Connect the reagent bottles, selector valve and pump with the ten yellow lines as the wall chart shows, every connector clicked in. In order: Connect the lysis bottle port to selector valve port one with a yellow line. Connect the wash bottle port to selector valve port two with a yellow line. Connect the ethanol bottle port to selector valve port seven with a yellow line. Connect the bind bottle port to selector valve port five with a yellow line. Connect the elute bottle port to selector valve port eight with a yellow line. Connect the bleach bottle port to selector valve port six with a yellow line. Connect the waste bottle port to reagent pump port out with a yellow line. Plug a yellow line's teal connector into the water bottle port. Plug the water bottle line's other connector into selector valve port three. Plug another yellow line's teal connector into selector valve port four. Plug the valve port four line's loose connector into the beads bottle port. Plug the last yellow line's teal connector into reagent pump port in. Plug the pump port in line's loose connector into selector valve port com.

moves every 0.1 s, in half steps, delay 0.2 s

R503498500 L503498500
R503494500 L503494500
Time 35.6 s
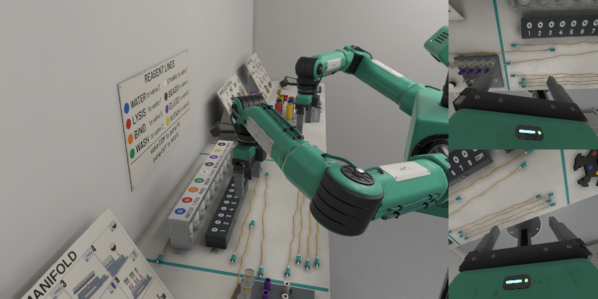C525 R574621563499600499543501590110e634574633 L519628465501600500543500590110e556585381

R503484500e497488500 L503482500e497484503
R504468502e499472501 L504468502e496468504
R504454502e500458500 L504454502e497454505
R504446502e500456497 L504446502e497454505
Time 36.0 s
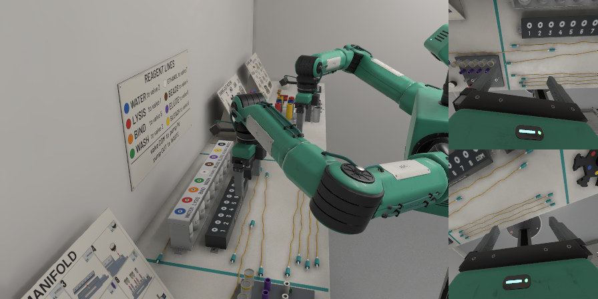C525 R574619563500600499543501590110e634573633 L518626465501600500543500590110e556584381

R503450500e499458499 L503448500e497458505
R503454500e497460500 L501452501e496458504
R503456500e497458500 L501452501e496456504
R501456501e497458500 L504454502e497454505
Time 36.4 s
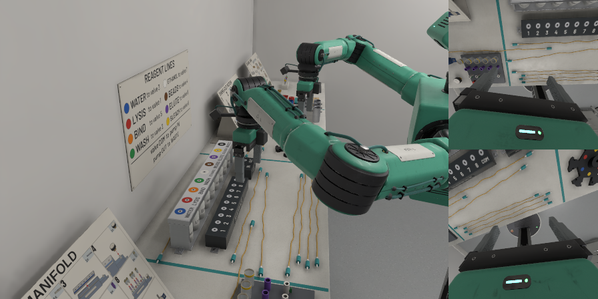C525 R574609563499600499543501590110e635564633 L519616465501600500543500590110e556574381

R504456502e499458499 L506456500e498456504
R504458502e499462499 L503458500e497460503
R503458500e497462500 L503458500e496460504
R503458500e497462500 L503458500e496458504
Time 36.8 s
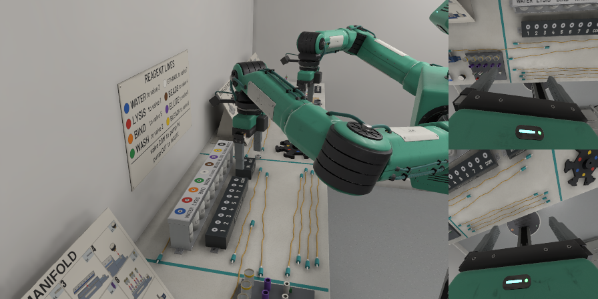C525 R574599563500600499543501590110e635554633 L519606465501600500543500590110e556565381

R503464500e497462500 L503462500e497458503
R504476502e499472501 L504474502e497466503
L504488502
hold
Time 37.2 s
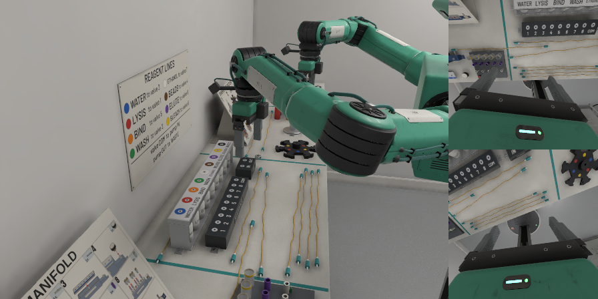C525 R574592563499600499543501590110e634546633 L518598465501600500543500590110e556557381

hold
hold
R503496500
B500499502
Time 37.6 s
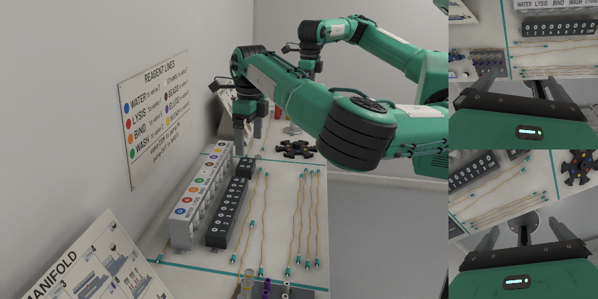C525 R574591563500600499543501590110e634544633 L518598465501600500543500590110e556555381

B501496514
B501491532
B502486548
B503483556
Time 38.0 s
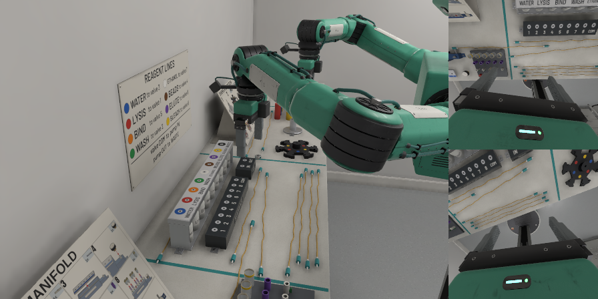C525 R572591561499600499541501591110e633544633 L520598462501600500540500592110e558555380

B503484555
B502487546
B501492528
hold
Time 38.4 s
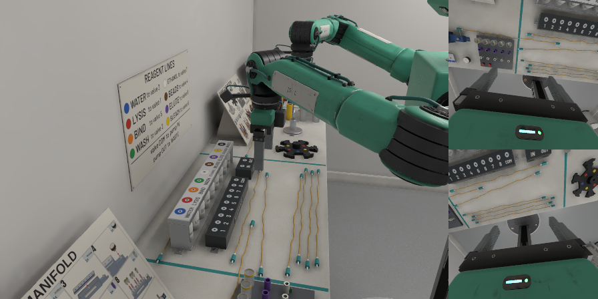C525 R564591551500600499526501597110e613544631 L527598445501600500526500597110e577555369

hold
hold
hold
hold
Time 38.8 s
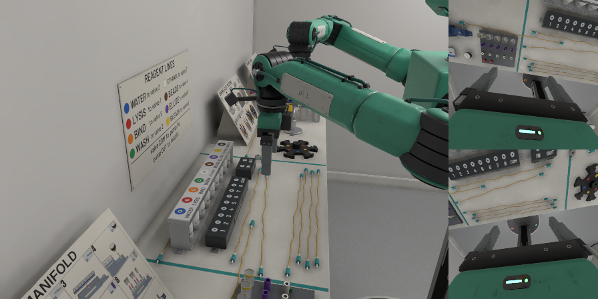C525 R563591548500600499523501597110e607544629 L529598441501600500523500597110e584555367

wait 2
R503500497497500500500
R506502489493502498500
R510506481489504497500e497506500
R511508474485508495500e499500499
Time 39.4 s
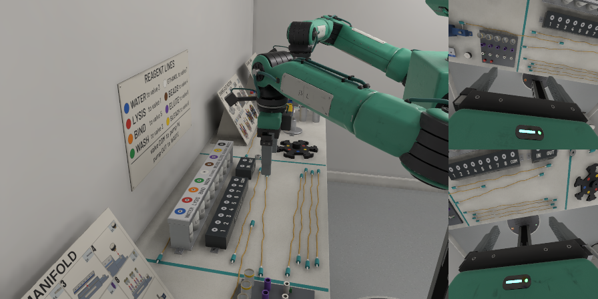C525 R563591548500600499523501597110e607544629 L529598441501600500523500597110e584555367

R513508464479510492500e499502499
R515508454474512489500e496506498
R517508444471514486500e494510500
R518504439467520484500e494510500
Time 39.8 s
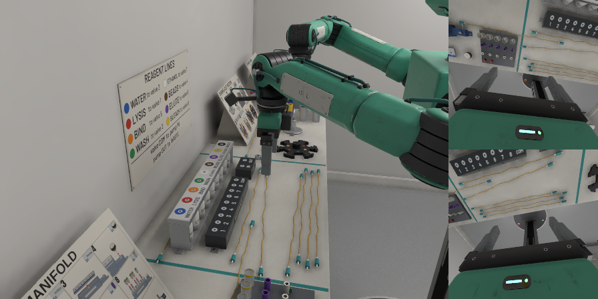C525 R564593542503599488528511595110e607544630 L529598441501600500523500597110e584555367

R518500433461524481500e497514503
R515494427459528478500e497512503
R513488424456532475500e497514503
R506480422455538471500e496512501
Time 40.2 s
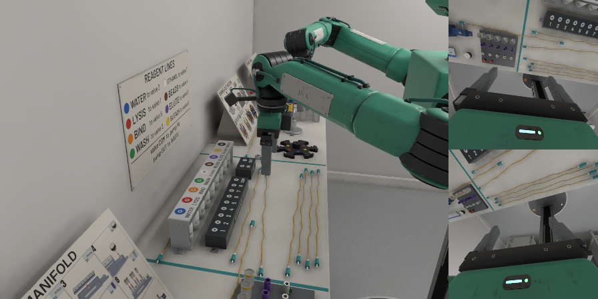C525 R567594529511593464543529586110e606546630 L529598441501600500523500597110e584554367

R496472426454542466500e496514501
R484466428451548463500e496516501
R470462436450554459500e496518501
R455460447451558455500e496516501
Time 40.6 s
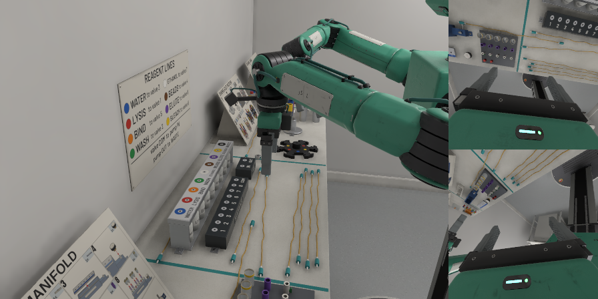C525 R567591513515573433570540559110e605548629 L529598441501600500523500597110e584554367

R439462458453564451500e496520504
R425468473456568448500e494522503
R410480492456572445500e496522504
R399496513458574444500e496520501
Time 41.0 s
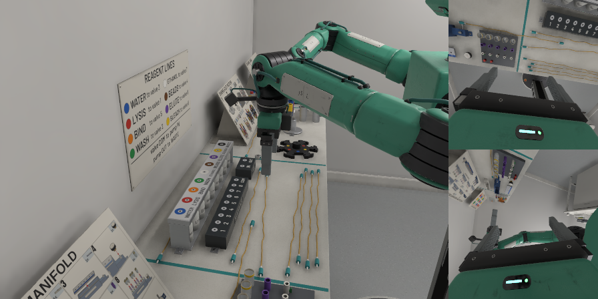C525 R558583501500542409596526512110e605550630 L529598441501600500523500597110e584555367

R391514534462578443500
R391532555466582441500
R397552574469584442500
R407576591472584442500e496524504
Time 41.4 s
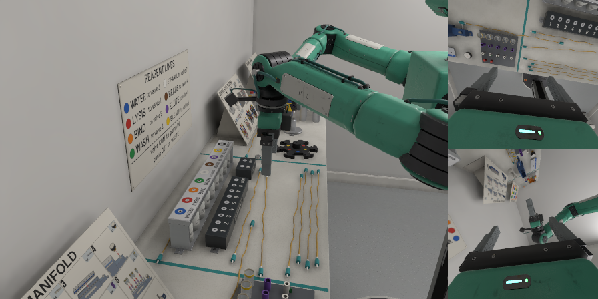C525 R537582502463522410590482459110e604553630 L529598441501600500523500597110e584555367

R423594606478586442500e494526503
R444608620482586444500e496520501
R467616629487586447500e495514497
R493620633493584447500e495514497
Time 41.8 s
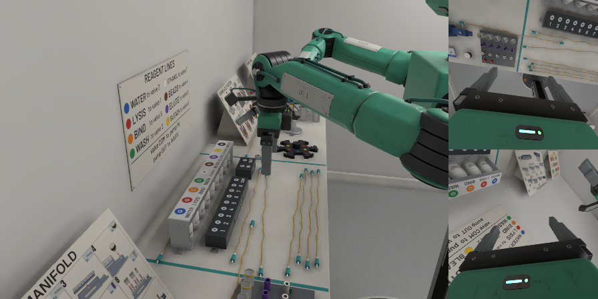C525 R517597520427529439537441428110e603557631 L529598441501600500523500597110e584554367

R515618634497584449500e493510495
R532606632501582450500e493510495
R545590626504580453500e489508488
R553572613507578456500
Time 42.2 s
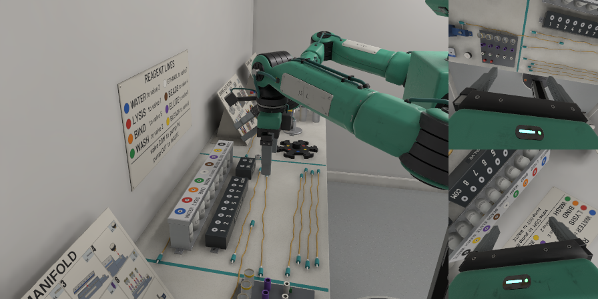C525 R514622547419557484468435432110e603560631 L529598441501600500523500597110e584555367

R557552597508574458500
R561534580508566461500
R562520563508560464500
R562510549508554466500
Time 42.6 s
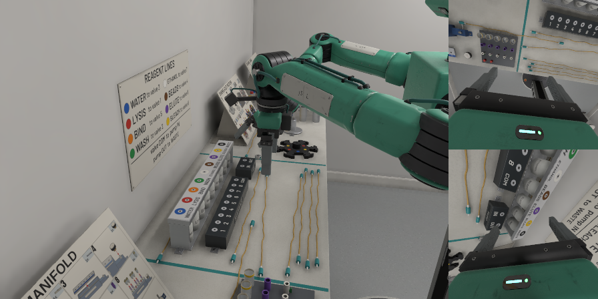C525 R524638570444579525419455463110e601561629 L529598441501600500523500597110e584555367

R563504537509546468500e484494479
R558498529509540471500e485492481
R553492520509534474500e489502488
R547490514507528478500e491504490
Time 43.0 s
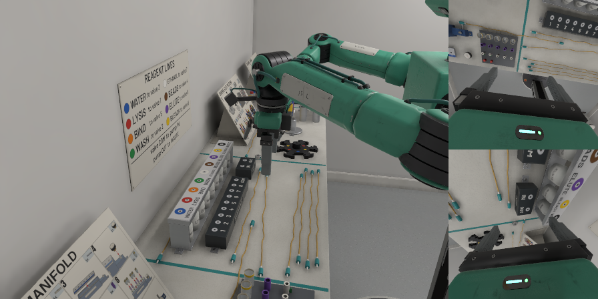C525 R537641581479587544402479496110e599561627 L529598441501600500523500597110e584555367

R540490512505522482500
R531490510505518485500
R524492506503512489500
R515494502502508493500
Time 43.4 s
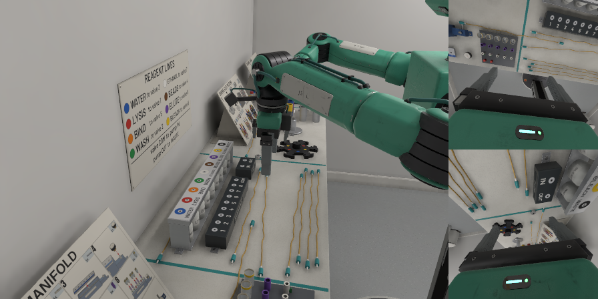C525 R546640584504586550402495517110e598560625 L529598441501600500523500597110e584554367

hold
hold
hold
hold
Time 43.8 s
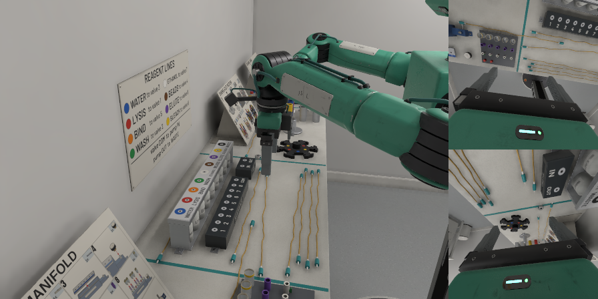C525 R550639585512585551403500523110e597560624 L529598441501600500523500597110e584555367

hold
R504498502
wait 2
R503500503500500500460 L503498503500500500488
R498508504500500500460 L500504506499504499500
R493520504500500500460 L497510511497508500478
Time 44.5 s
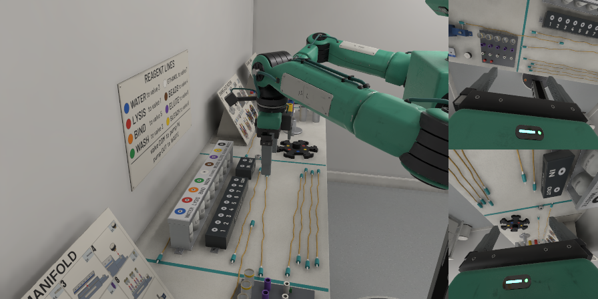C525 R550639585512585551403500523110e597560624 L529598441501600500523500597110e584555367

R484540506499498501460 L493520519495516497500
R475558509499498501469 L489528526493522495488
R468578512497498500500 L484538533490528495500
R464586514e480552478 L481542539489532494488
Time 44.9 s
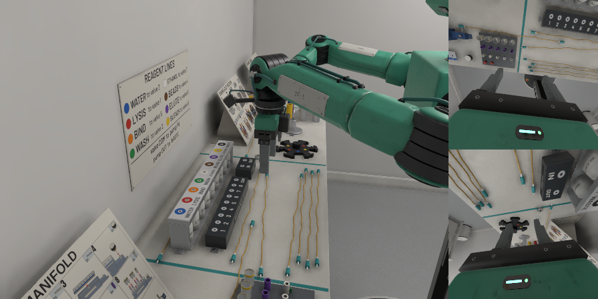C525 R548643585512585551403500522036e596563624 L528600443502600498529501596086e582554369

R465582512497498503500e481544476 L479546540489534494500
R471570510 L479546540489534494488
R480550507 L481546539489534494500
R487530504499498501500 L482544540489534494488
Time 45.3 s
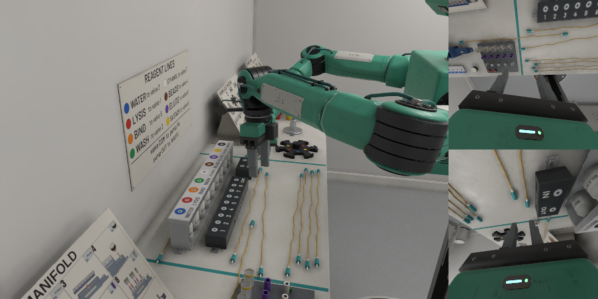C525 R540660588512586550402501522026e593573620 L524610450505599490549506587062e573555378

R496514504 L479546540489536494500e455506564
L479544540489536494489e458506564
L479544540489534494500e461510564
L478546538489534494500
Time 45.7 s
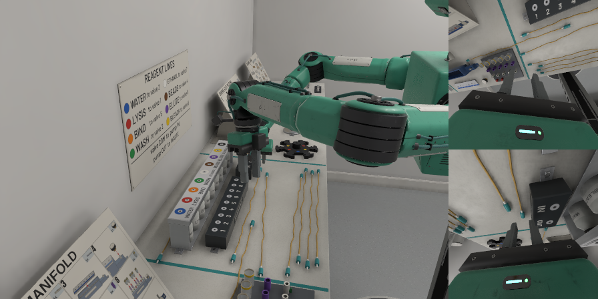C525 R537668589511586550402500521026e591578617 L519620458507598480570509571038e564556390

L480548534489534494500
L483550529490534495500
L486554520490534495500
L491556511489536494500
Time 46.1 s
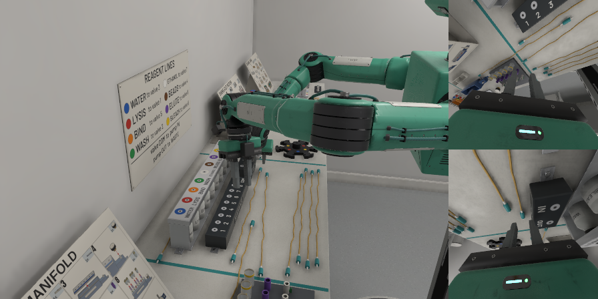C525 R537668589510586549402500521026e591578618 L514630466506595471586510550027e556559402

L496560501489536494500
L499564496489534494500e487524530
L499564493489534494500
L499564493489534494500
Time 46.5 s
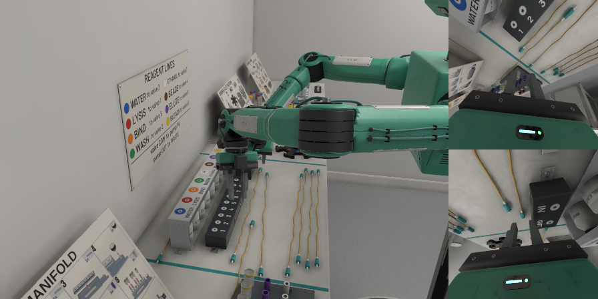C525 R537668589510586549402500521026e591578618 L512642469502593462596509526027e553565410

L500564494489534494500
L499562496490534495500
L499556493490530495500
L499548496493526495500e495518521
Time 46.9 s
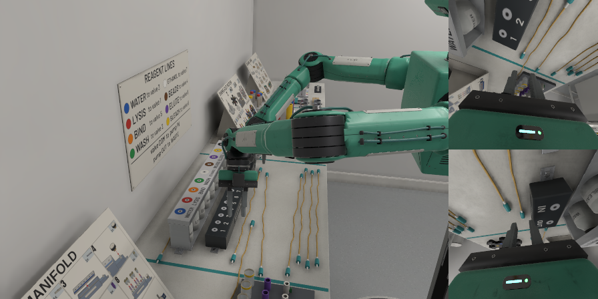C525 R537668589510586549402500521026e591578618 L511656468496589455600505500027e551570415

L500532497495518497500e495514518
L501518499496512498500e496512514
L501508499
hold
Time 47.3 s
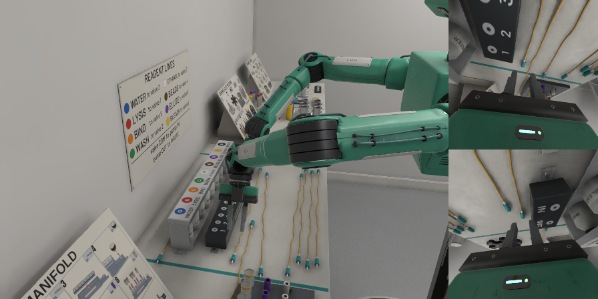C525 R537668589510586549402500521026e591578618 L510667467490587452598500481027e550574418

hold
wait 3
L504496499
hold
L504496499
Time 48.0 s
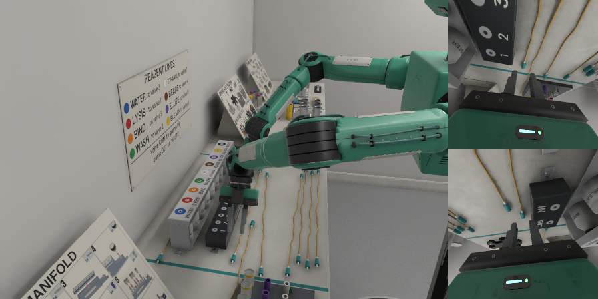C525 R537668589510586549402500521026e591578618 L510668466490587451598500479027e550575419

hold
hold
R503508506500502500496 L500506494500500500491
R506520513 L499516487
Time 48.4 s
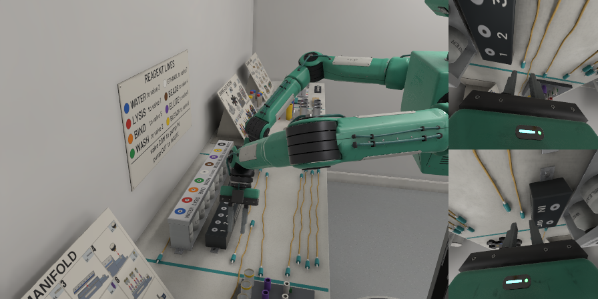C525 R537668589510586549402500521026e591578618 L511668466489587451598500479027e550575418

R512536522499502501500 L499530474
R513544526497504500500 L496538469
R511544525 L496540469
R507536520 L497536473
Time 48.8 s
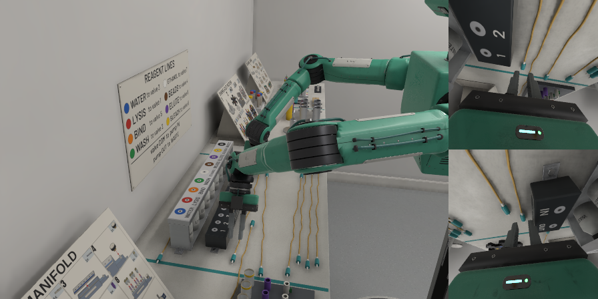C525 R538674592511587549402500522022e592580619 L510673463490587451598500479018e550577417

R506528513 L498528480
R505522506 L501520486
R503516503 L499510493
R501512501 L499506499
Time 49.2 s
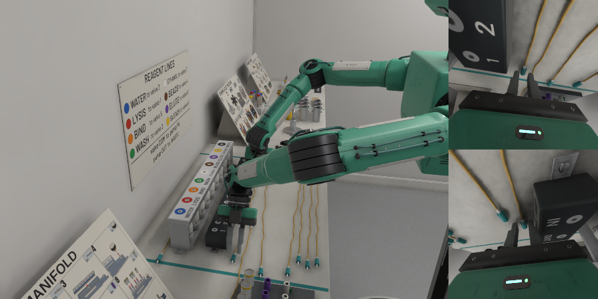C525 R539682596512587548403501523022e594585620 L509680458490587451598500479018e551581415

Re493506490 L499508501
R501512501500500500500 L500512503e498508510
L501514501e498504510
L501510501
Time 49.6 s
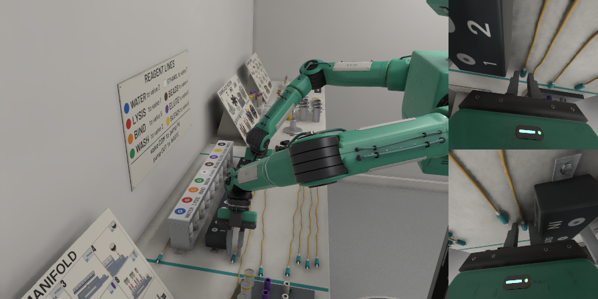C525 R539682596512587549403500523022e593586619 L509682457489587451598500479018e551583415

hold
hold
R501512501499500501478 L501500501500500500482
hold
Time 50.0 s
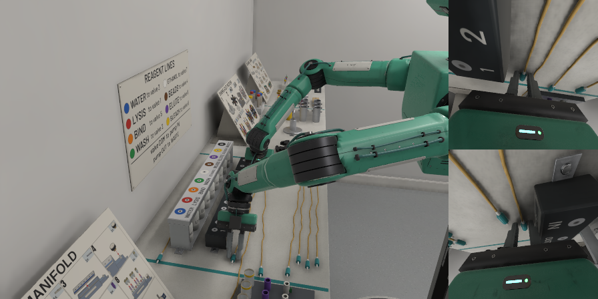C525 R539682596512586549403500523022e593585619 L509684457489587451598500479018e550583416

R503512503
L499500501
hold
hold
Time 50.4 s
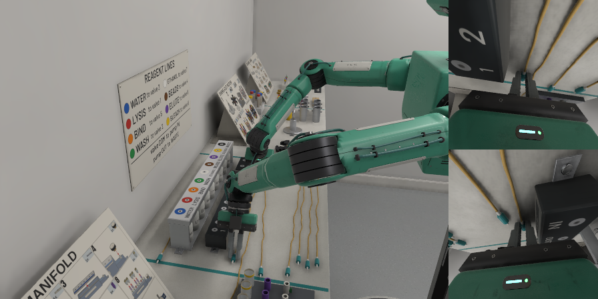C525 R539682596512587549403500523011e593586619 L509684457490587451598500479011e550583416

hold
L500500500500500500510
L500500500500500500506
hold
hold
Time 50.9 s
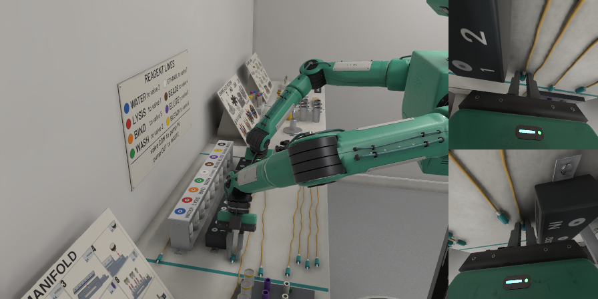C525 R539682596512587549403500523011e593585619 L509684457490587451598500479021e550583416

hold
L501502501
L501504501
L501508501
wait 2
L500510500503500500483
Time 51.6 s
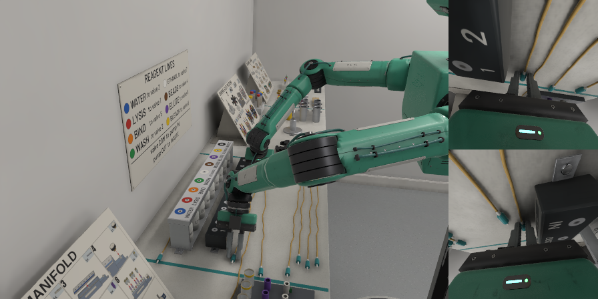C525 R539682596512587549403500523011e593586619 L509684457490586451598500479017e550583416

hold
hold
L500510500500500500500
hold
hold
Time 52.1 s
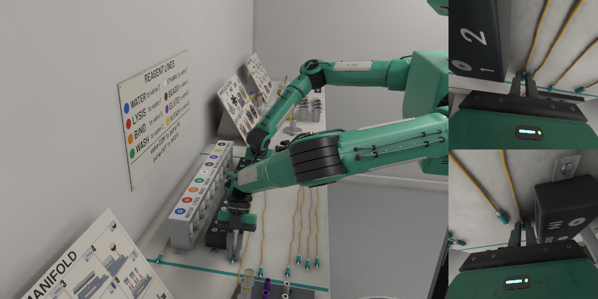C525 R539682596511587549403500523011e593586619 L509684457490587451598500479011e550584416

R501506501 L500504500
R501498501 L500496500503500500500
R499484496494502503500 L500484503507498502500
R498470489491506508500 L501468504510496505500
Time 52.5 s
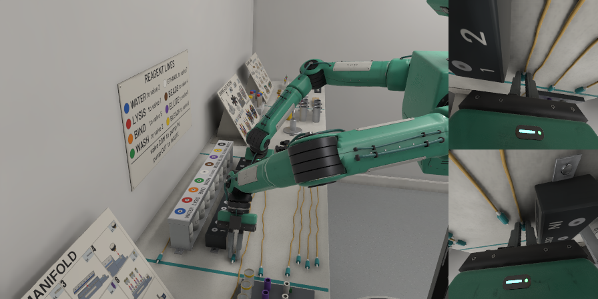C525 R539682596512587549403500523011e593586619 L509684457490587451598500479011e550584416

R499456474485510513500 L505456506515492505500
R496454466481512517500 L507454507522488507500
R492456459476514519500 L504456510528486510500
R490460456473516521500 L501460510531484510500
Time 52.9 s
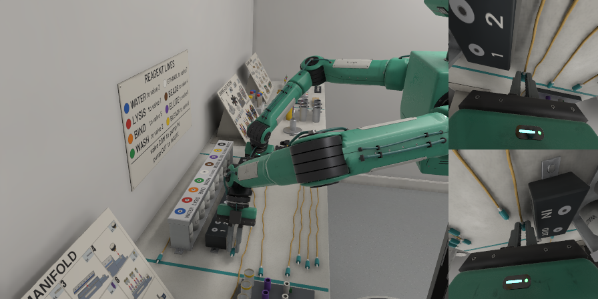C525 R538676592508591541404495528011e595583623 L508678458489590459599504484011e552580411

R488460454472516523500e519488524 L499458511532484509500e520484453
R487458455472516523500e517486522 L501458513533484510500
R490456456472516523500 L502456514533484510500e524490449
R490458456473516524500e519498521 L502458511532484509500
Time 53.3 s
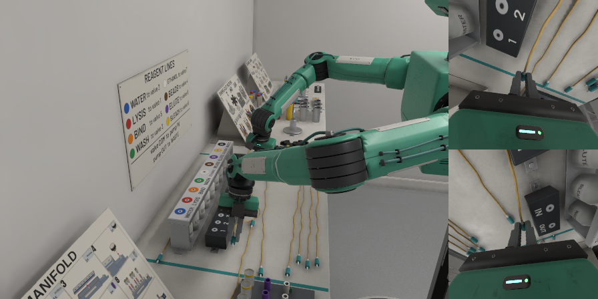C525 R535667583496597523409487540011e599579628 L508669461486597478599513497011e556576399

R487454455473516524500e520504522 L501454513533482510500e511498477
R488460457472516523500e522512521 L502460511533482510500
R485452462472516523500e522504521 L497452508533484510500
R485452465472516523500e519502518 L496452504532484512500
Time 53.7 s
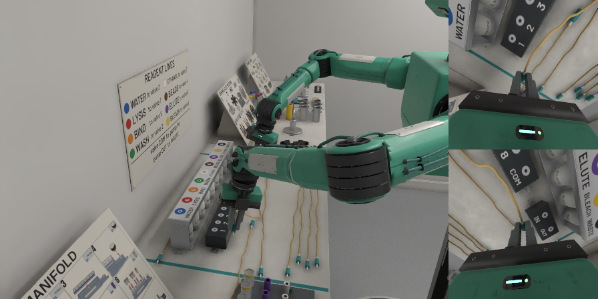C525 R532658574481598505418481554011e604578634 L508660463481598499597519514011e562575389

R483450469472516523500e520502520 L492452500532484512500
R480442472472518523500 L485446498533484510500
R483444475472516523500 L483448493533484510500
R481442476473516524500 L482446492533484510500
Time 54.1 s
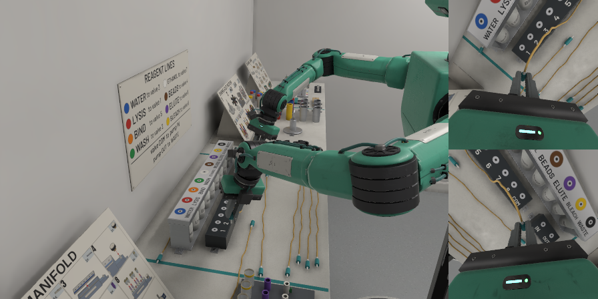C525 R528648567465593489428480567011e609577638 L506650464472594520593522530011e570574378

R480444478473516524500 L482446492532484512500
R477446477472516523500 L481444493531484510500e528498472
R471454483472516523500 L479450495532484509500e524500476
R462462488473516524500 L475454499533484510500e520502480
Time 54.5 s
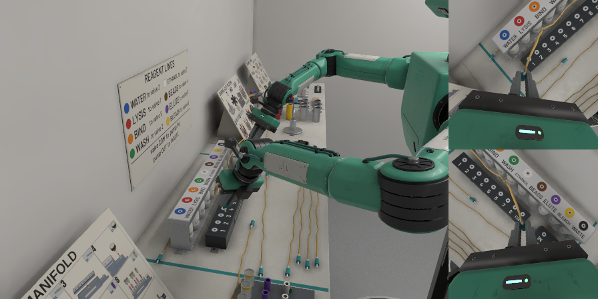C525 R523636562448582478440483579011e613579642 L502639462462585537587519546011e578575369

R455476495473516524500 L467466502533482510500
R448482499473516524500 L460472512532482512500
R445490496473516521500 L454482517532484512500
R445494490475514520500 L451488523532484512500
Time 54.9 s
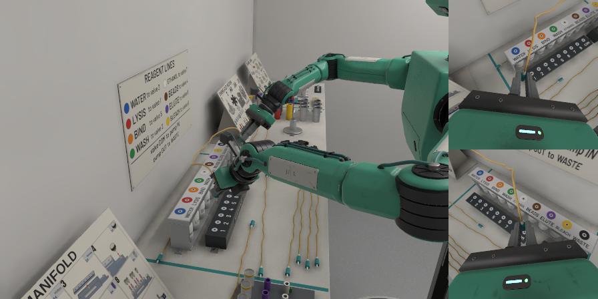C525 R515629559432567470452491587011e615583643 L495631462451571550579512560011e583575365

R453498475482512516500 L455494522529486509500
R461500460487508512500e467538463 L465500521524488508500
R469500442493506507500e459532454 L476506519517490507500
R477502429e453526448 L489512518512494505500
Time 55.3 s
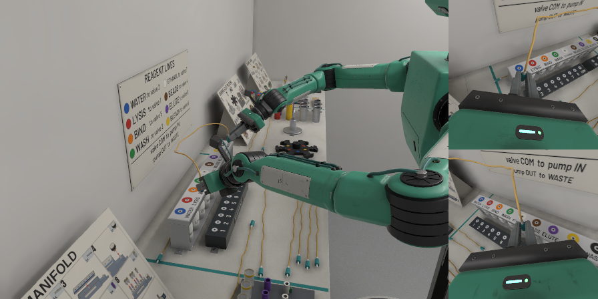C525 R503629556421553468462499592010e613594640 L485629467441556558571503570011e581580367

R480504421500500503500e449520441 L499518517
R480508418e451518439 L506524516
R480506418e453518435 L509524519
R480506421e453518429 L510526518
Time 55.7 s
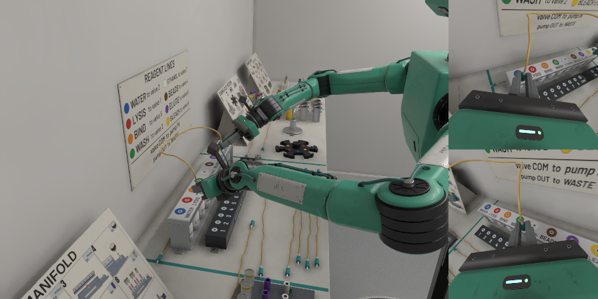C525 R497630541420550468463500593010e604599630 L483632470437550560569500573011e579584369

R480504421e456512430 L509522519
R480506421e459514427 L510524518
R482504420e462510427 L510524518
R480504421e465510424 L509524516
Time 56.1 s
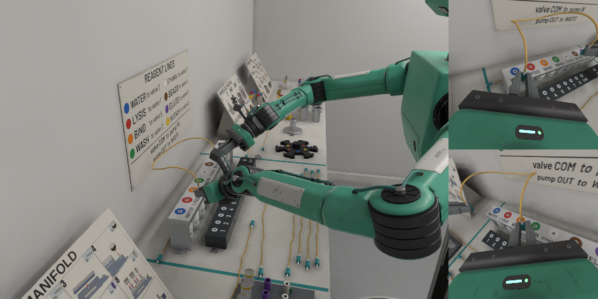C525 R492632524420550468463500593010e595602616 L484638473437550560569500573011e577588371

R480504421e466504423 L510526518
R479506422 L509524519
R475510431 L510524518
R473516443 L511524515
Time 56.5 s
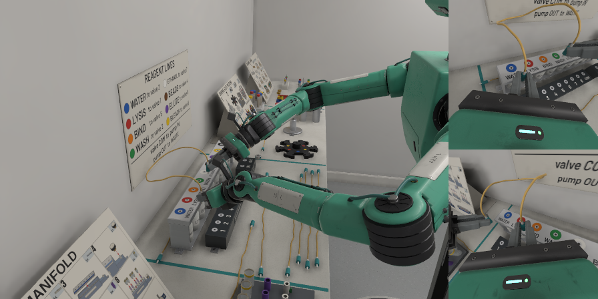C525 R487633506420550468463500593010e587604601 L485644477437550560569500573011e577593373

R465524464 L512526513
R460530482 L516530512
R459532499 L521534508
R463530506 L524536503
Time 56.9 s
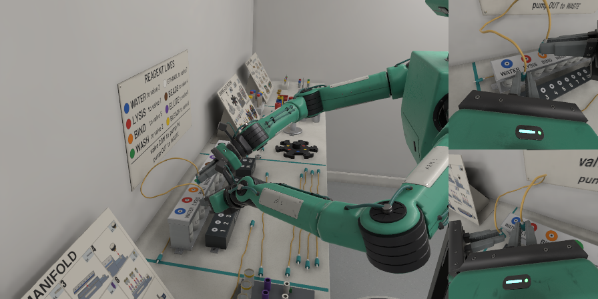C525 R479638496420550468463500593010e583606586 L487650479437550560569500573011e576598374

R473522508e494498473 L526534499
R483514508e495496480 L526530496
Re496496487 L520522498
L513514499
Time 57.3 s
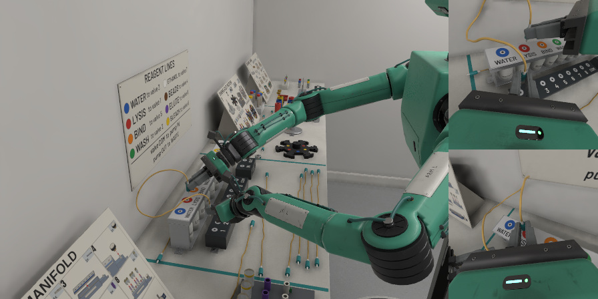C525 R471644497420550468463500593010e582607580 L492657479437550560569500573011e579604374

L507504502
R503498503
hold
hold
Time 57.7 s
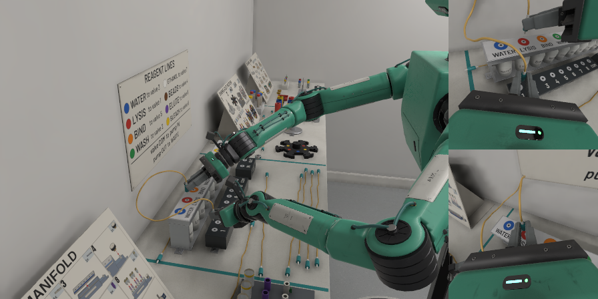C525 R471645497420550468463500593010e582606579 L494660479437550560569500573011e581607374

hold
hold
L504498502
R504496502
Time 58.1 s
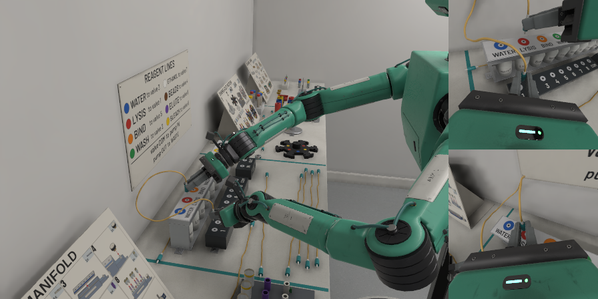C525 R471645497420550468463500593010e582607579 L494660479437550560569500573011e581607374

L503500503
L503498503
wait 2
R501506504 L504506499
R500516506 L506514497
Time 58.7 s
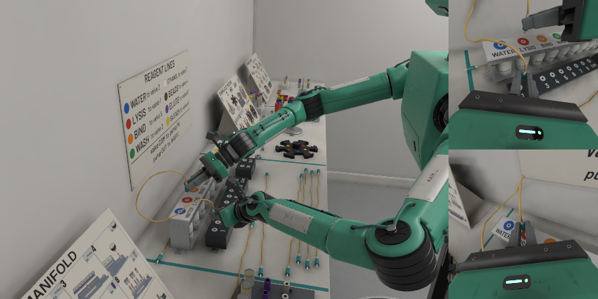C525 R471644497420550468463500593011e582606579 L494660479437550560569500573011e581607374

R500524506 L504520496
R501524504 L504522496
R503522503 L506522497
R504518502 L504518499
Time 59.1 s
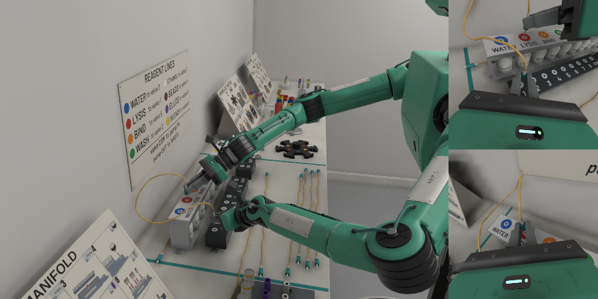C525 R470648497420550468463500593011e582608578 L494664478437550560569500572011e581609374

R504512502 L503516500500498500500
R503512503 L503516503
L503512503
L501510501
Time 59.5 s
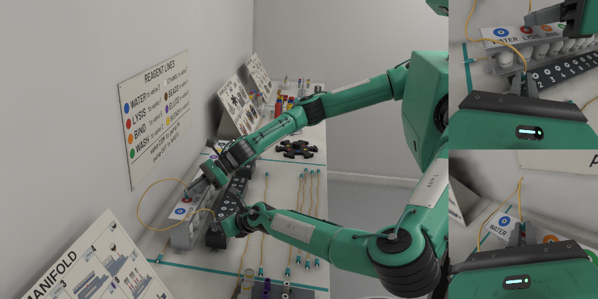C525 R470651498419549468463500593011e583611577 L494668478437550560568500573011e582611374

L501510501
hold
hold
R501516501502500496500 L501514501497500497500
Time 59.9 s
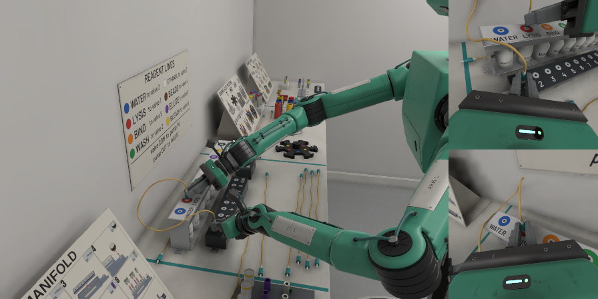C525 R470652498419549467463500593011e583611577 L494669478437549560568500573011e583613375

R501524501502500493500 L501522501496500496500
R501532501503502492500 L500530503495500494500e484494512
R501542501505502490500 L500540503493500493500e481494515
R501550501503500489500 L500546503492500491500
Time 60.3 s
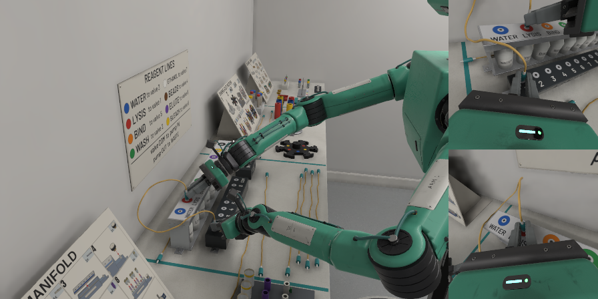C525 R470652498419550467463500593011e583611576 L494669478437549559568500573011e583613375

R501548501503500489500 L500544503
L500546503
R500550500
R500550500504500486500
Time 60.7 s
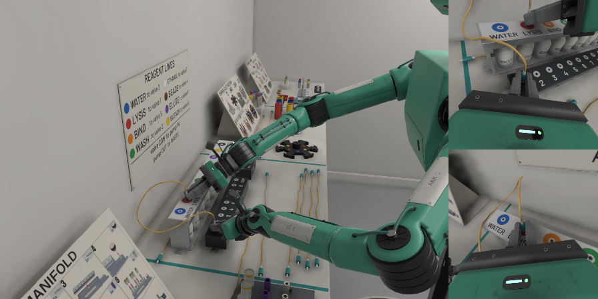C525 R470653497419550468463499593011e583611574 L494671478437550559568500573011e581612376

hold
hold
R501522501502500493500e498494504 L501520501497500494500
R503498503499500499500 L501498501500500497500
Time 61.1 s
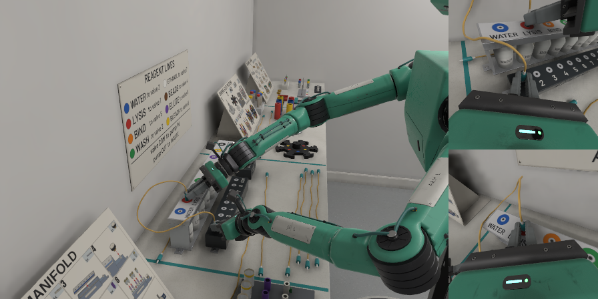C525 R470653497419550468463499593010e583611574 L494671478437550559568501573011e581613376

R503492503 L503492500500500500500
R503490503
hold
R503490503500500503516 L503492500500500500515
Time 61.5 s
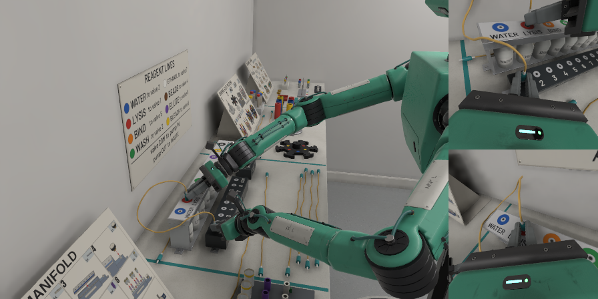C525 R470653497420551468463500593010e583611577 L494671478437550559568499573011e582613375

hold
R503492503 L504494502
hold
R504500502
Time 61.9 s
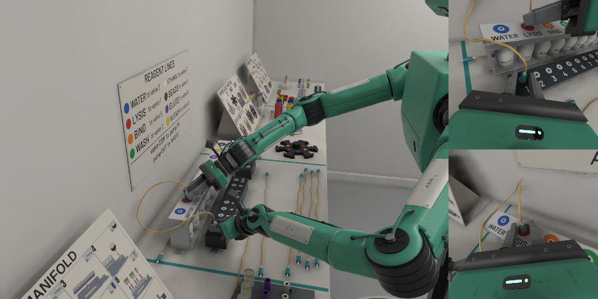C525 R470652498420550468463500593026e583610577 L494670478437550560568499573026e582612375

R508496503 L507496496
R517490507 L515490492499500501500
R528484510503500497500 L522484486496502501500
R535478515506496495500 L528480480493506498500
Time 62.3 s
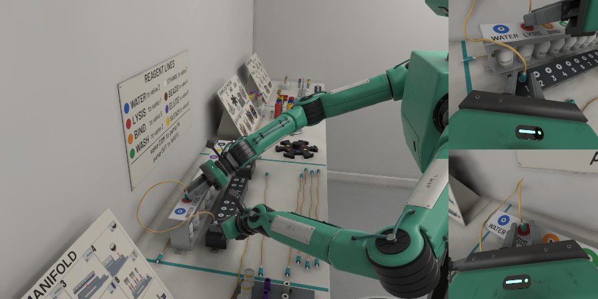C525 R471652498419550468463500593026e583611578 L495669477437550559568499573026e583612374

R539470516510492491500 L531474478486510496500
R541468519516490485500 L530472476479512495500
R543468518521488481500 L529472479474516491500
R543468518525486480500e485428516 L529474479469518490500
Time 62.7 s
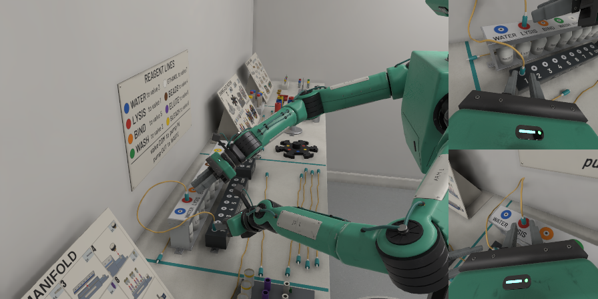C525 R478647500423556468459497591026e583607585 L500665473441555559572504569026e584604370

R542474516527484479500e487430509 L529474479468520488500
R545480514528484477500 L529474479468520488500
R550492511527482476500 L529472482467520490500
R553500509525482477500 L529472482467520490500
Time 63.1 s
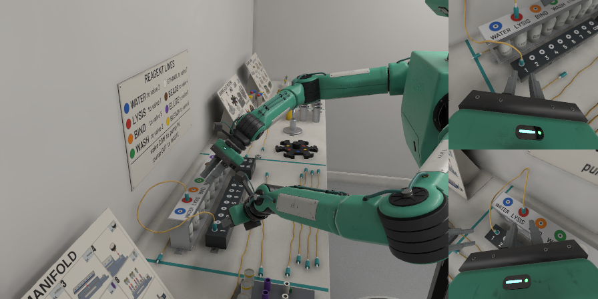C525 R486641504436571472449488585026e581593590 L506660468452571552581512558026e581587367

R556512509525484477500 L531472486469520490500
R558518507527484479500 L529472487469520490500
R558518507527484479500 L528470486467520490500e481468515
R558518507528484477500 L529468485467520490500
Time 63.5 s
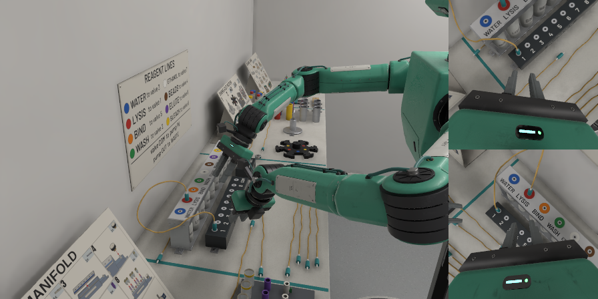C525 R497642505452585480437482575026e579586590 L511654464464584540589518542026e580579367

R558518507528484477500 L531468486468520491500
R559518509527484479500 L531470486468518491500
R558516507525486477500 L528468486467518490500
R558516510525486477500 L528466486467520490500
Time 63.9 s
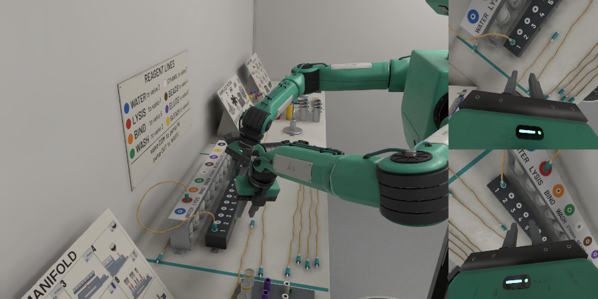C525 R509647506468595493425480563026e578582587 L517648460475594523595519524026e577572370

R558516510527484479500e493490466 L528466486468520491500e480468526
R556516509527484479500e492490464 L529466487469520490500e480464526
R553518509528484477500 L529464485467518490500
R548520511528484477500 L529464485467518490500
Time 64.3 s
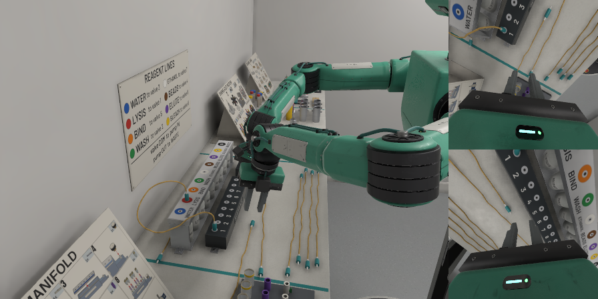C525 R521651508484598509416482550026e577580582 L522641457484599504599516505026e574566374

R538528512525484477500 L526466484468520491500
R526536514525484477500 L525466486469520490500
R519542515527484479500 L523468487471516491500
R513542515525484480500 L522472488475514493500
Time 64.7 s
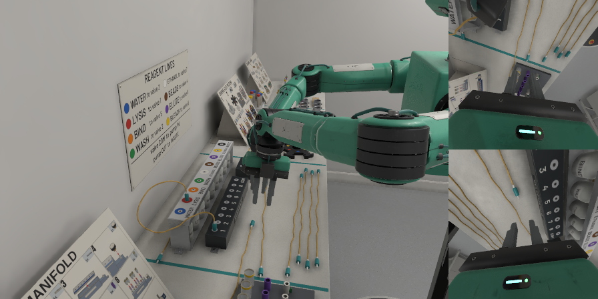C525 R529656509498597526408488537026e576581574 L527634453490598482599509488026e570560379

R509540513524486481500 L517480492482510495500
R505532512521488484500 L512486495489506497500
R505524509515492489500
R504514507509496495500 L504496502499502499500
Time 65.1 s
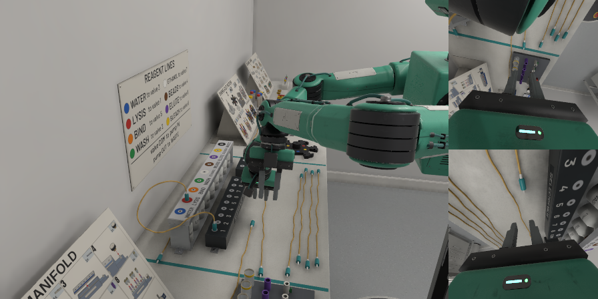C525 R531665512509590543403497525026e576586563 L531629451492594468598501479026e568556383

R504506504503498497500
hold
hold
hold
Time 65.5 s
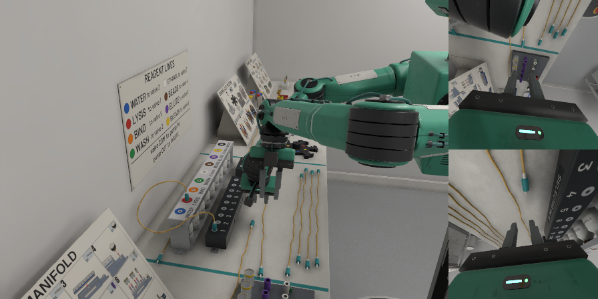C525 R531668513511587548403500522026e576589558 L531629450493594467597500477026e568555384

B500501500
B502509500
B505523500
B508538500
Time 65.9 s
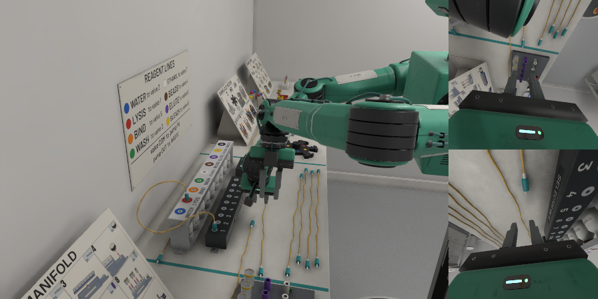C525 R531668513511587548403500522026e576589558 L531629450492594467597500477026e568555384

B509546500
L498502489 B509546500
B507537500
L507492510499500501500 B504521500
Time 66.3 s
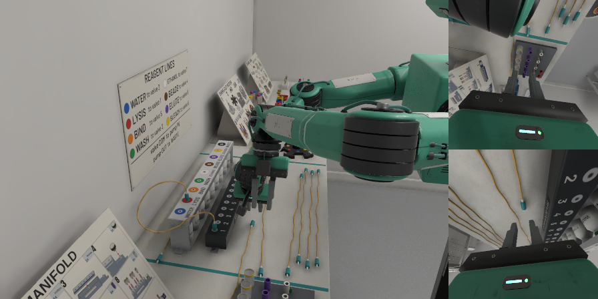C525 R524668498511587548403500522026e571590545 L524629435493594467597500477026e562555371

hold
hold
hold
hold
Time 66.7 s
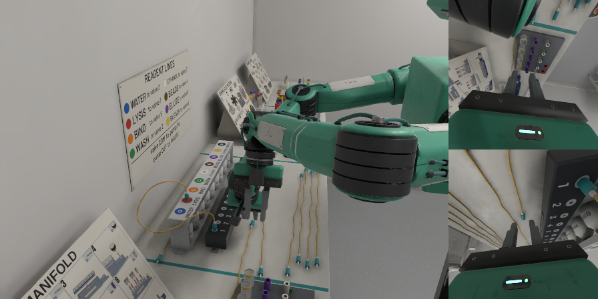C525 R521668491511587548403500522026e566589536 L521628428492594467597500477026e557555362

hold
hold
hold
L505496509
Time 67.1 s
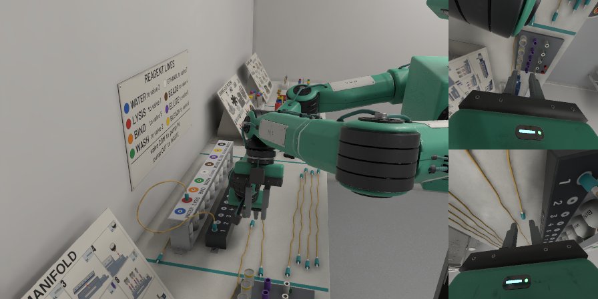C525 R521668490511587548403500522026e567590536 L521629428492594467597500478026e558555362

hold
hold
R505508506500500500496
R508520517
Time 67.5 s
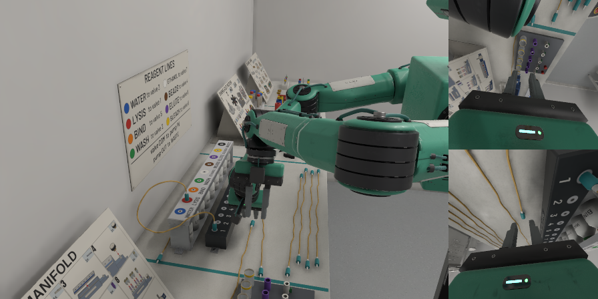C525 R521668491511587548403500522026e566589536 L521628429492594466597500477026e557555362

R511532530500502500500
R511540536
R511542533500502500500
R510538526
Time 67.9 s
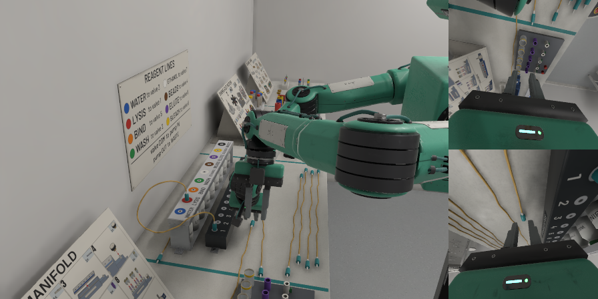C525 R523673495512587548403500523022e567591539 L521629428492594467597500478026e558555362

R509530516
R507524510
R503516506
R501510504
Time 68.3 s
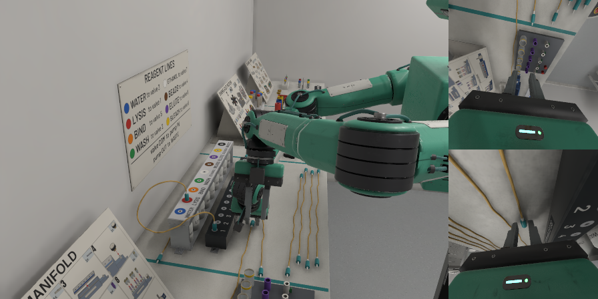C525 R524681500512587548403500524022e567596542 L521629428492594467597500478026e558555362

R503506500
hold
R503506500500500500478
hold
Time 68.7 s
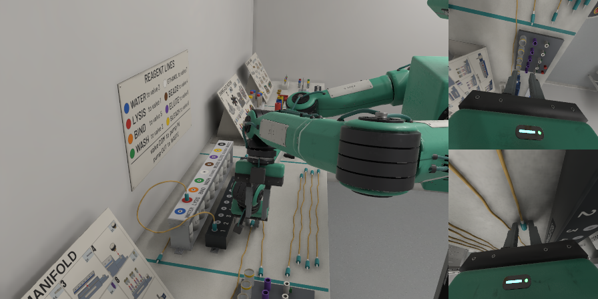C525 R524682500512587549403500524022e568598542 L521628429492594467597500477026e557555362

hold
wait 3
R503500503
R503492506
R505480514e496482514 L501496501499500501500
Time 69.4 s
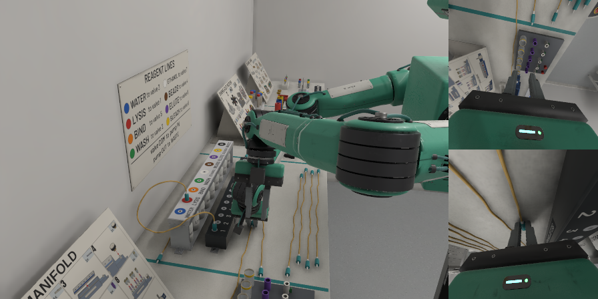C525 R524682500512586549403500524011e568598541 L521629428492594467597500477026e557555362

R507466526 L504496502496500501500
R511456539
R513452553 L504496502496500501500
R514456563
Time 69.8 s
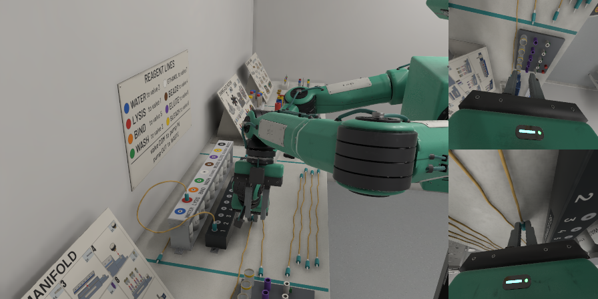C525 R525678503512587549403500524011e567594545 L521629428492593465597500477026e557555363

R515464570500500500500 L503498500496498501500
R516474577e510472571 L503498500496498501500
R515482583e512472567 L503498500496500501500
R518490586500498500500 L503500506496500501500
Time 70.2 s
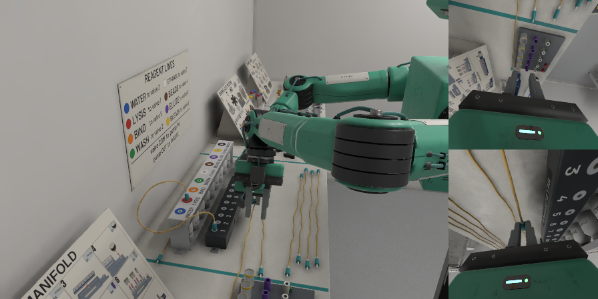C525 R527670517511587548403500523011e568588560 L521628428492592463598500478026e557554364

R519494587 L502504514496500501500
R520498592 L501514531496500501500
R518498592 L499522547496500501500
R518498592e529486565 L496532565496498501500
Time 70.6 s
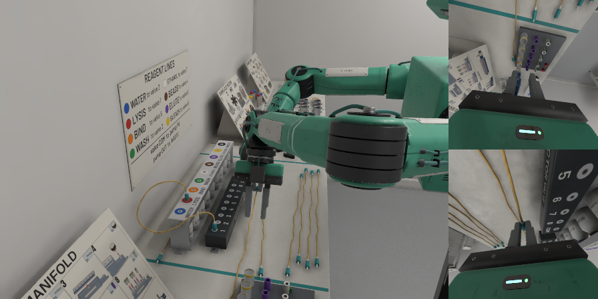C525 R531668535511587548403500522011e572583576 L521629430491591460598500478026e555554366

R516496590e531484561 L494540578e454514584
R518496589501498499500e534488559 L495544585497500500500
R518496589e535488557 L497542589496500501500
R519500590e539492559 L497548589496500501500
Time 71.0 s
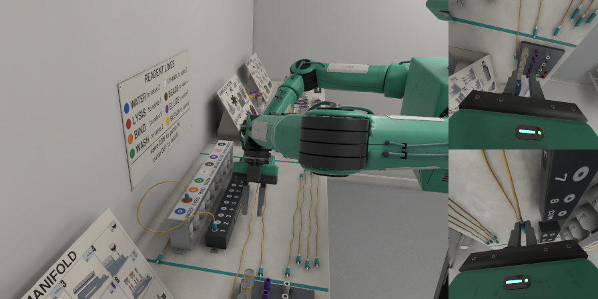C525 R534667554511587549403500522011e578580591 L520637444491590457598500479026e547557379

R519498590e541490557 L495546588
R518494589 L494544583497500503500
R519496587 L496550576
R518494586 L495558561497500503500e487538581
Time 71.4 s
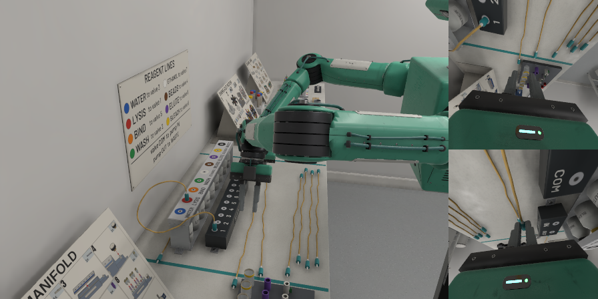C525 R538668573511587549402500521011e587577604 L518647463491589455598500479026e540562400

R518498586500498500500 L496566541497500500500
R514496576 L498568518497500500500
R512496562 L500564503499500501500
R509496543 L499548493
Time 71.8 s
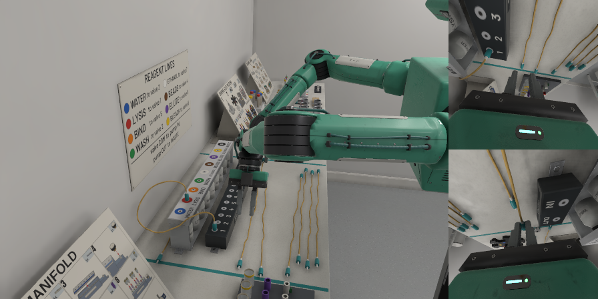C525 R542667591510587549402500521011e597575615 L517660474491587452598499479026e537570416

R508496527 L500532492
R505496512 L500514494
hold
hold
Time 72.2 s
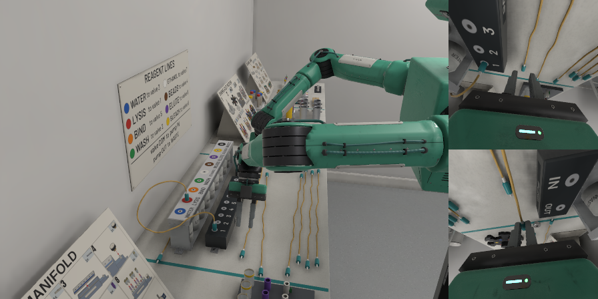C525 R543667600510587549402500521011e603575620 L517669474490587451598500479026e537577419

hold
hold
hold
R500498494 L500498494
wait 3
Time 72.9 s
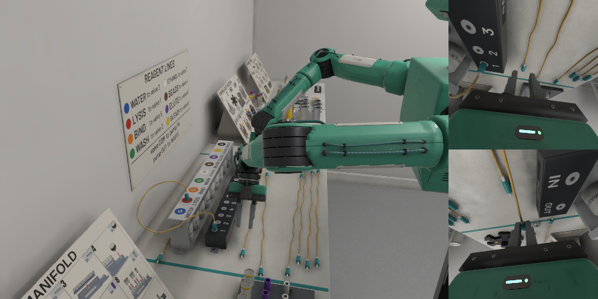C525 R543667600510587549402500521011e603575620 L517669474490587452598500479026e537578419

L500504492499500501496
L501512483
L500524470
L498532462500498500500e501514486
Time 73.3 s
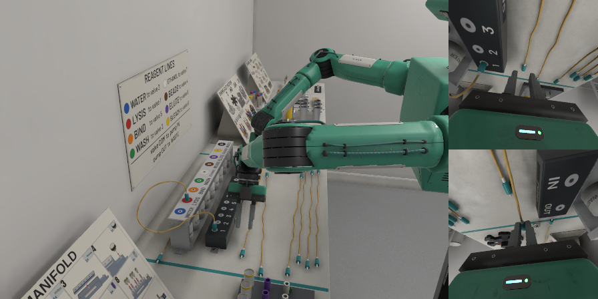C525 R543667599510587549402500521011e603575620 L517670473489587451598500479022e537578418

L499536460
L499534466
L500532473
L498526480
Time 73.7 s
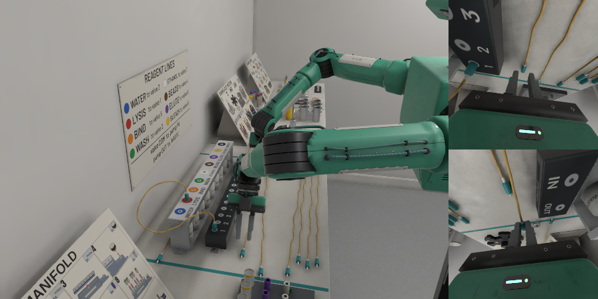C525 R543667599510587549402500521011e603574620 L516676466490586451598500480022e537580415

L499522487
L500518494
L500514497
L501508499
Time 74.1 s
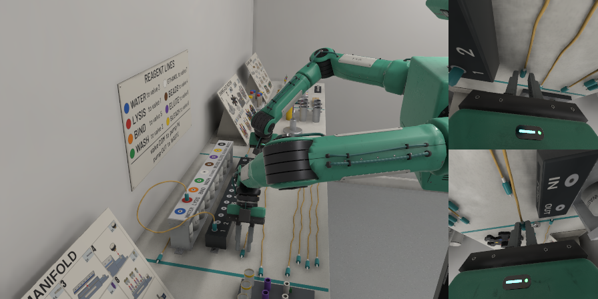C525 R543667599510587549402500521011e603574620 L515682462490586451598500480022e537584412

hold
hold
L501506499500500500478
hold
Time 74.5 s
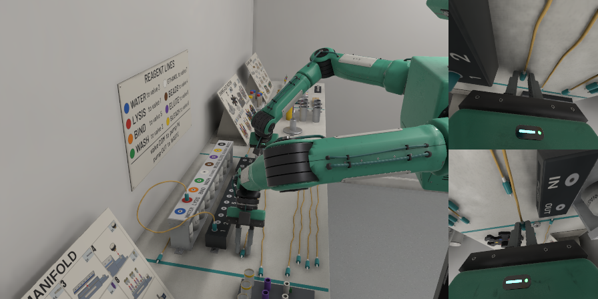C525 R543667599510587549402500521011e603574620 L515684462490586450598500480022e537585413

hold
hold
hold
hold
R500492497 L499500499
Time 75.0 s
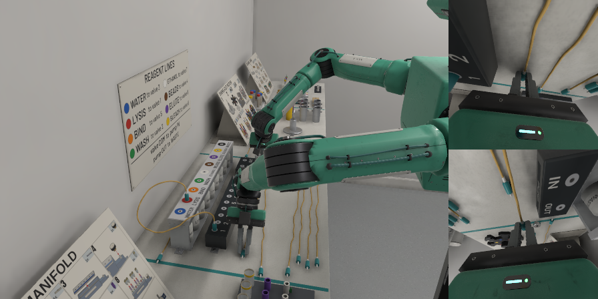C525 R543667599510587549402500521011e603574620 L516684462490586450598500480011e537585413

R500486497 L499492499
R499478493497502503500 L499478499505498503500
R499474484493506507500 L503464500510494505500
R497472470488510513500e508490506 L504456502517490507500
R494476460485514516500e508492506 L504454502521488508500
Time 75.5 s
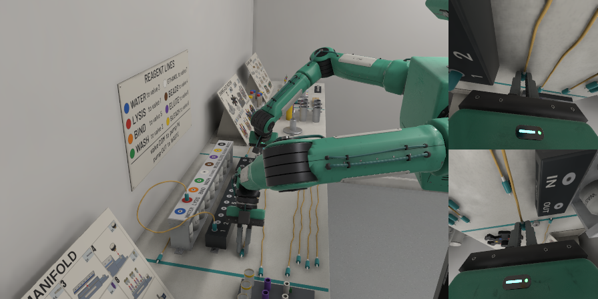C525 R542665599510587548402500521011e604573620 L515682462490587451598501481011e537584412

R491480454480516520500e508498506 L501452504525484510500
R487484450477518523500e508504506 L501454504529482512500
R486486448477520523500 L500452506530482513500
R487486447477520523500 L500454506530482513500
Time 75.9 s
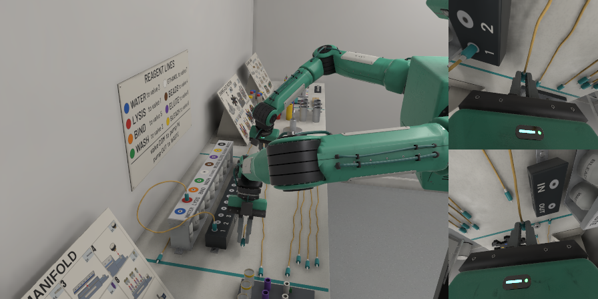C525 R541660592504592538405491530011e606572622 L515673463488592463599509490011e538578402

R487486447477518526500 L500454506530482513500e516484446
R487484447477518526500 L500452506530482513500e517482450
R487480450476520524500e509508508 L496452504530482513500
R484476455477520523500e512502508 L493454501530482513500e521494446
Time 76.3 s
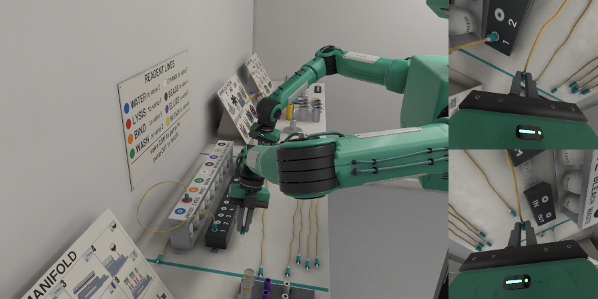C525 R538658581491597523413481546011e609573624 L515664464483597482598518506011e541574390

R481470461479518524500 L489454499530482513500
R482470465477518523500 L486460494530482513500
R479460471476518524500 L479454492530482513500
R477458475476518524500 L478458490530482513500
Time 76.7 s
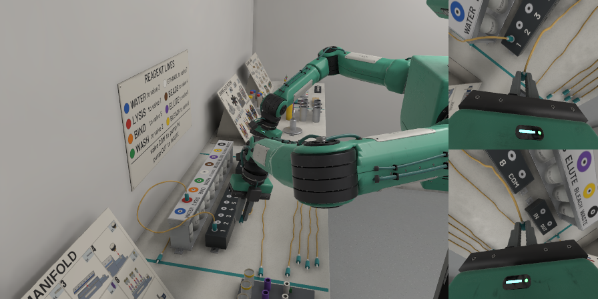C525 R534653572476597510424475561011e612574626 L513654465475597501594524524011e546572378

R476456476477520526500 L475458490530482513500
R477456477477520526500 L475458490530482513500
R477456477477518523500 L477458489530482513500
R477454477477518523500 L477458489530482513500
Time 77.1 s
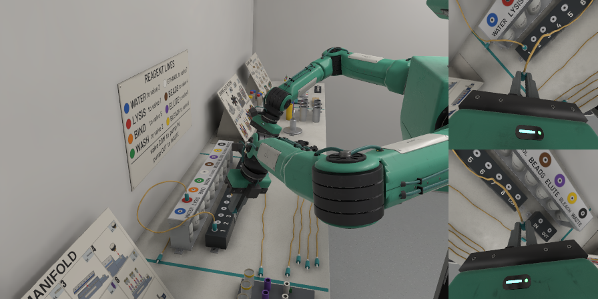C525 R529645566460592499439474575011e617575629 L508645463465592518587525542011e552572366

R474454477477520526500 L475458490530482513500
R474458480477520526500e503506500 L472460493532482514500e524508470
R470466484477518523500 L469466498532482514500
R464472490477518523500 L464474502530482513500
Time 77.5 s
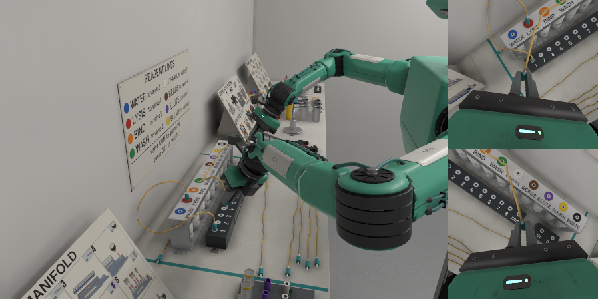C525 R523636562444582491454478586011e620577630 L503637461454583532578522558011e559574357

R456482496477518526500 L458484510530482513500
R453488499477520526500 L455488516529482514500
R452492500477518523500 L455492519529482514500
R452492497479518522500 L456496520528482513500
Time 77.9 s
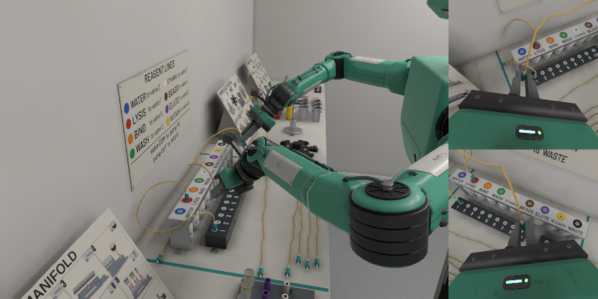C525 R515630559429569488470486594011e620580630 L495631462441569542568514572011e562578354

R455496486483516520500 L467506527523486511500
R459500472486512518500e466538474 L480514531519490510500
R464506454491508511500e455530468 L492526536512492505500e481538533
R471508440495504507500e448528460 L505534541505496503500
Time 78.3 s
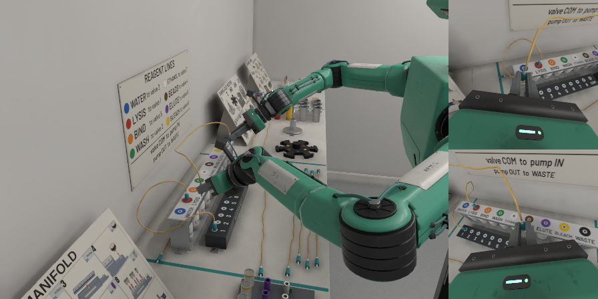C525 R505629559417555489484496599011e617589628 L486631467431555546558504582011e560586356

R475510431e443524454 L513542547503498503500
R476512425 L517546549
R476512422500500500500 L520548549500500500500
R476514425 L521548548
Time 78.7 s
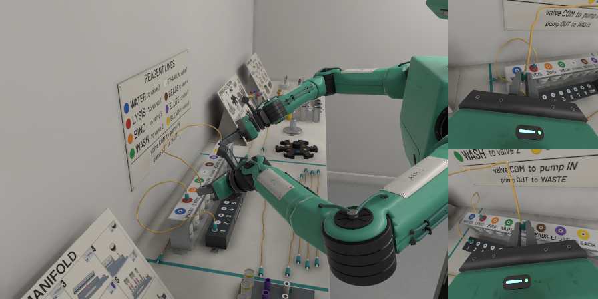C525 R497631547414550489488500599011e607595621 L485638475427550547555501584011e557595363

R474516435 L522548542
R470522449e457516450 L521546532e494534532
R462528467e466512456 L526544520e499530523
R457532485 L529542512e505530512
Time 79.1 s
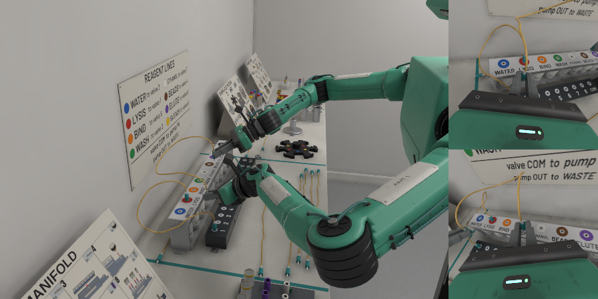C525 R491634532414550490488500599011e596600610 L489649485427550547554500584011e554604371

R460534498 L527538503e508528503
R464530505 L523532498e508522500
R474522507 L519522497e507514499
R483514505 L514514498
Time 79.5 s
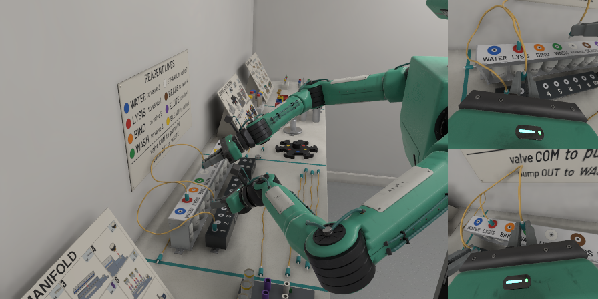C525 R482641528414550489488500599011e591603602 L494658488427550547555500584011e555610374

L507506499
hold
hold
hold
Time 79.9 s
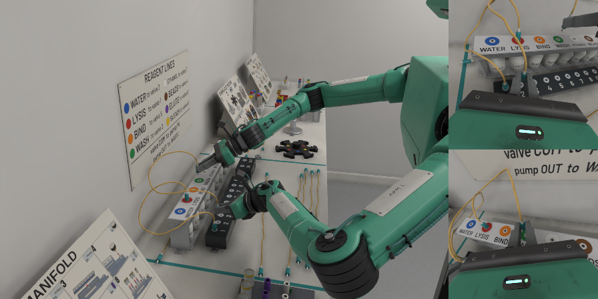C525 R477645529414550489488500599011e589604600 L497662488427550547555500584011e556612373

hold
hold
R503498503 L504498502
hold
R503498503
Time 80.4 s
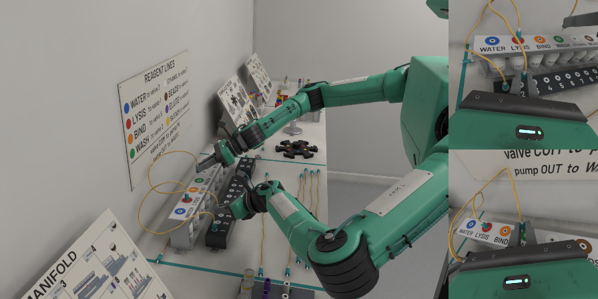C525 R477645529414550489488500599011e589604600 L496662488427550547555500584011e556612373

hold
hold
R506506500 L500506500
R506516500 L500516500
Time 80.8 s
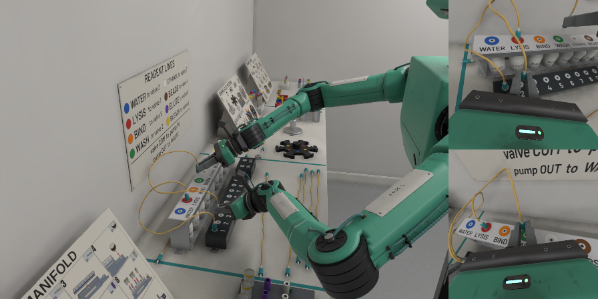C525 R477645529414550489488500599011e589604600 L497662488427550547555501584011e556612374

R506522500 L500524500
R504522499 L501524501
R503522500 L503522500
R503518500 L503518500
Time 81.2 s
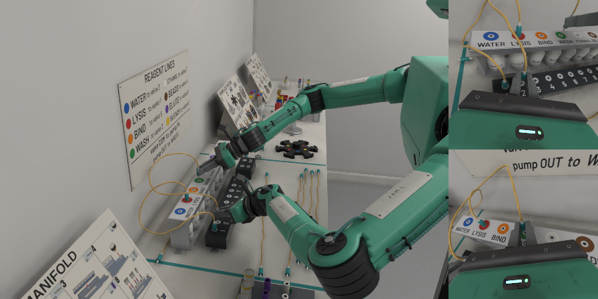C525 R478649529414550489488500599011e590606600 L496666488427550547555501584011e557614374

R503512500 L501514499
R503512500 L501512501
R503512500 L501512501
hold
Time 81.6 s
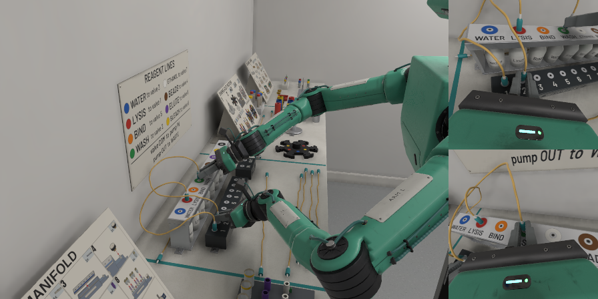C525 R478651529414549490488500599011e591609599 L497669488427550547555501584011e558617375

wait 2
R503516500500500494500 L500516500499500496500
R503524500 L499522501497500494500
R501536499500500492500 L499532501496500493500e491498514
R500546500501500489500e489498488 L499542501495500491500
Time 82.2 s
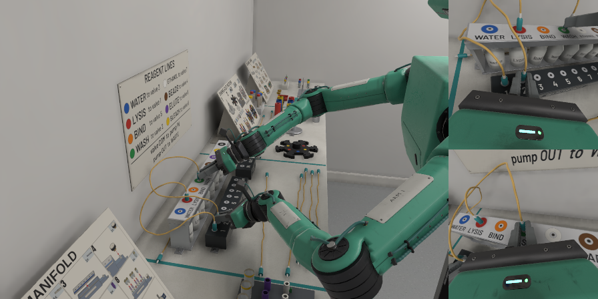C525 R478652529413549490488500599011e591609599 L497669488427549547554501584011e558618375

R500552500501500486500 L499548501493500490500
R500556500502500485500 L499550501
R500550500501500486500 L499546501493500490500
hold
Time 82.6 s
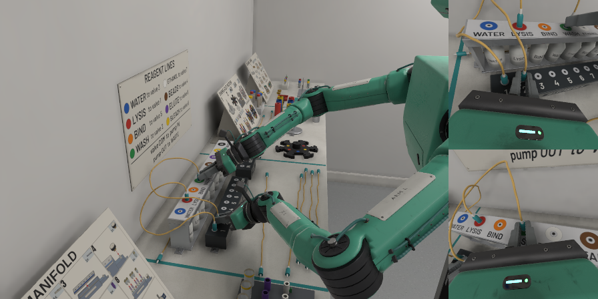C525 R478653529414550490488500599011e590609597 L497671488427550547554501584011e557617376

hold
R501522501499500493500 L499520501497502494500
R503498500499500499500 L501498501500502497500
R503492500 L501492501
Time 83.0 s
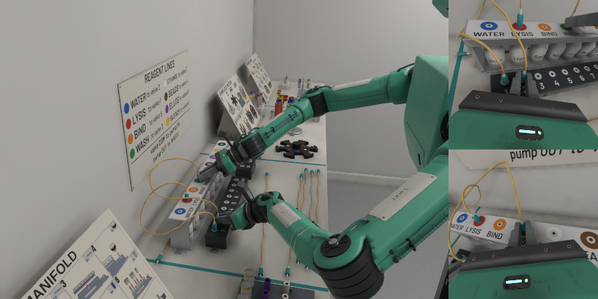C525 R478653529414550490488500599011e590609597 L497671488427550546554501584011e557618376

L501492501500500500500
hold
R503492500501500501515 L501492501500500503515
hold
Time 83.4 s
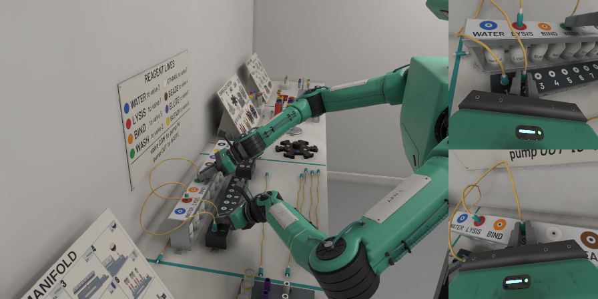C525 R478653529414551490488500599011e590610599 L496671488428551547555500584011e558617375

L503496500
hold
R504500502
R510496502 L507496496
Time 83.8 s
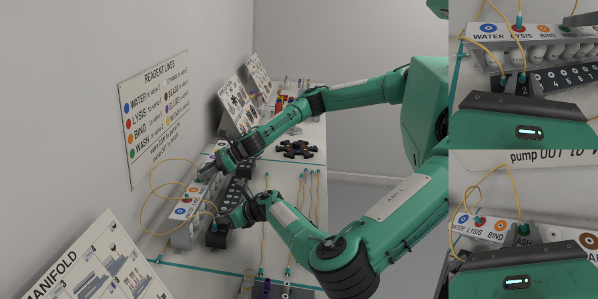C525 R478652529414550490488500599026e590609599 L496670488428550547555501584026e558617375

R517490501 L515490492
R528482504501498499500 L523484487497500497500
R537476505504494496500e507470523 L529480485493504495500e494470484
R545468505510490491500 L532478482486508494500
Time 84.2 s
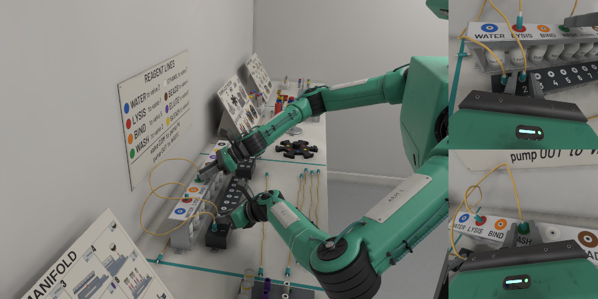C525 R479652529414550490488500599026e591609600 L497669487427550547555501584026e558617374

R546464507514488485500 L532476482479510492500
R549464507520484480500 L531478483474512489500
R548466511523482477500 L526480484468514486500
R547472514523480477500 L525480486467516484500
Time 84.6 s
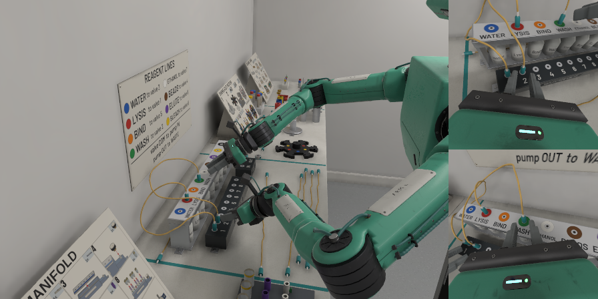C525 R488646530418556488482494598026e593600606 L504665483432558545559506581026e557609370

R547484522523480477500 L525480486467516484500
R549496531524480476500 L528480486468516483500e476438516
R550506538524480476500 L529480485468516483500e478438517
R550512541523478477500 L527484482468516486500
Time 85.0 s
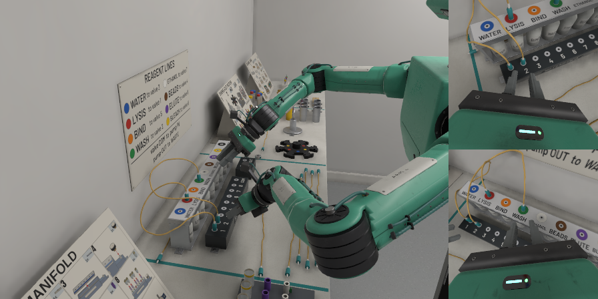C525 R498640533430571488467483593026e594586610 L508661480443574537568517571026e552596370

R550516544523480477500 L527488479468516486500
R549516542525480477500 L528492475467514484500
R550516544525480477500e507470507 L530494473467514484500e489482515
R550514544524480476500 L530498470467516484500e486470526
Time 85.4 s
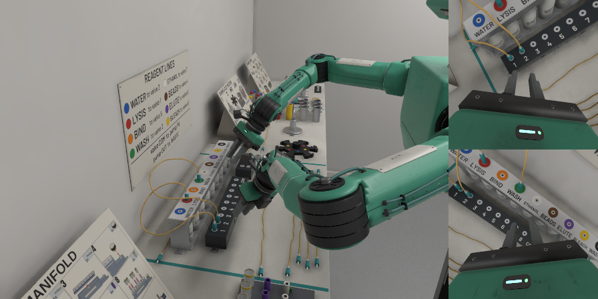C525 R508643541445583491450475583026e597578615 L514658476456586524578524558026e549585373

R550514544523480477500 L530500470467516484500
R550514544523480477500 L528498472468516486500
R550514547524480476500 L530498470468514486500
R550514544524480476500e501482501 L529498469468514486500
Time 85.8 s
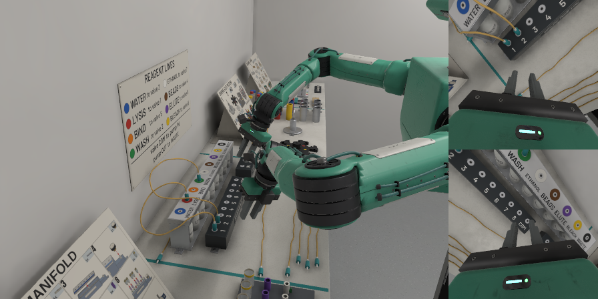C525 R518646550460592499434472570026e600573617 L519657470468594507587527542026e546578377

R550512544524480479500e503482500 L527500470467516484500
R549512545524480479500e504482502 L524504473467516484500
R550514547524482476500 L521512476467514484500
R546508545525482477500 L511512479468514486500
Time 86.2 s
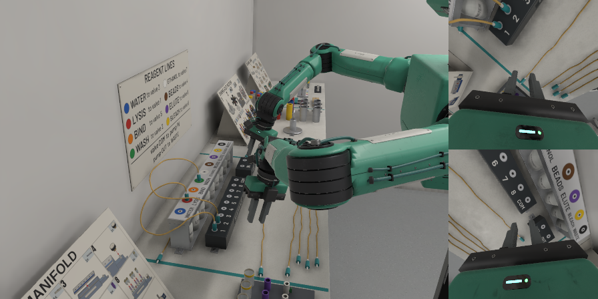C525 R528649560475596510420474554026e602568619 L525657464478597488593525526026e544573383

R546516542525480477500 L510524481468516486500
R539522538523480477500 L505528485468516486500
R529530533523480477500 L504528486468516486500
R520540525525480477500 L504528486468516486500
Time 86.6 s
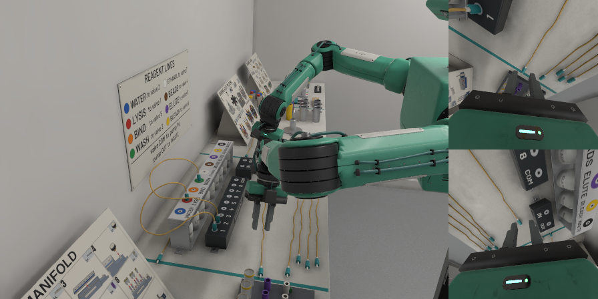C525 R538653569489596525410480538026e603567619 L528661459486593467598518510026e541574391

R513548518524480479500 L502526485468514486500
R509546513520482480500 L501524486472512487500e490512560
R507540510518486484500e464516465 L502520487477512489500e493512549
R505528506513490488500 L502512493482510492500
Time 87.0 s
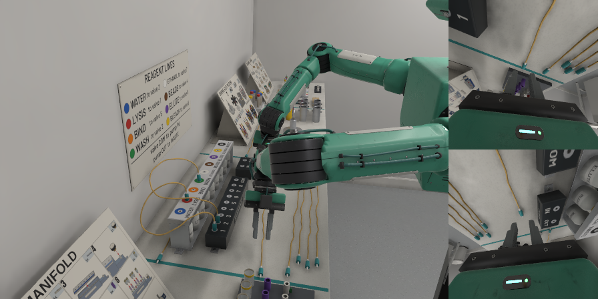C525 R543661575501592540403491521026e597569615 L528667456491585448600508495026e538577402

R503516503509492492500 L503508495488506495500
R504508502
hold
hold
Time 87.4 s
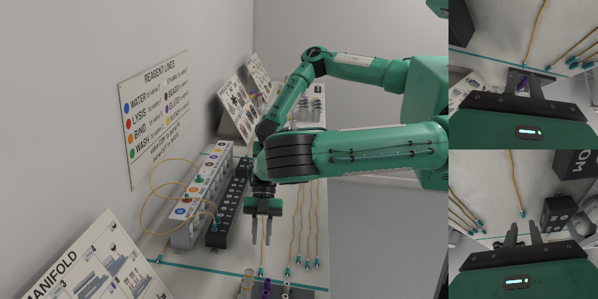C525 R543668577506587549401500513026e592571609 L528670455492577437599500488026e537579410

R501498499
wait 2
R500498497
L500500497
hold
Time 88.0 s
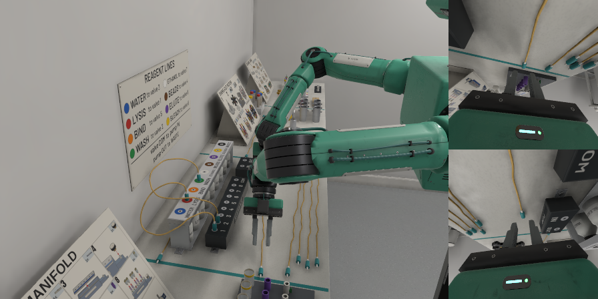C525 R543668577506587549401500512026e592572609 L528670454492577436599500488026e537579410

R503500497
hold
R501498499
R503502503500500500496 L503500495500500500496
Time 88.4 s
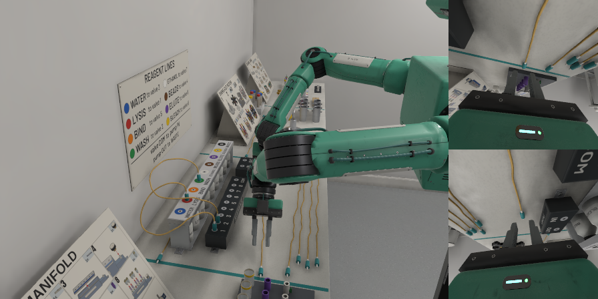C525 R543668577506587549401500512026e592572609 L528671454492577436599500488026e537579410

R505512509500502500500 L503506489
R508526517 L503516479
R507538526501502499500 L503524468
R507542529 L502530460
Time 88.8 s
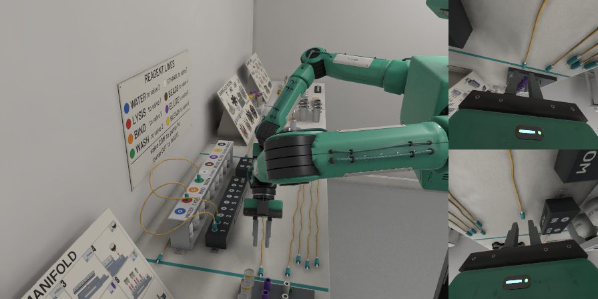C525 R543670577506587549401500513022e592573609 L528671453492577436599500488022e537579409

R506538524 L501530462
R506530516 L502528469
R504524510 L500524476
R504520504e504528502 L501522483
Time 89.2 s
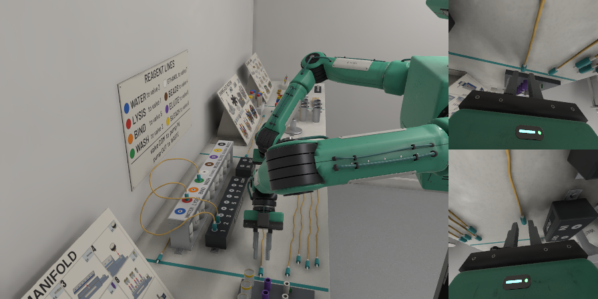C525 R545678583507587549401501514022e593577611 L528677446492577436599500488022e538582404

R501514501e505530503 L500518492
R503508500e504524502 L502514496
Re497510497 L501512499
hold
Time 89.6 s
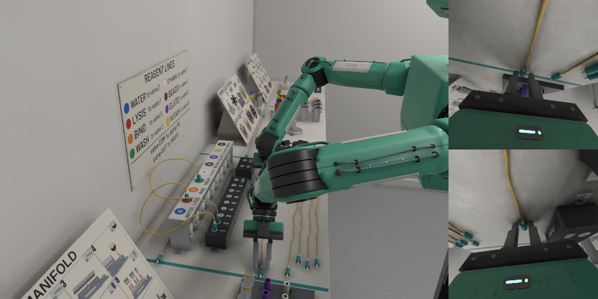C525 R545682584507587550401500514022e594582611 L528682442492577436599500488022e539585403

hold
R503506500500500500478 L500504500500500500478
hold
hold
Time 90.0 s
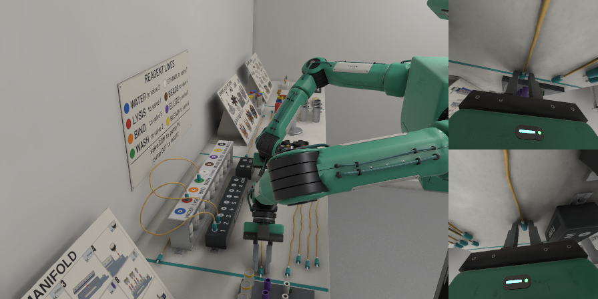C525 R545682584507586550401500514022e594583611 L528683442492576436599500488022e539586403

R499506501
hold
hold
hold
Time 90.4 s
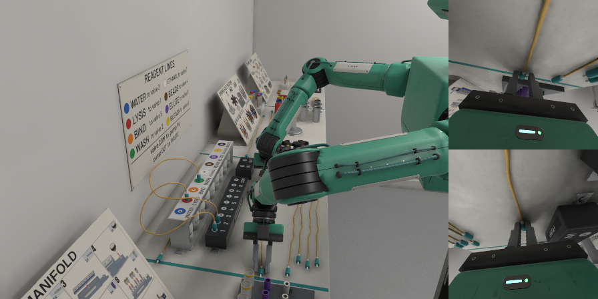C525 R545682584507586550401500514011e594583611 L528683442492576436599500488022e539586403

hold
hold
hold
R501500501 L500498500
R500492500499502501500 L500490500503500500500e499488501
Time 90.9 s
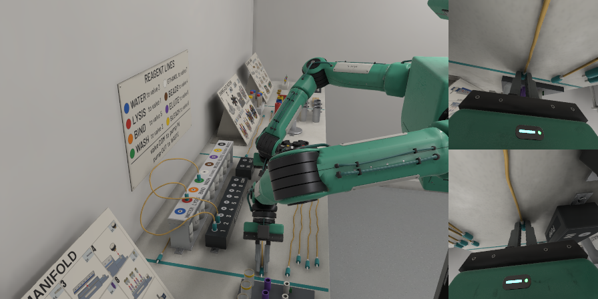C525 R545682584507586550401500514011e594583611 L528683442492576436599500488011e539586403

R500480500496504504500 L500476506507498502500
R502466496493506507500 L502462514511494503500
R502458490485508511500 L506456524517490507500
R501454486481512515500 L502454533524488508500
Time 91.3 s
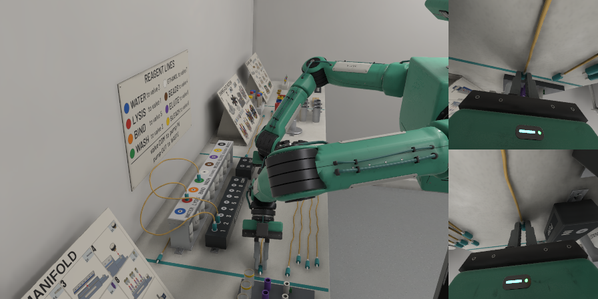C525 R544680585506588548401499516011e595582613 L527681443492578438599501489011e539584402

R498456486478514517500 L500454543529486512500
R497458484475516520500 L499454547532484512500
R497460484472518520500 L499454547533484513500
R495458486472518520500 L500454548535484512500
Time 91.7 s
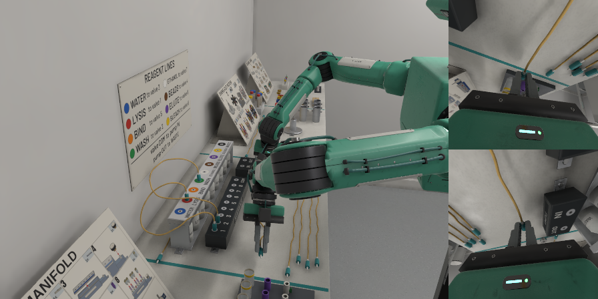C525 R544671582500594535404491525011e602578619 L527671451492587452600509499011e540579397

R494456484473516521500 L500454548535484512500
R495456483473516521500e544490528 L497454548533484513500e507484481
R495456486473516521500 L493454546533484513500
R491456490473518521500 L488454543533484513500
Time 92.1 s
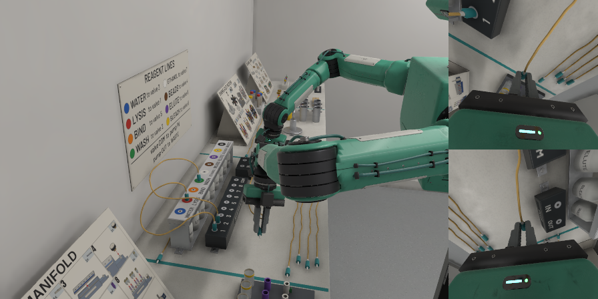C525 R543662579488598517410482539011e613576626 L527662462488596474598516514011e541576390

R488456495472518520500 L478454538535484512500
R483454502472516520500 L473452535535484512500
R478454506473516521500 L467452532533484513500
R477454510473516521500 L463454531533484513500
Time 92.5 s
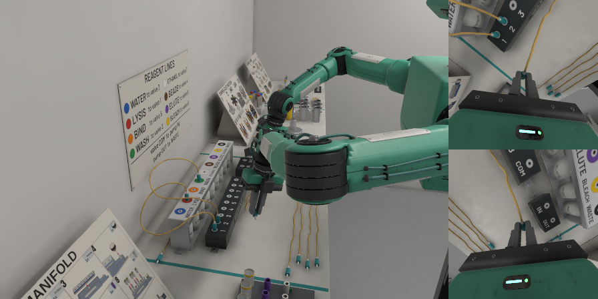C525 R540653577474597500419479554011e623575632 L523652471481598496593519530011e543573385

R475454514473518521500 L461454532533486513500
R474452516473518521500 L460452530533486513500
R472450517473516521500 L460452530533484513500e508502479
R475452517473516521500 L459454529535484512500e508502482
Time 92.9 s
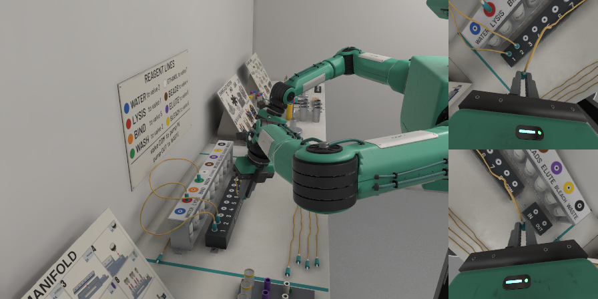C525 R535644580459590486430479568010e633576636 L515642478472594517588518545011e546573379

R474454516473518521500e528502507 L457458530536484513500
R469456514473518521500e520502504 L453466529533484513500
R461460511473516521500 L447472528533484513500
R457474509473516521500 L445484525533484513500
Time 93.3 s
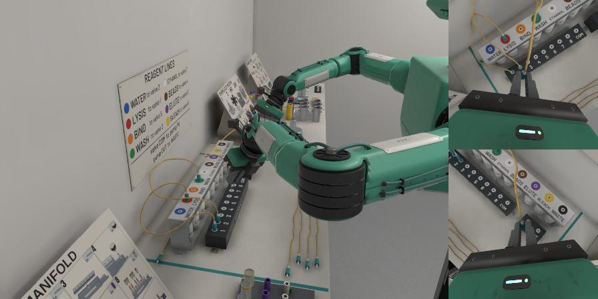C525 R529634584443579475442483580010e641576638 L506634485461585535580513559011e547574375

R449482506473518521500 L447492528532486512500
R442488501473516521500 L454500533529486512500
R444492491476514519500 L468506542522488510500
R449496482479514516500 L484516552517492507500
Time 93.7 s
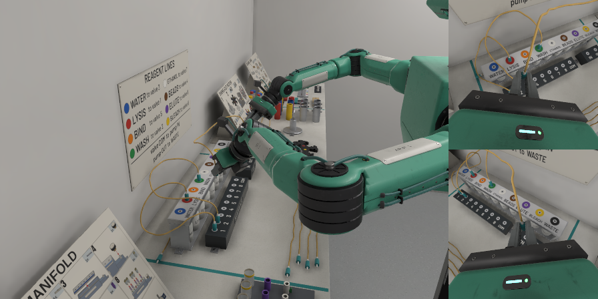C525 R519629586429564469454492589010e642578639 L494631491450572548572504569011e547580375

R458500465485510513500 L502524562
R466502453491506508500 L516532566e480530561
R472504439496502504500e451522482 L523532571501500501500e481526566
R478508431e449524479 L524534572e483530571
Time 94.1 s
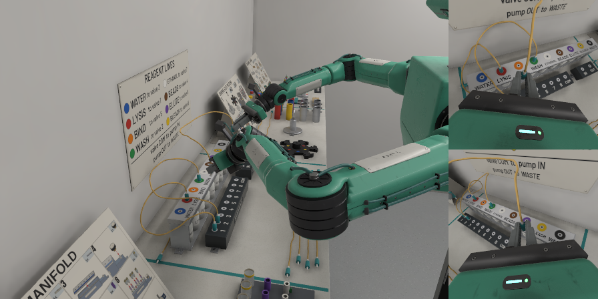C525 R508629582420551468462499593010e636583637 L492635503445565552569500573011e545589383

R481508425e449528476 L524536572e486532571
R481510425e448532472 L523534571e489532574
R479508425e446532470 L522534572e493532573
R479508425e447530467 L523534571e496532573
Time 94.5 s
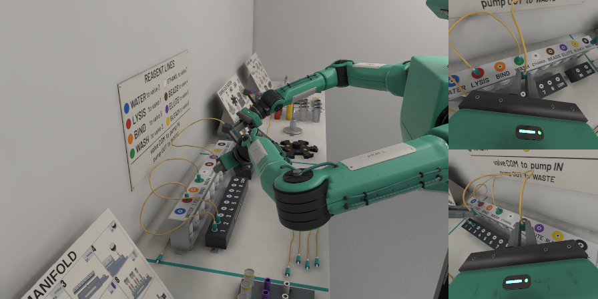C525 R502631568420550468463500593010e627588633 L496643519444564552569500573011e541594396

R480508427e447530464 L526536562e499530565
R480508429e448526463 L527536551
R477514438 L528538534
R470518449 L527540518
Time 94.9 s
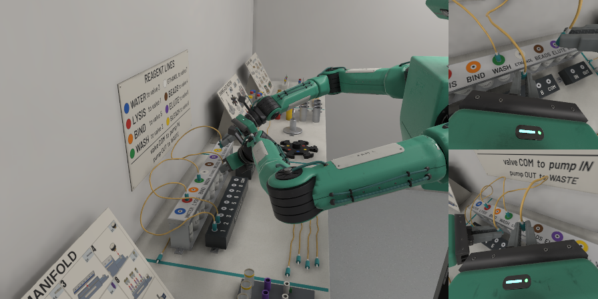C525 R497633553420550468463500593010e616594626 L501651533444565552569500573011e540601411

R464524465 L527538506
R460532482 L524534497
R459534496 L519522494
R463530504 L513514494
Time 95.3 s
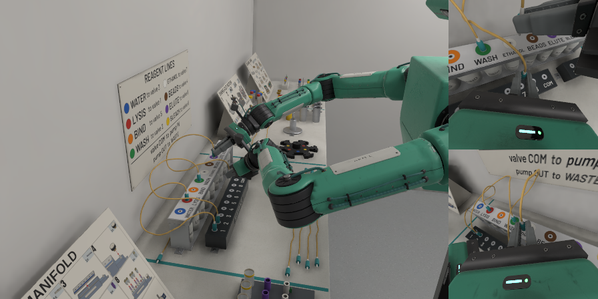C525 R490638544420551468463500593010e607599619 L506659537444564553569500573011e542608416

R473520506 L507506496
R483512505
R493504501
hold
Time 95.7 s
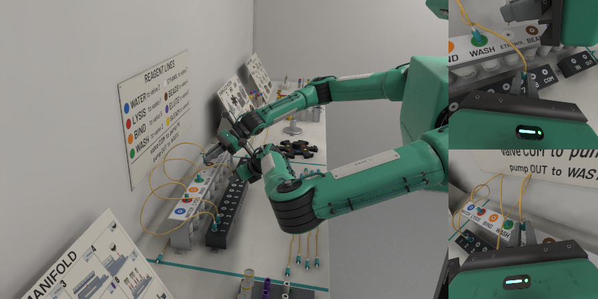C525 R482644545420550468463500593010e602602615 L508662536444564553569500573011e543611416

hold
hold
hold
R503508497 L500504497
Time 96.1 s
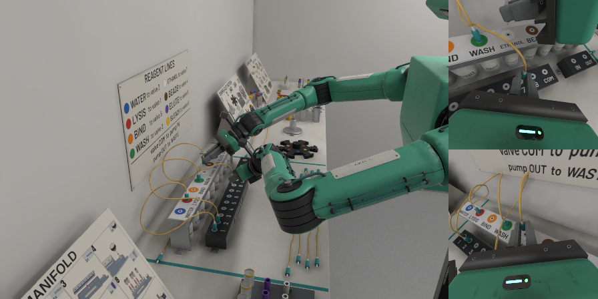C525 R482645545420550468463500593010e602602614 L508662536444564553569500573011e543611416

R503516495 L502512496
R503522495 L502520496e503506503
R503522497 L502522496
R503520497 L500518497
R503516497 L502516496
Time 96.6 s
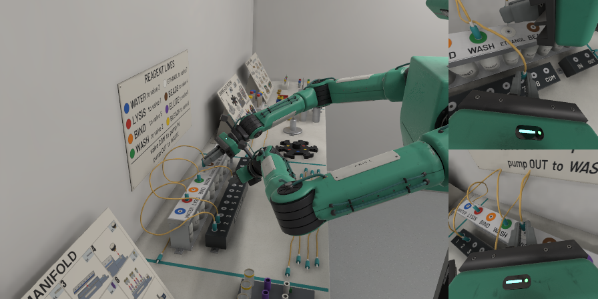C525 R482648545420550468463500593010e602604613 L508665536445564553569500573011e544612416

R503514497 L500514497
R500514497 L501514499
L501512499
L501512499
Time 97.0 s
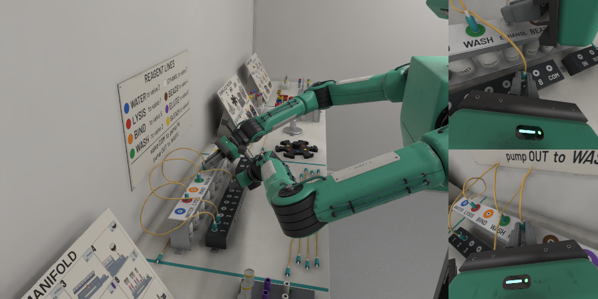C525 R482651545420550468463500593010e602606613 L508669536444564553569500573011e545614416

L501512499
hold
hold
R500518497e492498494 L501516499497500497500
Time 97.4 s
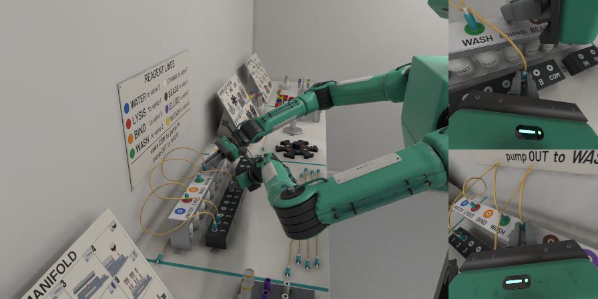C525 R482651545419549468463500593010e602607612 L508670536444563553569500573011e545615416

R500526497503500495500e491498492 L501524499496500496500
R499536496503500492500e484494488 L501534499495500494500
R499546496503500489500 L500544497493500493500
R499554496503500489500 L499550499492500491500
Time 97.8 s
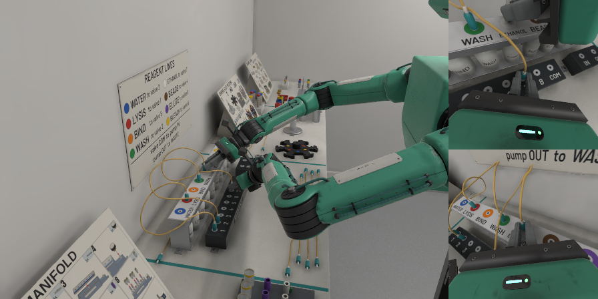C525 R482652545419550468463499593010e602607612 L508670536444563553569500573011e545615416

R497560497504500486500 L499554499492500488500
hold
L501546499
hold
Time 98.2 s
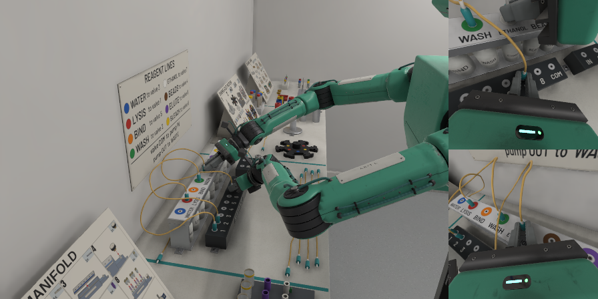C525 R482653545420551468463499593011e600606611 L508671536444564553569500573011e545616417

hold
R500522497500500494500 L501520499495500494500e497494503
R501500499499500499500 L503498497499500499500e495488497
R501494499499500499500 L503492497e496490496
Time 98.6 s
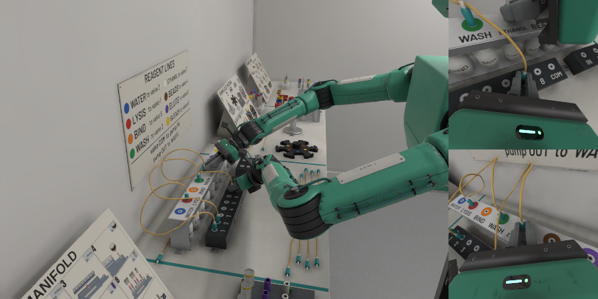C525 R482653545420550468463499593011e600606611 L508671536444564553568500573011e546616417

hold
R500492497
R500492497500502503515 L502492496500500500516
hold
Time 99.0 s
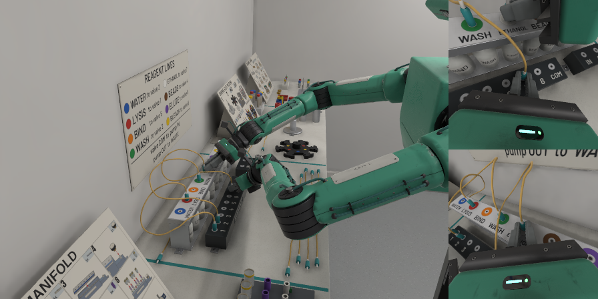C525 R482653545420551468462500593011e602606612 L508671536444565552569500573011e545615416

R503494497500500500500
R503498497
R501500499500500500500 L503500497
R508498500 L506496495
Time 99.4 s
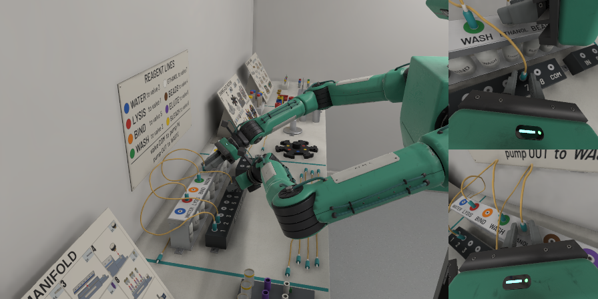C525 R482652545420550468463500593026e602606612 L508670536444564552569500573027e545614416

R517490504 L512488489
R526482509503498497500 L521474481497502500500
R536474510506496495500 L528464475493504498500
R543466515513494491500 L536452468486508496500
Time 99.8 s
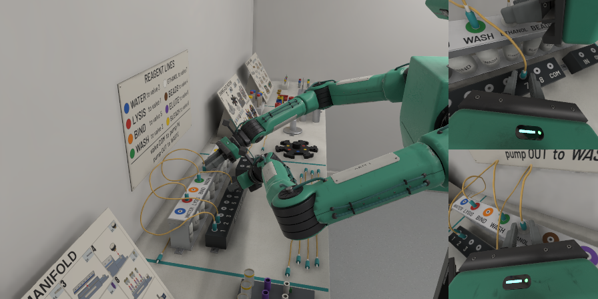C525 R484651545420550468463500593026e603606613 L509669534445565552569500573027e545614415

R549460518518492487500 L540446461479510495500e478432482
R554460519521490481500 L544444453474514491500
R559466517524488479500 L544448444468516488500
R560478516528486477500 L542456436465518488500
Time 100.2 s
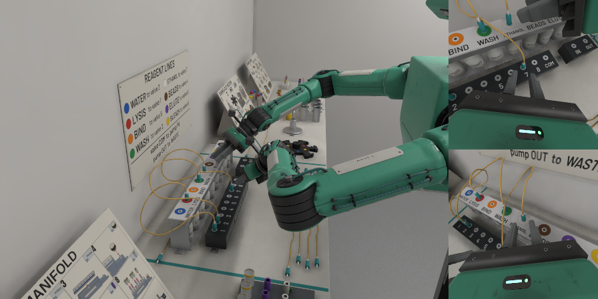C525 R493644549426559470458494591026e606596619 L517659527449572548573506568027e542605410

R566490514528486477500 L542464427465518491500
R570504512527486476500 L541472420467518490500
R574512511527486476500 L542476414465518488500e501444465
R576516513528486475500 L540476413465516488500e502444463
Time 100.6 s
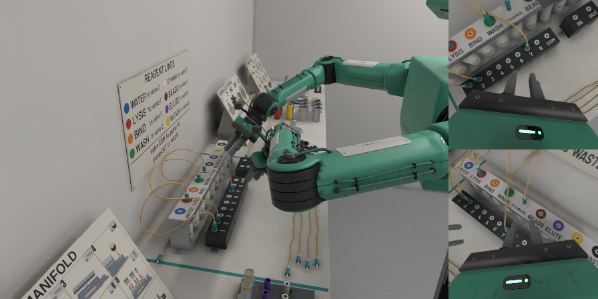C525 R506641553439576476448485584026e609582624 L525650514460585535582516556027e539590404

R577518514528488475500e501470501 L540476413467516490500e505448469
R577520514527488476500 L542476412467518490500
R576516513528486477500 L540474413465518488500
R577518514528486477500 L540476413464518490500
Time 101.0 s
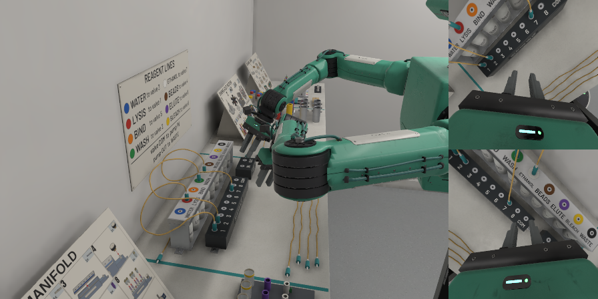C525 R522644555456589487438480575026e611576625 L533645496470594517589521541027e540578396

R577516514527486476500 L540474413465516491500
R576514515527486476500e489478491 L542474412467516490500
R576514515527486476500 L540474413465516488500
R576514513528488477500 L536484420465518488500e508470488
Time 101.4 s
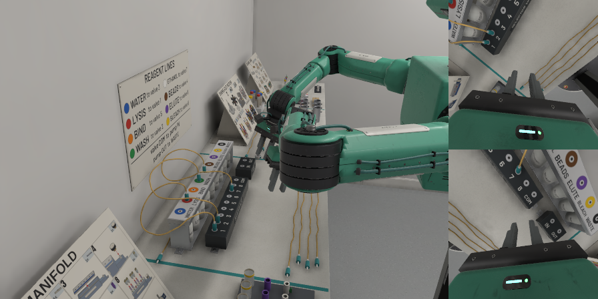C525 R537648559472596501427478564026e611573626 L541640478477597497594523524027e542570390

R577514514528488477500 L529502431464518490500
R576512515527486476500 L521526446465518491500
R574514517527486476500 L512546460467516490500
R574512517527486476500 L506566473467516490500
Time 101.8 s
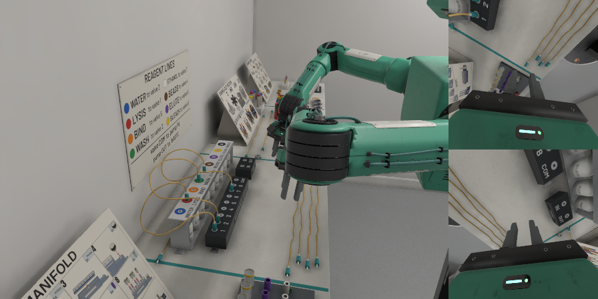C525 R553651561487597518417479552026e610569624 L548638462483596476598519506027e543564386

R573514515528488477500 L502578482467516490500
R567518518528488477500e469498474 L499584484467518490500
R557526516527486476500 L501582486468518491500e483544568
R543536518527486476500 L501574486472514493500
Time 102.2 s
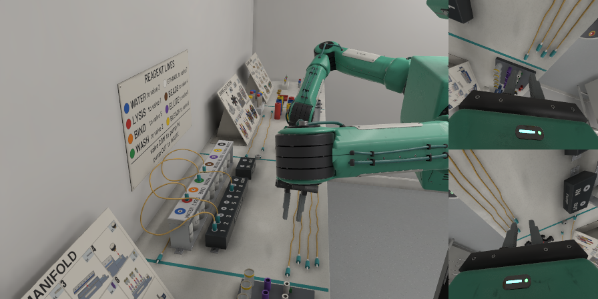C525 R568655565501593537410485540026e606568622 L548653457486588455599511490027e540570394

R532544517525488477500 L501562489476512494500
R519548515525490480500 L500544492482510495500
R509544513521490484500 L500528494489506497500
R505532509513492488500 L500512497496502498500
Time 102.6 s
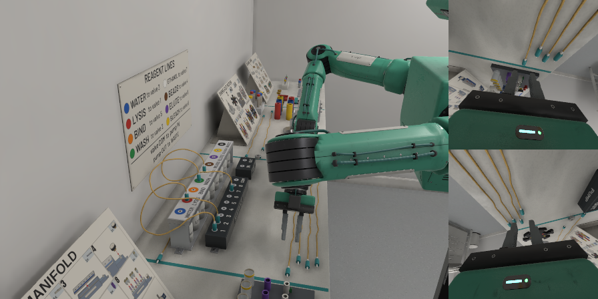C525 R576663569512583554405494529026e598571616 L548668454485578440598502478027e538579407

R504520504509496492500
L503498500
R501502499
hold
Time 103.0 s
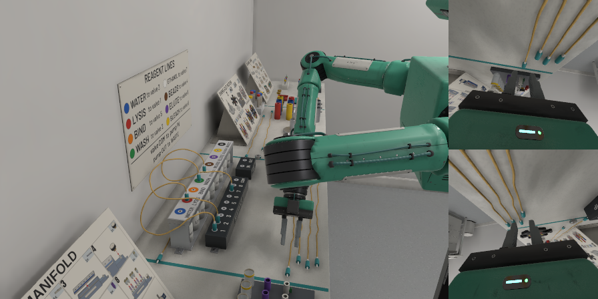C525 R577669571516577562403500525026e592576610 L548670454485577438597500476027e537582410

hold
R504504507500500500492 L500504492500500500496
R506512516 L499510484
R508524527 L499522472
R511530533 L498528464
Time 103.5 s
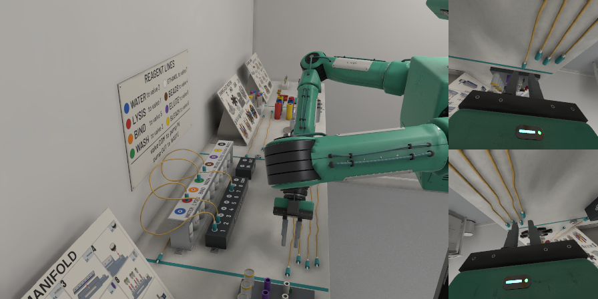C525 R577670572516577562403500525018e592576610 L548671453485577438597500476023e538582410

R511532536 L496532463e504510480
R510528529 L496530466
R507522523 L497526473
R504516513e512518511 L497522479
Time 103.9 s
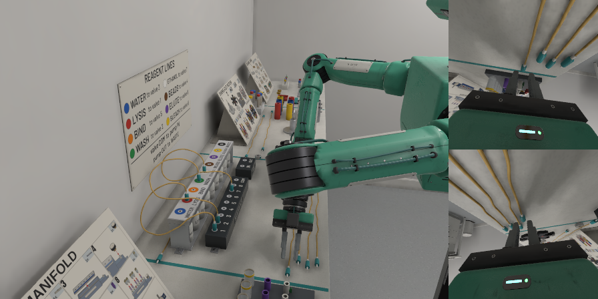C525 R579677579516577562403500525018e596579613 L547677446485577438597500476023e538584405

R498508507e511518509 L498520489
R496504504e509518508 L500518494
R493502504500500500500e504514502 L503514497
R493502501 L501508499
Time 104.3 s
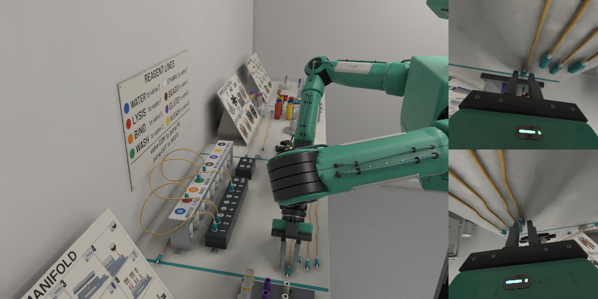C525 R579680582516577562403500525018e598582615 L546682443485577438597500477023e539586402

R497506500 L501504499
R500510497 L501504499500500500500
R501510499
R501508499
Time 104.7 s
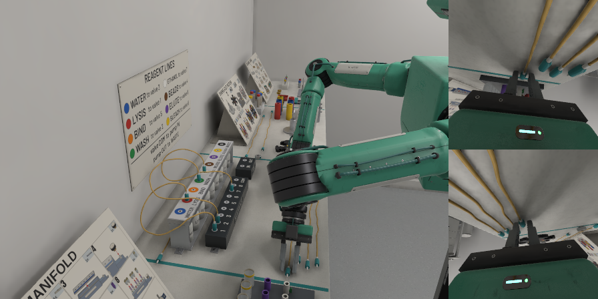C525 R578681582516577562403500525018e599584616 L546683443485576437597500476022e539587403

hold
R501504499500500500482 L501504499501500501478
hold
hold
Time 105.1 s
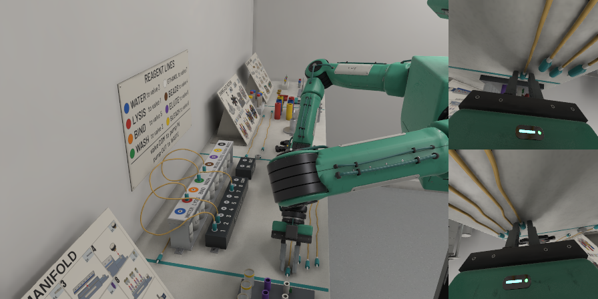C525 R578682582516576563403500525018e599585615 L546683443485576437597500476022e539587403

hold
hold
hold
R500498500 L497498500
R499490499497500503500 L497490500503498500500
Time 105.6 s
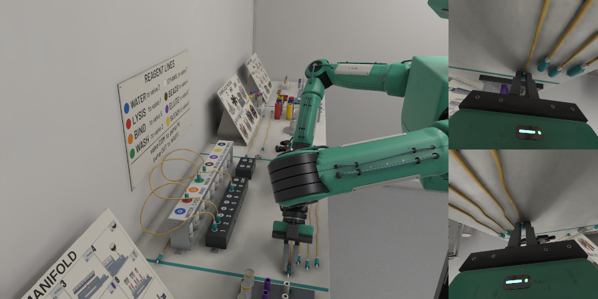C525 R578682582516576563403500525011e598585615 L547683443485576437597500476011e539587403

R495478494496502504500 L496476501506496500500
R491464487493506507500 L497464505510496502500
R483456478487510512500 L492456512517492507500
R476454470482512516500 L485452516524488508500
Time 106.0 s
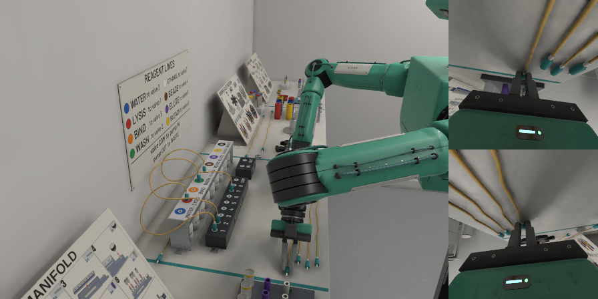C525 R577680582516577561403499526011e599584616 L545681443486577438597500478011e539586401

R468454464478514520500 L480452520531486507500
R464456460475516523500 L477452523534486508500
R461454460475518526500e516476515 L476452524534484508500
R461454460476518524500 L476450524532484509500e515474451
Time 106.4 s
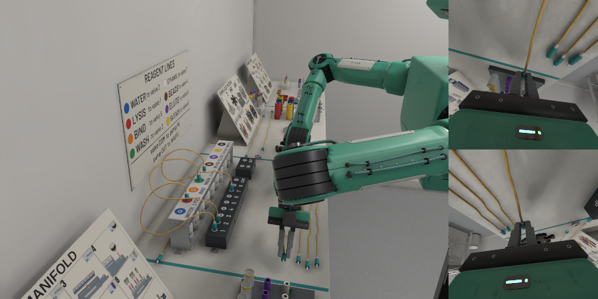C525 R572671576511586550406492534011e603579620 L542672446486586450599508486011e541580393

R462454461475516523500 L476452524533484510500e518474454
R461454462473516524500 L473450524535484509500
R459456467473516524500 L471454521534484508500
R453454472475518523500 L464452519535484509500
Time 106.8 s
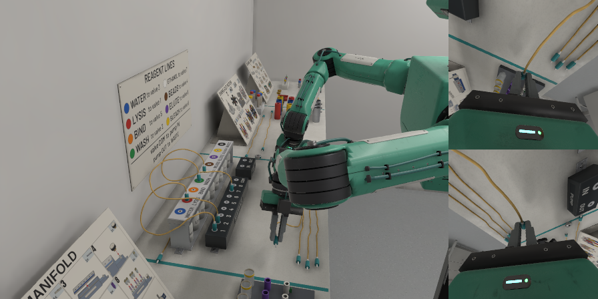C525 R563662568500594533414484548011e607574623 L537662452485594471599516500011e544574382

R447456480475518523500 L457458515533484510500
R445456487475516526500 L450460510533484510500
R444458491475516526500 L447460507535484509500
R442458495476518524500 L447458507535484509500
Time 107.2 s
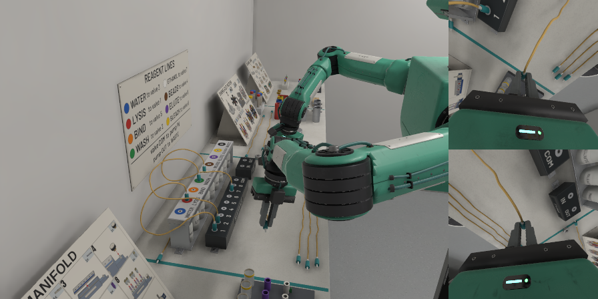C525 R553653562487598516424480561011e612573626 L529653456481598493597520516010e549572371

R439456495475518523500 L446458506533484510500e525502465
R441456494473516524500 L446458506533484510500e523502469
R442456495475516526500 L444458507535484509500e523502469
R444456497475516526500 L444458507535486509500
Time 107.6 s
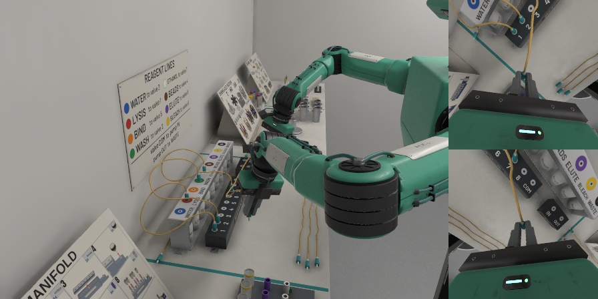C525 R541644561471596501436480574011e616574629 L517644458475596514592520533010e555573362

R441456497475516526500e504504502 L444458507533486510500
R438460497475518523500e501504501 L444462510533484510500e509504489
R436466498475518523500e497510497 L441470512535484509500e506516492
R435476499475516526500 L439476519535484509500
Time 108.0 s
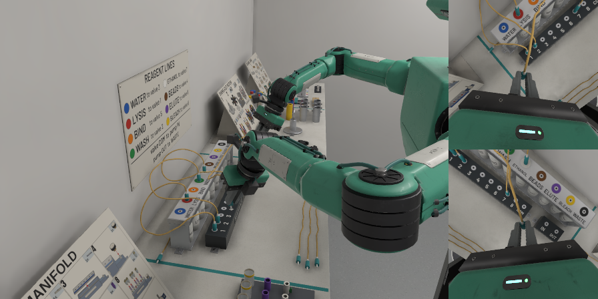C525 R528635560453588488449484584011e620575630 L505636459466588534587515547010e560573356

R434484498475516526500 L439484525532484509500
R435490494476516524500 L442488531532484509500
R444502486479514519500 L454496539526488509500
R455510473484510515500 L468500548519492507500
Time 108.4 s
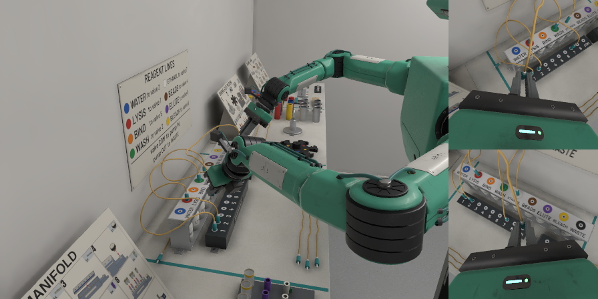C525 R514629560437575480462492592011e619578630 L492631463456575549580507560010e560577355

R467518454491506511500 L484502557512494505500
R478528442495504507500e455530468 L496506565507496502500
R487534431e451526463 L506508570
R491536427 L512510573
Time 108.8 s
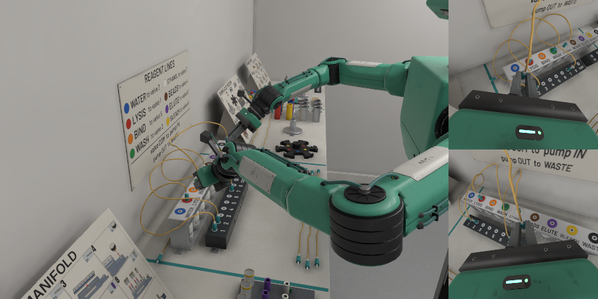C525 R503631555428565477470500595011e613585626 L484631473450565556575501566011e556582361

R493538426 L514510573e466510560
R493538426 L512510573
R491536424 L512508573
R493536426 L512512573
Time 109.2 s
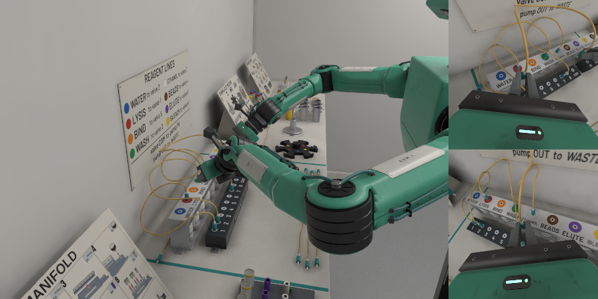C525 R499639540427564477470500596011e604592619 L486634488449565557575500567011e550585372

R497536433e464532454 L505516565
R503538444e472530460 L494520556
R512540460e485530471 L479524543
R520542471 L470530532
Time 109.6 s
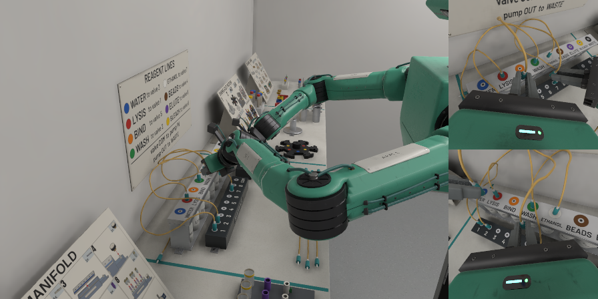C525 R497648525427564477470500596011e595599609 L487637503449565557575500566010e544589384

R524538481 L465534521
R525532491 L465532512
R519522497 L473522506
R513514499 L483512502
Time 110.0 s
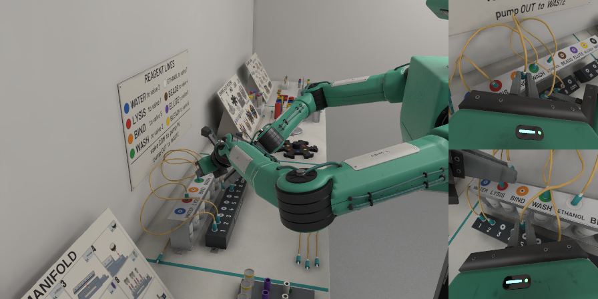C525 R500657518427564477470500596011e594606604 L481643511449565557575500566010e542592393

L492504500
R504500499 L500500500
R503498500 Le498494504
hold
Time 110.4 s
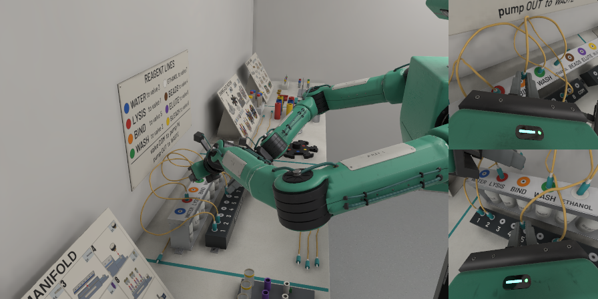C525 R503660518427564477470500596011e595609605 L476647512449565557575500566010e541594396

hold
hold
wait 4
R501506501 L503504500
R501516501 L503512500
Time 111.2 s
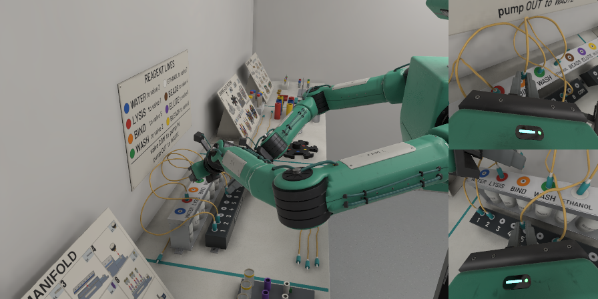C525 R503660518427564477470500596011e595609605 L476647512449565557575500566010e541593396

R501524501 L501518499
R501524501 L500522497
R503522500 L501522499
R503518500 L503518500
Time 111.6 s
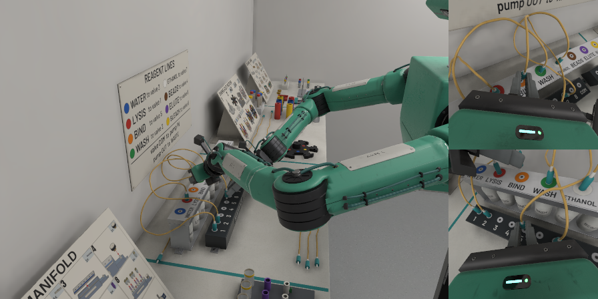C525 R502664518427564478470500596011e596611604 L476650512449565557575501566010e541595397

R501514499e497504494 L503512500
R503512500e497504494 L503512497
R503512500e496502496 L501512499
L503514500
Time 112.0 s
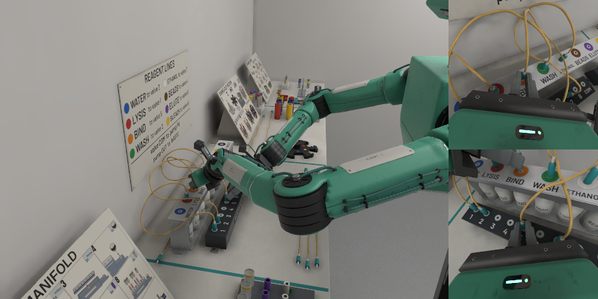C525 R502667518426564477470500596011e597613604 L476653511449565557575501567010e542597397

hold
hold
hold
R503516500 L503518500
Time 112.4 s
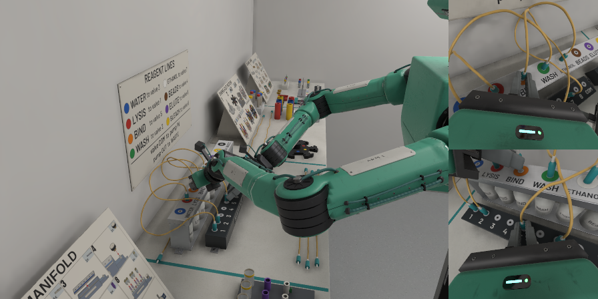C525 R502668518426563477470500596011e596613603 L476654511448564557575501566010e542598397

R501522499500500494500 L501526501496500496500
R501534499500500492500 L501536501495500494500
R500542500502500490500 L501546501493500493500
R500548500503500489500 L501554501492500491500
R500552500 L501558501492500488500
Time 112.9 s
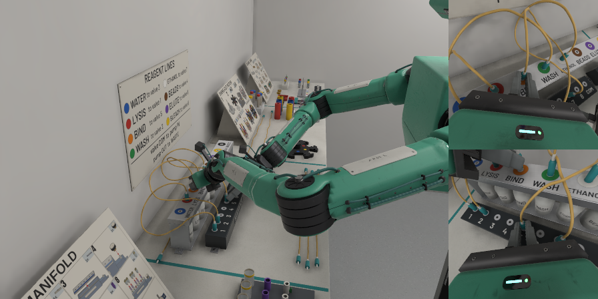C525 R502668518426564477471500596011e596613603 L476655511448564557575501567010e542599398

R500552500502500487500 L501558501
L501550501
hold
hold
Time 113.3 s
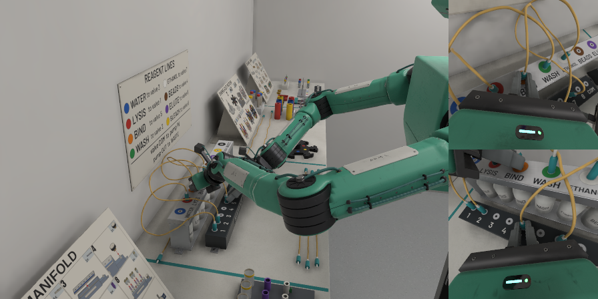C525 R502669518427564478471500596011e596614602 L476656511449564557574501567011e542599399

R501518501500500494500 L503522500496500496500e497494505
R503498500499500499500 L503496500499500499500
R503492500 L503492500499500499500
L503490500500500500500
hold
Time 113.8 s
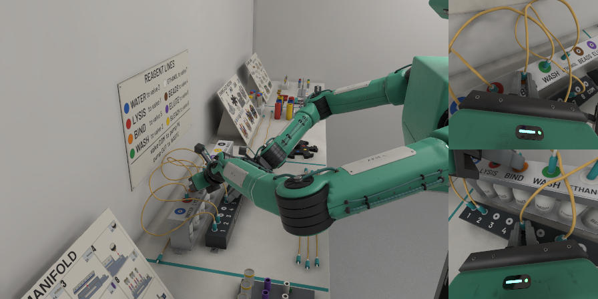C525 R502669518427564478471500596011e597614603 L476656511449564557575500567010e542599398

R503492500500500503515 L503490500501500501516
hold
R506496500500500500500
hold
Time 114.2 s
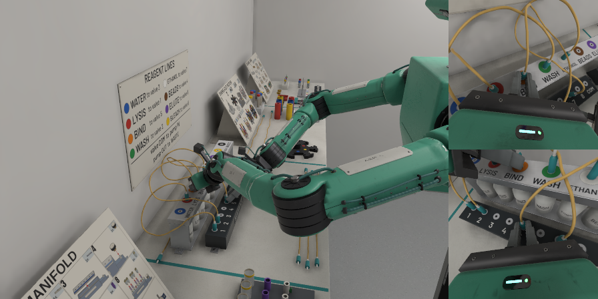C525 R502669518427564477470500596021e597614603 L476656512449565557575500566017e542598398

L503502497
R507496502 L506496495
R514488504 L512488489
R525476507503498497500 L519476483496502498500
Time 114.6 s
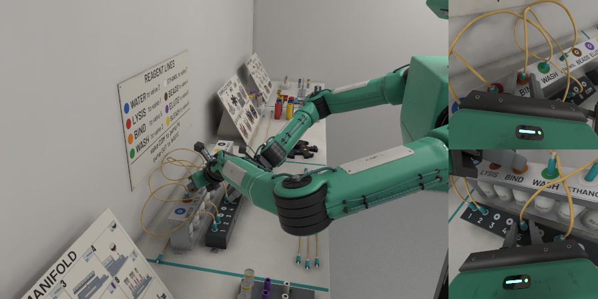C525 R502668519427564477470500596026e597614603 L476655512449564557575500566026e542598397

R533468510506496495500e499464520 L527468476492504500500
R539460511510492491500 L531458469486506496500
R542456514516490485500 L536452465479510495500
R546454515521486481500 L539450460474512491500
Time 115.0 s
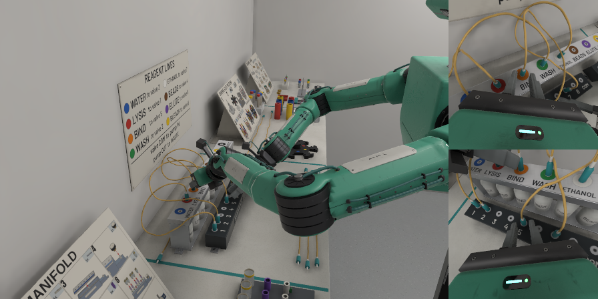C525 R507664520428566477469499595026e598610607 L479650508450566556575502566026e542595393

R547458517524484479500 L545460460469516493500
R550468523527482476500 L550474457468516491500e499440490
R552478526527482476500 L556490455467516490500e500450492
R558488532527482476500 L562506450465516491500
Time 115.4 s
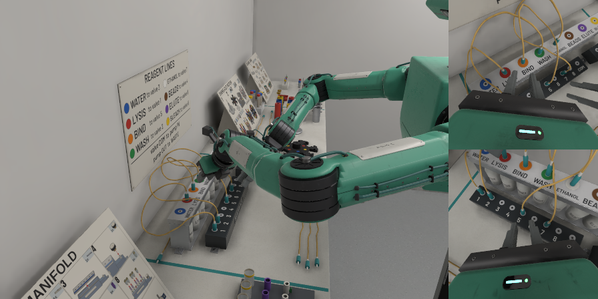C525 R516655523439577481460491591026e596596611 L487641500457577547581509558026e542582388

R560496534527482476500 L567516448465516491500
R563504537527484476500 L569522449467516490500
R564504539525484477500e504466507 L568520450467516490500
R563506540525482477500 L568522450465516491500
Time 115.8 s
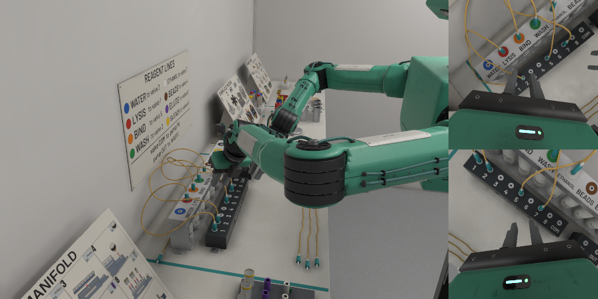C525 R527653529456589490446482582026e596585613 L499642490467589531588517545026e543574385

R563504540527482476500 L567520448465514491500
R564504539527484476500 L567520448465514491500e498482507
R564502539527484476500 L567520446465516491500e498480507
R563502540525484477500 L568520447467516490500
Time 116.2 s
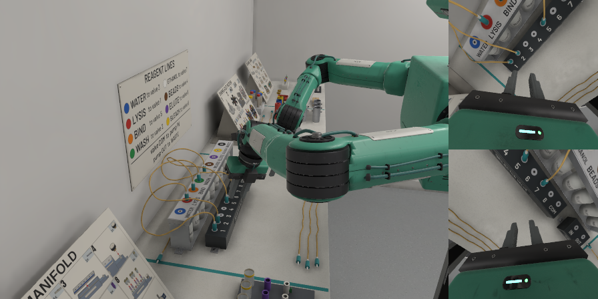C525 R541654537472596503433478571026e598579615 L513646479476596512593520530026e544571384

R563502540525482477500 L567518448467516490500
R563502540527482476500 L567518448465516491500
R563502540527484476500 L567516448466514492500
R561502542525484477500e495484497 L565516447468514491500e495492518
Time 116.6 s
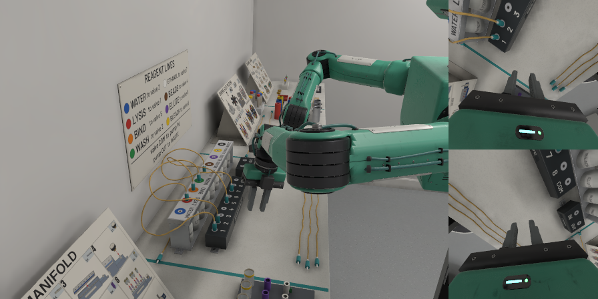C525 R554654545487597518421479558026e598575616 L526650468482598490597519514026e543568385

R560502540525484477500e492482491 L564516448467516490500
R553508536527482476500e485494486 L558522451465516491500
R543520534527482476500e478508479 L551528455465516491500
R531534529527484476500e470514473 L538538461467514490500
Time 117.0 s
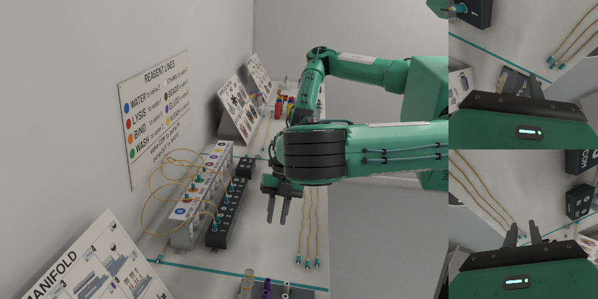C525 R567655554500594535412484544026e598571615 L539654457486594469599515499026e542566388

R521542524525484477500 L524548467468514491500
R513546518522484480500 L511552474472514493500
R508542515519488483500 L504548480476512494500
R505530509513492488500 L502534487483508496500
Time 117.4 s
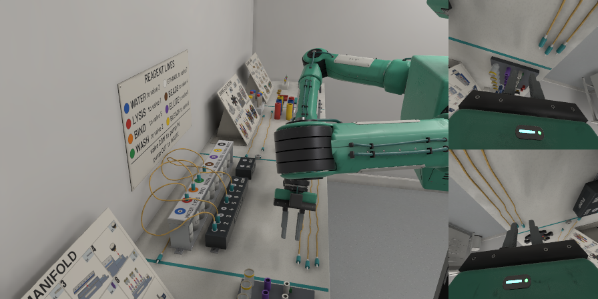C525 R573662560510585552405493530026e592574610 L547662448487585448599507485026e540570397

R504518504509494492500 L502522493489504497500
R504508502 L502510496493502498500
R503502500
hold
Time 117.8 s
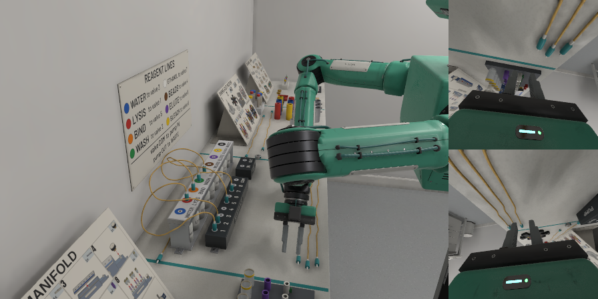C525 R574669562515577562403500523026e588579604 L548670445486578438598500478026e538575404

L503498500
B500499500
B498491500
B495476500
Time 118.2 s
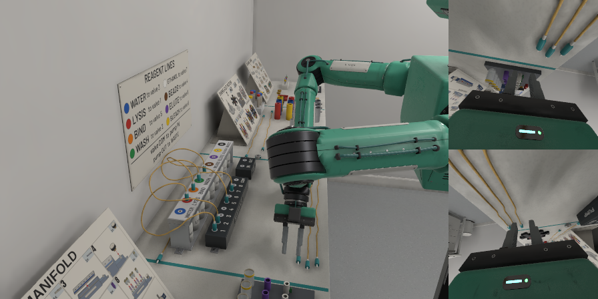C525 R574669563515577562403500523026e587579604 L548670445486577437598500478026e538576405

B493461500
B492453500
B491454500
B493464500
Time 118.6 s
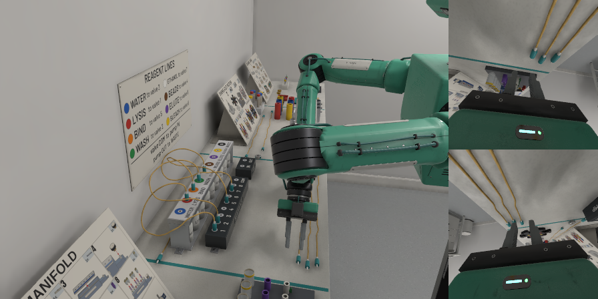C525 R579669572515577563403500523026e591579612 L552671455486577438598500478026e542576413

B496480500
L498504486503500500500
L496504487
hold
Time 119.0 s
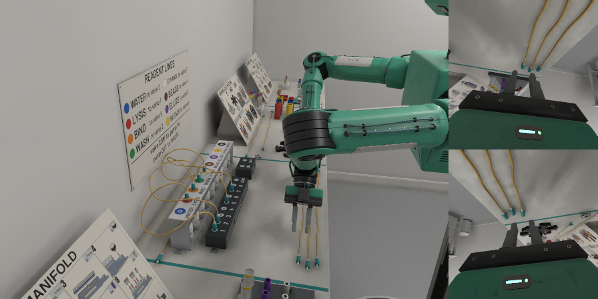C525 R585669586514577562403500523026e597579626 L558670469486576437598500478026e548576427

hold
hold
hold
hold
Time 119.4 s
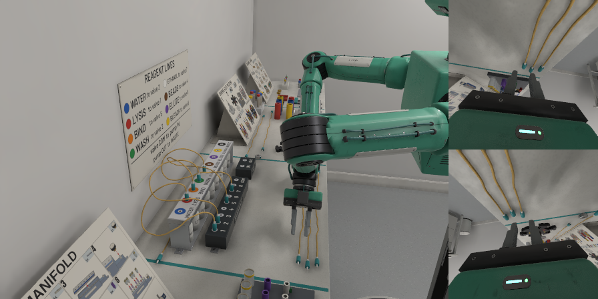C525 R584669584515577562403500523026e597579626 L557671467486577438598500478026e548576426

hold
hold
hold
R505506509500500500495 L502504493500500500494
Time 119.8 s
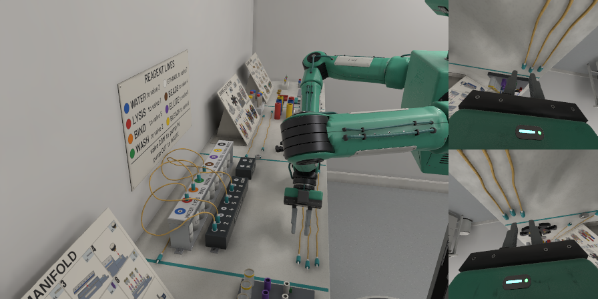C525 R584669585515577562403500523026e597579626 L557671467486577438598500478026e548576427

R508516517 L499510484
R510530529500502500500 L497520470
R509536535 L495526461500498500500
R511536533501502501500 L497530460
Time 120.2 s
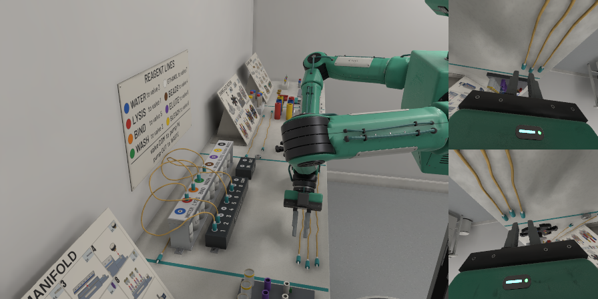C525 R585672587515577562403500523021e598580627 L557672465486577438598500478020e548576425

R508532527 L496530463
R505526517 L499526472499500501500
R504522510 L497524479
R503516503 L498520489
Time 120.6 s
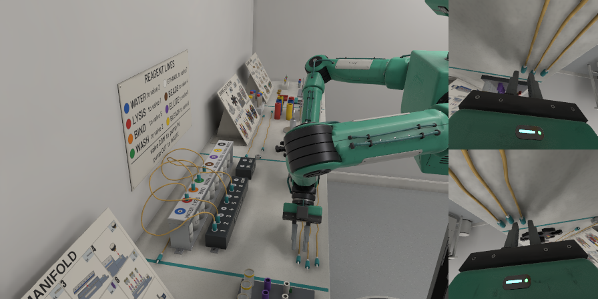C525 R587679594515577563403500524021e601583631 L556679457486577437598500479020e549579420

R503510500 L500518494e503522492
R501504499 L503512497e505526490
L501508499e505524490
Le503514495
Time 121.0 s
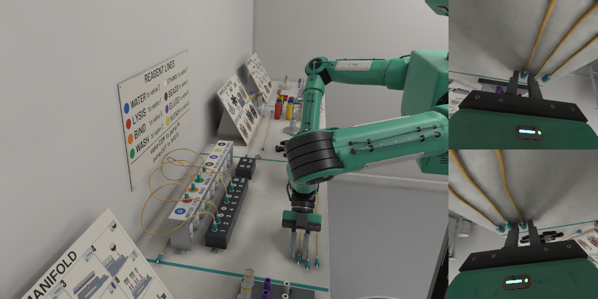C525 R587682594515576563403500524021e602586631 L555683455486576437598500479020e550583418

R503504500500500500479 L501504499500500500480
hold
hold
L497504500
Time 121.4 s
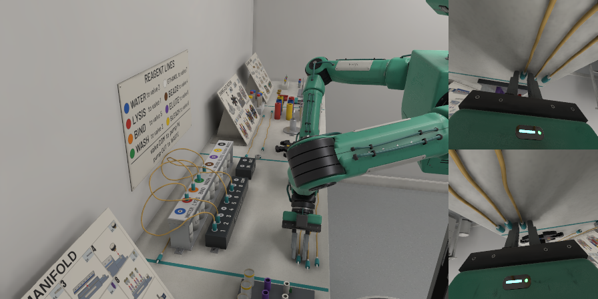C525 R587682594515576563403500524012e601586630 L556683455486576437598500479012e550585416

hold
hold
R499498501499500501500 L497498500
R497490500 L497490503503500500500
R494478500496502504500 L497478508507498502500
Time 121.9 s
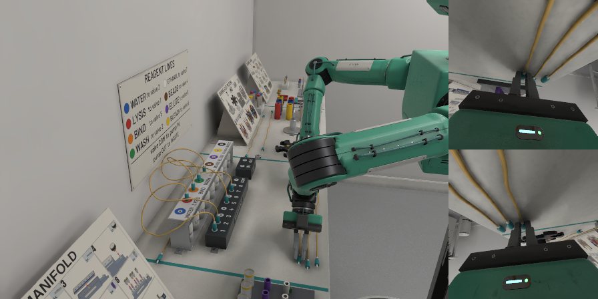C525 R587682594516576563403500524011e601586630 L556683455486576437598500479011e551586417

R495466497493506507500 L498466515510494505500
R489458497487510512500 L494458527517490507500
R479456495483512518500e527468530 L490454536521488508500
R472456496480514520500e531466531 L483454544528484510500
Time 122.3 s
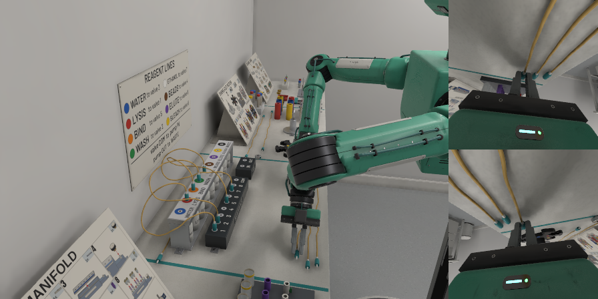C525 R585677594514579559404497527011e603583633 L554679457486579441598503481011e551583414

R468458494479516522500 L479454551531482510500
R465458494475518523500 L479454554532482512500
R466458492475518523500 L480454556532484512500
R465456494476518524500 L479454554532484512500
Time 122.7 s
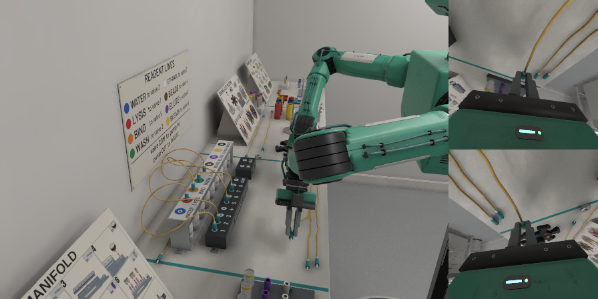C525 R579669593507589546408488538011e610576640 L550669467487589456599512495011e552578409

R465456494476518524500 L479456554532482512500e504486486
R462456496476518524500 L474456552532482512500e505486488
R460458501476516524500 L472456549532482512500e505490488
R457460506476516524500 L465458545532482512500e508494479
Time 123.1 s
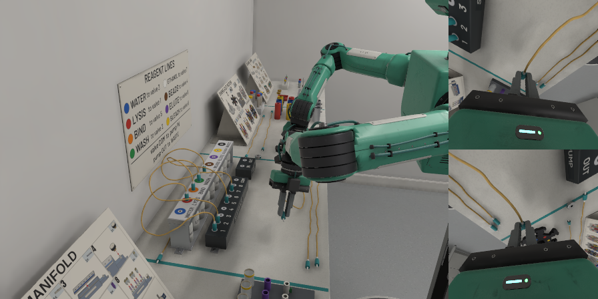C525 R571659592496596529417481552011e620573647 L546660479483596476597520511011e553575406

R451458511476518524500e541496522 L459460542532482512500e507496483
R448458517476518524500 L454460536532484512500
R442454519476518524500 L450458534533484513500
R445460520476518524500 L450464531533482513500
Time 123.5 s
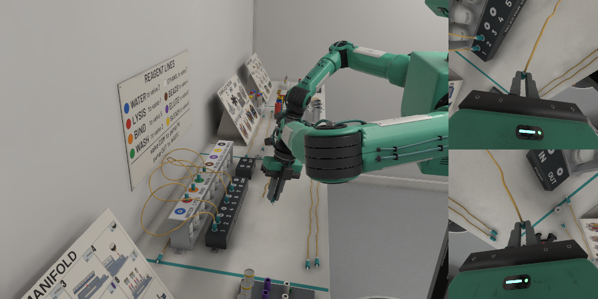C525 R561651594482597513428477566011e629572652 L537651489477597495593523529011e555573402

R444458521476516524500 L449460533532482512500
R445458522476516524500 L449460533532482512500
R445458522476518524500 L449460533532482512500
R444456521476518524500e517500507 L447458531533482513500e502506493
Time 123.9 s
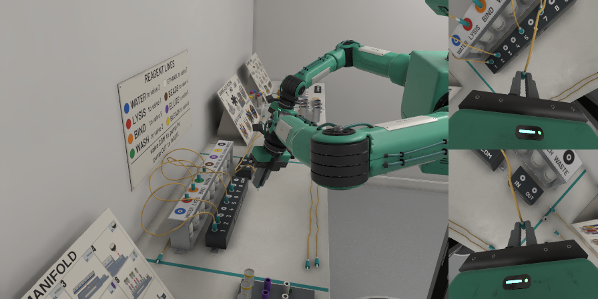C525 R549642599466594500441479578011e637572656 L526643496469594514586522546011e557574398

R442456522476518524500e512500505 L447458531532482514500e500506494
R439460519476516524500e508506503 L446464530530484513500e501514499
R440468517476516524500e501512501 L444470531532484512500e499518501
R436476512476518524500e490516498 L439476531532482512500
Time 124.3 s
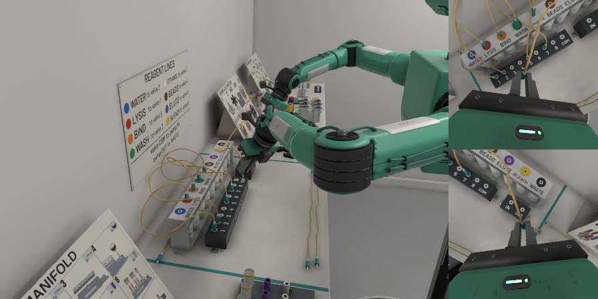C525 R537633604449586490455484588011e642572658 L515635503458585530577517561011e558575396

R433482506476518524500e482516495 L439482531533482513500
R435488496477516523500 L444492531529484512500
R438494485480514520500 L451502533526486511500
R448500472486510515500 L468512542521490508500
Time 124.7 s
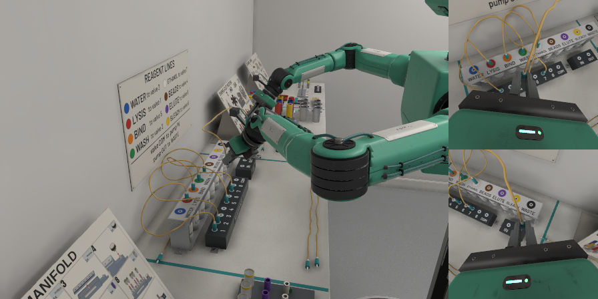C525 R523629607434573483469494595011e641575658 L502631510447573542568507573011e557579397

R458504459491506511500 L486522550514492506500
R469508444 L503530557
R477508438500502503500 L515538562503498500500e483530559
R480510432 L522540566
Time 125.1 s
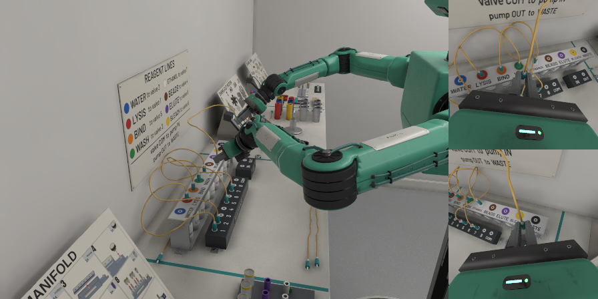C525 R512630601426565481475500597011e634579655 L496634520440565547562501578011e555588403

R481510431 L522542566
R481512431e449514467 L523544565
R478512434e445508463 L522544564
R475516442e447512462 L524542557
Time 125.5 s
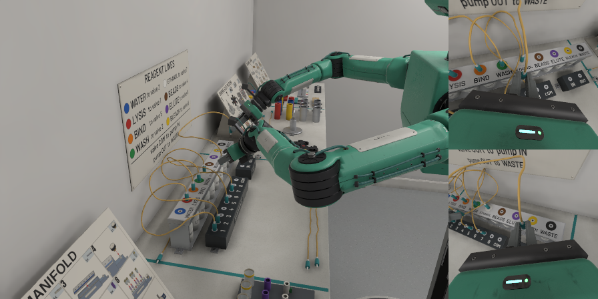C525 R506633587426564482476499597011e624583649 L500644534440565547562500578011e552594416

R470520454 L526542544
R463526471 L528542528
R458532484499500501500 L529542514e506528519
R459534496 L527538503e508526509
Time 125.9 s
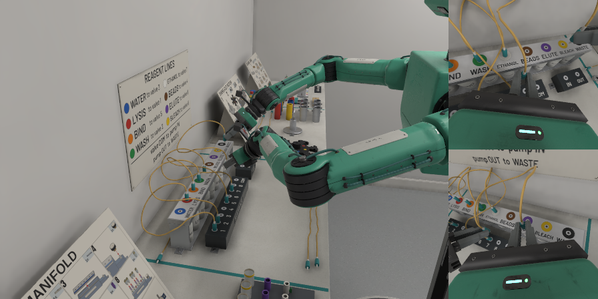C525 R500637576426564482476500597011e614585642 L504653545440565547562500578011e551602427

R463528504 L524532497e507520502
R473522506 L517522495
R484514503 L512514495
hold
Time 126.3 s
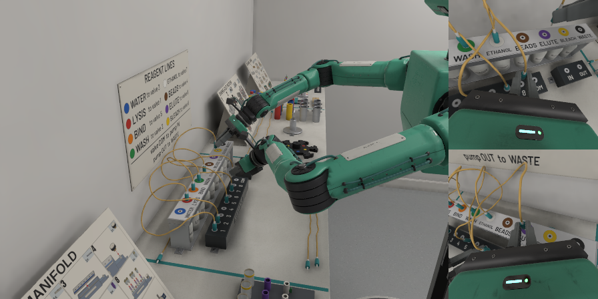C525 R491644576425564481476500597011e608589637 L509661546440565547562500578011e553607429

L504500499
R501498499
R501498499
hold
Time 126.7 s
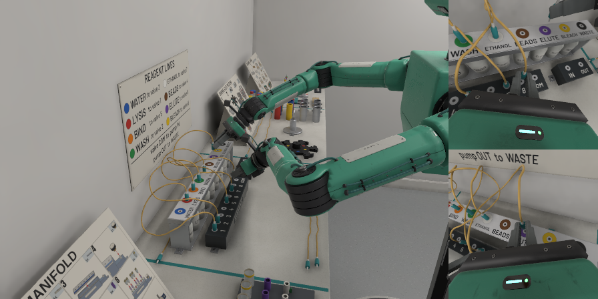C525 R490645577425564481476500597011e607590635 L510662546440565547562500578011e553609429

hold
L503498497
hold
R503500497 L503500497
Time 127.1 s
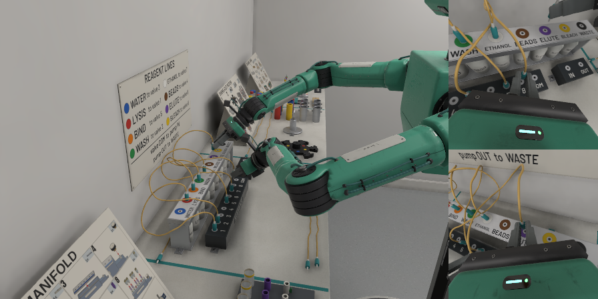C525 R489645577425564481476500597011e607590635 L510662546440565547562500578011e553609429

R503506497 L501508499
R504516499 L501518499
R504520499 L503524497
R504522499 L503524497
R503520497 L501522499
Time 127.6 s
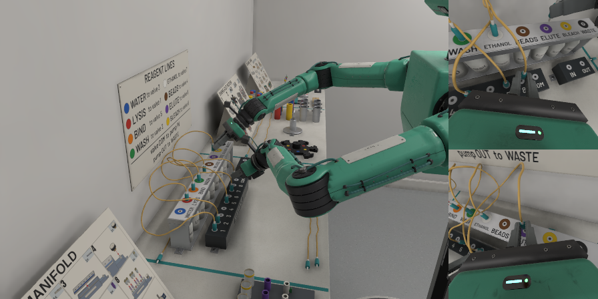C525 R490647577425564481476500597011e607591635 L510664546440565547562500578011e554610429

R503516497 L501518499
R503512497 L503514497
R501512499 L503512497
R501512499 L501512499
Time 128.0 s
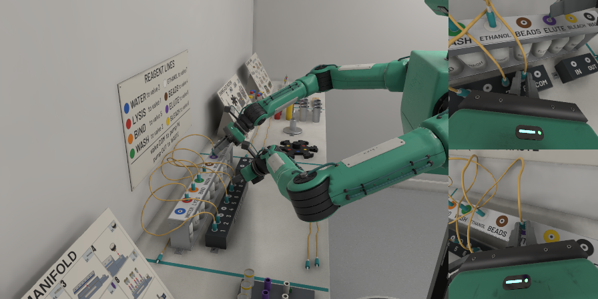C525 R490651577425564481476500597011e607594635 L510669546440564548562500578011e555613429

L501510499499500499500
hold
hold
R501516499502500496500 L500516497497500497500
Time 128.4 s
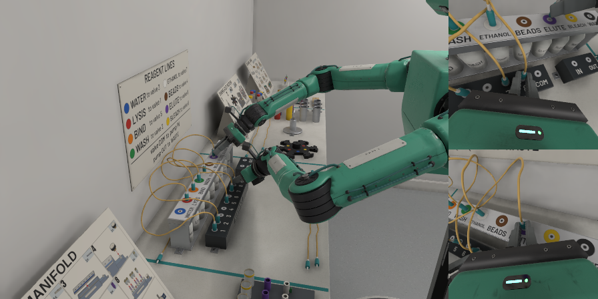C525 R490651577425563481476500597011e607594634 L511670546439563548562500578011e555614429

R501524499502500493500 L500524497496500496500e498498510
R501536499503500492500 L500532497496500493500e498500513
R501544499502500490500 L500542497495500491500e499504514
R501552499501500489500 L499548499492500491500
R501556499502500487500 L499546499
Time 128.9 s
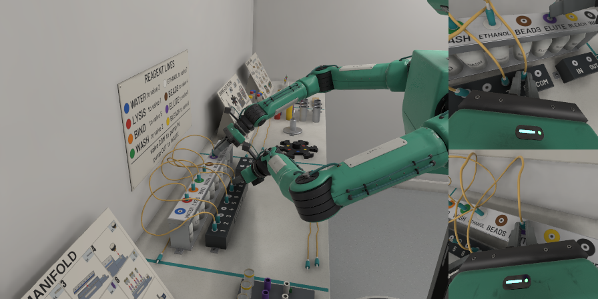C525 R490652576425564482476499597011e606594634 L510670546440563548562500578011e555614430

R501552499
L500546497493500490500
hold
hold
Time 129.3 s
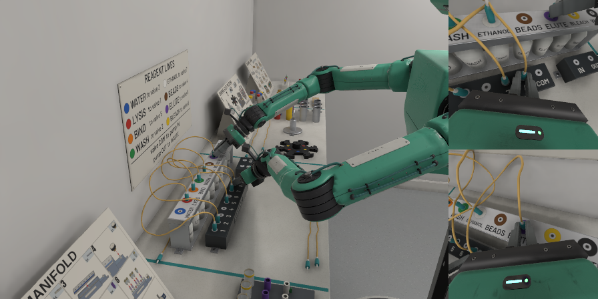C525 R490653576425564482476500597011e606595633 L510671546440564548562500578011e555614431

R501522499502500493500 L501520499496500496500
R503498500500500497500e503488506 L501498499499500499500
R503492500499500499500 L503492497
R504492499500500500500
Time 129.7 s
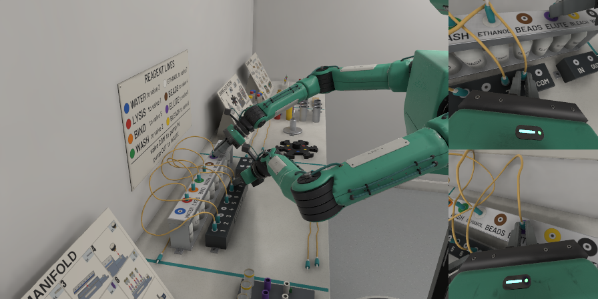C525 R490653576425564482476500597011e606595633 L510671546440564548562500578011e555614430

hold
R503492497501500501515 L503492497500498503515
hold
R504496499
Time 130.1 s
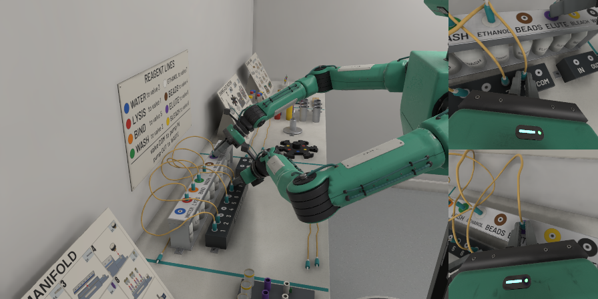C525 R490653577426564481476500597011e607594634 L510671546441565548563500578011e555614429

hold
R503500500 L501500499
R508496500 L506496495
R515488502 L512488489
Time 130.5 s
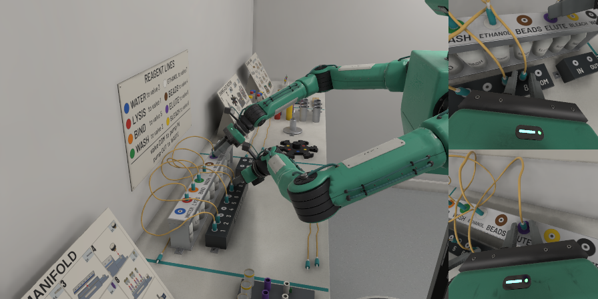C525 R490652577425564482476500597026e607594634 L511670545440564547562500579026e555614429

R527476503503498497500 L522476483496502498500
R537464505506496495500 L528466477492506497500
R543454509512492489500 L537456472486508494500e484448482
R550448511516488485500 L541450468479512492500
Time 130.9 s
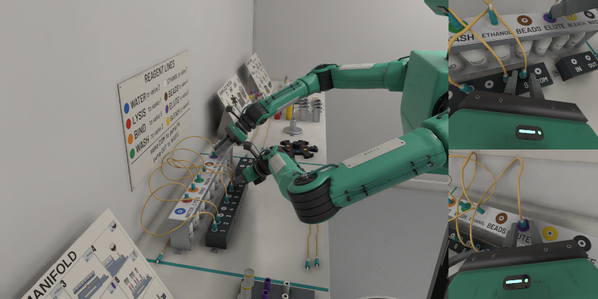C525 R492650577426565482475499597026e609592636 L513668544440565547562501578026e555612427

R558450510520484480500 L542450465474516491500
R562462506524482476500 L543458458469518490500
R569478502525482474500e503450506 L544470450467518487500
R575494497525482474500e503458503 L544482442467518487500e496464496
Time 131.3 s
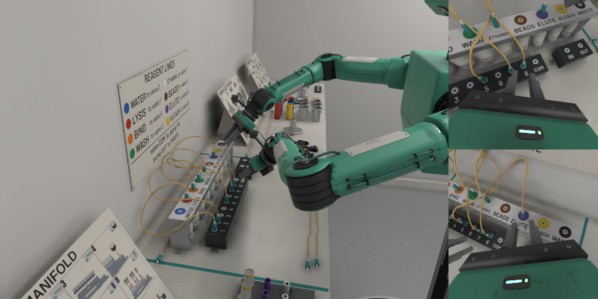C525 R503640579434574483467492594026e613581641 L520658538447574542569508572026e552600423

R581508495525482474500e501470501 L545494433467518487500e497450481
R585518493525482474500e499480499 L546502429467518487500
R588520494525482474500e496484496 L545502427465518488500
R588522494527482476500e497480497 L547506426465518488500
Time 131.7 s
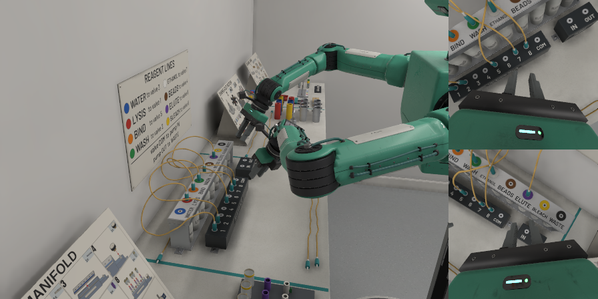C525 R518639579451586490453483587026e614572643 L529654526459586529579518559026e550589418

R588522494525482477500 L544506426467518487500
R587516492524482476500 L544504426467518487500
R585518493525482474500 L545504425468518488500
R585518493525482474500e481486485 L544502426468518488500
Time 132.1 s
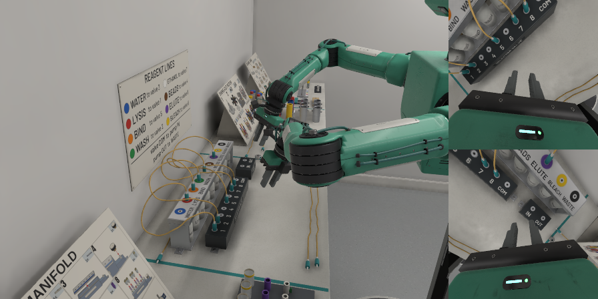C525 R536643578467594501439477576026e615568643 L538655511469594512587523543026e551581414

R587518495525482474500e478486479 L544502426465518488500
R587518495525482474500e478488482 L544502426465518488500e497480494
R588518496525482474500e474494475 L544504426465518488500e499482493
R585514493525482477500 L542498427468518488500e503482495
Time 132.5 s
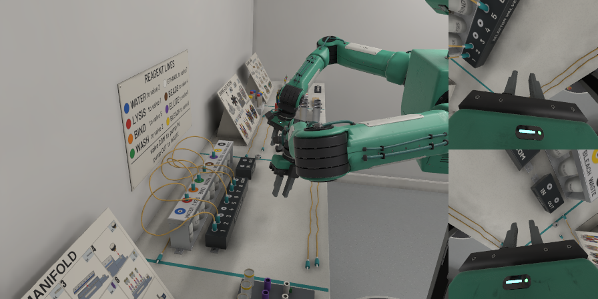C525 R554647577483597515426477563026e612565641 L547656495477597493594524525026e552576410

R587518495525482477500 L544502426468518488500e503490495
R584514495525482474500 L542500427468518488500
R581520497525484474500 L539506430465518488500
R572526500524484476500 L532514437465518488500
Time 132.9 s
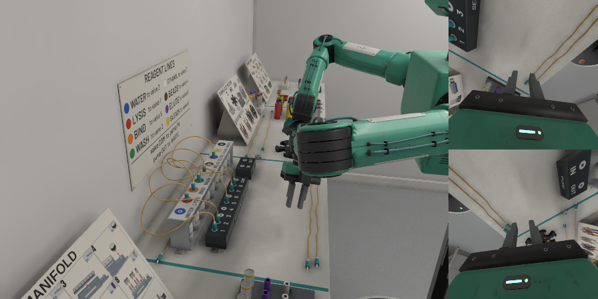C525 R571651576497595532415481548026e607563636 L556656480483595473598520507026e553573408

R556538506524482476500 L524528449467518490500
R542546511524482476500 L515540460468516488500
R526552514523484477500 L507548472471516488500
R513550515519486483500 L501548480475514490500
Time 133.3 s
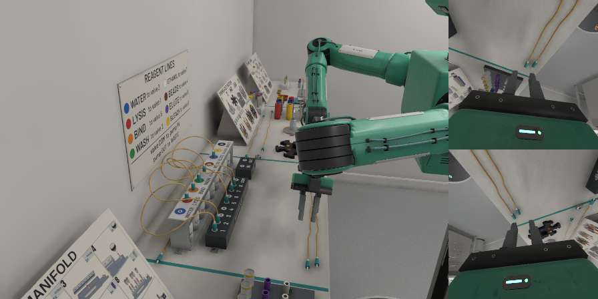C525 R586657576508587549407490534026e599566628 L562660466485587453599511490026e552574410

R507538510513490488500 L502536487482510495500
R505524506509494492500 L502522493487506498500e493512528
R504510504 L502510496e496504517
hold
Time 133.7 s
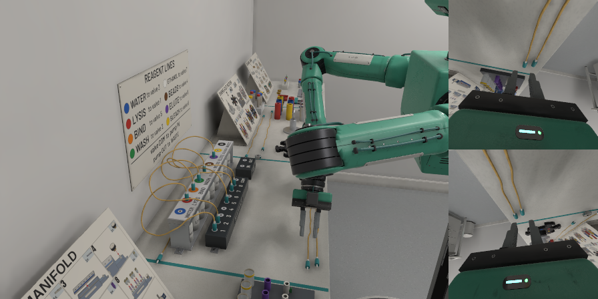C525 R589667578514578561403499524026e593574621 L563669462486578439598501479026e550580417

L503498500
hold
R501498499
hold
hold
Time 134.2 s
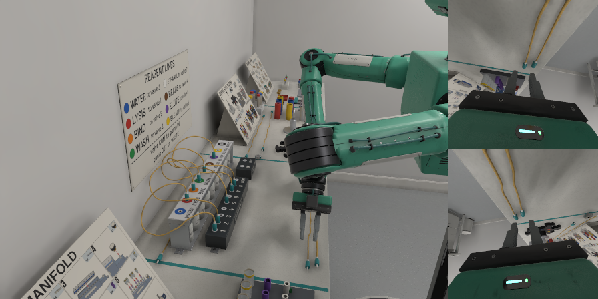C525 R590669579515576563403500523026e592575620 L563671461485577437597501478026e549580419

L501500501
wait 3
R504508507500500500492 L501506489500500500494
R508518517500502500500 L500514479
R511532530e511512515 L499526466500498497500
R512538537499504501500 L497532457500496497500
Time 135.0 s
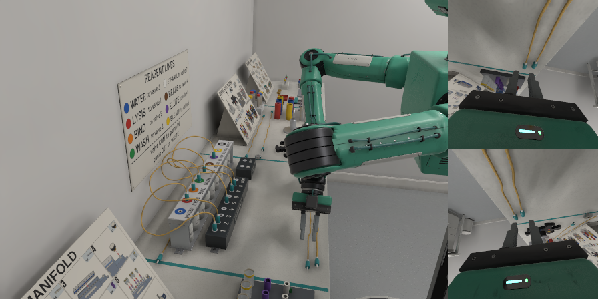C525 R590669579515576563403500523021e593575620 L562671461485577437597501478020e549580419

R511538536 L495534459
R511534528e520530525 L498532467
R508528517e519536521 L500528479
R505522512e515534514 L501522489
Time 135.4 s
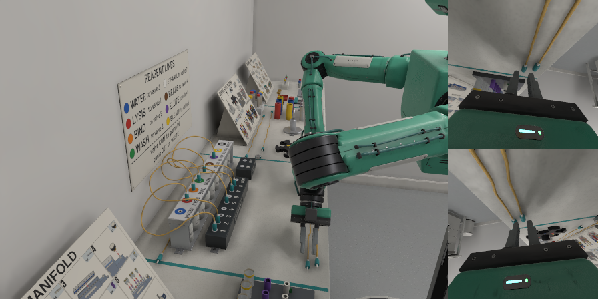C525 R592677586516577562403500525018e596579624 L561678453487577437598499480020e551583413

R503516506500500500500 L500516497
R503512500 L501512499
R501506499
L501504499
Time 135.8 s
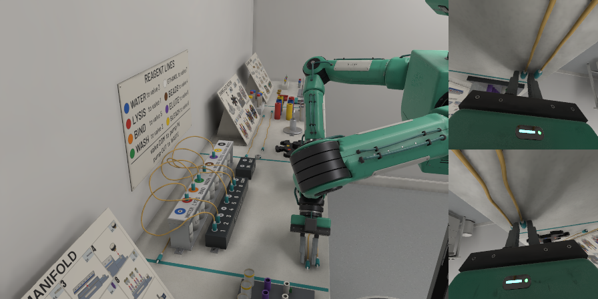C525 R593682589516577562403500525018e599585627 L561683450487577437598499479020e552585411

hold
R501504499499500499482 L501504499500500500481
hold
hold
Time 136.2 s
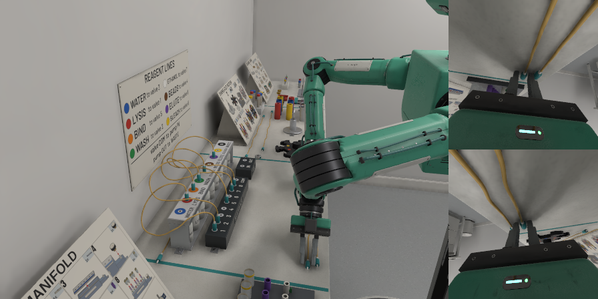C525 R593682589516576563403500525018e598585627 L561683450487577437598500479020e552586412

R501504499499500501500 L501504499
hold
hold
hold
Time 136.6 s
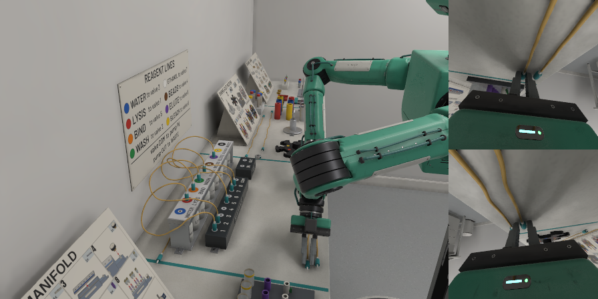C525 R593682589516576563403500525018e598585627 L561683450487576437598500480011e552586412

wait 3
R503498500 L501498499
R500492500 L500490500503500500500
R496478501496502504500 L498478507505498503500
R492466500493506507500 L495466515510494505500
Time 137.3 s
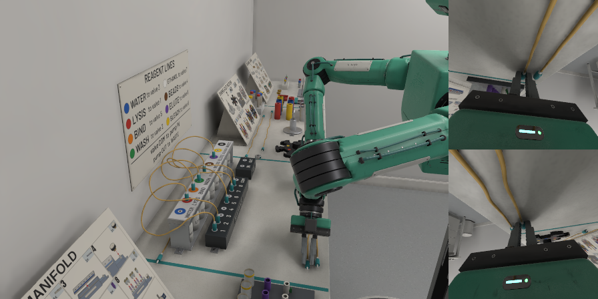C525 R593682589516577562403500525011e598585627 L561683450487577437598499479011e552586412

R485460498489510512500 L490460528514490506500
R476460497485512516500 L485456537521486508500
R469460498482516522500 L480456547525484510500
R463460498480518523500 L476456551529482512500e505472485
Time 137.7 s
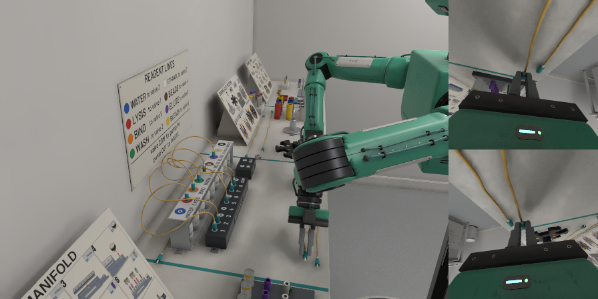C525 R590675589514581557405495530011e601581631 L559676454487581443599505485011e553582409

R462460496479518524500 L474458555530482513500
R462460496479518524500 L474456555530482513500
R460458498479518524500 L474456555530482513500
R460458498477518526500 L474456555530482513500
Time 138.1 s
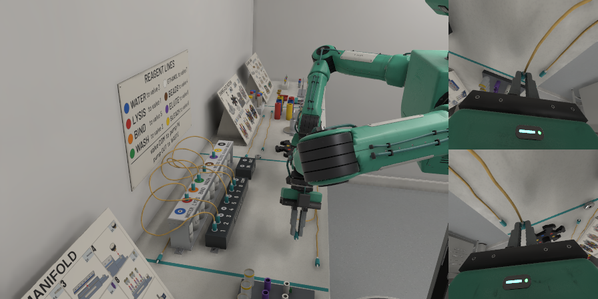C525 R582667588506590543411485543011e609575639 L553667465487590459599515500011e554576405

R459458499477520526500 L471458555530482513500
R459460502479520524500 L469458552530482513500
R454460506479518524500e540486526 L462458547530482513500
R450460510477518526500 L458460543530482513500
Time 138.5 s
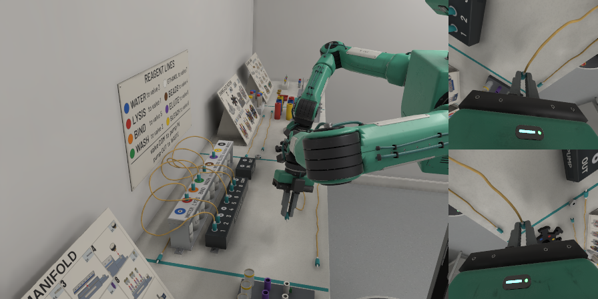C525 R573658588494596528422478558011e619572646 L547659477482596478596522517011e555574402

R447460515477518526500 L455462540530482513500
R446460521479518524500 L453462537532482514500
R445460522479518524500 L448462535532480514500e506498489
R442460522479518524500 L447462534530480513500
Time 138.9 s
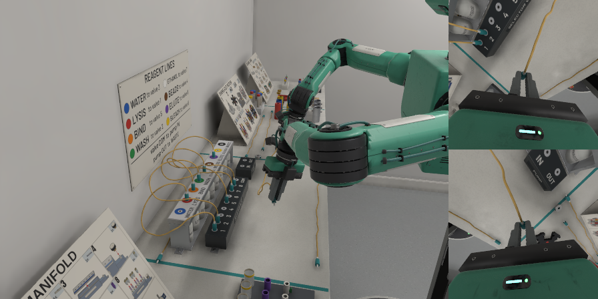C525 R562650591479597514435475571011e628570652 L538650486475597496591524535011e556573399

R442460522477518526500 L444462534530482513500
R441458524477518526500 L447464534530482513500
R442458522479518524500 L447462534530482513500
R443458524479520524500e517500507 L447460534532482514500
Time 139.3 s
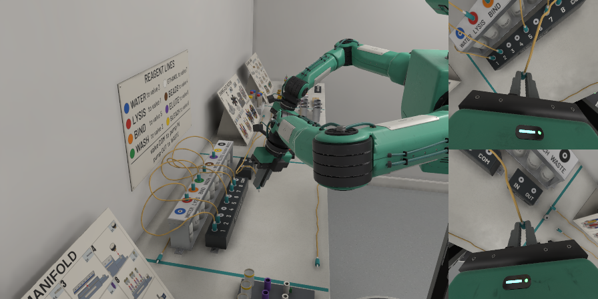C525 R550642597463593503449477583011e636570655 L526643494466593513582523552011e558573396

R442458522477520526500e512500505 L444462534532482514500e497510500
R439460522477518526500 L443464532530482513500e495506507
R437466516479518524500 L440466532530482513500
R436476512479518524500 L442476531530482513500
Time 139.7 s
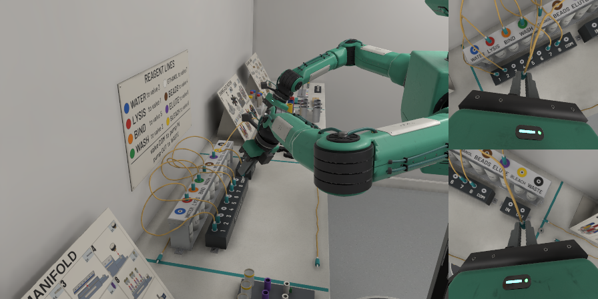C525 R537633602447585495465483592011e640571657 L514635501455585528572516567011e558575395

R432482508479518524500 L440486529529482514500
R432490502480518523500e474516491 L440494529529482514500
R440498492483514520500 L452508530523486511500
R447502480488510516500 L467520535518490508500
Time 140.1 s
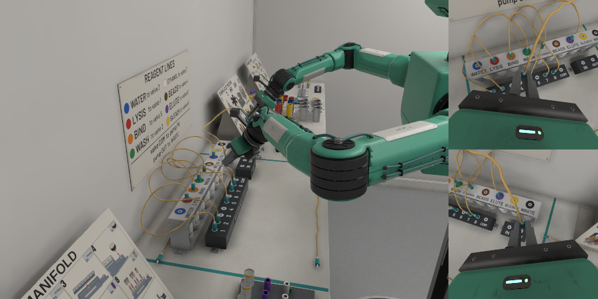C525 R522629605432573491480493598011e639574657 L502631508443573538561507579011e557579398

R459508469491508511500 L487536539512492505500
R470512460495504507500 L500546543507496505500
R477516456 L513556545503498503500e489540545
R478516455 L520560544e490538546
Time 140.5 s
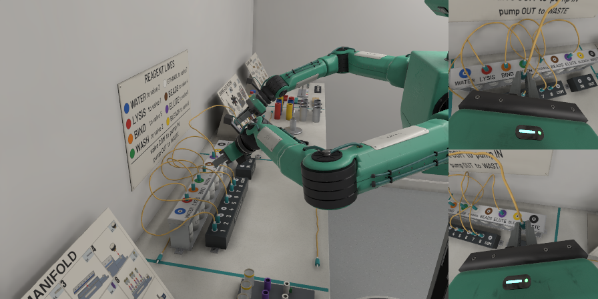C525 R512630601425565490488500599011e632578654 L495637516437565542555500584011e555587403

R477520459 L523560538e495540539
R472526469 L524558530e498540534
R464532481 L524552518e502536523
R458534492 L528548510e505534512
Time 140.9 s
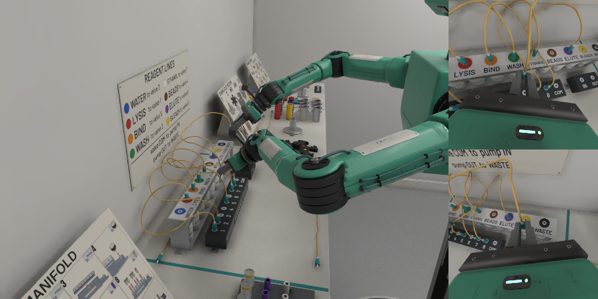C525 R506635593424565491488500599011e624582649 L499650525436565542555500584011e554596412

R457532500 L527542500e508532503
R463530504 L524532494e507522499
R474522504 L519522494
R484512503 L513512496
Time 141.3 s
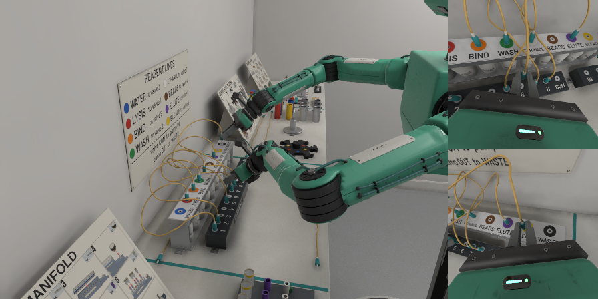C525 R497642592424565490488500599011e617585644 L504660527436565542555500584011e555603415

L507504499
R500500500 L504500499
hold
hold
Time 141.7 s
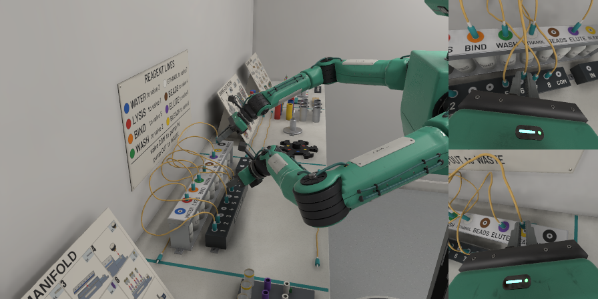C525 R493645593424565491488500599011e614587642 L506662527436565542555500584011e555605414

hold
hold
L500498497
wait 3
R503506497 L503506497
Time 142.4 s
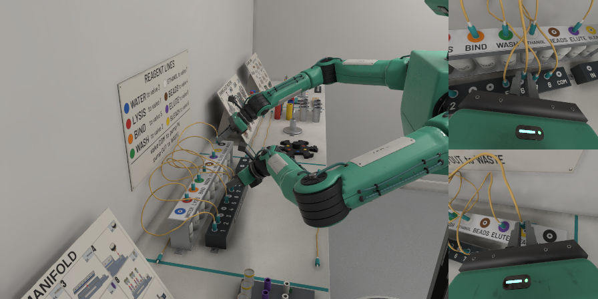C525 R493645592424565491488500599011e614587642 L506662526436565542555500584011e556605414

R503516497 L503516497
R503522497 L503522497
R503522497 L501522499
R501520499 L501522499
R503516500 L501518499
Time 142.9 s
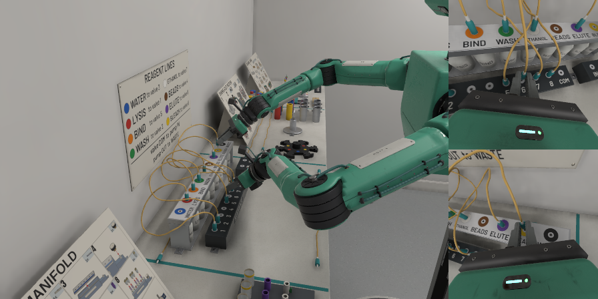C525 R493648592424565491488500599011e614589641 L506665526436565542555500584011e556607414

R503512500e495506494 L501514499
R501512499e491500492 L503512497
Re491502492
hold
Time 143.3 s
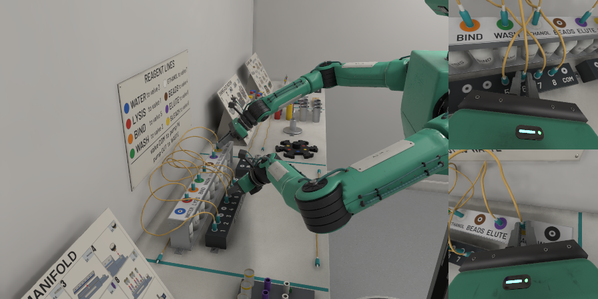C525 R493651592424564490488500599011e613591641 L506669526436564542555500584011e557610414

hold
R501514499500500497500 L501516499
R501522499500500494500 L501524499497500494500
R501534499500500492500 L501532499496500493500
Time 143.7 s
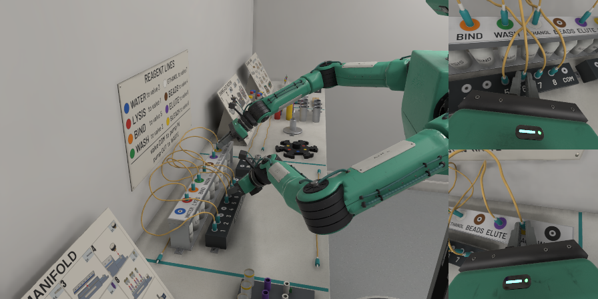C525 R493652592424564491488500599011e613591640 L506669526435564542555500584011e557610414

R501544499502500490500 L500542497495500491500e496502514
R500550497501500489500 L500548497493500490500
R500548497501500489500 L500552497
L500550497493500490500
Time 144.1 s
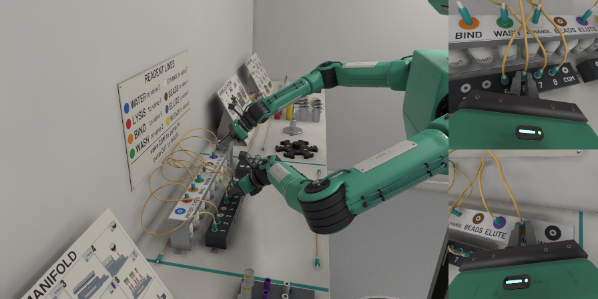C525 R493653592424565491488500599011e612592639 L506670526436564542555500584011e557610415

R501550499
hold
hold
R501522499499500493500 L501520499497500494500
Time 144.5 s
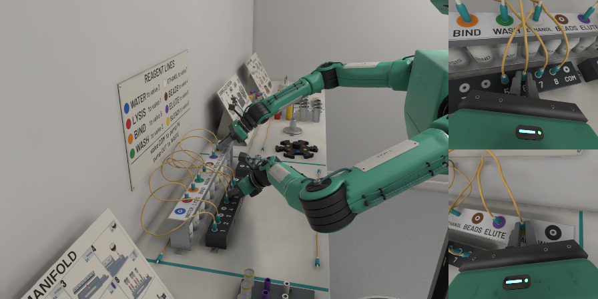C525 R493653592424564491488500599011e612592639 L506671526436564542555500584011e557611416

R501498499499500499500 L503498497499500499500
R501492499 L503492497499500499500
hold
R503490497
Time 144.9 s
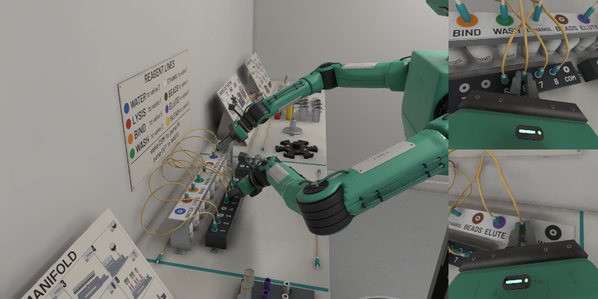C525 R493653592424564490488501599011e613593640 L506671526436564542555500584011e557611415

R503490497501500501515e493492495 L503492497500500500515
Re493492495
R504496499
hold
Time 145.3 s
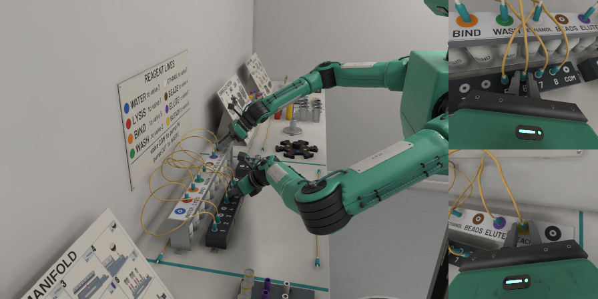C525 R493652592424565491488500599026e613591640 L506670526437565542555499583025e557610414

R503500500 L501500499
R507494499 L507496496
R514488501 L513488491
R525476501501498499500 L522478486497502500500
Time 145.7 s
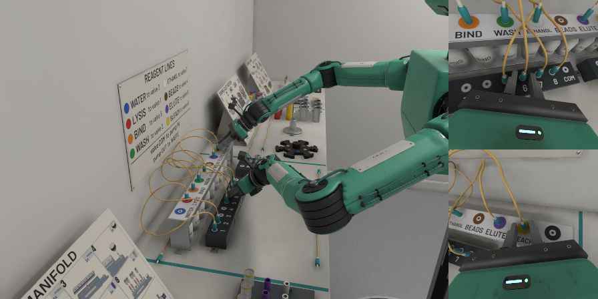C525 R494652592424565491488500599026e613591640 L506670526437565542555499584026e557610414

R535466503506496495500 L527470482493504498500e494472487
R544456504509492489500 L535462479488508495500e488454487
R549450504514488485500 L538456477481510493500
R554452503518486481500 L538454474476514492500
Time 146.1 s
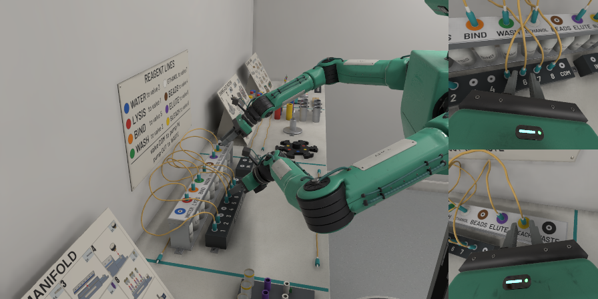C525 R499647593426567491486498599026e616588643 L511665523438567541557502582026e557607411

R559460500521484478500 L540456472474518489500
R565474495521482476500e507450505 L544466468470518487500e495464497
R570488491523480474500e504458502 L547476463468518486500e492442497
R576504486524480476500e503470500 L549488459470518487500e492436497
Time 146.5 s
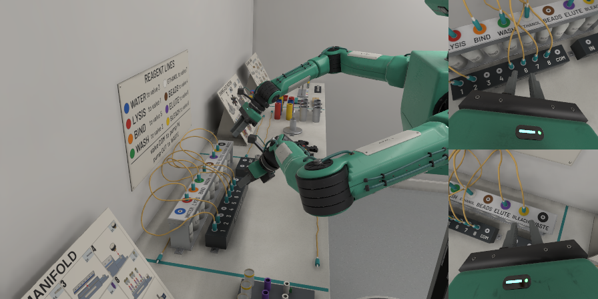C525 R511638593437577493474488596026e620577647 L518656518447577535566511575026e555595408

R580516485524480476500e499482499 L548494454470518487500
R583520485523482474500e497484497 L556504452470518487500
R582518483521482476500e496482496 L555502451470518487500
R583520482521482476500 L555506448470518487500
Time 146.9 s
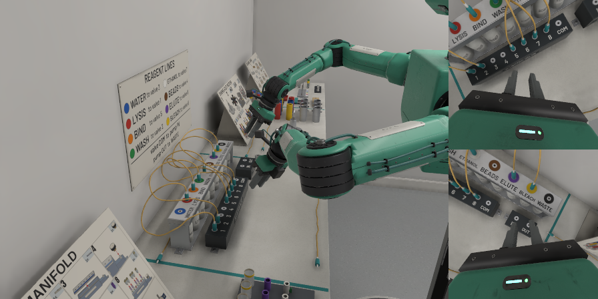C525 R526639591452588498458479588026e622570648 L528654509459588523576520562026e554584406

R582516483523480477500 L552502450470518487500
R584520483523480474500 L554506449470518487500
R582518483523482474500 L554504449470518487500
R580518485523482474500e477486483 L555502448470520487500
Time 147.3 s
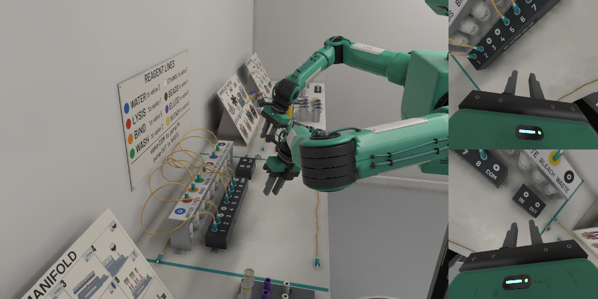C525 R543644587468594507442474578026e622566648 L540655498469595507585525546026e554579405

R582516483523482477500e477484483 L554502449470518487500
R582516483523482477500e473488479 L554502449470518487500
R582516483521480476500 L554502449470518487500
R581516486523480474500 L554500449468518488500
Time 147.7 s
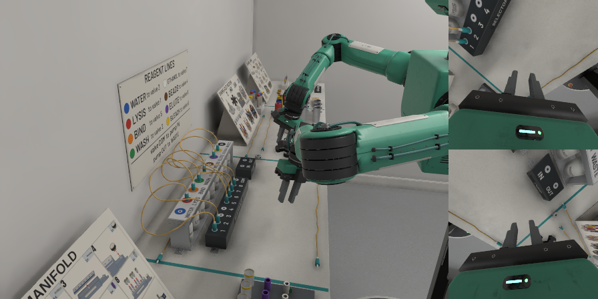C525 R560648583483597519428474565026e619564645 L551656487477597490593525528026e554575405

R581514486523482474500 L552500450468518488500e492484518
R581514486523482477500 L551502449470518487500
R579514486523482477500 L549504450470518487500
R574520487521482476500 L544512456470518487500
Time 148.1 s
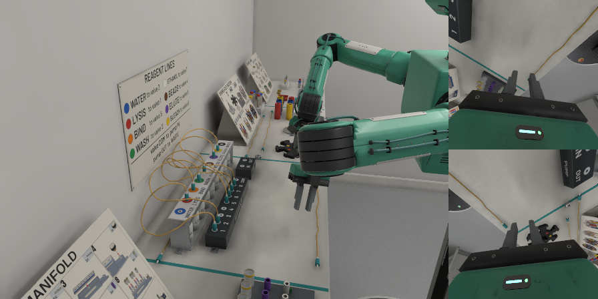C525 R577651580497594534416479550026e612563641 L561656477483594471597521510026e553572407

R566526492523482474500e452514452 L535520461470518487500
R551538500523482474500 L522534467471518488500
R536546508523482477500 L511542474471518488500
R522550510520484480500 L505544479474516489500
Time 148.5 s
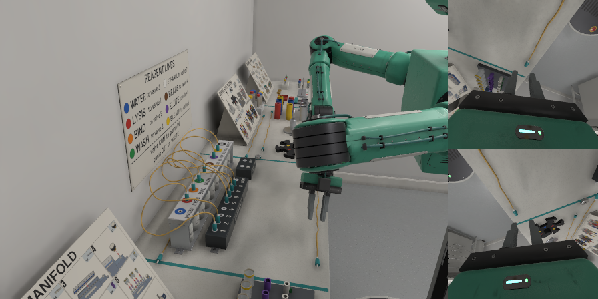C525 R591656578507587549407488535026e604564633 L569659468486587453599512493026e551573412

R513548512515486484500 L501540486478512490500e491522543
R507536510511490488500 L500532492483510493500
R504524507506494492500 L502520496489506497500
R503512503504496496500
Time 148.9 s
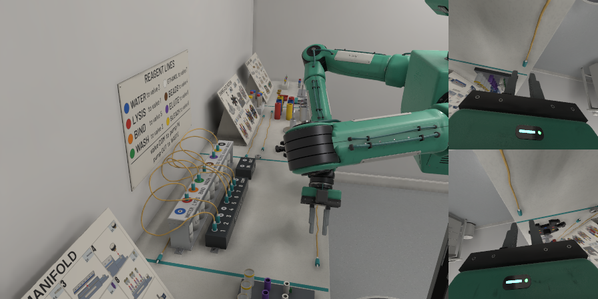C525 R595667581513579561403498524026e596572624 L570669464487579440598502481026e549579420

L503500497
L501498499
hold
hold
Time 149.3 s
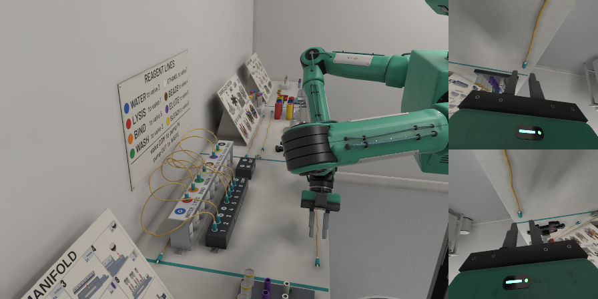C525 R595669581514576563402500521026e594574622 L570670463486577437598500479026e549581424

hold
hold
L503498500
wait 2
R507506507500504500496 L502508490500500500496
R512516516500508500500 L501518480
R518530529500510500500 L499528466
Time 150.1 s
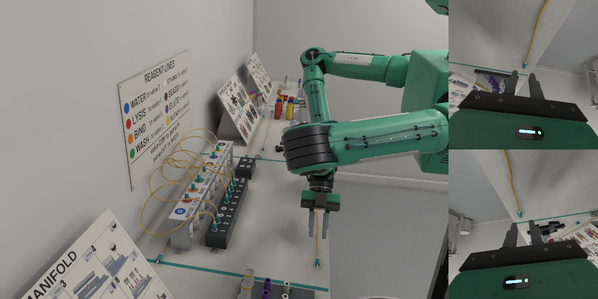C525 R595669581514577563402500521026e594574622 L570670463486577437598500479026e549580423

R521536535500510500500 L498534459500498500500
R518536535499508501500e529530536 L499536460
R514532528e532540536 L499532469
R509528519500502500500e520536520 L498528480
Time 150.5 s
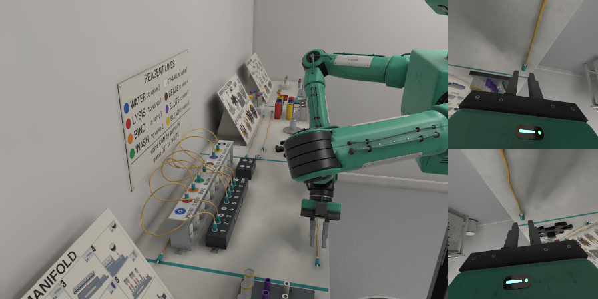C525 R598675587518576562404500528022e597578626 L569676457487577437598500480022e550583419

R507524510 L499524487
R503516503 L500516494
R503512500 L501512499
hold
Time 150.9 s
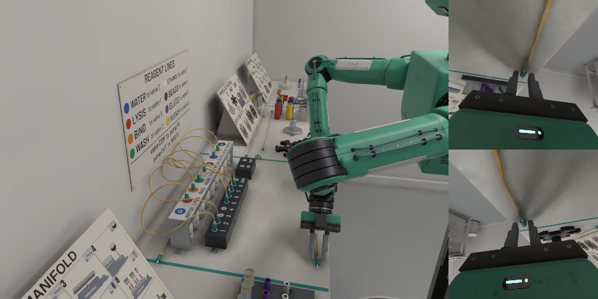C525 R600681591519577561405500530022e601584630 L569682452487577437598500480022e551586415

hold
R501504499500500500479 L503506500500500500478
hold
L500506500
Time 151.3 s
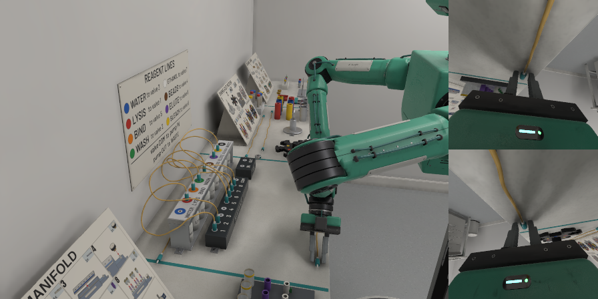C525 R600682591519576562405500530022e601585630 L569683452487576437598500480022e551587416

hold
hold
hold
hold
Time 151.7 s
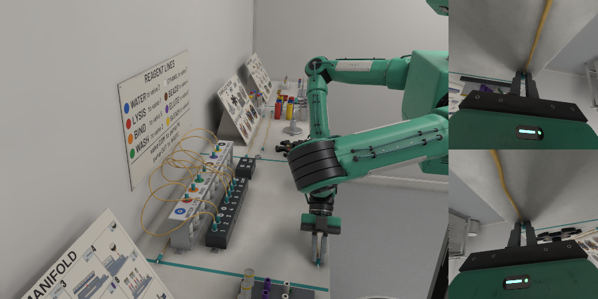C525 R600682591519576562405500530011e601585630 L569683452487576436598500480011e551587416

hold
R500496500 L500500500503500500500
R499490501496500501500 L499492501504500502500
R493476501494502505500 L495480510507498502500
R490466501491504508500 L493466519510496505500
R480458502487508512500 L488458532515492505500e501470489
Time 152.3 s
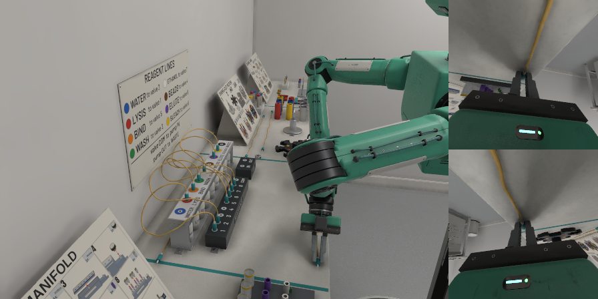C525 R600682591519577561405500530011e602585631 L568683452487577437598500480011e551587415

R467456502482512516500 L482454543522488507500e502464487
R459456502478514520500 L474454552526486509500
R455456503475514523500 L470456559531484510500
R452456503475514523500 L468458563533484510500
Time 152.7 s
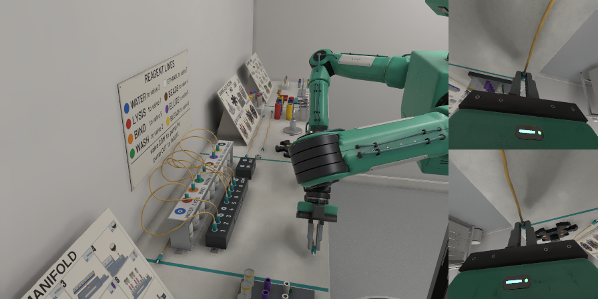C525 R595674592515584552407495535011e608578637 L566675459488583445599505486011e551581413

R452456503475516523500 L468456563533484510500
R453456502475516526500 L468454563533484510500
R452456503475516526500 L467454562532484512500
R447454507473516524500e555482531 L466454560532484512500
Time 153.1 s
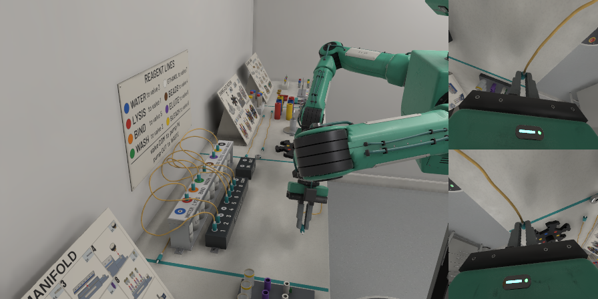C525 R585665592505594535412488547011e619572647 L559666472487592464599514500011e552576409

R444456513473516524500 L461456559533484510500
R439456519473514524500 L456458553533484510500e506492486
R438456523473514524500 L451460547533484510500e508494482
R435456529475516526500e546500518 L447460545533484510500e507496483
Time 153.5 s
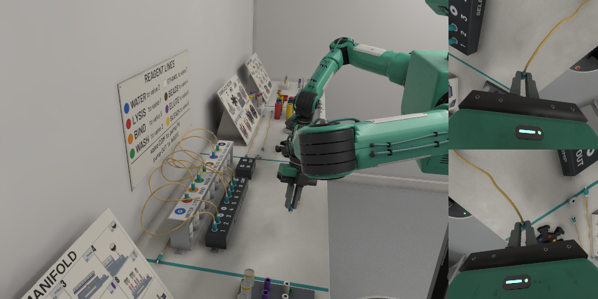C525 R574655594491598517421483559011e632568653 L551657485483597484597520516011e553573406

R435456529476516524500 L442460544533484510500e506500486
R432454532475516526500 L440460541532484512500
R433458530473516524500 L440464538532484512500
R432456532473516524500 L440462538535484512500
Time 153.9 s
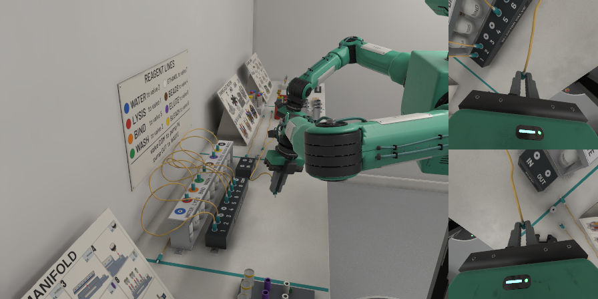C525 R560646600474597500432482571011e642568658 L540648495476597505592521532011e555572402

R432454532473514524500 L438460539535482512500
R430454530475514526500 L440458538532484512500
R431458527475516526500 L441460539532484512500e499506501
R427464523473516524500e489508497 L438462539533484510500
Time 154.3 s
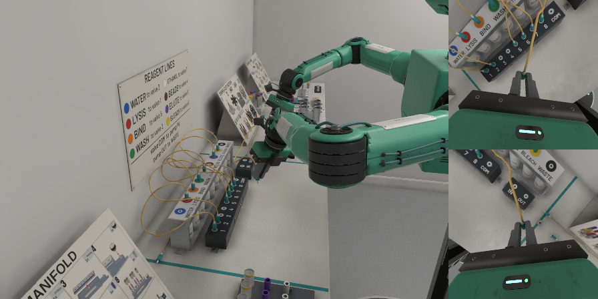C525 R545637608457589486443486581011e648570660 L526641504467591524586518548011e556574399

R424472517475516523500 L434466537533484510500
R423480510477514523500 L432472534533484510500
R428490503479512522500 L432482532532484512500
R442494498483510518500 L439490536529486512500
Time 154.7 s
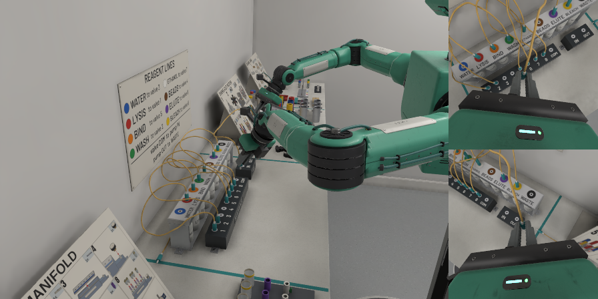C525 R530630613441577476455493589011e647571660 L513633513457581540578511561011e556576400

R458498495487508512500 L451498544525488510500
R476500492493504507500 L472506552519490507500
R489502491 L490510560512494505500e483526553
R495504488 L508514568
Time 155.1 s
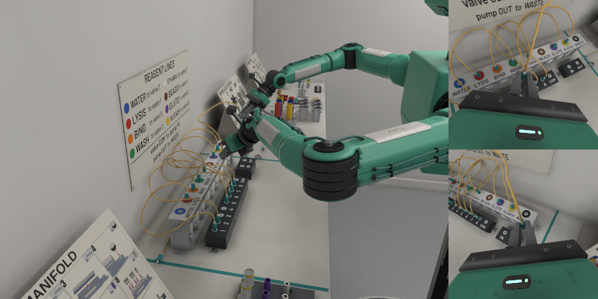C525 R517629614430566472462500593011e642575658 L500631521447568551571503570011e555584404

R496506487 L517516573
R498506489 L521520575
R496504490 L521520575e486520574
R496504490 L523518576e489518574
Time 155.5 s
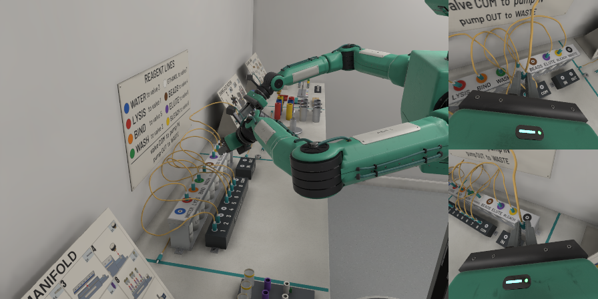C525 R514630612429564471463500593011e639576657 L499634535445564553569500572011e551589416

R496504487 L524520575e491518577
R496504487 L523520573e496522576
R496502487 L523520573e499520576
R496504487 L523518573e501518577
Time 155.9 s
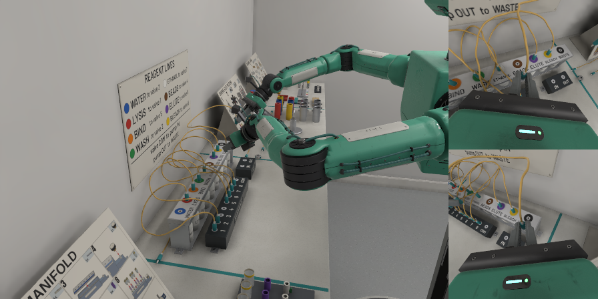C525 R513631611429565471463500593011e638576656 L504639552445564553569500572011e549593431

R496504487 L523518573e504516580
R495504488 L523520573e508518578
R495502488 L523520573e513522580
R496504487 L523518573e515518580
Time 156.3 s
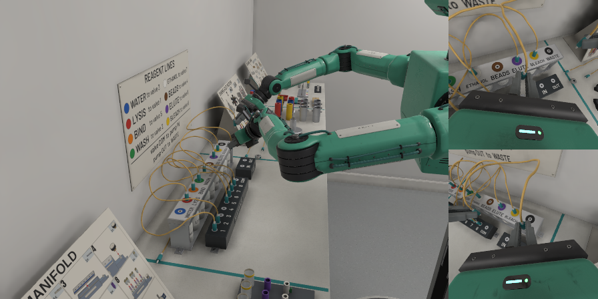C525 R512633609429565471463500593011e636577655 L508643568445564553569500572011e549596447

R495504488 L523518573e518514580
R489508491 L523518573e521512580
R483516493e475506487 L523520571e525516579
R473524497e468510483 L522522561e526516571
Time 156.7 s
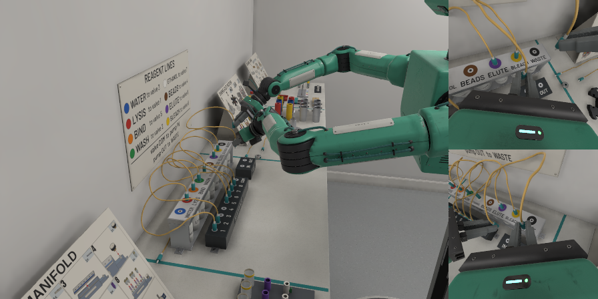C525 R510634607429564471463500593011e634577655 L512648584445564553569500572011e552600463

R464530502e459518478 L524524548
R460532503 L527530530
R461530505500502503500 L527534516
R471522504 L527534503
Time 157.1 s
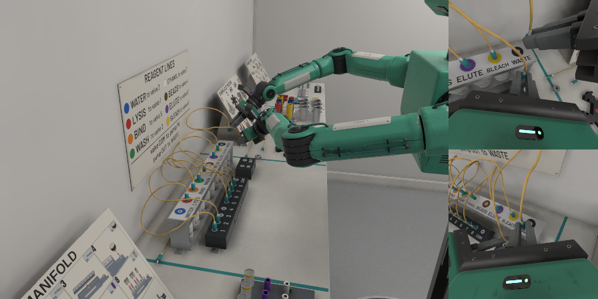C525 R504639607429565471462501593011e628579652 L517653598444564553569500572011e557603477

R483514502 L524530494
L519520494
R500498497 L512512495
L507506496
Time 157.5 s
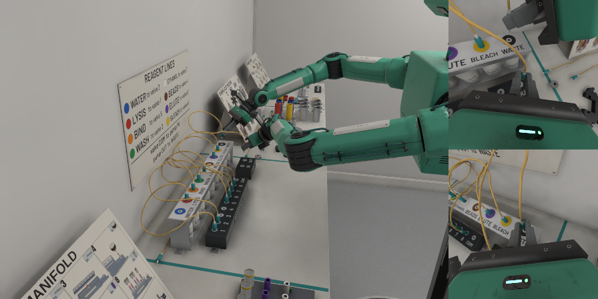C525 R497645609428564471463500593011e623583648 L522660600444564553569500572011e560608479

hold
hold
hold
hold
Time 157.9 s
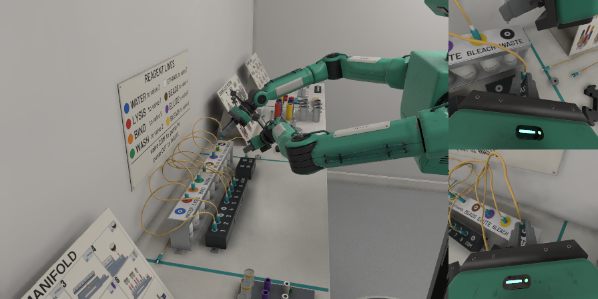C525 R497645609428564472463500593011e623584648 L524662600445564553569500572011e560609479

R503496495 L502496496
L500496494
L500496494
hold
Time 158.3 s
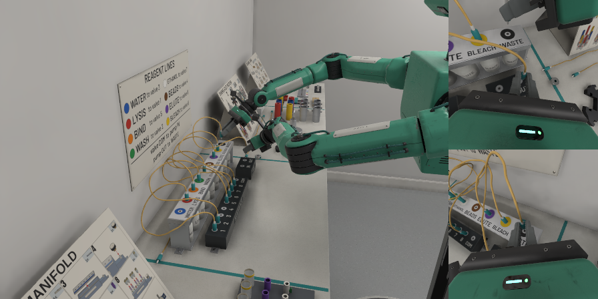C525 R497645608428564472463500593011e622583648 L524662599445564553569500572011e560609479

hold
R503504495 L502506496500498500500
R503514495 L499516496e507504507
R503522495 L499522496e507506507
R503522495 L499522496
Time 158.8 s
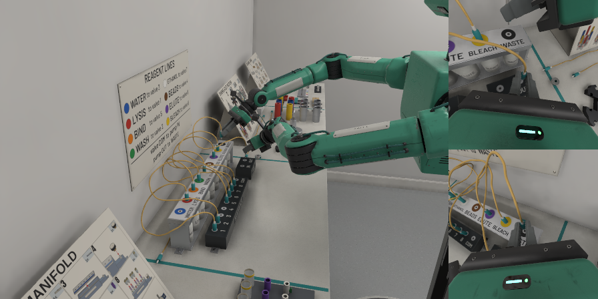C525 R497645608428564472463500593011e622584648 L523663599444564553569500573011e560610478

R503520495 L502522496
R503516495 L502518496
R504512496 L503514497
R503510497 L503512497
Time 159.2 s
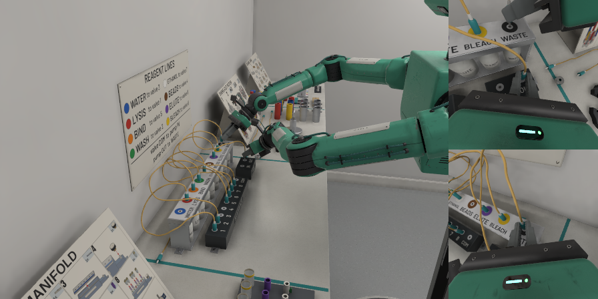C525 R497650608428564472463500593011e622586647 L523668599444564552568500573011e561611479

R503512497
hold
L502510496
hold
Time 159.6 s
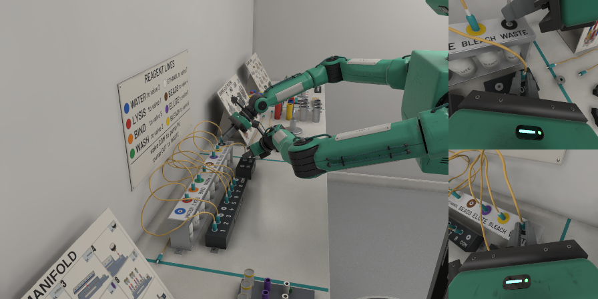C525 R497651608427563472463500593011e622587647 L523669599443563553569500573011e562613479

L502510496
R502516496502500496500 L502516496497500497500
R502524496502500493500 L500522497496500496500
R502536496503498492500 L500534497493500493500
R502546496503498489500 L500542497492500491500
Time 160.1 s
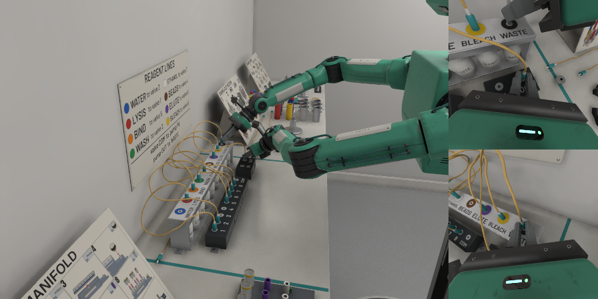C525 R497651608428563472464500593011e622587647 L523669599443563553569500573011e562613479

R502552496e478512485 L500548497
R502558496502500487500e478512485 L500554497493500490500
L500554497492500488500
hold
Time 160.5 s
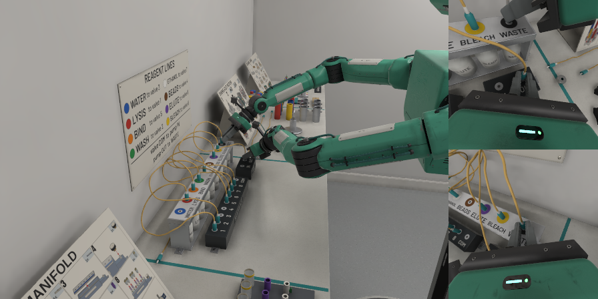C525 R497652608428563472463499593011e620588646 L523670599443563553569501573011e563614481

R502552496502498487500
hold
R502544496 L500540497
R503520497500498494500 L500518497496500493500
R503496497499498499500 L502496496500500497500e492490491
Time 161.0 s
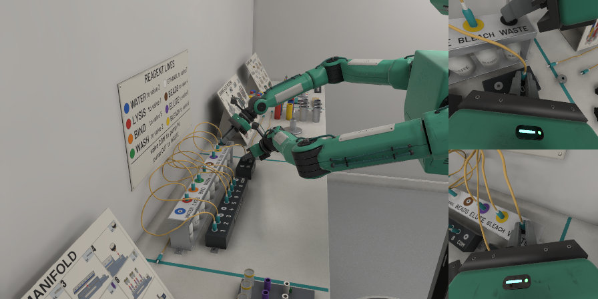C525 R497653608428564473464499593011e619588646 L523671599444564553569501573011e563614481

R503492497 L502492496500500500500
R503490497 L502490496
hold
R503490497501500501515 L502490496501500501515
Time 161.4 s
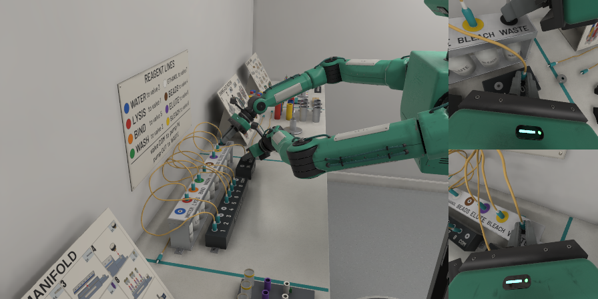C525 R497653608429564471463501593011e621587647 L523671599445565553569500572011e562613479

hold
hold
hold
R503500497 L503500497
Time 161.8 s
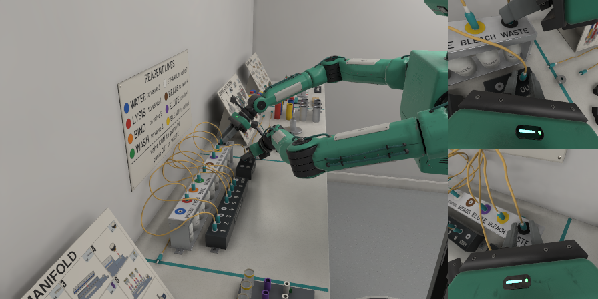C525 R497652608429564471463500593026e621587647 L523670599445564553569500572026e562612479

R509496498 L506496495
R514488501500502500500 L512488489
R524476506499504499500 L521474481499498499500
R532468509496506496500 L527462473
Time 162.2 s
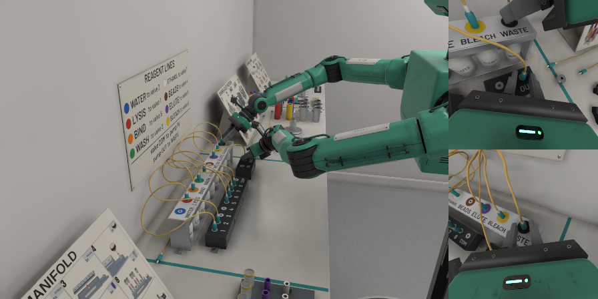C525 R498652608429564471463500593026e622586647 L523670598444564553569500572026e562612479

R538460512493512490500 L535450464497496494500
R539456513491518487500 L538442455496496493500e476470465
R536452513488522484500 L536440444493494490500e475466460
R537454515485526481500 L532446434494492487500e477470456
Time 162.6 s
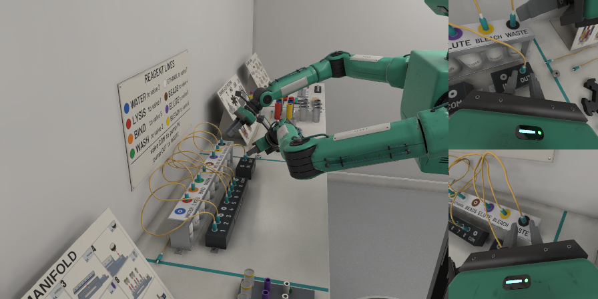C525 R504645611430566474470506595026e627582651 L529661592445567551567499574026e558610473

R537460520484528479500 L526458421494492487500e479478444
R537470529483528478500 L519468410494492487500e480480432
R535482536483526478500e519482510 L514476402494492487500e483482427
R535488542484526479500 L513480397494492487500e486484421
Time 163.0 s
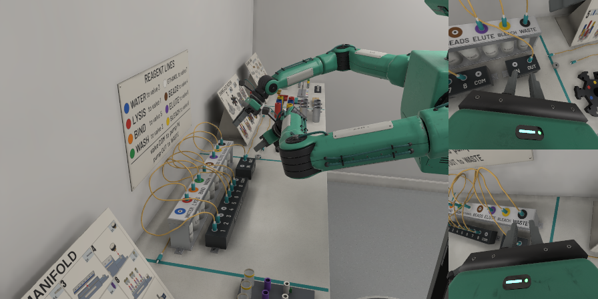C525 R512636615435573479490519598026e633575654 L535651578448573545563497577026e553604463

R537494547484528479500 L511482396492492485500
R538498549484528479500 L511482396492492485500
R537498550484528479500 L513482397492490488500
R537498550484528479500 L514482396492490488500e500482419
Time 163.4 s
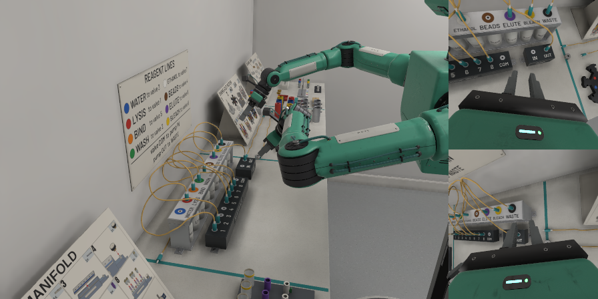C525 R519634625443580481513531594026e639572657 L537647557453580539558495581026e550600446

R537496550484528479500 L513482394492492485500e505480418
R537496550484528479500 L511482396492492485500e507478415
R537496547484528479500 L511484396494492487500e513480416
R537498550484528479500 L511482396494492487500e517480417
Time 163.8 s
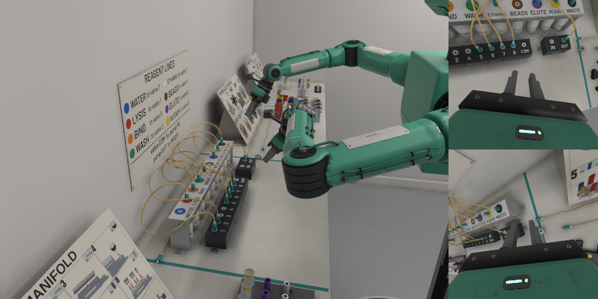C525 R527634636452586482537539585026e644572659 L540643536459586531553494585026e550597428

R538498549484526479500 L513480394494492487500e522478416
R537496547484528479500 L514480396492492485500
R536494549484528479500 L513482397492492485500
R536496549484528479500e500494500 L513482397494492487500
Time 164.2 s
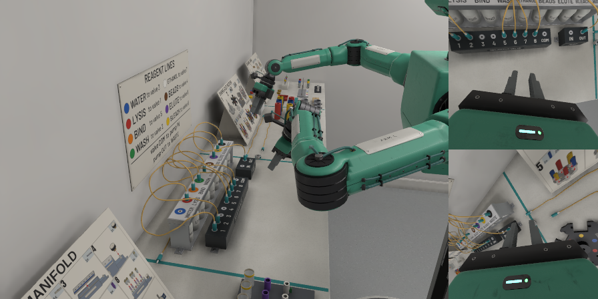C525 R535634646461590479558541570026e648571660 L542639515465590525547494588026e553592410

R537498547484528479500 L513482394492490488500
R536498543486528478500 L513480394492490488500
R532508536486528478500 L513480397492492485500
R524520527484526479500 L513480397492492485500
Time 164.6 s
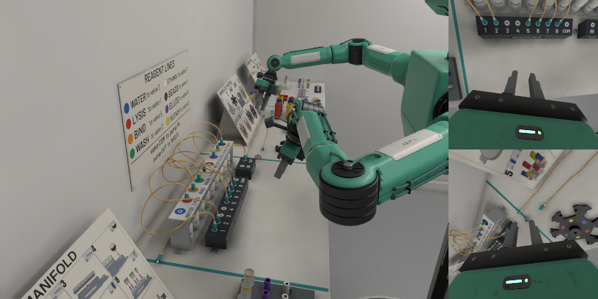C525 R542634657470592475577539551026e650571660 L544635493472594518541494591026e561588392

R516534515484526479500 L513482397494492487500
R511544503484528479500 L514482399494492487500e561474430
R506552495484528479500 L513480397494492487500
R506558492484528479500e464518490 L513478397492492488500
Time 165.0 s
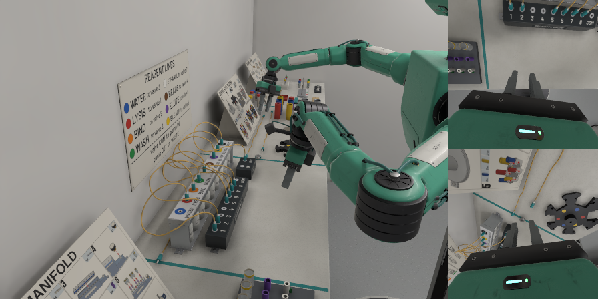C525 R547639662479593469590531530026e649572660 L547631472480597513535495593026e572584375

R505558490484528479500 L516480397492492488500
R506558492485528481500 L514480399494492487500
R503558492485528481500 L514480399492492485500
R503558492484528479500 L514480402494492487500
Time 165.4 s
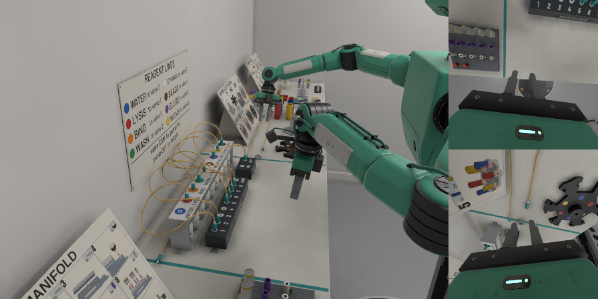C525 R547652661486591461598519507026e643576658 L549627451489599507530497595026e587580362

R503550492485524481500 L513482413493492490500
R503542492489520485500 L511486426493494490500
R502530496492514491500 L509488447495496494500
R502520496495510494500 L506492465496496496500
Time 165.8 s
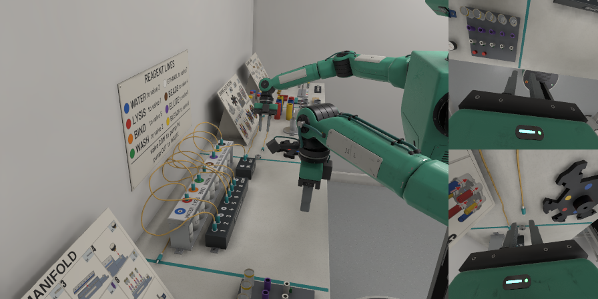C525 R548663659491588454599504488026e636583655 L551623431497600502524499597026e602577352

L504496483
R503502500499502499500 L502498493
R503498500
hold
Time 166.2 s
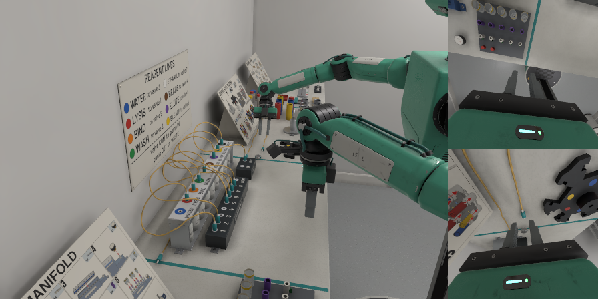C525 R548667659491587451598500481026e634586654 L552622425500600500522500598026e607576350

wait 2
R503498500 L504500502
L504502502
R503500500
hold
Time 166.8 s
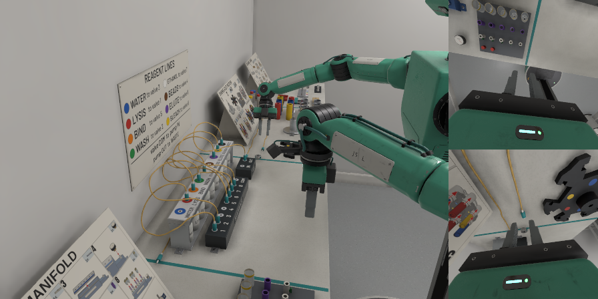C525 R548667659491587451598499481026e633586654 L552622425500600500522500598026e607576350

hold
hold
R500504494500500500496
R499514487e491502492
R498528477501498501500e485506492
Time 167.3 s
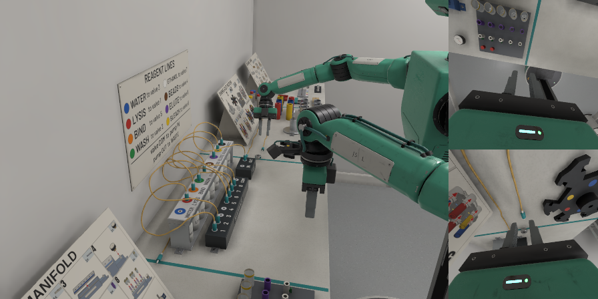C525 R548667659491587451598499481026e633587654 L552622425500600500522500598026e607576350

R496536471
R497538470
R497534476
R498530480
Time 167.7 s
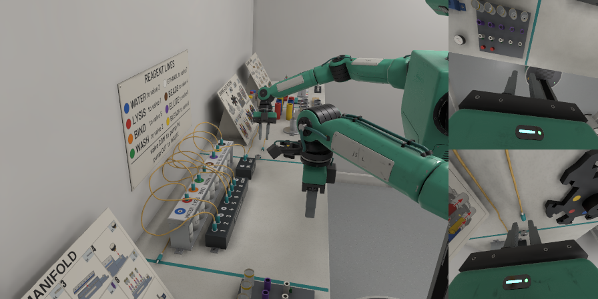C525 R547673655491587451598500482022e632588653 L552622425500600500522500598026e607576350

R499524484
R502520490
R502518496
R501512499
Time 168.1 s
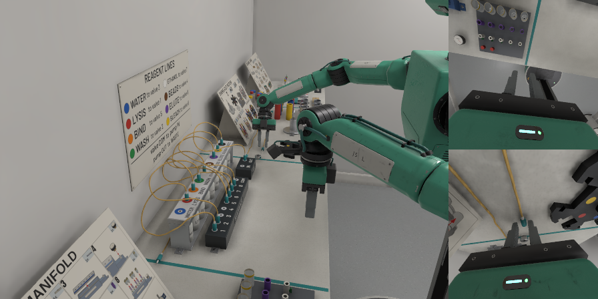C525 R546680651491587451598500482022e630591651 L552622425500600500522500598026e607576350

R503508500
hold
R503508500500500500479
L500498503
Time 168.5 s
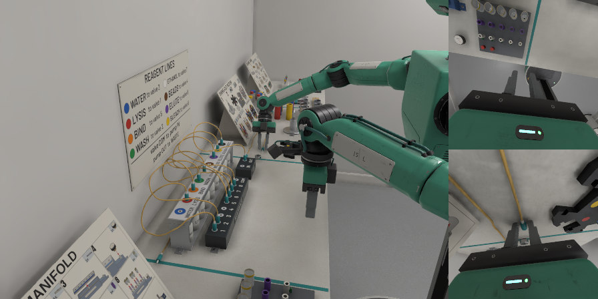C525 R546682650491587451598500482022e630593651 L552622425500600500522500598026e607576350

hold
hold
hold
hold
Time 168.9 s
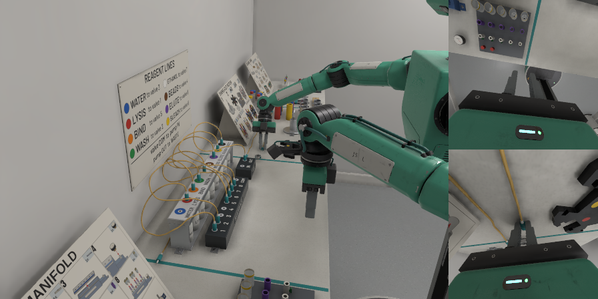C525 R546682650490587451598501482011e630593651 L552622425500600500522500598026e606576350

R503502500
R504494499
R502478496
R499458490
R498438480e507464510
R496428471
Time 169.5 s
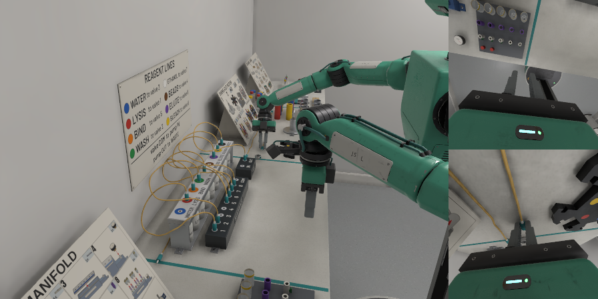C525 R545680650491587451598500482011e630592651 L552622425500600500522500598026e606576350

R494422463
R493422456
R493426447
R496430442e504466504
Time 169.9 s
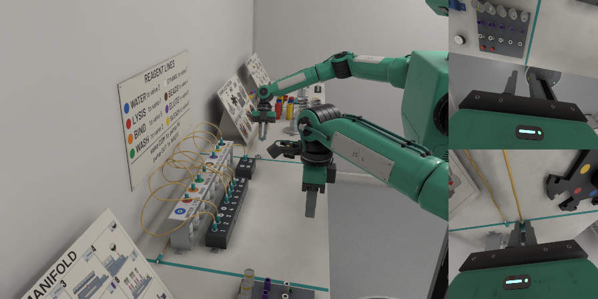C525 R544665643491587451598500482011e634584654 L552622425500600500522500598026e607576350

R497438433e501466501
R498442426e500474500
R500448422e499476499
R501450424e495476497
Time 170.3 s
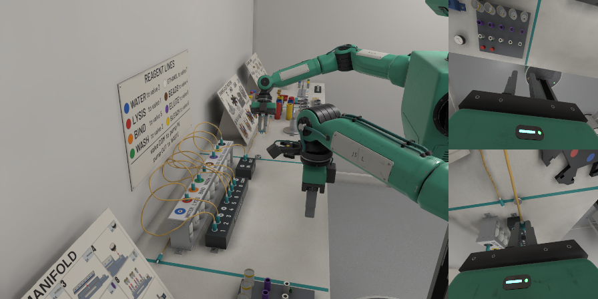C525 R543651631491587451598500482011e636576656 L552622425500600500522500598026e607576350

R502450421e490476495
R502452421e489478494
R500450419
R502454418
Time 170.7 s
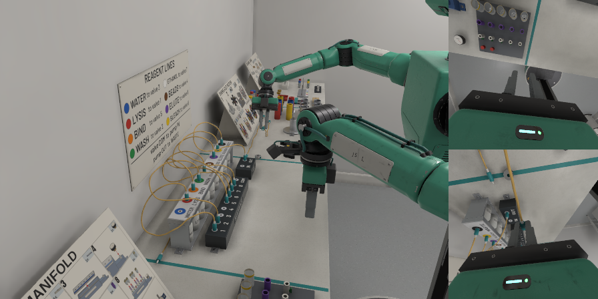C525 R542641614491587451598500482011e636571656 L552622425500600500522500598026e607576350

R502456412
R506462408e473476484
R508468401
R509470396
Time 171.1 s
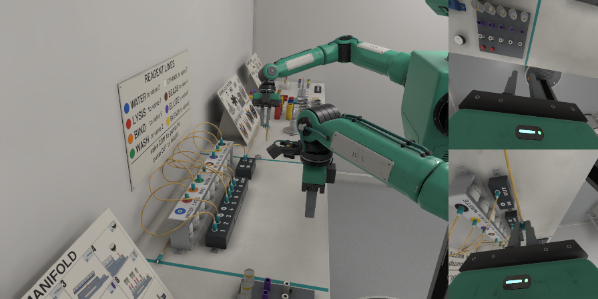C525 R542632596491587451598500482011e633566654 L552622425500600500522500598026e607576350

R510472394
R510474394e459474472
R512476393e454472466
R514476393501498501500e454470463
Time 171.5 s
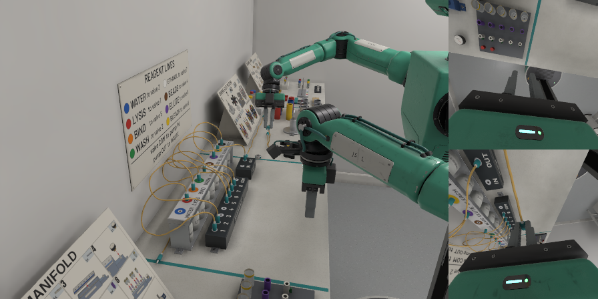C525 R543626574491587451598500482011e627562650 L552622425500600500522500598026e607576350

R520474396504494504500e454470461
R528472400508490509500e456462456
R535470404511486512500e459456454
R542470406515482516500e459446445
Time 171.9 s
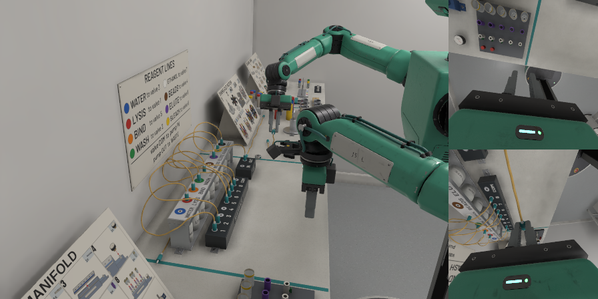C525 R546621552491588453599502485011e617555642 L552622425500600500522500598026e606576350

R546470408516478518500
R549470411519478518500
R549466413520478520500
R549462416520478520500
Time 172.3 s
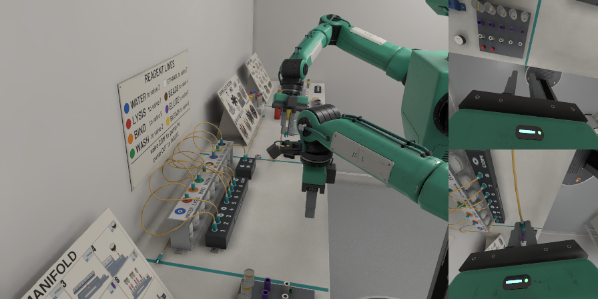C525 R554615532486591462599515499011e609544631 L552622425500600500522500598026e607576350

R548456422520476520500e479430417
R551450428520476520500e488426414
R550442433520476520500e498428416
R550436436520476520500e506432420
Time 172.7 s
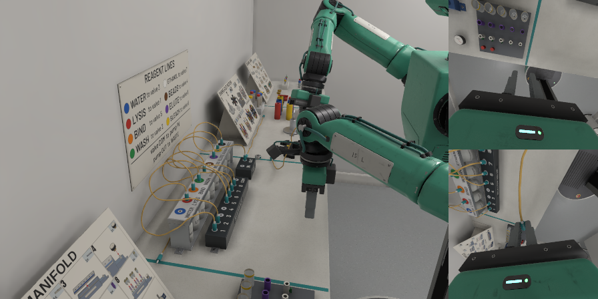C525 R563607514478594474594527519011e602529615 L552623425500600500522500598026e606576350

R547434439520476520500e511436420
R540438440520476520500
R519452446520476520500
R493470450520476520500
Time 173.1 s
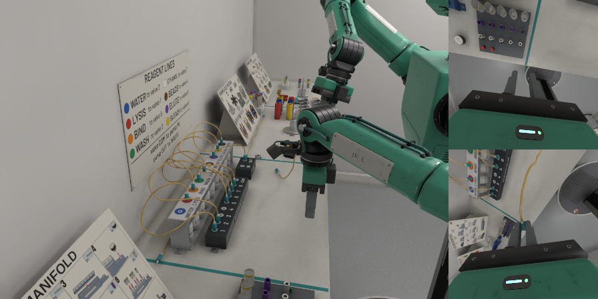C525 R573594500468593484585536539011e604514597 L552622425500600500522500598026e606576350

R460490458519476521500
R433508464519478521500
R411522470519478521500e475514433
R403528469519476521500
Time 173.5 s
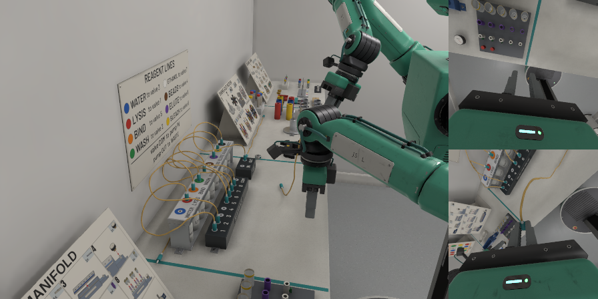C525 R569589490457590491571539559011e604507582 L552622425500600500522500598026e606576350

R400530469520476522500
R400530469520478522500
R400530472519478521500e471536437
R401532473520476520500e474538440
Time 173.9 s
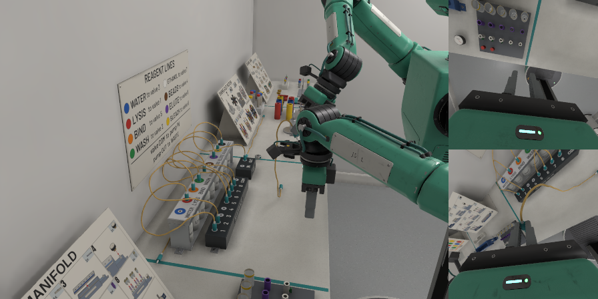C525 R548596483446584496554538575011e598512569 L552622425500600500522500598026e606576350

R402536478519476521500e475542445
R406540482519476521500e470552452
R410542487519476521500e456576475
R411546491519476521500e445602496
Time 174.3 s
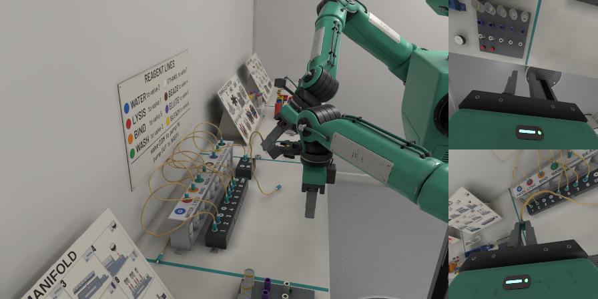C525 R526603477435576498536532588011e592519557 L552622425500600500522500598026e606576350

R411550494519476521500e446614503
R414550494520476522500e456612499
R415550493520476522500e463614498
R417550491519478521500e472612493
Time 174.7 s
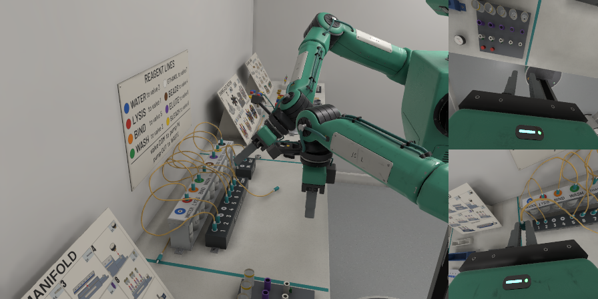C525 R507613475426567497516522596011e583537555 L552622425500600500522500598026e606576350

R417550494519478521500e479608489
R418550495517478519500e487604485
R424550499515482516500e494598481
R432550502511486515500e498594477 Le500504503
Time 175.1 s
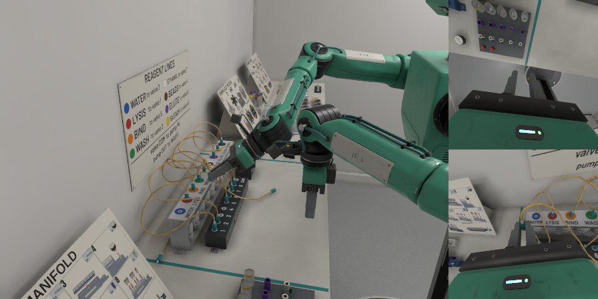C525 R489624473418557494498508600011e577559554 L552622425500600500522500598026e606576350

R440550508507490510500e503584476
R448550514504494504500e506572471
R459548520
R470542527
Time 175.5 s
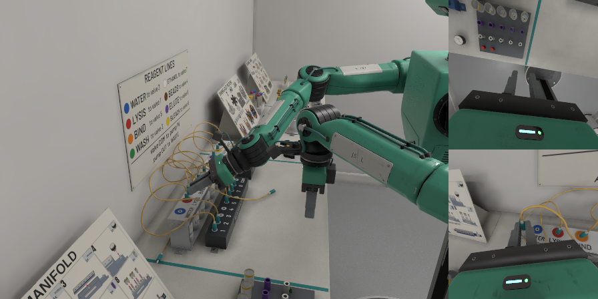C525 R474635474414551490489500599011e576577550 L552622425500600500522500598026e606576350

R482534527499500501500
R491522526
R497514521
R502506514
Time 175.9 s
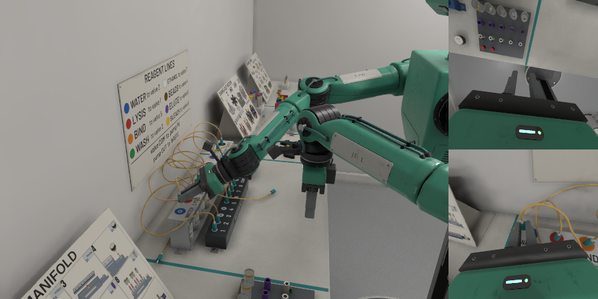C525 R468643478414550490488500599011e577586547 L552622425500600500522500598026e606576350

R504502510
hold
hold
hold
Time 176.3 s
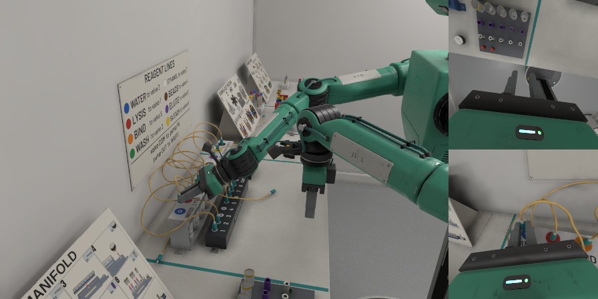C525 R467645481414550490488500599011e577588549 L552622425500600500522500598026e606576350

hold
hold
R505496503
hold
R504496504
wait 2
R503504503
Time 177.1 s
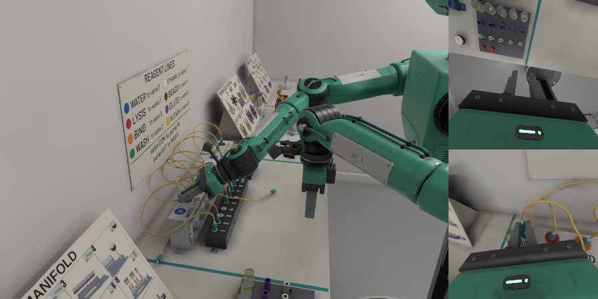C525 R467645481414550490488500599011e577587550 L552622425500600500522500598026e606576350

R501512504
R500518503
R500520506
R501518504
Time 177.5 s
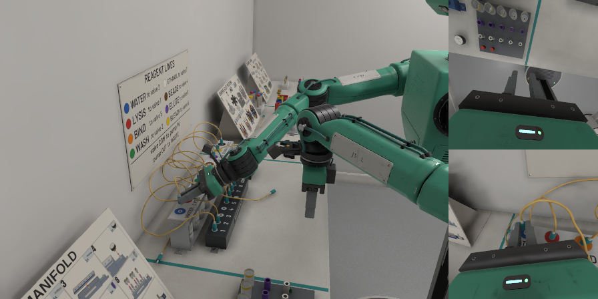C525 R467647481414550490488500599011e577589549 L552622425500600500522500598026e606576350

R501516504
R503514503
R504512502
R504510502
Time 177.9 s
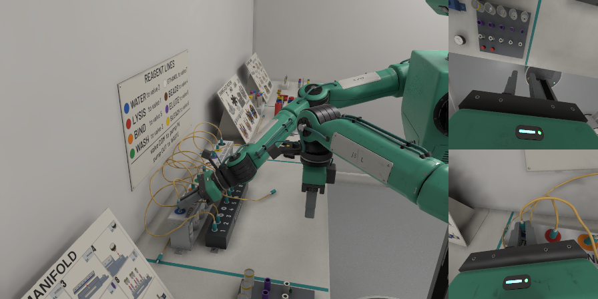C525 R466651482414550490488500599011e578592548 L552622425500600500522500598026e606576350

R504510502
hold
hold
hold
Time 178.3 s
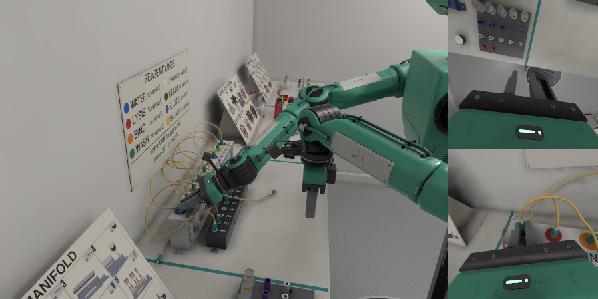C525 R466652482414549490488500599010e578594547 L552622425500600500522500598026e606576350

R504514502500500497500e504504483
R503520503500500494500
R503530503502500493500
R503540503502500490500
R503544503501500489500
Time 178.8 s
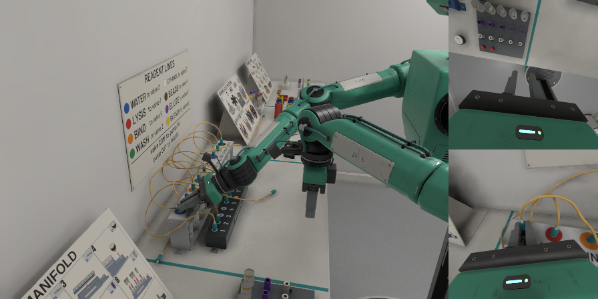C525 R466653482414549490488500599010e578593546 L552622425500600500522500598026e606576350

R503546503
R503546503501500489500
hold
R503546503499500487500
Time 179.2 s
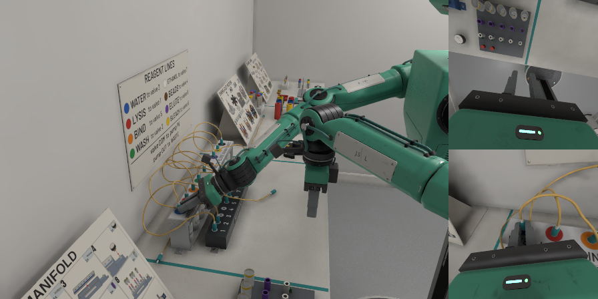C525 R466654482414550490488499599010e579595543 L553622425500600500522500598026e606576350

hold
hold
R503520503497500494500
R505498503496500498500
R505492503496500498500
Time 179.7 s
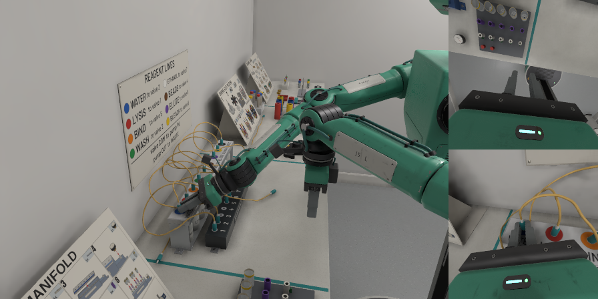C525 R466654482414550491488498599010e580596543 L553622425500600500522500598026e606576350

R504492502497500500500
hold
R504492502499500501516
hold
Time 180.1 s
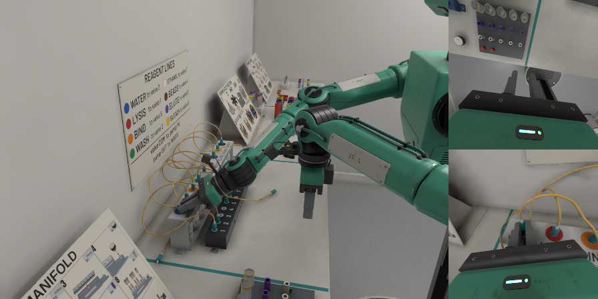C525 R466654482414550490488499599010e578594547 L551623425500600500522500598026e606577350

hold
hold
R507498502
R511494503
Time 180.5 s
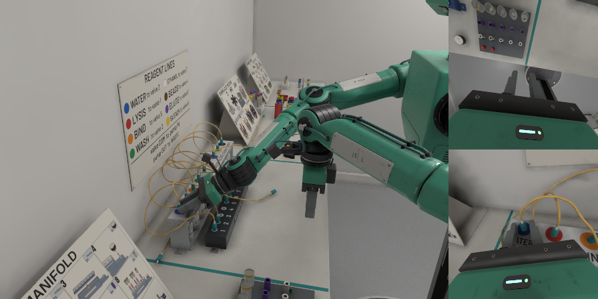C525 R466653482414550490488499599026e578594547 L552622425500600500522500598026e606576350

R520488504
R529480506502500496500e493474522
R541472509503498492500e490460533
R552462510508494485500e488446538
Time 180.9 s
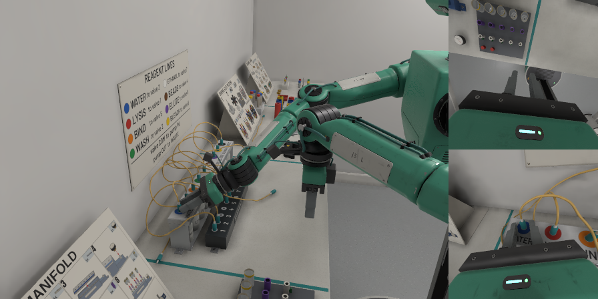C525 R468653482414550490488499599026e578592549 L552622425500600500522500598026e606576350

R560456513511492479500e492438545
R564458518514490474500e495436542
R565468528516488470500e498444540 Le497500500
R563482540517488468500e499454541
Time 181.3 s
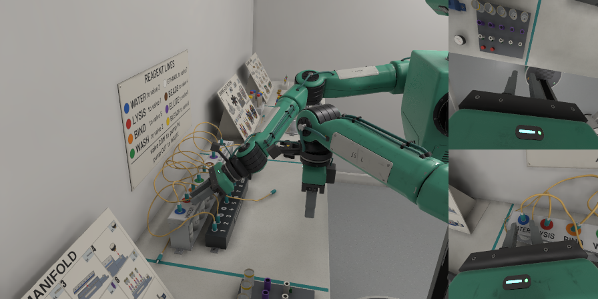C525 R478645483420558489484496599026e575581558 L552622425500600500522500598026e606576350

R562498552517488466500e502466544
R562508560517488466500e503476545
R564514566517486466500e504486550
R564516569517486466500e506490548
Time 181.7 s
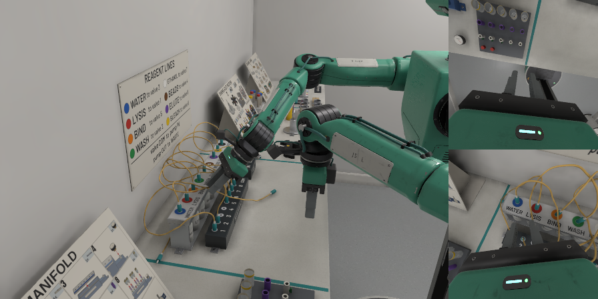C525 R491642490435576491474489596026e575570568 L552622425500600500522500598026e606576350

R563516570517488466500e506494543
R564516569517488466500e508496541
R564516569517488466500e508500539
R563514570517488468500e507500534
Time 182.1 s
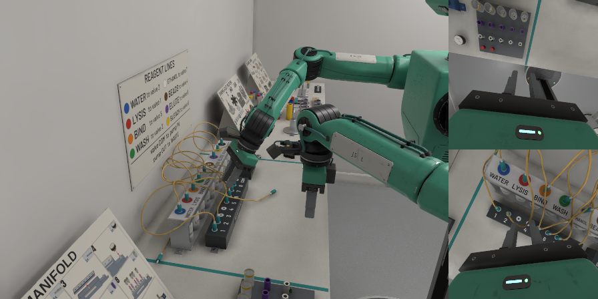C525 R504645504456590496462486592026e577566579 L552622425500600500522500598026e606576350

R563514570519488467500e508504533
R563514570517488466500e507504529
R564514569517488466500e507504526
R564512572517488466500e506500522
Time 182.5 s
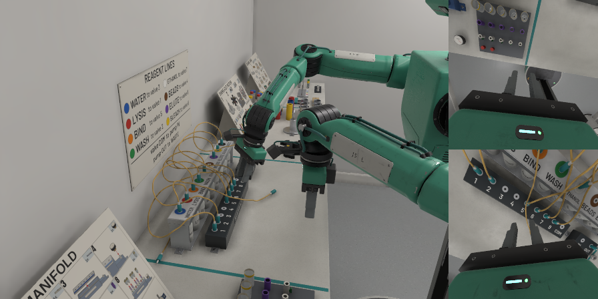C525 R517648518478597505451485586026e579565588 L552622425500600500522500598026e606576350

R563512570517488466500
R560516567519488467500
R556524563519488467500
R545536551516488467500
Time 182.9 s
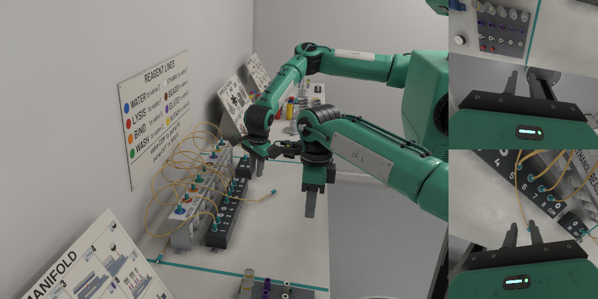C525 R530651532501599515440488579026e580565594 L552622425500600500522500598026e606576350

R536546540516488467500
R528552526514488471500e485542460
R519550515514490477500
R512538511509494484500
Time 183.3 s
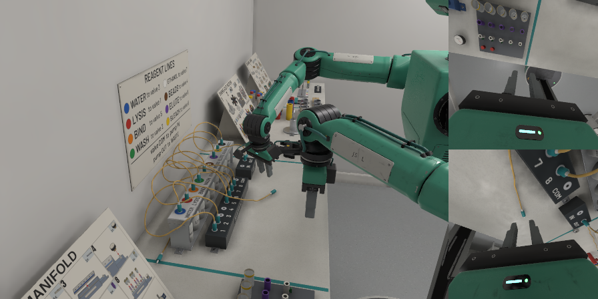C525 R539658542523593528431495573026e580571594 L552622425500600500522500598026e607576350

R509526508506496489500
R505512506
hold
hold
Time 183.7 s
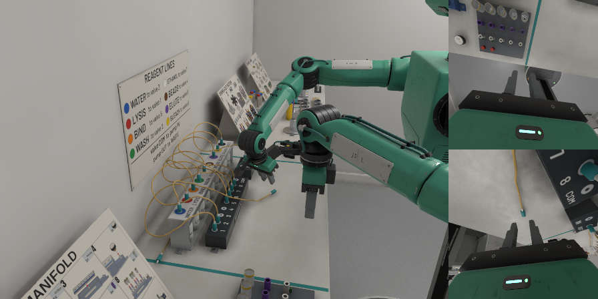C525 R542667545534587536427500569026e578578588 L552622425500600500522500598026e606576350

hold
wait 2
R500500500
hold
hold
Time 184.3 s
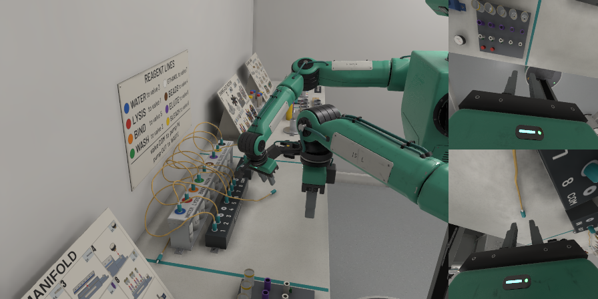C525 R542668545534587537427500568026e578578587 L552622425500600500522500598026e606576350

hold
R507508507500500500496
R512518513
R519534518
R523542523
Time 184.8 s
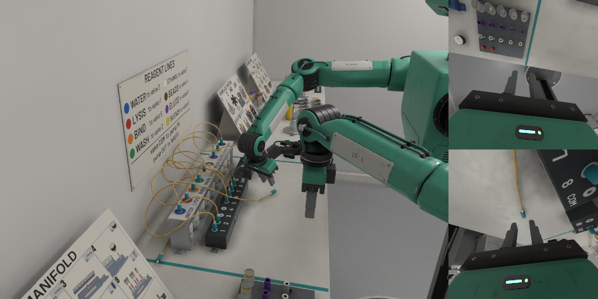C525 R542668545534587537427500568023e578579587 L552622425500600500522500598026e606576350

R522542521
R516534518500500500500e501518501
R512528511
R508524506
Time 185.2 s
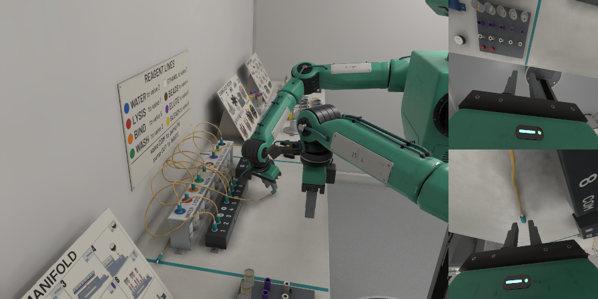C525 R545677549534587537427500568022e579583590 L552622425500600500522500598026e606576350

R505518503
R503510503
hold
hold
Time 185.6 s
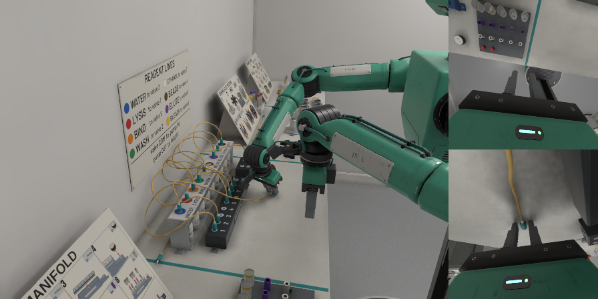C525 R547682550534586537427500568022e579586590 L552622425500600500522500598026e607576350

hold
R504502502500500500478
hold
hold
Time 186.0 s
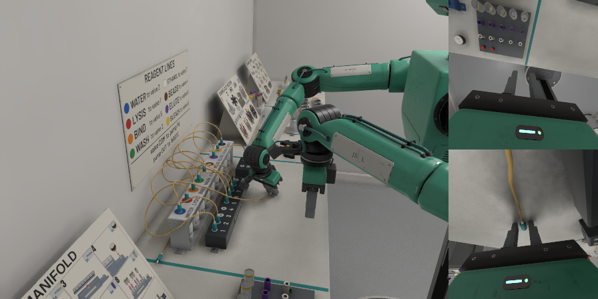C525 R547682550534586537427500568023e579586590 L552622425500600500522500598026e606576350

hold
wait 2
R501496504
R503488503
R503472497497502505500
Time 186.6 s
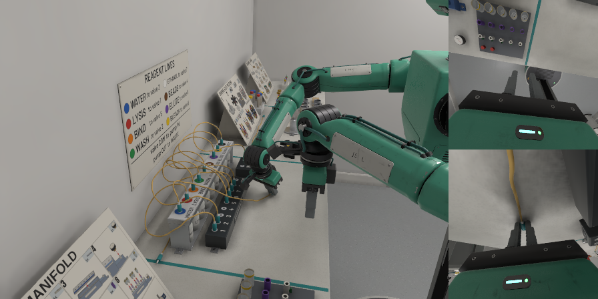C525 R547682550534586537427500568011e579586590 L552622425500600500522500598026e606576350

R505456490494504511500
R508442485491506516500e507454532
R510434481487508522500e509442537
R510428475484510527500
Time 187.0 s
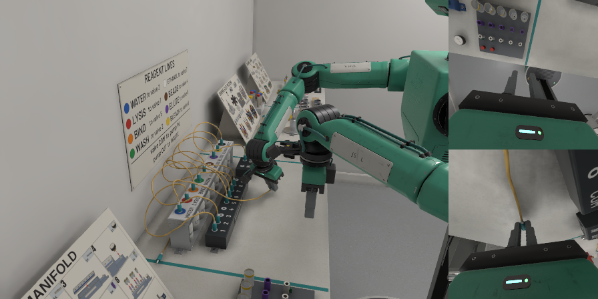C525 R547676549530589534428498570011e580582593 L552622425500600500522500598026e606576350

R510426472484512530500
R510426472484514530500
R507426472483514532500
R500430470483512532500e518452527
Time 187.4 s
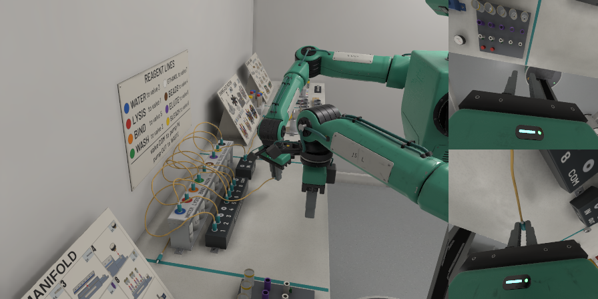C525 R549661543513597523435491575011e583570602 L552622425500600500522500598026e607576350

R489434467483512532500
R472442460483512532500
R457450458483512532500
R446458457483512532500
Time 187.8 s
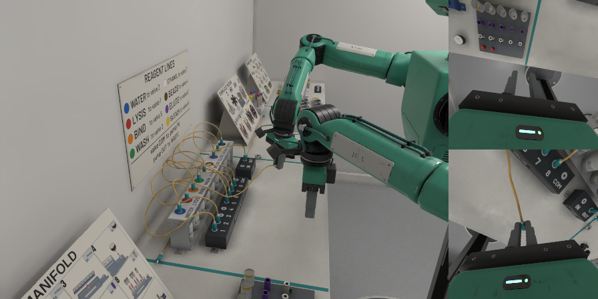C525 R547647536491599511445486582011e587559609 L552622425500600500522500598026e606576350

R439460456481512533500e495490486
R437460454481512533500
R437458454483512534500
R437462454484512533500
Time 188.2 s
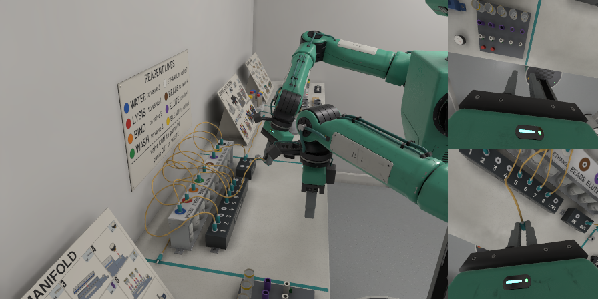C525 R535638527469595500456485589011e587556608 L552622425500600500522500598026e606576350

R440470454483512532500
R443482454481512533500e483518469
R446498455483512534500e482528468
R452516452483512534500e478546461
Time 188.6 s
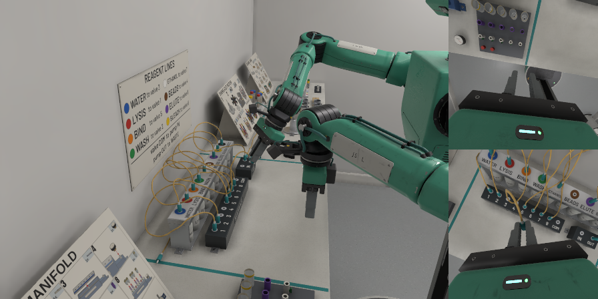C525 R521631517448585493468487594011e585557603 L552622425500600500522500598026e606576350

R456532451481512533500e478562461
R457540452484512533500
R459546454484512533500
R462550461486512529500
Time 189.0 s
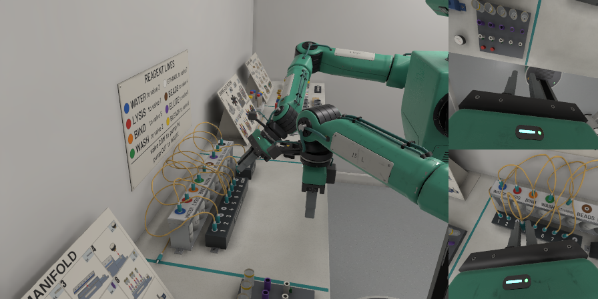C525 R510635507428569489479493597011e581565596 L552622425500600500522500598026e606576350

R468552470487508522500
R473558482492506515500e496566463
R476562492495504510500e500558470
R482558500497502505500e503550479
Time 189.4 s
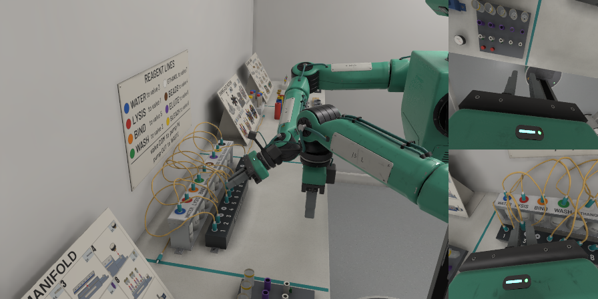C525 R502646499416553489487499599011e578582587 L552622425500600500522500598026e606576350

R488552505e504540486
R494538505e502526487
R496522504
R499510501
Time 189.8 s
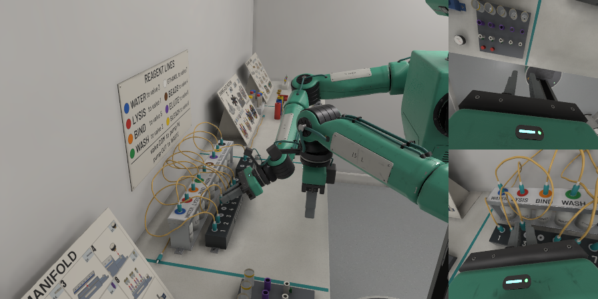C525 R498658499414550490488500599011e578592582 L552622425500600500522500598026e606576350

hold
hold
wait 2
R504506502
R504514502
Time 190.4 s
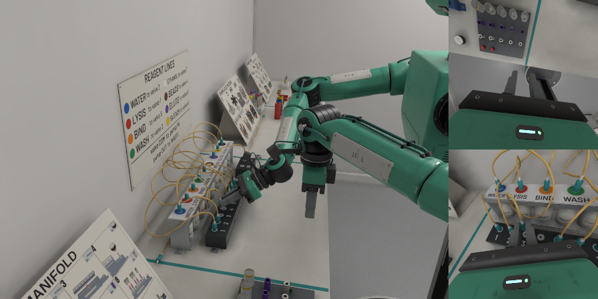C525 R497661499414550490488500599011e579594581 L552622425500600500522500598026e606576350

R504522502
R504522502
R504520502
R501516501
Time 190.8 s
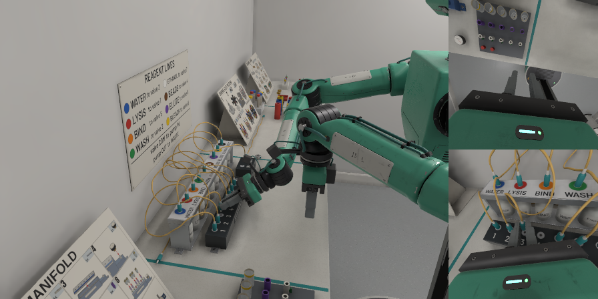C525 R497664499414551490488500599011e579596581 L552622425500600500522500598026e606576350

R501514501
R503510503
R503508503
hold
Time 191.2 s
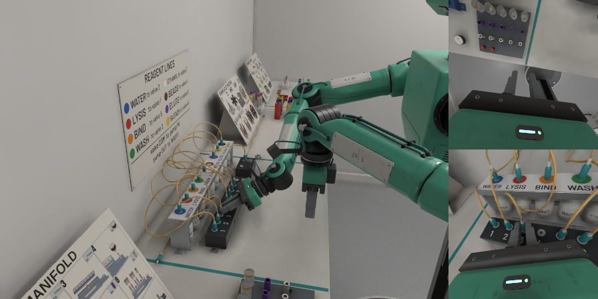C525 R497667499414550490488500599011e580599580 L552622425500600500522500598026e606576350

hold
hold
R501512501500500497500e499498493
R501520501502500496500
R501528501502500493500
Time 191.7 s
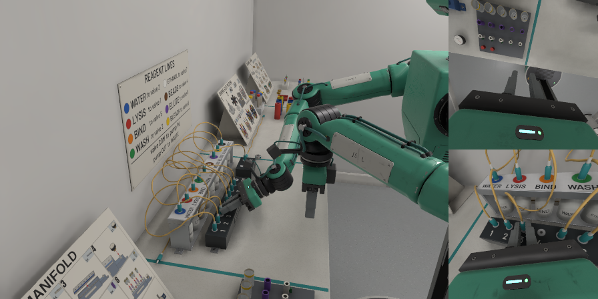C525 R497667499414550490488500599011e580600580 L552622425500600500522500598026e606576350

R500538503501500489500
R500542503501500489500
R500542503501500489500
R500544503
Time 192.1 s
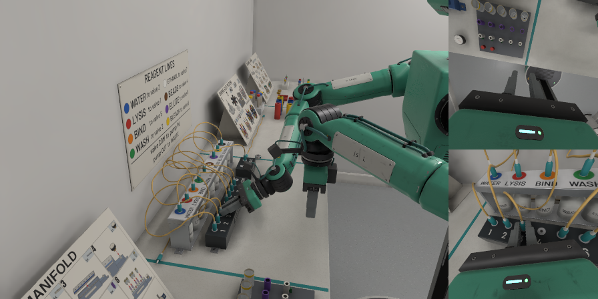C525 R497669499414550490488499599011e580600579 L553622425500600500522500598026e606576350

hold
hold
hold
R501518501499500493500e500496500
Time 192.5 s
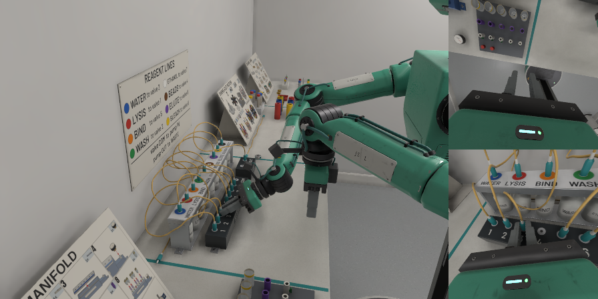C525 R497669499414550490488499599011e580601578 L553622425500600500522500598026e606576350

R503496503499500499500e497488503
R503492503e498490504
R503490503
R503490503499500501500
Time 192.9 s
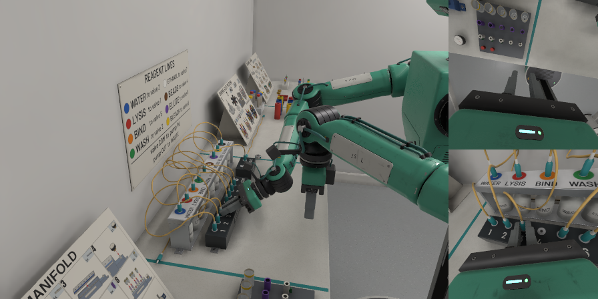C525 R497669499414550490488499599011e579600579 L551623425500600500522500598026e606576350

R501490501500500503515
hold
hold
hold
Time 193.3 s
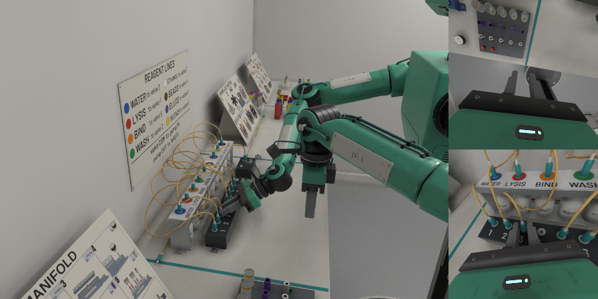C525 R497668499414550490488499599026e579599579 L552622425500600500522500598026e606576350

R504500502
R511496503
R520490504
R532478506496502498500
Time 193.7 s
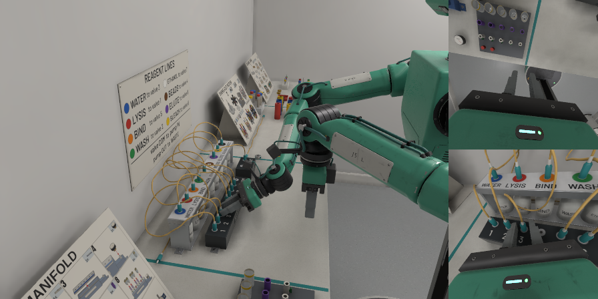C525 R497668499414550490488499599026e579599579 L552622425500600500522500598026e606576350

R542466508493506495500e500480524
R555454513492510491500e500472530
R558448520489514488500e502472536
R553450536484518485500e507476547
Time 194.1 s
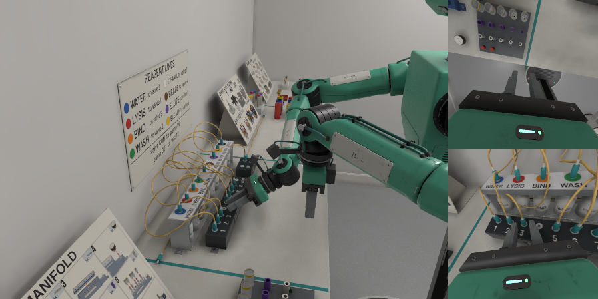C525 R504663500415552491491503600026e580597584 L552622425500600500522500598026e606576350

R544456555480522483500e514480560
R528466577478524482500e520484571
R518476592481522482500e527488578
R510484601481522482500e532488581
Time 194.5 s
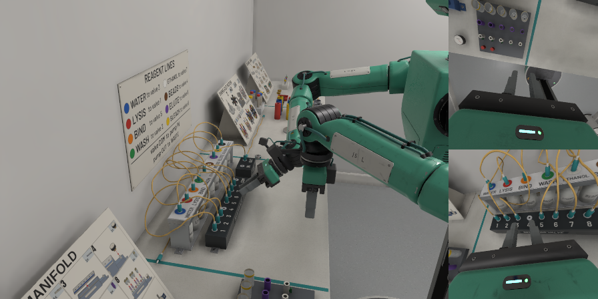C525 R514653508420560495505515599026e581591594 L552622425500600500522500598026e606576350

R510486604480522480500e538490581
R509484602480522480500e542488580
R510486604481522482500e545486578
R510486604481524482500e547490571
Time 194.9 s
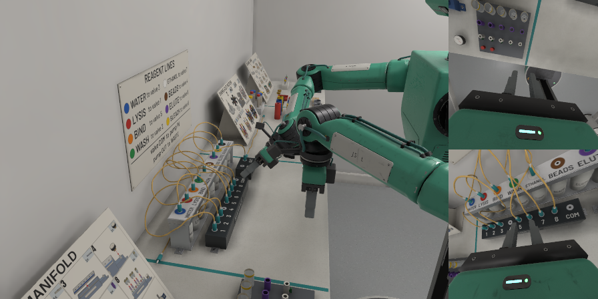C525 R517650529428570498524528593026e588588611 L552622425500600500522500598026e606576350

R508488605481524482500e549488566
R507486604480522483500e552488564
R509486602478522482500e553488560
R509484602480522480500e552484555
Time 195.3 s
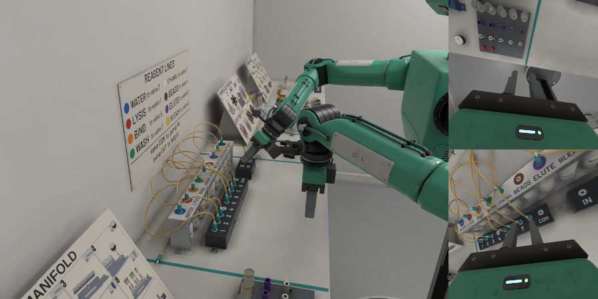C525 R518647551438578498543536583026e599586627 L552622425500600500522500598026e607576350

R509486602481522482500e554488551
R510486601481522482500e550492544
R509486602481522482500e550490541
R509486602481522482500e549494537
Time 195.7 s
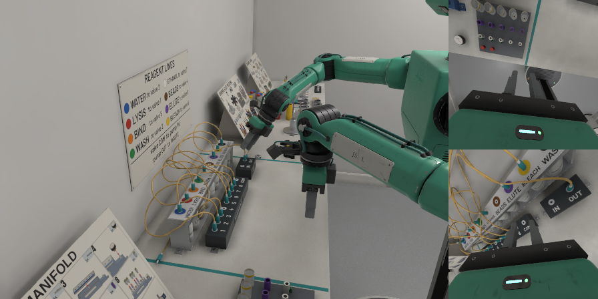C525 R520644572448585495560541569026e611583640 L552622425500600500522500598026e607576350

R509484602481524482500e544492531
R510486601480524480500e540494526
R510484601480522480500e537494523
R509482600481522482500
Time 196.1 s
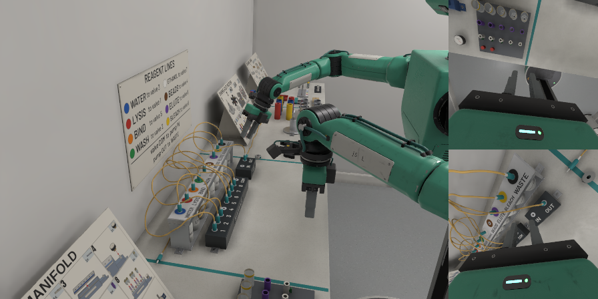C525 R522642593458590490575541552026e621581648 L552622425500600500522500598026e607576350

R509484600481522482500
R509486600481522482500
R510484601481522482500
R510484598481522482500
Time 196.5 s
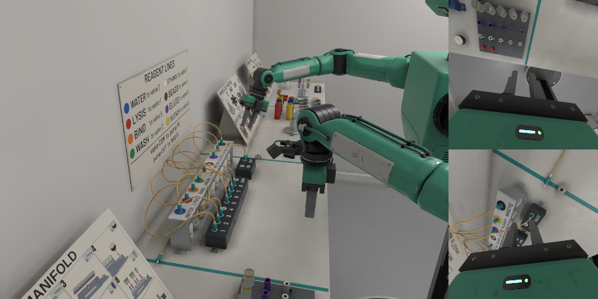C525 R524638614468593482587536533026e629580652 L552622425500600500522500598026e607577350

R509488594481524482500e496496498
R508502581481524482500
R506518564481522482500
R506548540481522482500
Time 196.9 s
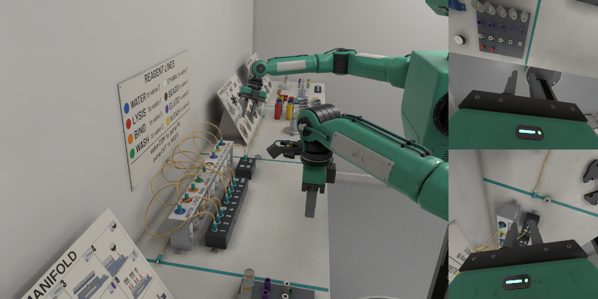C525 R526636635477593473595527513026e631580653 L552622425500600500522500598026e607576350

R503568519481522482500
R503586500481522482500
R503592492481522482500
R503588489484520485500e468544473
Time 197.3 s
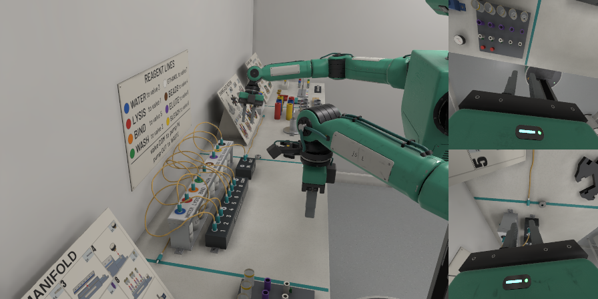C525 R526647642484591462599515494026e628585651 L552622425500600500522500598026e607576350

R502574490487516488500e470536473
R503552495489512491500
R503534495493508495500
R503516497497504497500
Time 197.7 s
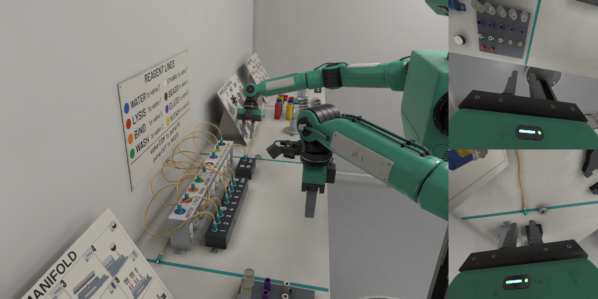C525 R526664640488587453598503480026e622594646 L552622425500600500522500598026e607576350

hold
hold
hold
hold
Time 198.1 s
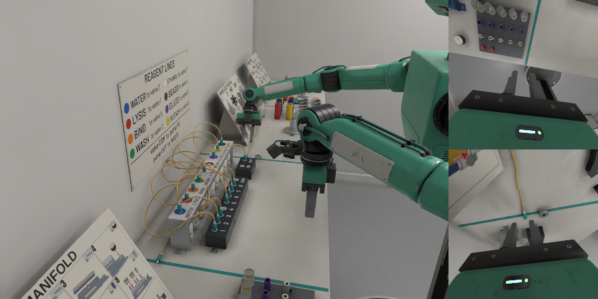C525 R526668640489587451597500477026e620597644 L552622425500600500522500598026e607576350

R501496499
hold
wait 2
R502506493500500500496
R504514486
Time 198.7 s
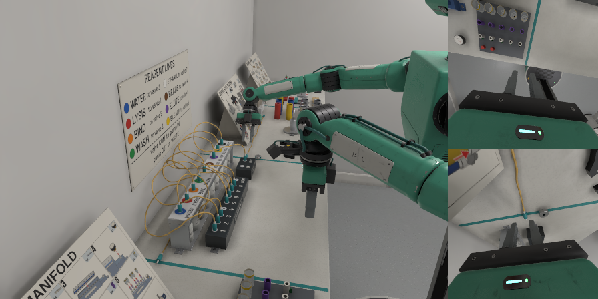C525 R526667640489587451597500477026e620597644 L552622425500600500522500598026e607576350

R503528476
R500536470
R499540469499498501500
R499534472
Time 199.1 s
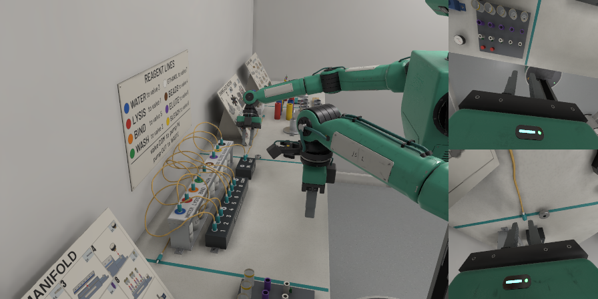C525 R526672636489587451597500477022e620598644 L552622425500600500522500598026e607576350

R500530479
R501524486
R502522493
R502518496
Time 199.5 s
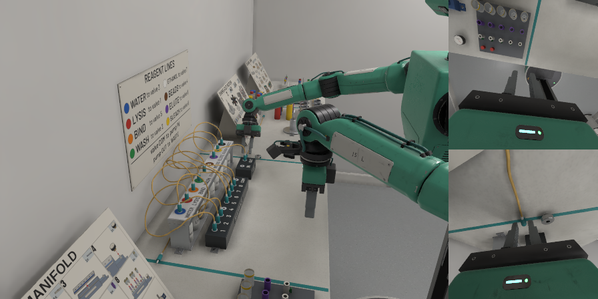C525 R525679631489586451598500478022e619603641 L552622425500600500522500598026e607576350

R501512499
R501510499
R501512499
R501512499501500499478
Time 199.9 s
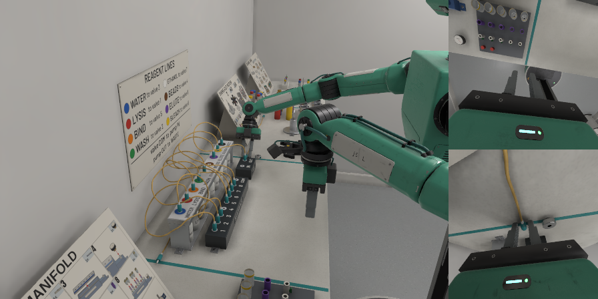C525 R525682631488586451598501478022e618605640 L552622425500600500522500598026e607576350

hold
hold
R503512497500500500500
hold
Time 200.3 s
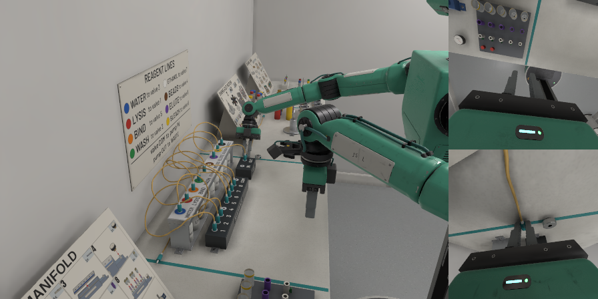C525 R525682631488586451598501478011e617605640 L552622425500600500522500598026e606576350

hold
R503506497
R504496499
R507478499e504482510
R510456502
R517434504
R524422506
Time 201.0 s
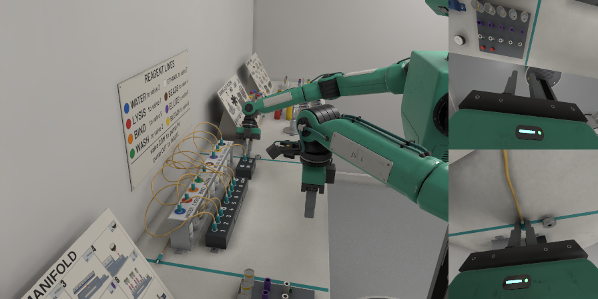C525 R525681630489587451598500478011e618603641 L552623425500600500522500598026e606576350

R528414507
R529412509
R531416499e532458527
R535420485
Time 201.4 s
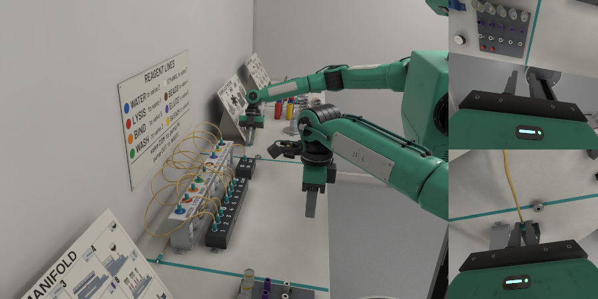C525 R529666631488587451598501478011e625596648 L552622425500600500522500598026e607576350

R534428466
R535434452
R534440440
R535442434
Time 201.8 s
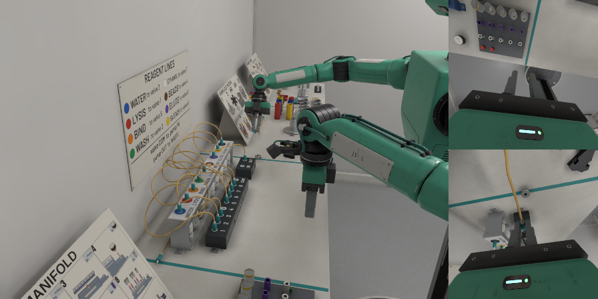C525 R536649629488587452598501478011e634587654 L552622425500600500522500598026e607576350

R536444430
R535444428e515474508
R533450422
R530454417
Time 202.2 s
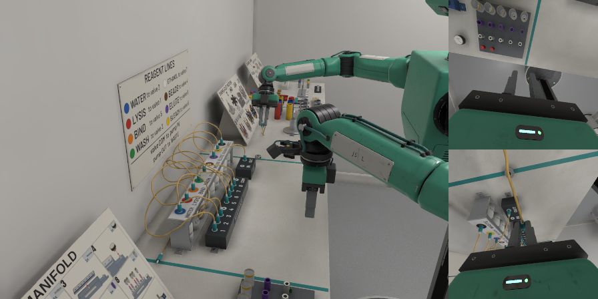C525 R543637615488587452598501478011e640583657 L552622425500600500522500598026e607576350

R525462408
R521468401
R519474392
R517474390e457490482
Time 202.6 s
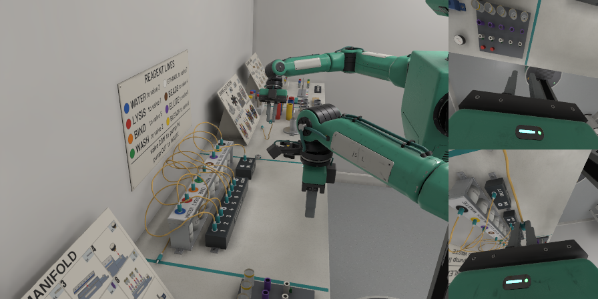C525 R548628598489587452598500478011e641579658 L552622425500600500522500598026e606576350

R517476390e452486479
R517476390e449486476 Le497498500
R520476391500498503500e445488471
R522474392503494506500
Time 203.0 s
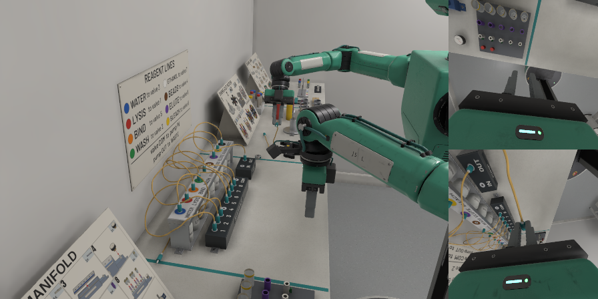C525 R551623575489587452598500478011e634577655 L552622425500600500522500598026e606576350

R524474395508490509500
R526470397513486512500
R527470398516482515500
R530470398519478518500e426456438
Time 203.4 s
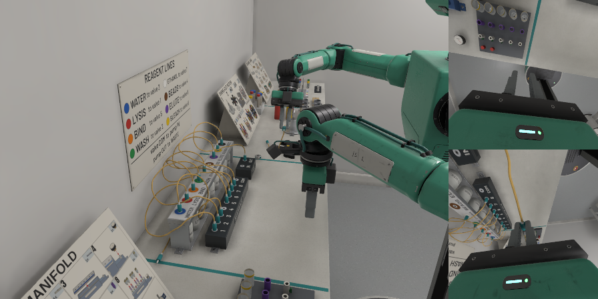C525 R555618552488588454598504482011e621574648 L552622425500600500522500598026e607576350

R530468401520476520500e425446425
R529466404520476520500
R530460411520476520500
R531452418520476520500
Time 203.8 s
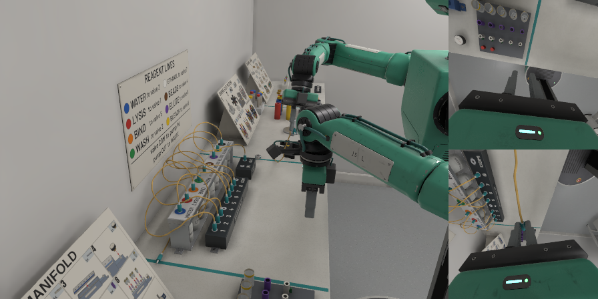C525 R560612530483592464598518498011e606564635 L552622425500600500522500598026e607576350

R532446431520476520500
R532440439520476520500
R533436447522476521500e482422423
R530434449522476521500
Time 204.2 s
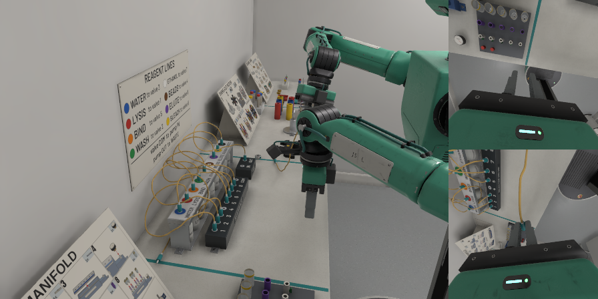C525 R566603512475594475594530519011e594552617 L552622425500600500522500598026e606576350

R519442459522476521500
R503454468522476521500
R478476485522476521500
R457498500523476520500
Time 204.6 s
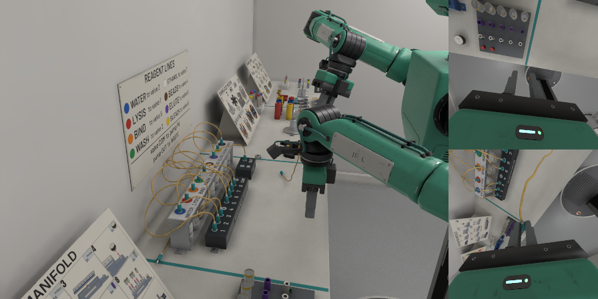C525 R571590501465592485583538540011e591536602 L552622425500600500522500598026e606576350

R434520516522476521500
R419532524522474521500
R413538529522476521500e493518504
R413540529522476521500e494516505
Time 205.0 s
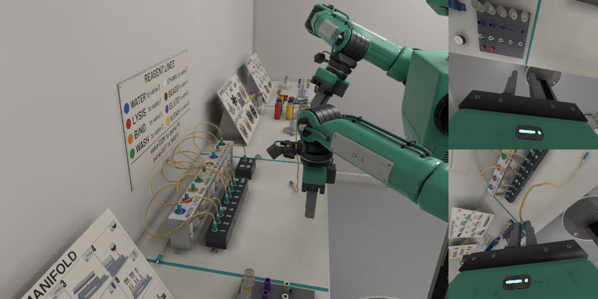C525 R562589500453588493568541560011e591533596 L552622425500600500522500598026e606576350

R416542527522476521500e491520502
R421546523522474521500e489526499
R430552517522474521500e486528494
R441562512522476521500e484530488
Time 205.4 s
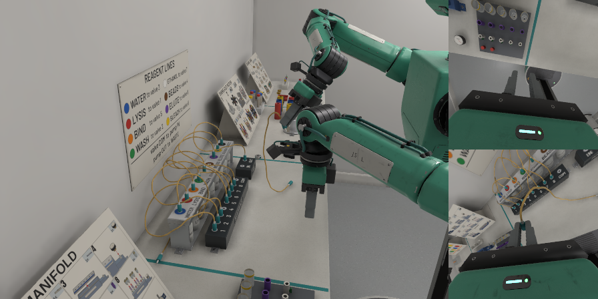C525 R544598506442582497550538577011e589537597 L552622425500600500522500598026e606576350

R453570504520476522500e480536480
R462576496521474524500e479540476
R468580494522474521500e477544472
R468580494522476521500e478546469
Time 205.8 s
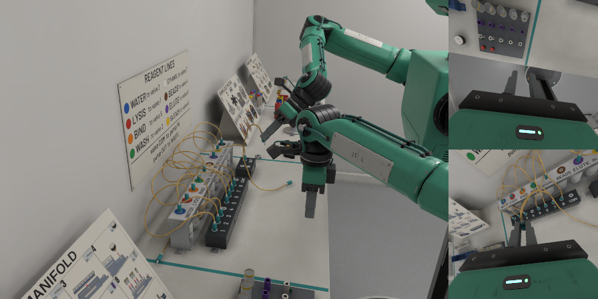C525 R530610508431572498530531590011e586543595 L552622425500600500522500598026e606576350

R469580493522476521500e478548469
R469580493522476521500e479554471
R468578494520476520500e482552471
R466576495519478518500e484554474
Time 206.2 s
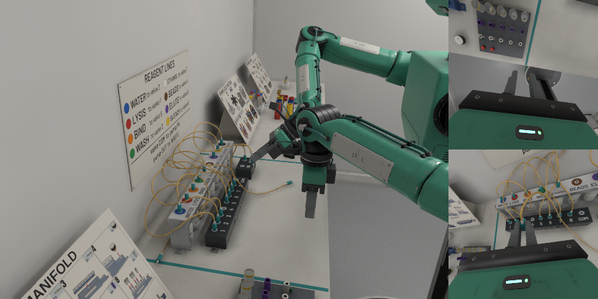C525 R522628507421562496509518598011e581552589 L552622425500600500522500598026e606576350

R463570498516482515500e487552477
R462566502512486511500e490550480
R457558506507492507500e493560493
R453552510e497572505
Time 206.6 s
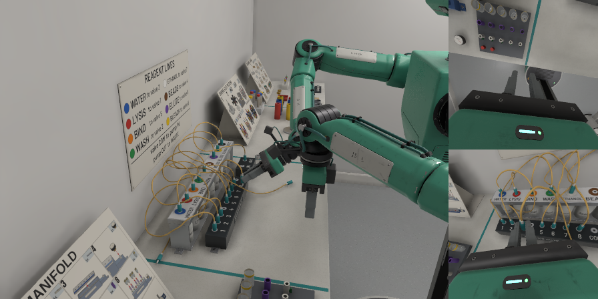C525 R514644506415552492492503600011e578563584 L552622425500600500522500598026e606576350

R455544513e501564507
R463536512e500542497
R474524507e500524494
R486514505
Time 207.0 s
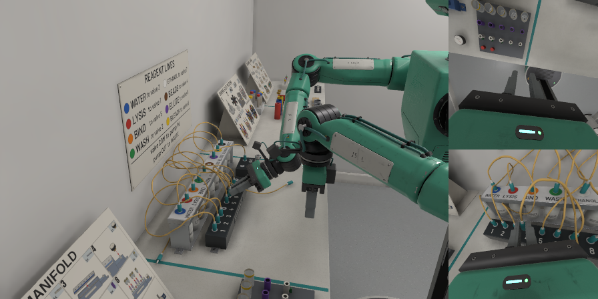C525 R504656507414550490489500599011e577575584 L552622425500600500522500598026e606576350

R494506503
hold
hold
hold
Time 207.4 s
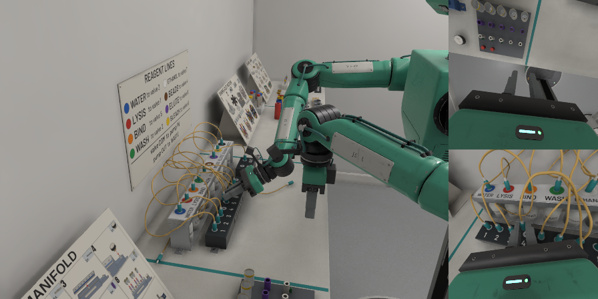C525 R499660508414550490489500599011e577579583 L552622425500600500522500598026e607575350

hold
hold
R504500502
R504506502
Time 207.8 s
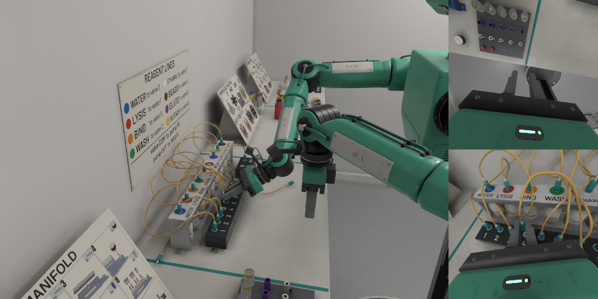C525 R499660508414550490489500599011e577579583 L552622425500600500522500598026e606575350

R504516502
R504522502500498500500
R504524502e503534503
R503520503e505538509
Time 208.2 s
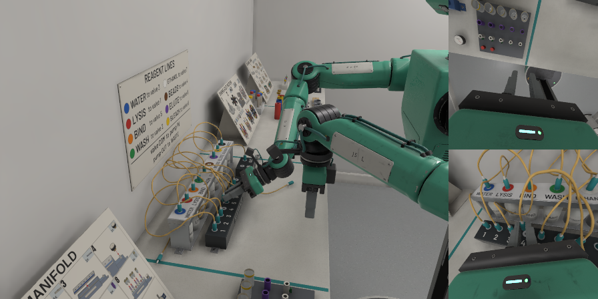C525 R499662508414550490489500599011e577581583 L552622425500600500522500598026e606575350

R501518501e505536506
R500512503
R503512500
hold
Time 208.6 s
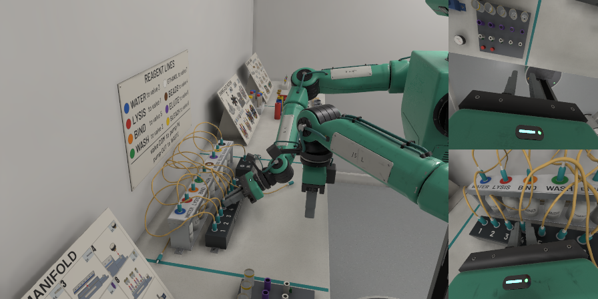C525 R499667509414550490488500599011e578587584 L552622425500600500522500598026e606576350

hold
hold
hold
R503514500
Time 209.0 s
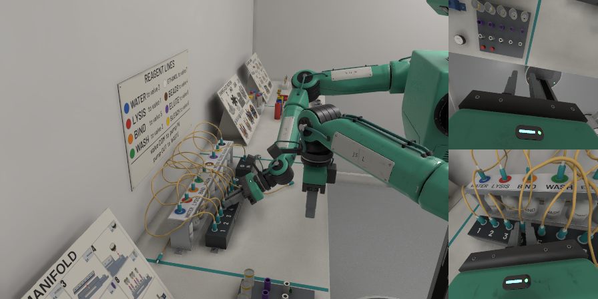C525 R499667509413549490488500599011e578589584 L552622425500600500522500598026e606576350

R501520501500500494500
R501530501500500492500
R501540501501500489500
R500546500501500489500
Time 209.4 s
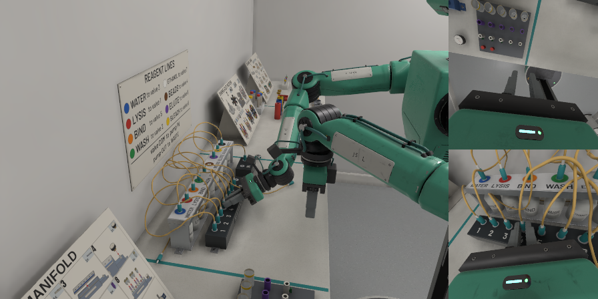C525 R499668509413549490488500599011e578589584 L552622425500600500522500598026e606576350

R501542501501500489500
R501544501
hold
hold
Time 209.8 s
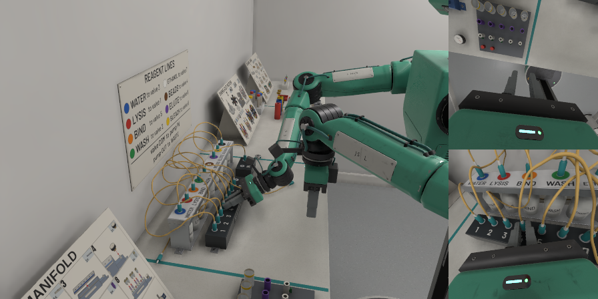C525 R499669508414550490489500599011e578591583 L553622425500600500522500598026e606576350

hold
R501518501500498494500e499496496
R504498502499498499500e497486500
R504492502e497490500
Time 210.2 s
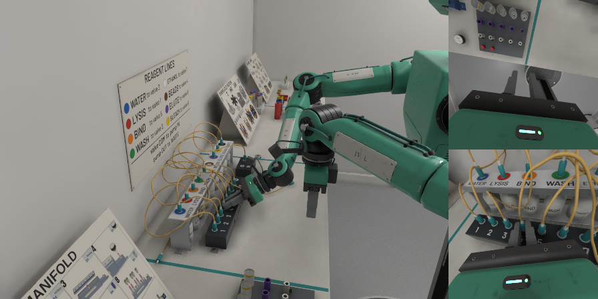C525 R499669508414549490489500599011e578591583 L553622425500600500522500598026e606576350

R503492500500500500500
hold
R503492500499500501515
hold
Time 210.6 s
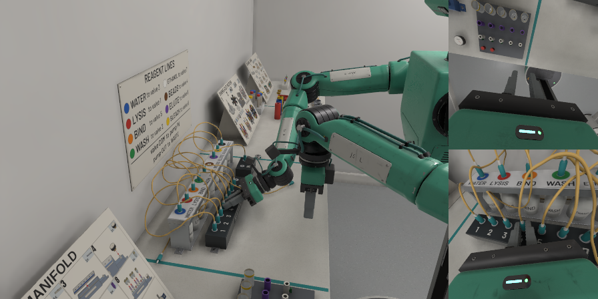C525 R499669508414550490488500599011e578589584 L552622425500600500522500598026e606576350

hold
hold
hold
R508494503
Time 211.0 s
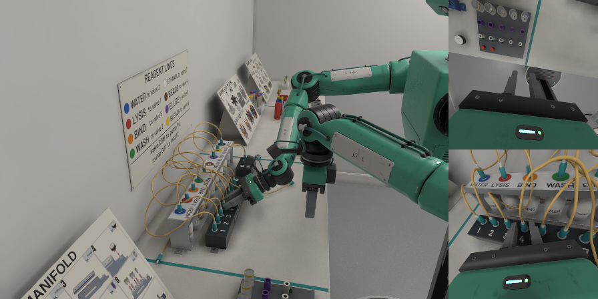C525 R499668508414550490488500599026e578589584 L552622425500600500522500598026e606576350

R518490505
R529482506503500497500
R538476506505498493500e498466510
R545468505506496486500e498444513
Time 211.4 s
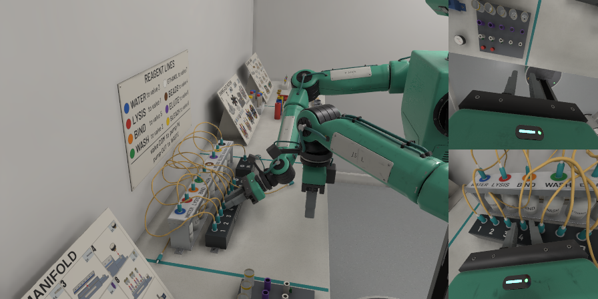C525 R502667509414550490488500599026e578589585 L552622425500600500522500598026e606576350

R551466508510494478500
R549464510512494471500
R549464513513494467500
R548470521515492465500
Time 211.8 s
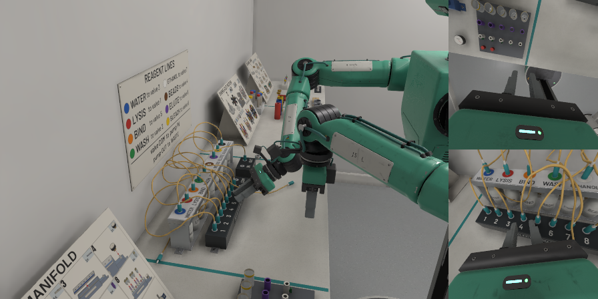C525 R511661510421561490485496599026e578578588 L552622425500600500522500598026e606576350

R548480530515492465500e508424503
R545488541515492465500
R544494549515492465500
R544500555513492464500
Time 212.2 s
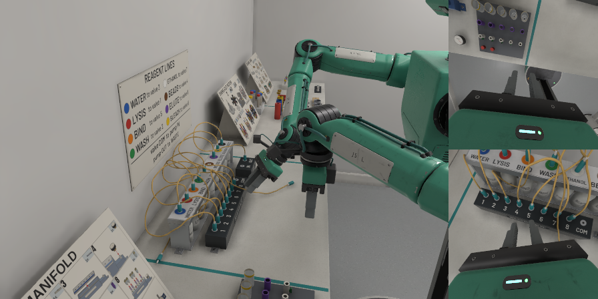C525 R520656514439579493478491597026e580562590 L552622425500600500522500598026e606576350

R544502558513492464500
R542502559516492464500
R544500558516492464500e509484516
R545500556515492465500e509492519
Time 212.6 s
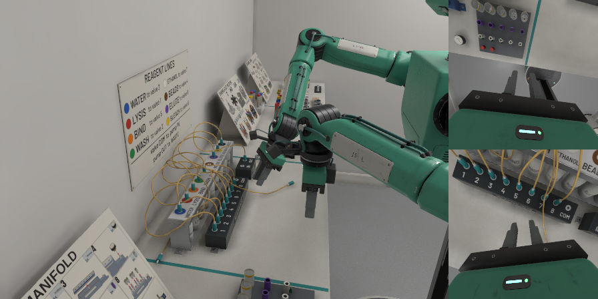C525 R529656525461592499470489595026e583553594 L552622425500600500522500598026e606576350

R545500556515492465500e507500520
R544500558515492465500e505508517
R542498559515492465500
R544498558515492465500
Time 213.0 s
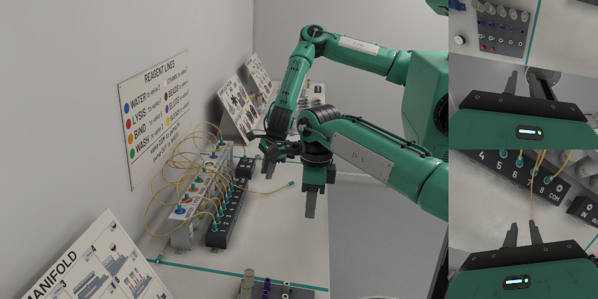C525 R538656537485599507461488591026e585550599 L552622425500600500522500598026e606576350

R544498558515492465500
R542498556516492467500
R542500553516492467500
R540508548515492465500e494544508
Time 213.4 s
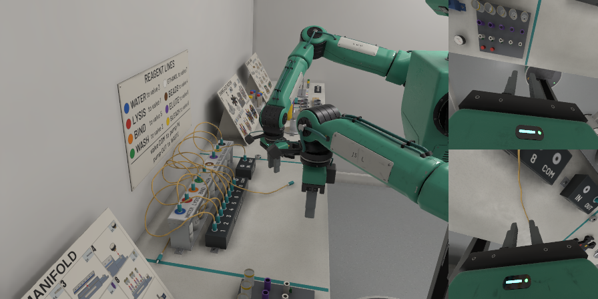C525 R547656549510598517452490587026e586552603 L552622425500600500522500598026e606576350

R535518542515492465500
R529534533515492465500
R523540523516492467500e479564471
R519542515513494470500e480578472
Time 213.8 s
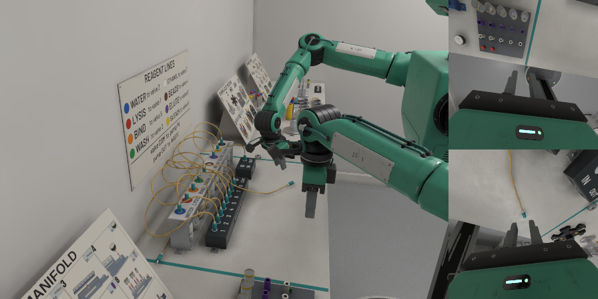C525 R555659558532591528445494583026e586559605 L552622425500600500522500598026e607576350

R516538509510494475500e483564469
R512528508508496482500e487542471
R510518505506496489500e490526477
Re495516488
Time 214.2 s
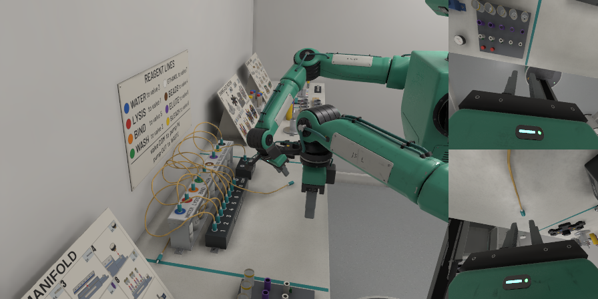C525 R558667560549579537440499580026e582572600 L552622425500600500522500598026e607576350

hold
hold
hold
hold
hold
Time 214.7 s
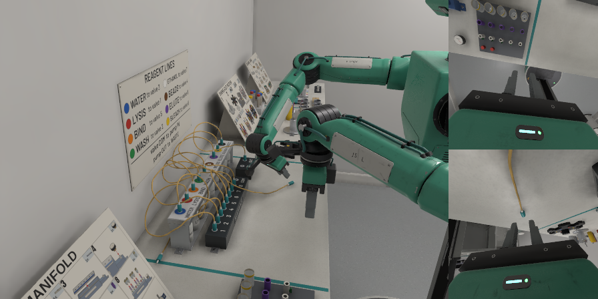C525 R559669561551577539439500580026e581575597 L552622425500600500522500598026e606576350

R503500503
hold
R503500503
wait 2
R508508506500500500496
R518516511
R527528518500498500500
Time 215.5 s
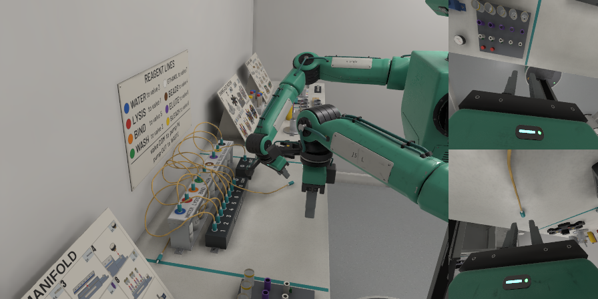C525 R558669561551577539440500580026e581575597 L552622425500600500522500598026e606576350

R531536523500498500500
R531536523e510532523
R526532517e510538520 Le497498500
R518526511e509534516
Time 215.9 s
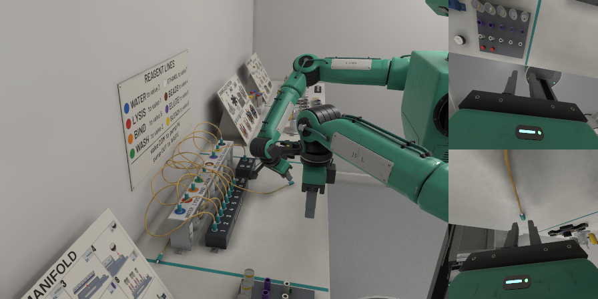C525 R563675564551577540439500579022e582578600 L552622425500600500522500598026e606576350

R509522508e504526504
R507516505e500516497
R503508503
R503506500
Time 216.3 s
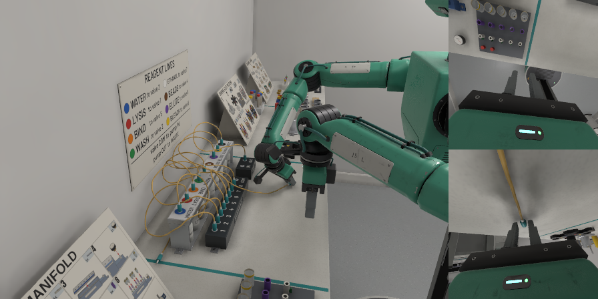C525 R567681567551576540439500579022e584584604 L552623425500600500522500598026e607577350

hold
R503506500500500500479
hold
hold
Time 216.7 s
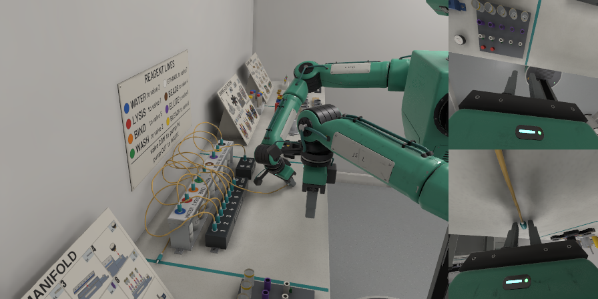C525 R567682567551576540439500579022e584585604 L552622425500600500522500598026e607576350

R500506506499500501500
hold
hold
hold
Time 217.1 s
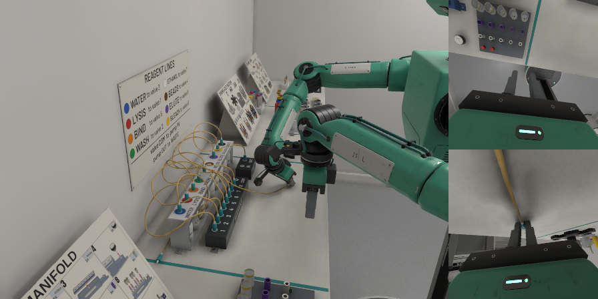C525 R567682566552576540439500579011e584585603 L552622425500600500522500598026e606576350

R501498504
R501490504
R505472503497500505500
R510454499495502510500
R514438498492506518500
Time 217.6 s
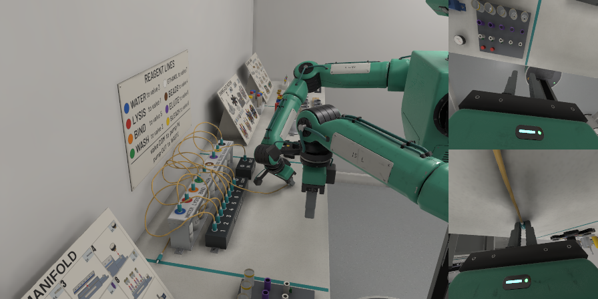C525 R567681567551576540439500579010e584584604 L552623425500600500522500598026e606576350

R517426498490508522500e526434550
R519420497487510528500
R520416495486510532500
R519416494487510533500
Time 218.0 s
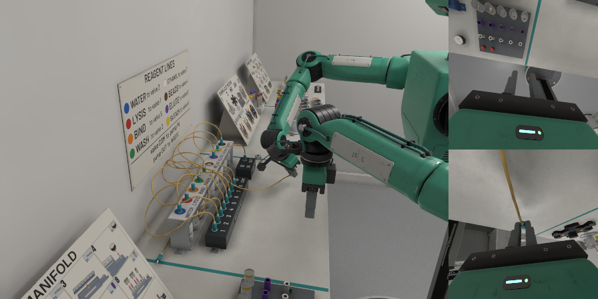C525 R569670566543584534441497581010e588574613 L552622425500600500522500598026e607576350

R512418495487510533500
R493426495486510532500e546452545
R471436494486510532500e538458533
R445446493486510532500e527472521
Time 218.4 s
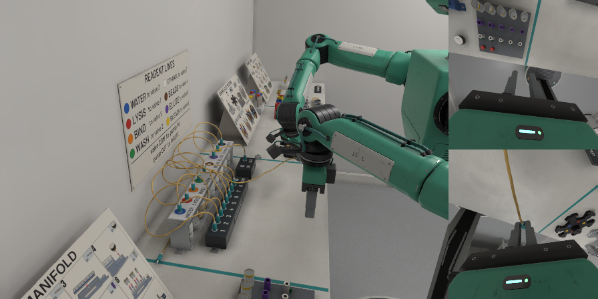C525 R572652565523595523449491585010e598560626 L552622425500600500522500598026e607575350

R427454490484510533500e519484515
R415462493485510535500e512492511
R410462492485510535500e505494503
R408462491485510535500e503500503
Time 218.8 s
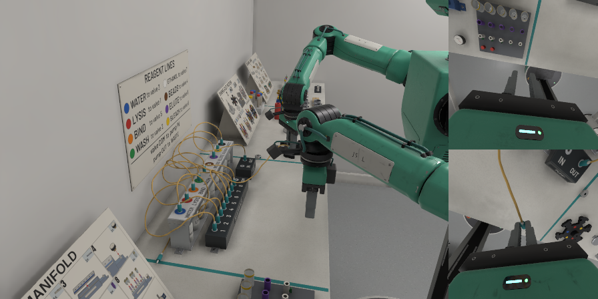C525 R561641563501599512457489590010e605553631 L552622425500600500522500598026e607576350

R408462491485508535500e500502500
R408466494485508535500e497502497
R407472495485510535500
R405480493485510535500
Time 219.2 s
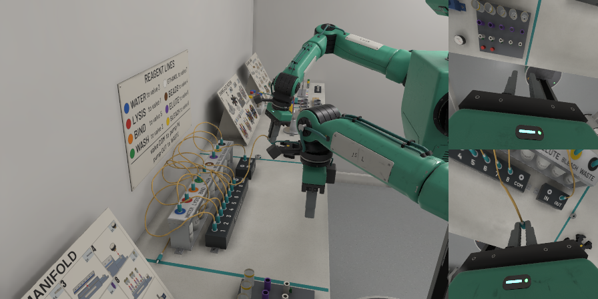C525 R542633561477597503467489594010e606552632 L552622425500600500522500598026e607576350

R405488493485510535500
R404496495485510535500
R402500496485510535500e478532485
R404502498485510535500e477538483
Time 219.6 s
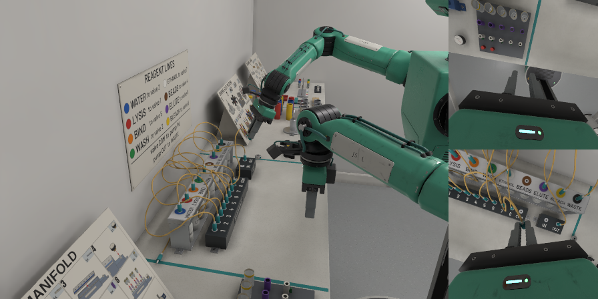C525 R521628560454589496476492597010e604556631 L552622425500600500522500598026e607576350

R407504498485508535500e476546482
R419516497488508529500e477550480
R432526499492506524500e478550479
R448540501493504517500e478556479
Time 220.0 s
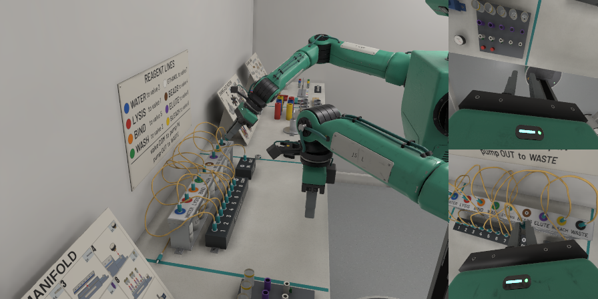C525 R500629560434575492484497599010e599563628 L552622425500600500522500598026e607576350

R463548504497502511500e481554482
R478554506e488542484
R488554505e488538484
R491534502499500501500e489524485
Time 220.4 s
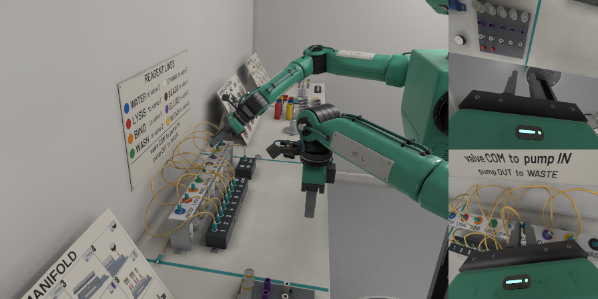C525 R488636560425565491488500599010e596573624 L552622425500600500522500598026e607575350

R497524503
R499506501
hold
hold
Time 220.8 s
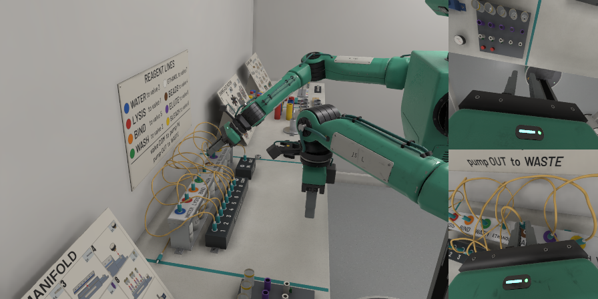C525 R485644561424564491488500599010e594579622 L552622425500600500522500598026e607576350

hold
R504508502
R507516502
R507522502
R505522503
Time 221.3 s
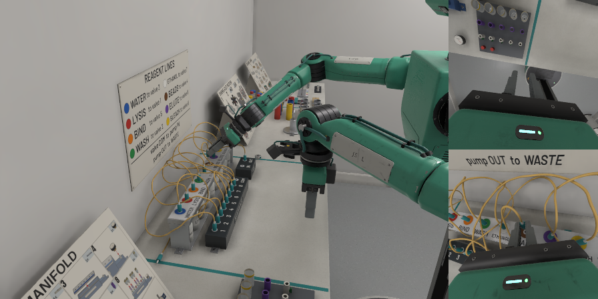C525 R485645561424565491488500599010e594579622 L552622425500600500522500598026e607576350

R504520502
R504518502
R504514502
R503514503
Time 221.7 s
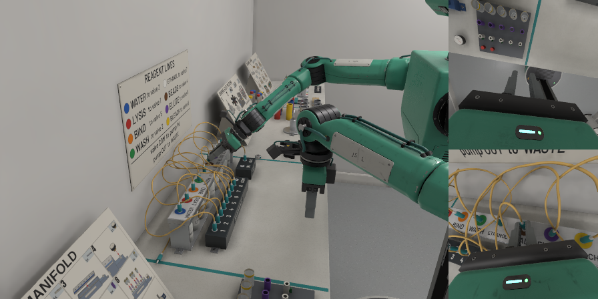C525 R486651561424565491488500599010e594583622 L552622425500600500522500598026e607576350

hold
hold
hold
R501518504
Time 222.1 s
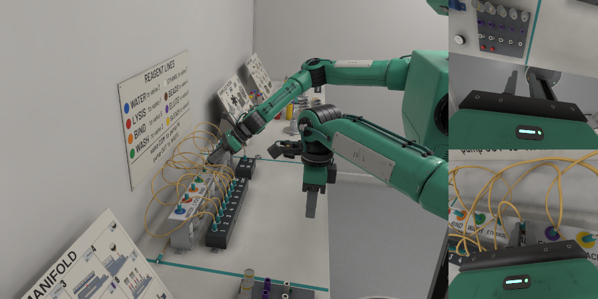C525 R486651560423564491488500599010e594585622 L552622425500600500522500598026e607576350

R500526503500502494500
R500536503500502492500
R500546503502500490500e487506479
R501552501502500490500
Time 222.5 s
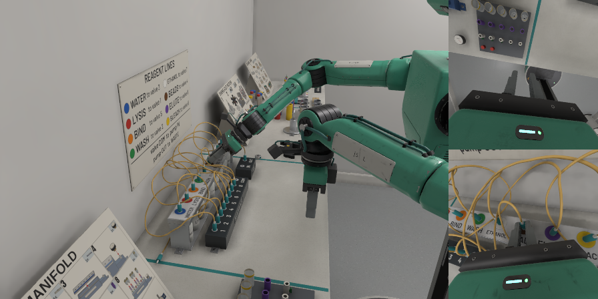C525 R486652561424564491488500599011e594585621 L553622425500600500522500598026e606576350

R500554503501500489500
R501550501501500489500
hold
hold
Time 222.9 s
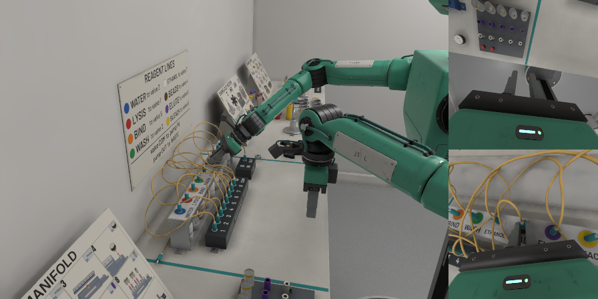C525 R486654561424565491488500599011e593585620 L553622425500600500522500598026e606576350

R503522503500500494500 L493500507500504500500
R503500503500500500500 L488498511500510500500
R504494502 L486494518501518501500
R503492500 L489490523501524501500
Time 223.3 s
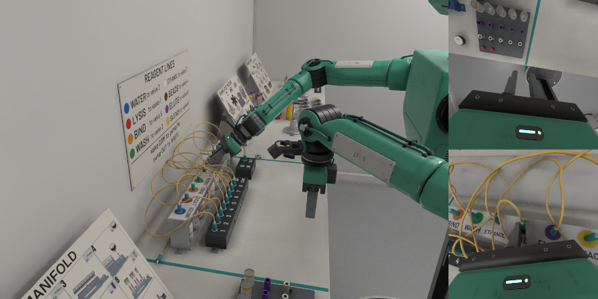C525 R486654561424565491488500599011e594585620 L552623425500600500524500597026e606576350

L487488528501532501500
R503492500499500501515 L481490530501536501500
L478492533501538501500
L478492533501538501500
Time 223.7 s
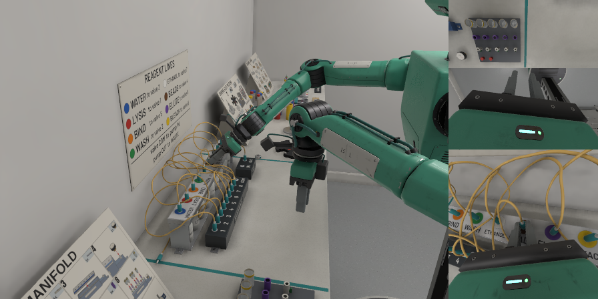C525 R486654561425565491488500599011e594585621 L548621430500600501542499591026e601576353

R508496503 L478492533503538503500
R515490505 L477492534504538502500
R527476506501500499500e506478513 L477492534501538501500e463496525
R538464506502502496500e512466519 L478490533501538501500
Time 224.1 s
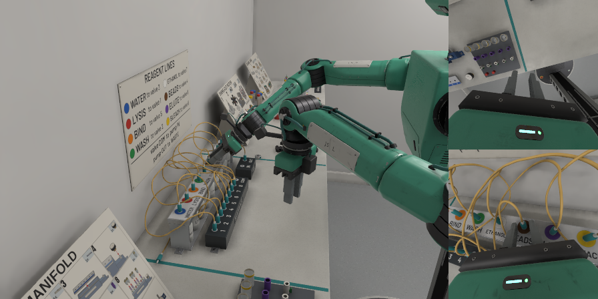C525 R487652561424565491488500599026e594585622 L543620437499600503566498575026e594577357

R548450508500504492500e517456525 L478490533501538501500
R556442512499504487500e520450528 L478492533503538503500
R564442521499506484500 L478492533503538503500
R571450528500508482500 L477490534503538503500
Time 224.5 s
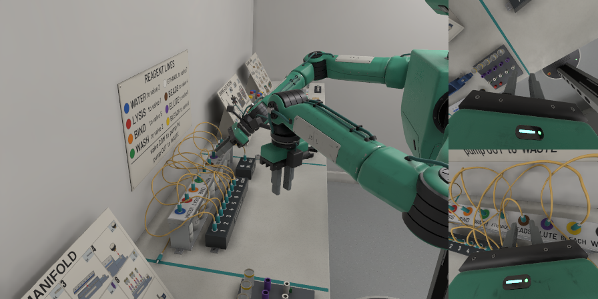C525 R495644562427568492490500599026e597578626 L537618444500600505584498554026e587576362

R579462537498508480500e538452536 L477490534501538501500
R582472547498508480500 L477492534501538501500
R586480551500508479500 L478492533501538501500
R589484554498508477500 L478490533503538503500
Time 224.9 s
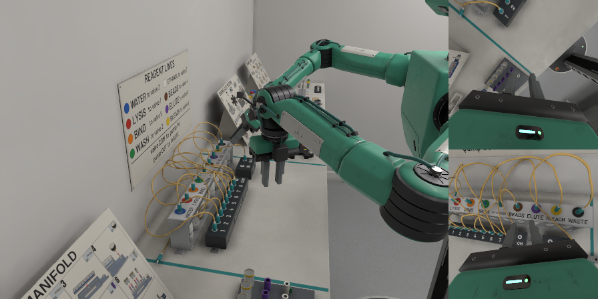C525 R510635568436576495495502600026e604568634 L532617450500600507596498529026e580577367

R590488556498508477500 L478490533503538503500
R589488557500506479500e559482541 L478492533501538501500
R589488557500508479500e562480539 L480492529501534501500
R590488556500508479500e566484538 L484494525501528501500
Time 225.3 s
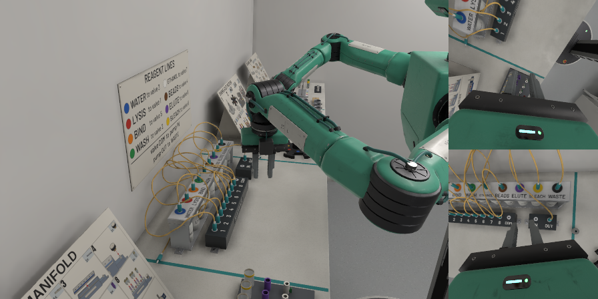C525 R528632578448585498501504600026e617563644 L527615457501600508600499501026e574577373

R592490555500508479500e567494536 L491496516501520501500
R590486556500508479500e568496533 L494494511501512501500
R590486556500508479500e572496532 L498498504501506501500
R589488554498508477500e572500529
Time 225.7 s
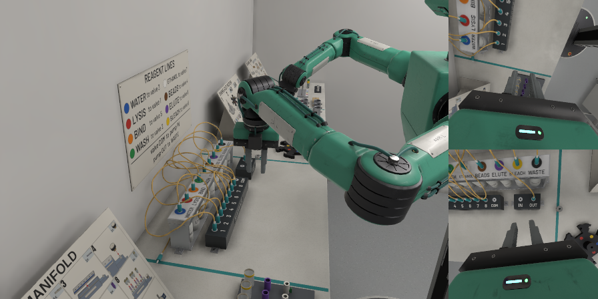C525 R546629590460592499507504600026e631560652 L523614462502600509598499482026e569577378

R589488554498508477500e571504525
R589486554500508479500
R591486553500508479500
R592486555500508479500
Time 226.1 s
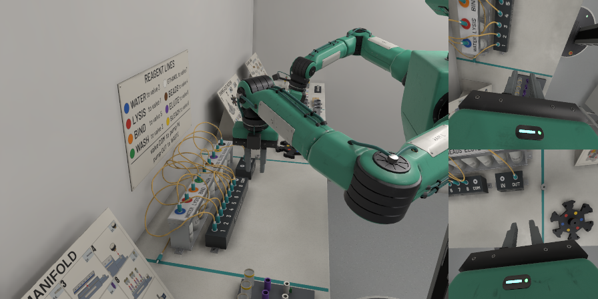C525 R565627601475597500513503599026e647560658 L523615462502600509598500480026e569577379

R589484554500508479500
R588486553500508479500
R577486547500508482500
R566488540499506484500
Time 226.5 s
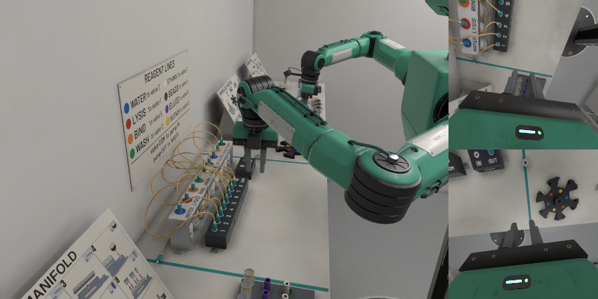C525 R583624612489599500519502598026e665563662 L523615462502600509598500480026e569577379

R549492528501504489500 L501498499
R532494517500504492500
R515496508
hold
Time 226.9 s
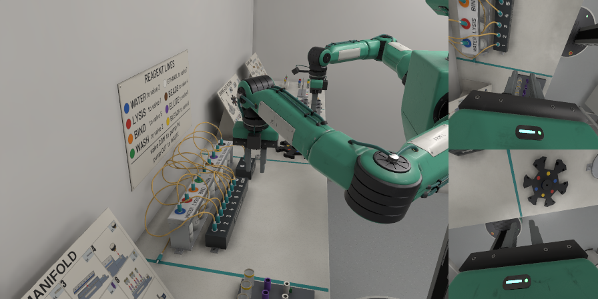C525 R596622619498600500523500597026e677567663 L523614462502600509598500480026e569577379

hold
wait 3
R503498497
R502498496
hold
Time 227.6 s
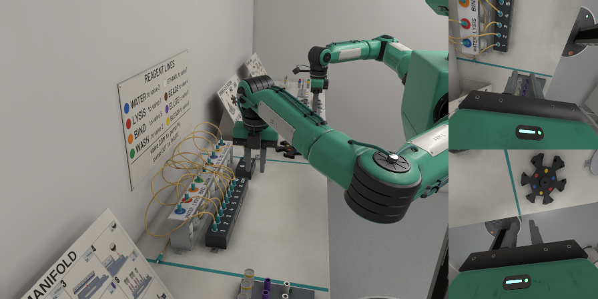C525 R597622620500600500523500597026e679568663 L523614462502600509598500480026e569577379

hold
hold
B503502500
B512508500
B526517500
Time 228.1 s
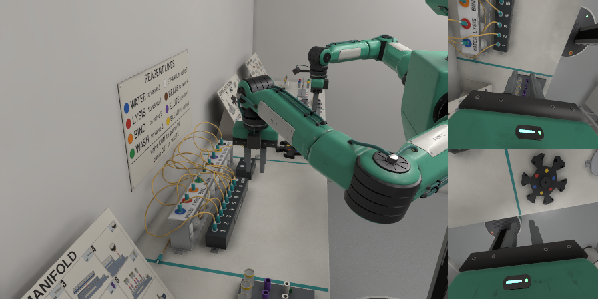C525 R597622619500600500523500597026e678568663 L523614462502600509598500480026e569577379

B538525500
B545530501
B547532501
B544530501
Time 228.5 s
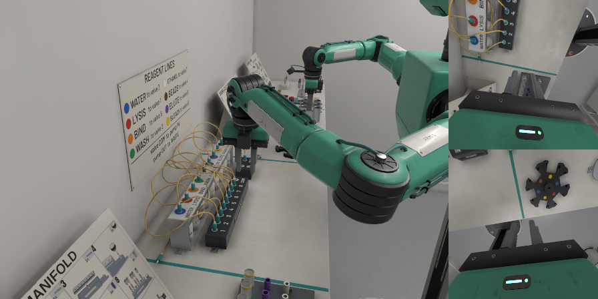C525 R587622616499600500523500597026e667568660 L514614459502600509598500480026e558577375

B537525500
B526517500
B513509500
hold
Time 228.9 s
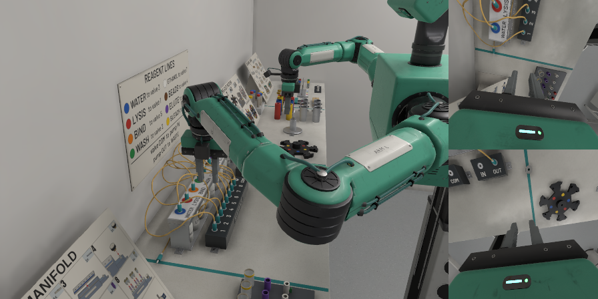C525 R564622607500600500523499597026e647568652 L491615450503600509598499481026e538577367

hold
hold
hold
hold
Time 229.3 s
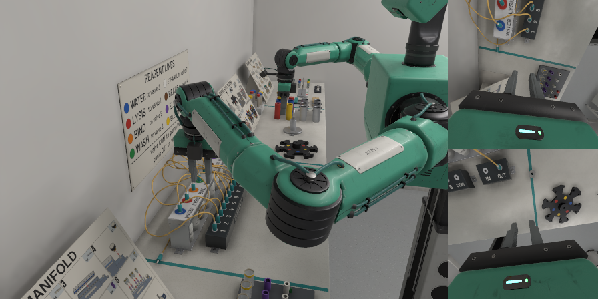C525 R562622606500600500523500597026e644568650 L489614449502600509598500481026e535577365

hold
hold
hold
hold
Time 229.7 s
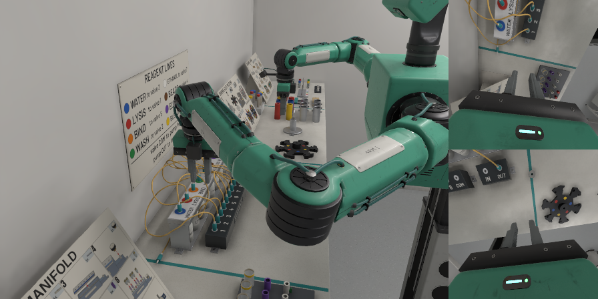C525 R561622606500600500523500597026e643568650 L488615449502600509598500481026e534577365

hold
L490506501
L480512505
L464520508
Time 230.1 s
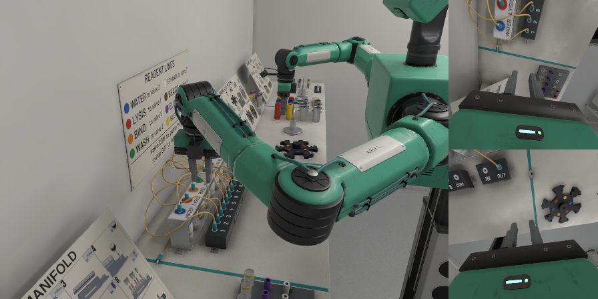C525 R562622606500600500523500597026e643568650 L488614449502600509598500481026e534577365

L450528513
L432538518
L421544520
L417548521
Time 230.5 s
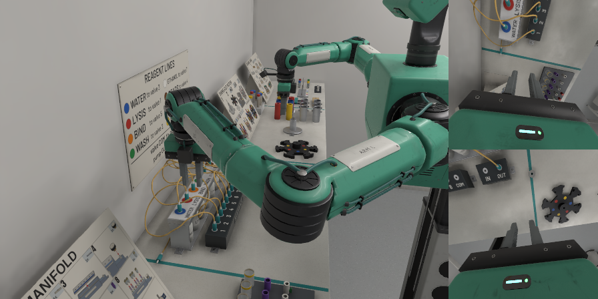C525 R562622606500600500523500597026e643568650 L481619450502600509598499481026e531579369

L418550520e466514560
L430556517e471514555
L444564513
L463576509
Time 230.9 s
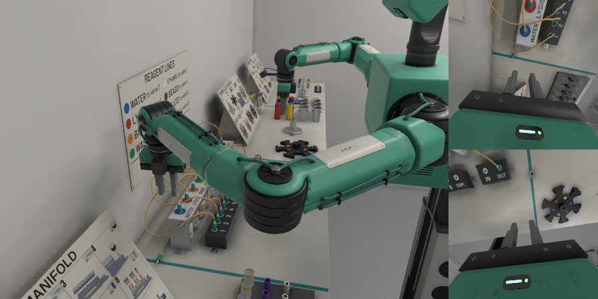C525 R561622606500600500523500597026e643568650 L463629455503600509598499481026e524583381

L476584506
L489592502
L497594500
L501586499
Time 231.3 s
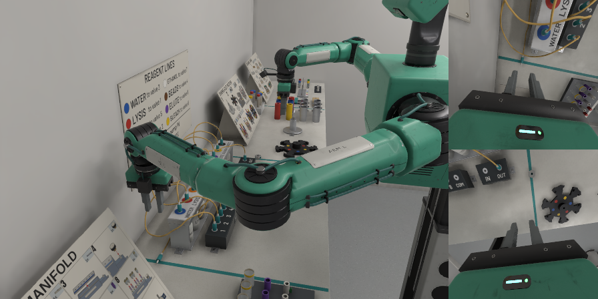C525 R561622606500600500523500597026e643568650 L454645458503600509598499481026e521589389

L503572500e501526513
L503552500
L501534499499500501500
L503516497
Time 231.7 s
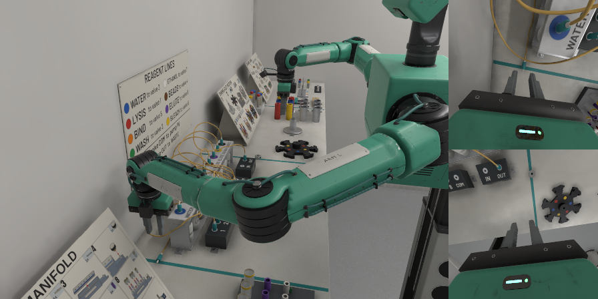C525 R561622606500600500523500597026e643568650 L454663458502600509598499481026e522597391

hold
hold
hold
hold
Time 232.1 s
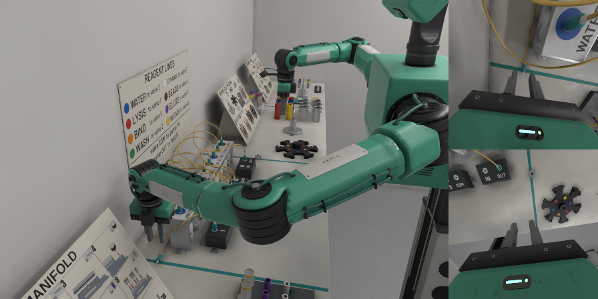C525 R561622606500600500523500597026e643568650 L454668458502600508598500481026e522598392

hold
L500496497
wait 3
L503508497500500500496
L504518496500498500500
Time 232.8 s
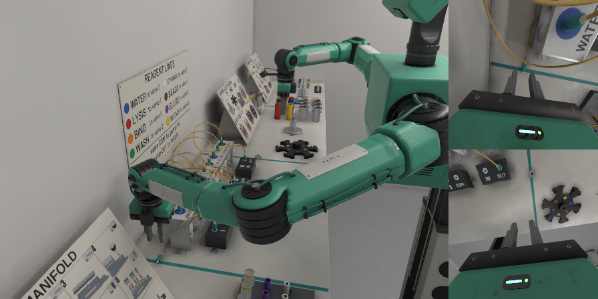C525 R561622606500600500523500597026e643568650 L454668458502600508598500481026e522598392

L506534492
L508544491501498501500
L506546492
L503540495500498500500
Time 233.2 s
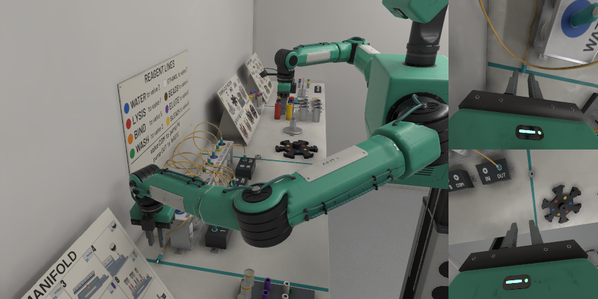C525 R561622606500600500523500597026e643568650 L454673457502600508598500481022e522600392

L503534497
L503528500
L503522500
L503520500
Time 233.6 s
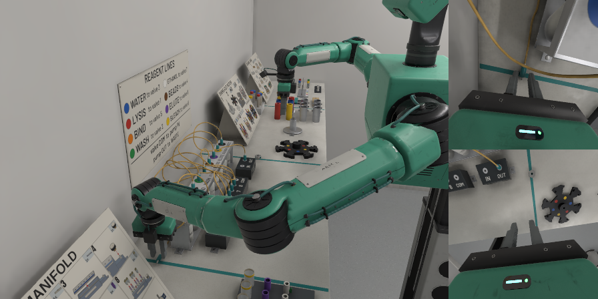C525 R561622606500600500523500597026e643568650 L455681456502600508598500482022e523604393

L503514500
L501508499
hold
hold
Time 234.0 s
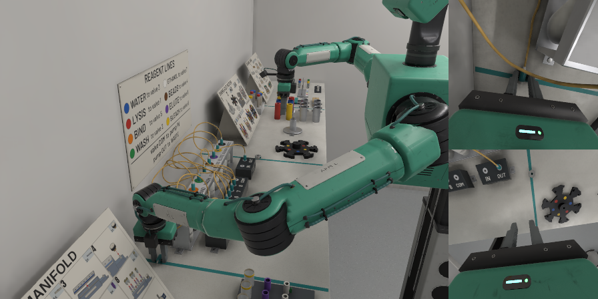C525 R562622606500600500523500597026e643568650 L455685457502600508598500482022e523606394

L501504499501500501478
hold
hold
hold
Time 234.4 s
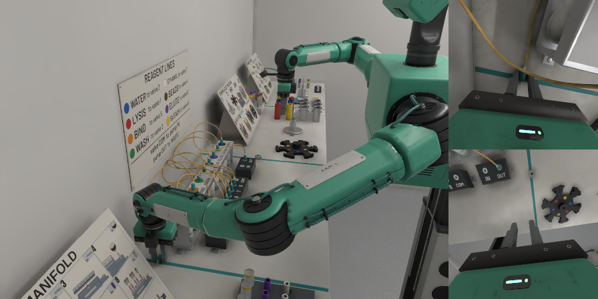C525 R562622606500600500523500597026e643568650 L455685457501600509598500482012e523607394

hold
L500504497500500500500
hold
hold
L500498497
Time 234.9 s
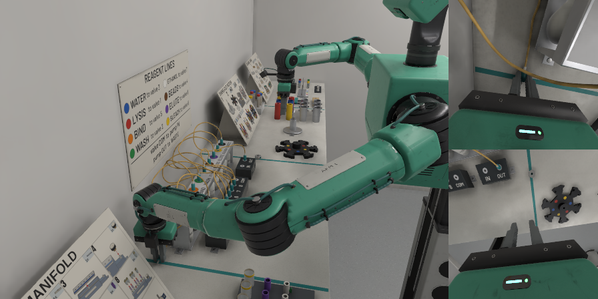C525 R562622606500600500523500597026e643568650 L455685457502600509598500482011e524607394

L499492493496500501500
L497484481489500502500
L496480471481500503500
L495486459473500506500e488476511
L494492452467500505500
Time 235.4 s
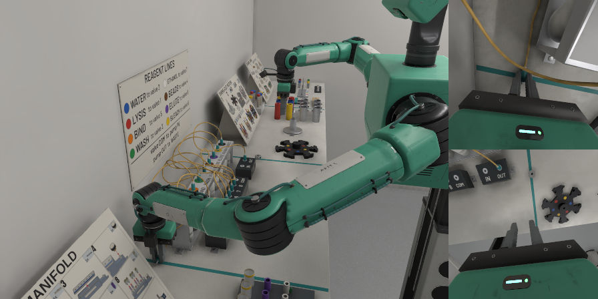C525 R561622606500600500523500597026e643568650 L454684455501600505598500482011e523605394

L491494451467500505500
L492498459471500504500
L494502473481500503500
L498504486490500504510
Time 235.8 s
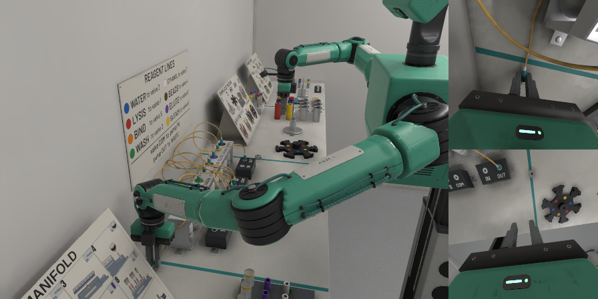C525 R562622606500600500523500597026e643568650 L453682446497599484598500482011e521601395

L502502493496500501508
hold
hold
L501498499500500500507
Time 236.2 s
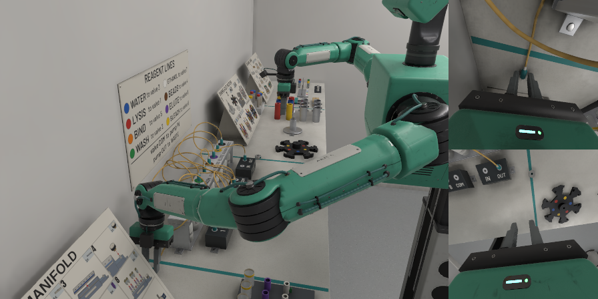C525 R561622606500600500523500597026e643568650 L451683443495597475598500482019e521601397

L501492499
L503482500499500501500
L504472507491500502500
L505464514481500503500
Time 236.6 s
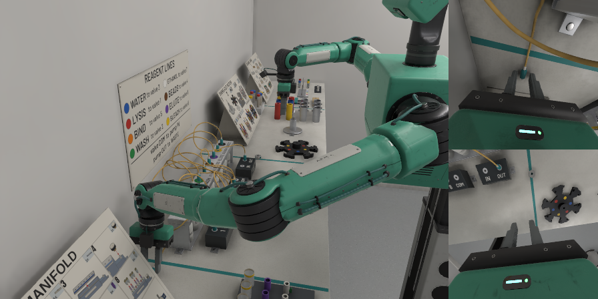C525 R561622606500600500523500597026e643568650 L452682443496597475598500482026e521601397

L506464522474500504500
L506466524470500505500
L506474522474500504500
L505480514481498503500
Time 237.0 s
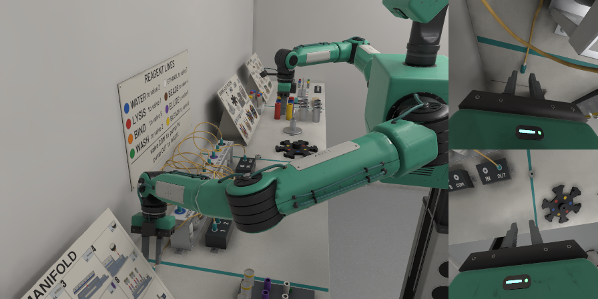C525 R562622606500600500523500597026e643568650 L452676445493593464598500482026e518598401

hold
L501496499
hold
hold
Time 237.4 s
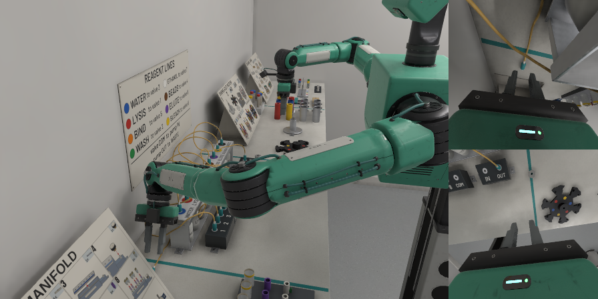C525 R561622606500600500523500597026e643568650 L453672449491587451599500483026e516596408

hold
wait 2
L504500499
hold
hold
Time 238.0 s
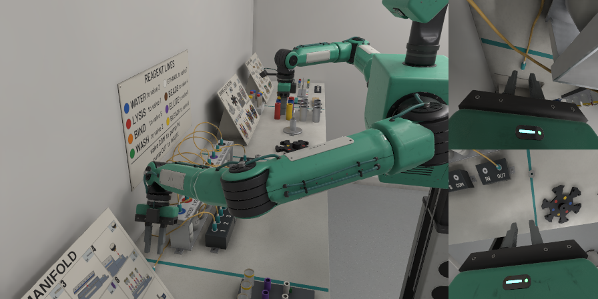C525 R561622606500600500523500597026e643568650 L453672449491587451599500483026e516596408

hold
L500508492500502500496
L498516486
L497528479
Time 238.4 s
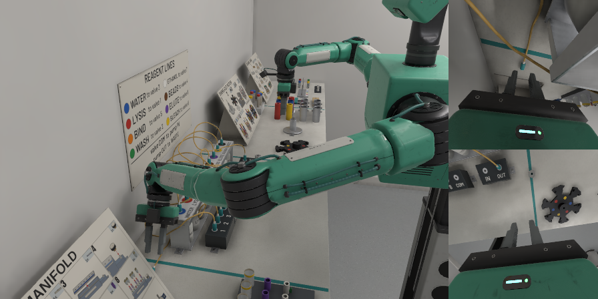C525 R561622606500600500523500597026e643568650 L453672449491587451598500483023e516596408

L497532476e501512504
L498534477e501510504
L498526483
L501524489
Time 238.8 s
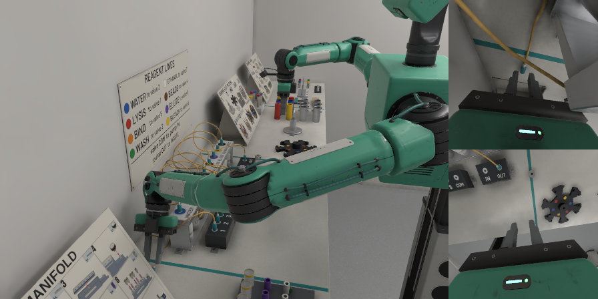C525 R561622606500600500523500597026e643568650 L452679445491587451598500482022e517599408

L502518493
L503514497
L501510499
hold
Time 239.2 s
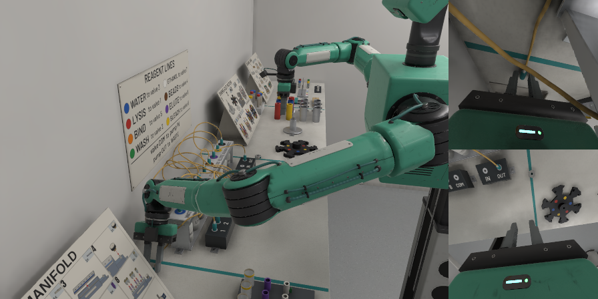C525 R561622606500600500523500597026e643568650 L452683443491587451598500482022e517601408

hold
hold
L501504499500500500478
hold
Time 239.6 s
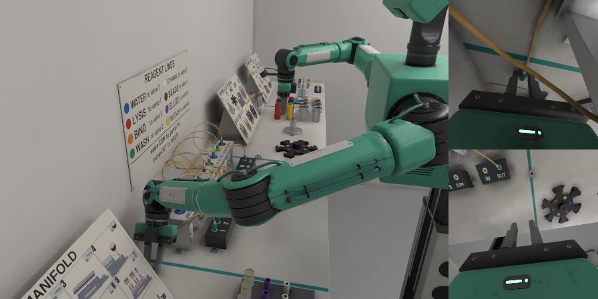C525 R562622606500600500523500597026e643568650 L452684443491587451598500482022e517601408

hold
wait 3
L502498496
L503488497
L503470497
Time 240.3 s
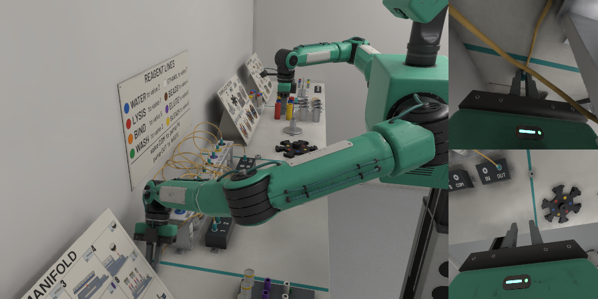C525 R562622606500600500523500597026e643568650 L452684443491586450598500482011e517601409

L504450499
L506428500
L507414502
L511404503500502500500
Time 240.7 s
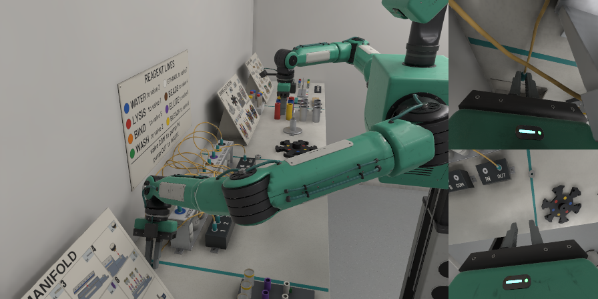C525 R561622606500600500523500597026e643568650 L452679443491587451598500482011e517598406

L513398502e497448481
L511394503500502500500e498442483
L510394502
L510398496
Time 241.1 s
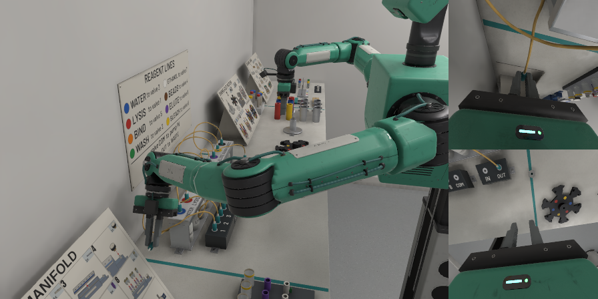C525 R561622606500600500523500597026e643568650 L453659444490587451598500481011e517589401

L509400489500502500500
L506402476
Re496498501 L502402466e508440479
L498406456e511430477
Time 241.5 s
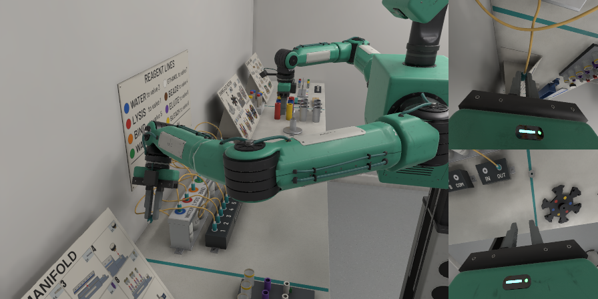C525 R561622606500600500523500597026e643568650 L455638444489587451598500480011e517579397

L497406452500502500500e514426477
L497408449e518432476
L497408449500502500500e520430480
L496412447e522438480
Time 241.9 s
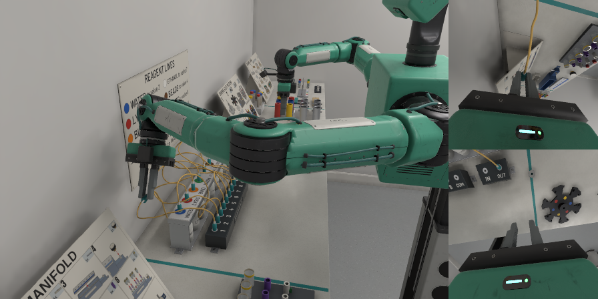C525 R561622606500600500523500597026e643568650 L454618436489587451598500479011e520565390

L494416446500502500500e521456478
L493430439e518470478
L492444432
L491462427
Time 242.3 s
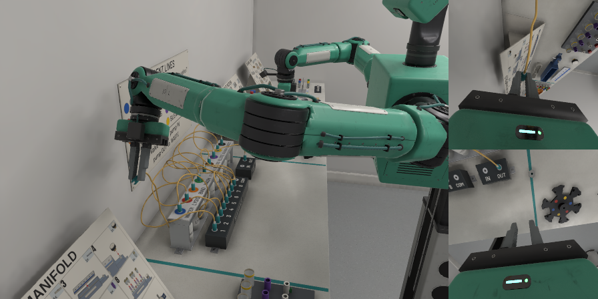C525 R562622606500600500523500597026e643568650 L453600425488587451597500477011e525552385

L490474426
L490482423
L489482421
L490482420
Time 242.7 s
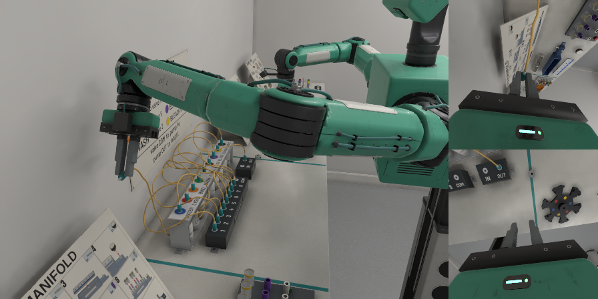C525 R561622606500600500523500597026e643568650 L451591411489587451597500477011e529550378

L490482420e515498478
L490482420e515494481
L490482423e514494485
L493482429
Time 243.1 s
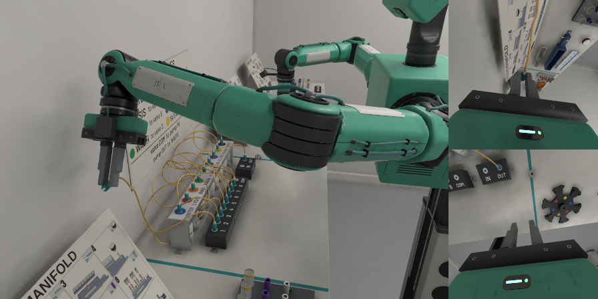C525 R561622606500600500523500597026e643568650 L448587394489587451597500477011e533550372

L502484439
L519484461
L536484486
L559486517
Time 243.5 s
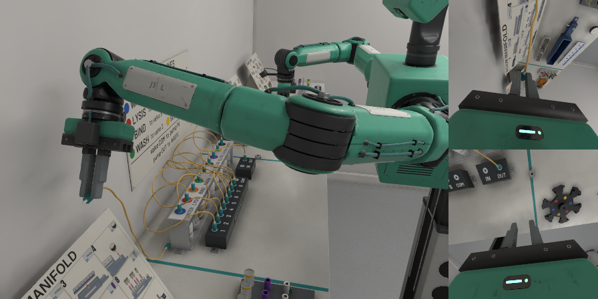C525 R561622606500600500523500597026e643568650 L446584379489587451597500477011e537549368

L576488540
L585488553e527492476
L588486556e531474480
L589488560e529462487
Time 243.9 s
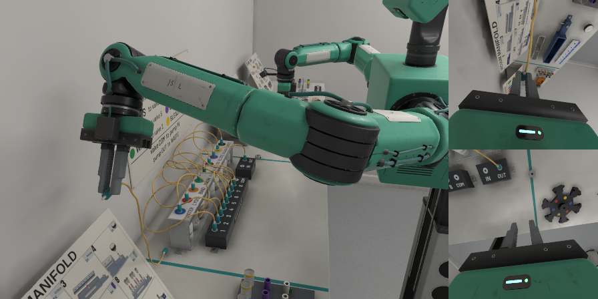C525 R561622606500600500523500597026e643568650 L457582381488586451597501477011e543550361

L590490559e529456493
L590492559e526460496
L592494557e523464498
L592498555e517474498
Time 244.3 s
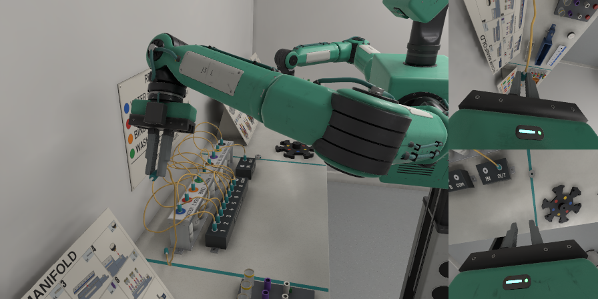C525 R561622606500600500523500597026e643568650 L474580393488586451597501477011e549543357

L592504552e511486498
L592508552e511482501
L594512550e512472505
L594512550e508474506
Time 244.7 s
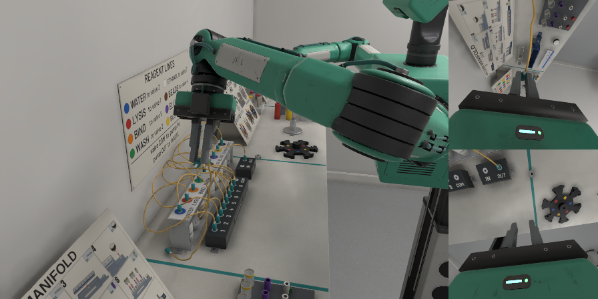C525 R561622606500600500523500597026e643568650 L493579404488586451597501477011e554538355

L595514549e502480509
L595514549
L592514549
L584512543e501460526
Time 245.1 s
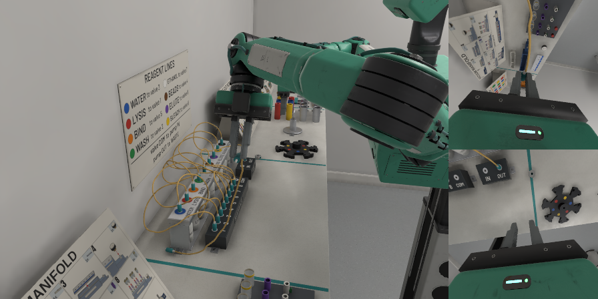C525 R562622606500600500523500597026e643568650 L512582415488586451597501477011e557534356

L570510536e506452527
L554506527e502464523
L537504518
L518502505
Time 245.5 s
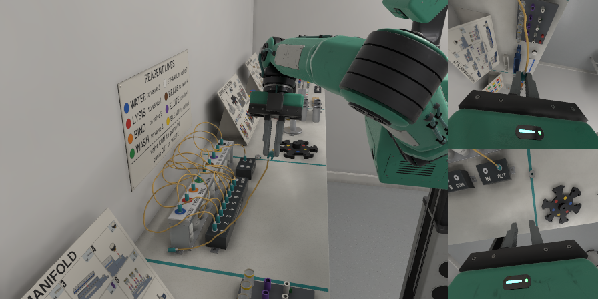C525 R561622606500600500523500597026e643568650 L529585424488586451597501477011e557527360

L506502500
hold
hold
hold
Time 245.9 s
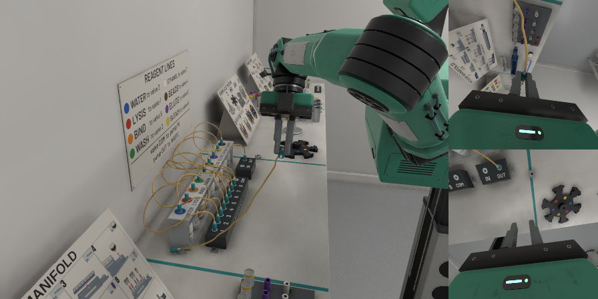C525 R561622606500600500523500597026e643568650 L534586426489587451597500477011e557524362

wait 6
B495497500
B485490500
B472482500
B461475499
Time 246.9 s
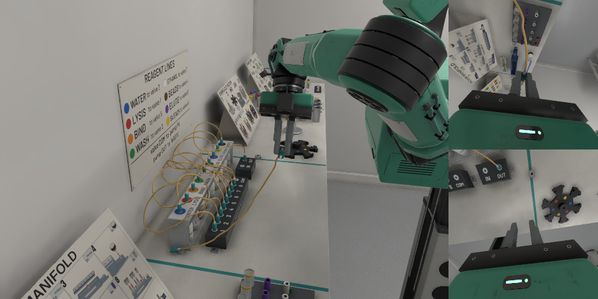C525 R562622606500600500523500597026e644568650 L534586426489587451597500477011e557524362

B454471499
B452469499
B456472500
B465478500
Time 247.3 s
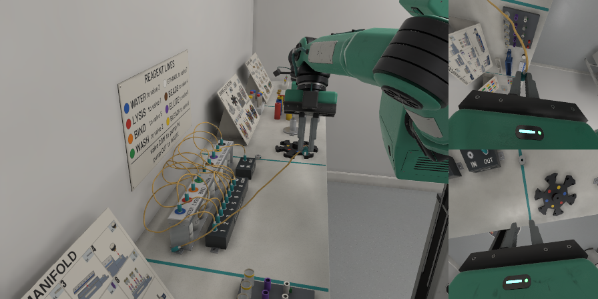C525 R579622612500600500523500597026e661568656 L551586432488587451597500477011e574524368

B478486500
hold
hold
hold
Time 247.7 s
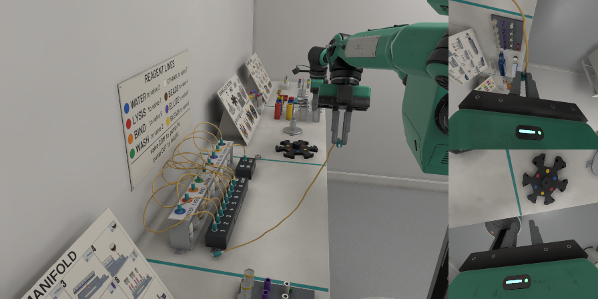C525 R597622619499600500523500597026e677568662 L569585439488586451597501477011e590525374

hold
hold
hold
hold
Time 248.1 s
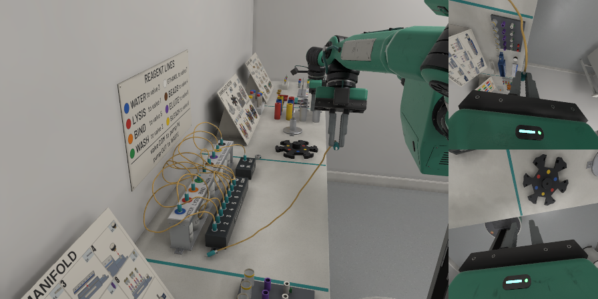C525 R595622618500600500523500597026e677568662 L566586438489587451597500477011e590525374

hold
hold
hold
hold
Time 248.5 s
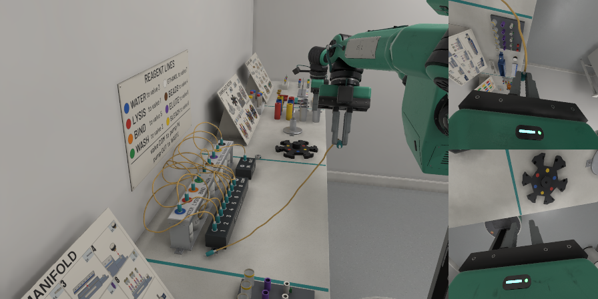C525 R596622619500600500523500597026e678568662 L568586439488587451597500477011e591524374

hold
hold
hold
hold
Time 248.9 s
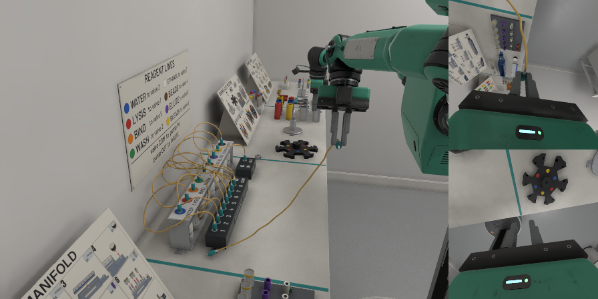C525 R596622618500600500523500597026e678568662 L568586438488587451597500477011e591524374

hold
hold
hold
hold
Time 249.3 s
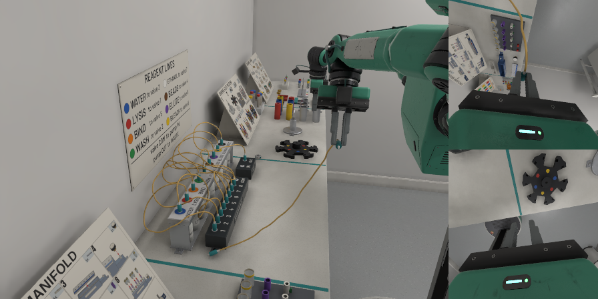C525 R596622618500600500523500597026e678568662 L568586438489587451597500477011e590524374

hold
hold
hold
hold
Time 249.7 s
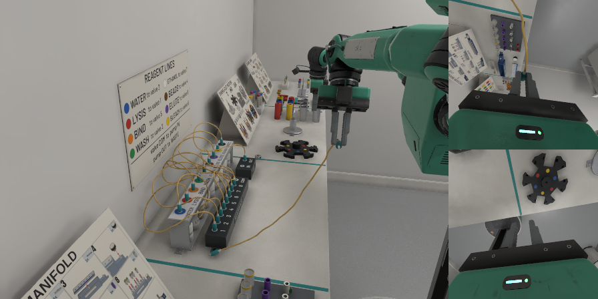C525 R596622618500600500523500597026e678568662 L568586438488587451597500477011e591524374

hold
hold
hold
hold
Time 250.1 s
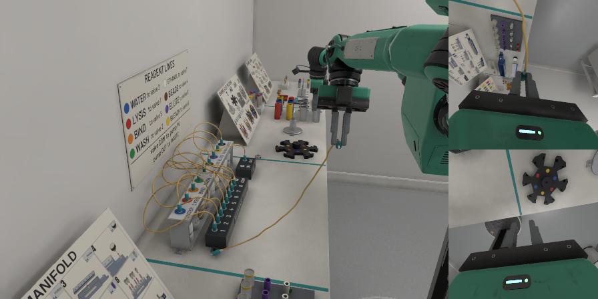C525 R596622618500600500523500597026e678568662 L568586438488587451597500477011e591524374

hold
hold
hold
hold
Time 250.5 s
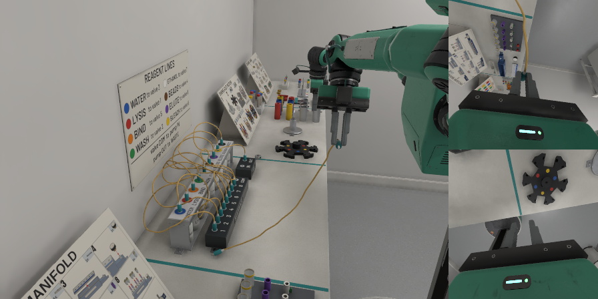C525 R596622618500600500523500597026e678568662 L568586438488587451597500477011e591524374

hold
hold
hold
hold
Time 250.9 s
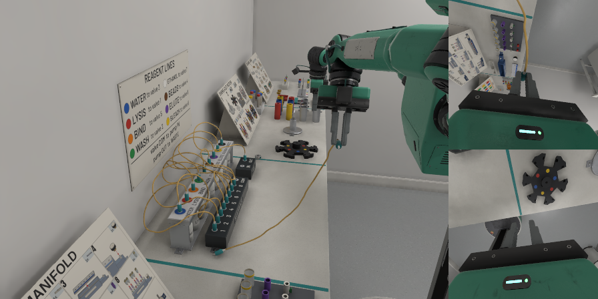C525 R596622618500600500523500597026e678568662 L568586438488587451597500477011e591524374

hold
hold
hold
hold
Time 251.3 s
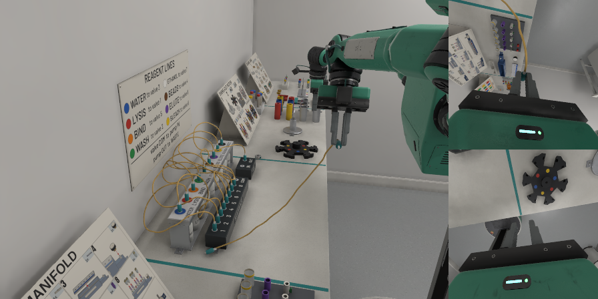C525 R596622618500600500523500597026e678568662 L568586438488587451597500477011e591524374

hold
hold
hold
hold
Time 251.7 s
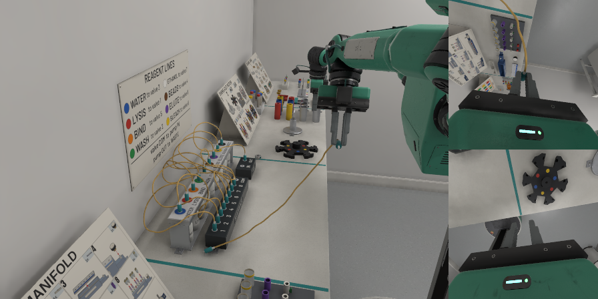C525 R596622618500600500523500597026e678568662 L568586438488587451597500477011e591524374

hold
hold
hold
hold
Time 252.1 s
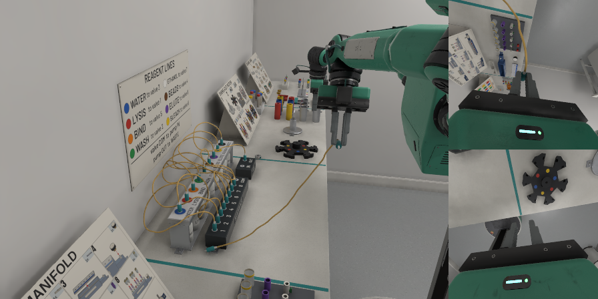C525 R596622618500600500523500597026e678568662 L568586438488587451597500477011e591524374

hold
hold
hold
L511500503503498500500
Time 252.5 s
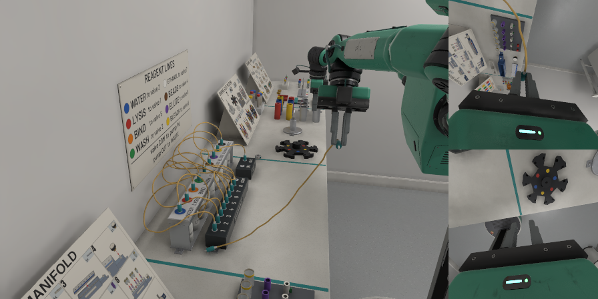C525 R596622618500600500523500597026e678568662 L568586438488587451597500477011e591524374

L522500513505496503500
L538500525510494505500
L553502536514492506500
L567502548519488507500
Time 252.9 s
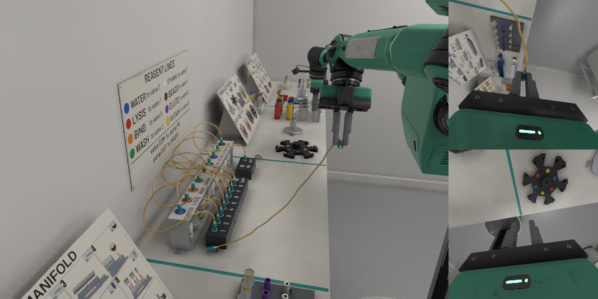C525 R596622618500600500523500597026e678568662 L570586440488587453598501479011e591524375

L572502556522486507500e506466524
L567504566524486508500e504456537
L560504576524486508500e497454548
L546504588525486507500e490454560
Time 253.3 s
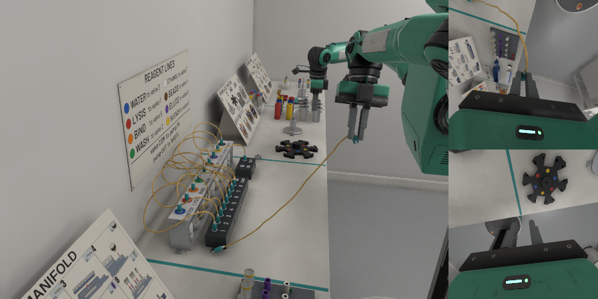C525 R596622618500600500523500597026e678568662 L582586449487592463599509487011e591519378

L533504597526484509500e486454571
L523504603528484510500e484454578
L520504606528484510500e487456584
L518502607528484510500e492458587
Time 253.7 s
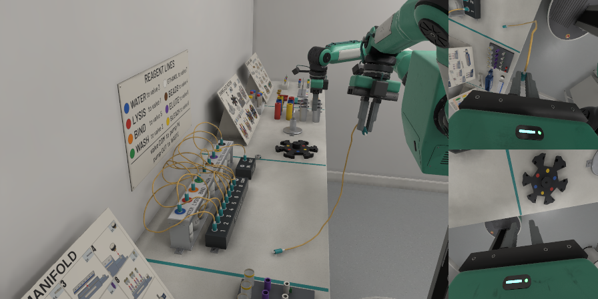C525 R596622618500600500523500597026e677568662 L592587467484596477599517499011e590508391

L518502607528486510500e497462589
L515504607528486510500e498464591
L507506607528484510500e501468591
L498510606528484510500e502474592
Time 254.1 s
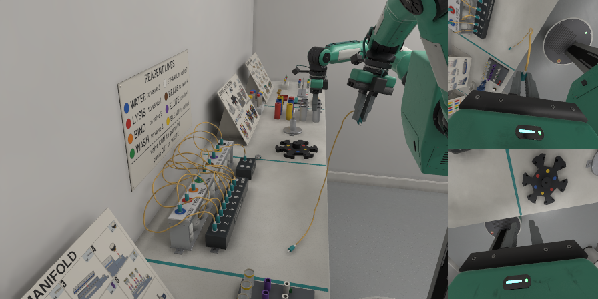C525 R596622619500600500523500597026e677568662 L596588490478597493596523514011e589499410

L490512606528486510500e503480591
L483516604526486511500e505484592
L477518604526486511500e506490594
L474520603526486511500e510494595
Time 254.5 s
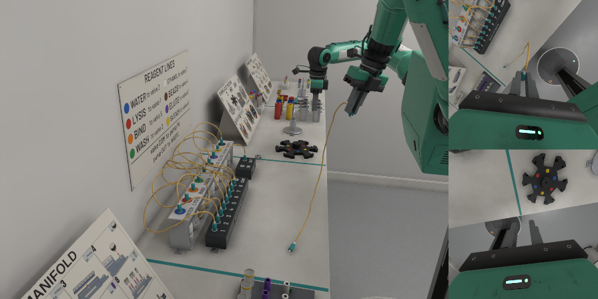C525 R596622619500600500523500597026e677568662 L596591512471595508592525529011e590492429

L472520600525486510500e512496594
L465522596525486510500e512502591
L455524591525486510500
L442530585525486510500
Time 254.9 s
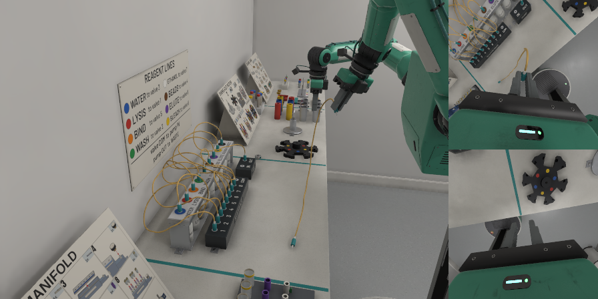C525 R596622619500600500523500597026e677568662 L591595534463591520586526543011e593491449

L429534577525486510500
L421536571523488511500e483532571
L417538566523488511500e478540568
L414538566522488510500e450562555
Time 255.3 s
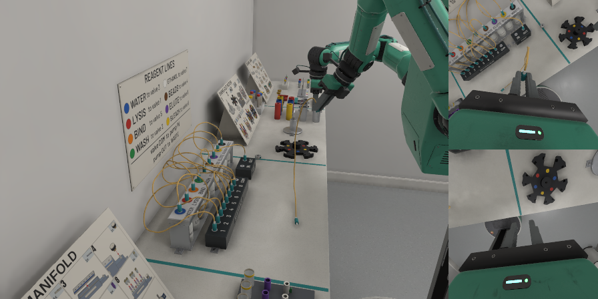C525 R596622619500600500523500597026e677568662 L579602552455584531580522556011e592494466

L416540565522488510500e412592533
L418546558522486510500e400610523
L421552549522486510500e406622517
L430562541523486511500e421620520
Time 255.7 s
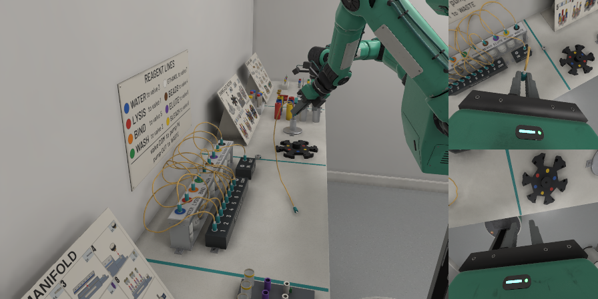C525 R596622619500600500523500597026e677568662 L563610567447575539573518566011e582506476

L440570532523488511500e427628514
L446578524522488513500e438630512
L448584517522486510500e444642507
L448586514521486508500e456640505
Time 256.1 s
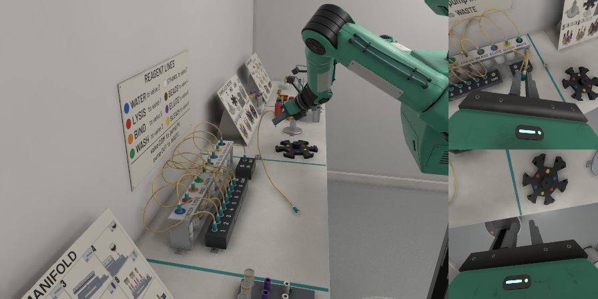C525 R596622619500600500523500597026e677568662 L548624577439565544565511575011e565531480

L448584514519488510500e463642495
L447578513516490509500e479624500
L446570511512492508500e486614494
Re497498500 L446560508507496505500e492598491
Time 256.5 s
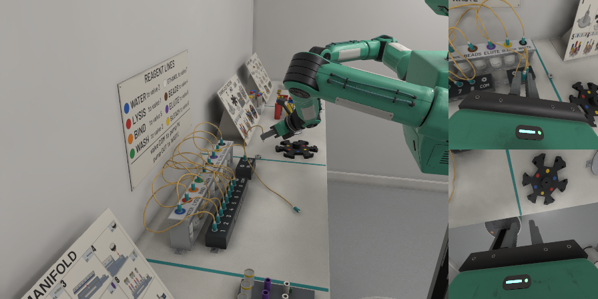C525 R596622619500600500523500597026e677568662 L538641581431555547558503582011e556559480

L446556506
L452546506
L460538506
L471526504
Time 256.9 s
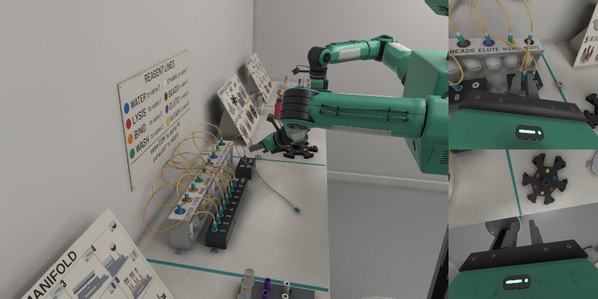C525 R596622619500600500523500597026e678568662 L526655584428550547555500584011e554578479

L482516500e503528500
L493506498
L496500496
hold
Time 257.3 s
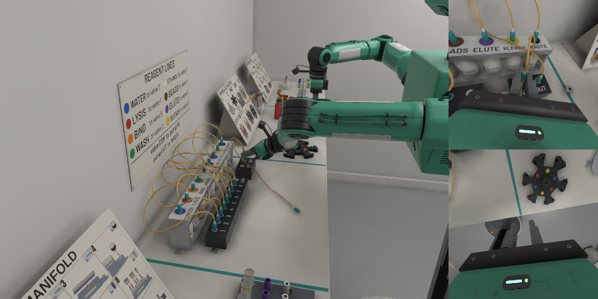C525 R596622619500600500523500597026e678568662 L520662586428550547555500584011e555585480

hold
hold
hold
hold
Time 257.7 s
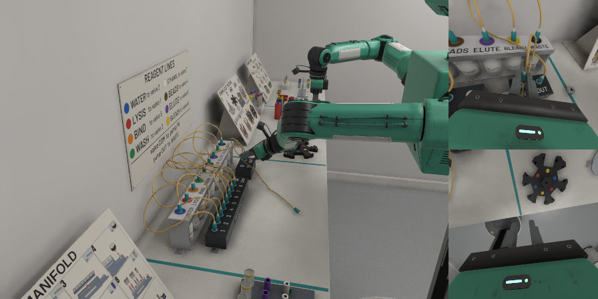C525 R596622619500600500523500597026e677568662 L519662585428550547555500584011e554585479

hold
L503498497500504500500
L501498499500508500500
L501498499501516501500
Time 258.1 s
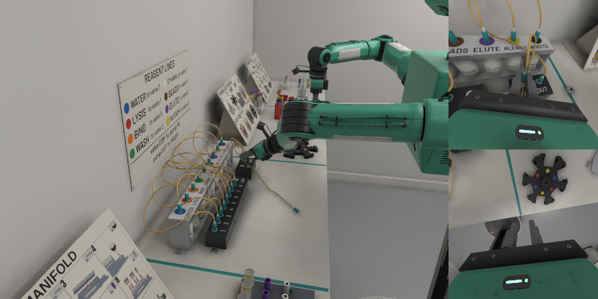C525 R596622619500600500523500597026e677568662 L519662585428550547555500584011e554585480

L501496499501522501500
L500496497500530500500
L500498497500534500500e489488470
L500498497500536500500
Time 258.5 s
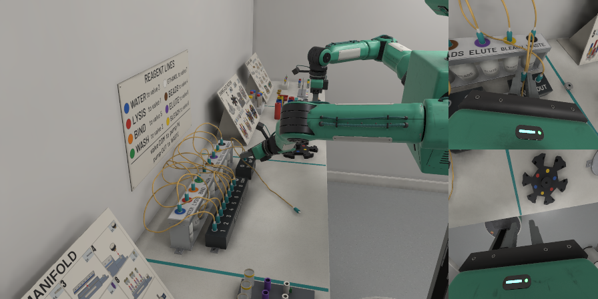C525 R596622619500600500523500597026e677568662 L519662586433550555563500577011e553585476

L503498497500536500500
L503498497500532500500
L503498497501528499500
L502498496500520500500
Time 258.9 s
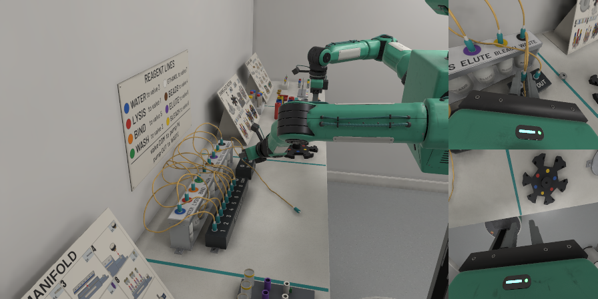C525 R596622619500600500523500597026e678567662 L519662586449550570581501559011e550583469

L502498496500512500500
hold
hold
hold
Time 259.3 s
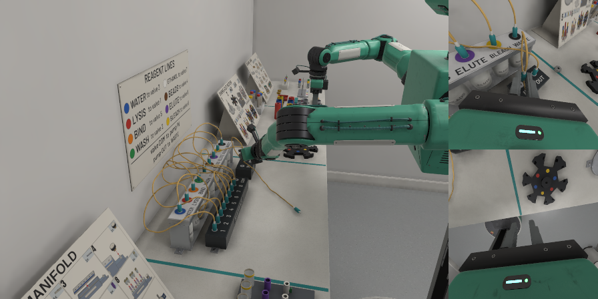C525 R596622619500600500523500597026e678567662 L519662585460550577589500546011e549584465

hold
hold
hold
hold
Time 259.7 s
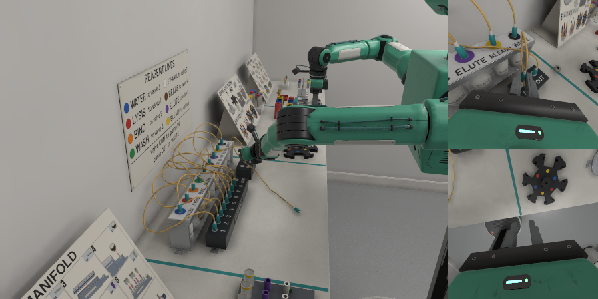C525 R596622619500600500523500597026e678567662 L519662585460550577589500546011e549584465

L502506496
L502516496
L500522497
L501524499e505524506
L501522499e505524506
L503518497e504522504
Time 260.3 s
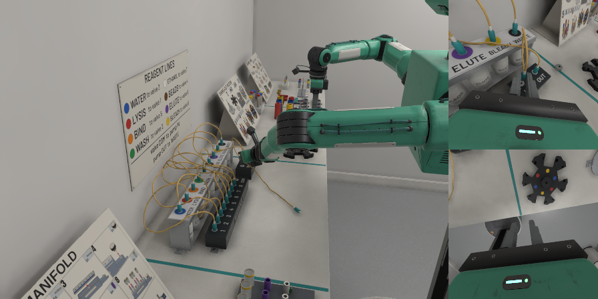C525 R596622619500600500523500597026e678567662 L519665585460550577589500546011e550587464

L503514497e504518504
L500512497e504514504
L500512497500502500500e503510506
Le503506506
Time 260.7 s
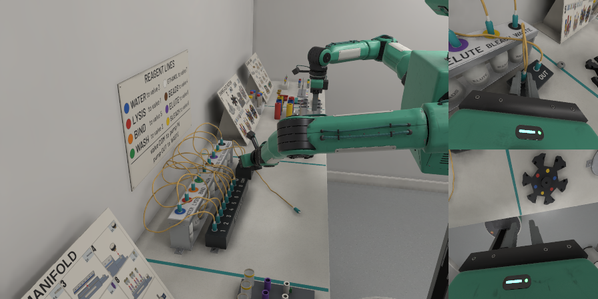C525 R596622619500600500523500597026e678568662 L519669585460550577589500546011e550591465

hold
hold
L500516497496500498500
L501524499495500497500
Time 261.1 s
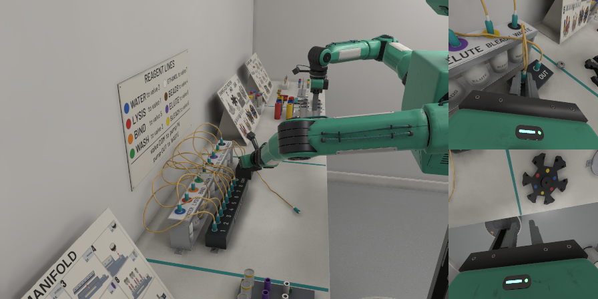C525 R596622618500600500523500597026e677568662 L519669585461549578589500545011e550592464

L501534499493498495500
L500542500490498495500
L500548500489500494500
L500552500
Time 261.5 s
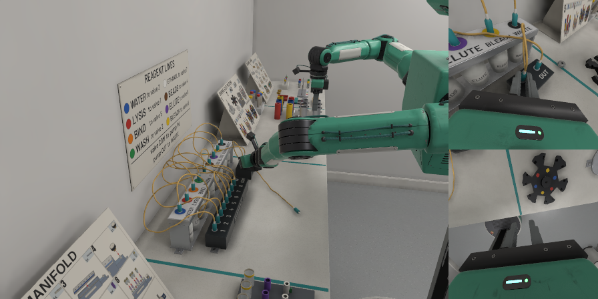C525 R596622618500600500523500597026e677568662 L519670585460549577589500545011e551592465

L500550500
hold
hold
hold
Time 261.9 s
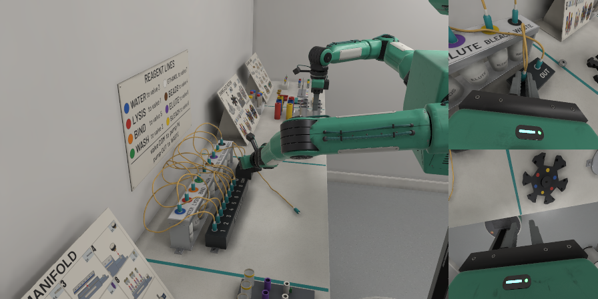C525 R597622618500600500523500597026e677567662 L519671586461550577589500545011e551593466

L500518497496500498500
L502496496500500500500
L502490496500500500500
hold
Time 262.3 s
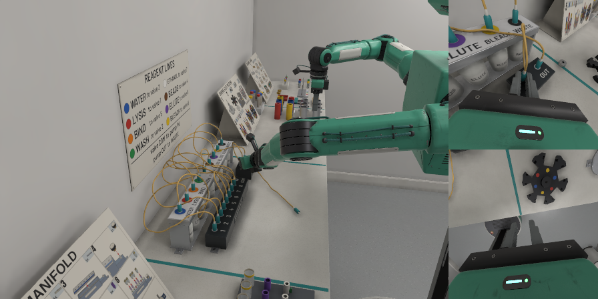C525 R596622619500600500523500597026e677568662 L519671585461550577589499545011e551593466

hold
L503490497501498504515
hold
hold
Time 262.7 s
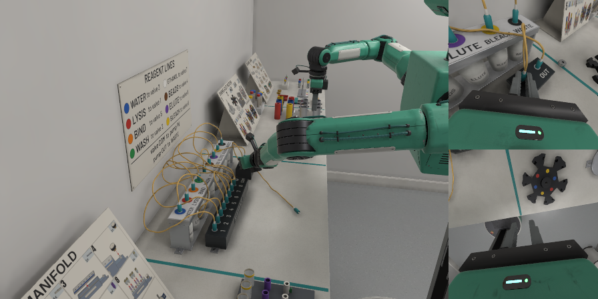C525 R596622619500600500523500597026e678568662 L519671585461551577589499545011e550592465

L500500497
L500500497
L505496493
L508490485
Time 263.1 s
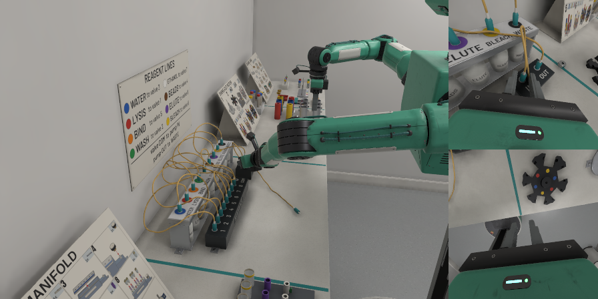C525 R596622619500600500523500597026e678568662 L519670585460550577589500546026e550592464

L513482475496502498500e493466493
L517478468492502497500e492442497
L520470463486502494500e493418507
Re497500500 L525470459481502490500e500392521
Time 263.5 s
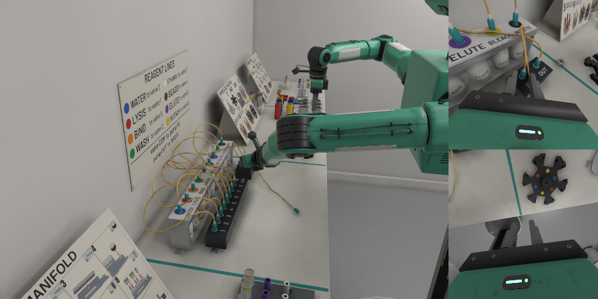C525 R596622619500600500523500597026e678567662 L521668582461552576589500545026e549589462

L523466460474502489500
L526468460467502487500
L526472460464504487500
L524476457465502488500e565374587
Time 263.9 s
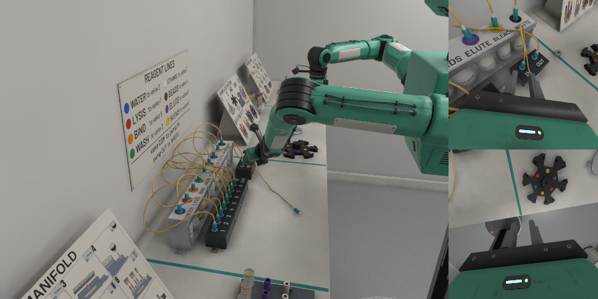C525 R596622619500600500523500597026e678567662 L525662574466565568590501544026e549567466

L519484461472500490500e548420556
L519490470478500490500e530456530
L518496476482502492500e520474520
L521496476482502492500e517478519
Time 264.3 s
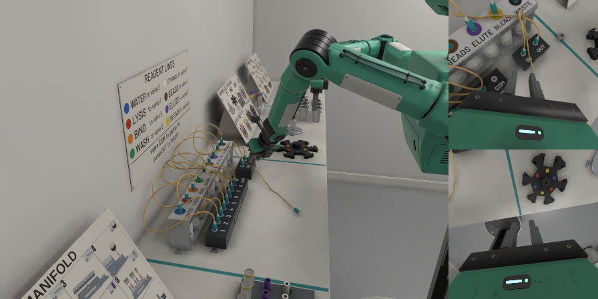C525 R596622619500600500523500597026e678567662 L530658566472581552591504542026e560542479

L531498469478502490500e503490497
L543500458471502488500e479514465
L548502452465504485500e465532446
L545500449465504485500e467536454
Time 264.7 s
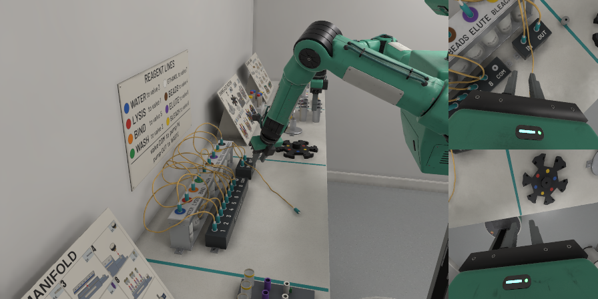C525 R596622619500600500523500597026e677567662 L534657561478589540591504540026e563537481

L544502450465502485500e475534469
L542500451465502485500e481532479
L544498453465502485500e485532486
L544498453465504485500
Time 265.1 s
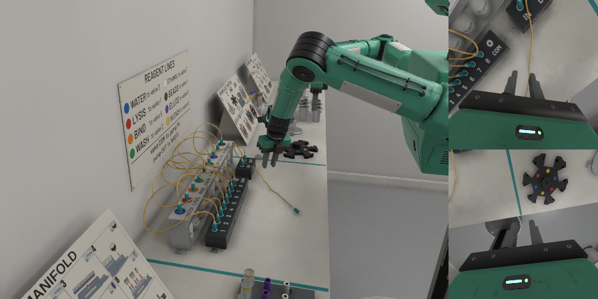C525 R596622618500600500523500597026e677567662 L543658551489598516593505537026e557542472

L544498450465504485500
L541496450465502485500
L541498453465502485500
L538504455465502485500e495538518
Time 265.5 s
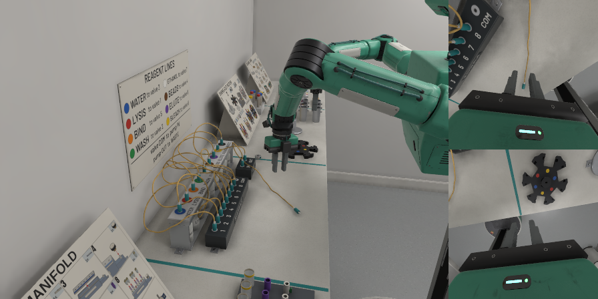C525 R596622619500600500523500597026e678567662 L552657541499600491594504534026e555546471

L533514459464502487500e495548521
L523522463465502488500e496558528
L517532471467504487500e497572532
L513540478467504487500e498590534
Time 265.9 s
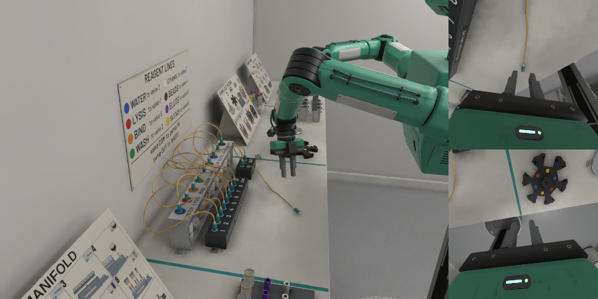C525 R596622619500600500523500597026e678567662 L559659533508594466595503532026e555551474

L508540482470502487500e501590528
L507534483474502489500e504582526
L504524486481502493500e503564516
L503516489486502496500e505548512
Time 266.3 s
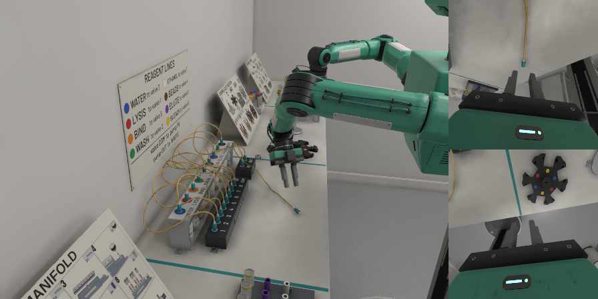C525 R596622619500600500523500597026e678567662 L561667529516582446596501529026e554567480

Le503530506
L503502497
hold
hold
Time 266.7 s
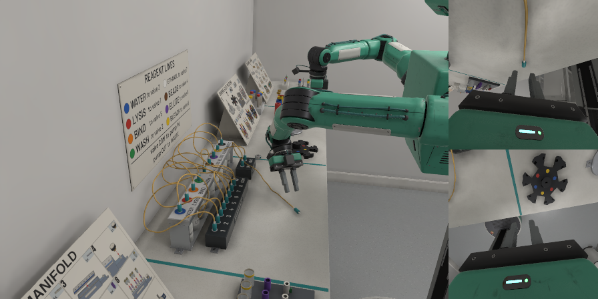C525 R596622619500600500523500597026e678567662 L561670527518577438596500528026e555577482

L503506489500496500496
L508516479500490500500
L512528468500486500500
L512536462500484500500
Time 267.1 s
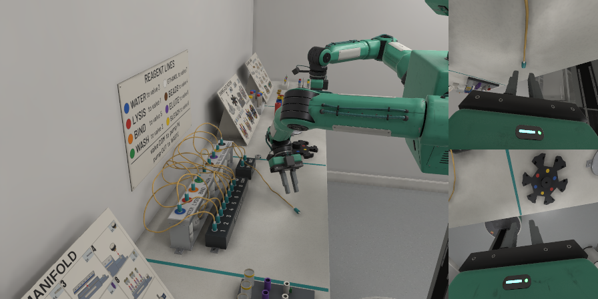C525 R596622619500600500523500597026e678567662 L562671526519577439595500530022e555578481

L513536464500488500500e493520477
L512532471e496518487
L510526481500498500500e500514497
L508522488
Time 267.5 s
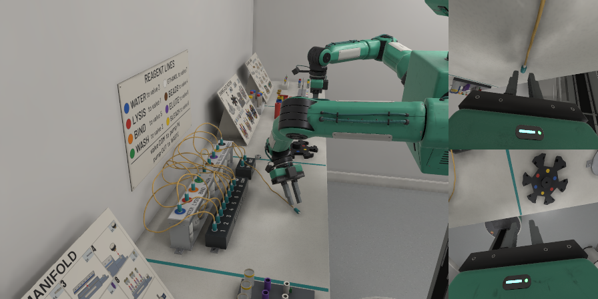C525 R596622618500600500523500597026e678567662 L564679519525577441592500539022e553582476

L503516495
L502512496
hold
hold
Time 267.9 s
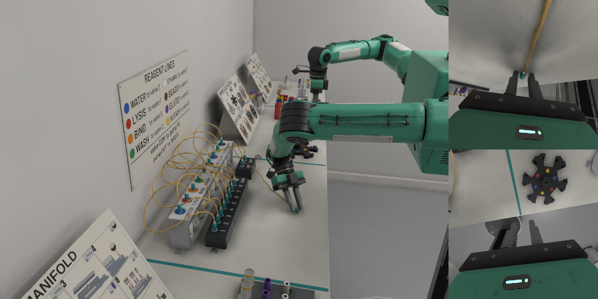C525 R596622619500600500523500597026e678567662 L565683517525576441592500539022e553584475

L500502497500500500478
hold
hold
hold
hold
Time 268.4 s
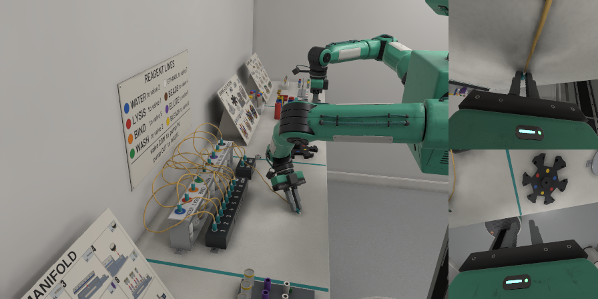C525 R596622619500600500523500597026e678567662 L565683517525576440592500539011e553585475

hold
L502496496
L502488496501500501500
L504470496505498503500
L509454498509498508500
L514440495513496512500e486438469
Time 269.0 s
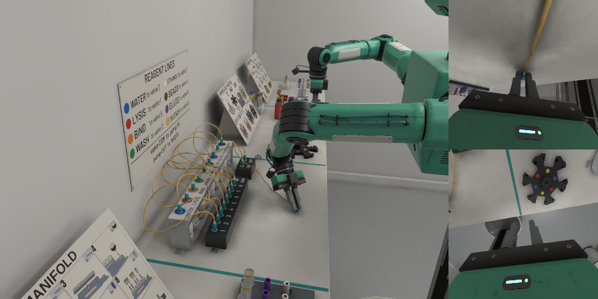C525 R596622619500600500523500597026e677567662 L565682517525577441592500539011e552584475

L520432495519492515500e488424460
L523424496524490518500e489422448
L524420494527490521500e492422440
L522420494527488524500e499420445
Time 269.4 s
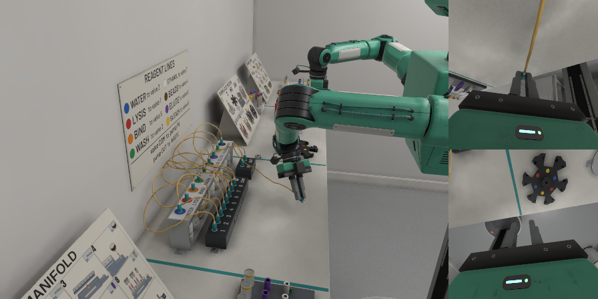C525 R596622619500600500523500597026e678567662 L568669517519585452590504543011e550572468

L519424497527488524500e504424448
L503430506528490523500e508434455
L485438513527490521500
L462450523527490521500
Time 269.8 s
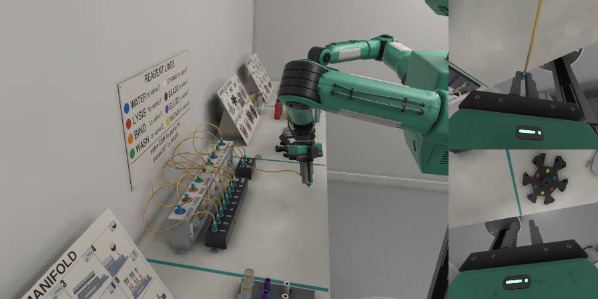C525 R596622618500600500523500597026e678567662 L572653517507596471585510552011e549555456

L444460531528490523500
L430466539527488524500e505476479
L424468541527488524500e505480485
L420468542528490526500e504488486
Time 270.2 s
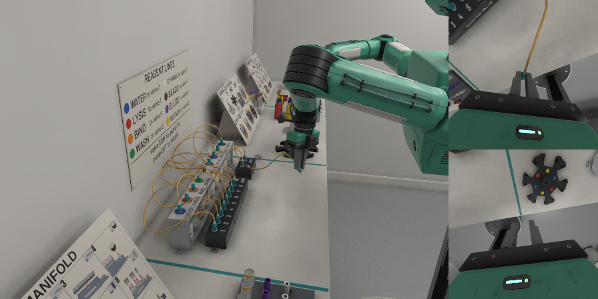C525 R596622619500600500523500597026e678567662 L563643523492599491579512560011e551545447

L421468541530490524500e502494485
L421466541530490524500e501496489
L423466540528490526500e499500493
L424472541528490526500e497506497
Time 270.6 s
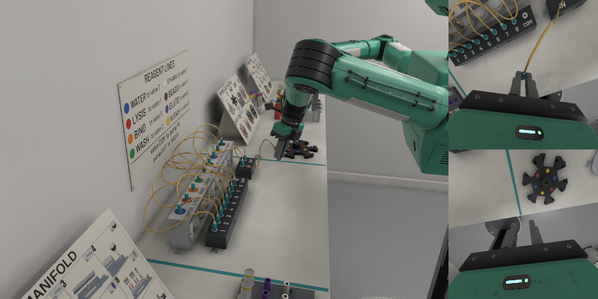C525 R596622619500600500523500597026e678567662 L546637532475596510572511569011e552542444

L428480540528490523500e496516504
L435496542528488523500e491528508
L444516542528488526500e488542519
L454538541528490526500
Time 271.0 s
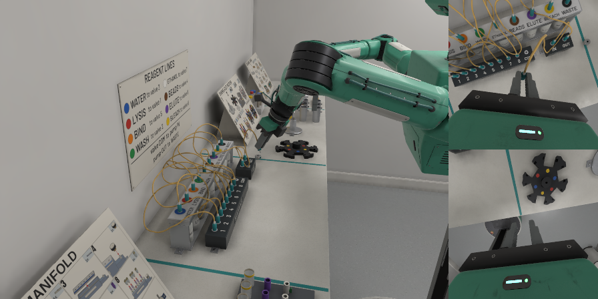C525 R596622619500600500523500597026e678567662 L530632541458587526564508576011e551542443

L462554542527490524500
L468562536524492521500
L473566530520492517500e487590522
L476568521513496512500e493578522
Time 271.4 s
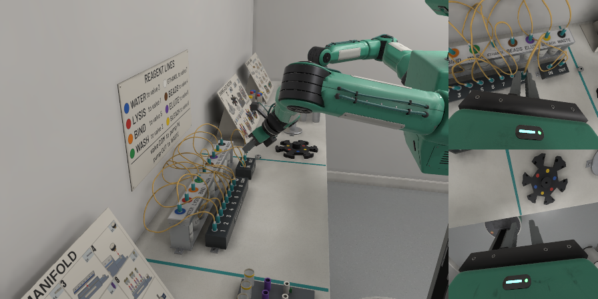C525 R596622619500600500523500597026e678567662 L520641551442572537557503582011e548554447

L479568513508498506500e497570524
L484562506e499556517
L487550501501498501500
L492536500
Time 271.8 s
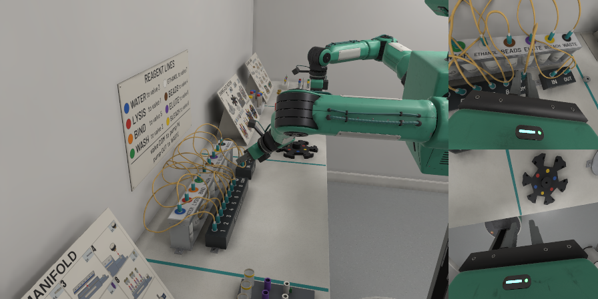C525 R596622619500600500523500597026e678567662 L514655555436565542555500584010e547570451

L496526498
hold
hold
hold
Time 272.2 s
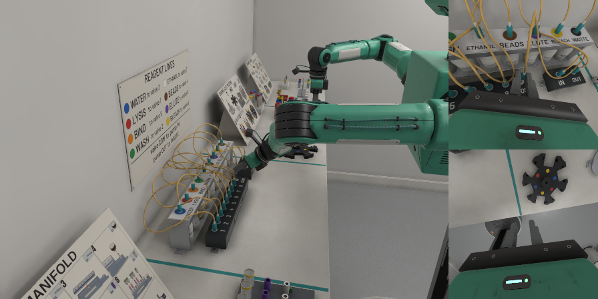C525 R596622619500600500523500597026e678567662 L512662556436564541554500584010e547578453

L502506496
L502516496
L503522497
L503522497e502516511
L503522497
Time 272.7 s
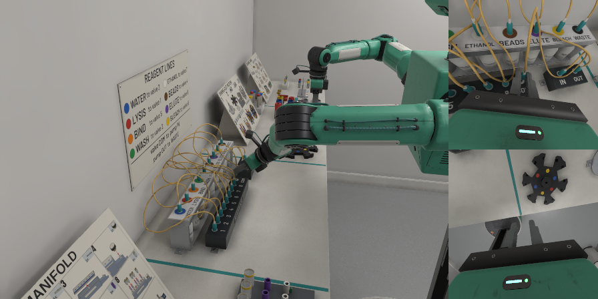C525 R596622619500600500523500597026e678567662 L513664556436564541554500584011e547579453

L501518499
L501514499
L501510499
L501512499
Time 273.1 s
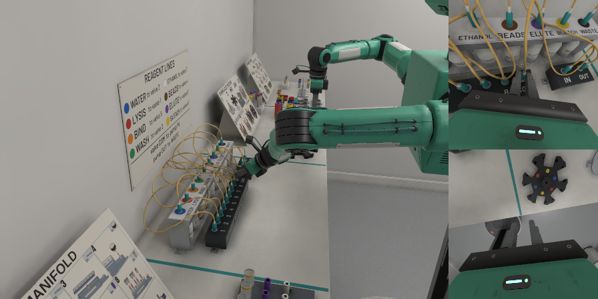C525 R596622619500600500523500597026e678567662 L513669556435564541554500584011e547583454

hold
hold
hold
L501514499
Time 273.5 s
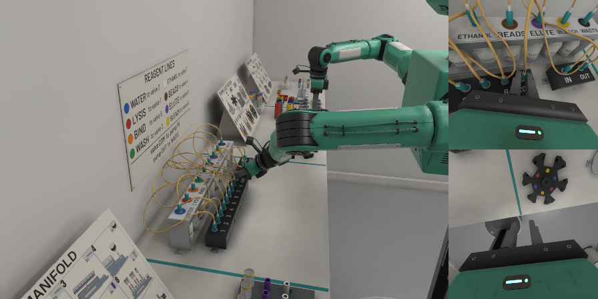C525 R596622618500600500523500597026e678567662 L513669556435563542554500584011e547584454

L501522499497502494500
L501532499496502493500
L501542499495500491500
L501548499495500491500e504516523
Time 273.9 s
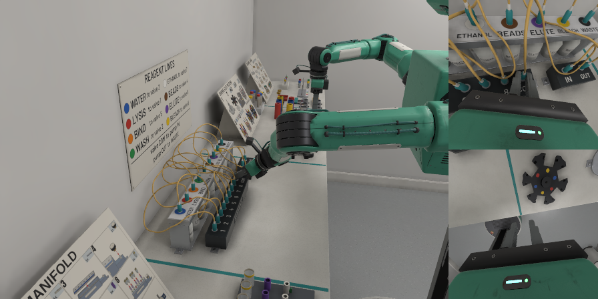C525 R596622618500600500523500597026e677567662 L513670556436564542555500584011e547584454

L499550499493500490500e505514520
Re497506500 L500544497
hold
hold
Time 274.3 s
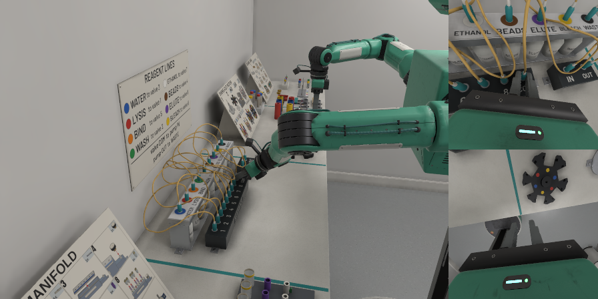C525 R597622618499600500523500597026e677567662 L513671556435564541554501584011e548585456

hold
L502520496497500494500
L503498497500500497500
L503492497501500499500e499490499
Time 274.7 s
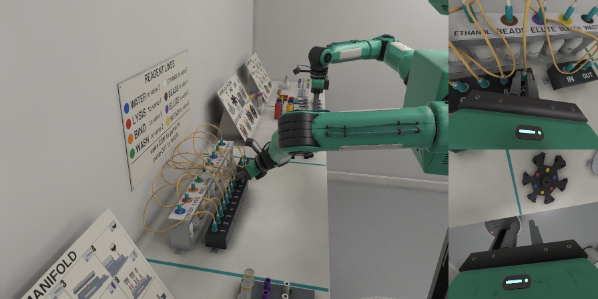C525 R597622618500600500523500597026e677568662 L513671556435564541554500584011e548585456

hold
hold
L503492497500500500515
hold
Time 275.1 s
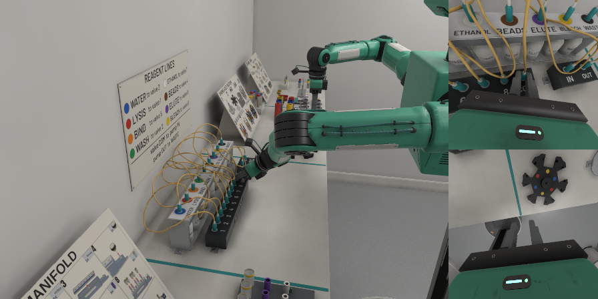C525 R596622619500600500523500597026e677568662 L512671556436564541554500584011e547584455

L503492497
hold
hold
L506494495
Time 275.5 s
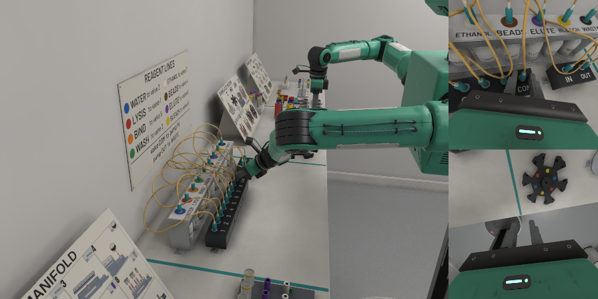C525 R596622619500600500523500597026e678568662 L513670556436565541554500584026e547583455

L515486489
L525472483
L534460478
L541444471e496458474
Re494498500 L550434466e496450469
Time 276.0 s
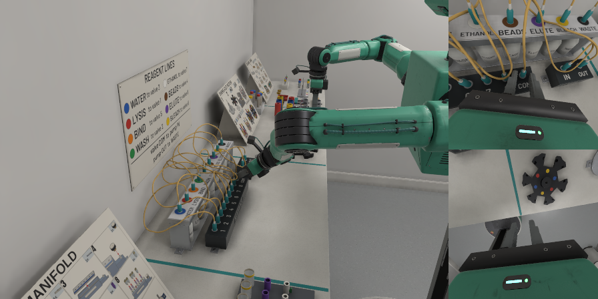C525 R596622619500600500523500597026e678568662 L515667554436565541554500584026e547581453

L556430461e498446462
L562432455e501452462
L568440450e502460460
L572446446e504466462
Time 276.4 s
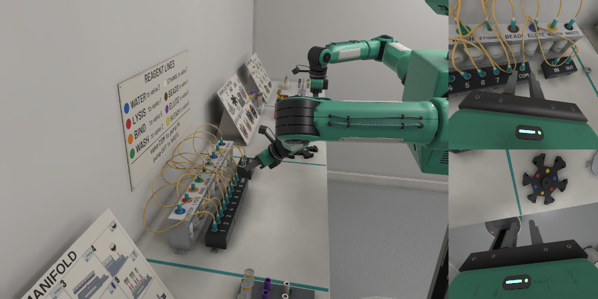C525 R596622619500600500523500597026e678568662 L525655548436564542554500584026e546572445

L567456448e503470465
L558462456e503478470
L541474468e502482482
L527482479
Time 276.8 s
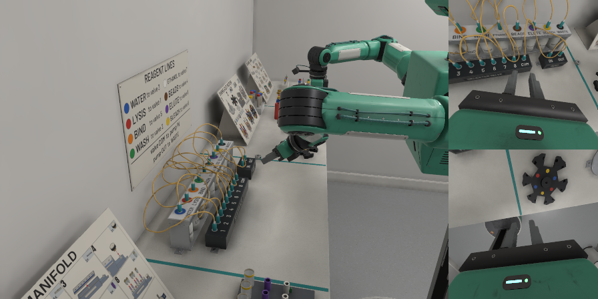C525 R596622619500600500523500597026e678568662 L539643537436564542554500584026e547563437

L513492488
hold
hold
hold
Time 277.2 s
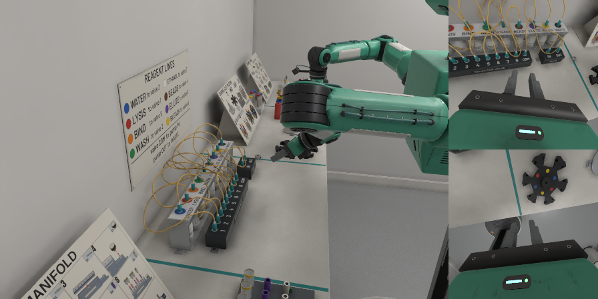C525 R596622619500600500523500597026e678568662 L545639533436565541554500584026e547561434

L503500497
hold
hold
hold
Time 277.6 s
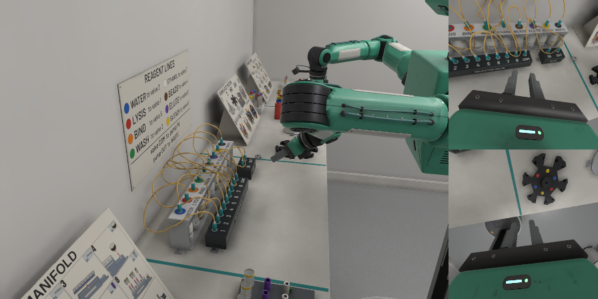C525 R596622619500600500523500597026e678568662 L545639533436565541554500584026e547561434

hold
hold
hold
hold
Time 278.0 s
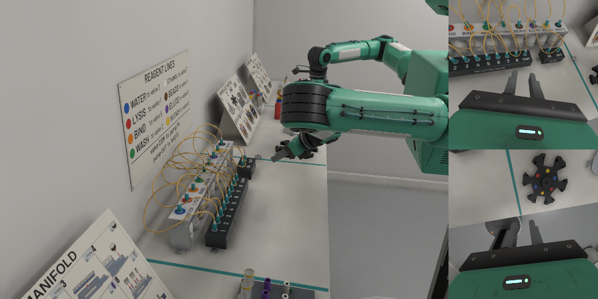C525 R596622619500600500523500597026e678568662 L545639533436565541554500584026e547561434

done
